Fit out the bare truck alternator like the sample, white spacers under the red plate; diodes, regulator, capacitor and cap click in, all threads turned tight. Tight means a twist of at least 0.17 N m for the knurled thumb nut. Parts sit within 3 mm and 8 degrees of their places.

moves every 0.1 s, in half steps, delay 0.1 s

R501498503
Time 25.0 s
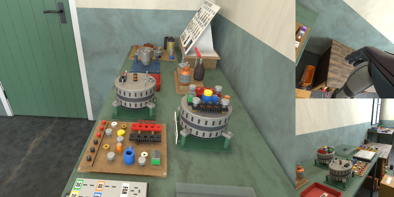C531 R402527208500600500588500452081t513490603i518589604m503590605r489590602l476588586e317502228

B502502503
B505509510
B511518519
B516528529
R508500507 B521536537
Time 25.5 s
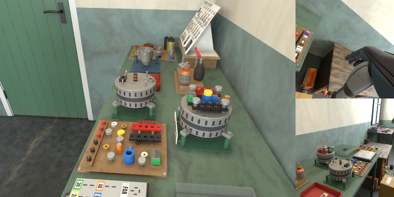C531 R412527215500600500590500456081t513490603i518589604m503590605r489590602l476588586e325502230

B525544545
B527549551
B529554557
B531557560
B532559561
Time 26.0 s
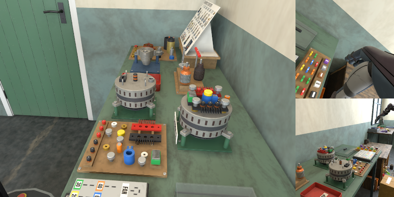C531 R459527252500600500596500474081t513490603i518589604m503590605r489590602l476588586e367501249

B532559561
B532558560
B530555557
B528551553
B525545547
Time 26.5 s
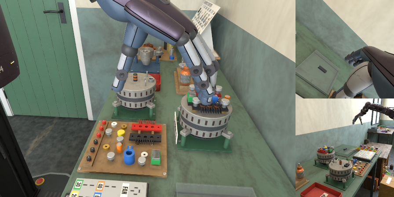C531 R504527308500600500600500496081t513490603i518589604m503590605r489590602l476588586e415502285

B521538540
B517530532
B513521523
B507512513
hold
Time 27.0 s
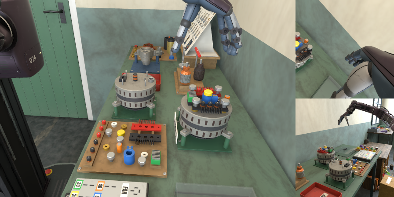C531 R523527343500600500600500508081t513490603i518589604m503590605r489590602l476588586e440502312

hold
hold
hold
hold
hold
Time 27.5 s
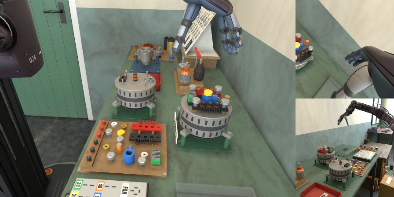C531 R523527343500600500600500508081t513490603i518589604m503590605r489590602l476588586e442502313

hold
hold
R499496502
R498484503e500486500
R498466503e498470499
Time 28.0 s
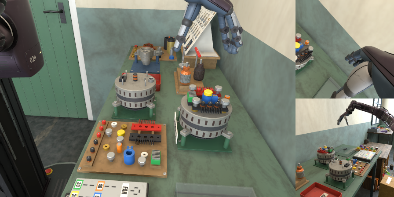C531 R523527344500600500600500508081t513490603i518589604m503590605r489590602l476588586e442502314

R496456502e500460500
R496454502e500460500
R499464502e499464497
R499480502e498474496
Re499490497
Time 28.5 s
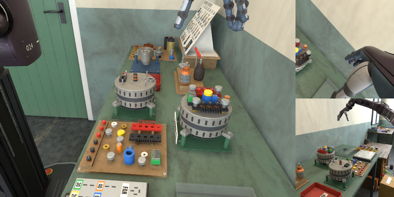C531 R523516344500600500600500508081t513490603i518589604m503590605r489590602l476588586e442492314

hold
hold
hold
hold
R499498506
R497500512507500500500
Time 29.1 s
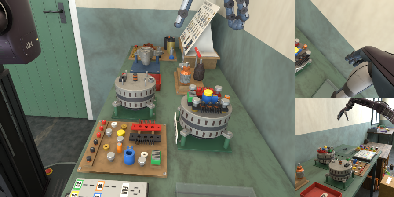C531 R523516344500600500600500508081t513490603i518589604m503590605r489590602l476588586e442491314

R497502526516500500500
R495504541527502502500e499504497
R493506556538504506500e499504497
R489502570549506507500e498506496
R488496581559508509500e497510494
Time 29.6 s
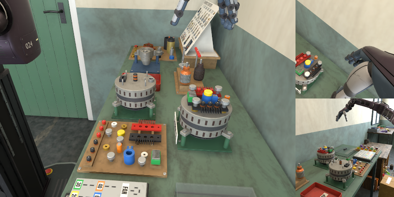C531 R522517355498597524600501506081t513490603i518589604m503590605r489590602l476588586e442492313

R485488586570512515500e498512492
R481480588579516523500e498512492
R481468588587520529500e496514491
R482454582594524538500e497520489
R486444568601528549500e495518488
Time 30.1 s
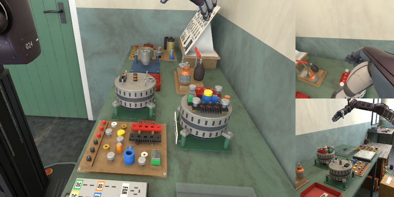C531 R518511379490557581598519498081t513490603i518589604m503590605r489590602l476588586e441494312

R494438550607532559500e494520487
R506438526610536570500e491516488
R514444504611536580500e489516487
R524456482610536585500e490522485
R531474462613538593500e488522484
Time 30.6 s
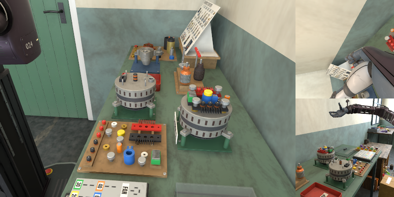C531 R520492387516462591569571517081t513490603i518589604m503590605r489590602l476588586e440498309

R533498450608538597500
R530526444607538603500
R521554443604536604500
R509578448599536604500
R494598458592538604500
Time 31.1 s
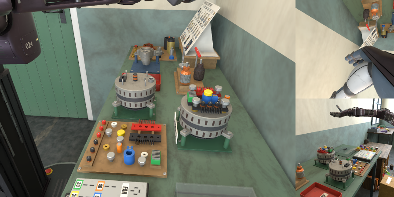C531 R531498370587454520515562577081t513490603i518589604m503590605r489590602l476588586e436503305

R476610470587538606500e485514489
R455614481577536602500e485516489
R437612494569536600500
R422606503561536598500
R414592513551534592500
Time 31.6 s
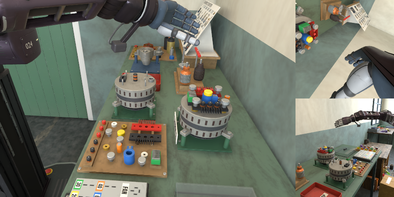C531 R520531362587547484516505599081t513490603i518589604m503590605r489590602l476588586e432507302

R407580518545532586500
R408564519536528578500
R411548518529522570500
R420534518521518560500
R431524516517516551500
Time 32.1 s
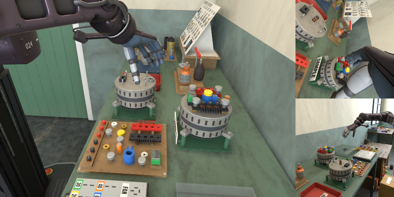C531 R494550366529595494544493590081t513490603i518589604m503590605r489590602l476588586e429510299

R444516514511512541500
R460510509506508529500
R475506507504506516500
R488502505502502508500
hold
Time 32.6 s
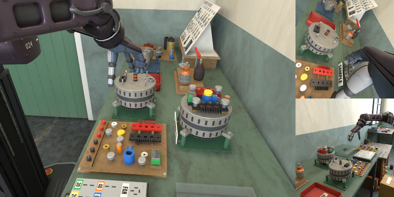C531 R482554369501600500553500585081t513490603i518589604m503590605r489590602l476588586e427511299

hold
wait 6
Rr500497501
Ri501500500m501500500r500480500l501490505
Ri502500500r501451484l504464503
Rm502500500r502450462l506447484
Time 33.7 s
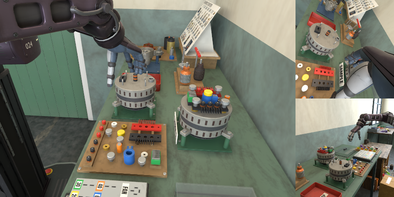C531 R482554369500600500552500585081t513490603i518589604m504590605r489583603l477586587e428511299

Rr502469457l504459461
Rr501491473l502483463
Rl500499480
Rr500500495
R496498511t500508501i500490501m500492500r500501496l500500498
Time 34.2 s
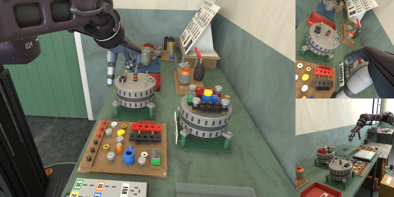C531 R482554369500600500552500585081t513489603i520589604m505590605r491533559l482533552e428511299

R484500532500502500500t500512501i500485501m500488500
R471500557500504500500t500514501i500487500m500488500
R462504582500504500500t500512500i500489500m500488500
R460516593500504500500t500512500i500488500m500488500
R473542586501506498500t500513500i500488500m500488500
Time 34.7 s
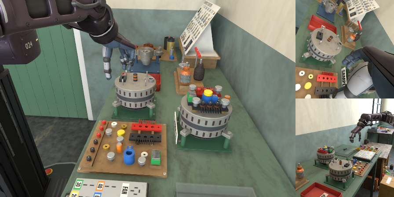C531 R477554380500600500554500584057t513504605i520572605m505575605r491534555l482533550e433508302

R487570566501508498500t500510500i500495500m500489500e560506539
R491594539500506500500t500503500i500496500m500495500
R491606516500506500500t500503500m500497500
R486610504t500506499i500495499m500497499l501500499
R481610501501504498500t500501500i500499500m500499500l501500500
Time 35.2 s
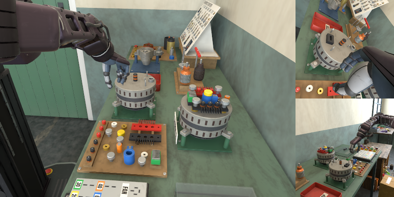C531 R472574394500600499559500581033t513516605i520561605m505562605r491534555l482533550e447514311

R484612500501506498500t500499500i500501500
R488604500500506500500t500498500e505566512
R493582500
R497554501499502497500
R499524502
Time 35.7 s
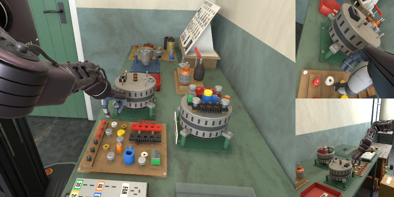C531 R469602394500600500562500579030t513518604i520561605m505561605r491534555l482533550e449532314

hold
R499498502500500500500
hold
R499504502
R497518501
R497530501
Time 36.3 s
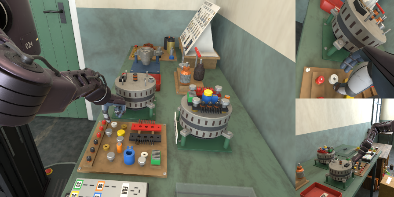C531 R469605394501600500562500578031t513518604i520561605m505561605r491534555l482533550e449534314

R499532502
R499524502
R499512502
hold
R499500502
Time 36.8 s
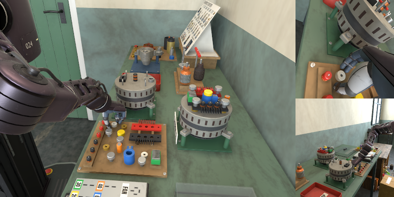C531 R469612394501600500562500578031t513518604i520561605m505561605r491534555l482533550e448539315

hold
Rt500505500i500495500m500495500
hold
Ri500495500m500495500
Rt500504500i500495500m500495500
Rt500504500i500496500m500496500
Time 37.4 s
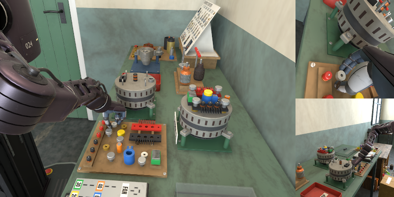C531 R469612394501600500562500578021t513522604i520555605m505555605r491534555l482533550e448539315

Rt500504500
Rt500501500i500499500
Rt500506498i500497499m500497498r500500499l500500499
Rt501512496i499494498m500494497r500500497l500500498
Rt501514495i499493497m499493497
R499496502t501513496l501500498
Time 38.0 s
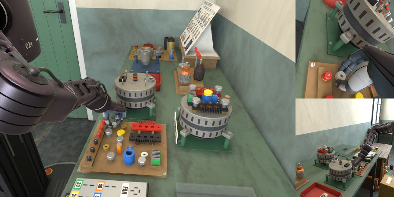C531 R469612394501600500562500578015t513525604i520552605m505552605r492534554l482533549e448539315

R499484502i499493498r500500498l501500498
R501466503r500500498
R502442508r500500498l500500498
R506422513e511450497
R508408514r500500498l500500498e511438497
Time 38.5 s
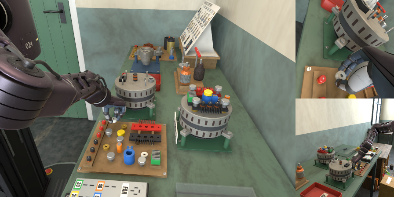C531 R469605394501600500562499578013t513526604i520552605m504550604r492534551l483533546e449535314

R509402517e510434499
R512400523e516434509
R519408534r500501498l500501499
R533424551
R546446568
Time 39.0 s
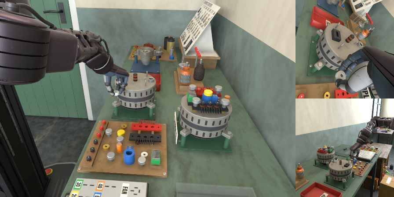C531 R472580400501600500562499578013t513526604i520552605m504550604r492534549l482533544e453518316

R552470581
R556488588e552482586
R557498589
R557500589
R557502586
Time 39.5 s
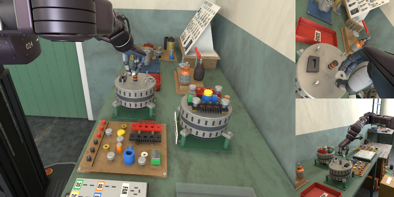C531 R486572420500600499562500578013t513526604i520552605m504550604r492534548l482534544e466511337

R552506578
R534516552
R516522525i498492497r500501499l500501499
R504516509
R499506502m501496499
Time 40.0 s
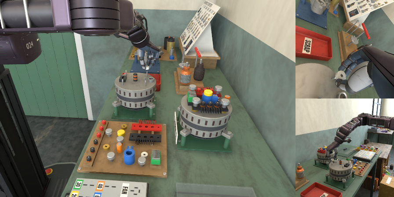C531 R497575437500600500562500578013t513525604i520552605m504550604r492535548l482534543e472514354

hold
hold
hold
hold
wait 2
R495502501502500497500
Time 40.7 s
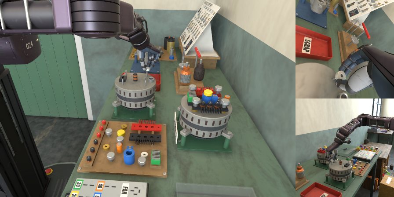C531 R497576437501600500562500578014t513525604i519552605m505551605r492535547l482535543e472515354

R495504501504500493500
R496508502
R499512502
R499518502
R497524501
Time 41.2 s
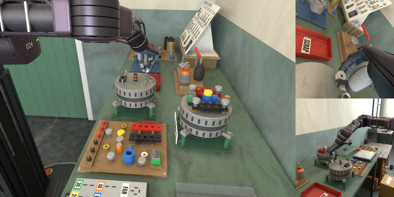C531 R497577437504600502562496578014t513525604i519552605m505551605r492535547l482535543e472517353

R496524502e501510505
R496520502
hold
R497504501
hold
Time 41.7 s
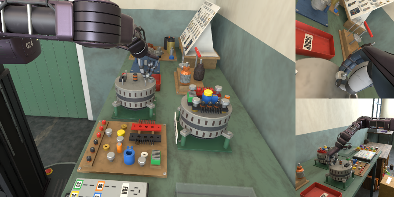C531 R497583437504600502562496578014t512526604i519552605m505551605r492535547l482535543e472520354

hold
Rt501506499i500496499m500497499
Rt500499500i500499500m500499500
Rt500498500i500502500m500502500
Rt500496500i499504500m500504500
Rt500492501i500508500m500510500r500500501l500500501
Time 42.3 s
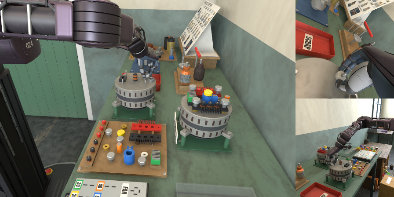C531 R497583437504600502562496578016t512525604i520554605m505553605r492535547l482535543e472520354

Rt500490501i500508500m500510500r500499505l501498502
Rt501489501i500505500m500506500r500499504l500498504
Rt501490501m500501500l500499503
Rt501491501r500500502
Ri501500500l501500501
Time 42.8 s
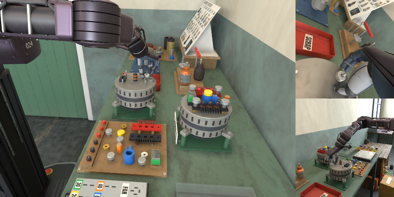C531 R497582437504600502562496578033t513516604i519562605m505562606r492534551l482533546e472520354

R497488501r500500502l500500501
R497462501l500500501
R498450483500498500500t500502500r500500502l500500501
R497460452500492500500t500506500l500500501
R497478422500488500500r500500502l501500502
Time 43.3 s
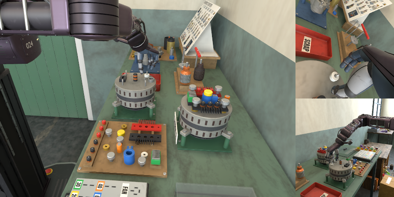C531 R497575434503600502561497579037t513512605i520562605m505562606r492534554l482533548e472516352

R496492403499486502500e467482414
R496498396499484502500e456482408
R494502395497484501500l500500501e452490412
R494508395497484501500e449500420
R495516398499484502500e449506429
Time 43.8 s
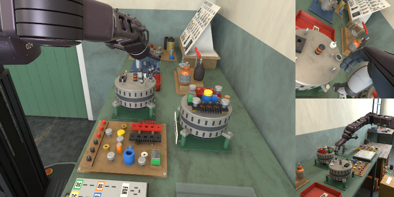C531 R496574407503600501550497587033t513516605i520562605m505562606r492534556l482533550e462512329

R495528400499484502500
R497536401497484501500
R496544403497484501500
R497548406497484501500
R497550406497484501500
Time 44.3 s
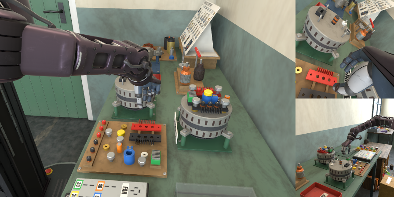C531 R495583380501600501537498593033t513516605i520562605m505562606r492534556l482533550e448517312

R496552407497484501500
R495552409498484499500
R496552407498484499500e472526484
R497546422499486502500e488516493
R499540446499490502500
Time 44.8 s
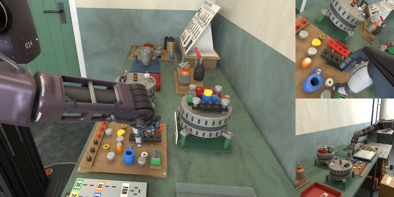C531 R494597355500600501524499597033t513516605i520562605m505562606r492534556l482533550e438526304

R501526470498494499500
hold
hold
hold
hold
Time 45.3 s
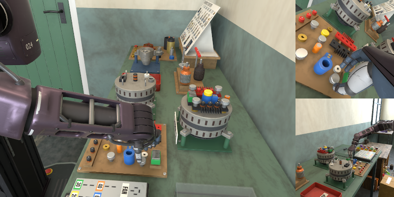C531 R494602349500600500520500598033t513516605i520562605m505562606r492534556l482533550e438528304

hold
hold
R501498503
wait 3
R499514502
R498528503
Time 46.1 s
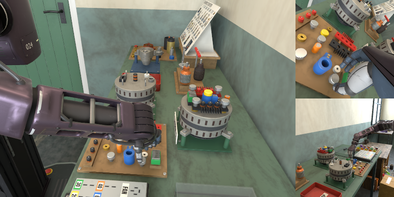C531 R495602349500600500520500598033t513516605i520562605m505562606r492534556l482533550e438528304

R498530503
R499524502
R499516502
R499512502
hold
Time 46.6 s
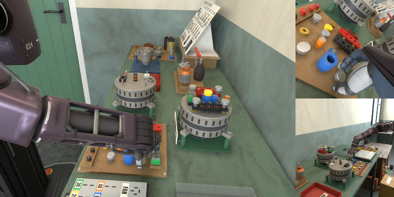C531 R495608349500600500520500598033t513516605i520562605m505562606r492534556l482533550e439532306

hold
hold
Rt500506500i500495500m500494500
hold
Rt499506500i500495500m500494500
Rt499505500i500495500m500495500
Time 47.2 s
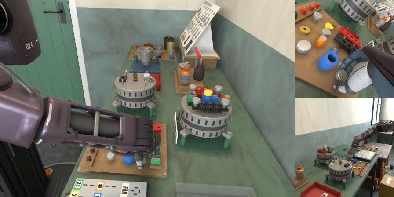C531 R495609349500600500520500598025t513521605i520558605m505557606r492534556l482533550e439532306

Rt500503499i499499500m500498499
Rt501509497i499496499m500495498r500500499l500500499
Rt501515495i499494498m499493497r500500497l500500498
Rt501518494i499491497m499491496
R499498502t501516495l501500498
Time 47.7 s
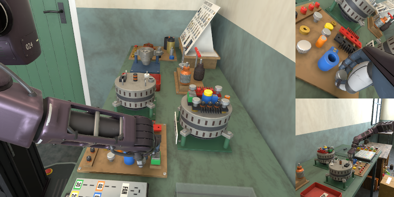C531 R495609349500600500520500598017t513525604i520555605m505554605r492534554l482533549e439532306

R499488502r500500498l501500498
R497474505i499492498m500492497r500500498
R489456519r500500498l500500498
R477448540
R463458564r499500498l500500498
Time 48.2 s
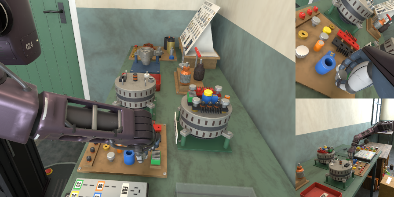C531 R494604351500600500520500598016t513525604i520554605m505554605r492534551l483533546e438530305

R451478585e499478497
R446492594r500500498l500501498
R445498595
R444500597
R445502595r500501499l500501499
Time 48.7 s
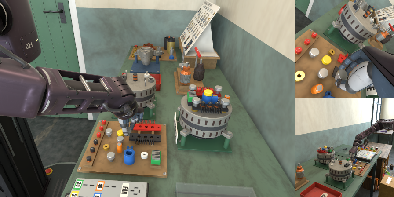C531 R482599372501600500520500598016t513525604i520554605m505553605r492534548l482534544e440525305

R447514592
R451526585
R468536555
R485540526r499501499
R496528507
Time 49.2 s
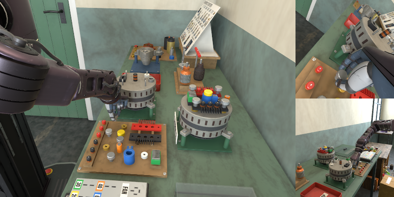C531 R469604393500600500520500598016t513525604i520554605m505553605r492535548l482535543e450530314

hold
hold
hold
R499504502503500502500
R499510502504500505500
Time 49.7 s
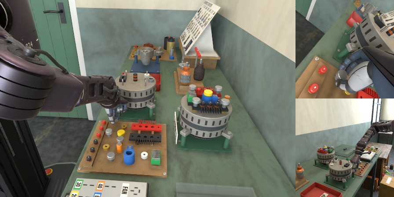C531 R469607394500600500520500598016t513525604i520554605m505553605r491536547l482535543e450532315

R500510500
R499506502
R499504502
hold
hold
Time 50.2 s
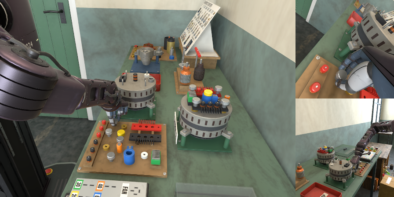C531 R469609394498600502520498598016t513525604i520554605m505553605r491536547l482535543e451533315

hold
Rt500508498i499496499m500496499
Rt499500500i500499500m500499500
Rt500498500i500502500m500502500
Rt500496500i500504500m500504500
Rt501492500i500509500m500509500r500500501l500500501
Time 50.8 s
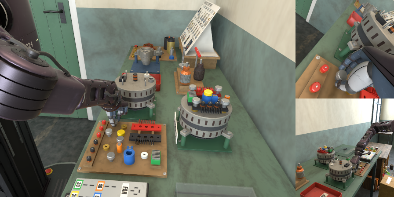C531 R469609394498600502520498598019t512523604i520555605m505554605r491536547l482535543e451533315

Rt501492500m500508500r500499505l501498502
Rt500495500r500499504l500498504
Rt500498500l500499503
Rr500498503
Rl501500501
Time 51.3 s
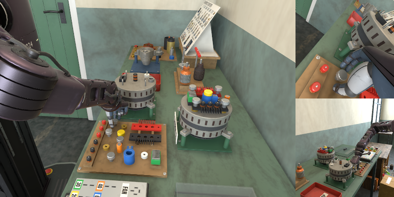C531 R469609394498600502520499598036t513515604i520564605m505564605r491535551l482533546e451533315

R499486502r500499503l501500501e501486498
R497464501l501500501e499474495
R506454490500498500500l500500501
R521460471500490500500r500501501l500500501
R542474448498484499500l500500501
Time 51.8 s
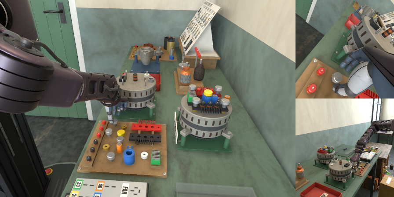C531 R470604393498600502520499598036t513515604i520564605m505564605r491533554l482533548e450528314

R554488430499480497500l500500501
R560496419499478497500l500500501
R562498416498476499500
R561498418498476499500l501500501
R561500418499476497500
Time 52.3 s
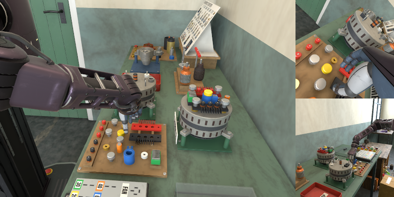C531 R484600374499600501502499600036t513515604i520564605m505564605r491534555l482533549e445526309

R553504429499478497500
R539510449498484499500
R523510472498492499500
hold
R500500500498498499500
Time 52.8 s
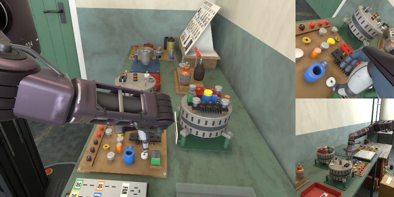C531 R496602358500600501486499599036t513515604i520564605m505564605r491534555l482533550e447530312

hold
R499500502498500499500
hold
hold
R496528502t500503500i500499500m501499500e506508506
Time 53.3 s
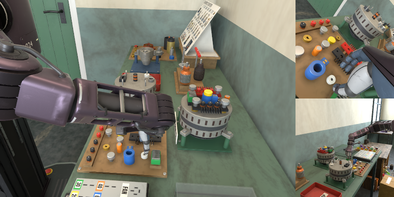C531 R497602358500600500485500599036t513515604i520564605m505564605r491534555l482533550e448530312

R496552502t500509499i499496500m500496499r500500499l500500499e513522514
R499550502t500503500i500498500m500499500r501500500l500499500
R499534502t501509498i499495499m500495499r500500499l500500499
R497518501t500497500i500499500m500499500r500500501l500500501
hold
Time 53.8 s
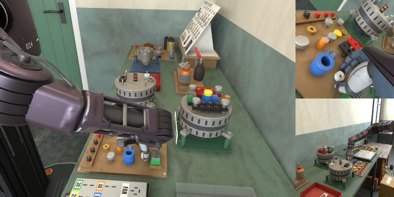C531 R496612358500600500485500599027t513521604i520560605m505561605r492534555l482532549e449535315

Ri501502501m500501501
Rt500496501
Rt500502501i500497501m500496501
Rt500504500i500496500m500495500
R497502501t500505500i500494500m500495500
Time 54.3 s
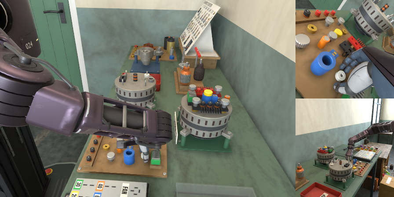C531 R496612358500600500485500599027t513519605i520559606m505558606r492534556l482533550e449535315

Rt500505500i500493500m500494500
Rt500504500m500496500
Rt500504500i500496499
Rt500503499i500495499m500498499r500500499
Rt500509498i499493498m500495498r500500498l500500498
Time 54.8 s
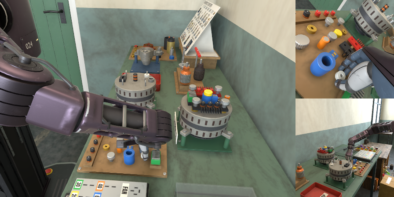C531 R496612358500600500485500599016t513524605i520554606m505553606r492534556l482533550e449535315

Rt501514495i499491497m500493496r500500497l501500498
Rm500493497
R498500499t501514495i498491497m500492497r500500498l501500498
R497488501t501514496r500500498
R498472503r500500498l500500498
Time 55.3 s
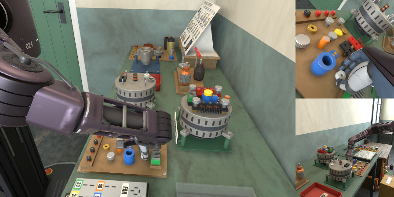C531 R496612358500600500485500599013t513526604i520552605m506551605r492534553l483533548e449535315

R496444514500508500500r500500498l500500498
R493424528500518500500
R484418551500528500500i499492498m499494498r500500498l500501498e482452478
R479422573500534500500e487446483
R477426588501538498500
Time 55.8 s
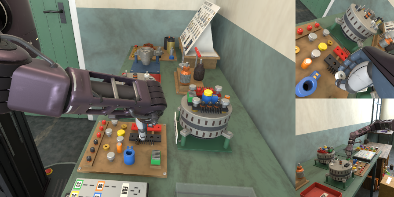C531 R494595365501600500501500600013t513526604i520552606m505551605r492533550l482533545e446527310

R477434591501538498500t501513496r500501498l500501499
R476434593502538501500t501512497i499493498m500495498
R475438594502540501500t501510497l500501499
R473446598502540501500i499494498m500496498r499501499
R473458602502540501500t501508498i499495499
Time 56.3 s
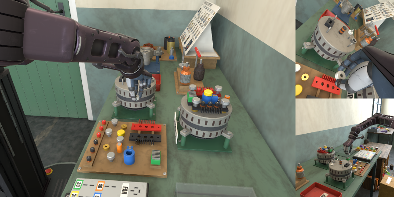C531 R488578390502600499535500594014t513525604i521552606m505551605r492534548l482535543e449513313

R472472609502538501500m500497499r500501500
R473482611502536501500r500501500e561496582
R473492614503536499500e564508597
R474496612503536499500t500506499i499496499e559516606
R472500613503536499500t500505499m500498499r500500501l500499501e553518621
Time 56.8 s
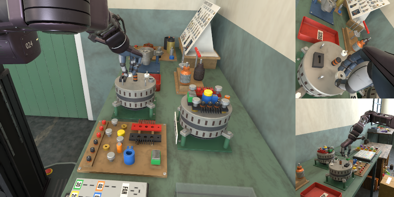C531 R481572418502600500563499577014t513525604i521552606m505551605r491536547l482535543e464508333

R473504607503532499500t500504499i499497499r500499502l500499502e541516625
R478514578501522498500t500504499i499498499m501499499r500499503
R488522541500512500500t500503499r500499503l501499502
R495516513500506500500t501505499l501500502
Rt501509498i499495499m500497499
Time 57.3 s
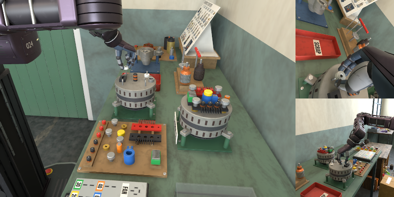C531 R476575438502600500578499562016t513524605i520552606m506551605r492534551l482533546e473513359

Rt501513496i499493498m499495498r500501499l500501499
Rt501515495i499492497m499493497r500500498
R499500502502500501500t501513496m500494498r500500498l500500498
R501502503503500502500t501511497i499493498r500500498l500500498
R502504501504500505500t501513496i498492498m500494498r500501498
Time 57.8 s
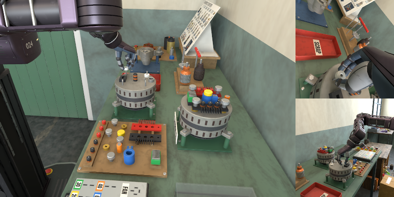C531 R476576438501600501578498562013t513526604i520552606m505551605r492535549l482534545e473514359

R502508501504500505500t501514496l500501499
R499512502t501513496r500501499l500501499
R497518501t501511497i499493498m500495498
R497524501t501509497i499494498m500496498
R499524502t501508498i499495498m500497499
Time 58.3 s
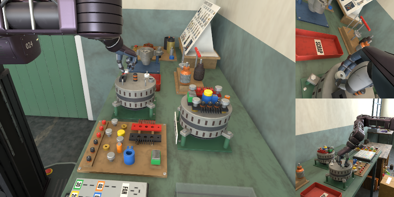C531 R477579438499600503578499562014t513526604i520552606m505551605r492536548l481535543e473517358

R499520502t501507498
R499512502t501509498
Rt501512496i499494498m500496498
Rt501514496i499493498m500495498
hold
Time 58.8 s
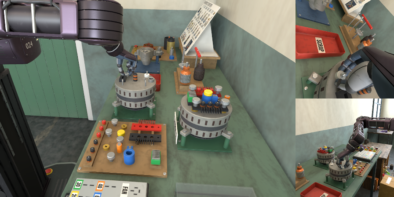C531 R477583438499600503578499562014t514525604i520552606m505551605r492536547l481535543e473520358

Rt500511497i499494498m500496498
Rt500504499i500498499m500499499
Rt500499500i500501500m500501500
Rt500496500i500503500m500503500
Rt500495500i499505500m500505500
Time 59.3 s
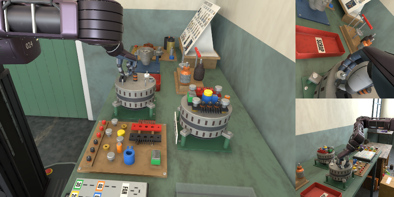C531 R477583438499600503578499562016t513524604i520553606m506552605r492536547l481535543e473520358

Rt500492500i499509500m500510500r500500501l501498502
Rt499492500i500506500m500507500r500498505l500499502
Rt499492501i500504500l500498505
R499496502i501500500r500499502l500499503
R499474502r500500502
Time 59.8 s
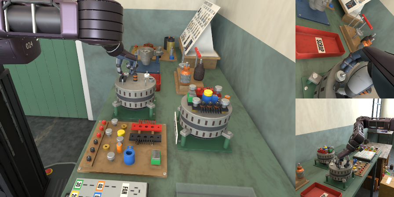C531 R477583438499600503578499562032t513516604i520561605m506561605r492534552l482533547e473520358

R498452496t499497500i500499500r500499502l501500501
R491452467499494497500t499502500e491458460
R488470433498488499500t500504500r500500502l500500501e481466424
R487486407500486500500l500500502e468480399
R484496396500484500500t500503500
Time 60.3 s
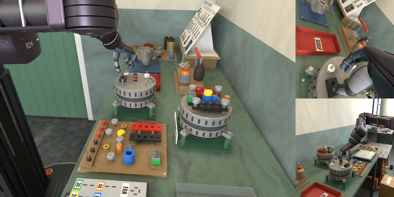C531 R475574429499600503575499566032t512516605i520560605m506561605r492533554l482533548e471513350

R484504392498482499500r500500501
R486510393498482499500
R487524398497482501500
R489538403497482501500e424508412
R488554410498482499500
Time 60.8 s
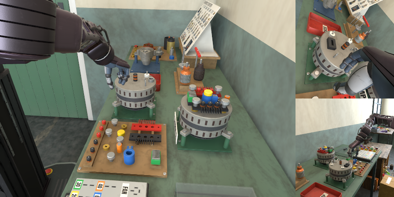C531 R472578400500600502563499578030t512518605i520560605m506561605r492533555l482533550e455513319

R483566414498484499500
R483572418497484501500e426546444
R483574421497484501500e426548453
R488574421498484499500e431540463
R490574425497484498500e444530472
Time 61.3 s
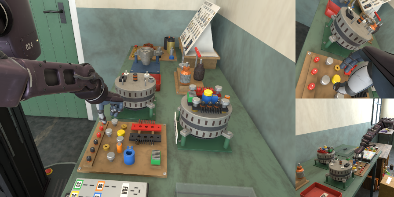C531 R468596377500600501551499586030t512518605i520560605m506561605r492533555l482533550e435522302

R492562442497488498500e465520484
R495544465498492499500e487510495
R497522485e496506500
R499508497
hold
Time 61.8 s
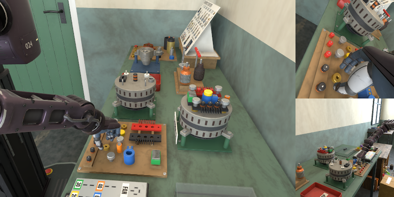C531 R466608365500600500544499590030t512518605i520560605m506561605r492533555l482533550e427527298

hold
R500502504
R500508504
R501518503
R499524502
R498516503
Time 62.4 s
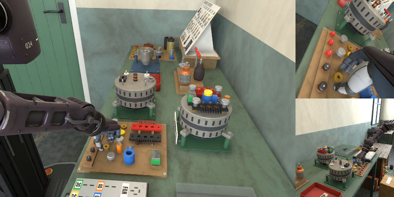C531 R467610365500600500544500590030t512518605i520560605m506561605r492533555l482533550e428528299

hold
hold
hold
Rt501506500i500495500m500496501
hold
Rt501507500i500494500m500495500
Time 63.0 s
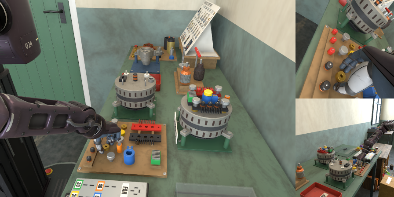C531 R466612366500600500544500590027t512519605i520558606m506559605r492533555l482533550e429529299

R499502502t500507500i500495500m500494500
Rt500505498i500498499m500498499
Rt501511497i499496498m499495498r500500499l500500499
Rt501515495i499493498m499493497r500500497l500500498
Rt501516495i499491498m499492497l501500498
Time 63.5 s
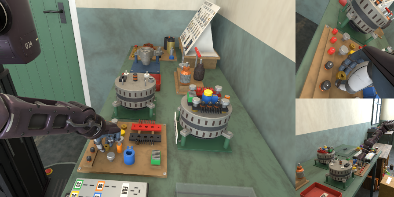C531 R466612365500600500544500590015t513525604i520553605m505553605r492534555l482533549e429529299

R499492502t501515496m500493498r500500497l501501498
R499480502l501501498
R506464513r500500498l500500498
R519450534r500500498l500500498
R529438554
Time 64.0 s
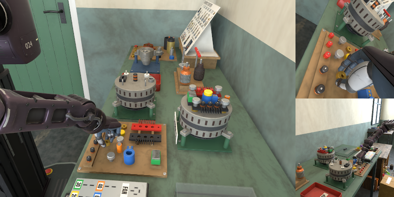C531 R467607367500600500544500590013t512526604i520551605m505553605r492533551l482533546e428528299

R536430565t501513496r500500498l500500498
R539424569
R537424568502500501500e554472531
R537426568i498493498r500501499l500501499e560466537
R540430571t501512496e558464543
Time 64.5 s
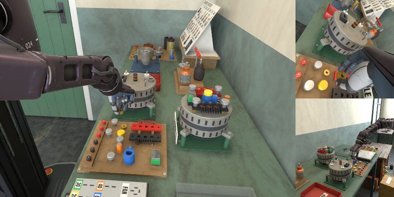C531 R477587384500600501544500590013t512526604i520551605m505553605r492533549l482533544e440523305

R542438575
R547448583r499501499l500501499
R548466588
R552484590503500499500
R546498580t501514496m500493497r500501499
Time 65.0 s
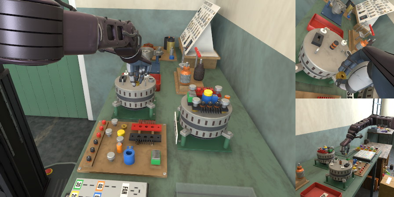C531 R490574405499600501544500590013t512526604i519551605m505552605r491535547l482535543e457515321

R533508558e533498554
R516510532e519502534
R505504512r500501500
Rt501513496
Rm500494497
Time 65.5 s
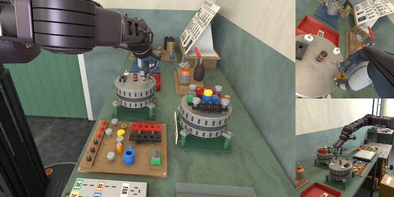C531 R496576416499600502544499590013t512526604i519551605m505552605r492536547l482535542e465516333

Rt501512496i499494498
hold
Rt501513496
Rt501514496i499493498m499493498
hold
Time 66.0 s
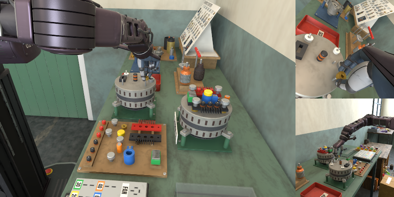C531 R496576416500600502544498590014t512526604i520551605m505552605r492536547l482535542e465516333

Rm500493497
hold
Rt501512497
R496500502t501511497i499494498m500494498
R494502503503500499500i499495498m500495498
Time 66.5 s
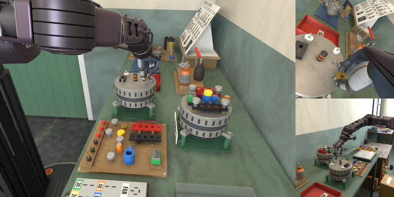C531 R496576416500600502544498590014t512525605i520551605m505552605r492536547l482535542e465516333

R494504503505500499500t501510497
R496506502i499496498m500496498
R499512502
R499520502t501512497i499495499m499494498
R499524502t501514496i499493498m499493497
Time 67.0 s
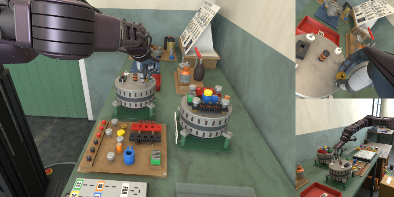C531 R496578416500600504544496590014t512525604i520551605m506552605r492536547l482535542e464518332

R497522501
R496518502
R498510503
R499504502
hold
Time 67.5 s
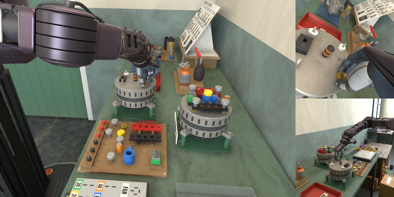C531 R496582416500600504544496590013t512526604i520551605m505552605r492536547l482535542e465521333

hold
Rt500507498i499497499m500496499
Rt499500500i500499500m500499500
Rt500498500i500502500m500502500
Rt500496500i500504500m500504500
R497502501t500494500i500506500m500506500r500500501l500500501
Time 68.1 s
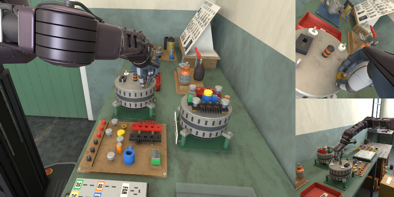C531 R496582416500600504544496590015t512525604i520552605m505553605r492536547l482535542e465521333

Ri500505500r500497503l500498504
Rt501494500m500502500r500499504l500499503
Rr500498504l501498505
R497486501t501495501r500499505
R499460502l501499503
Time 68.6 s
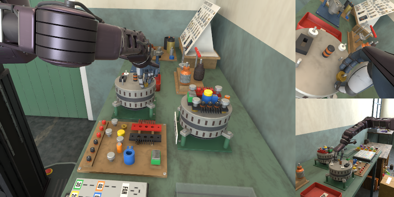C531 R496583416500600504544496590026t512520604i520558605m505559605r492534551l482534546e465521333

R490450490500502500500t500500501r500500503
R472462468498508499500t500503500l500500501
R458480445498514499500e463484444
R449494432497516501500
R447516432496518502500
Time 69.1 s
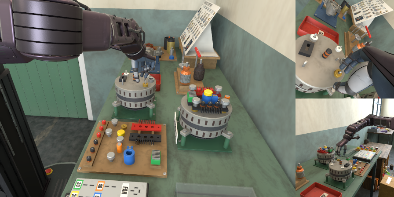C531 R491574409501600504549496587027t513519605i520558605m505559605r492534555l482533550e460516325

R453538438496520502500
R462560450497520501500
R472578465497518501500
R481588477497518501500
R487590483497516501500
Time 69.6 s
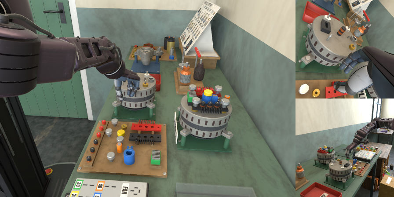C531 R480586394501600501563498577026t513520605i520558605m505559605r492534555l482533550e449524313

R488580489497514501500
R492562493e496534502
R497536498500504500500e500518504
R498516499
R499502502
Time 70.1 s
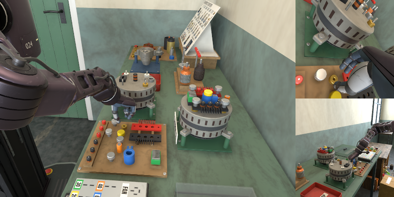C531 R477604391500600500571500571026t513520605i520558605m505559605r492534555l482533550e447535313

hold
hold
hold
R501516503
R501534503
R499536502
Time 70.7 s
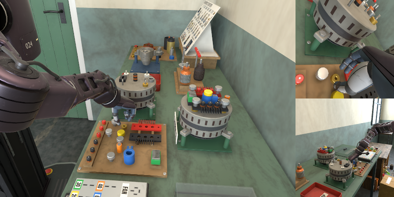C531 R477607391500600500571500570026t513520605i520558605m505559605r492534555l482533550e447536313

R500528500
R500516500
hold
hold
Rt500505500i500495500m500495500
hold
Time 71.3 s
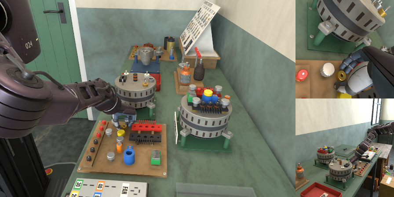C531 R478612391500600500571500570026t513520605i520558605m505559605r492534555l482533550e447540314

Rt500506500i500495500m501495500
Rt500503499i500499500m500499500
Rt500508498i500497499m500497499r500500499
Rt501513497i499495499m500495498r500500498l500500498
Rt501516495i499493498m500493497r500500497l501500498
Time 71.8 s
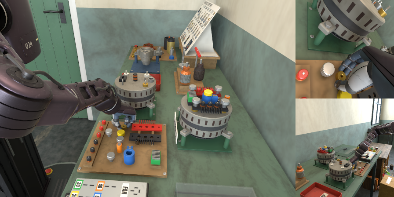C531 R478612391500600500571500570017t513523604i520553605m505553605r492534555l482533550e447540314

Ri499493498
R499494502r500500498l501501498
R499480502i499493498m500493498r500500498
R500460504r500500498l500500498
R499440506500502500500t502513496m499493497r500500498l500500498
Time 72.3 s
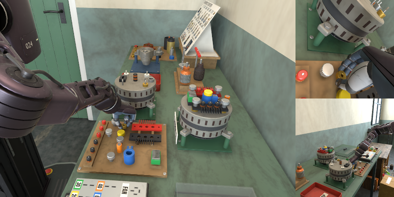C531 R478610391500600500571500571014t512526604i520552605m505552605r492534552l483533547e447539314

R498424511500504500500e507456495
R497414517501506498500r500500498l500500498
R497410521501506498500
R497410526500506500500
R494416538502506501500i498492497r500501499l500501499
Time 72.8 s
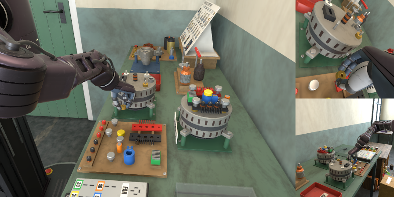C531 R477590394501600501574498568013t513526604i520552605m504551604r492533549l482533544e449529313

R493428556503506499500
R493448572501506498500e554476559
R492474586500506500500e562490580
R492496578500506500500r499501499l500501500e553504577
R493508560e536510558
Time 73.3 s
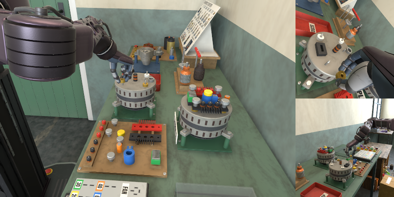C531 R476574409501600502577498563013t513526604i520552605m504551604r492534548l482534543e461522326

R496510535
hold
hold
hold
R498500503
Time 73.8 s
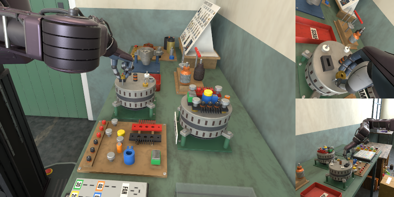C531 R475576417501600502578498562013t513526604i520552605m504551604r491535547l482535543e466524335

R498500503502500501500
R497502501503500502500
R497506498
R498510499t500513496m501495498r500501500
R499516502
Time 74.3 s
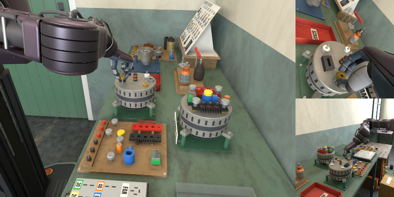C531 R475576417501600504578497562013t513526604i520552605m504551604r491535547l482535543e465525334

R499522502
R499524502
R497522501
R499516502
hold
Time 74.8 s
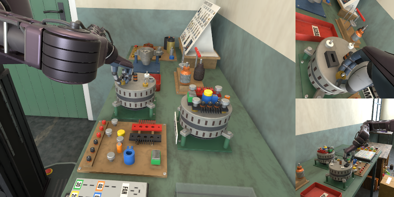C531 R475582417500600504578497562013t512526604i520552605m505552605r491536547l482535543e465529334

hold
Rt502510497i499494498m500495498
Rt501503499i500498499m500498499
Rt500499500i500501500m500501500
Rt500497500i500503500m500503500
Rt500495500i500505500m500505500
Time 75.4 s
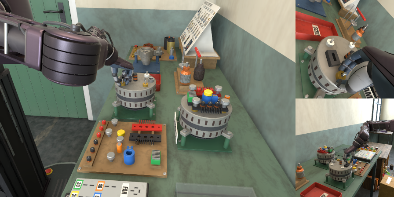C531 R475583417500600504578497562015t512525604i520553605m506553605r491536547l482535543e465530334

hold
Ri500502500
Rm500502500r500500501l500500501
R498496503
R498472503
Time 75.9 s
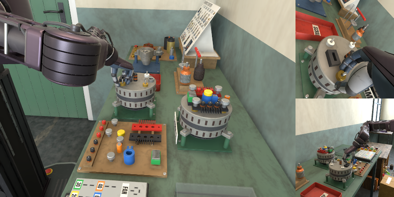C531 R475583417500600504578497562025t512521604i520558605m506558605r491536548l482535543e465530334

R501450498500498500500i500501500r500498502l500500501
R517454478497486501500r500498503l501498503
R538474458497474501500t501499500r500499502l500499503e470456444
R554490439498464499500t501499501r500500502
R561502431498456499500r500500502l500500501
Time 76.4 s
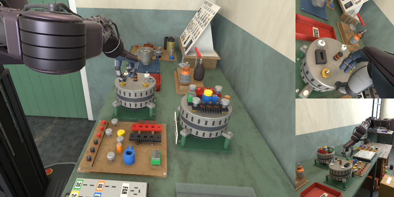C531 R480574411500600502569498572026t512520604i520558605m506559605r492534551l482534547e462522328

R562522432498450499500l500500501
R556544440499450497500r500500502l500500501
R542566455499452497500l500500501
R531584467497454498500r500500502l501500501
R523592476497458498500
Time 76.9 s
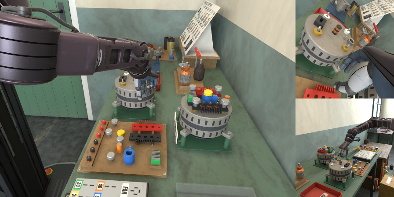C531 R495585395500600502533499595027t512520605i520558605m506559605r492534554l481534548e455521318

R517592482498460499500r500500502
R510574487498470499500r500500501l500500501
R504552493499482497500
R501526498499492497500
Rl500499500
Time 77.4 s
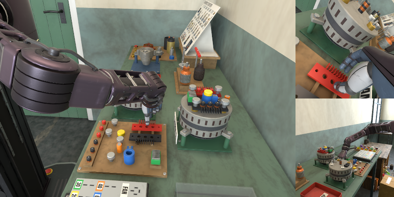C531 R499605391500600501507500600027t512520605i520558605m506559605r492534555l482534549e457536323

hold
Rl501499500
Rt500494500i500506501m500506501l501500501
Rt500486500i500514501m500514501
Ri500513500m500513500
hold
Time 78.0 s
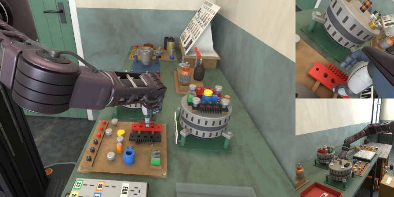C531 R499605391500600500506500600045t512511605i520568606m506568606r492534555l482533550e457536324

hold
hold
R497500501
R497504501500496500500
R497508501500494500500
R500516500e503504506
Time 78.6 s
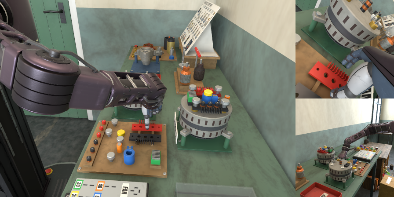C531 R499605391500600500505500600055t512506605i520573605m506573605r492534555l482533550e457537324

R500522500
R499520502
R498516503
hold
hold
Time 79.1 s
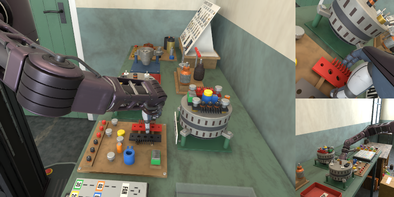C531 R499610391500600500504500600055t512506605i520573605m506573605r492534555l482533550e458539325

hold
hold
Rt500504500i500495500m500495500
hold
Rt500504500i500495500m500495500
Rt500504500i500495500m500495500
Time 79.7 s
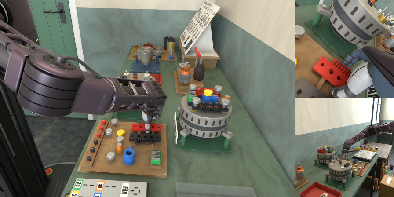C531 R499611391500600500504500600047t513509605i520568605m506569605r492534555l482533550e458539325

Rt500504500
Rt500504500i500498500
Rt500506500i500498500m500498500
Rt501517497i499492499m499493498r500500498l500500498
Rt502528493i499486497m499487496
Rr500500497
R497498501t502522495i499487498m500488497l501500498
R497486501t501516497i499490499m500490498r500500498
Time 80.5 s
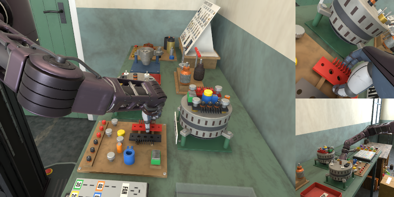C531 R499611391500600500504500600039t512514605i520565605m505565605r492534553l482533548e458539325

R499470502t501512498i499492499m500493499r500500498l501500498
R498446508t501509498i499494499m500494499r500500498l500500498
R495428516t501508499i499495499m500496499r500500498l500500498
R493414519t501506499i500497499r500501498e506450494
R492406521i500497500m500497500l500501499
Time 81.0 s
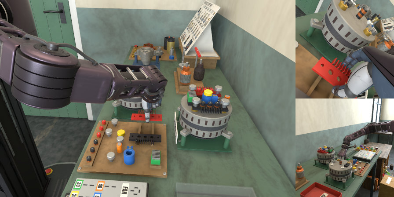C531 R498598392500600500504500600040t513511604i520564605m505564605r492534550l482533545e457534323

R492406526t500508500i500496500l500501500
R492410534499502502500t500512499i499494500m500495499l500501500
R488422553t500513498m500494498r500501499l500501499
R484438572500502500500t501510499i499495499e522460534
R479462587t501508499i500496499m500496499e530470548
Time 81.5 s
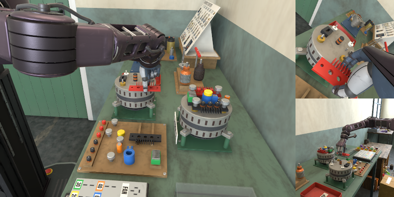C531 R496575402500600500505500600040t512512605i520564606m506564605r492535549l482535544e460521325

R476482593t501506499i500497499m500497499e533480558
R476494597r500500501l500499501e534488566
R478500598500502500500t500509499i499496499e533488575
R478504598t500513499i499494500m499494499e529492577
R477510591t501516498i499492499m499493498r499500499l500501499e522494573
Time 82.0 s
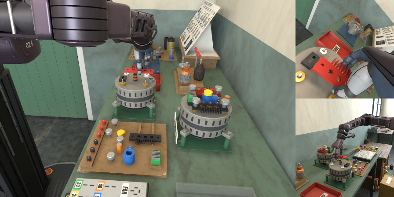C531 R491572427500600499506501600040t513511604i520564605m506564605r492535549l482534545e468515341

R483518566t501516498m500492498
R490524538t501513498i500493499m500493499r500501498
R494516515t501511499i500494499m500495499
R497506505t500508499i500496499m500496499
Rt500507499
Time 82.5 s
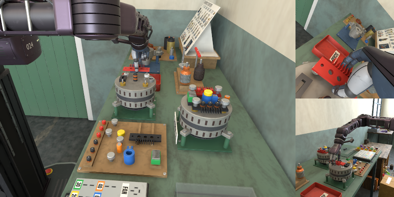C531 R488577439500600500506500600040t513512605i520564605m505564605r492536547l481535543e472516354

Rt500506500i500497500m500497500r500499502l501499501
Rt501509499i499496500m500496499
R497500501t501512499i499495500m500495499r500500501
R498502503501502498500r500501499l500501499
R498506503t500510499
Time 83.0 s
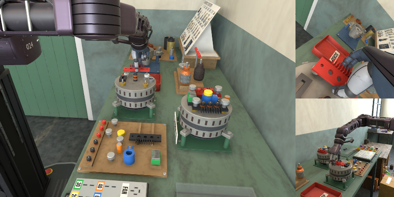C531 R488577440500600500506500600040t513512605i520564606m506564605r492536549l482534544e472516354

R498508503t500507499i500496499m500496499
R497512501t500506499i500497499m500497499r500499501l500499501
R497512501t500505499r500499502l500499502
R497512501t501508499
R499512502t501512499i499495500m499495499
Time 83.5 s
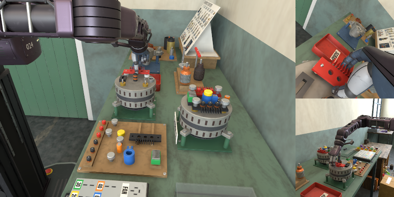C531 R488580440501600500507500600041t512511604i520564605m506564605r492535549l482534545e472518354

Rt501516498i499492499m499493498r499500499l500500499
Rt501516498m499492498r499501498
Rt501513499i500493499m500493499l500501498
Rt501511499i500494499m500494499r500501498
Rt500508499i500496499m500496499r500500499
Rt500503500i500499500m500499500r500500501l500499501
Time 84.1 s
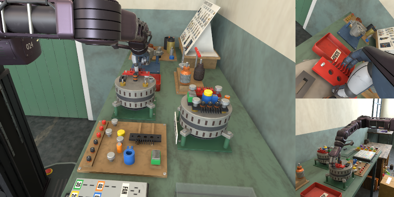C531 R488581440501600500507500600040t513512605i520564605m505564605r491536548l481535543e472519355

Rt500499500i500501500m500501500
Rt500497500i500503500m500503500
Rt500496500i499505500m500505500
Rt500494500i500508500m500507500r500500501l501500501
Rt500497500i500506500r500497503
Ri500503500r500498504l501499505
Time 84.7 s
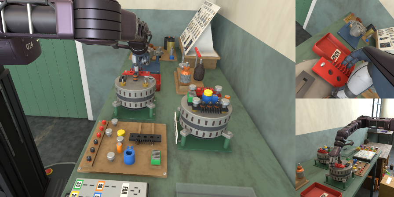C531 R488581440501600500507500600052t512507605i520571605m505571606r491536549l482534545e472519355

R497496501t500498500r500499502
R497480501r500500502
R498460496r500500502
R500456477t500500499l500500501
R504464454t500501500r500500502
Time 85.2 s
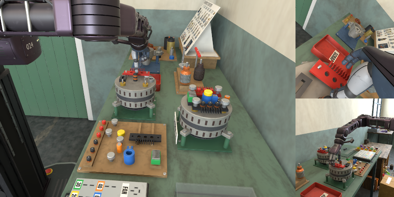C531 R488575439501600500507500600055t512505605i520573605m505573605r491534554l482533549e472516354

R510478423e478490430
R512492403e470500416
R514498392e463506412
R514502395499498502500
R513510397
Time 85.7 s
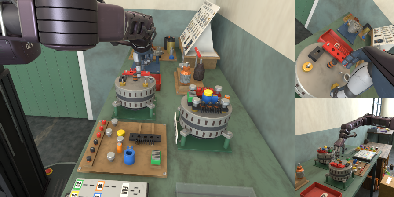C531 R491572415501600501507499600054t512506605i520573605m505573605r491534555l482533550e466515335

R514522400
R513542406
R512558415e465526457
R511574425
R509580436
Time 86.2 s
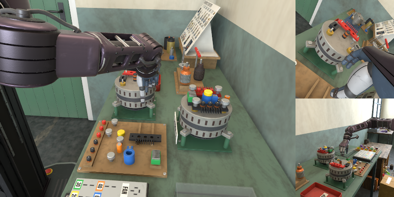C531 R495582390500600501506499600054t512506605i520573605m505573605r491534555l482533550e455522318

R508586438
R507584440498500499500
R505568455
R502548473
R501526491
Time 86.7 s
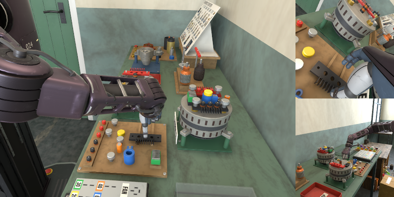C531 R497603375500600500506500600054t512506605i520573605m505573605r491534555l482533550e450533315

R500508500
hold
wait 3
R498502503
R498508503
R498516503
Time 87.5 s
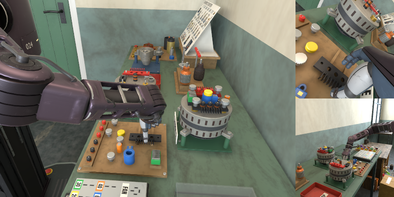C531 R498605374500600500506500600054t512506605i520573605m505573605r491534555l482533550e450535315

R499522502
R497522501e505508507
R497516501
R499508502
hold
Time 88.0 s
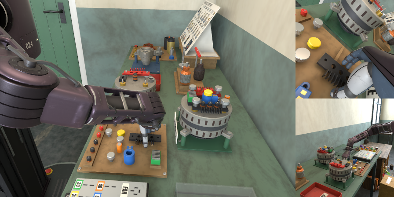C531 R497610374500600500506500600054t512506605i520573605m505573605r491534555l482533550e450537316

hold
hold
Rt500503500i500495500m500495500
hold
Rt500504500m500495500
Rt500503500i500495500m500496500
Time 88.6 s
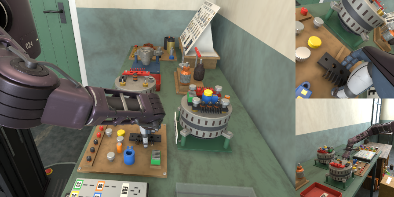C531 R497611374500600500506500600048t512509605i520569605m505568606r491534555l482533550e451537317

Rt500504500
Rt500504500
Rt500505499m500497499
Rt501516498i499492499m500492498r500500498l501500498
Rt502526494i499486498m500487496
Rt502527493i499486497m499487496r500500497
R499492502t502523495m499487497l501500498
R499478502t501517497i499490498m500490498r500500498
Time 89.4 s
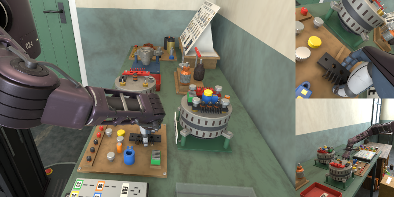C531 R498611374500600500506500600039t512513605i520564606m505564605r491534553l482533548e451537316

R496462511t501513498i499493499m500493499r500500498l500500498
R489446531t501510499i500495500m500494499r500500498l500500498
R485432547t501508499i500496500m500496499r500500498
R484424555t500506499r500501498l500501499e513460505
R484422560t500505499i500497499m500497499r500501499e516458509
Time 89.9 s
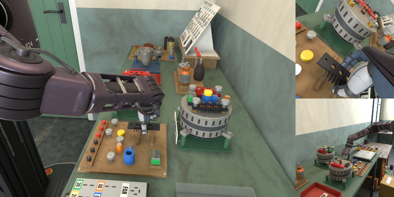C531 R496600379501600500506500600040t513512605i520564606m505564605r492534550l482533545e451532315

R483422562r500501500l500501500e516458512
R480428567t500505500i500498500m500498500r500500502l500500501e521458519
R478438575t501510499i499496499m500496499e527464529
R477452584t501514498i499494499m500494498r500501500
R476470590t501515498i499493499m499493498r500501498l500501499
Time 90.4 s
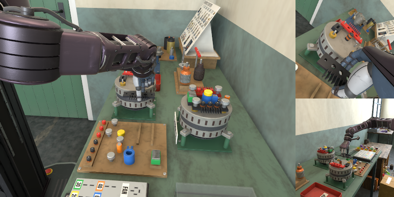C531 R491581396500600500506500600041t513511604i520564605m506564605r492534551l482534546e456521320

R475484583t501513499l500501498
R481492565t501512499i500494499m500494499r500500498
R487498539t500511499i500495499m500495499r500501498l500500498
R494500515t500509499m500496500
Rt500508499i500496499l501500500
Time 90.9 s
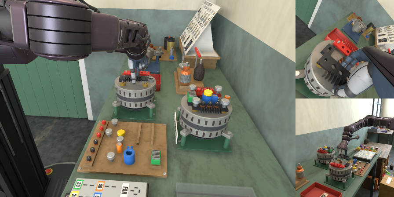C531 R486576415500600500506500600040t513512605i520564605m505564605r492535548l482535544e464518331

Ri500497500m500496499r500500501
Rt500507499l501500501
R498500503499500497500m500497499r500499502l500499502
R499500506500500496500m500496499
R499500506500498496500t501509499i499496499
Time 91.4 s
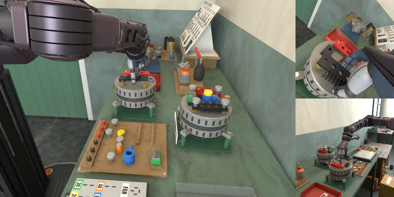C531 R486576415501600500506500600041t512511604i520564605m506564605r492536549l482534544e464518331

Rt501510499i499495499m500495499r500500499l500501499e500492500
hold
Rt501511499
Rr499501499l500500499
Rt501510499
R497502501499500502500
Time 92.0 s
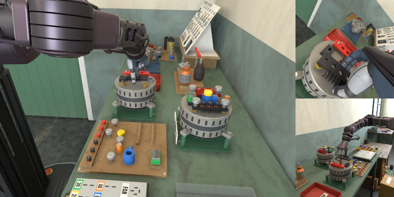C531 R486577415503600500505500600040t513512604i520564605m506564605r491536548l482535544e464517332

R497506501
R498508503t500509499
R499510502i500496500
R499512502
R497512501
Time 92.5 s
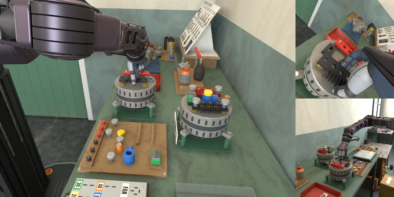C531 R486579415502600500505500600040t513512604i520564605m506564605r491536548l481535543e464518332

R497512501t500508499m499496499l501500501
R499508502t500507499r500499501
R498504503t500506499i500497499m500497499
R498500503500500500500t500506500r500499502l500499501
Rt501508500
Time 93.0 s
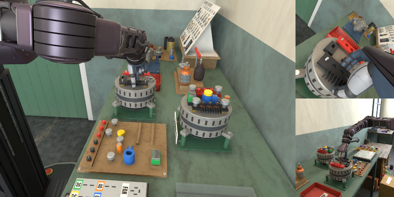C531 R486581415502600500506500600041t513511604i520564605m505564605r491535549l482535544e465519332

Rt501513499i499495500m500495499r501500500
R496500502500500500500t500507500i500497500m500498500r500500499
Rt500499500i500499500m499500500l500501500
Rt500497500i500502500m500502500
Rt500495500i500505500m500505500
Rt500495500i500508500m501509500r500500502l500500501
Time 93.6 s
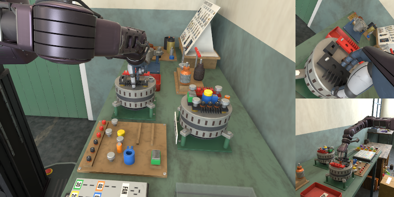C531 R486581415502600500506500600044t512509605i520565605m505564605r491535549l481534545e465519332

Rt500498500i500506500m501510500r500500503
R498498503m501510500r500500503l501498503
Ri500504500r500501503
R497480505m502508500r500500502l501499503
R496446507i499504500r500500502
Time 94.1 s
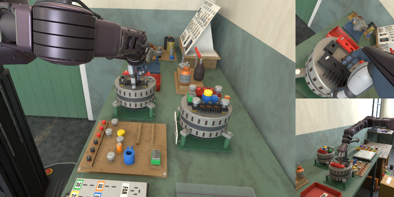C531 R486581415501600500506500600053t512506605i520571606m504571605r491535553l482533548e464519332

R494440506
R496466502i500500499m500499500l500500501
Ri500498500m499496500r500499501
R500498500m499495500
hold
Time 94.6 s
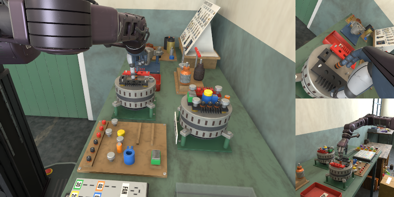C531 R486572416502600500506500600055t512506605i520573605m506574605r491534555l482533550e464515331

Ri500501500
Rt500496500i498505500m499489497
R499500502t500490500i496511500m499472483
Rt500486499i494514499m500468467
Rt500488498i495511498m500478466
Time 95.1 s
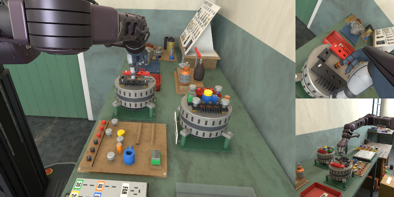C531 R486572415502600500506500600054t512499605i517581606m504551595r491534555l482533550e464515331

hold
hold
Rm501499495
Rm501500496
hold
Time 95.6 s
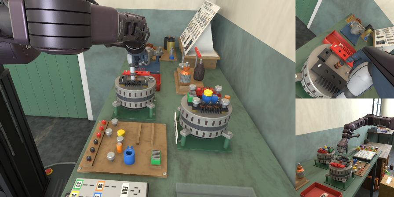C531 R486572415502600500506500600059t512490603i513587605m505536565r491534555l482533550e464515331

R490502497500504500500t501506501i500494500m500500499
R473506482500514500500t501512497i500488492
R457510463500526500500t501516490i500487490
R438516448500538500500t500514487i500490487
R434528443500546500500t500511490i501490493
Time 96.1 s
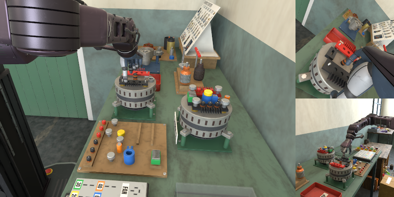C531 R480574410502600500519500598037t513505598i513572597m505536563r491534555l482533550e461514326

R442546448499550502500t500511495i501490496
R458562457501552503500t501510498i501491499
R477578468502550501500t500506500i500499500
R486586476500548500500t500505499i500496499m500500498r500500499l500500499
R481594480500546500500t500502500i500495500m500500499r500500501l500500501e484576500
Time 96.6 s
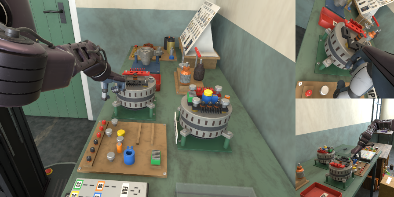C531 R468590397500600500560500580018t514519590i514561591m505536563r491534555l482533550e450527314

R470588485500540500500t500499500r500500501
R463568488498528499500t500501501m500500501l500500501
R466544492498516499500t501503500i500499500
R479520497t501505498i501494498m500500499r500500499l501500499
Rt500501500i500499500m500501500
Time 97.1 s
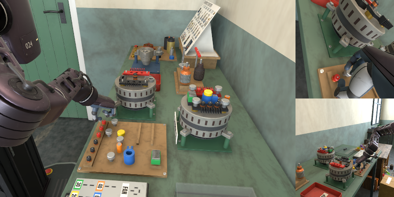C531 R460608393500600500579500561012t514522591i514556591m505536562r491534556l482533551e445544314

R501500503500500500500t500500501
Rt500499501i500503501m500500501
hold
R499506502i500501500r500500501
R499514502
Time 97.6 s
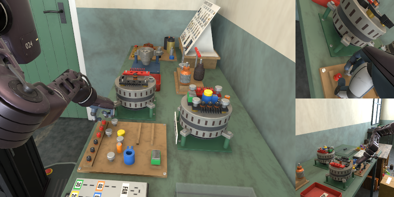C531 R460608394500600500580500561011t514523591i515556591m505537562r492534555l482533550e445545314

R499522502
R499522502
R499512502
hold
hold
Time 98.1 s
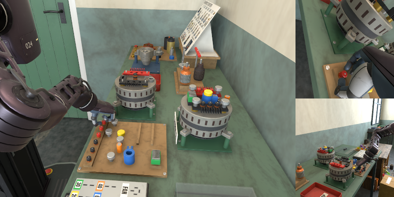C531 R460612394500600500579500561011t514523591i515556591m505537562r492534556l482533550e444547315

hold
hold
R503500502
hold
hold
R499498502
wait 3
R496500502
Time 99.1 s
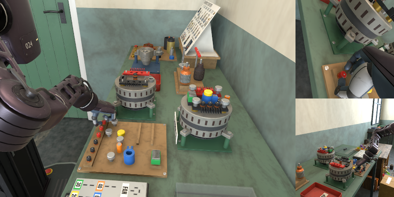C531 R461612394500600500579500561011t514523591i515556591m505537562r492534556l482533550e445547315

hold
hold
hold
Rt500505500i500495500
hold
Ri500495500
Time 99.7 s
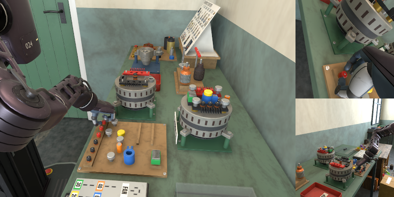C531 R460612394500600500579500561008t514525591i515554592m505537562r492534556l482533550e444547315

Ri500495500
Rt500498500i501495500
Rt500499499i500499499r500500499
Rt501503498i501498498m500500498r500500498l500501499
Rt501506496i501497497m500500497r500500497l500500498
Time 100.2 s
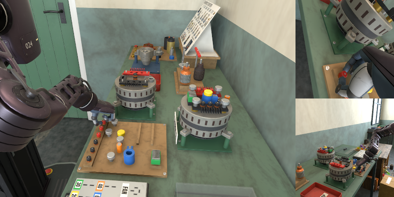C531 R460612394500600500579500561005t514525591i515549591m505537562r492534555l482533550e444547315

R497494501t501505497
R497482501t501506498i501495498m500500497r500500498l501500498
R511462504r500500498l501500498
R540438514501506498500m500500497r500500498
R561420522501510498500i500494498r500500498l500500498e538450515
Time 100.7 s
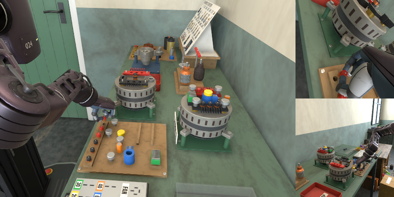C531 R462607394500600500580500560003t515527590i516549591m506537558r492534552l483533546e445545314

R564406530500514500500e548442528
R555398536498518499500m500500498r500500498l500500498e552442534
R539398544499522497500e554442547
R521408551501524498500e558428564
R503428559501524498500t500506498m500501498r500501498l500501499e560418581
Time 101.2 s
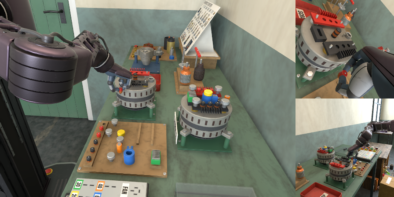C531 R476581403502600500589498546003t515527590i515548591m506537555r492534549l482533544e457531323

R495450564499524497500e555412597
R498474568498522499500e545420607
R510492570500520500500e531430606
R523500576501520498500e521436607
R538500582501520498500e511442613
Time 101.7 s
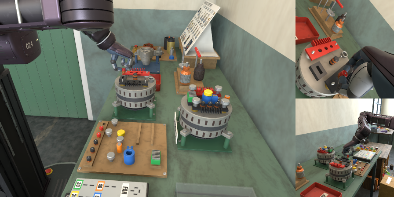C531 R478572420503600500596497527003t514527590i515548591m506538553r492534548l482534543e470510348

R547502587501518498500e500446616
R544508576501516498500e495464596
R524524542e498496559
R506532513
R498520499
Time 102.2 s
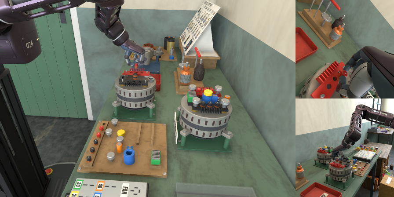C531 R487576437504600500599497514003t514527590i515548591m506538553r492534548l482534543e471500374

R498506499
hold
hold
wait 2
R496500500
hold
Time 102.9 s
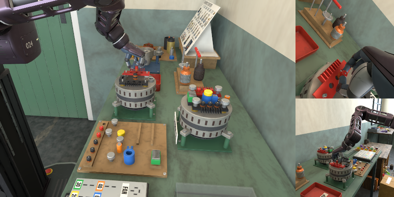C531 R487578437504600500599496515003t514527590i515548591m506538553r492534548l482534543e472502375

hold
hold
R500504500502500497500
R500506500504500493500
R500508500504500493500
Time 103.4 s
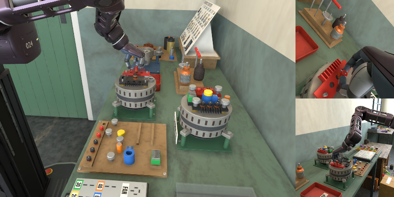C531 R487579437505600501599495515003t514527590i515548591m506538553r492534548l482534543e472502375

R499508502
R497510501
R497512501
R497516501
R497518501
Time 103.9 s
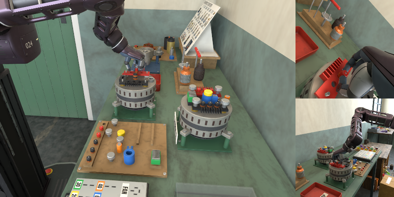C531 R487580437508600503599492515003t514527590i515548591m506538553r492534548l482534543e472504374

R499522502
R500524500
R500526500
R498526499
hold
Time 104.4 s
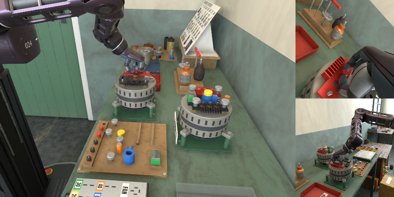C531 R487582437509600503599491514003t514528588i515549590m506538553r492534548l482534543e472506375

hold
R500516500
R500508500e498496508
R500502500
R499498502
hold
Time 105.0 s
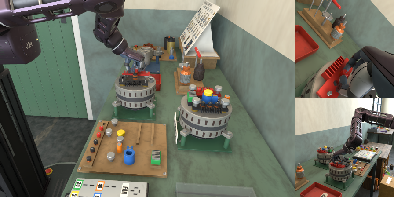C531 R487582437508600503599492515003t514528589i515549591m506538553r492534548l482534543e472505375

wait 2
Rt501503499i501497499
Rt500499500i500499500
Rt500498500i500502500
Rt499495501i499504500
R497500501t500496501i500504500
Rt500498500i499505500m500500501r500500501l500500501
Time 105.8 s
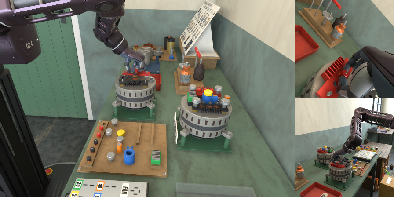C531 R487582437507600503599492515007t514525590i515551592m506538553r492534548l482534543e472505375

Rm500499504r500500503l500500503
Rm500499506r500499503l500499503
R500490500m500499506r500499505l500499504
R500474500m500500505
R489466487499498502500r500501503l500500503
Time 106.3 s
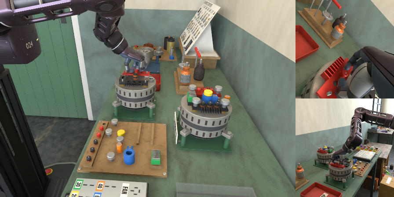C531 R487581437507600503599492515011t514523590i514556592m506536559r492534551l482533547e472504375

R475472463497492501500r500500502
R466482439497486501500m500500501
R461490424499482502500e489478422
R463498421498480503500e485482418
R471500423498480503500e480488415
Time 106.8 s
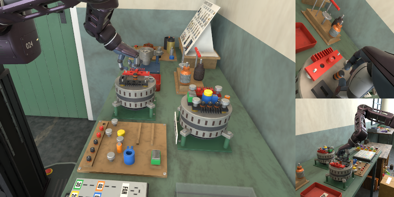C531 R481575425506600502597493524011t514523590i514556592m506536562r492533555l482533549e470498362

R484506428498480503500e477500408
R496514431498480503500e474522402
R502532432496478502500e472554389
R500550433496478502500e465582389
R488568433498480503500e453600397
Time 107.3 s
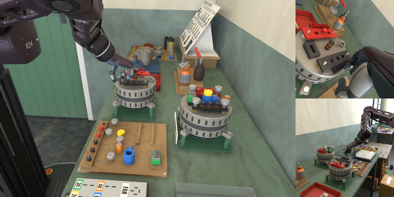C531 R478578405504600501591496542011t514523590i514556592m506536562r492533555l482533549e464502336

R473578438499482502500e446600409
R458584445499484502500e443590428
R446588450499484502500e437586441
R440578461499486502500e443570455
R436558475499490502500e454552469
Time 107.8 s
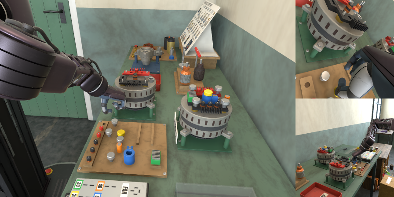C531 R470599389501600501582499557011t514523590i514556592m506536562r492533555l482533549e450527314

R449536489e468536479
R474516497
hold
R501500503
hold
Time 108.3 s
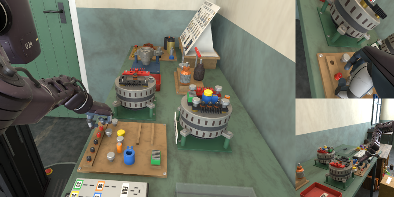C531 R459608385500600500580500561011t514523590i514556592m506536562r492533555l482533549e443535309

R501502503
R501506503
R501512503
R501520503
R498520503
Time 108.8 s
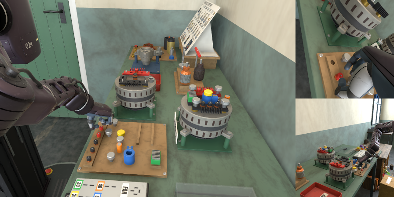C531 R460610385500600500580500560011t514523590i514556592m506536562r492533555l482533549e443536310

R499510502
hold
hold
R499500502
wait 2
R501500503
hold
R501500503
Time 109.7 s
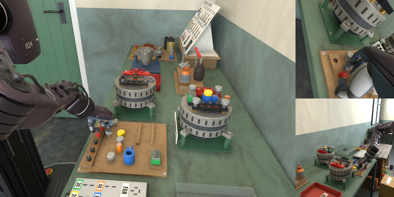C531 R460612385500600500580500560011t514523590i514556592m506536562r492533555l482533549e443538310

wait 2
Rt501505500i501495500
hold
Ri501495500
Ri500495500
Rt500497500i500497500
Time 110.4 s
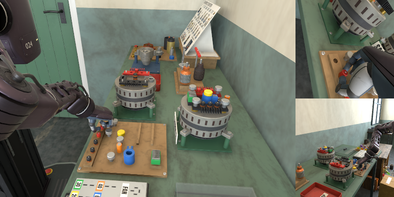C531 R460612385500600500580500560005t515527590i515551592m506536562r492533555l482533549e444538310

Rt500500499i500498499
Rt501503498i501497498m500500498r500501498l501500499
Rt501505498i501496497m500500497r500500497l501500498
R499496502
R499486502t500506498i501494498m500500497r500500498l501500498
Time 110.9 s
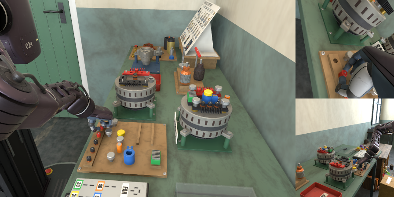C531 R460612385500600500580500560004t515526590i516549591m506536560r492534553l482533549e444538310

R505470503r500500498l500500498
R533446510m500500497r500500498
R561426519t501507497r500500498l500500498e528440512
R565410535501500498500m500500497r500500498e539428520
R556404546r500500498l500501498
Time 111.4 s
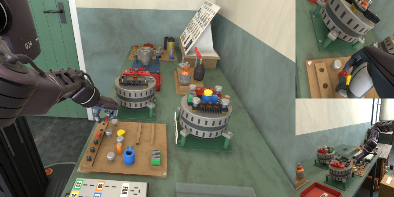C531 R467601387500600500580500560003t515526590i516548591m506537556r492533550l482533546e446530311

R540402555501500498500
R526408559m500501498r499501499
R513422565501500498500
R506440570501500498500e541456556
R511462578502500497500e544470567
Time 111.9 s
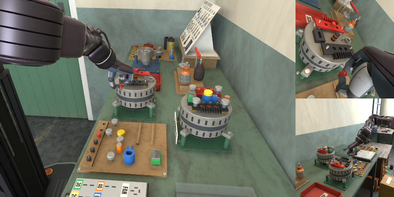C531 R477577401502600501580498560004t515526590i516548591m506537553r492534548l482534544e457514322

R524480583r500501499l500501499e545486579
R537492588503500499500e541496581
R546500589e536502578
R552508590e532506585
R552514586502500497500
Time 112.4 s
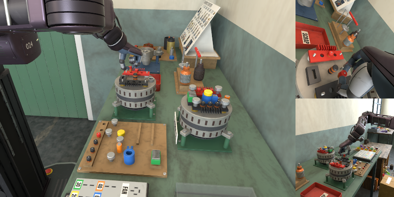C531 R484572424503600503580496560004t515526590i516548591m506538553r492535547l482535543e468510343

R537526563
R519532534
R506522510
hold
hold
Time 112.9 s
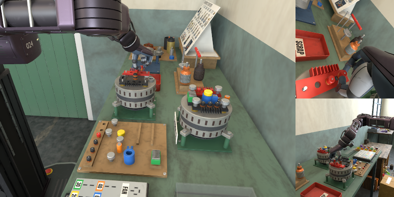C531 R493578437504600503580495560004t515526590i516548591m506538553r492535547l482535543e473515356

R499500502
R499500502502498501500
R500502500509498505500
R499502497516500509500
hold
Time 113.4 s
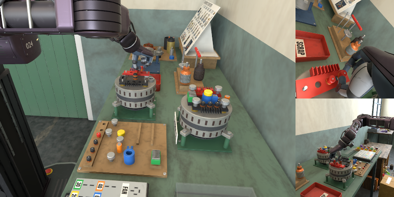C531 R493578437502600506579494561004t515526590i516548591m506538553r492535547l482535543e472516355

R497500501503500502500
R498500503
hold
hold
R499502502
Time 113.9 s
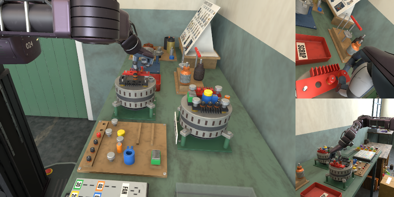C531 R493578437499599511579494560004t515526590i516548591m506538553r492535547l482535543e472518352

R499504502502500501500
R499506502
R499508502
R497510501
R496512502
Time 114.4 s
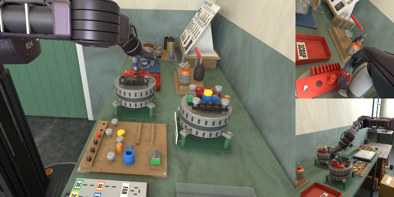C531 R493580437499599512579493560004t515526590i516548591m506538553r492535547l482535543e472519352

R497514501
R497516501
R497520501
R497522501
R497524501
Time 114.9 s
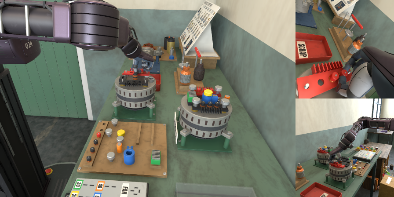C531 R493582437499599512579493560004t515527590i516548590m506538553r492535547l482535543e472521352

R497524501i500495500r500501500
Ri500494499
hold
R498516499e501496505
R498506499e501492503
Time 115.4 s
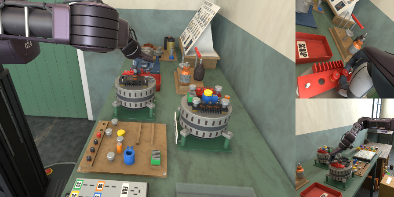C531 R493582437500599513579493560004t515527589i516549589m506538553r492536547l482535543e472521352

R499500502
R499498502
R497498501
hold
hold
hold
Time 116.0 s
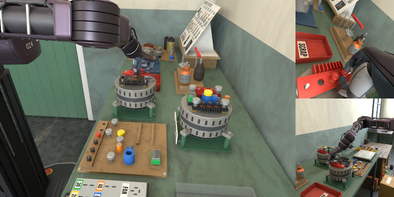C531 R493582437499599512579494560004t515526590i515548591m506538553r492536547l482535543e472520353

hold
hold
R496498500
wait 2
R497500501t501505498i501495498
Rt500502499i500498499
Rt500499500i500501500
Rt500497500i500503500
Rt500494500i500505500
Rt500496500i499504500
Rt500499500i499504500m500500501r500499501l500500501
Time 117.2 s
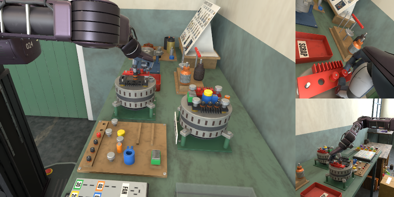C531 R493582437499599512579494560010t515523590i515552591m506538553r492536547l482535543e472520352

hold
R499496502r500500501
R499482502
R495468497498498499500m500499502r500500501
R481466473498484499500m500499504r500500503l500500502
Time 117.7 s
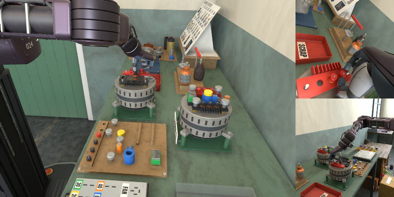C531 R493579437499599512579494560011t514523590i514555591m506537554r492535548l482535544e472519352

R467474446498466496500m500499506l501498504
R454486423496454495500m500500505r500500503l500499503
R447494412496448495500m500500504r500500503e457462410
R444500410496444495500r500500502l500500501e450450415
R444504410496442495500m500500502r500500502l500500501e446458422
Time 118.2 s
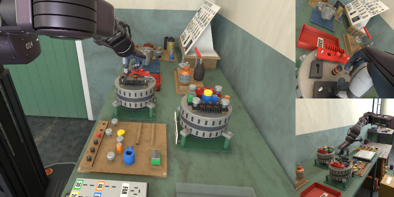C531 R483575419499600509553493585011t514523590i514555591m506536561r492535553l481534547e465511335

R447514412495444497500l500500501e446488425
R450524415495444497500l500500501e446524425
R452542424495446497500r500499501l501499502e452550435
R455558430495446497500e458556448
R459574435496446500500
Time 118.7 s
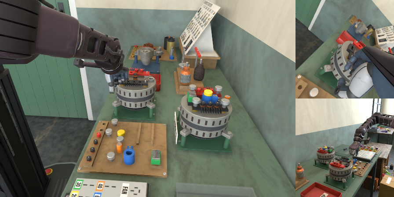C531 R469582396500600505505495600011t514523590i514555591m506536562r492534555l482533549e451511315

R463580440496448500500
R465584441494450499500
R468582444495452497500
R474568457497462498500
R483548474498476499500e501520503
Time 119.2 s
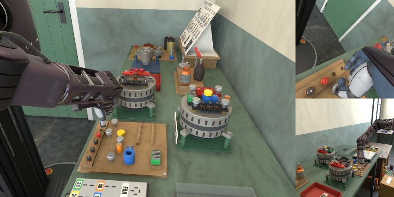C531 R460603380500600501461499592011t514523590i514555591m506536562r492534555l482533550e445525309

R493526489e504508505
R498510499
hold
hold
R499498502
hold
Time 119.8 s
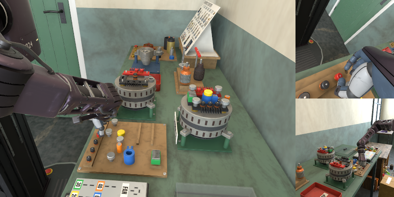C531 R459608377500600501454500589011t514523590i514555591m506536562r492534555l482533550e445528310

hold
R501498503
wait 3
R497504501
R497510501
R499518502
R499522502
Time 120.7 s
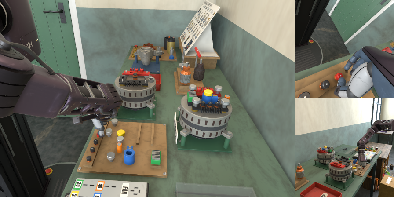C531 R459609377500600501454500589011t514523590i514555591m506536562r492534555l482533550e446528310

R499516502
R499506502498500499500
hold
hold
Rt500505500i500495500
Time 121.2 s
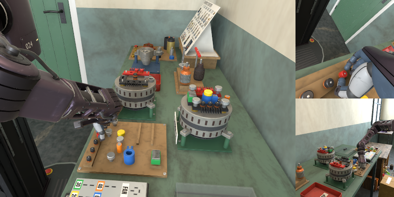C531 R459612378500600500454500589011t514523590i514555591m506536562r492534555l482533550e446530311

hold
hold
Rt500502500i500495500
Rt500497500i501495500
Rt500499499i500499499
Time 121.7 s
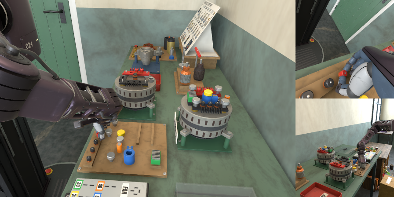C531 R459612377500600500454500589004t514527591i515551592m506536562r492534555l482533550e446530311

Rt501503498i501498498m500500498r500500498l500500498
Rt501507497i501497497m500500497
R499498502t501505498r500500497l501500498
R499486502t500506498i500495498m500500497l501500498
R500470504m500500497r500500498
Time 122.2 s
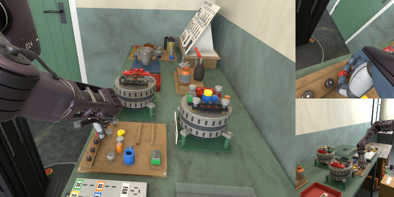C531 R459612377500600500454500589003t515527589i516549591m506536560r492534553l482533548e446530311

R502446513499498502500r500500498l500500498
R508426526501494503500t501506498i501494498m500500497r500500498l500500498e508464502
R514414543501490503500r500500498e523456516
R519410555501488503500
R521408563500488504500i501494497m500500498r500501498l500501498
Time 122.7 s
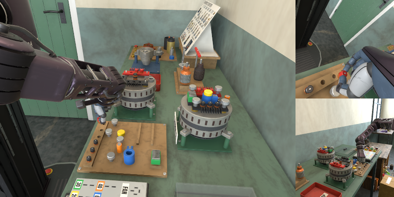C531 R461597382499600500451499587003t515528590i515549592m506536555r492534550l482533545e448523312

R524412567500486504500
R528424576501486503500
R532436585501486503500m500501499r499501499l500501499e554472575
R534458593501488503500e554478587
R536476602501488503500e552494597
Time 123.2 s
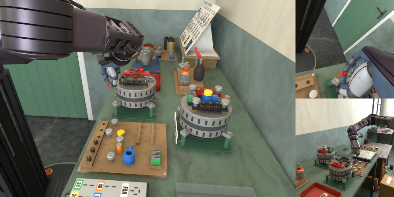C531 R468575401496600500440498580003t515527590i515549592m506537553r492535548l482534543e461514326

R537490604501488503500e547506603
R537498607501488503500e540514611
R537508607501488503500e531520617
R535516599502488501500
R524528570
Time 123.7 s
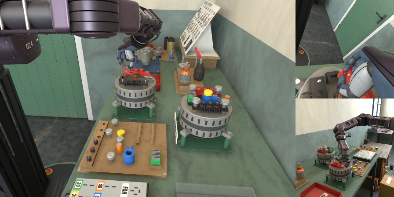C531 R478572429493600499432495573003t515527590i515549592m506537553r491535548l482535543e473515356

R511534537501498498500
R505524512
hold
hold
hold
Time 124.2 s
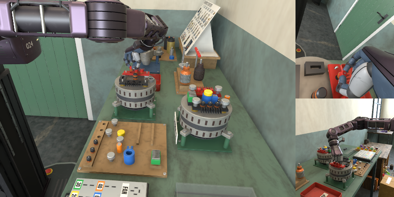C531 R482578439493600500429495570003t515527590i515549592m506537553r491535548l482535543e474521368

R497502501504500498500
R496506502505498496500
R496508502
R497508501501500498500
R497510501
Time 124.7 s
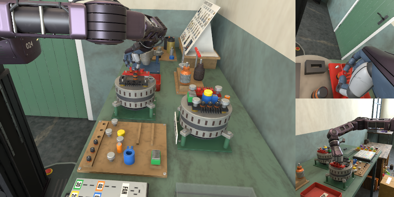C531 R482579439495600502428495570003t515527590i515549592m506537553r491535548l482535543e474522367

R497514501
R498516499
R498518499
R498522499
R500524500
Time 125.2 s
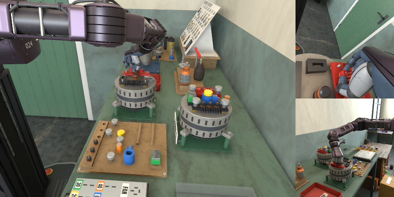C531 R481581439495600503429495570003t514527589i515549591m506537553r491535548l482535543e474523366

R500526500
R498528499
R498524499e499504502
hold
R498516499
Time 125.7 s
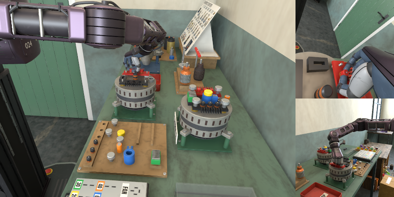C531 R482582439495600503429494570004t514527588i515549589m506537553r491535548l482535543e474524367

R498508499
R497502501
R499498502
hold
hold
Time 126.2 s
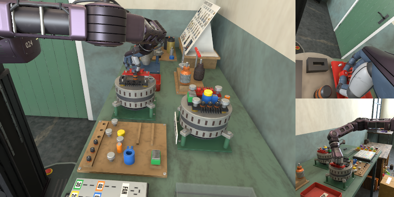C531 R481582439495600503429495570003t514527589i515549591m506537553r491535548l482535543e474523367

R497500501
hold
Rt501504499i501495498
Rt500502499i500498499
Rt500499500i500501500
Rt500497500i500503500
Rt500495501i500505500
hold
Rt500498500
hold
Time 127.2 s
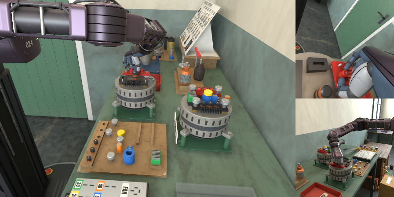C531 R482582439495600502429495570011t514522590i515554591m506537553r491535548l482535543e474523367

R497496501
R497482501i499501500m500500501r500500501l500500501
R498468496498504499500t500501500m500499505l500500502
R490468473498518499500m500500505r500499505l500499502
R480476447498536499500i500501500m500500505r500500504l501499504e488462412
R474486425497550501500m500500505r500500502l500500503e479458393
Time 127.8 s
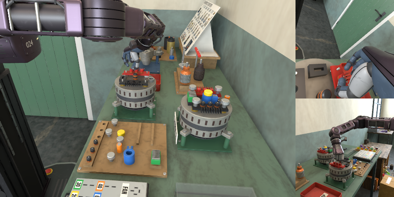C531 R480576435496600502435496576010t514523590i514555591m506537557r491535551l482534545e474519362

R470492416497556501500r500500502l500500503e467456389
R469498413497558501500e456452392
R468502412496558500500
R468506415496558500500r500500502l500500501e444460412
R469512417498558499500e439478414
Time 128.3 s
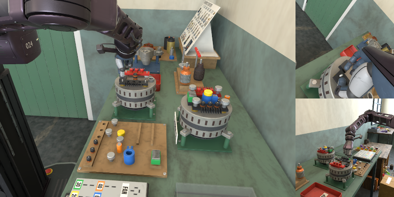C531 R473575412497600501482499598011t514523590i514556591m506537562r491535553l482534548e464506334

R468524419497558501500e438506416
R468536424497558501500r500499501e434544414
R476550426498560499500e428578417
R482560427498560499500
R489566427497560498500
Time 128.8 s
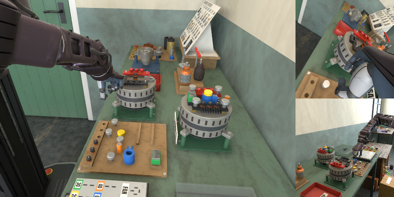C531 R466585390498600502536499593011t514523590i514556591m506537562r491534555l481534549e446513310

R492570426497560498500
R488574424497560498500
R482572427497556498500
R473558450499542497500
R471542474499528497500
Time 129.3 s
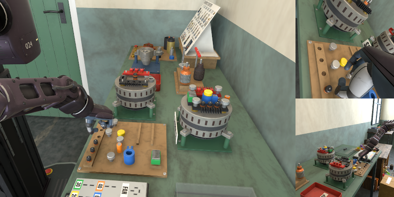C531 R462604370499600500578500562011t514523590i514556591m506537562r491534556l481534549e427529299

R482522492498514499500
R494508499
hold
hold
R501504503
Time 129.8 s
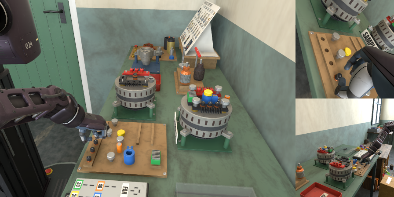C531 R459608368500600500584500555011t514523590i514556591m506537562r491534556l481534549e424532298

R501508503
R501518503
R501524503
R501516503
hold
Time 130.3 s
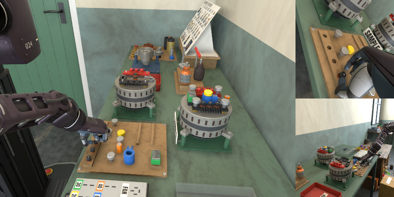C531 R459612368500600500583500555011t514523590i514556591m506537562r491534556l481534549e425534299

hold
Rt500504500i500495500l501499501
hold
Ri500495500
Rt500502500i500495500
Ri500495500
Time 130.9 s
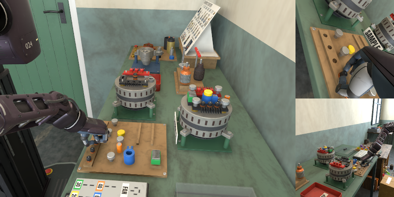C531 R459612368500600500583500555005t514527590i515551592m506537562r491534556l482533550e426534299

Rt500499500i500499499
Rt501502499i501498498m500500499r500500498l500500499
Rt501505497i501496497m500500497l500500498
R499498502r500500497l501500498
R499486502t501506498i501494498m500500497l501500498
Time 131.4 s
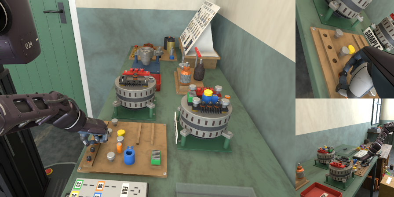C531 R459612368500600500583500555003t515527590i516549591m506537560r491534554l482533549e426534299

R505472503500502500500m500500497r500500498l501500498
R536456518501508498500r500500498l500500498
R568444535501516498500t501506497m500500497r500500498l500500498e552484521
R579434555501522498500r500500498l500500498
R576428569501524498500
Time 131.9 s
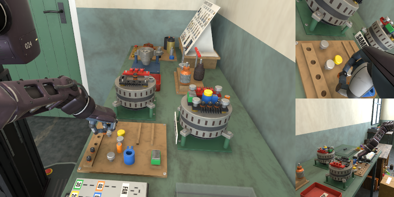C531 R468602373501600501588499548003t515527590i516548592m506537556r492533551l482533546e430531300

R559426578501524498500m500500498r500501498l500501498
R544424581502524497500
R527426581502526497500e583474573
R515432578504526498500e580450585
R504442576504524498500m500501499r500501499l500501499
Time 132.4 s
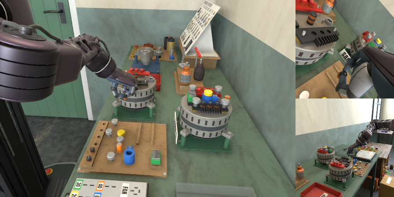C531 R481582393503600502596497526003t515527590i516548592m506537553r492534549l482534543e453527317

R501456574501524498500e565410611
R511476578501524498500e557396625
R523494576501524498500e539420624
R522512559503516499500r500501499e522462589
R515522534503508499500e512484555
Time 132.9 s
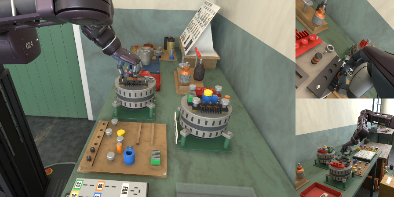C531 R485575413505600503600495505004t515527590i516548592m506538552r492535548l482535543e469507346

R505516515e505496528
R500506504500502500500
hold
hold
R498502503495500497500e502494517
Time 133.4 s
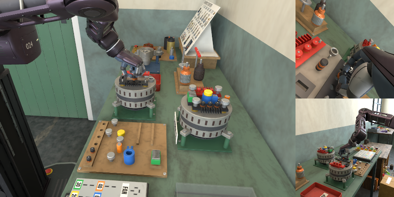C531 R486578416505600504600495502004t515527590i516548592m506538552r492536547l482535543e471504354

R497506505491500495500e504488525
R497508505e502488524
R497508501e499488518
R498510499e499492513
R497512501e500496512
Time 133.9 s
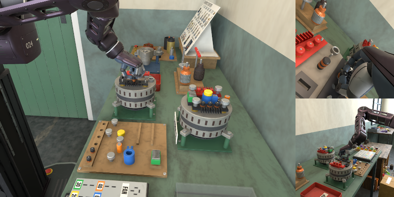C531 R486580416507600500600493502004t515527590i516548592m506538552r492536547l482535543e471502359

R497516501e501498514
R497518501e501498514
R498520499
R498524499
R498526499
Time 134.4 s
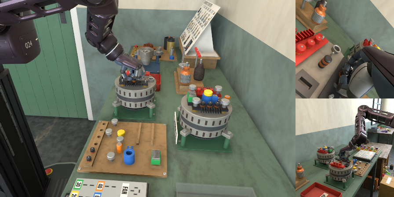C531 R486581416508600500600492502003t515528588i516549590m506538552r492536547l482535543e471500361

R498528499
R499524502
R500520500
R500512500
R499504502
R499500502e498490508
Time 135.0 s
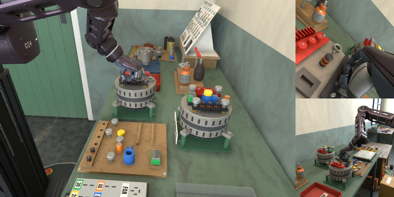C531 R486582416508600501600492502003t515528587i516550591m506538552r492536547l482535543e471501361

R499496502e496482511
R499496502
hold
hold
Rt500503499i500496498
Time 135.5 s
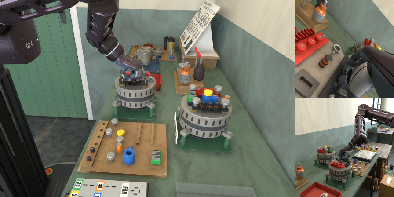C531 R486582416507600500600493502003t515528589i516549592m506538552r492536547l482535543e471498363

Rt500500499i500499500
Rt500498500i500502500
Rt500496501i500505500
Rt500495501
Rt500497500i500505500m500500502r500499501l500500501
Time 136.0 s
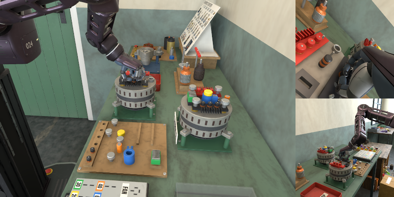C531 R486581416507600500600493502007t515525589i515551592m506538552r492536547l482535543e471498363

Rt500500501i499503499m500499505r500498503
Rr500499505l500499503
R499490502m499500505r500499504l501497504
R499474502m499500505l501499505
R491468488497496501500r500500502
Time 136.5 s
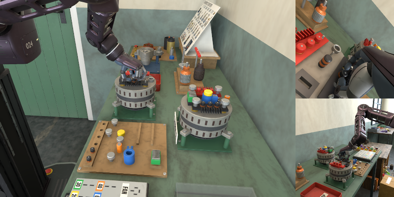C531 R486581416507600500600493502011t515523591i514556591m506537558r492534551l482533546e470498362

R481472461497488501500m500500503r500500502
R477484436499482502500l500500502
R481502422500478504500r500500502
R488522417500476504500e468530380
R495540416498474503500e459566370
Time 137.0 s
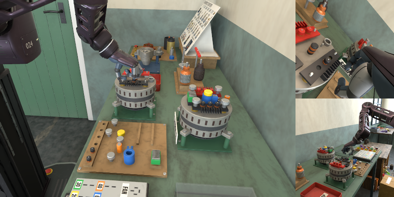C531 R482576404506600500599494514011t515523591i514556591m505537562r492534554l482533550e465494346

R493554413498474503500e441588358
R482562407498476503500e416600357
R466564402499476502500e389600369
R449564404501476503500
R435564409501476503500e358566411
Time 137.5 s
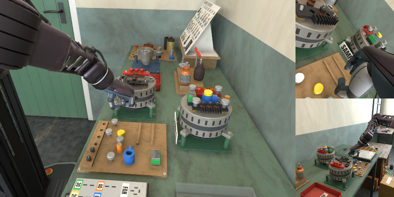C531 R478590379502600500593498537011t515523591i514556591m505537562r492534555l482533550e447516310

R421566420499476502500e357560431
R422562434499480502500e384534456
R438548464499486502500e433514480
R461532487499492502500
hold
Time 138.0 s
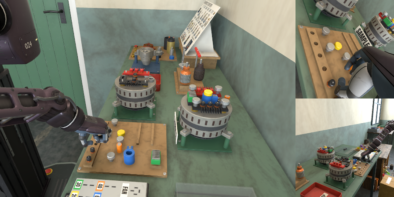C531 R460606360501600500584499554011t515523591i514556591m505537562r492534555l482533550e417527295

hold
R502500501
hold
R499502502
R500508500
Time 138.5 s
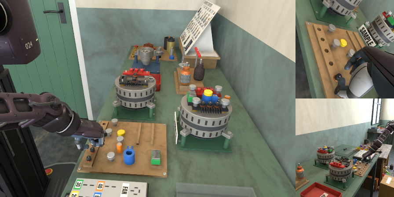C531 R458608360500600500583500555011t515523591i514556591m505537562r492534555l482533550e416528295

R502516501
R502522501
R501520503
R499510502
hold
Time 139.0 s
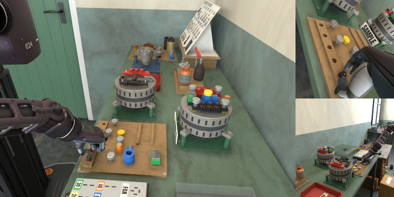C531 R458612360500600500583500555011t515523591i514556591m505537562r492534555l482533550e418529295

hold
hold
Rt500505500i501495501
hold
Ri501495500
Ri500494500
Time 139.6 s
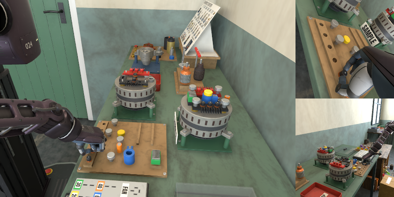C531 R458612359500600500583500555005t515527591i515552592m505537562r492534555l482533550e418530295

Rt500496500i500496500
Rt500499498i500498498
Rt501503497i501497497m500500498r500500498l500500498
Rt501507497i501496497m500500497
R499494502t501505498r500500497l501500498
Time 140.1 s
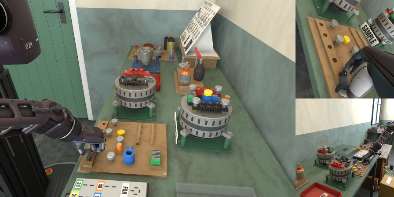C531 R458612359500600500583500555004t515526589i516549591m505537561r492534554l482533549e418530295

R501480503t500506498i500495498m500500497l501500498
R512460507i501495498r500500498
R530444513i501494498m500500497r500500498l500500498
R547434527501498498500r500500498l500500498
R559432550t501506498m500500498r500500498
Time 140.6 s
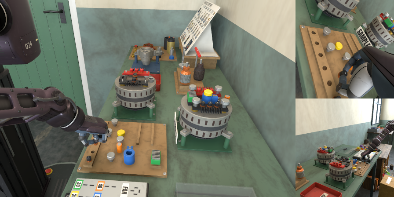C531 R462603361500600500583500555003t514527590i515549591m505537557r492534551l483533546e417527295

R562434568501500498500m500500498r500500498l500500498
R557436581501500498500
R546438589m500500498r499501498l500501498
R534438589504500498500
R524440590e580474553
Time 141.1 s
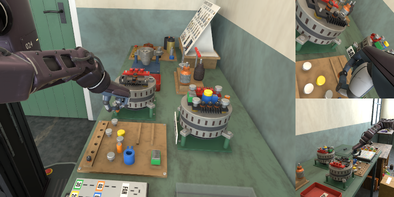C531 R477586381501600501583498556003t515527590i515548592m505537554r492534548l482534544e436524303

R512444590502498497500e579472564
R505452591e574478568
R499462590501500498500m500501499r500501500l500501500
R500480588503500499500
R507498587504500498500e554502578
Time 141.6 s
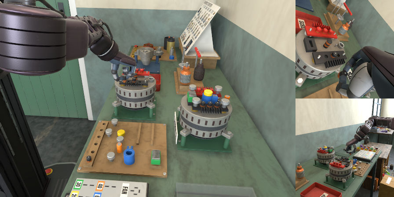C531 R479573404503600503583495556003t515527590i515548592m505538553r491535547l482535543e457519321

R512516572
R508530542
R502528517
R497514505
hold
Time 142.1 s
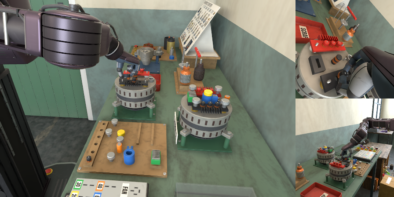C531 R481578417504600504583494556003t515527590i515548592m505538553r491535547l482535543e466522335

hold
R499500502
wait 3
R499500502
hold
hold
R497502501
R496506500498498499500
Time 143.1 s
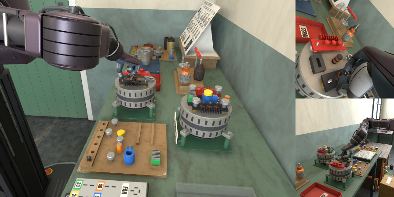C531 R481578417504600505583494556003t515527590i515548592m505538553r491535547l482535543e466523335

R496508500
R497508501
R499510502
R499512502
R497514501
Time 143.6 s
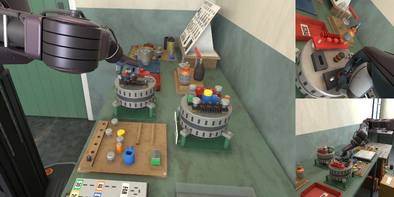C531 R481580417505600504582494557003t515527590i515548591m505538553r491535547l482535543e466524335

R498518499
R498522499
R500524500
R500526500t501505499r500501499
R498526499
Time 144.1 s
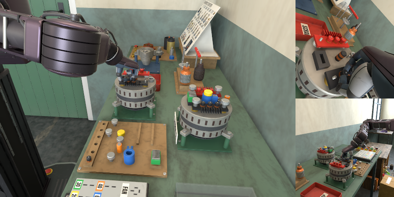C531 R481582417505600505582493557004t515527588i515549590m505538553r491535547l482535543e466526335

hold
R500524500
R500516500
R500508500
R499502502
R499500502e502492501
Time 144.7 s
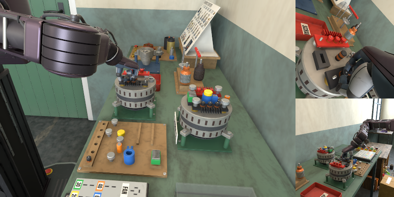C531 R481582417505600504582493557004t515527588i515549590m505538553r492536547l482535543e465526335

R499500502
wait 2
Rt500503499i500497499
Rt500500499i500499500
Rt500498500i500502500
Rt500496500i500504500
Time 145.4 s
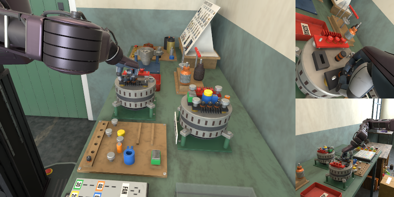C531 R481582417505600504582494557004t515527589i515549591m505538553r492536547l482535543e466525335

Rt500495501i500504500
Rt500497500
R499498502
hold
R499490502
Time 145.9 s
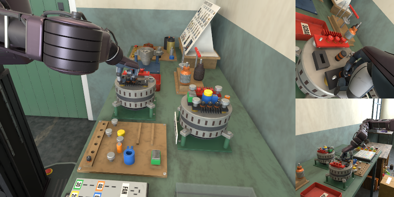C531 R481582417505600504582494557011t515522589i515553591m505538553r492536547l482535543e466525335

R499474502
R492466486500492500500
R482470459497476501500t499501501i499502500m500499503r500500501l500500501
R474484434497462501500m500500505r500498505l500498504
R467500416496452500500t500501501m500500505r500499504l500499503
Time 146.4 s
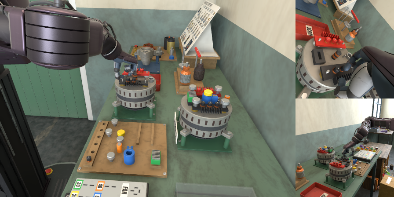C531 R479575411504600503575495566011t514523590i515554592m505537554r492536547l482535544e463520329

R465516413496446500500i500501500m500500505l501498503e418478406
R466530415497444501500m500499504r500498503l501499503e419480423
R469540422497446501500m500499504r500498503l501499503
R472546424497446501500
R474548425496448500500r500500502e448512466
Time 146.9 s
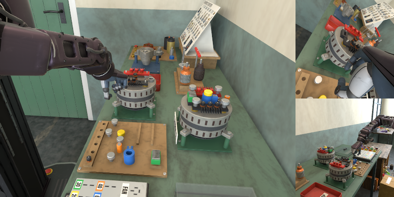C531 R470582388503600503535497594010t515523590i515556592m505536561r492533553l482533549e443516307

R472552424496448500500l500500501e450536467
R469554422496444502500r500501501e452538472
R467554421497442501500r500501501
R469554422497442501500
R469554422497444501500
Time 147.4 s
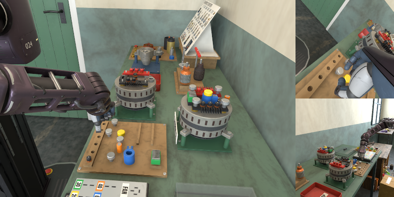C531 R462597366501600501486499599010t515523590i515556592m505536562r492534555l482533550e430523299

R474552429497450501500
R481542450497462501500
R488530472497476501500
R494514490
hold
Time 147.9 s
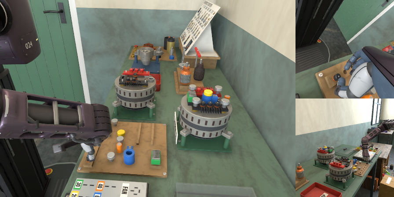C531 R457608352500600500454500589010t515523590i515556592m505536562r492534556l482533550e428526299

hold
R501500503500500500500
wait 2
R499498502
hold
R499502502
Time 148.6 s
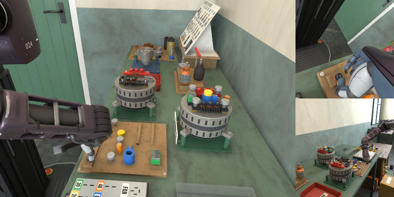C531 R457608352500600500454500589010t515523590i515556592m505536562r492534556l482533550e429527299

R499508502
R499516502
R499522502
R499518502
hold
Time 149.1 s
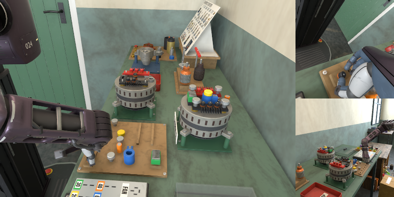C531 R457612352500600500454500589010t515523590i515556592m505536562r492534556l482533550e430528300

hold
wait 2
Rt500503500i500496500
Rt500505500i500495500
Ri501495500
Ri501495500
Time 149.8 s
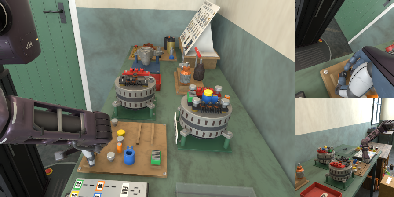C531 R457612352500600500454500589007t515526590i515553592m505536562r492534556l482533550e430528300

Rt500499500i501495500
Rt500499499i500498499
Rt500502498i500497498m500500498r500500498l500501498
Rt501506497i501496497m500500497l501500498
Rr500500497l501500498
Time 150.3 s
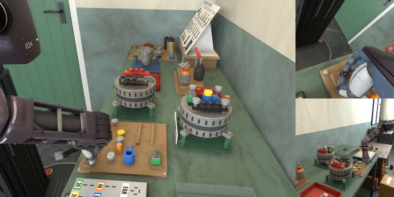C531 R457612352500600500454500589004t514526590i515549592m505536562r492534555l482533550e430528300

R501488503t501507498i501494498m500500497l501500498
R500474504r500500498
R509460524500496500500m500500497r500500498l500500498e510484503
R525450549502492501500i501494497r500500498l500500498
R538442570501488503500m500500497r500500498
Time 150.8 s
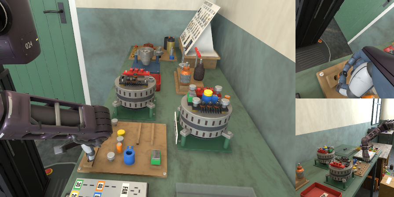C531 R458607354500600500453500588003t515527590i515549592m505536557r492534552l483533547e430526300

R542438580501486503500
R543434582501486503500m500500498r500500498l500501498
R543432582502486501500e567472548
R542432584502486501500e566468557
R540432583502486501500m500501499r500501499l500501499
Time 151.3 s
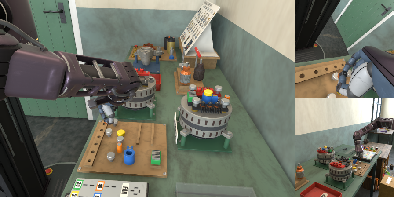C531 R469591374498600501443498582003t515527590i516549592m505536554r492534549l482534544e446521310

R542436584502486501500
R543442585503486502500
R546452589503486502500e556482583
R547464594502486501500r499501499
R550484598502486501500
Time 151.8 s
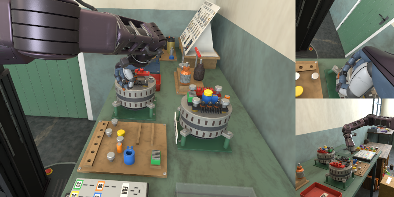C531 R480575396496600502432495574003t515527590i516549592m505537553r492534548l482535543e463515329

R548504597502488501500
R536520574502490501500
R520532542e514522552
R505528515e505512519
R499512502499500497500
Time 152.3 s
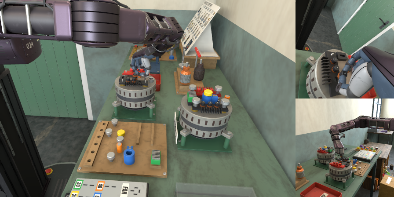C531 R491576417494600503425493566003t515527590i516549592m505537553r491535547l482535543e472519353

hold
hold
R496504502501500498500
R495506501
R495508501
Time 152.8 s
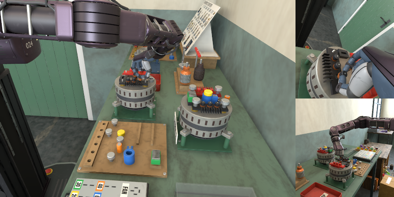C531 R491578417495600503425494566003t515527590i516549592m505537553r491535547l482535543e472520354

R497508501
R497510501
R497514501
R497516501
R497518501
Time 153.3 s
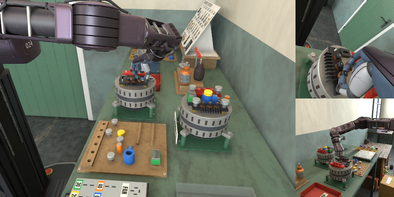C531 R491580417495600504425494566003t515527590i516549591m505537553r491535547l482535543e472521353

R497522501
R498526499
R498528499
R498530499
hold
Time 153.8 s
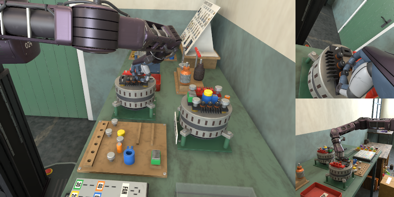C531 R491582417496600504425494566004t514527588i516549590m505537553r491535547l482535543e472523353

hold
R499516502
R499508502
R499502502
R499498502
hold
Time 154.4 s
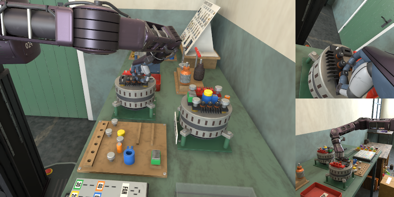C531 R491582417495600503425494566003t514527589i516549591m505537553r491535547l482535543e472523353

hold
R497500501
Rt501504498i501495497r500501500
Rt500501499i500498499
Rt500499500i500501500r500499500
Rt500497500i500503500r500499500
Rt500496500i500504500
Rt500497500
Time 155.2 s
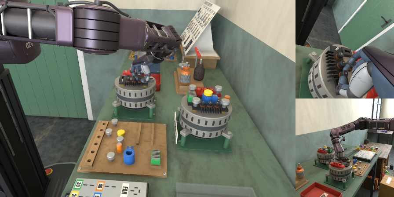C531 R491582417495600503425494566005t514526590i516550592m505537553r491535547l482535543e472522353

R498494503t500500501e501488503
R498468503t500501500i499502500m500500502r500500501l500500501
R496446502t500501500m500499505r500499503l500500502
R497458501m500500505l500499502
Rm500500505r500499505l501498504
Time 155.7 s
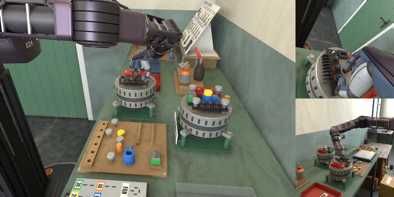C531 R491576417495600503425494566009t514524590i515554591m505537555r492534548l482535544e472518353

Rm500500505r500500504l500499503
Rt500500501r500500503l500500503
Rr500500502l500500502
Rr500500502
R496498502
Rl500500501
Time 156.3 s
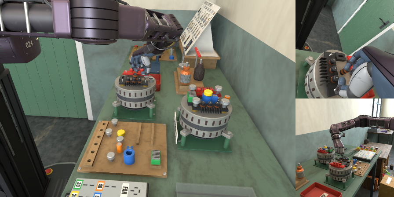C531 R491574417495600503425494566009t514524591i515555592m505537562r492534555l482533549e472518352

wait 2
Rt500499501i500501502m500500501
Rt501494507i499508509m499501510
Rt500482513i500520513m499512529
Rt500473511i503527510m499531539
Rt499473505i506524503m500548531
Rt498483500m501541513
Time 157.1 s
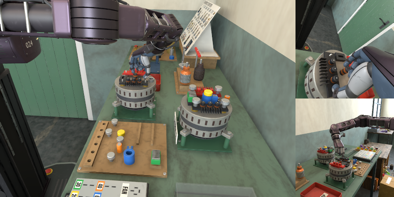C531 R491574417495600503425494566042t514507603i515576605m504547592r492534555l482533550e472517352

Rt499492499i503505499m501524502
Rt499497499m501509499
hold
R495496493498506499500t500516501i500489501m500489500
R489488475498520499500i500488501m500488500
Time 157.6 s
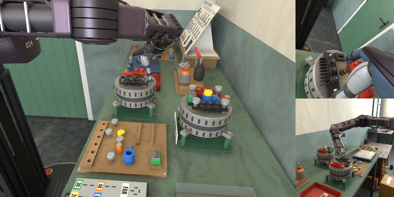C531 R491574417495600503425494566081t513490603i520589604m505589605r492534555l482533550e472517352

R484486456498536499500t500514501i500488500m500488500
R478490439497548501500t500512500i500489500m500488500e461476404
R476500430497556501500t500512500i500488500m500488500e451474400
R476510430497558501500t500505500i500488500m500488500
R478522434497558501500t500504500i500495500m500495500
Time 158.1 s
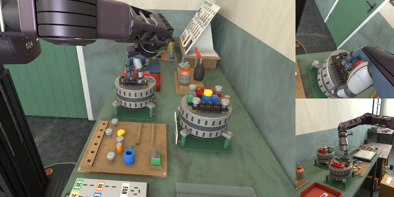C531 R487572404497600502452496588045t513512605i520569606m505569605r492534555l482533550e464512333

R480534438496558500500t500499500i500499500m500499500
R480546442497558498500t500505499i500498499m500498499r500500499
R481552445497558498500t500502500i500498500m500498500r500500501
R480558447498560499500t500504500i500497500m500497500r500501500e444530445
R482560448498558499500t500499500i500501500m500501500r500500501e444548449
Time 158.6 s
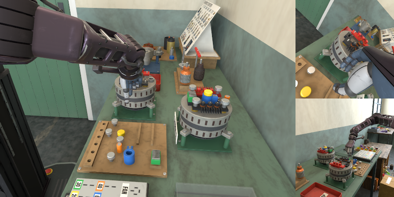C531 R482582387499600501505499600033t513517604i520562605m505563605r492534555l482533550e450512314

R483564446498558499500t500499500i501500500m500499500
R483564449498558499500t500499500i500501500
R486558457498550499500m500499500e450550471
R490548469498536499500e464546482
R495534481498522499500e480526491
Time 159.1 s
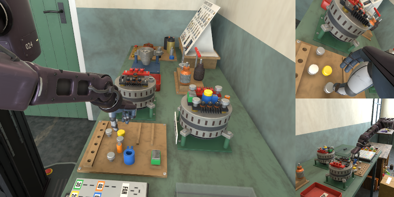C531 R477599374499600501553500585033t513517605i520562605m505561605r492534556l482533550e436524303

R499514495499510497500i500499500e494510499
hold
hold
hold
hold
hold
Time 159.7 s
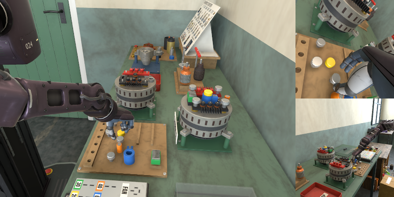C531 R477603371501600500562499579032t513517605i520561605m505561605r492534556l482533550e433527301

R502500501
hold
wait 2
R498510503499500502500
R498520503
R499522502
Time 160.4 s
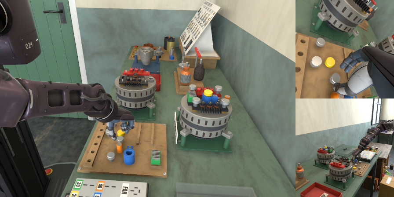C531 R477604371500600500562500579032t513517605i520561605m505561605r492534556l482533550e434528302

R499520502
R499516502
R499512502
hold
R499502502
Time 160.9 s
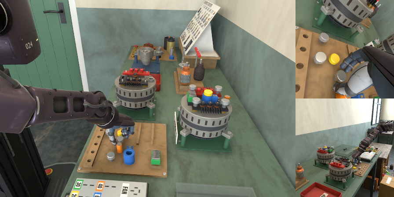C531 R477609371500600500562500579032t513517605i520561605m505561605r492534556l482533550e435530303

hold
hold
Rt500505500i500495500m500495500
hold
Rt500505500i500495500m500495500
Rt500505500i500495500m500495500
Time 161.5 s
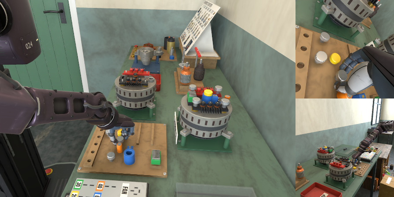C531 R477609371500600500562500579024t513521605i520557605m505557605r492534556l482533550e435530303

Rt500504500
Rt500504499i500498499m500498499r500500499
Rt501511497i499496499m500496498r500500498l501500498
Rt501517495i499493498m500494497r500500497
R499498502t501516494i499492497m500493497
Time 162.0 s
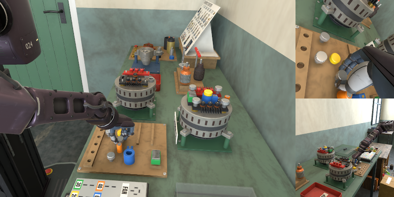C531 R477609371500600500562500579017t513525604i520554605m505554605r492534555l482533549e435530303

R499486502t501517495i499490497m500491497r500500498l500500498
R500470504r500500498
R501448510t502516495r500500498l500500498
R505430519r500500498l501501498
R510420536
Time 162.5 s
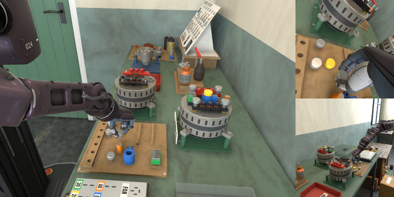C531 R477601372500600500562500579016t513525604i520553605m506553605r492534551l482533546e434528302

R515416550t502517494r500500498l500500498
R518418561
R518424566
R520428569r500501498l500501499e553462540
R521432575e559458550
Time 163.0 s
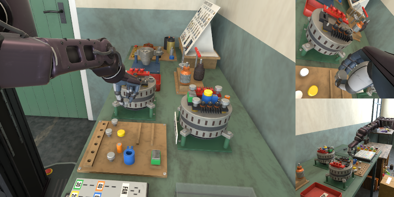C531 R481580386500600500562500579016t513525604i520553605m506553605r492533549l482534544e442521306

R525444581
R526458587
R527474594501502498500
R529486598r499501499
R530494600e555494589
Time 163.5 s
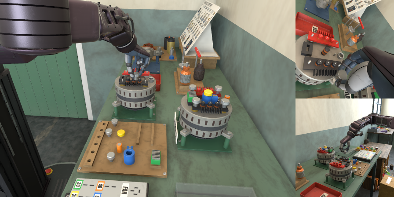C531 R489569409500600500562500578016t513525604i520553605m506553605r492534548l482535543e458513323

R529500598e546496592
R527504597e539504592
R526508591e531506590
R519518567e521514568
R510526538
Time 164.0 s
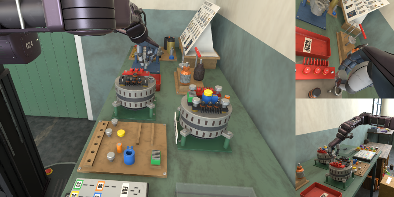C531 R496569434500600500562500578016t513525604i520554605m506553605r491535547l482535543e471512348

R504518516
hold
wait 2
R497500501
hold
R496502500501500498500t503517494r500501500
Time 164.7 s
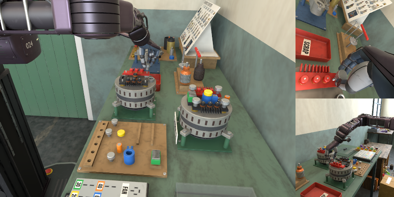C531 R497573437500600500562500578016t513525604i520553605m506553605r491535547l482535543e472515353

R497506498504500498500
R497508498
R497508501
R499508502
R499508502
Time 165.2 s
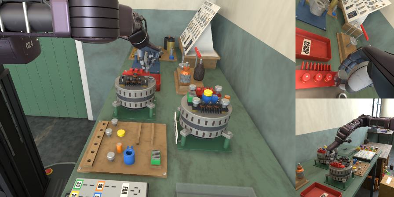C531 R497574437501600502562498578016t514525604i520554605m506553605r491536547l482535543e472517352

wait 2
Rt501512497i499493498m499494498
Rt500504499i499497499m500498499
Rt500499500i500501500m500501500
Rt500497500i500503500m500503500
Rt500495500i500505500m500505500
Rt500490500i500509500m500510500r500500501l500500501
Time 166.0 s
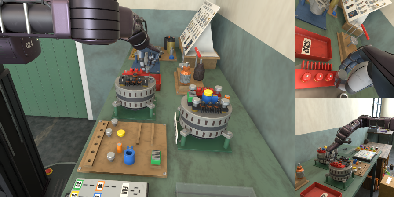C531 R497575437501600502562498578020t514523604i521556605m505555605r491536547l482535543e472518352

Rt499493500i500507500m500508500r500498505l500498504
Rm500504500r500499504l500499503
Ri499500500
Rr500500502l500500501
R495498504l500500501
R479498513497500501500
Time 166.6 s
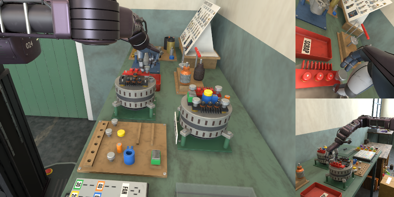C531 R497576437501600502562498578036t513515604i520564605m505564605r491535552l481534547e472518352

R462496517496500502500r500500502l501500501
R461498503l501500501
R474498485r500500502l501500501
R495500481l500500501
R515500486l500500501
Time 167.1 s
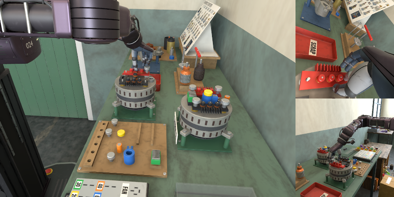C531 R490575437500600500562499578036t513515604i520563605m506564605r491534554l482533548e472517352

R531500483l500500501
R539500472m498495499
R531502467m497492499
R520502470m498492498e494490483
R517500491i499492499m500499499e501494503
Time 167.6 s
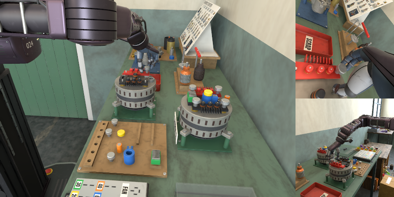C531 R497575432500600501562499579040t513515604i521570606m505564605r491534555l482533549e471517348

R513498517i499491499m501501500e506496522
R479500544498500499500m501502501e509500533
R444502553i500500501e509504540
R445498528i500501500
R468498491
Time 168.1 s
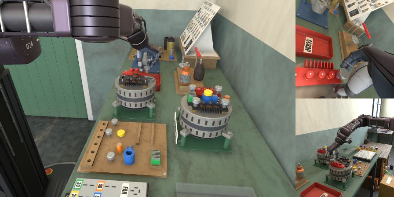C531 R494575437500600500562500578035t513515604i519562605m505563605r491534555l482533549e472516353

R496498479i500501500
R516500484
R531500483
R538500474m498495499
R531502467m497492498
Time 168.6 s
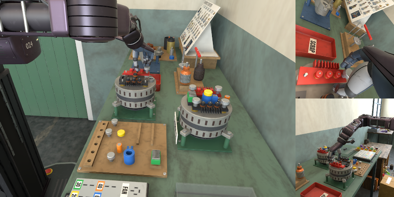C531 R493575435500600500562500579039t513515604i520564605m507570606r491534555l482533549e472516351

R520500470m498492498
R517500491i499492499m499498500
R514500515i499490499m500501501
R480500542i500494499m501502501
R446500554i500499500e509496540
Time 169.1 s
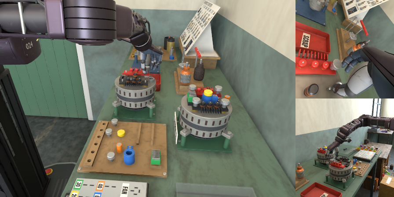C531 R499575432500600500562500578035t513515604i520563605m504562605r491534555l482533549e471517349

R445498528i500501500
R468498491
R496498479
R515500486
R531500483
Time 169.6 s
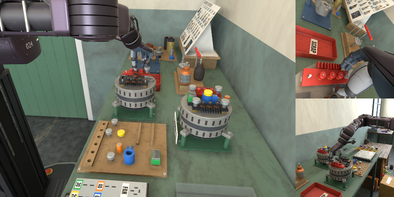C531 R490575436501600500562500578038t513515604i520563605m507567606r491534555l482533549e472516352

R539502472m498495499
R531502467m497492498
R520500470i499497500m498492498
R517500491i498492500m500499500
R514500515i499490500
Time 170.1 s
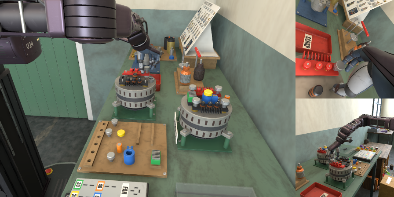C531 R498575431500600500562500578039t513515604i521571605m505562605r491534555l482533549e471516348

R480498542m501502501
R446498554i500499500
R445500528i500501500e504496514
R468500491
R495498481
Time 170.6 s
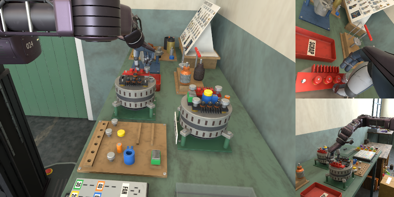C531 R492575438500600500562500578035t513515604i520562605m505563605r491534555l482533549e472516354

R515500486
R532500481
R538502471m498495499
R529502466m497492498
R520500470m498492498
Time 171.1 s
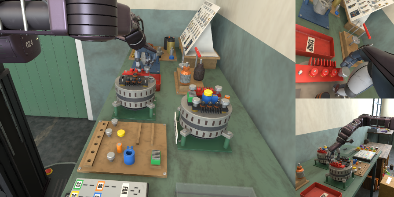C531 R495575434500600500562500579040t513515604i521567606m506569606r491534555l482533549e471516350

R518500492i498491499m500498499
R521498512i499490499m501501500
R513498517i500494499m501502501
Ri501500500
hold
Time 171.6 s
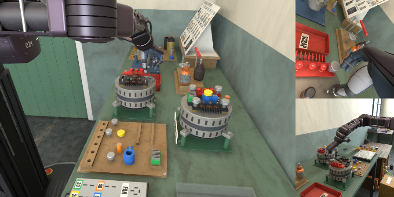C531 R500575432500600500562500578035t513515604i519561605m505563605r491534555l482533549e471516350

Ri500502501
hold
Ri500501500
R482500515
R451500541
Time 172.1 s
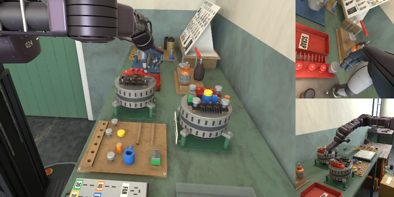C531 R500575433500600500562500578036t513515604i520563605m506564605r491534555l482533549e471516350

R439500541e506494526
R454498508e500494504
R481498485
R507498483
R524500486
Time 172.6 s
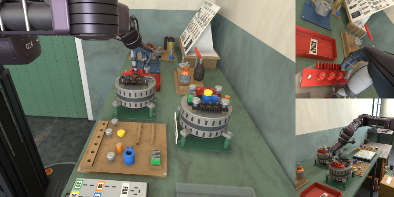C531 R491575436501600500562500578038t513515604i520564605m506566606r491534555l482533549e472516352

R536500477m498496499
R534500469
R521500468m498492498
R517500482i498494500
R519500504i498490500m500500501
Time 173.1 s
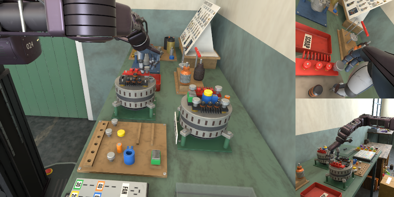C531 R498575431500600500562500578039t513515604i521571605m505562605r491534555l482533549e471516348

R499500530i499492500m501502501
R460500553i500498500
R443500543i500501500e507496532
R455498506i500502500
R480498482
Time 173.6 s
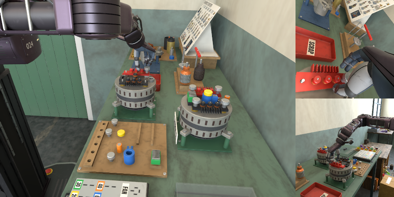C531 R492575438500600500562500578036t513515604i520562605m506563605r491534555l482533549e472516354

R506500482
R524500486
R536500477m498496499
R536502470m497494499
R523500467m498492498
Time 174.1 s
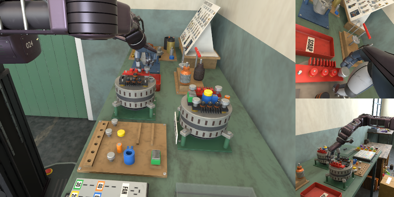C531 R495575434500600500562500579040t513515604i521567606m506568606r491534555l482533549e471515351

R516500479i499494499m499496499
R519500504i499491499m501500500
R501500531i499492499
R460498553i500498500
R441498542i500501500m500501500
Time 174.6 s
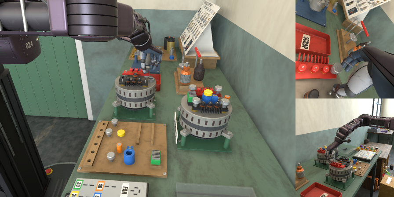C531 R498575434500600500562500578035t513515604i520562605m506563605r491534555l482533549e471516351

R455498506e499494497
R482500483
R507500483
R525500484m499498500
R535500476m498496500
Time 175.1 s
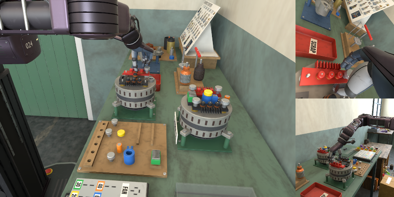C531 R492575436500600500562500579038t513515604i520563605m507568605r491534555l482533549e472515352

R534500469m498493499
R523500467m499492499
R518500480i498494500
R519500504i498491500m500501500
R498500531i499493500
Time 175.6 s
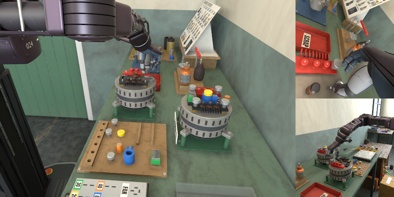C531 R499575431500600500562500578036t513515604i520565605m505562605r491534555l482533549e471515348

R458500552i500499500
R441500542e506498529
R455498506
R482498483i501501500
R507500483
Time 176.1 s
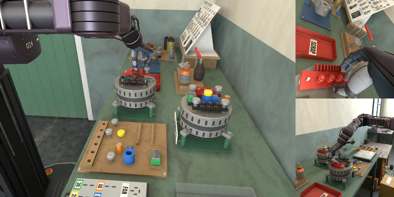C531 R491575437501600500562500578037t513515604i519563605m505565605r491534555l482533549e472515353

R525500484
R536500477m499495499
R534500469m498493499
R522500469i499499500m499492499
R518500480
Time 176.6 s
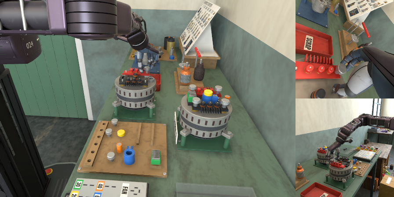C531 R497575432500600500562500579040t513515604i522570606m505564605r491534555l482533549e471515350

R520500502i498491499m500501500
R499500530i499492499
R460500553i500498500e510498543
R441500542i500501500e506496529
R455498506
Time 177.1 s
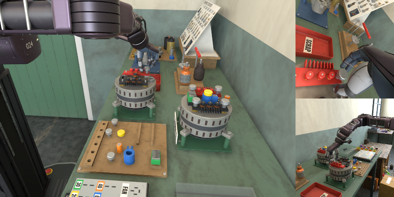C531 R495575438500600500562500578035t513515604i520562605m505564605r491534555l482533549e472515353

R482498483
R507500483
R522500485
R535500476m499495499
R534502469
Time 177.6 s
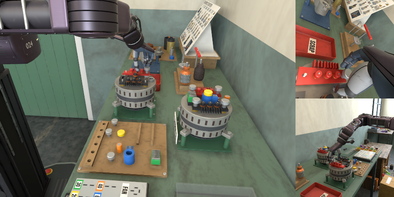C531 R493575435501600500562500579039t513515604i520563605m506570606r491534555l482533549e472515352

R523502467m499491499
R518500480
R520500502i498491500m500500501
R517500514i499493500m500502500
R508500514i500498500
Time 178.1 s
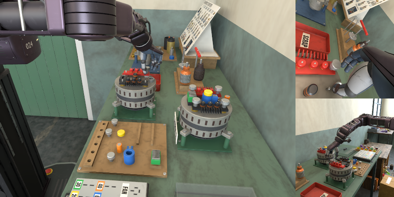C531 R500575431500600500562500578035t513515604i519563605m505562605r491534555l482533549e471515349

Ri501501500
Rm500501500
hold
Ri500501500
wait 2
R497498501
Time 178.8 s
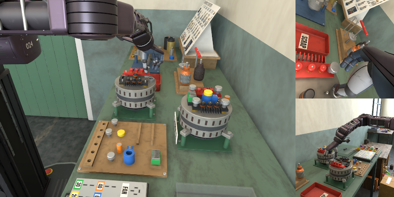C531 R501575432500600500562500578036t513515604i520564605m505564605r491534555l482533549e471515350

hold
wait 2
R465500528
R436500551e508498535
R442500529e503494518
R467498493
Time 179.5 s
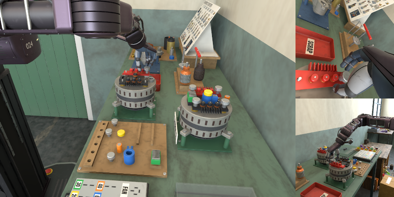C531 R493575439500600500562500578036t513515604i520564605m505564605r491534555l482533549e472515354

R496498479
R517498487
R531500483m499497500
R538500474
R530502469m498492499
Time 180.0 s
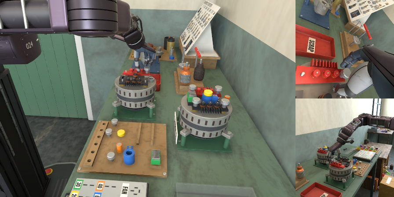C531 R494575435500600500562500579040t513515604i520564605m506570606r491534555l482533549e472514351

R519500472m499493499
R519500490i498492499m500498499
R514500515i498490500m500501500
R479498544
R446498554i500500501
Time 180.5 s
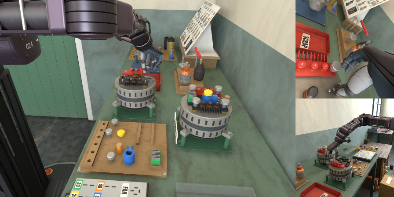C531 R499575433500600500562500578035t513515604i520562605m505563605r491534555l482533549e471515350

R446500526i500501500m500501500
R468500491e497494489
R496500479
R515500486
R531500483m499496500
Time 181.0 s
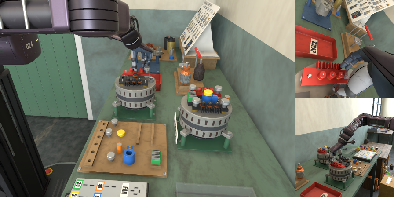C531 R491575436500600500562500579038t513515604i519563605m506567606r491534555l482533549e472514353

R537500473
R528500468m498492499
R520500470m499492498
R519500490i499492499m500498499
R514498515i499490499m501501500
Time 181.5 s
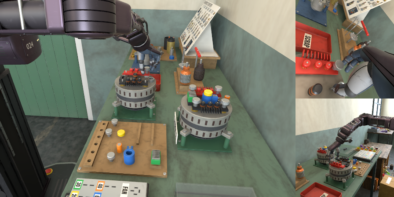C531 R498576431500600500562500578037t513515604i520568606m505561605r491534555l482533549e471514348

R479498544m501503500
R446500554i500500501
R446500526i500501500m500501500
R467498493
R495498481e496492486
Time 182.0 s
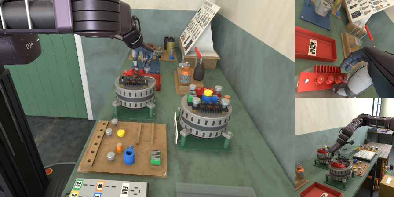C531 R491575438501600500562500578036t513515604i520563605m506564605r491534555l482533549e472515354

R515500486
R532500481
R539500472m498496500
R531500467m497493499
R520500470i499497500m498493499
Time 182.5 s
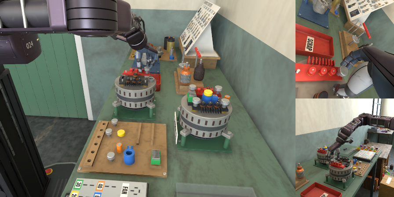C531 R496575434500600500562500579040t513515604i521569605m505566606r491534555l482533549e471514351

R518500492i499492500m500498500
R513500517i499491500m501501500
R479498544
R446498554i500500499
R445500528i501501500
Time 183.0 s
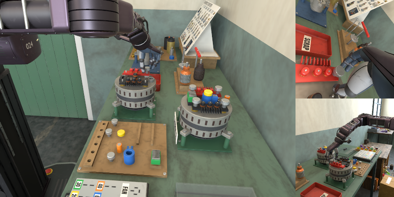C531 R496575436500600500562500578035t513515604i519562605m505563605r491534555l482533549e472514352

R468500491e497492489
R496498479e496490484
R515498486
R531500483
R537500473m498495500
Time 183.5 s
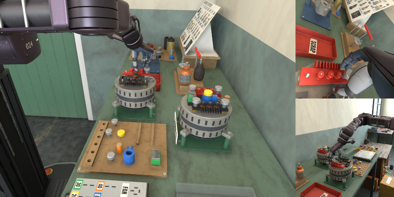C531 R492575436500600500562500579038t513515604i520563605m507568606r491534555l482533549e472514352

R529500466m498493499
R520500470i498497500m499493499
R518500492i497492499m500498499
R519500511i498490499m500501500
R513500517
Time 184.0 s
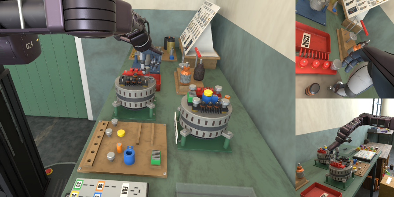C531 R499575431500600500562500578036t513515604i520564605m505562605r491534555l482533549e471514349

Ri501500500
Ri501502500
hold
R497496501
R499486502t500506500i499497500m500498500
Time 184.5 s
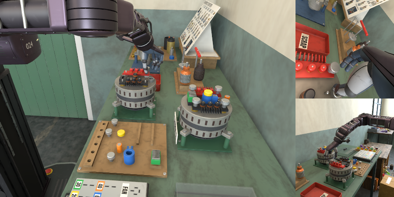C531 R501576433500600500562500578036t513515604i520563605m505563605r491534555l482533549e471514351

R495476497t500501500i499500500m501500500
R476472477t500507499i500497500m500497499
R456472452t500499500i501500500m500499500
R441480431e471482423
R430492418500502500500e461486415
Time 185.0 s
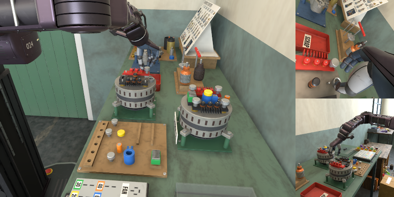C531 R495570426501600500562499578030t513519604i520561605m505561605r491534555l482533549e469510344

R425500413
R426508416i499500500
R429524420
R435548428499500502500
R452576447
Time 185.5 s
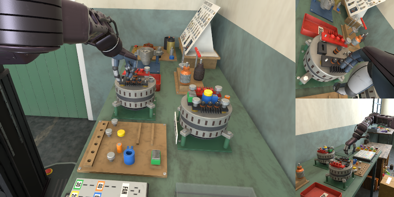C531 R476573403501600501563499578032t513517604i520562605m505561605r491534555l482533549e457512321

R469598466499502502500
R480610479
R486606485e490562497
R490584490
R492560493
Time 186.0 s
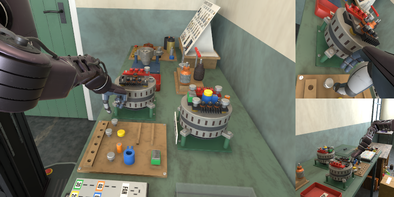C531 R469599395500600500564500577032t513517604i519562605m505561605r491534555l482533549e450529314

R497532498
hold
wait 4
R501498503
hold
hold
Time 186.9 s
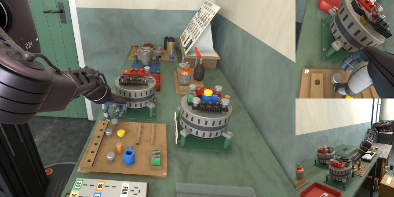C531 R469604394500600500564500577032t513517604i519562605m505561605r491534555l482533549e449534314

hold
R499504502
R497510501
R497516501
R499518502
R501516503
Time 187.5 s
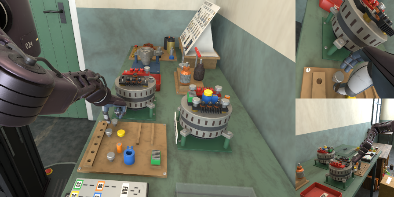C531 R469607394500600500564500577032t513517604i519562605m505561605r491534555l482533549e449535314

R499512502
R499506502
hold
hold
Rt500505500i500495500m500496500
Ri500491500
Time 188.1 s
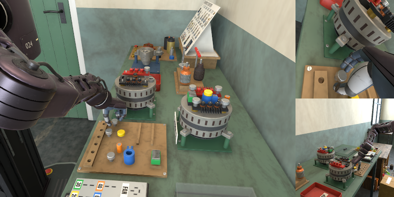C531 R469609394500600500564500577032t513517604i519561605m505561605r491534555l482533549e449537315

Ri500496500m500496500
Rt500504500i500496500m500496500
Rm500496500
Rt500504500m500496500
Rt500505498m500499499
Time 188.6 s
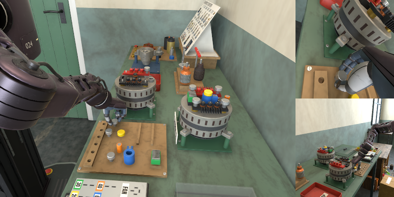C531 R469609394500600500564500577019t513523605i520555605m505555605r491534555l482533549e449537315

Rt501512496i499495498m500497498r500500498l501500498
R500498500t501517494i499492497m500494497
R499486502t501515495r500500498
R501470503i499491498m500492498r500500498l500500498
R503444506t502514496r500500498
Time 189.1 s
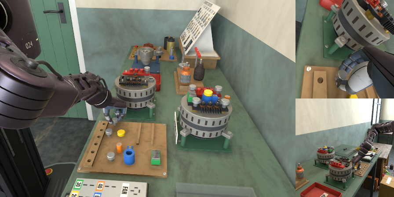C531 R469607394500600500564500577016t513526603i520554605m505554604r492534553l482533547e449536315

R508420509r500500498l500500498e509442496
R512402511i499491497r500500498l500501498
R514392515500498500500
R520394521t502515495r500500498l500501498
R530400529
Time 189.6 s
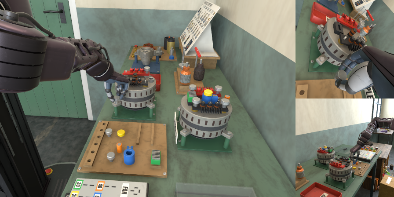C531 R472584397501600500563499577016t513525604i520553605m506553605r492534550l482534545e451522314

R551420543m499494497r500501498
R570446559500498500500e541450556
R583476569
R583498569
R561516551r500501499
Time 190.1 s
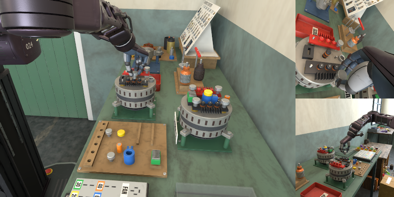C531 R489569410500600500562500578016t513525604i520554605m505553604r492535548l482535543e459508326

R534526529
R514520512
hold
hold
hold
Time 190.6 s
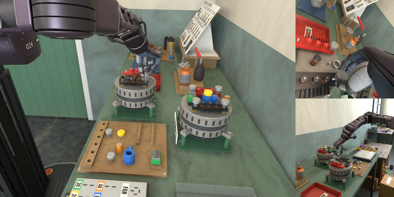C531 R496573416500600500563499578016t513525604i520554605m505553604r492536547l482535543e465510335

hold
hold
R497500501
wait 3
R496502502504500500500
R496504502506500501500
R497506501504500500500
R499506502
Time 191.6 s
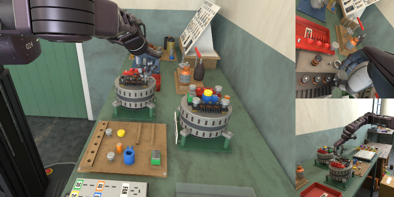C531 R496573416500600503563498578016t513525604i520554605m505553604r492536547l482535543e465512334

R499508502
R497508501
hold
hold
R498500503t501511497i498493498m500496499
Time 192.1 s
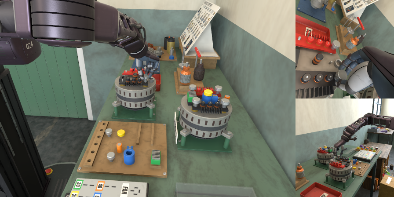C531 R496575416500600504563497578016t513525604i520554605m505553604r492536547l482535543e465513333

Rt500504499i499497499m500498499
Rt500499500i500501500m500501500
Rt500497500i501503500m500503500
Rt500495500i501505500m500505500
R497500501t500491500i500508500m500509500r500500501l500500501
Rt500493500r500498505l500498505
Ri499504500r500499504
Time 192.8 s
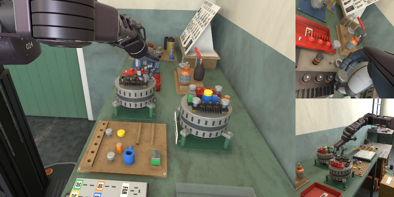C531 R496575416500600504563497578031t513518604i521561605m505561605r492536548l482535544e465513333

Rl500500502
Rm501500501r500500502l501500501
R495498504t500500501l501500501
R479498513496500500500
R464498518493500500500r500500502l500500501
R463498504494500499500l500500502
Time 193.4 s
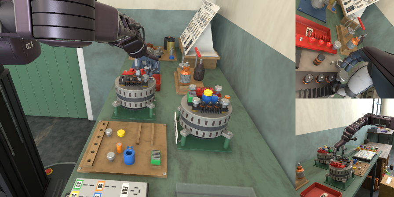C531 R494575417500600503563498578036t513515605i520564605m505564605r492534553l482533548e465513334

R474500485
R497500482r500500501e491492483
R517500487
R531500483r500499501
R537500473m498495499
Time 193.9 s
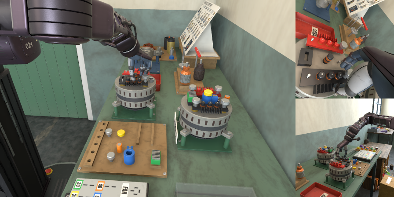C531 R490575415501600500562499578038t513515605i520564605m507567606r492534555l482533550e464512333

R530500469m497492498
R519500472m498492498
R518500492i498492500m500499500
R514500515i498490500
R481500545m501502501
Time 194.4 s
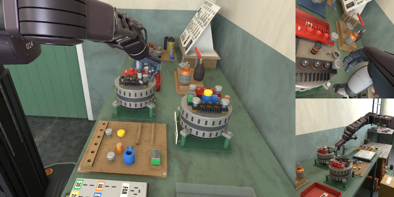C531 R497575410500600500563500578037t513515605i520567605m505562605r492533556l482533550e463512330

R446500554i500499500
R445500528i501501500m500501500
R468498491
R495498481e491492483
R515500486
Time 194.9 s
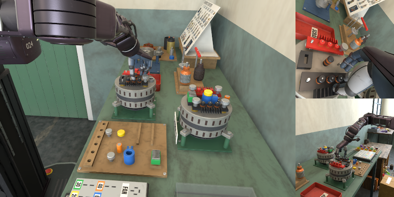C531 R489575416501600500563500578036t513515605i520563606m505564606r492533556l482533550e465513333

R531500483m499496499
R538500474
R530500469m498492499
R519500472m498492499
R518500492i498492499m500498500
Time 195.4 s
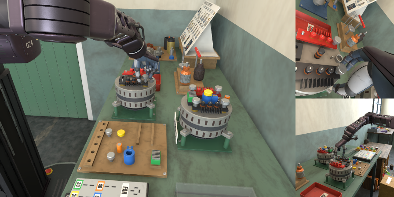C531 R495575412500600500562500578040t513515605i522570606m505564605r492533556l482533550e463511331

R514500515i498490499m500501500
R479500544i499494499
R446500554i500499500m500502500
R446500526i500501500
R468498491e492496486
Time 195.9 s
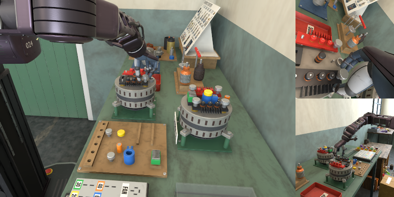C531 R493575417500600500563500578035t513515605i519561605m505563605r492533556l482533550e466512335

R495498481i500502500
R517498487
R531500483m499496499
R537500473m499494499
R528500468m498492499
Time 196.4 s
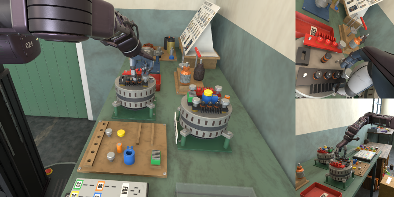C531 R492575414501600500562500578039t513515605i520564605m506570606r492533556l482533550e464511332

R520500473i499496500m499492499
R518500492i499491500m500498500
R516500516i499490500m500501500
R479500544i499494499
R446500554i500499500m500502500
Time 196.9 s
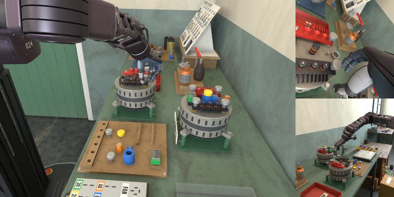C531 R498575411500600500563500578035t513515605i520563605m505562605r492533556l482533550e464511332

R446498526i500501500
R468498491e492496486
R495500481
R517500487i500501500
R531500483m500496500
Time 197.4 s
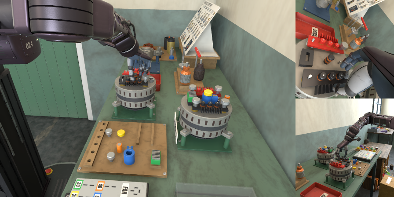C531 R489575415501600500562499578037t513515605i520563605m506567606r492533556l482533550e464511333

R537500473m499494500
R528500468m498492499
R519500472m498492499
R519500490i499492499m499498499
R521500512i499490500m500501500
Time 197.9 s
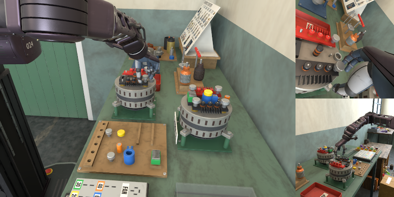C531 R496575410501600500562499578039t513515605i521571606m505562605r492533556l482533550e463511330

R513500517i500494500m501502500
Ri500499500
R501498503500500500500i500502500
Rm500501500
hold
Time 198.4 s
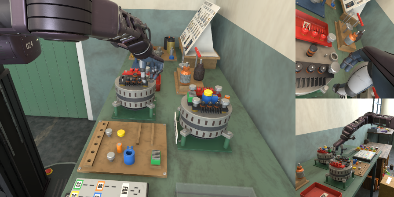C531 R499575412500600500563500578035t513515605i520562605m505563605r492533556l482533550e464511333

R492500507
R465500528
R439500546
R444500525e503496506
R467500493e492494486
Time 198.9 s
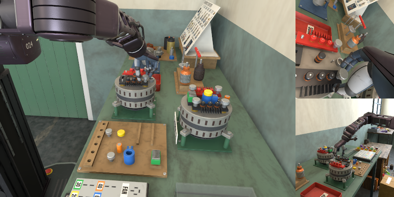C531 R493575417500600500562500578036t513515605i520563605m505564605r492533556l482533550e465512335

R497498482e491498483
R515498486
R531500483m499497500
R537502473m498495499
R530500469m498492499
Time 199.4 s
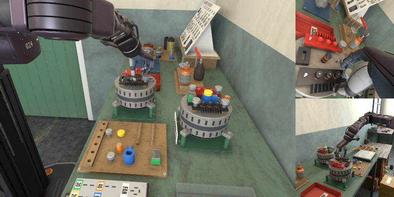C531 R492575414500600500562500578039t513515605i520563605m507570606r492533556l482533550e464511333

R520500473m499492499
R518500492i498492500m500498500
R513500517i499491499m500501500
R479500544
R446500554i500499500
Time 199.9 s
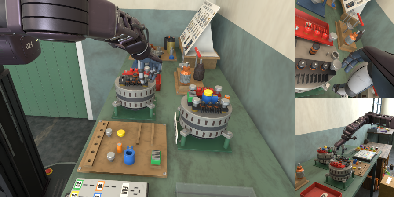C531 R498575411500600500562500578035t513515605i520563605m505562605r492533556l482533550e464511332

R446500526i500501500m500501500
R468498491e492494486
R496498479e490490485
R515498486e495496493
R531500483m499496499e494496490
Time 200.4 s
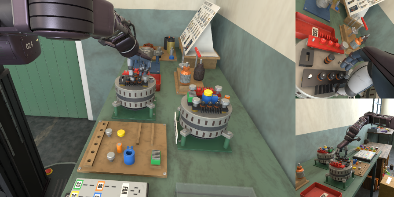C531 R489575415500600500562500578038t513515605i520563605m506567606r492533556l482533550e464510334

R537502473m498494499
R530502469m498491499
R520500473m499492499
R518500492i498492500m500498500
R514500515i499490500m500502500
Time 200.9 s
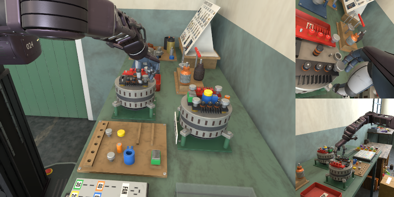C531 R496575410500600500562500578039t513515605i520570605m505562605r492533556l482533550e463510331

R479498544i500495500
R446498554i501500500
R446498526
R467500493i500502500
R495500481
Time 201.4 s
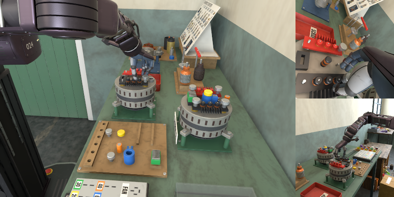C531 R490575417500600500563500578036t513515605i520563605m505564605r492533556l482533550e465511335

R515500486
R531500483m500496500
R537500473m499494500
R530500469m498492499e490488485
R520500473i499497500m499492499
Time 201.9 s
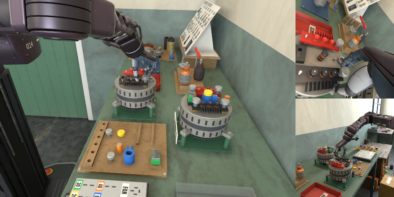C531 R494575413500600500562500579040t513515605i521567606m506568606r492533556l482533550e464511332

R518500492i498492499m500498499
R514500515i499491500m500501500
R480500542i499495500m500502500
R446500554i500499500m500502500
R446498526i500501500
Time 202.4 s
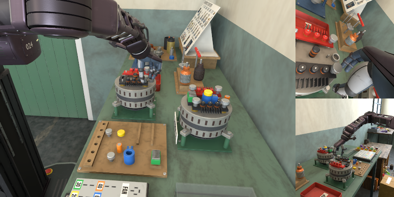C531 R496576414500600500562500578035t513515605i519563606m505563605r492533556l482533550e465510334

R468498491
R495500481
R514500487
R531500483m499496500
R539500472m498495500
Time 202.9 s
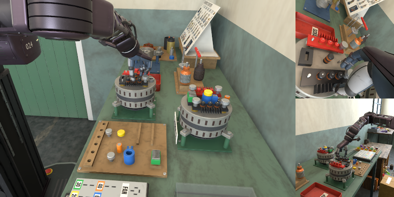C531 R490575415500600500562499578038t513515605i520563606m507568606r492533556l482533550e464511333

R530502469m498492499
R519500472m499492498e493492489
R518500492i499492499m500499499
R516500516i499490499
R479500544m501502501
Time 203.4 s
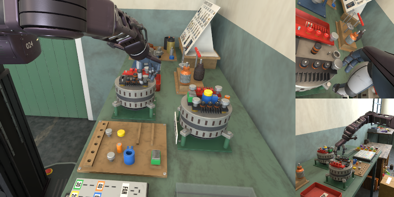C531 R497575410500600500563500578036t513515605i520566606m505561605r492533556l482533550e463509331

R446498554i500499500
R446498526i500501500
R468500491
R495500481
R515500486
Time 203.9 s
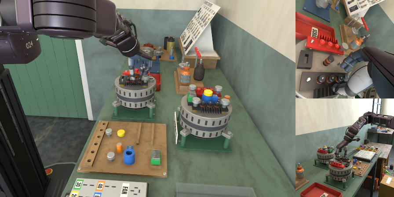C531 R489575416501600500563500578036t513515605i520563605m506564606r492533556l482533550e465511334

R531500483
R538500474m498496499e493490489
R530500469m497492498e490488485
R521500471i499497500m498492498
R519500490i499492500m499498500
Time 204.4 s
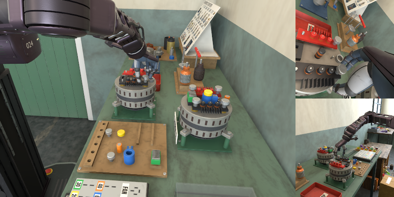C531 R495575412500600500562500578040t513515605i521570605m505564605r492533556l482533550e463509332

R519500511i499491500m500501501
R513498517i499495500
Ri500499500
Ri500502500
hold
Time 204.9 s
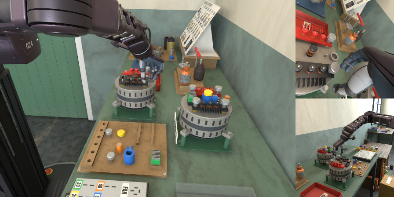C531 R499575412500600500562500578035t513515605i519561605m505563606r492533556l482533550e464509333

R493500505
R465500528
R439500546
R447498525
R467498493
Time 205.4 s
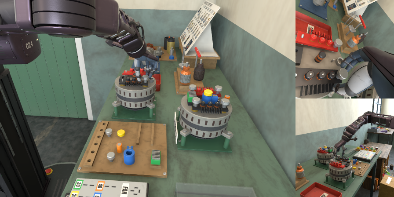C531 R493576416500600500563500578036t513515605i520564605m505563606r492533556l482533550e465510336

R495500481
R515500486m500499499
R532502481m500496499
R537502473m498494499e493490489
R530500469m498491498
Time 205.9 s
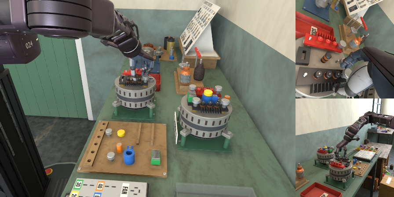C531 R492575414500600500562500578039t513515605i520564605m507570606r492533556l482533550e464510333

R520500473i499495500m499492498
R518500492i499491500m500499500
R513500517i499491499m500502501
R479498544
R446500554i500501500
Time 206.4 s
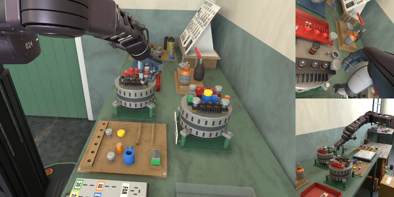C531 R498576411500600500563500578035t513515605i520562606m505562605r492533556l482533550e464509333

R447500525
R468498491
R495498481
R515500486
R531502483m499495499e496492495
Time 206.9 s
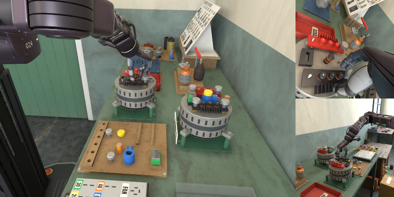C531 R489575415500600500562499578038t513515605i520563605m506568606r492533556l482533550e464510334

R537500473m498493499e493490489
R528500468m498491498e490492485
R519500472m500492498
R518500492i498491499m500499499
R516498516i498489499m500502501
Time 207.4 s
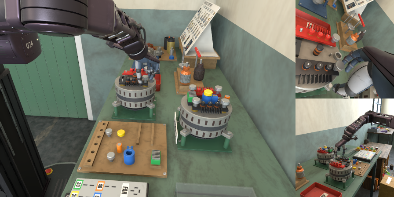C531 R496575410500600500562500578039t513515605i521571606m505561605r492533556l482533550e463508331

R480498542i499493499m500503501
R446500554i500499500
R446500526i501501500
R467498493
R495498481
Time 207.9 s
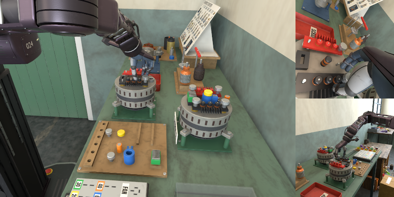C531 R490576417500600500562500578035t513515605i520562605m505564605r492533556l482533550e466510336

R515500486
R532500481i500501500m499495499
R537500473m498493499
R530500469m498491498e490490485
R519500472m500492499e491488488
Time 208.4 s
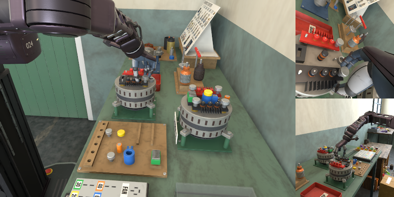C531 R494575413500600500562500578040t513515605i521567605m505568606r492533556l482533550e464509332

R518500492i498491500m500499500e501494503
R516500516i498490500m500502501
R481500545i499494500
R444500553i500499500
R444498525i501501500
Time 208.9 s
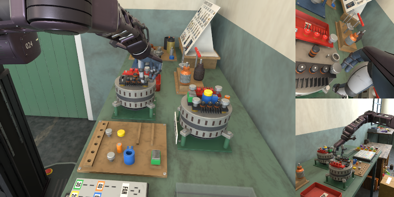C531 R497576414500600500563500578035t513515605i519562605m505563605r492533556l482533550e465508335

R468498491i501502500
R497498482
R517500487i500501500
R532500481
R538500471m499494499
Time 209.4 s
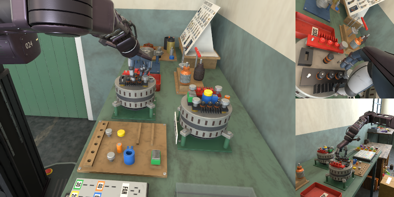C531 R490575415500600500562500578038t513515605i520563605m506568606r492533556l482533550e464509334

R528502468m499492498
R519502472m499493498
R518500492i498491499m500499499e501492505
R515498518i498490499m500501500
R481498545
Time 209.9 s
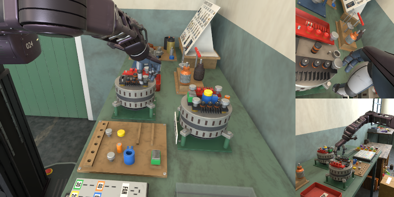C531 R497576409500600500563500578036t513515605i520566605m505562604r492533556l482533550e463508332

R446500554i500500501m500501501
R445500524
R467498490i501502500
R497498482
R517500487
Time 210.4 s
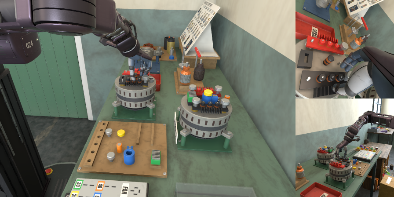C531 R489575416500600500563500578037t513515605i520563606m505565606r492533556l482533550e465509334

R531500483m499495499
R537500473
R529502466m498492498e490492485
R519502472m499492498e491488488
R518500492i498491500m500499500e501494503
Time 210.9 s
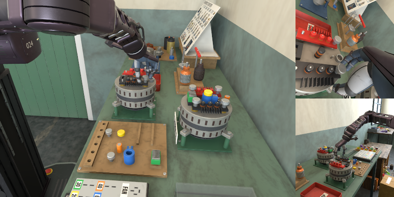C531 R495575411500600500562500578040t513515605i522571605m505564605r492533556l482533550e463508332

R520498514i498490500
R513498517i499495500m500502501
Ri501500500
Ri501502500m500501500
hold
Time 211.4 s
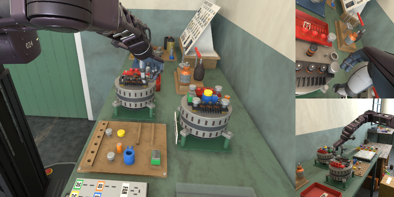C531 R499576412500600500562500578035t513515605i519562605m505563605r492533556l482533550e464507334

R499496502t500502500i500499500m500499500
R499488502
R494478499500496500500
R474472481500484500500
R452472459500470500500
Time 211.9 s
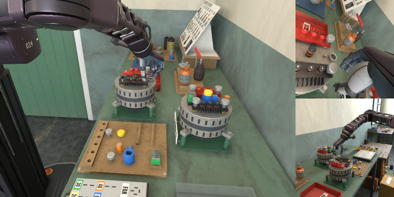C531 R499573411500600500562500579033t513517605i520562605m505562605r492533556l482533550e464506333

R432490438500456500500
R423514430500448500500
R427542435500446500500
R434564443499446502500
R442582448499448502500
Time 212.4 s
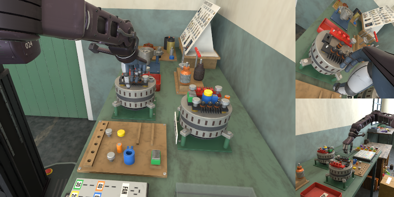C531 R483574396501600501527499596033t513517605i520562605m505562605r492533556l482533550e452508316

R448590454499450502500
R452594456498450499500e486552485
R454592460498454499500e491546492
R466572471500466500500e495536497
R478550483500478500500
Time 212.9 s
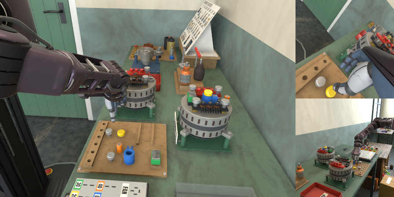C531 R469598383500600500482500598033t513517605i520562605m505562605r492533556l482533550e447523310

R491526492498488499500
hold
R499500502
hold
hold
R499502502
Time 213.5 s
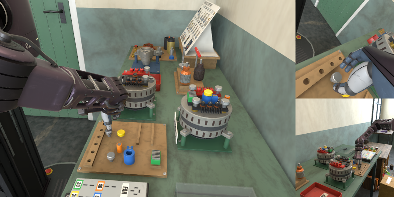C531 R467605380500600500472500596033t513517605i520562605m505562605r492533556l482533550e447526311

R498508503
R498514503
R499518502
R499516502
R499512502
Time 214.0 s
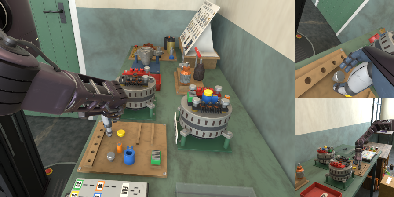C531 R466608380500600500472500596033t513517605i520562605m505562605r492533556l482533550e447528311

R499506502
hold
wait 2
Rt500506500i500495500m500495500
hold
Rt500506500i500495500m500495500
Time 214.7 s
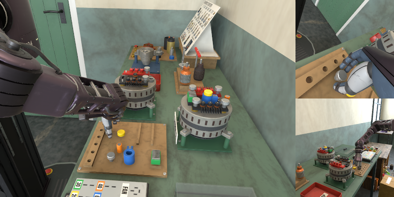C531 R466609380500600500472500596027t513520605i520559605m505560605r492533556l482533550e447529312

Rt500505500i500495500m500495500
Rt500502499i500499500m500499500
Rt500509498i499496499m500496499r500500499l500500499
Rt501515495i499493498m500494497r500500497l500500498
Rt502518494i499491497m500492496l501500498
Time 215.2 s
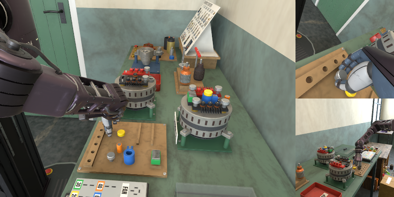C531 R466609380500600500472500596018t513525604i520555605m505555605r492533555l482533550e447529312

R499492502t502516495i499490497r500500497l501500498
R499478502t502516495i498490497m500491497l501500498
R501460510500498500500r500500498l500500498
R502440524500496500500m500492497r500500498l500500498
R503424539502492501500e516464512
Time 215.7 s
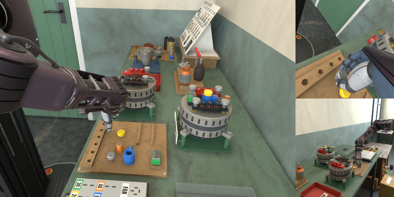C531 R467603381500600500471500596016t513526604i520554605m505554605r492533551l482533546e447527311

R506414545501490503500t502517494r500500498l500500498
R509408549499490502500
R508408551500490500500
R509414556500490500500r500501499l500501499
R509424568502490501500e538460550
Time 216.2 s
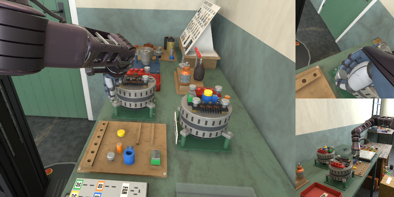C531 R469580394500600500463500593016t513526604i520554605m505554605r492533549l482533544e452517316

R513440581502490501500
R516462592500490500500
R516480600500490500500r499501499l500501499
R517492602502490501500e547500594
R517500602502490501500e541502597
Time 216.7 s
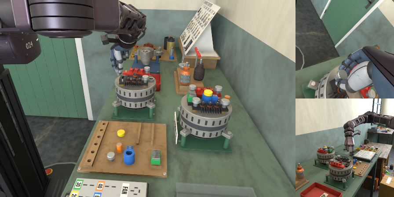C531 R473568417499600500454499589016t513526604i520554605m505554605r492535548l482535543e465510334

R517506602502492501500e534510598
R513514586503492499500r500501499e524516586
R508524558501494498500e514520556
R505522528
R499510509
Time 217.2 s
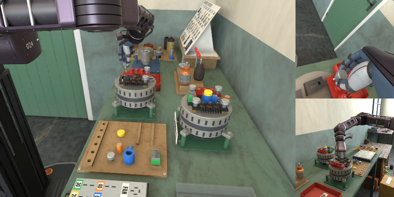C531 R477572438498600501448498585016t513526604i520554605m505554605r491536547l482535543e473513357

hold
hold
hold
R499502502
R499506502499500502500
R497508501
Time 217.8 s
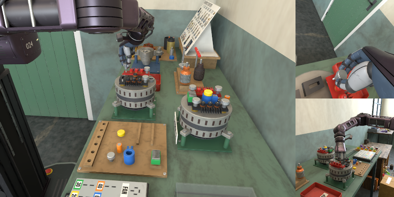C531 R477573438498600501448498585016t513526604i520554605m505554605r491536547l482535543e473514358

R497508501
R497508501
R497508501
hold
hold
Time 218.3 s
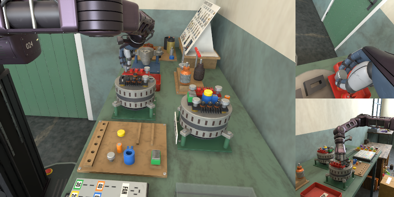C531 R477575438497600501448498585016t513526604i520555605m505554605r491536547l482535543e473516359

R499500502
hold
Rt501513496i499493498m499494498
Rt500504499i500497499m500498499
Rt500499500i500501500m500501500
Rt500497500i500503500m501503500
Rt500495500i500505500m500505500
Rt500490500i500509500m500510500r500500503l500499503
Rt500492500i500506500m500506500r500499503
Rt500495500r500498506l501498505
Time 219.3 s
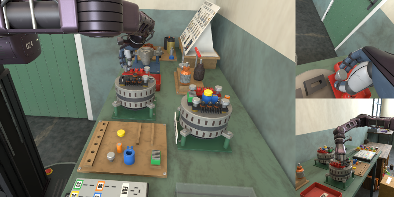C531 R477575438497600501448498585028t513520604i520561605m505560605r491536547l482535543e473516359

Rr500500504l500500503
Rr500500503l500500502
R496500500r500500502l500500501
R480498486499500497500l500500501
R469498473499500495500r500500502
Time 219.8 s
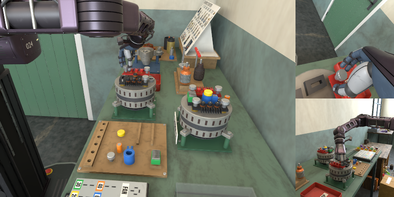C531 R477575438497600501448498585037t513515604i520564605m506564605r492534553l482534548e473516358

R484498468l501500501
R508498474r500500501
R517498494
R517500514l500499501
R527500525m498497500
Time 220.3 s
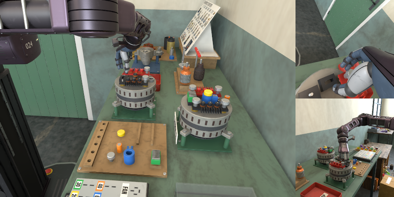C531 R475575432500600500448500585038t513515604i520564605m507566605r492534555l482533549e472515352

R540500527m498495500e505502531
R540502519m497492499
R532500509i498496500m499493499
R513500514i498492500m500499500
R490500522i499491499m501501500
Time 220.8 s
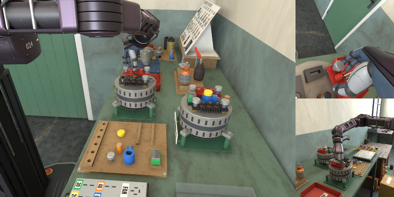C531 R482575437499600500448500585039t513515604i520570606m505562605r492534555l482532550e473516359

R454500499m501502500
R432500470i501500500
R457498459i500502500m500501500e490480453
R496498467e494492471
R516500493500500500500i500501500
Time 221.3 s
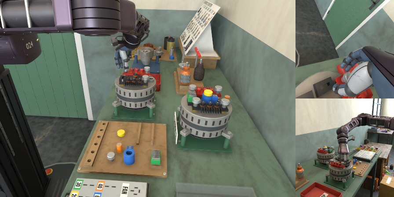C531 R473575434500600500448500585036t513515604i520563605m506563605r492534555l482532550e472513354

R519502515
R527500525
R538500526m498495499
R541502517m498492499
R533500510m499493499
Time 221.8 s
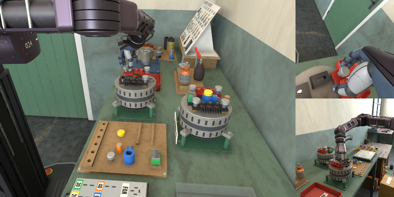C531 R479575436500600500447500585040t513515604i521567605m506568606r492534555l482532550e473515357

R514500515i498492500m500499500
R490500522i498491500m500501500
R454500499i499494500m500502500e497480489
R432500470i500499500
R455498458i501502500
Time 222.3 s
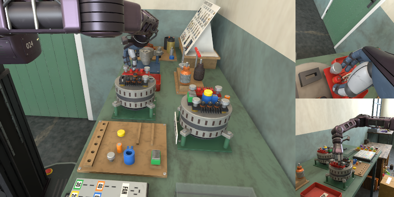C531 R479575438500600500448500585035t513515604i519562605m505563605r492534555l482532550e473515359

R496498467
R516500493
R519500515m500499500
R529500526
R541500526m498495500
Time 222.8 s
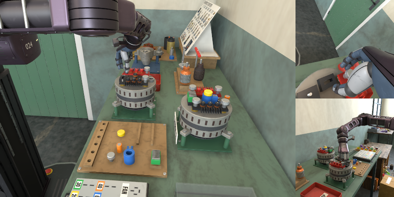C531 R475575433500600500448500585038t513515604i520564605m507567606r492534555l482532550e472514354

R541502517m498492499
R533500510m499493499
R513500517i498492499m500499499
R490500522i498490499m501502500e502492520
R454500499e497478489
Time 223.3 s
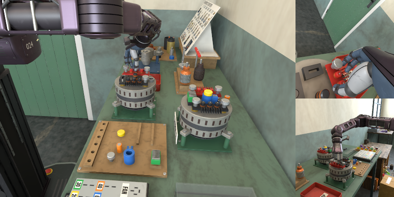C531 R483575438500600500448500585037t513515604i520566605m505561605r492534555l482532550e473517360

R432498470i500499500
R457498459i501502500
R497498466
R516500493
R519502515
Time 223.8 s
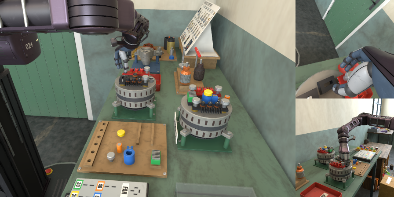C531 R474575432500600501448500585037t513515604i520563605m506564605r492534555l482532550e472513352

R529500526m498497500
R540500527
R540502519m497492499
R532502509i498496500m499494499
R514500515i497492500m500499500
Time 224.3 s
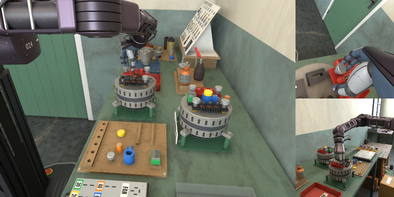C531 R481575437500600500448500585040t513515604i522570605m505564606r492534555l482532550e473516358

R497500526i498491500m501501500
R491498520
R492498509i501500500
Rm500501500
hold
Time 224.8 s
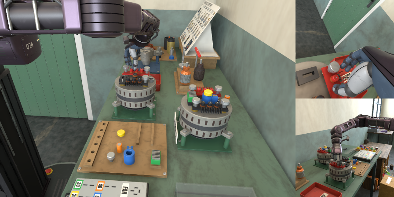C531 R482575440500600500448500585035t513515604i519562605m505563605r492534555l482532550e473517361

R492500498i500501500e499490497
R463500481e495482472
R437500461e491476451
R458500457e490486453
R497498468e494498471
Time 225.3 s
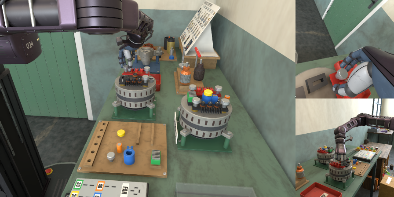C531 R475575436500600500448500585036t513515604i520563605m505564605r492534555l482532550e472513356

R515500495e500510496
R519500515e504506514
R529500526m499496499
R540500527
R539500516m498492499
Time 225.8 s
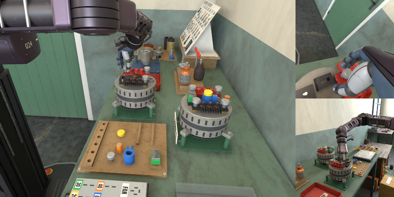C531 R477575434500600500448500585039t513515604i520563605m507570606r492534555l482532550e472514355

R532500509m499494499
R514500515i498492500m500499500
R490500522i499491499m500501500
R454500499
R432500470i500499500m500502500e491474456
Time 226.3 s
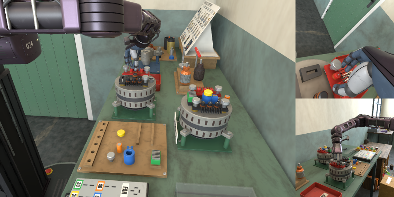C531 R482575439500600500448500585035t513515604i520563605m505562605r492534555l482532550e473516361

R457498459i500502500e491482456
R497498468
R516500493
R518502513m500498500
R529500526
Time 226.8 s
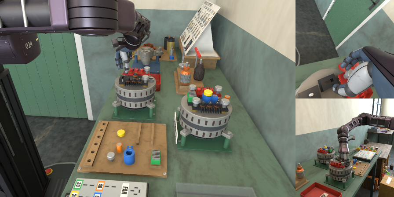C531 R475575432500600500448500585038t513515604i520563605m506567605r492534555l482532550e472514353

R540500527m499494500
R540502519m499492499
R532502509i499496500m499493499
R514500515i499492500m500499500
R490500522i499492500m500502500
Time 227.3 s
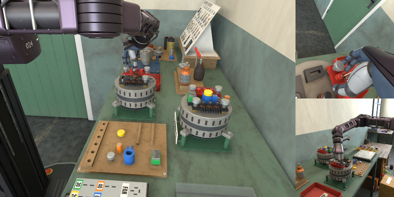C531 R482575437500600500448500585038t513515604i520569605m505562605r492534555l482532550e473517359

R454498499e497478489
R430498469i501500500
R457498459i501502500
R497500468i500502500
R516500493
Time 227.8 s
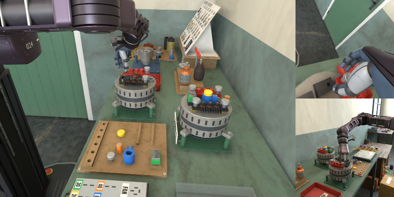C531 R473575434501600500448500585036t513515604i520563605m505564605r492534555l482532550e472513354

R518500513
R528500523m499496500
R540500527m498495499
R540502519m498492499
R533502510i499496500m499493499
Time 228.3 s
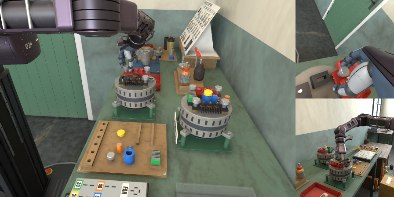C531 R479575436500600500447500585040t513515604i521568606m506567606r492534555l482532550e473515357

R514500515i499492500m500499500
R488498521i499491499m500501500e502492517
R453498498m501502500e496478486
R432498470i500501500
R459500460m500501500
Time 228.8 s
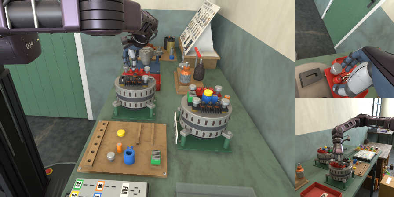C531 R479575438500600500448500585035t513515604i519561605m505563605r492534555l482532550e473515359

R497500468
R516500493
R517500514
R527500525m499496500
R541500526m498494499
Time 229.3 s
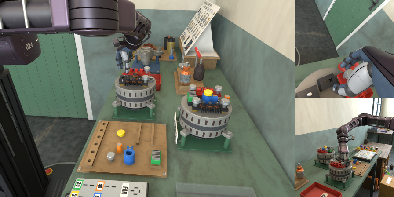C531 R475575433500600500448500585038t513515604i520563605m507568606r492534555l482532550e472514354

R541500517m498492499
R532502509m500493499
R513500517i498492499m501500500e502496520
R490500522i499491499
R454498499
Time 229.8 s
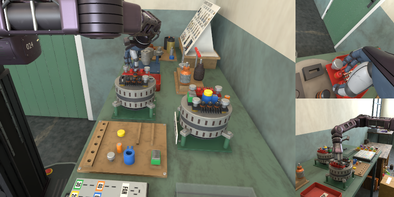C531 R483575438500600500448500585036t513515604i520566605m505561605r492534555l482532550e473516360

R432500470i500500501m500501500
R458498457
R497498468
R516500493i500501500e499498497
R519500515
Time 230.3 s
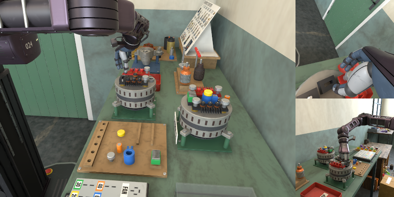C531 R474575432500600501448500585037t513515604i520563606m506564605r492534555l482532550e472514352

R529500526
R540502527
R541502517m497493499
R532500509i499496499m498494499
R513500514i499492499m500499500
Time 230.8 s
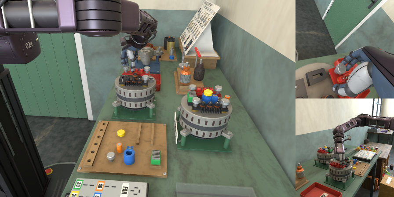C531 R481575437500600500448500585040t513515604i521570606m505564605r492534555l482532550e473516358

R495500525i500492499
R490498522i500494499
Ri500499500m500501500
Ri500502501
hold
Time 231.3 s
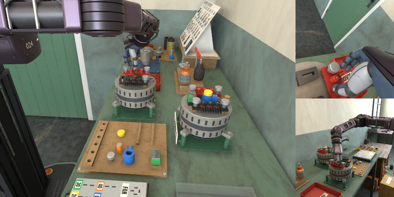C531 R482575440500600500448500585035t513515604i520561605m505563605r492534555l482532550e473516362

R492500498
R462500478e495482472
R438500460
R458498457
R497498468
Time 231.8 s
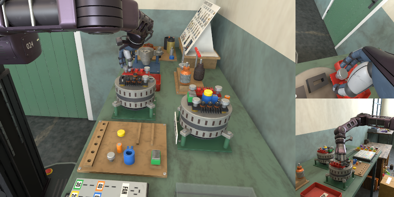C531 R475576436500600500448500585036t513515604i520564606m505564605r492534555l482532550e472513356

R516500493
R519502515
R529502526
R540500527m498495499
R541500517m498492499
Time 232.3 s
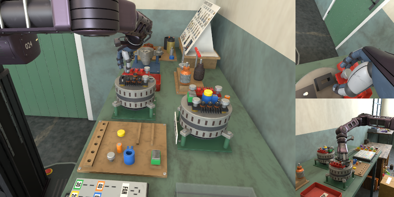C531 R477575434500600500447500585040t513515604i520564606m507570606r492534555l482532550e472515355

R532500509m499493499
R514500515i498492499m500499500
R490500522i499490499m501501500e502492520
R454500499i499494499e497478489
R432498470i500499500
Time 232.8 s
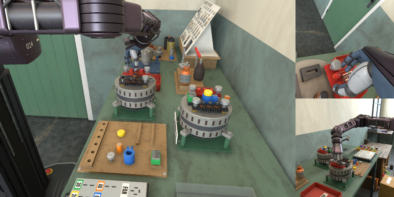C531 R482576439500600500448500585036t513515604i520563605m505562605r492534555l482532550e473516361

R457498459i500501500m500501500
R497500468i500502500
R516502493
R518500513
R527500525m499497500
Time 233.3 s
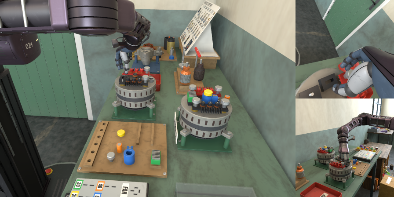C531 R475575432500600500448500585038t513515604i519563605m506566605r492534555l482532550e472514353

R540500527m498495500
R541500517m497492499
R533500510i499496500m498493499
R514500515i499492500m500499500
R490500522i499491500m501501500e503492523
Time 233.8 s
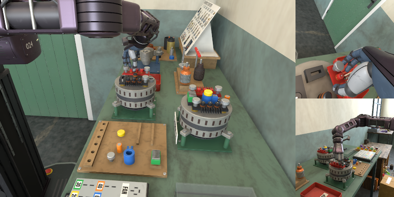C531 R482575437500600500448500585039t513515604i520570605m504562605r492534555l482532550e473516359

R454500499m501502500e497478489
R432500470i500499500
R458498457i501502500
R497498466
R516500493
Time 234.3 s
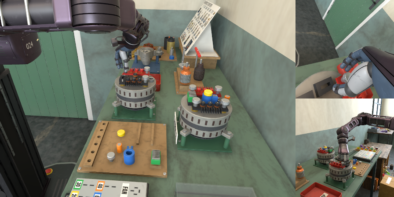C531 R473575433501600500448500585036t513515604i520562605m505564605r492534555l482532550e472513354

R519500515
R529500526
R540502527m498495499
R540502519m498492499
R533500510i498496500m499493499
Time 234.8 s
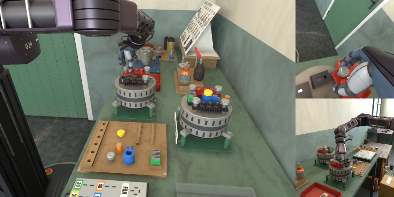C531 R479575436500600500447500585040t513515604i522567606m506568606r492534555l482532550e473515357

R514500515i498492499m500499500
R488500521i498491499m500501500e502492517
R454500499i499494499e497478489
R432498470i500500501
R458498457i501502500m500501500
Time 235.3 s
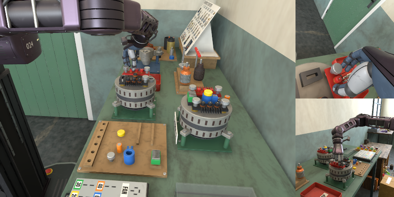C531 R479576438500600500448500585035t513515604i519562605m505563605r492534555l482532550e473514359

R497498466i501502500
R516500493
R519500515
R529500526m499497500
R541500528m498496500
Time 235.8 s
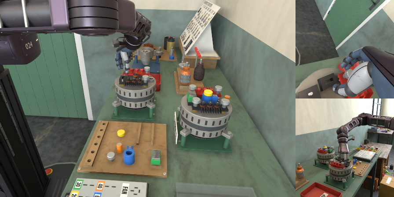C531 R475575433500600500447500585038t513515604i520563605m507567605r492534555l482532550e472514354

R540502519m498492499
R533502510i498496500m499493499
R514500515i498492500m500498500
R490500522i498491500m500501500e502494520
R454500499i499494499e497478489
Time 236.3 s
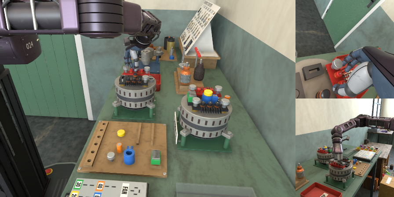C531 R483576438500600500448500585037t513515604i520566606m505562605r492534555l482532550e473516360

R433498468i500499500
R457498459i501502500
R497498468
R516500493
R519500515
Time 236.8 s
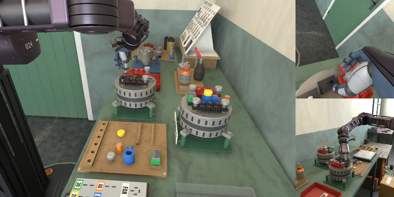C531 R474575432500600501448500585037t513515604i520563605m505565605r492534555l482532550e472513353

R529500526
R540502527m498496499
R541502517m498492499
R532500509i498496500m499493499
R514500515i498492500m500499500
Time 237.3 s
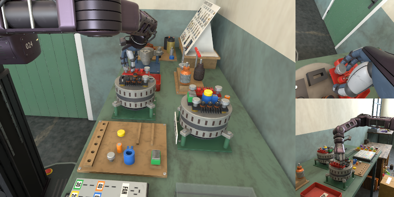C531 R481575436500600500448500585040t513515604i522571606m505564605r492534555l482532550e473516358

R495500525i499491499m500501500
R491500520i499493499
R494498510i500499500m500501500
Ri500502500
hold
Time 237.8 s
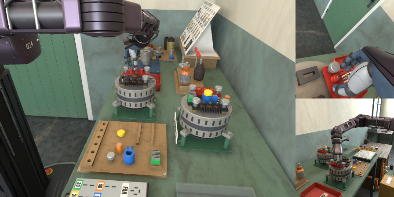C531 R482576440500600500448500585035t513515604i519561605m505563605r492534555l482532550e473516362

R497498501t500501500i501500500
R497488501t500506499i500497500m500498499r500500499l500500499e501488503
R498478496t500501500i500501500m501500500r500499500l500501500e498476496
R495472469500502500500t500507499i500498500m500497500r500500499l500500499e494476466
R490474437500506500500t500499500i500500501m500499500r500500501l501500500e488482433
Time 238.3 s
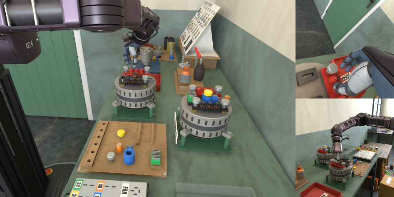C531 R482573439500600500448500585032t513518604i520562605m505562605r492534555l482533550e473514361

R489482408500508500500e479482409
R486492393500508500500m500501501
R485498390500508500500
R487502391497508501500i500500499e455502402
R486512393497508501500e449506408
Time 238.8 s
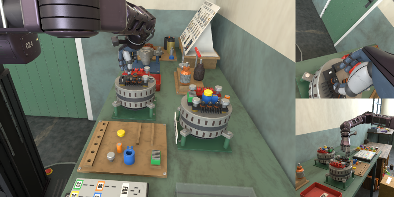C531 R479570413500600501454499589032t513517604i520561606m505562606r492534556l483533550e466511337

R487524395500508500500e443512411
R487538398500508500500e443520423
R488550401497508501500
R489558408497508501500
R489564411499508502500
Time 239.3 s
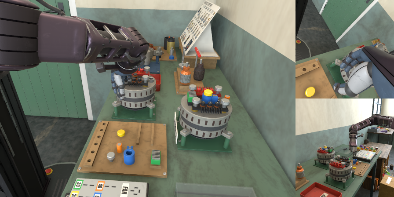C531 R476579385501600500461500592032t513517604i520561605m505562606r492534556l483533550e452515315

R490568413500508500500
R490568413498508499500e450522462
R490566413498508499500
R490566418498508499500
R492556438497506501500
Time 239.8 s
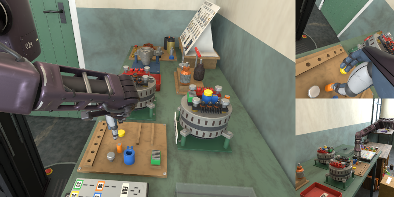C531 R473597361500600500469500595032t513517604i520561605m505562606r492534556l483533550e438523304

R494540462500504500500
R497522485500502500500
hold
hold
hold
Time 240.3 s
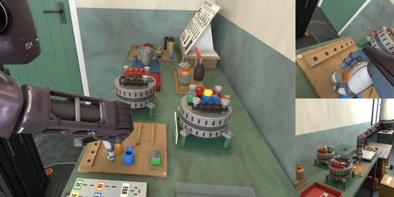C531 R472605353500600500471500596032t513517604i520561605m505562606r492534556l483533550e434527302

hold
hold
R501498503
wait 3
R499502502
R497508501
R497514501
R499518502
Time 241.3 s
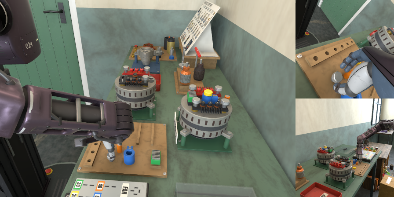C531 R472606353500600500471500596032t513517604i520561605m505562606r492534556l483533550e435527302

R499518502
R499512502
hold
R498502503
hold
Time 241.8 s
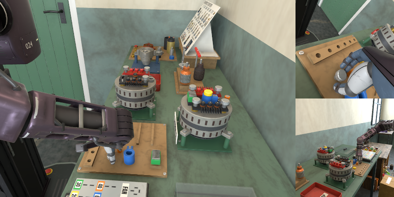C531 R473609353500600500471500596032t513517604i520561605m505562606r492534556l483533550e436528303

hold
Rt500504500i500496500m500494499
hold
Rt500504500i500496500m500494499
Rt500503500i500496500m500495500
Rt500503500i500496500
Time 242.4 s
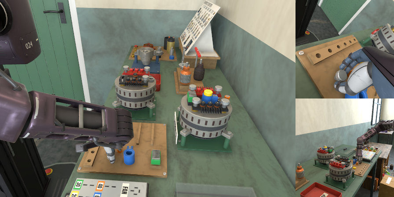C531 R472609354500600500471500596024t513521604i520558605m505556605r492534556l483533550e436529303

Rt500503500i500496500
Rt500499500i500501500m500499500
Rt500506499i500498500m500497499r500500499
Rt501513496i499495498m500494497r500500497l500500498
Rt501517495i499492498m500492497
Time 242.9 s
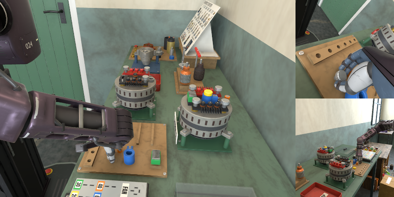C531 R472609354500600500471500596019t513522604i520555605m505553605r492534556l483533550e436529303

R499496502
R499484502i499492498m499491497r500500498l501500498
R500472504t501516495r500500498
R500460528500496500500r500500498l501500498e504478500
R502450552500492500500r500500498l500500498
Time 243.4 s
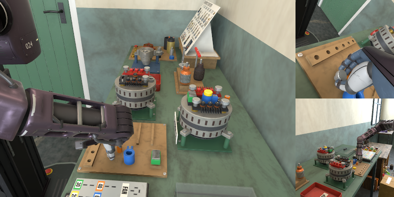C531 R472606354500600500471500596016t513524604i520553605m505552605r492534552l483533547e435527302

R504440569499492502500
R503436578499490502500r500500498l500500498
R502434580502490501500
R503434578502490501500
R502434577501490503500r500501499l500501499e543470537
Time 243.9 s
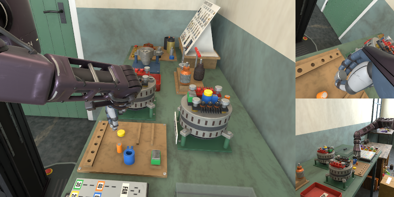C531 R473591371500600500463500593016t513524604i520553605m505552605r492534549l482533544e443522307

R502434580501490503500e544466539
R503436583500490500500e544468544
R503442583500490500500e544472548
R503450587502490501500r499501499l500501500e546476557
R503460592502492501500e547478566
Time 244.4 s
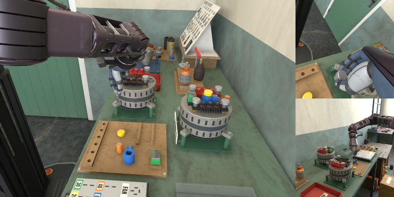C531 R474574392499600500455499589016t513524604i520553605m505552605r492534548l482534543e455513319

R504478597502492501500e548486576
R503496594502492501500e544498576
R501516570502494501500e531510557
R499526538
R498518515501498498500
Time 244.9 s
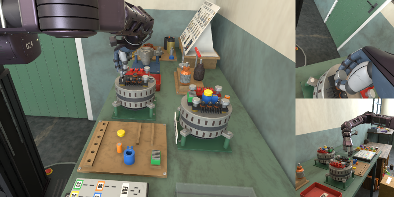C531 R475570415497600500448498586016t513524604i520553605m505552605r491535548l482535543e466511337

hold
hold
hold
hold
R498504503501500498500
R495508504502500497500
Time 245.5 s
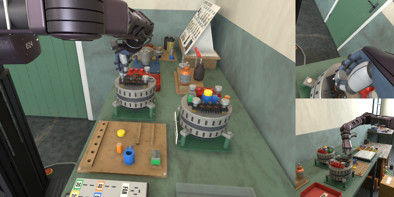C531 R475573417498600501448498585016t513524604i520553605m505552605r491535548l482535543e467512339

R495508504
R498506503
R499508502
R497508501
hold
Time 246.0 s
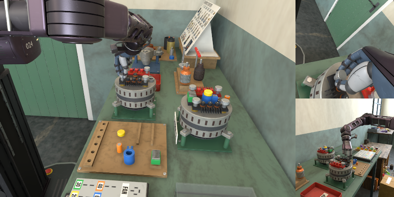C531 R475575418499600502448498585016t513524604i520553605m504552605r491535548l482535543e468514339

hold
R499502502t501512496i499494498m500494497r500501499
Rt500504499i500498499m500498499r500501500
Rt500499500i500501500m500501500r500499500
Rt500497500i500503500m500503500r500499500
Rt500495500i500505500m500505500
Rt500491500i500509500m500511500r500500503l500499501
Rt500494500r500499503l500498505
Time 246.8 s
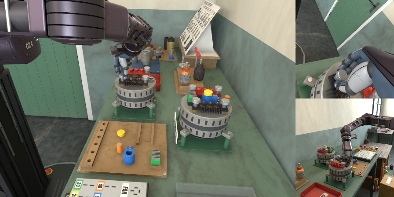C531 R475576417499600502448498585022t513521604i520557605m504555605r491535548l482535543e468514339

Ri500504500m501505500r500499506l500499504
hold
Rl501500501
R496498500r500500502l501500501
R482496487498500499500l500500501
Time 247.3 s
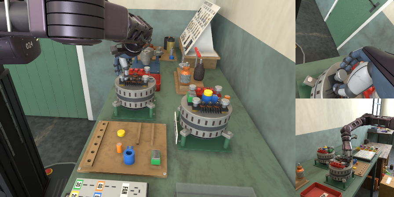C531 R475576418499600502448498585036t513515604i520563605m505564605r491534554l482533547e468514339

R472496472497502498500l500500501
R484498468l500500501
R506500473498500499500l500500501
R517500494
R519500515
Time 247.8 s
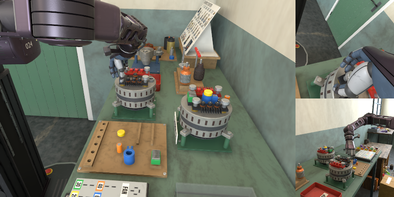C531 R473575411500600501448500585036t513515604i520563605m506564605r492534555l482533549e465513334

R527500525t500500501l501500501e514496529
R540500527m498495499
R541500517m498493499
R532500509i498496500m499494499
R512500516i497492500m500499500
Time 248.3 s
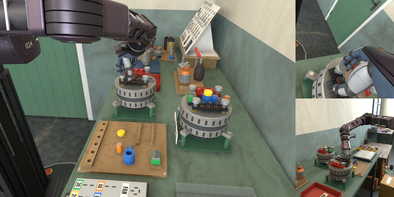C531 R479575416500600500448500585040t512515605i522570605m505564605r492534555l482533550e468514339

R488500521i498491500m500501501
R454500499
R434500471i501500500m500501500e479484456
R459498460
R496498470
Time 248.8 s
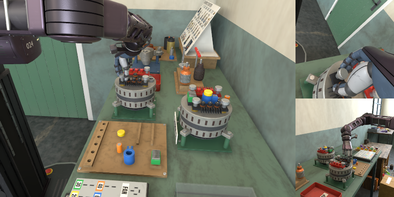C531 R474575415500600500448500585035t512515605i519562606m505563606r492534555l482533550e466512337

R515500495i500501500
R519500515
R529500526
R541500526m498495500
R541502517m498492499
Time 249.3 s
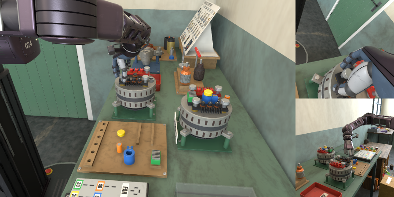C531 R475575413500600500448500585039t512515605i520563606m507569606r492534555l482533550e466513337

R532500509
R513500517i498492499m500499499
R490500522i499490499m501501500e506490517
R454500499i499494499m501502500
R432498470i500499500
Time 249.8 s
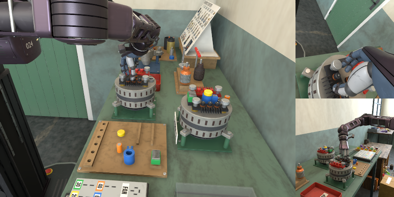C531 R481575418500600500448500585035t512515605i520563605m505562605r492534555l482533550e469514342

R456498461i500501500m500501500
R496498470
R517500494i500502500
R519500515
R529500526
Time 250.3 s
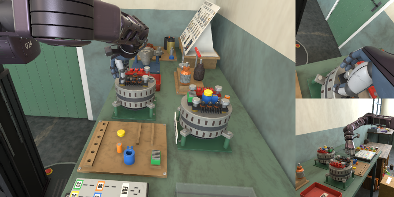C531 R473575411500600500448500585037t512515605i520563605m507566605r492534555l482533550e465513334

R540500527m498495500e514500531
R540502519m497492499
R532500509i499496500
R513500514i499492500m500499500
R490500522i499491500m501501500
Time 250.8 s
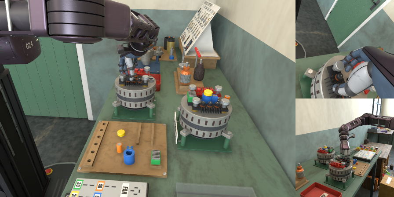C531 R481575416500600500448500585038t512515605i520569605m504562605r492534555l482533550e468514340

R454500499m501502500
R432500470i500499500e479482456
R456498461i501502500
R496498470
R516500493
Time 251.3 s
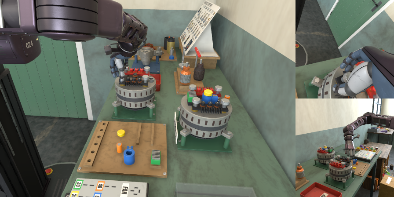C531 R472575413501600500448500585036t512515605i520562605m505564605r492534555l482533550e465512335

R519500515
R529500526m499496500
R540500527
R539500516m498492499
R532500509i498496500m499494499
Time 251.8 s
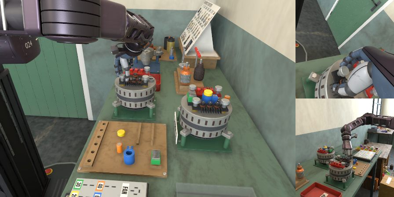C531 R477575415500600500447500585040t512515605i522567606m506567606r492534555l482533550e467514338

R513500517i497492500m500499500
R495500525i498490499m500502500
R491500520
Ri501500500
R497498505i501502500
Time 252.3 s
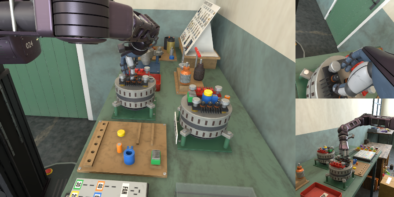C531 R481575419500600500448500585035t512515605i519561605m505563605r492534555l482533550e469514342

hold
R492500498i500501500e498490496
R463500481
R436498463
R457498459
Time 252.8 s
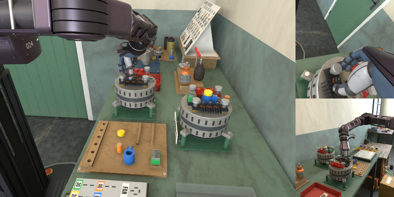C531 R478575418500600500448500585036t512515605i520563605m505564605r492534555l482533550e468513340

R496498470
R516500493
R519500515
R527500525m499496499
R540500527m499495499e514498531
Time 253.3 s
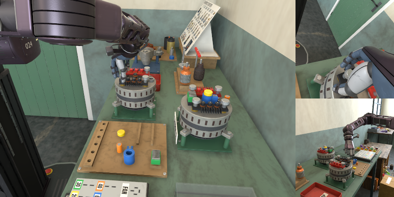C531 R474575412500600500448500585038t512515605i520563605m506568606r492534555l482533550e466513335

R541502517m499493499
R533500510m500494500
R512500516i498493499m500499500
R490500522i499492499m500501500
R454500499m500502500
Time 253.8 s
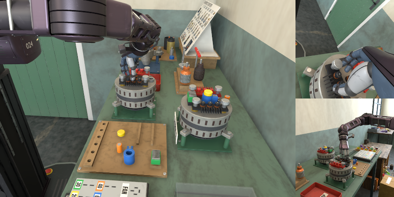C531 R481575417500600500448500585036t512515605i520566605m505562605r492534555l482533550e468514341

R432500470i500500501
R456498461
R496498470e488496477
R517500494
R519500515
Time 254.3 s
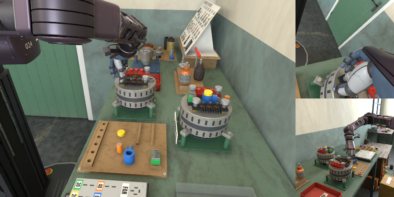C531 R473575411500600500448500585036t512515605i520563606m505564605r492534555l482533550e465512334

R529500526
R540500527m498495500
R538500518m498493499
R532500509i499496499m499495499
R513502517i499493499m500499500
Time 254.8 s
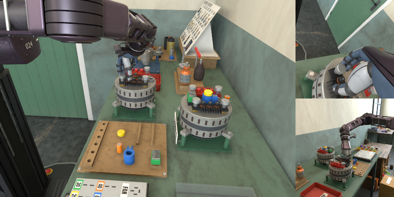C531 R479575416500600500448500585039t512515605i521570606m505564606r492534555l482533550e468514339

R490500522i499492499m500501500
R454498499e494486487
R432498470i500499500e480478458
R457500459i500501500
R497500468
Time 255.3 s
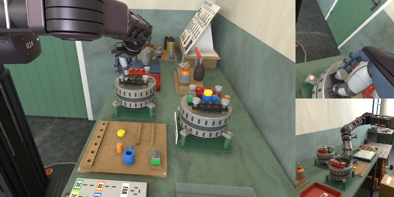C531 R474575415500600500448500585035t512515605i519562605m505563605r492534555l482533550e467512337

R517500494
R519500515m500499500
R529500526i500501500
R540500527m499495499
R538500518m499492499
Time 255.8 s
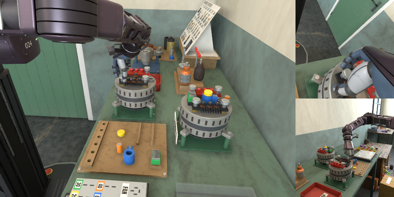C531 R475575414500600500448500585039t512515605i520563605m506569606r492534555l482533550e466513337

R532500509i499496500m499494499
R513500517i499492500m500499500
R490500522i499491500m500501500
R454500499e492484486
R432498470i500500499m500501500e480480458
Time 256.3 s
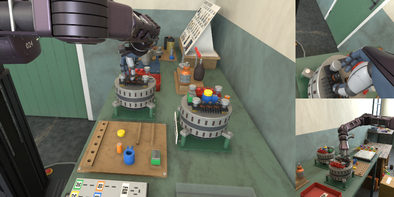C531 R480575418500600500448500585035t512515605i520563605m505562605r492534555l482533550e469514342

R457498459i501502500m500501500e480490458
R497498468
R516502496
R519500515
R529500526
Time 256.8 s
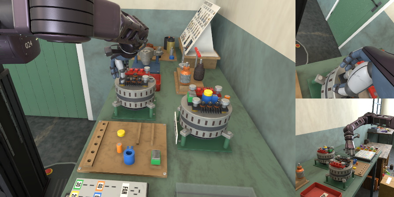C531 R473575411500600500448500585038t512515605i520564605m506566605r492534555l482533550e465512334

R540500527m498495500
R540500519m498492499
R532500509i498496500
R513500517m500499500
R490500522i498491499m501502500
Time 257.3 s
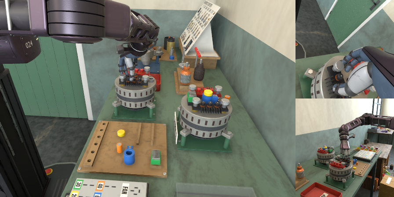C531 R481575416500600500448500585039t512515605i521570606m505562605r492534555l482533550e468514340

R454500499e491484483
R432498470i500499500e478478455
R456498461i501501500
R497498468i501502500
R517500494
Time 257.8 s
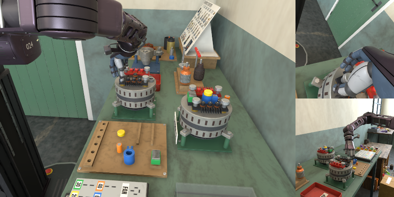C531 R472575413501600500448500585036t512515605i520562605m506564605r492534555l482533550e465511335

R519500515
R529500526m498497500
R540500527
R538502518m498492499
R532502509i498496500
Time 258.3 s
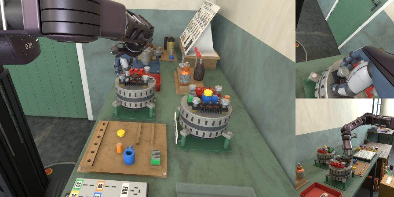C531 R477575415500600500447500585040t512515605i522567605m505567606r492534555l482533550e467513338

R513500517i498492500m500499500
R495500525i498491500m500501500e507490520
R490500522e506490517
Ri500499500e504498509
Ri501502500
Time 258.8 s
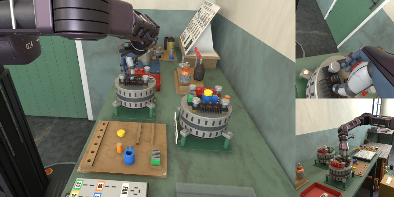C531 R480575419500600500448500585035t512515605i519562605m505563605r492534555l482533550e469513343

hold
hold
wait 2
R496498502
hold
hold
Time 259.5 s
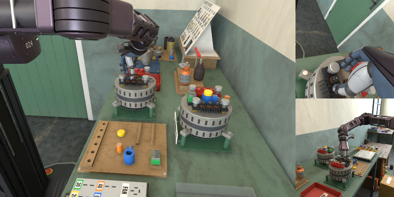C531 R480575419500600500448500585036t512515605i520564605m505563605r492534555l482533550e469513343

hold
R464500479
R434500458
R454500455
R496498470
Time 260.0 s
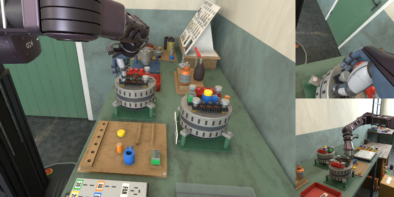C531 R472575413500600500448500585036t512515605i520564605m505563605r492534555l482533550e466512337

R516500496
R519500515
R529500526e514500529
R541500526e514500531
R541500517m499493499e511502525
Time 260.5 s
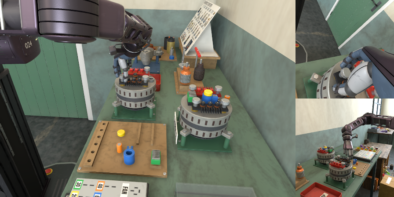C531 R476575414500600500447500585039t512515605i521565606m506569606r492534555l482533550e466513337

R532500509m500494499
R512500516i498492500m500499500
R490500522i498490499m500501500
R454500499i499493499
R432500470i500499500
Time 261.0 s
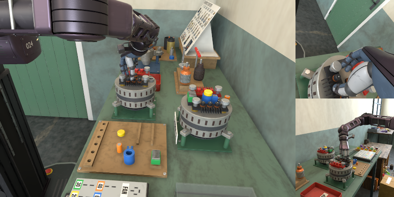C531 R479575418500600500448500585035t512515605i519562605m505563605r492534555l482533550e469513342

R457498459i501501500e478486455
R496498470i500502500e488494477
R515500495i500502500
R519500515
R529500526
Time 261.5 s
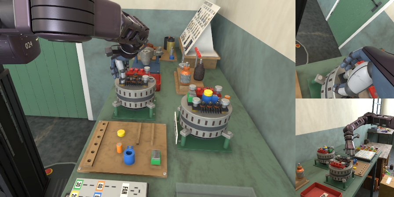C531 R473575411500600500448500585037t512515605i520563605m507566606r492534555l482533550e465512334

R540500527m498496499
R539502516m498493499
R532500509i499496500m499494499
R513500517i498492500m500499500
R490500522i499490499
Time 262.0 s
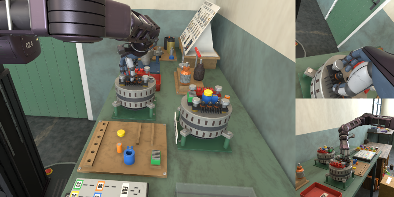C531 R481575416500600500448500585038t512515605i520569606m505562605r492534555l482533550e468514340

R454500499m501502500e494488487
R432500470i500499500e480480458
R457498459i500502500
R497498468
R517500494
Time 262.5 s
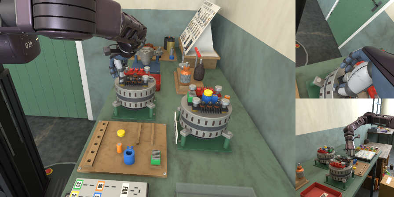C531 R472575411501600500448500585036t512515605i520563605m506564605r492534555l482533550e465511335

R519500515
R527500525m498498500
R540502527m498495500
R540502519m497492499
R533500510i499496500m499493499
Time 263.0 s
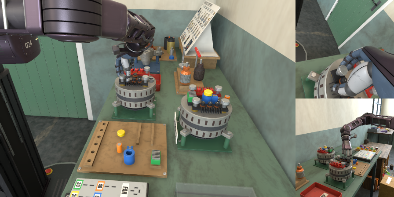C531 R478575415500600500448500585040t512515605i521569605m505565606r492534555l482533550e467513338

R512500516i499492500m500499500
R490500522i499491500m501501500
R454500499e492482486
R432498470i500499500m500501500
R457498459i500501500m500501500
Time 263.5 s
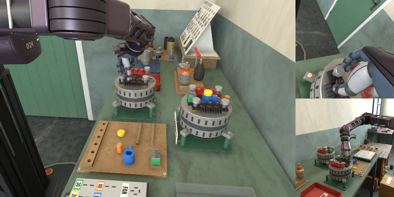C531 R476576416500600500448500585035t512515605i519562605m505563605r492534555l482533550e468512340

R497498468
R516500493
R519500515i500501500
R529500526m499497500
R540500527
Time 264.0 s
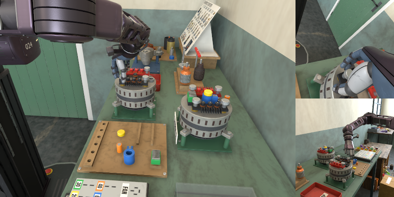C531 R474575412500600500447500585038t512515605i520563605m507568606r492534555l482533550e466512335

R540502519m497492499
R533502510m499493499
R514500515i499492500m500499500e509496521
R495500525i500491500
R490500522i500494499
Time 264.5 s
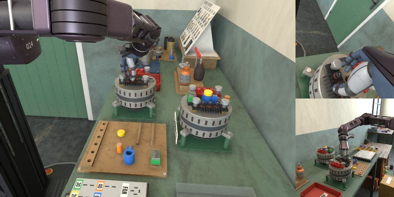C531 R481575417500600500448500585036t512515605i520564606m505562605r492534555l482533550e468513341

Ri500500499m500501500
Ri500502500
hold
R499496502
R498484503
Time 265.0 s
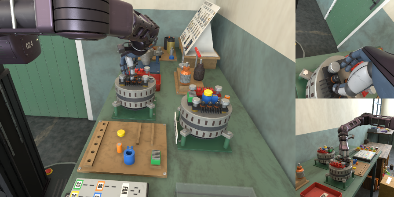C531 R480576419500600500448500585036t512515605i520563605m505563605r492534555l482533550e469513343

R496472502
R497478501
hold
hold
hold
Rt500499500i500502501
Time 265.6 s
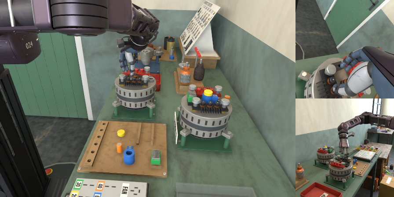C531 R480572419500600500448500585036t512515605i520563605m505563605r492534555l482533550e469511343

Rt500494500i499508501m500492496
Rt500485501i496517501m499481483
Rt500479499i495521498m500475467
Rt500481498i494516497m501483464
Rm501493479
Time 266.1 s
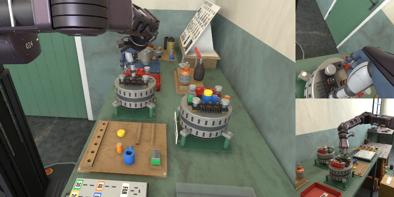C531 R480572419500600500448500585051t512498605i516583606m504539580r492534555l482533550e469511343

Rm500498492
Rm500500496
hold
R491498499500490500500t500516501i500489501
R479498497500474500500
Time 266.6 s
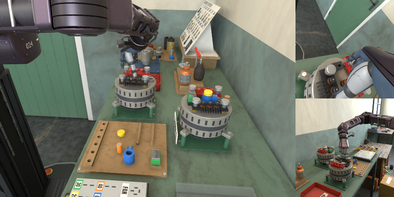C531 R480572419500600500447500585060t512490603i513588604m505537563r492534555l482533550e469511343

R472502496498464499500t500513500i500487500
R475506495498466499500t500511500i500487500e505502515
R483504497500476500500t500513500i500487500
Rt500507500i500488500
R496500502t500503500i500495500
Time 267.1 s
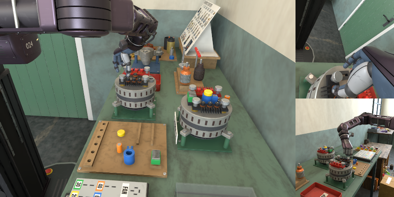C531 R475572418500600500428500569025t512514605i513566605m505537562r492534555l482533550e470512345

Rt500502500i500496500
hold
Rt500501500
R497504501t500502500
R497512501t501507499i501494499m500500499l500500499
R497516501t500501500i499500500m499500500l500499500
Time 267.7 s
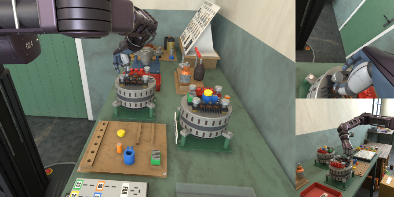C531 R475573418500600500428500569019t512517605i513560605m505537562r492534555l482533550e470513345

R496514502i500501500m500500501
R496508502m500500501
Rt500499500i500501500
R499500502l500501500
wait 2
Rt500505500i500496500
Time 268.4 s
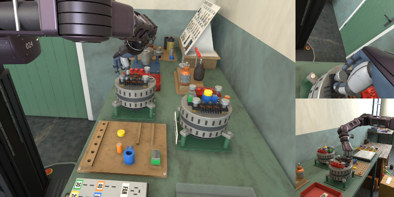C531 R475576418500600500428500569018t513518604i513560605m505536563r492534555l482533550e470515345

hold
Rt500505500
Rt500505500i500496500
Rt500499500
Rt500499500i500498500
Rt501512497i501490497m500500499r500500499l500500499
Rt502525492i503479492m500500497r500500498l500500498
Rt503532486i505471486r500500497l501500498
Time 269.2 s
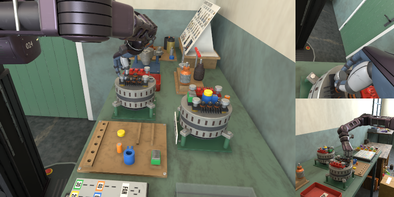C531 R475576418500600500428500569009t513524604i513554605m505536561r492534554l482533549e470515345

Rm500500497l501501498
Rt503531486i506471486m500500497r500500498l501501498e499508497
Rr500500498l500500498e500530496
Rm500500497r500500498l500500498
hold
Rm500500497r500500498l500500498
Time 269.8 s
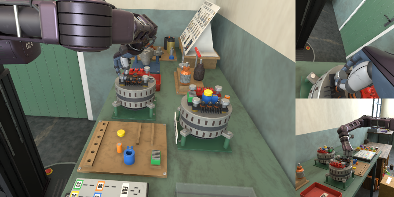C531 R475576417500600500428500569008t513525604i513554605m505537557r492534551l482534546e470518344

R496498502500510500500
R496498502500534500500
R496500502500562500500m500501498r500501499l500501499
R498500503500584500500
R499500502500596500500
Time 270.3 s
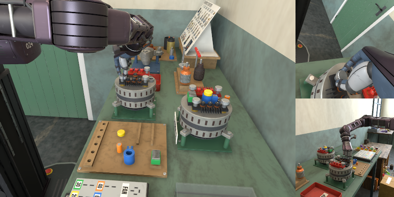C531 R475576417500600500446500584008t511525604i513553605m505537554r492534549l482534544e468517339

R499498502500598500500e475544447
R498500503500594500500t508531486r500501499
R502500501501592498500
R501498503501574498500t512531485
R502498501502544501500e493562496
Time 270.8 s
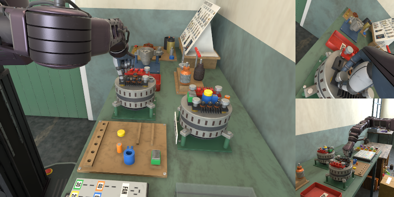C531 R474576418500600499528501596008t506525604i513552605m505538553r492535548l482535543e463520330

Rt514532485r500501499
R503498499500504500500
hold
Rt510524492i503480492
Rt503507498i501494498
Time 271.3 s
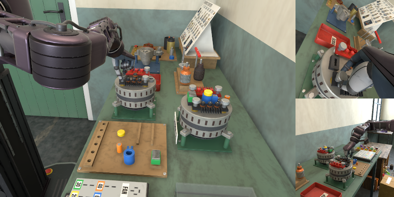C531 R475576418500600500546500589008t507525604i514552605m505538553r492536547l482535543e462529329

Rt499499500i499501500
Rt499497500i499503500
R499500502t500494500i499505500r500499501
Rt504493500i499507500m500499504r500498503l500499503
Rt505495500i499505500m500498506r500498505
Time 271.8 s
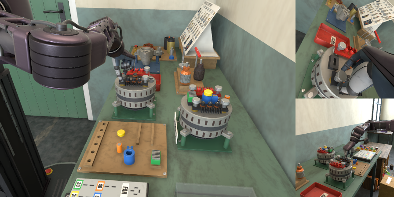C531 R475576418500600500546500589015t507520604i514558605m505538553r492535547l482535543e462528329

Rt504499500i499502500m500499507l501498503
R498496503t503501500m500500505l501498503
R498486503m500501504r500500502
R499478506498492499500
R499482522498462499500r500500502l500500501
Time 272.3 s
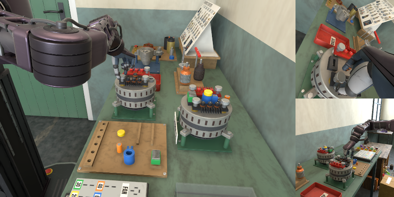C531 R475574418500600500545500589019t512518604i513561605m505536561r492534553l482532548e463528330

R502490540500430500500
R504496553500410500500r500500502
R505498559500400500500l500501501
R504500560500396500500
R502500561502396501500
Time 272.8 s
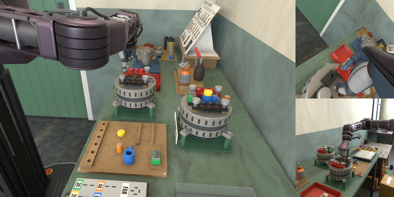C531 R476572429500600499476501597019t512518604i513561605m505537562r492534555l482532549e468525341

R500500548502416501500e520514597
R499500534500440500500e513490574
R498500515501470498500e506488538
R497500505501490498500e502494513
hold
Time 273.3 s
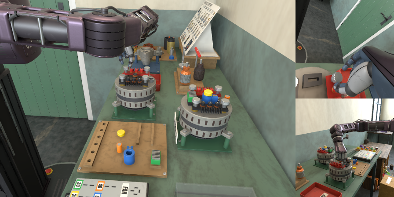C531 R476572439500600500427500569019t512518604i513561605m505537562r492534555l482533550e473527363

hold
R499498502
hold
R499504502
R497512501e500500500
R497516501e499496497
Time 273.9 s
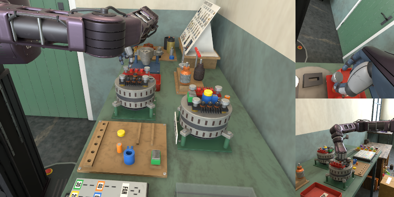C531 R476573439500600500427500569019t512518604i513561605m505537562r492534555l482533550e473527363

R497514501e500494500
R499508502e500496500
Re500498500
hold
hold
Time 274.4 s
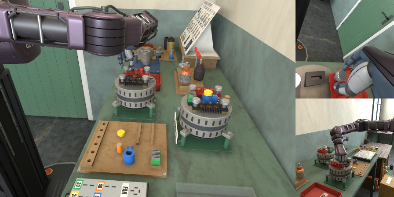C531 R476576439500600500428500569019t512518604i513561605m505537562r492534555l482533550e473526363

Rt500504500i500495500
hold
Ri500495500
Rt500503500i500495500
Rt500503500i500495500
Rt500503500i499500500
Rt501505499i501493498
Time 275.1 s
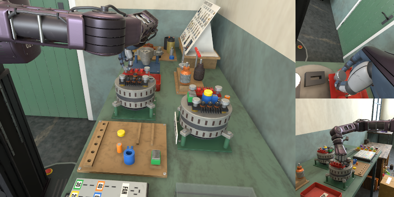C531 R476576439500600500428500569011t512523604i512556606m505537562r492534555l482533550e473526363

Rt502517495i503481493m500500498r500500498l500500498
Rt503527489i505471487m500500497
Rt503529487i506470485r500500497l501500498
R497498501500514500500t504530487i506470485m500500497l501501498
R498498499500540500500r500500498
R498500499498566499500m500500497r500500498l500500498e495478453
R498500499499586497500r500500498l500500498
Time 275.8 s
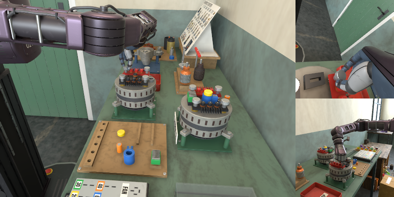C531 R476576439500600500437500578008t511525604i513553605m505537558r492534552l483534547e473526360

R498500499501594498500e492440461
R498500499502588501500m500500498r500500498l500500498
R498500499502578501500t509530486m500500498l500501498e495468488
R498500499500576500500e499502490
R498500499500576500500t512530486m500501498r499501499
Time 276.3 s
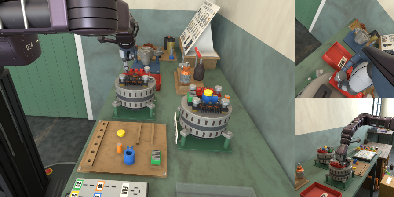C531 R476576439500600500509500600007t507525603i514553605m506537555r492534549l482534544e472514352

R500498500501556498500
R500498500501526498500
Rt515529486r500501499
hold
Rt515527488i504474487l500501500
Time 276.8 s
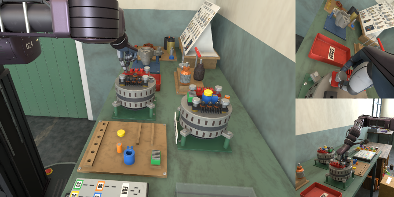C531 R476576439500600501546499589007t506525603i514553605m506538553r491535548l482535543e472517352

Rt506513497i501487496
Rt499500500i500501500r500499500l500499500
Rt499498500i500502500l500499500
Rt500496500i500504500
Rt503493500i500506500m500499503r500500503l501499502
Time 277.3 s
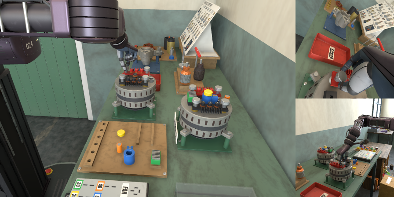C531 R476576439500600500546499589011t505524604i514555605m506538553r492534548l482534543e472517352

Rt505494501i499507500m500499506r500500503l501499504
Rt505497501i499503500m500498506r500500506
Rt504500501m500500505
R499492502m500500504r500500504l500500501
R499480502l500500501
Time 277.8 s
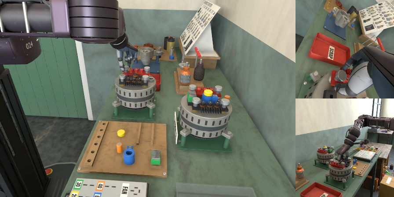C531 R476576438500600500546500589019t511517604i513561605m506536559r492534553l482533547e472517352

R509480501499480502500t501500500l500500501
R523488500497452501500l500500501e496462495
R535494499498436499500l500500501
R539494500501434498500l500500501
R538498501500432500500l500500501e506536513
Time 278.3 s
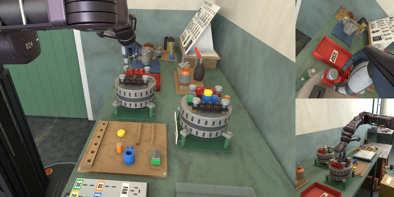C531 R481572438500600499519501598018t512518605i513561605m506536562r492534555l482533548e471511351

R539500500500430500500l500500501e508550526
R544500500500416500500e511552553
R548500500500406500500e511544585
R541500501502418501500e507520592
R530502501500440500500e501498579
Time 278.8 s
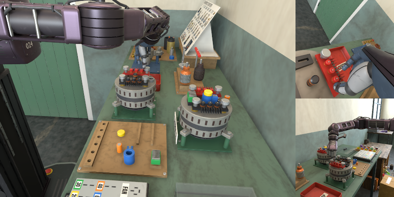C531 R493572437500600499450501587019t512518605i513561605m506536562r492534555l482533549e474522363

R516500500499468497500e501488551
R504498500499488497500
hold
hold
hold
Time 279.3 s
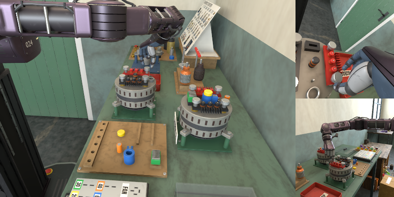C531 R497572437500600500427500569019t512518605i513561605m506536562r492534555l482533550e474522374

hold
R497508501
R497516501e501504503
R497518501e501502503
R497512501e501494503
Re500494500
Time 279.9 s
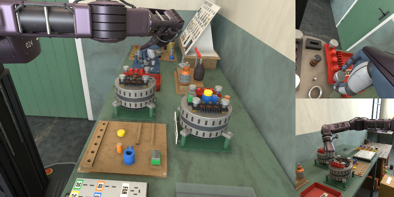C531 R497575437500600500428500569019t512518605i513561605m506536562r492534555l482533550e474522374

hold
hold
hold
Rt500506500i499495500
hold
Rt500506500i500494500
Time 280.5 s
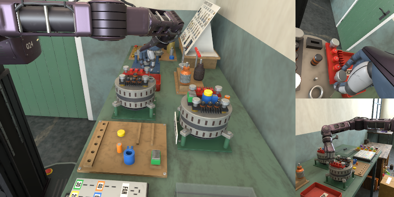C531 R497576437500600500428500569015t513520605i513559606m506536562r492534555l482533550e474521374

Rt500505500i501494500
Rt500500499i501494500
Rt501507498i501492498
R499500502t502520493i503481493m500500498r500500498l501500499
Rt503531487i505472486m500500497l501500498
R499498502500514500500t504532485i506471484r500500497
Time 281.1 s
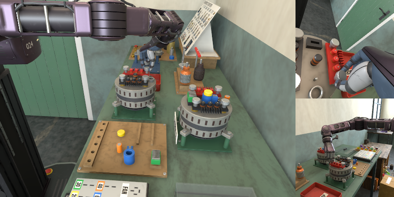C531 R497576437500600500428500569009t513524604i513554606m506536562r492534555l482533549e474522374

R497498501500540500500t504532485i506470484m500500497l500500498
R498498499501568498500r500500498l500500498
R500498500501588498500i506471485m500500497r500500498e494462423
R499498502500596500500r500500498l500500498
R499498502502596501500e488414472
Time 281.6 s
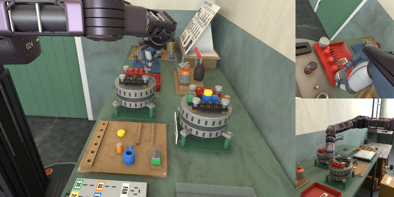C531 R497576437501600499465501594008t512525604i513553605m506537557r492534551l482533546e474517362

R499498502503586499500m500500498r500500498l500501498
R499498502501558498500
R501498503500534500500
R501498503500524500500t511531486m500501498r500501499l500501499
R501498503500524500500
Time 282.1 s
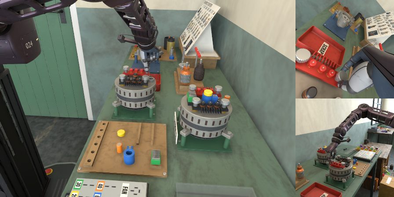C531 R497576437500600500527500596007t507525604i514553605m506537555r492534549l482534544e470497363

R502498501498526499500t512532485r500501499e479446557
R502498501498524499500e477452556
R502498501500516500500e482468543
Rt513532485r499501499e491484520
R500498500500504500500e496496507
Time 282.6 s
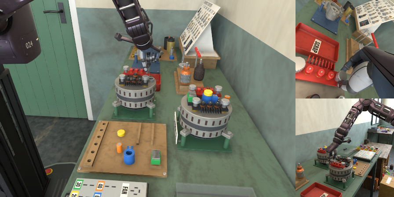C531 R497576437500600500545500589008t508525604i514553605m506538553r492535548l482535543e465485375

Re499498502
hold
hold
hold
Rt513532485i505471486
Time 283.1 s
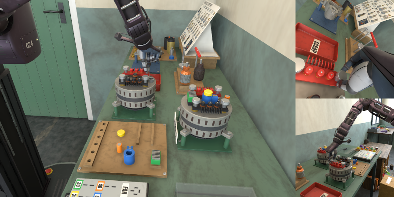C531 R497576437500600500546500589008t509525604i514553605m506538553r491536547l482535543e465484376

hold
R500498500
Rt513533484e501502494
R500498500
hold
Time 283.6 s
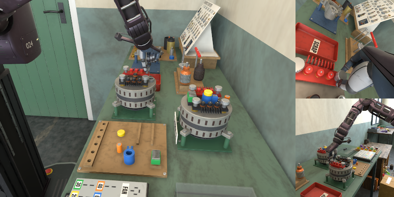C531 R497576437500600500546500589008t511525604i513553605m506538553r491536547l482535543e465484376

hold
R497500501499512502500
R497498501500526500500
R499498502501532498500e522548441
R500498500501532498500e517544459
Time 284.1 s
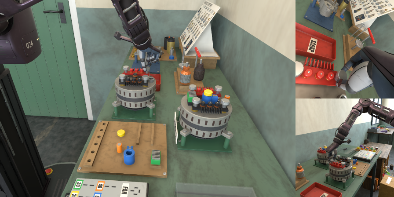C531 R497576437500600500556500583008t511525604i513554605m506538553r491536547l482535543e467488371

R499498502500526500500
R499498502500516500500t513532484e506518490
hold
hold
hold
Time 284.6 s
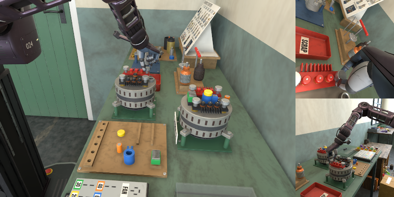C531 R497576437500600500567500574008t512525604i513553605m506538553r491536547l482535543e469495365

R499498502500530500500e507524495
R496498502500554500500e512540495
R494498506501542498500t510532484i506472486
R492498509501516498500
R491498511500504500500
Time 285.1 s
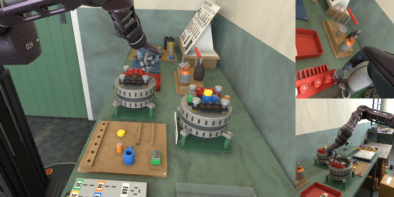C531 R498576436501600500584499554007t515525604i513552605m506538553r491536547l482535543e471500364

hold
hold
Rt507525490i504479491
Rt503509498i501493498
Rt500499500i500501500
Rt501497500i500503500
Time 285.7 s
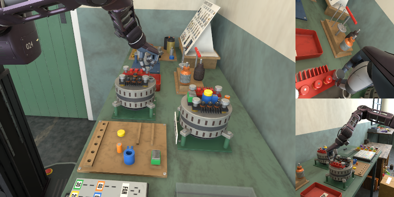C531 R498576436501600500585500553009t512524604i513553605m506538553r491536547l482535543e471500364

Rt502496500i500504500
Rt501494500i500507500m500499504r500500503l501498502
Rm500498506r500499503l500499502
Rt499497500i500503500m500499507r500498506l500499505
R499496502t499500500m499500505r500499504l500499504
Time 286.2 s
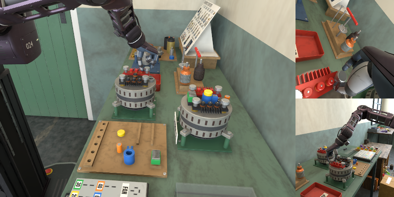C531 R497576437500600500584500554019t513517605i513561605m506536557r491535550l482534545e471500365

R499488502m499501503r500500503l500500503
R498478499500494500500t500501500m500501502r500500502
R497480489500470500500l501500501
R495490476500444500500m500500501
R495498472499436502500r500500501
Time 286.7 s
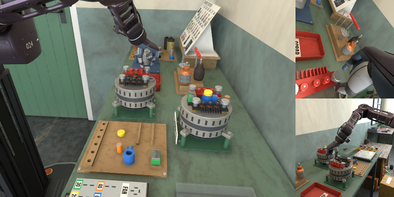C531 R497572436500600500576500566019t513518605i513561605m505537562r491534555l482533549e470498362

R498498476500438500500l500500501
R499496481501442498500e497510466
R498498480498442499500e505556447
R498500476498438499500e506578446
R497500473500434500500
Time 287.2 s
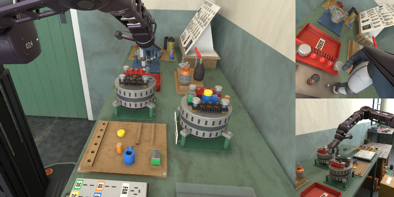C531 R497572429500600499530501596019t513518605i513561605m505537562r491534555l482533550e469501351

R495500472500424500500
R495500469500412500500
R497500466500406500500e509544521
R495500465500406500500e513526538
R495500472500422500500
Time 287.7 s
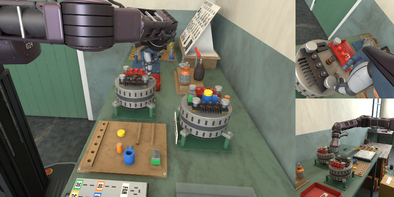C531 R497572420500600500456500590019t513518605i513561605m505537562r491534555l482533550e471519347

R495502481498444499500
R497502489498468499500
hold
hold
R495508504
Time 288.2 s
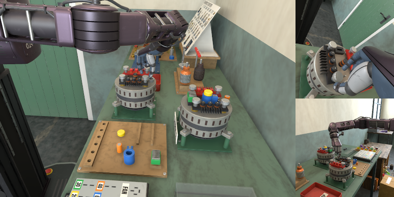C531 R496572416500600501427499569019t513518605i513561605m505537562r491534555l482533550e472522353

R494518506
R495518504
R498510503e503476506
R499504502
hold
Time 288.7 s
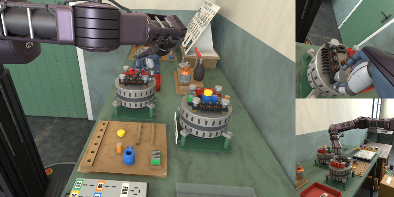C531 R496576416500600500427500569019t513518605i513561605m505537562r491534555l482533550e472521354

hold
hold
Rt500505500i500495500
hold
Rt500505500i500495500
Rt500505500i500495500
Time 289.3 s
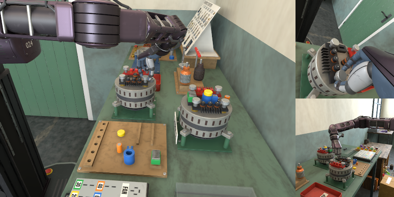C531 R496576416500600500428500569013t513522605i513557605m505536562r491534555l482533550e472520354

Ri500495500
R496500502t500505499i500494499
Rt502517494i503483494m500500498r500500498l500500498
Rt503528488i505473487m500500497
R497498501498514499500t504531486i506471485r500500497l501500498
R497498501498540499500t503532485i505470484m500500497l501501498
R497498501501568498500i505470485r500500498
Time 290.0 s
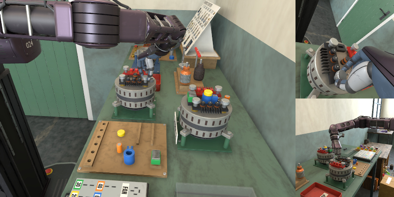C531 R496576416500600499433500574008t512524604i513553605m505537559r491534553l482533548e472519353

R497498501501588498500t505532485m500500497r500500498l500500498e478468434
R499498502500596500500r500500498l500500498
R501498503500594500500t510531486m500500497r500500498e480434467
R501498503501584498500
R500498500503558499500t513531485i504471485m500500498r500501498l500501498
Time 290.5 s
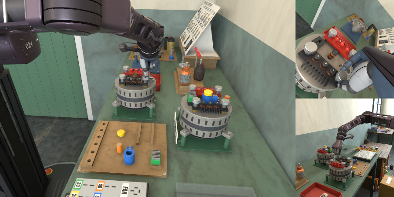C531 R496576416500600499507501600007t507526604i515553605m505537555r492534550l482534545e467510340

R500498500502538501500
R499498502500528500500e494442534
R499498502498524499500t513531485m500501499r500501499
R502498501498524499500e492436553
R502498501500524500500e491444552
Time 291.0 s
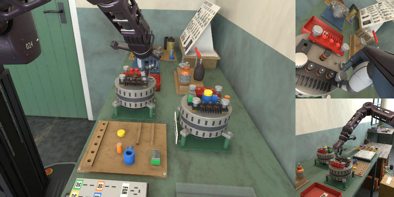C531 R496576416501600500538500593007t508525604i514553605m505537553r492535548l482535543e465493346

R500498500500516500500t514532485i505472486r500501499e493466533
hold
hold
hold
Rt511525490i504478491
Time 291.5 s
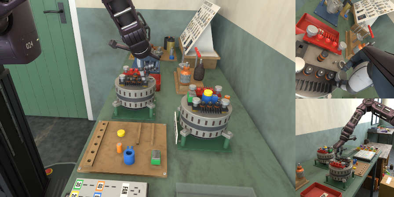C531 R496576416501600500546500589008t509525604i513553605m505538553r492536547l482535543e464485353

Rt504509498i501492498
Rt500499500i501501500
Rt500497500i501503500
Rt500495500i500504500
R499498502t502492500i500507500m500499504r500498502l500500501
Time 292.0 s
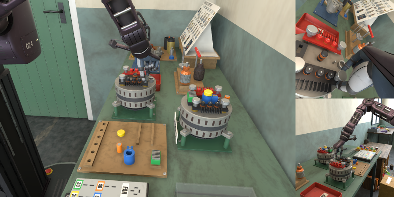C531 R496576416501600500546500589012t509522604i513557605m505538553r492536547l482535543e464485353

Rt502495500i499506500m500499506r500499503l500498505
Rt503498500i500502500m500499506r500498506l500499503
R496498502m500500505
R497488501i500498500r500500503l500500501e497492498
R499480502500498500500t501501500m500500502r500500502e493488496
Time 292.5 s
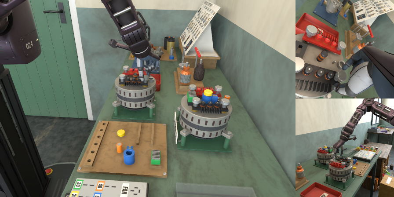C531 R496575416501600500546500589019t512517604i513561606m505536561r492534553l481534546e464485353

R499484509500488500500r500500502e501514478
R499492518500476500500m500500501l501500501e512550459
R498496520500470500500l501499503e516568456
R499496518500468500500l500500501e516570465
R501496519500468500500l500500501e514560480
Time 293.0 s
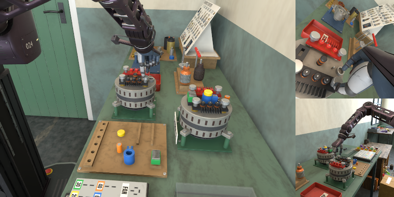C531 R496573419500600500530500595018t513518604i513561606m505536562r492534555l482533549e465492346

R502498529498452499500l500500501e521572500
R501500547498422499500e529588530
R504500558500400500500e534590573
R502500564500392500500e530568612
R500500556500404500500e520546622
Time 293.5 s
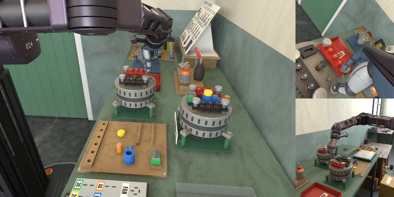C531 R497572429500600499466500594018t513518604i513561606m505536562r492534555l482533550e472513352

R499500541500428500500e505526602
R498500524501456498500
R498502508501482498500
R500500500
R500500500498500499500
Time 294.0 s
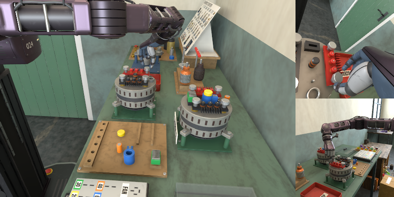C531 R497573437500600501428499569018t513518604i513561606m505536562r492534555l482533550e474520373

hold
hold
hold
R498506499
R498514499
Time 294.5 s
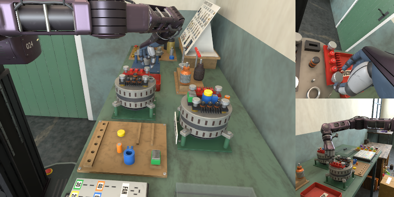C531 R497573437500600500428500569018t513518604i513561606m505536562r492534555l482533550e474520374

R497516501
R499512502
hold
R497500501
hold
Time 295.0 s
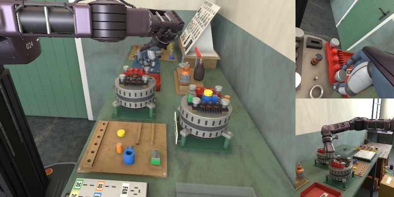C531 R497576437500600500428500569018t513518604i513561606m505536562r492534555l482533550e474522374

hold
Rt500504500i500495500
hold
Rt500504500i500494500
Rt500504500i500494500
Rt500504500i500499499
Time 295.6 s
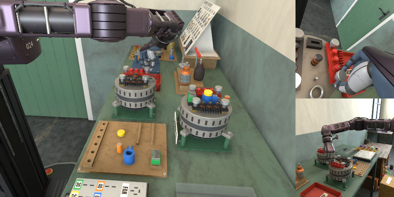C531 R497576437500600500428500569012t513522604i513556606m505536562r492534555l482533550e474522374

Rt500499500i500497499
Rt501511497i502485496m500500499r500500499l500500499
Rt502522492i504474490m500500497r500500497l501500498
R499500502500504500500t503530487i506467484
R500498500500522500500m500500497l501500498
R498498499501546498500t502527488i504471486m500500497r500500498l501500498
R500500500501568498500t504530486i505469484r500500498
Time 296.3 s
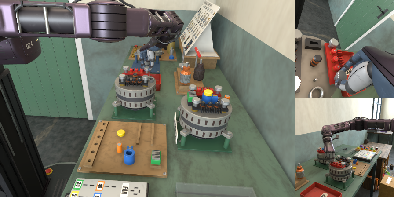C531 R497576437500600500432500574008t513524604i514553606m505536559r492534553l483533548e474522372

R500500500500578500500m500500497r500500498l500500498
R500498500500576500500t508530487r500500498l500500498e493446452
R502498501501568498500t511529487m500500498r500500498l500500498
R502498501501542498500t514530487m500500498r500500498
Rt517530487r500501498l500501499
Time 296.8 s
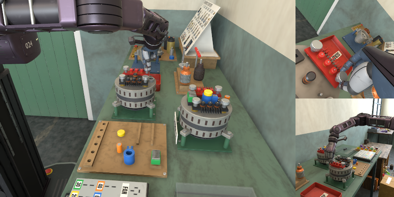C531 R496576437500600499488501599006t504525603i515551605m505537555r492534550l483533545e473512359

R503498499500504500500
Rt519530486i504472485m500501499l500501499
hold
Rt516524491i502477489r499501499
Rt506508499i500492498r500501500
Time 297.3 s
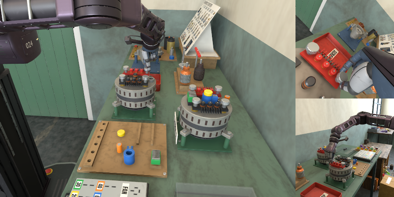C531 R496576437500600500495500600006t503525603i515551605m505537553r492534548l482534544e473511358

Rt500499500i500501500m500499501r500500501l500500501
R503498499t500497500i500503500r500499500
Rt500495500i500504500r500499500
Rt505492500i499507499m500500504r500499503l500500501
Rt507495501i498507499m500500505l500500503
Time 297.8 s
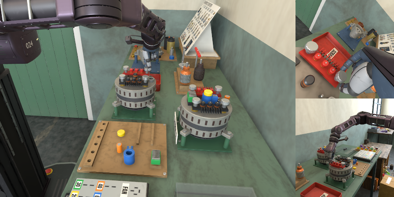C531 R497576437500600500495500600013t503521603i515556606m505537554r492534548l482534544e473511358

Rt508498501i498504499m500500505l500499503
R497496501t505500501i498501500m500500505r500501504l500500503
R497474501
R499454502t502500500l500500501
R498464503i500499500r500499502l501499502
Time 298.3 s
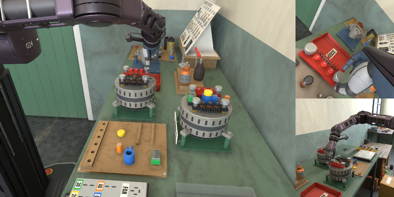C531 R497572437500600500495500600019t511518604i513561605m505536562r492534554l482534548e472509357

R496486502
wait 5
R496500502
hold
hold
hold
Rt500500501i500501501m500500501
Rt500494502i501508502m499501510
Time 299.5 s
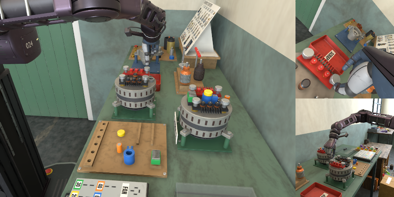C531 R497569437500600500495500600019t512518604i513561605m505536562r492533555l482533550e472507357

Rt500484501i503518501m498509527
Rt500477499i506521499m498534539
Rt500478497i505519497m500551531
Ri504511498m502543515
Rm502523502
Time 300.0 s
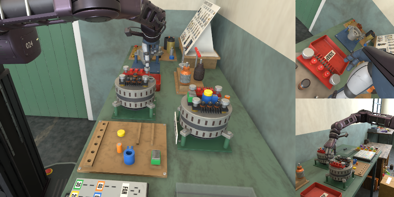C531 R497569437500600500495500600075t512493604i518586605m504576606r492533555l482533550e472507357

hold
hold
hold
R501500475500514500500t500515502i500491501m500491500
R502500444500530500500t500518502i500488501m500489500e482464451
R505498415500544500500i500488500m500489500e471446435
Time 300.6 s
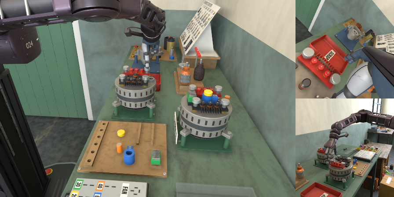C531 R497569435500600500499500600081t512492604i520586605m505587606r492533555l482533550e471506355

R505498399500552500500t500511500i500490500m500489500e462442430
R506500393500556500500t500510500i500489500m500488500e458456425
R508504394500556500500t500505500i500490500m500488500e458476425
R507514396500558500500t500504500i500496500m500495500e460502421
R506526397499558502500e460538412
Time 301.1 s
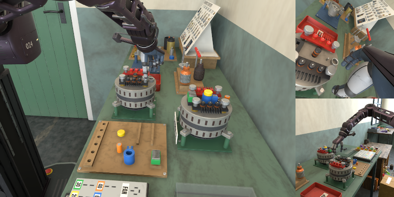C531 R500570409501600500544499590042t512513605i519567606m505568606r492533555l482533550e462495336

R508538403499558502500t501513498i500494499m500494498r500501499l500500499e462572413
R509548404498558499500t501505499i500496499m500496499r500501500l499500500e460578421
R509554408498558499500t501515496i500490498m500490497r500501498l500500498
R508556410498558499500t500494501i500502501m500502501r500500501l500500501
R507558412498556499500
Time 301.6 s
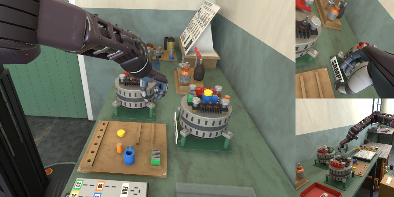C531 R502581382500600500584500554025t513523603i520560604m505560604r492534555l482533549e451510316

R507558412500556500500l500500501
R508560410500556500500
R508558414498552499500e481530485
R505550436498540499500
R501538462498526499500
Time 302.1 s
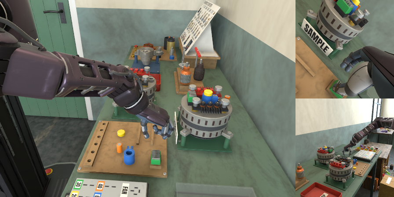C531 R504597358500600500600500506036t513515605i519564606m505564605r492534556l482533550e444521308

R501520482500512500500
R500506496500504500500
hold
hold
hold
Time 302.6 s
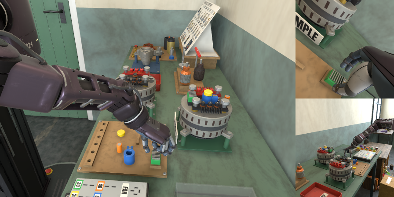C531 R505602352500600500600500494036t513515605i519564606m505564605r492534556l482533550e444524308

hold
R501498503
R501496503
hold
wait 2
R497504501
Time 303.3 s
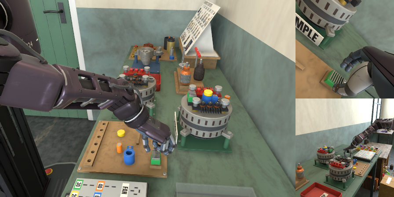C531 R505602352500600500600500494036t513515605i519564606m505564605r492534556l482533550e444524308

R497512501
R497520501
R498526503
R498524503
R499518502
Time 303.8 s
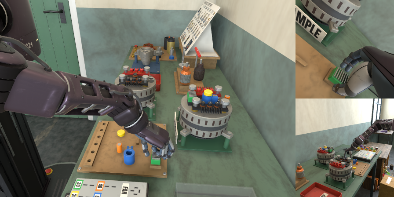C531 R505606352500600500600500494036t513515605i519564606m505564605r492534556l482533550e444526309

hold
hold
hold
Rt500506500i500494500m500495500
hold
R499500502t500506500i500493500m500495500
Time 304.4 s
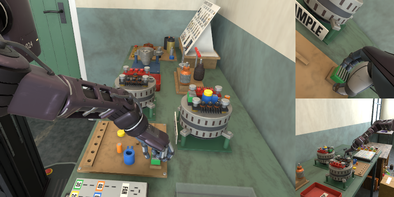C531 R504608352500600500600500494031t513518605i520561606m505561605r492534556l482533550e445528309

Rt500506500i500493500m500495500
Rt500503500i500495500m500495500
Rt500500499i500499499m500494499
Rt501514496i499491497m500495498r499500499l500500499
Rt503528490i498485495m500490495r500500497l500500498
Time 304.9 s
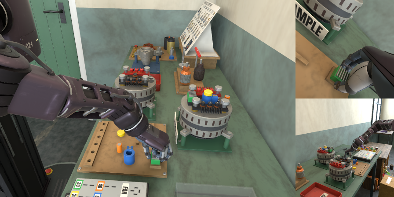C531 R505608352500600500600500494023t513520605i520556606m505556606r492534556l482533550e445528309

Rt504537483i498481493m499485492l501500498
Rr500500498l501501498
R499492502t504535484i497481493r500500498l501501498
R500478500r500500498l500500498
R495464513r500500498l500500498
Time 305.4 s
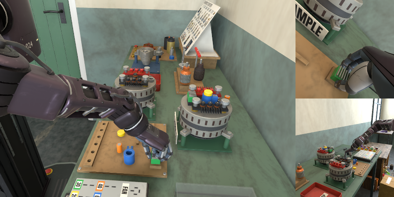C531 R505607352500600500600500494020t513523604i520555606m504555605r492534552l483534547e445527309

R482454538
R475446559i498480492r500500498l500500498e515478511
R472438572e522474517
R470434575r500500498l500501498e526474522
R470434575
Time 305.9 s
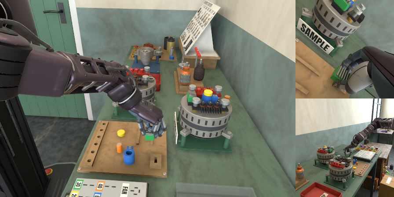C531 R499594365500600500600500494020t513523604i520555606m504555605r492534549l482533544e447522310

R471436574
R470436575r499501499l500501499e537464540
R469438577e542444555
R468438579e543422566
R467442580e538410582
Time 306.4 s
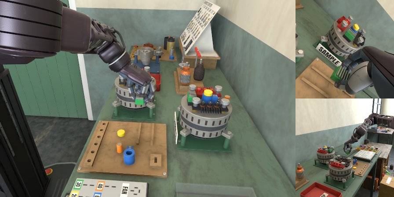C531 R492577385500600500600500494020t513523604i520555606m504555605r491535548l482535543e456513321

R465450584r500501499e532404597
R465464588e526410612
R462476594e516418625
R461486595e505426632
R461494595e494438635
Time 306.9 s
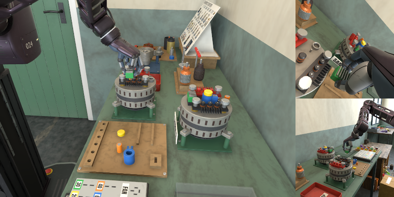C531 R482567408500600500600500494020t513523604i520555606m504555605r491535547l482535542e464489348

R463506592e496472623
R466524587e504510604
R475536564e511530578
R487542530e513534542
R496534507
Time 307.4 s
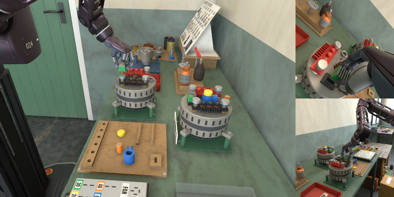C531 R474572428500600500600500494020t513523604i520555606m504555605r491535547l482535542e465484378

R498516499
hold
hold
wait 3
R498500499
hold
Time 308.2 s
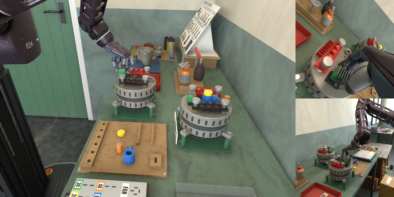C531 R474575428500600500600500494020t513523604i520555606m504555605r491535547l482535542e466488380

hold
R499500502
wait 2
R499502502503500499500
R499504502505500499500
R497506501505500499500
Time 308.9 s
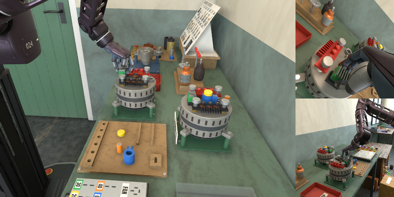C531 R474576428500600501600500494020t513523604i520555606m504555605r491535547l482535542e466488380

R497508501
R499510502
R499512502
R499518502
R500524500
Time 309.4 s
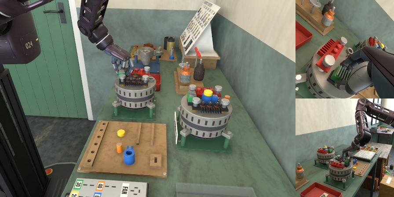C531 R474578428501600503600499494020t512523604i520555605m504555604r491535547l482535542e467490380

R500528500
R500528500
R499524502
R499522502
R499512502
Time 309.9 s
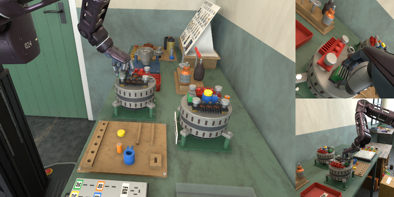C531 R474580428502600504600498494020t512522604i520554605m504555604r491535547l482535542e468493380

R497502501
R497498501e496492502
R499496502
R497496501
hold
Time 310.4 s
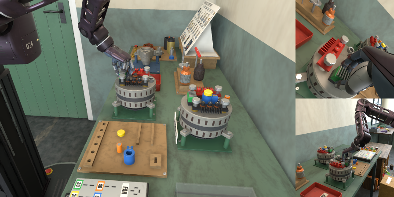C531 R474579428501600503600499494020t512522605i520555605m504555604r491535547l482535542e467491380

hold
Rt502519494i499490497m501492497
Rt500501500i500499500m500499500
Rt500498500i500502500m500502500
Rt500496500i500504500m499504500
Rt500492499i500508500m500508500r500500501l500500501
Rt500494499m500508500r500499505l500498504
Rt500497500i500504500m501503501r500499504l500499503
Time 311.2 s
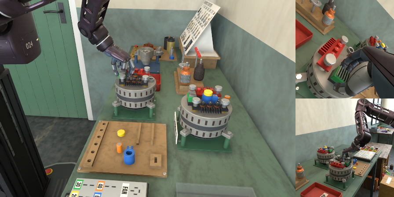C531 R474579428501600503600499494034t512516604i520561606m504562605r491535547l482535543e467491380

Rl501498505
R499488502t500501500r500498503
R499468502i500499500l501499503
R499456490500498500500r500499502
R500458468498492499500t500501500r500500501l500500501
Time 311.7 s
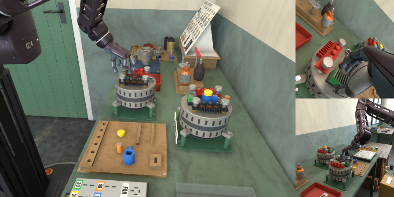C531 R474574428501600503600499494036t512515604i520563606m505563606r492533553l482533549e467489379

R503470442498486499500r500501501l500500501e487468430
R509486420498480499500e488478405
R515502410500476500500r500501501
R525512408499476502500e489532362
R530524409497476501500r500500501e484566348
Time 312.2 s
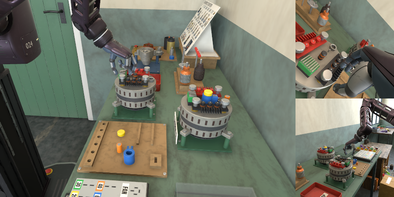C531 R477570410501600503599499511035t512516604i520563606m505563606r492534555l482533550e463483358

R526538407498476499500e471588347
R513550406498478499500e453598353
R497558408498478499500e435602368
R485564415498478499500e422598388
R476568417498480499500e409592401
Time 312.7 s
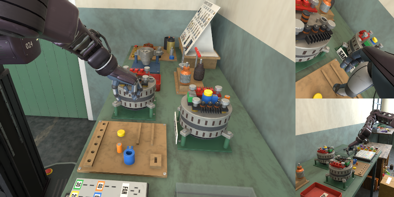C531 R481582385500600502595499532035t512516604i520563606m505563606r492534555l482533550e454505319

R477568420498480499500e405578420
R482568423497480501500
R491560435497482501500e428542461
R498546455498486499500e451534476
R500530472e472520488
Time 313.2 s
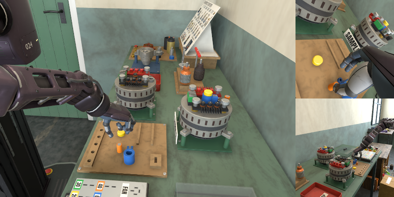C531 R477599365500600500588500548035t512516604i520563606m505563606r492534555l482533550e432523300

hold
hold
R501500503500500500500
hold
hold
R501506503t500503500i500497500m500498500
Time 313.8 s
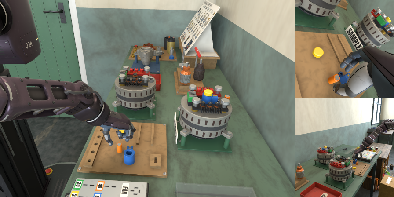C531 R477602362501600500587499550035t512516604i520563606m505563606r492534555l482533550e429526299

R501514503t501514498i499492499m500493498r500500499l500501499
R501518503t501505499i500497499m500497499r500501500l500501500
R499520502t501516496i499491498m500491498r500501498l500500499
R499518502t500496501i501501500m501500501r500500501l500500501
R499514502
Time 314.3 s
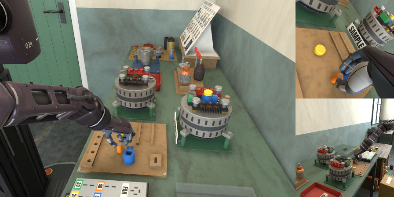C531 R477606362501600500587500550014t513528602i519555604m505555604r492534554l482533549e430527300

Rt499491502
hold
Rt500499500
hold
Rt500505500i500497500m500495500
hold
Ri500496500m500495500
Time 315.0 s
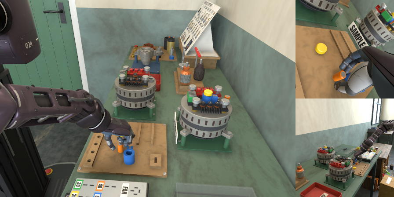C531 R477608362501600500587499550024t513521604i520557605m506557605r492534556l482533550e430528300

Rt500504500i500496500m500495500
Rm500495500
Rt500503500i500496500m500495500
Rt500499500i500496500m500499499
Ri500496500
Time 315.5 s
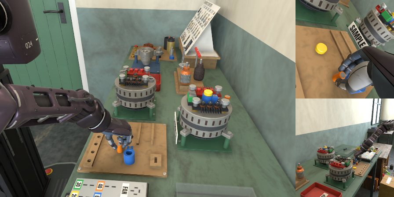C531 R477608362501600500587499550012t513526604i520552605m506550606r492534556l482533550e430528300

Ri499496500
Rt500505499i499500500m499498500
Rt501511498i499499499m499495499r500500498l501500498
Rt501509498m500496499
R499498502t501508498i499497499m500496498r500500497l501500498
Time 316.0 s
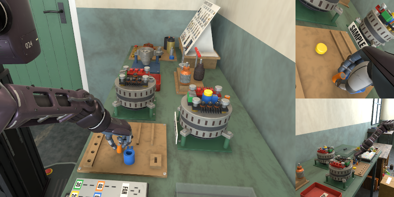C531 R477608362501600500587499550011t513526604i520550605m505549605r492534555l482533550e430528300

R499486502t500508498i499495499m500495498l500500498
R501472505t500509497i499495498r500500498l500500498
R508456523r500500498l500500498
R516444544r500500498l500500498
R522434559r500500498
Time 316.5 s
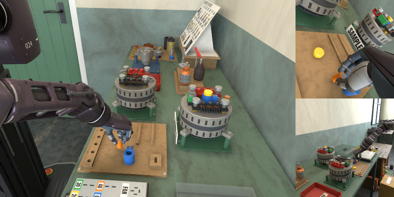C531 R478602364501600500587499550010t513527604i520550605m505549605r492534552l482533547e430526300

R523428564e549470526
R524426567r500500498l500501498e555464532
R524424567e552462537
R524426567e553458544
R524426570i500496499r500501499l500501499
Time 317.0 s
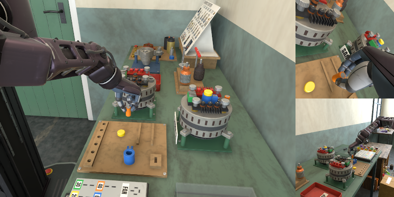C531 R484583380501600500587500550010t513527604i520550605m505549605r492534549l482534544e443518308

R527434573
R528444579
R532458585
R533470591t499509498r499501499
R533486595e551484587
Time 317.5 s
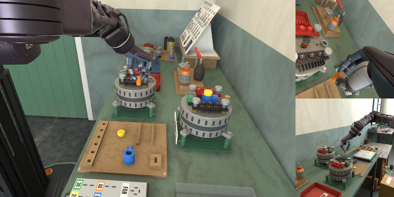C531 R492567400500600500587500550010t513527604i520550605m505549605r492534548l482535543e458508324

R533498595m499494497e546492592
R531514590e540508588
R527530578t501511496i499495498m500493496r500501500e531520578
R517540547t501513495
R504540516m500493497
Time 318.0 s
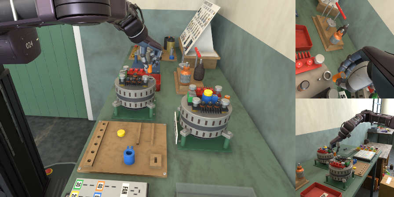C531 R501568424500600500587500550009t512527604i520549605m505548605r491535547l482535543e470508347

R497526501t501511497i499496499
R498510499t501508498i499497499m499494498
hold
hold
R497502501499500497500t500509497
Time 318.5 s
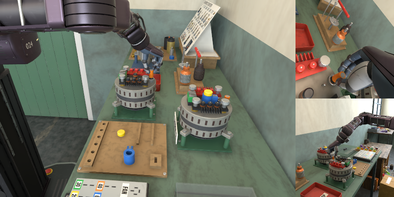C531 R502574426500600500587500550009t513527604i520549605m505548605r491536547l482535543e471512350

R496506500498500496500
R497508501
R497508501
R499512502
R499516502
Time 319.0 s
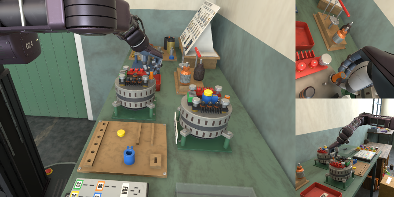C531 R501576426502600499587499550009t512527604i520549605m505548605r491536547l482535543e471513350

R496520502
R496524502t501511497i499495499m500494497
R499526502t501512496i499494498
R497526501t503512496i498493498
hold
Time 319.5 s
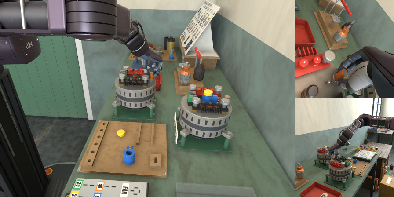C531 R502579426503600499587498550007t511529604i521550605m505547604r491536547l482535543e471516350

R496512502i498492497
R496504502t503510497i498493498
R496494502
R496490502t504510497i498491497
R497490501
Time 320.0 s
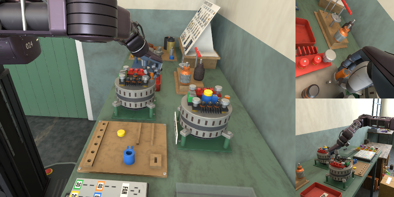C531 R502580426502600499587499550007t511529603i520551605m505547604r491536547l482535543e471516350

Rt503509498
Rt502511497
Rt501507498i499493497m500498499
hold
Rm500499500
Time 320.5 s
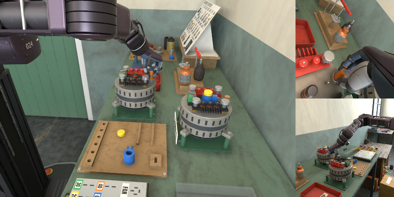C531 R501579426502600499587499550008t513528604i520550605m505546604r491536547l482535543e471515350

Rt501508498
R496500502
R495500504
hold
hold
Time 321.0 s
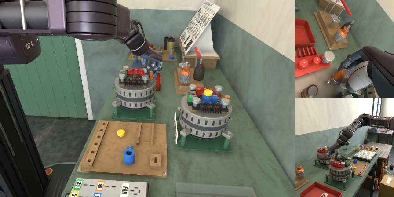C531 R501579426502600499587499550008t512528604i521550605m505546604r491536547l482535543e471515350

Rt501506498i499495498
Rt500502500i499498500m500499500
Rt500499500i500501500m500501500
Rt500497500i500503500m500503500
Rt500495500i500505500m500506500
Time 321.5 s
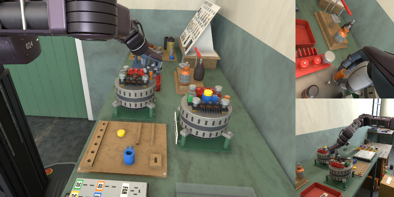C531 R501579426502600499587499550010t512527604i521552605m504547604r491536547l482535543e471515350

Rt501494500i500507500m500511501r500500501l501498502
Rt501496500i500504500r500498505l500499502
Rr500499504l500499504
R499496502i499500500m501501500
R499478502r500500502e498480499
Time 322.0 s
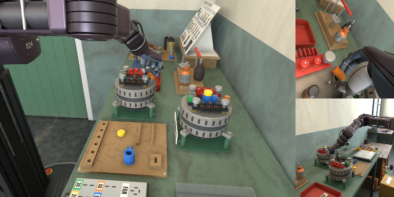C531 R501579426502600499587499550024t513521604i521558605m505558605r491535551l482534546e471515350

R499460502l500500501e497468498
R496464502502506501500r500500502l500500501
R496478502501512503500l500500501
R499492502501510503500r500500502l500500501
hold
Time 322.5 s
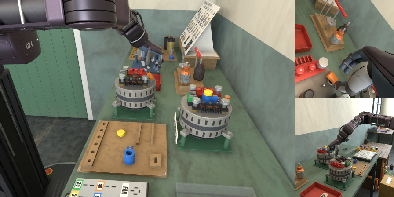C531 R501572426501600500589499545024t513521604i520558605m506558605r491535554l481534548e471510350

Rl501500501
Rr500499501
Rt500504500i500496500m500495500l501499501
hold
Rt500504500i500496500m500495500
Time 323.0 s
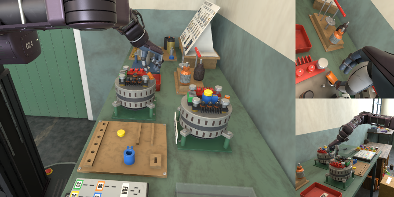C531 R501572426500600500590500544020t513523604i520556605m506555605r492534556l482533550e471510350

Rt500504500i500496500m500495500
Ri500496500m500495500
Rt500503500i500496500m500495500
Rt500504500i500496500m500495500
Rt500504500i500496500m500495500
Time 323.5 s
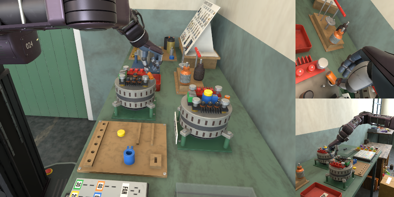C531 R501572426500600500590500544008t513528604i520550605m506547605r492533556l482533550e471510350

Rt500504500i500495500m500495500
Rt500504500i500495500
R498500503t500504500i500495500
R499510502t500504500
R499522502t500501500i500499500
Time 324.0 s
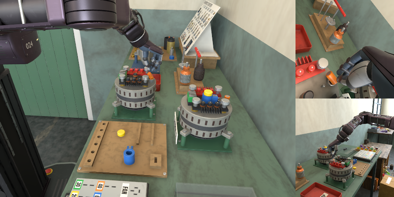C531 R501572426500600500590500544000t513533604i520543606m506542606r492533556l482533550e471510351

R499528502t500506498i499497499m499497498r500500499l500500499
R499528502t500508497i499496498m499496498r500500497l500500498
R497522501t500504499i499497499m500498499
R495518501t501505498i499496499m500495499l501500498
R494506503t501507497r500500498l501500498
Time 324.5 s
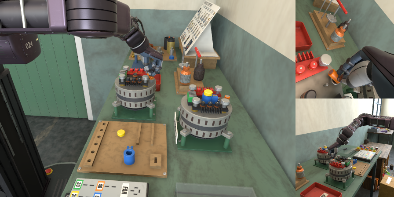C531 R502577426501600501590499544000t512535604i520543606m505541605r492533553l482533548e471514351

R494492503r500500498
R494478503t501507498r500500498l500500498
R496470502m500498498r500500498e497474501
R497476501r500501498l500501499
Rl500501499
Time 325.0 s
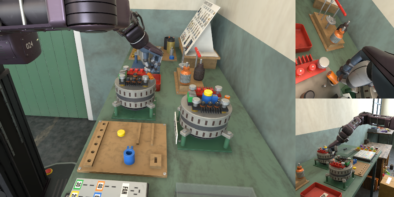C531 R501573426501600500590499544000t513535604i520541605m506540605r492533550l482533545e471511351

Rr500501499
Rr500501499l500501500
hold
Rt500504499i500498499m499499499
Rr500500501l500500501
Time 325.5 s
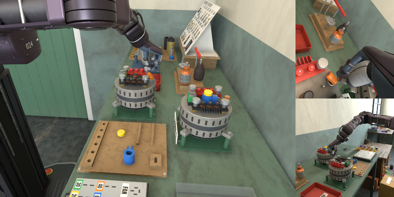C531 R501572426500600500590500544000t513535604i520541605m506541605r492535549l482534545e471510351

Rt500504499
Rr500500502
Rl501499501
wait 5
Rt500504498i500501500
hold
hold
R497500505488500493500
R494500510475498488500t501501500i501503501m500502500r500500501l500500501
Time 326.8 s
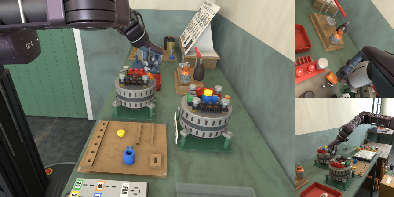C531 R501572426501600499590500544000t512534604i520540605m505541605r492535551l482533546e471510351

R491502516463498481500t500493501i501512502m501510501r500499502e507470571
R491504516454498476500t500487500i501517501m500516500r500499504l500499502e503456592
R491504516451498474500t500487500i501516500m500514500r500499503l500499502e495450605
R491504516452498475500i500510498l500499502e485454614
R491504516452496475500i499505499e481474614
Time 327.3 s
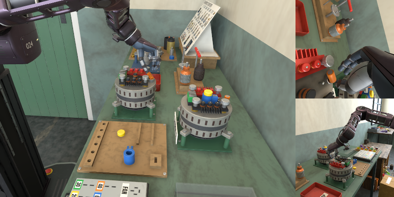C531 R500573428520591463589499546021t512522604i521555606m505556605r492533555l482532549e472502370

R490506513453498477500l500500501e474482610
R492506509461498480500m500501500e469482598
R495502509473498487500e472484569
R496500502488500493500e483492537
hold
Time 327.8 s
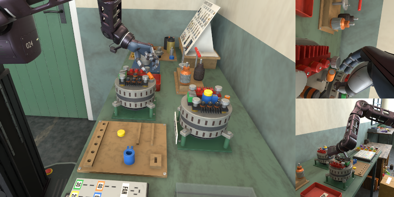C531 R499574430535569436587500548026t512520604i520558605m505559605r492533555l482532550e465496396

hold
R500500500500500500500
R499500502
R497510501
R497520501
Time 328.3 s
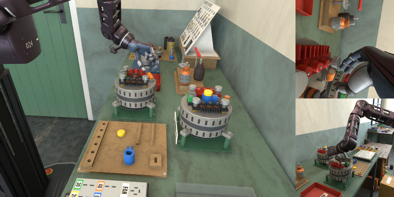C531 R499574430535568436588500548026t512520604i520558605m505559605r492533555l482532550e464495398

R497522501
R497520501
R497514501
R498508499
R498504499
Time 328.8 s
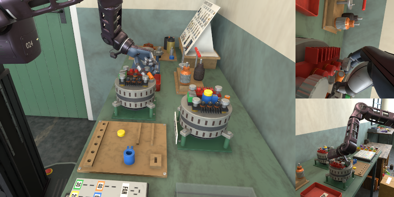C531 R499579430535568436588500548026t512520604i520558605m505559605r492533555l482532550e465499399

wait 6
R500498500
hold
hold
hold
Rt500505500i500495500m500496500
hold
Rt500505500i500495500m500495500
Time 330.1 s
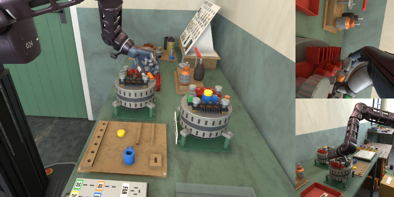C531 R499579430535568436588500548025t512521604i520557605m505558605r492533555l482532550e465500399

Rt500504500i500495500m500495500
Rt500504500i500495500m500495500
Rt500504500i500494500m500495500
Rt500499500i500499500m500495500
Rm500495500
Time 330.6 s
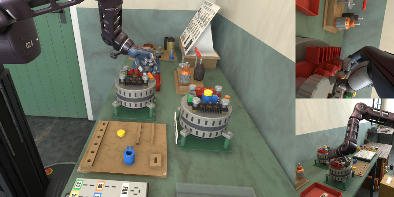C531 R499579430535568436588500548012t512526605i520550606m505550605r492533555l482532550e465500399

Rt501506498i499495498m500499499
Rt501514496i499493498m500498498r500501498l500501499
Rt501515496i499493498m500497498r500500497l501500498
Ri499493498m500496498l501501498
R497498501i499492497m500494497r500500498l501500498
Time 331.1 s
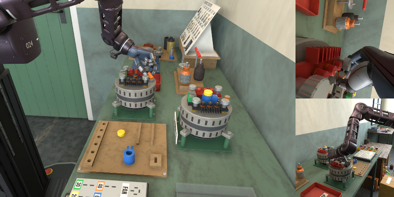C531 R499579430535568436588500548009t512528604i520550606m505550605r492534553l482533549e465500399

R497494501i498491497r500500498l500500498
R498488499t502512496r500500498l500500498
R498482499r500500498l500500498
R497482498507500504500t503513496r500500498
R499484497521500512500m499493497r500500498l500501498e521498440
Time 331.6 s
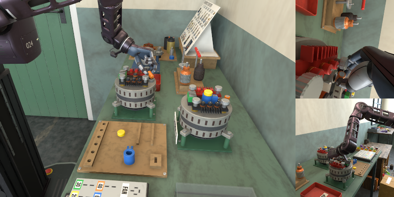C531 R499577430535568436588500548009t512528604i520549606m506549605r492534550l482533546e465498398

R502488492535498520500t503514496r499501498e533514403
R507492488543500522500t503515495i498491497e529512390
R507492488546500524500t503517494i498490496m499493496l500501499
R503492490546500524500r500501499
R503496490546500524500
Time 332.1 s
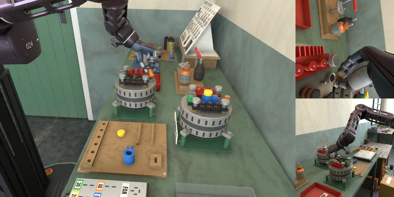C531 R500575429522589461588500548009t512528604i520549606m505549605r491534548l482534544e471500376

R504496489546500524500t502516494r500501499
R505496487546500524500
R504498489548500525500
R503502490545500526500e487530426
R505502491545500526500
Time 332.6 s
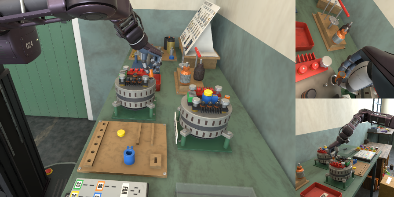C531 R501574427499600502588499548009t512528604i520549606m504549605r492535547l482535543e471507351

R504500493541502521500
R504500493530502515500
R502500497517500510500
R499498502509500505500
hold
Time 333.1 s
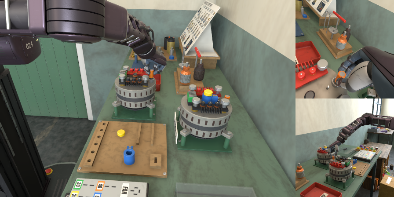C531 R502575425482593533588500548009t512528604i520549606m504549605r492535547l482535543e468513339

hold
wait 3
R496500502
hold
hold
R499500502
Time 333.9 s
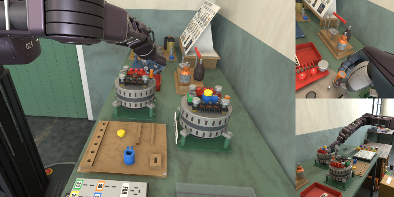C531 R502575426482592534588500547009t512528604i520549606m504549605r492535547l482535543e467514339

hold
R499500502498500499500
R499504502499500495500
R498506503500500493500
R496506502501500494500
R497504501
R497506501
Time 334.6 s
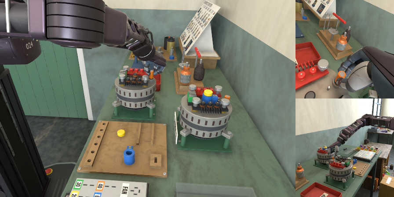C531 R502576426485593534588497547009t512528604i520549606m504549605r492535547l482535543e467516339

R499508502
R499510502
R499510502
R499510502
hold
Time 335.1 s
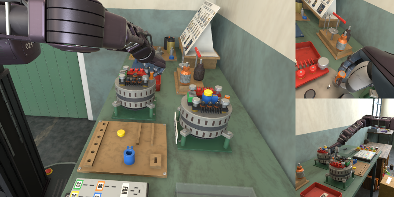C531 R502577426486593534588496548008t512528604i520549606m504549604r492535547l482535543e467517338

hold
Rt501519493i498488495m501492497r500501500
Rt502525489i497484493m500489495
Rt503526489
R496506502t503526488
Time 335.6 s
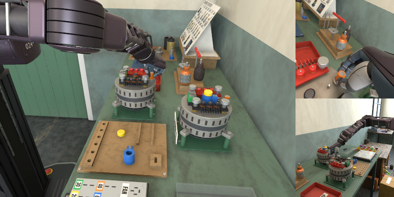C531 R502578426486593534588496547008t512528604i520549605m505549605r492536547l482535543e467517338

R496510502m500488494
R496514502
hold
hold
R494512503495500493500
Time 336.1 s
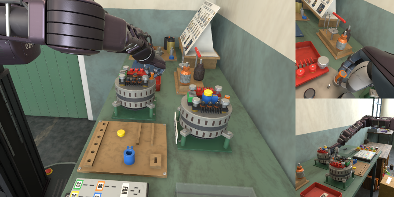C531 R502578426486593534588495547008t511529604i519550606m504549605r492536547l482535543e467518338

R493514505492500486500
R493516505494500490500
R494518503
R495520504t504524490i498482493
R495524504
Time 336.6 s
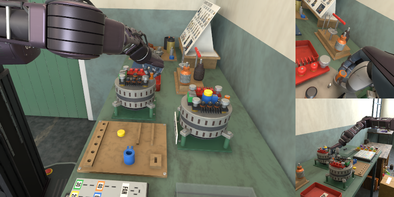C531 R501578426493595532587490547008t511530603i519550606m504550605r492536547l482535543e467520338

hold
Rt504525489i496484494
hold
hold
R499518502
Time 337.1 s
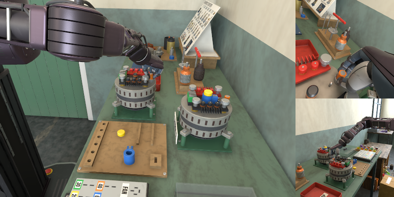C531 R501579426494595532587490547008t511530603i519550606m504550605r492536547l482535543e467521338

hold
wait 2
R499512502e502496504
R500506500
R502500501
R502498501
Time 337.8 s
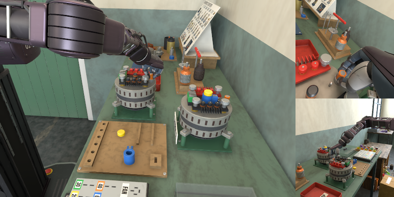C531 R501579426493595532587490548008t511530603i519550606m504550605r492536547l482535543e468519339

hold
R500498500
hold
hold
Rt502513496i499491497m500493497
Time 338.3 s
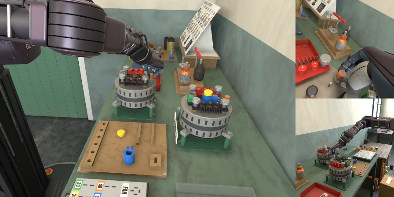C531 R501579426492595531587491548008t511530604i519550606m504550605r492536547l482535543e468519338

Rt500499500i500499500m500499500
Rt500498500i500502500m500502500
Rt500496500i499504500m500505500
Rt500493500i500508499m500508500r500500501l500500501
Rt501493500i500507498m501506500r500497503l500499503
Rt501496500i500503499m501503500r500499504
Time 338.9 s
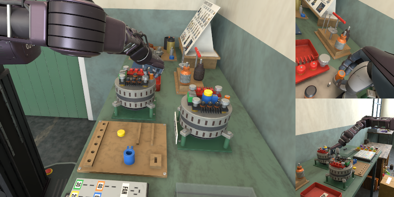C531 R501579425493595531588491548020t511524604i519557606m504556606r492536548l482535544e467519338

Rr500499503l501499504
R498488503i500499500r500501504l500500503
R498466503
R494452490498494496500i501499500l500500501
R489456463495484493500r500500501l500500501
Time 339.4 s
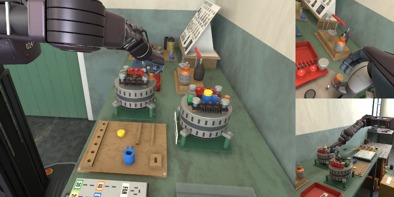C531 R501574426493595531587491548024t512521604i519558605m505558606r492535553l482534548e467517338

R481472436493474492500i500499500
R478486411491466488500r500499501e452454431
R475502400489460487500e446466430
R475514400488458489500r500499501l501499501e445488431
R475528403488458489500e445524431
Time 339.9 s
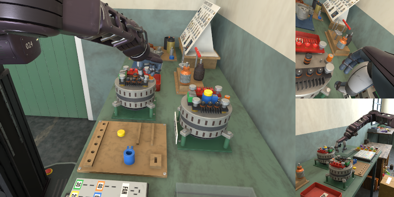C531 R497570404495597522569487571024t512521604i520557605m505558606r492534555l482534549e457506323

R476540405490458490500e444548433
R476552410489458491500e449556445
R478558414488458493500e457554459
R479562416488458493500e464544470
R479562416488460493500
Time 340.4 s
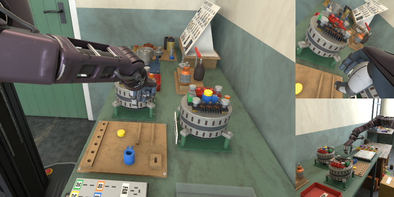C531 R491583379497599511537491592024t512521604i520557605m505558606r492534555l482533550e444517308

R481562417488462493500
R481564417487460495500
R483558430489466496500
R488546454492476498500
R493530475495486497500
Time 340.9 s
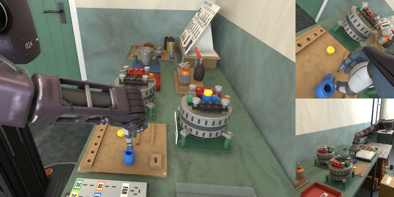C531 R486599357500600501505499600024t512521604i520557605m505558606r492534555l482533550e437526304

R498512492
hold
hold
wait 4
R501498503
hold
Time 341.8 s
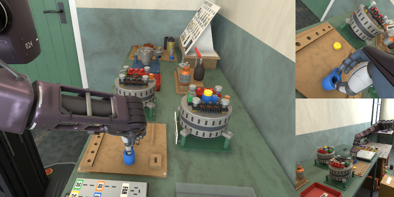C531 R486602355501600500501500600024t512521604i520557605m505558606r492534555l482533550e437527304

hold
hold
Rt500488501i500513500m500513500
Rt500484501i500517500m500516500
hold
Ri500506500
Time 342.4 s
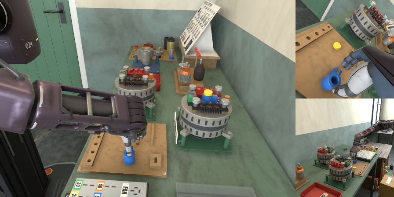C531 R486602355501600500501500600049t512509605i520570605m505570606r492534555l482533550e437527304

hold
hold
R496502502
R495506501
R495514501499502502500
R496520502
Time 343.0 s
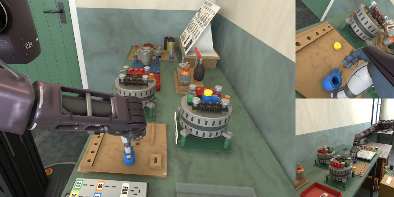C531 R486602355501600500501500600056t512505605i520574605m505573606r492534555l482533550e437527304

R498520503
R499516502
R499510502
R499506502
hold
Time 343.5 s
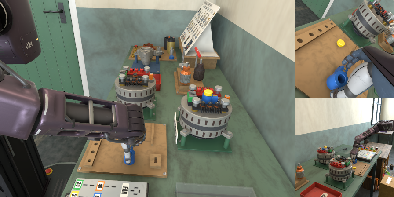C531 R485607355500600499502501600056t512505605i520574606m505573606r492534555l482533550e438529305

hold
R499498502
Rt501509500i500496500m500495500
hold
Rt500502500i500496500m500495500
Rt500503500i500495500m500495500
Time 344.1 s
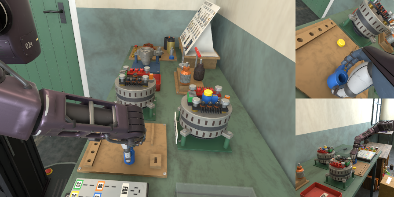C531 R485607355500600499502501600046t513511605i520570606m505570606r492534555l482533550e438530305

Rt500499500m500500499
Rt500507499i500498500m500497499
Rt501516497i499495499m500494498r500500498l500500498
Rt502523495i499491499m500489498
R499492502r500500497l501500498
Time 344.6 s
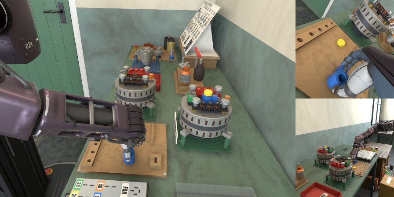C531 R485607355500600499502501600043t513513604i520568605m505568605r492534554l482533549e438530305

R499478502t501522495i499487498m500486497l501500498e498486496
R498464515500510500500r500500498e492480493
R500452539500528500500r500500498l500500498e492476493
R501442558500542500500t501520496i500489499m499488498r500500498l500500498e495464493
R501434570500550500500t500518497i500491499m499490498r500500498e501460498
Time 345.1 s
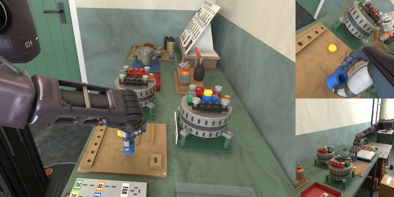C531 R486599360500600499515501599042t513513605i520567605m506567605r492534551l483533546e437526304

R501430574500554500500t500516497i500492499m500491498r500500498l500500498
R501430574502554501500t500513498i499493499m500492498l500501498e512468507
R501434574502554501500t500511499i499495500m500493499r500501498e522480515
R501434574502556501500e531486522
R504432576500558500500t501515498i500494499m500492498l500501499
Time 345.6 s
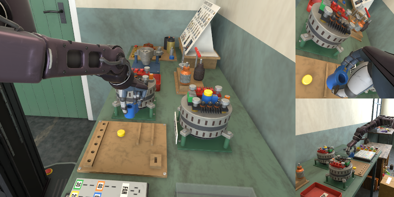C531 R486581380499600499559501581043t513512605i520567605m505567606r492534548l482534543e440517305

R504434576501558498500t501518497i500492499m500491498r499501499
R505442584503558499500t501520496i500491499m500490497
R502456589502556501500r499501500e578464596
R502468596500556500500t501518497i499492499r500501500e581448623
R504480601500556500500t501516497m499491498e571438640
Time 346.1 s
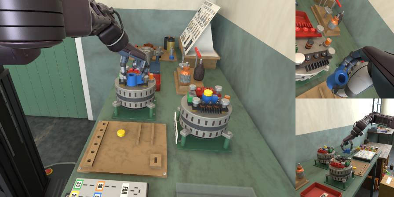C531 R487566401500600500591500541042t513512605i520567605m506567605r491535547l482535543e457510322

R503492606500556500500t501515497i499493499m499492498e556434659
R502500605500554500500e533434667
R500508588500544500500t501517497m500491498e512448648
R498522552500526500500t501520497i500491499m500490498e501472595
R498526520501512498500t501521496e499490550
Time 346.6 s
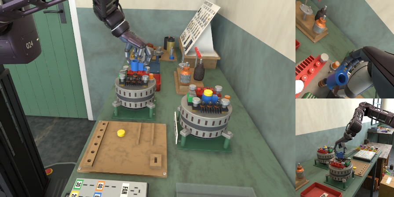C531 R488566426499600500600501496042t513512604i520567605m505566605r492536547l482535543e469494363

R498514503i499491499
Rt501519497
Rt501518497i499492499
Rt501517497m500491498
R499500502t501516497
Ri500493499m500492498
R497500501497496501500
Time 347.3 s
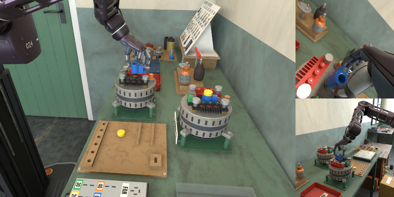C531 R488569427500600500600500494042t513512604i520567605m505566605r492536547l482535543e469493369

R497502501496494500500t501517497m500491497e495486509
R497502501496496500500t501518497i499492499
Rt501519497i499491499m500490498
Rt501520496
R500498500t501521496i499490499m499489498
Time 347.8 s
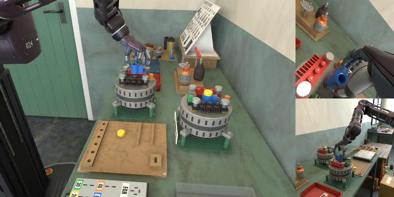C531 R488570427500600498600500496042t513512604i520567605m506566605r492536547l482535543e468491370

Rt501520496i499491499
R500500500m500490497
R498502499503500499500t501519497
R498506499
R497508501t501518497i500492499
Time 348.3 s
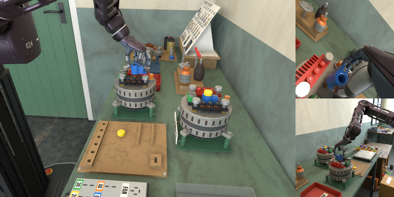C531 R488570427500600499600500496042t513512604i519567605m505566605r492536547l482535543e469492370

R499514502t501517497m499491498
R499518502i500493499
R497516501t500516497m500492498
R497512501
R497512501t500517497
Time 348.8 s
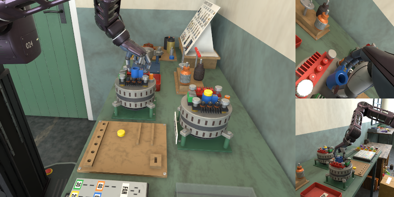C531 R488574427500600499600500496042t513512604i520567605m505566605r492536547l482535543e470494370

R499512502t501519497i499492499m500491498
R499512502t501520496m499490497
R499512502
R497510501
R497506501
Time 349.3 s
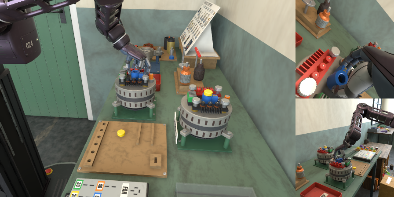C531 R488577427500600499600500496042t513512604i520567605m505566605r492536547l482535543e470497371

hold
hold
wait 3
R498500499
hold
hold
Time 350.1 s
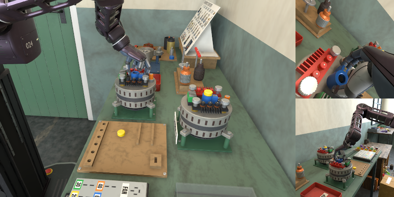C531 R488578427500600499600500496042t513512604i520567605m505566605r492536547l482535543e471498371

Rt500516497i500493499m500492498
Rt500506500i500497500m500497500
Rt500499500i500501500m500501500
Rt500497500i500503500m500503500
Rt500497500i500504500m500504500
hold
R497498501i500501500m500501500r500500501l500500501
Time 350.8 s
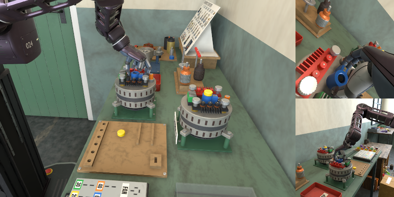C531 R488578427500600499600500496048t513509604i520570605m505569605r492536547l482535543e471498371

R496482502r500497503l500499504
R498462499500498500500r500499505e489470491
R492462474500484500500r500499503l500499502e486466460
R484474444500468500500t499500500r500500502l501498503e485472415
R479486416500456500500r500500502l501499503e477482383
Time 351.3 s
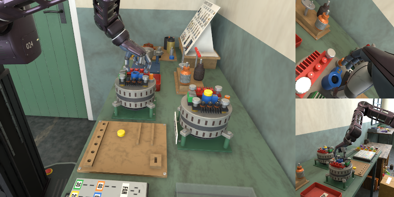C531 R487572425500600499600500501050t513508605i520571605m505570605r492534551l482534546e469493367

R473496403501448503500e466506358
R472510405501446503500r500500502e458540342
R473524411500444500500r500500502l500500501e447562344
R478542422500444500500e441576367
R480560435500444500500e439584393
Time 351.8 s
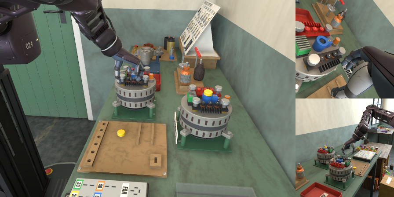C531 R481573401500600499589500546051t512508605i520571605m505570605r492534554l482533549e459498330

R485578445500448500500r500500501e447582421
R488588454500450500500e458574448
R489594459500450500500e471560467
R490594462500452500500e484546484
R493576473499462497500e497532498
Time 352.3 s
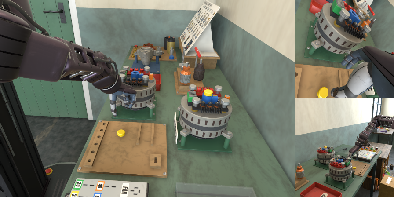C531 R477594386499600500557500582051t512508605i520571605m505570605r492534556l482532550e447518311

R496554484499476497500e502520501
R498528492500488500500e500512500
R498508499500496500500e500504500
hold
hold
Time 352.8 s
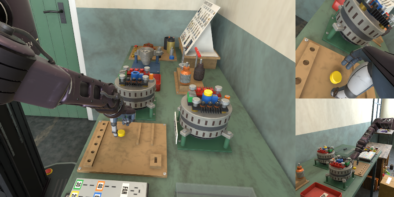C531 R476607381500600500540500592051t512508605i520571605m505570605r492534556l482532550e447523311

R499500502
hold
R499502502t500505500i500495500m500495500
R498508503
R497516505t500505500i500495500m500495500e497520498
R498522503t500501500i500499500m500499500e497526501
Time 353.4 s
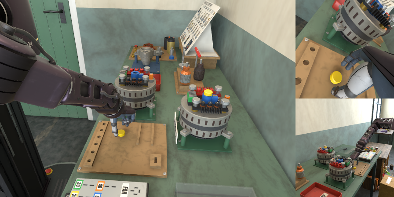C531 R476607381500600500540500592044t512511605i520567605m505567605r492534556l482532550e447524311

R499520502t500506500i500497500m500497500r500500499e499520502
R499510502t500502500i500498500m500499500r499500500e501510503
Rt501507499i500496499m500496499r500500499e498504499
Rt500499500i500499500m501500500r500500501
Rt500499500i500501500m500501500
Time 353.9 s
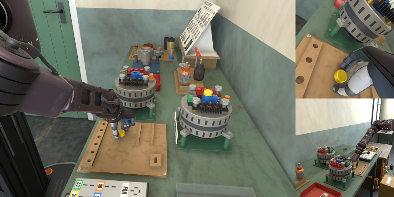C531 R476611382500600500540500592035t513516604i520563605m505563605r491534555l482532550e447528311

Rt500503501i500496501m500496501
Rt500504500
Rt500505500i500495500
Rt500506500i500494500m500494500
Ri500494500m500494500
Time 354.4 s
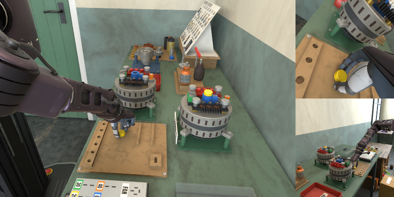C531 R476611382500600500540500592025t513520605i520558606m505558606r492534556l482532550e447528311

Rt500505500i500494500m500494500
Rt500505499i499497499m500498499r500500499
Rt501514496i499495498m500495497r500500498l500501499
Rt502522492i498491497m500491496r500500497l501500498
Rt502523491i498489496m499490495l501500498
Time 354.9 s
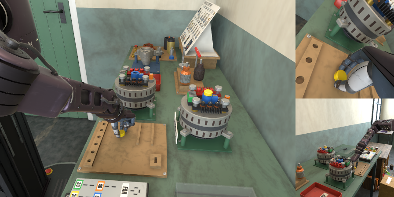C531 R476611382500600500540500592020t513523605i520555606m505555605r492534555l482533549e447528311

R499494502t502523492i498487496m499488495r500500498l501500498
R501480503r500500498l501500498e492496493
R500460507r500500498l500500498e491490492
R502438520r500500498l500500498e493478492
R505420531e504462500
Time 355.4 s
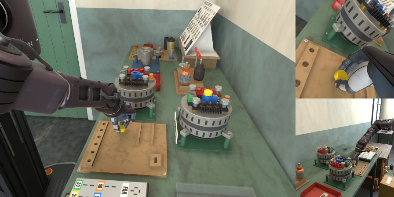C531 R476605383500600500540500592019t513524604i520555606m505555605r492533551l483533546e446527310

R507404536m500489496r500500498l500501498e509456505
R507400541e509452508
R507398543e514450515
R509406552t501523492r500501498l500501499e523450525
R514418568
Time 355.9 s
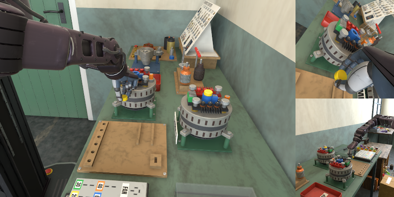C531 R479580393500600500540500592019t513524604i520555606m505555605r492533549l482534544e448515311

R518438584
R522464598
R522484605
R523496608r500501499e557492598
R519508592e543498585
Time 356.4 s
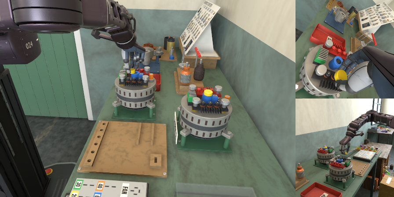C531 R484568417500600500540501592019t512524604i520554606m505555605r492534548l482535543e462507329

R511522557
R503524523
R500514504
hold
hold
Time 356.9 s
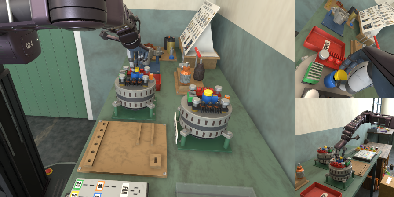C531 R486572427500600500540500592019t512524604i520554606m505555605r492535547l482535543e468509342

R496504502502500501500
R496508502504500500500
R497508501
R497508501
R498512503
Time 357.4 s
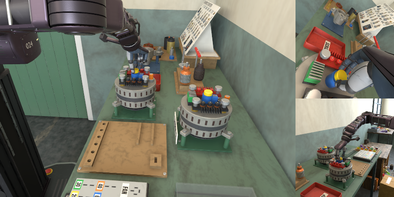C531 R486574427500600502540498592019t512524604i520554606m505555605r492535547l482535543e468510341

R498516503
R497524501
R497530501
hold
hold
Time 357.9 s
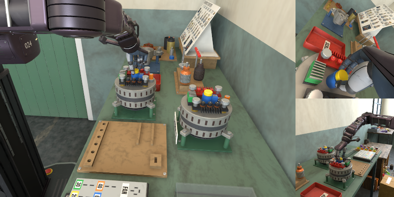C531 R486575427501600503540497592018t511523604i520553605m505554604r492535547l482535543e468512341

R500516500
R500506500
R500504500
hold
hold
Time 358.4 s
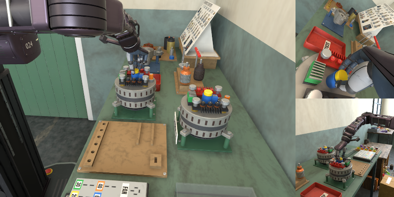C531 R486574427500600502540498592019t512523604i520554605m505555605r492535547l482535543e468511341

Rt502512497i499494498m500494498
Rt500499500i500499500m500499500
Rt500498500i500502500m500502500
Rt500496500i500504500m500504500
Rt500494500i500509500m500509501r500500501l500500501
Rt501494500i500507500m500510501r500499505l501498502
Rt501497500m501510501r500499504l500499504
Rm501502500l500499503
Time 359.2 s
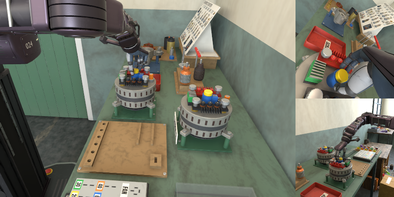C531 R486575427500600502540498592033t512516605i520562606m505562605r492535549l482534544e468512341

R496490502m500498500r500500502
R496472502m500497500l500500501
R499466502497500501500l500500501
R499476502496500500500r500500502l500500501
R498488503l500500501
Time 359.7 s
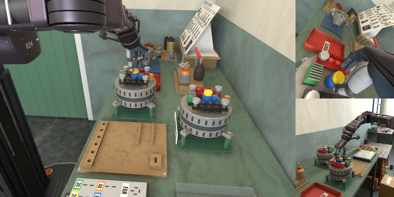C531 R486571427500600502540499592035t512515605i520563605m505563605r492534552l482533547e468509341

Rl500500501
Rr500500502l501500502
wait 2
Rt500505500i500495500m500495500
hold
Rt500505500i500494500m500495500
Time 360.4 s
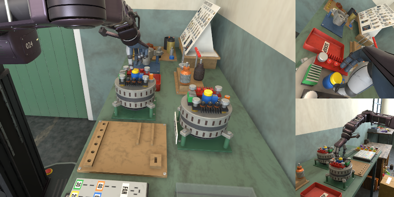C531 R486569427500600500540500592033t512516605i520562605m505562605r492534556l483533550e468508342

Rt500505500i500494500m500495500
Rt500505500i500494500m500495500
Rt500505500i500494500m500495500
Rt500505500i500494500m500495500
Rt500505500i500494500m500495500
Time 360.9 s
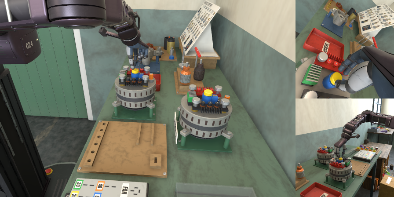C531 R486569427500600500540500592016t513524605i520552606m505553605r492534556l483533550e468508342

Rt500505500i500494500m500495500
Rt500505500i500494500m500495500
Rt500505500i500495500m500495500
Rt500505500i500496499m500495500
R499502502t500505500m500498500
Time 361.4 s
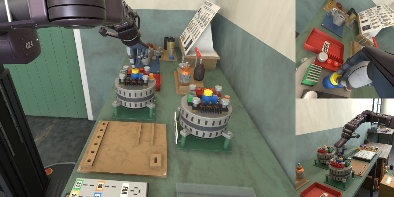C531 R486569427500600500540500592000t513532605i520544606m505545605r492534556l483533550e468508342

R499510502t500506498i499497499m500497499r500500499
R501520503i500499500r500500497l500500498
R498526503t501504498e504508509
R497526501t501507498i499498499m500497499e503508506
R497530501497498501500t501508498i499497499m499497499r499500498l500500498
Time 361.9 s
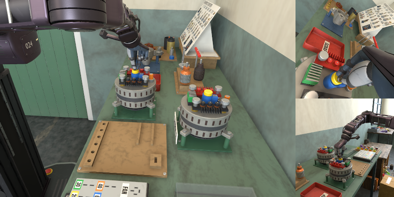C531 R486571428500600501540499592000t512535604i520541605m505542605r492534553l482533548e468509342

R500524500r499500498
R500514500r500500498l500500498
R502500501r500500498l500500498
R502490501t502506498r500501498l500501498
R500484500t501505498i499498499l500501499
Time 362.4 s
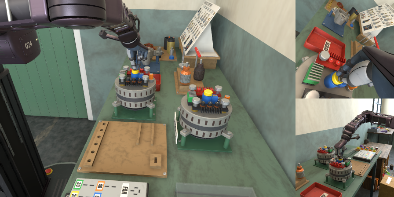C531 R486571427500600500539500592000t512536604i520541605m505542605r492534551l482533546e468508343

Rr500501500
Rt501506498l500500501
Ri499498499
R498500503t502507498
Rl501500499
Ri500499500
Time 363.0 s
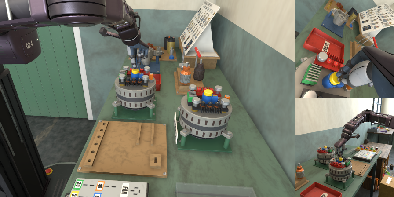C531 R486569427500600500539500592000t511535605i519539604m504542605r492535550l482534545e468507342

Rt501504498i500501500m501499499l501500500
Rt501504499r500500501l500500501
R499496502
R499478502500502500500t501498500i501506501m500505500r500500502l500500501
R499454502500506500500t501487500i503518502m500515501l500500501
R499434495500508500500t501479500i502523502m500522501r500500503l500500501
R500424484500510500500i500521500m500518500r500500502l500500501
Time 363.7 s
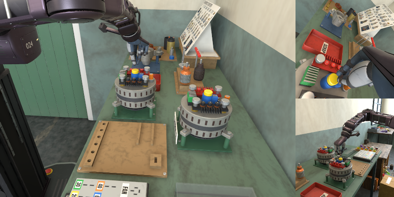C531 R486565427500600500541500591003t512531605i520545606m506548605r492535552l482534546e467504342

R507436460500510500500i499512498l500500501e472464461
R512458435500510500500r500500501l500500501
R515478418500510500500l500500501
R515492418500510500500l500500501
R512498435r500499501l500500501
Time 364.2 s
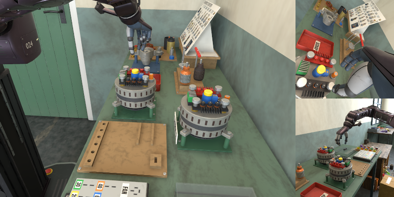C531 R489551414500600500549500587040t512513605i520566605m506566605r492535554l482534548e459498330

R508500458497504501500
R504500481r500499501l501499502
R500500496
hold
hold
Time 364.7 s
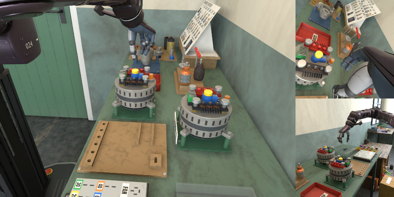C531 R491551403500600500552500585040t512513605i520566605m506566605r492534555l482533550e455500322

R508500526500506500500t500506500i500494500m500494500
R519500550500510500500t500512500i500488500m500488500e529482547
R529502574500514500500t500512500i500488500m500488500
R534508585500518500500t500504499i500499500m500499500
R535530580501522498500t501508498i499497499m499497499r500500498l500500498
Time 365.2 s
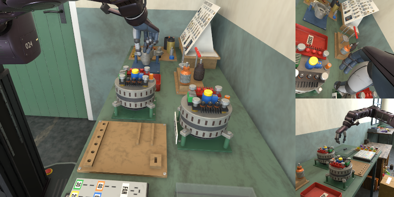C531 R495551412499600500558500582021t512522605i520556605m506555605r492534555l482533550e460498331

R528552567501524498500t500500499i500499500m500499500r499500500l500500499
R515574541501522498500t500504499i500496499m500495499r500500499
R506586517499518497500t500503499i500497499r500500498l500500498e521544531
R500574504499514497500e513538517
R497552501500508500500t500498501i500500501m500501501r500500501l500500501e508530509
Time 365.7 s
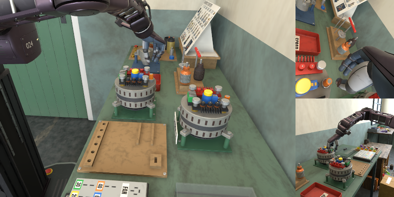C531 R501566426500600500572500569012t513528603i520552604m505552604r492534554l482533549e469504347

R497528501500504500500t500498501i500502501m500500501
Rt500503499i499500500m500498499r500501499l500501500
Rt500500501i500500501m500499500r500500501l500500501
Rt500504499i500498499m500498499r500500499l500500499
Rt500498501i500501500m500500501r500500502l500499501
Rt500501501i500496500m500497501
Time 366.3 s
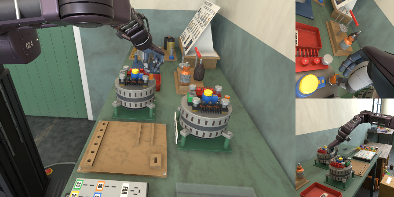C531 R501574426500600500575500566009t513530603i519552604m505550604r492534554l482533549e470508348

Ri500498501m500497501
Rt500503500i500496500m500495500
Rt500504500i500495500m500494500
Rt500504500m500495500
Rt500504500i500495500
Rt500504500i500495500
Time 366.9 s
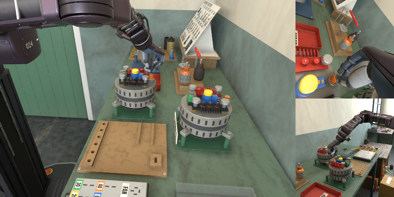C531 R501573426500600500575500566000t513532604i520546605m505543606r492534556l482532550e470508348

R496500502t500502499i500498499m500498499
R496506502t500507497i499496498m499495497r500500498l501501499
R498512503t500508497i499496498m499495498l501501498
R499518502t500505499i500499499m500498499r500500497
R497522501l500500498
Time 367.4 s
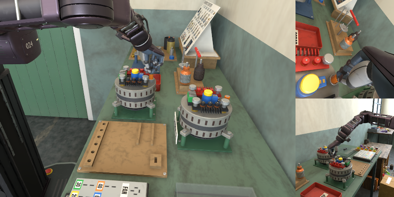C531 R501575427500600500575500566000t512535604i519541605m505541605r492534554l482533549e470509348

R497524501t501507498m500496499r500500498l500500498
R499526502t501509497i500499499r500500498l500500498
R499516502r500500498
R497504501i500500499r500500498l500501498
R497496501r500501498
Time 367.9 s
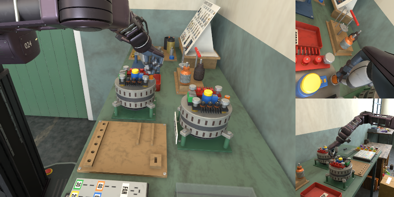C531 R501575427501600500575499566000t512533605i519539605m505539604r492534551l482533546e470510348

R497488501
R497486501t501508498m500500499
Rt501507498r500500501l500500501
hold
R499500502t501507498l500499502
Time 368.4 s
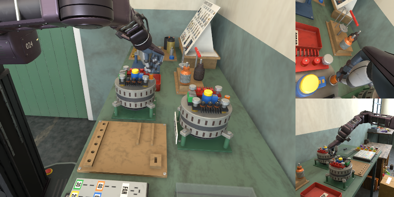C531 R501574426500600500575500566000t512534605i519540605m505541605r492535549l482534544e470509348

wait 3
Rt501504499i500501500m500499500r500500501
Rr500500502l501500501
hold
Rr500500502l500500501
Rl500500501
Rt500504498i501501500
hold
Rt500504499
Rt500506499i500501500m499498499
R499492502t500505499m500499499
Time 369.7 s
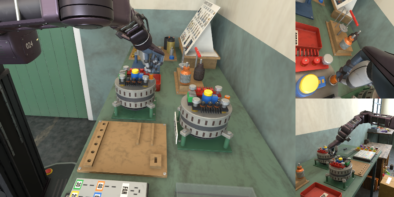C531 R501574426500600500575500566000t512534605i520540605m506541605r492534553l482533548e470509348

R499470502500496500500t500497499i502509501m500507500e495476497
R497444501500492500500t500485500i502519502m500518501r500500501l500500501e489456491
R495420497500484500500t500479500i500522500m501523500r500500502
R491410488500480500500i499518499m500517500l500500501
R479424460500478500500l500500501
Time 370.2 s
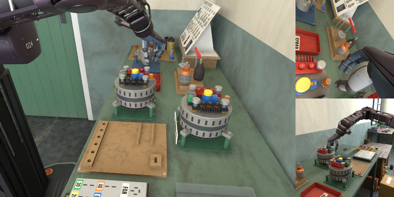C531 R501561426500600500569500572029t512519605i521559606m506561606r492534554l482533549e468501346

R468448435500476500500r500499501
R462472418500478500500
R460488417500482500500
R468498435499488502500e459508435
R477500459499492502500
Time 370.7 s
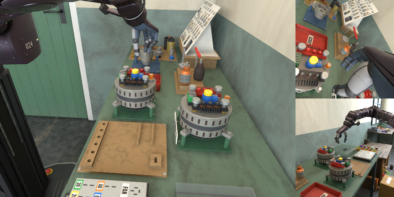C531 R493551407501600501555499584040t512513605i520566605m506566606r492534556l482533550e458498327

R489502482
hold
hold
hold
hold
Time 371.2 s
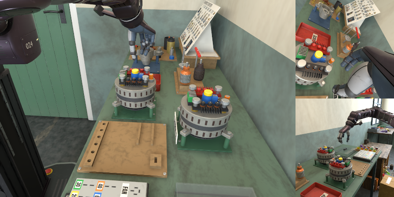C531 R491551403500600500553500585040t512513605i520566605m506566606r492533556l482533550e454499322

hold
hold
hold
hold
hold
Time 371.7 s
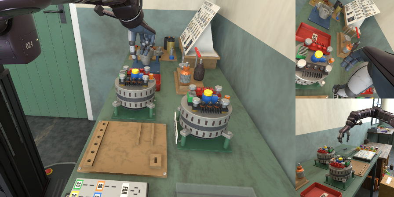C531 R491551403500600500553500585040t512513605i520566605m506566606r492533556l482533550e454499322

hold
hold
hold
hold
hold
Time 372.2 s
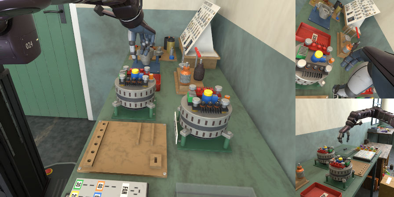C531 R491551403500600500553500585040t512513605i520566605m506566606r492533556l482533550e454499322

done
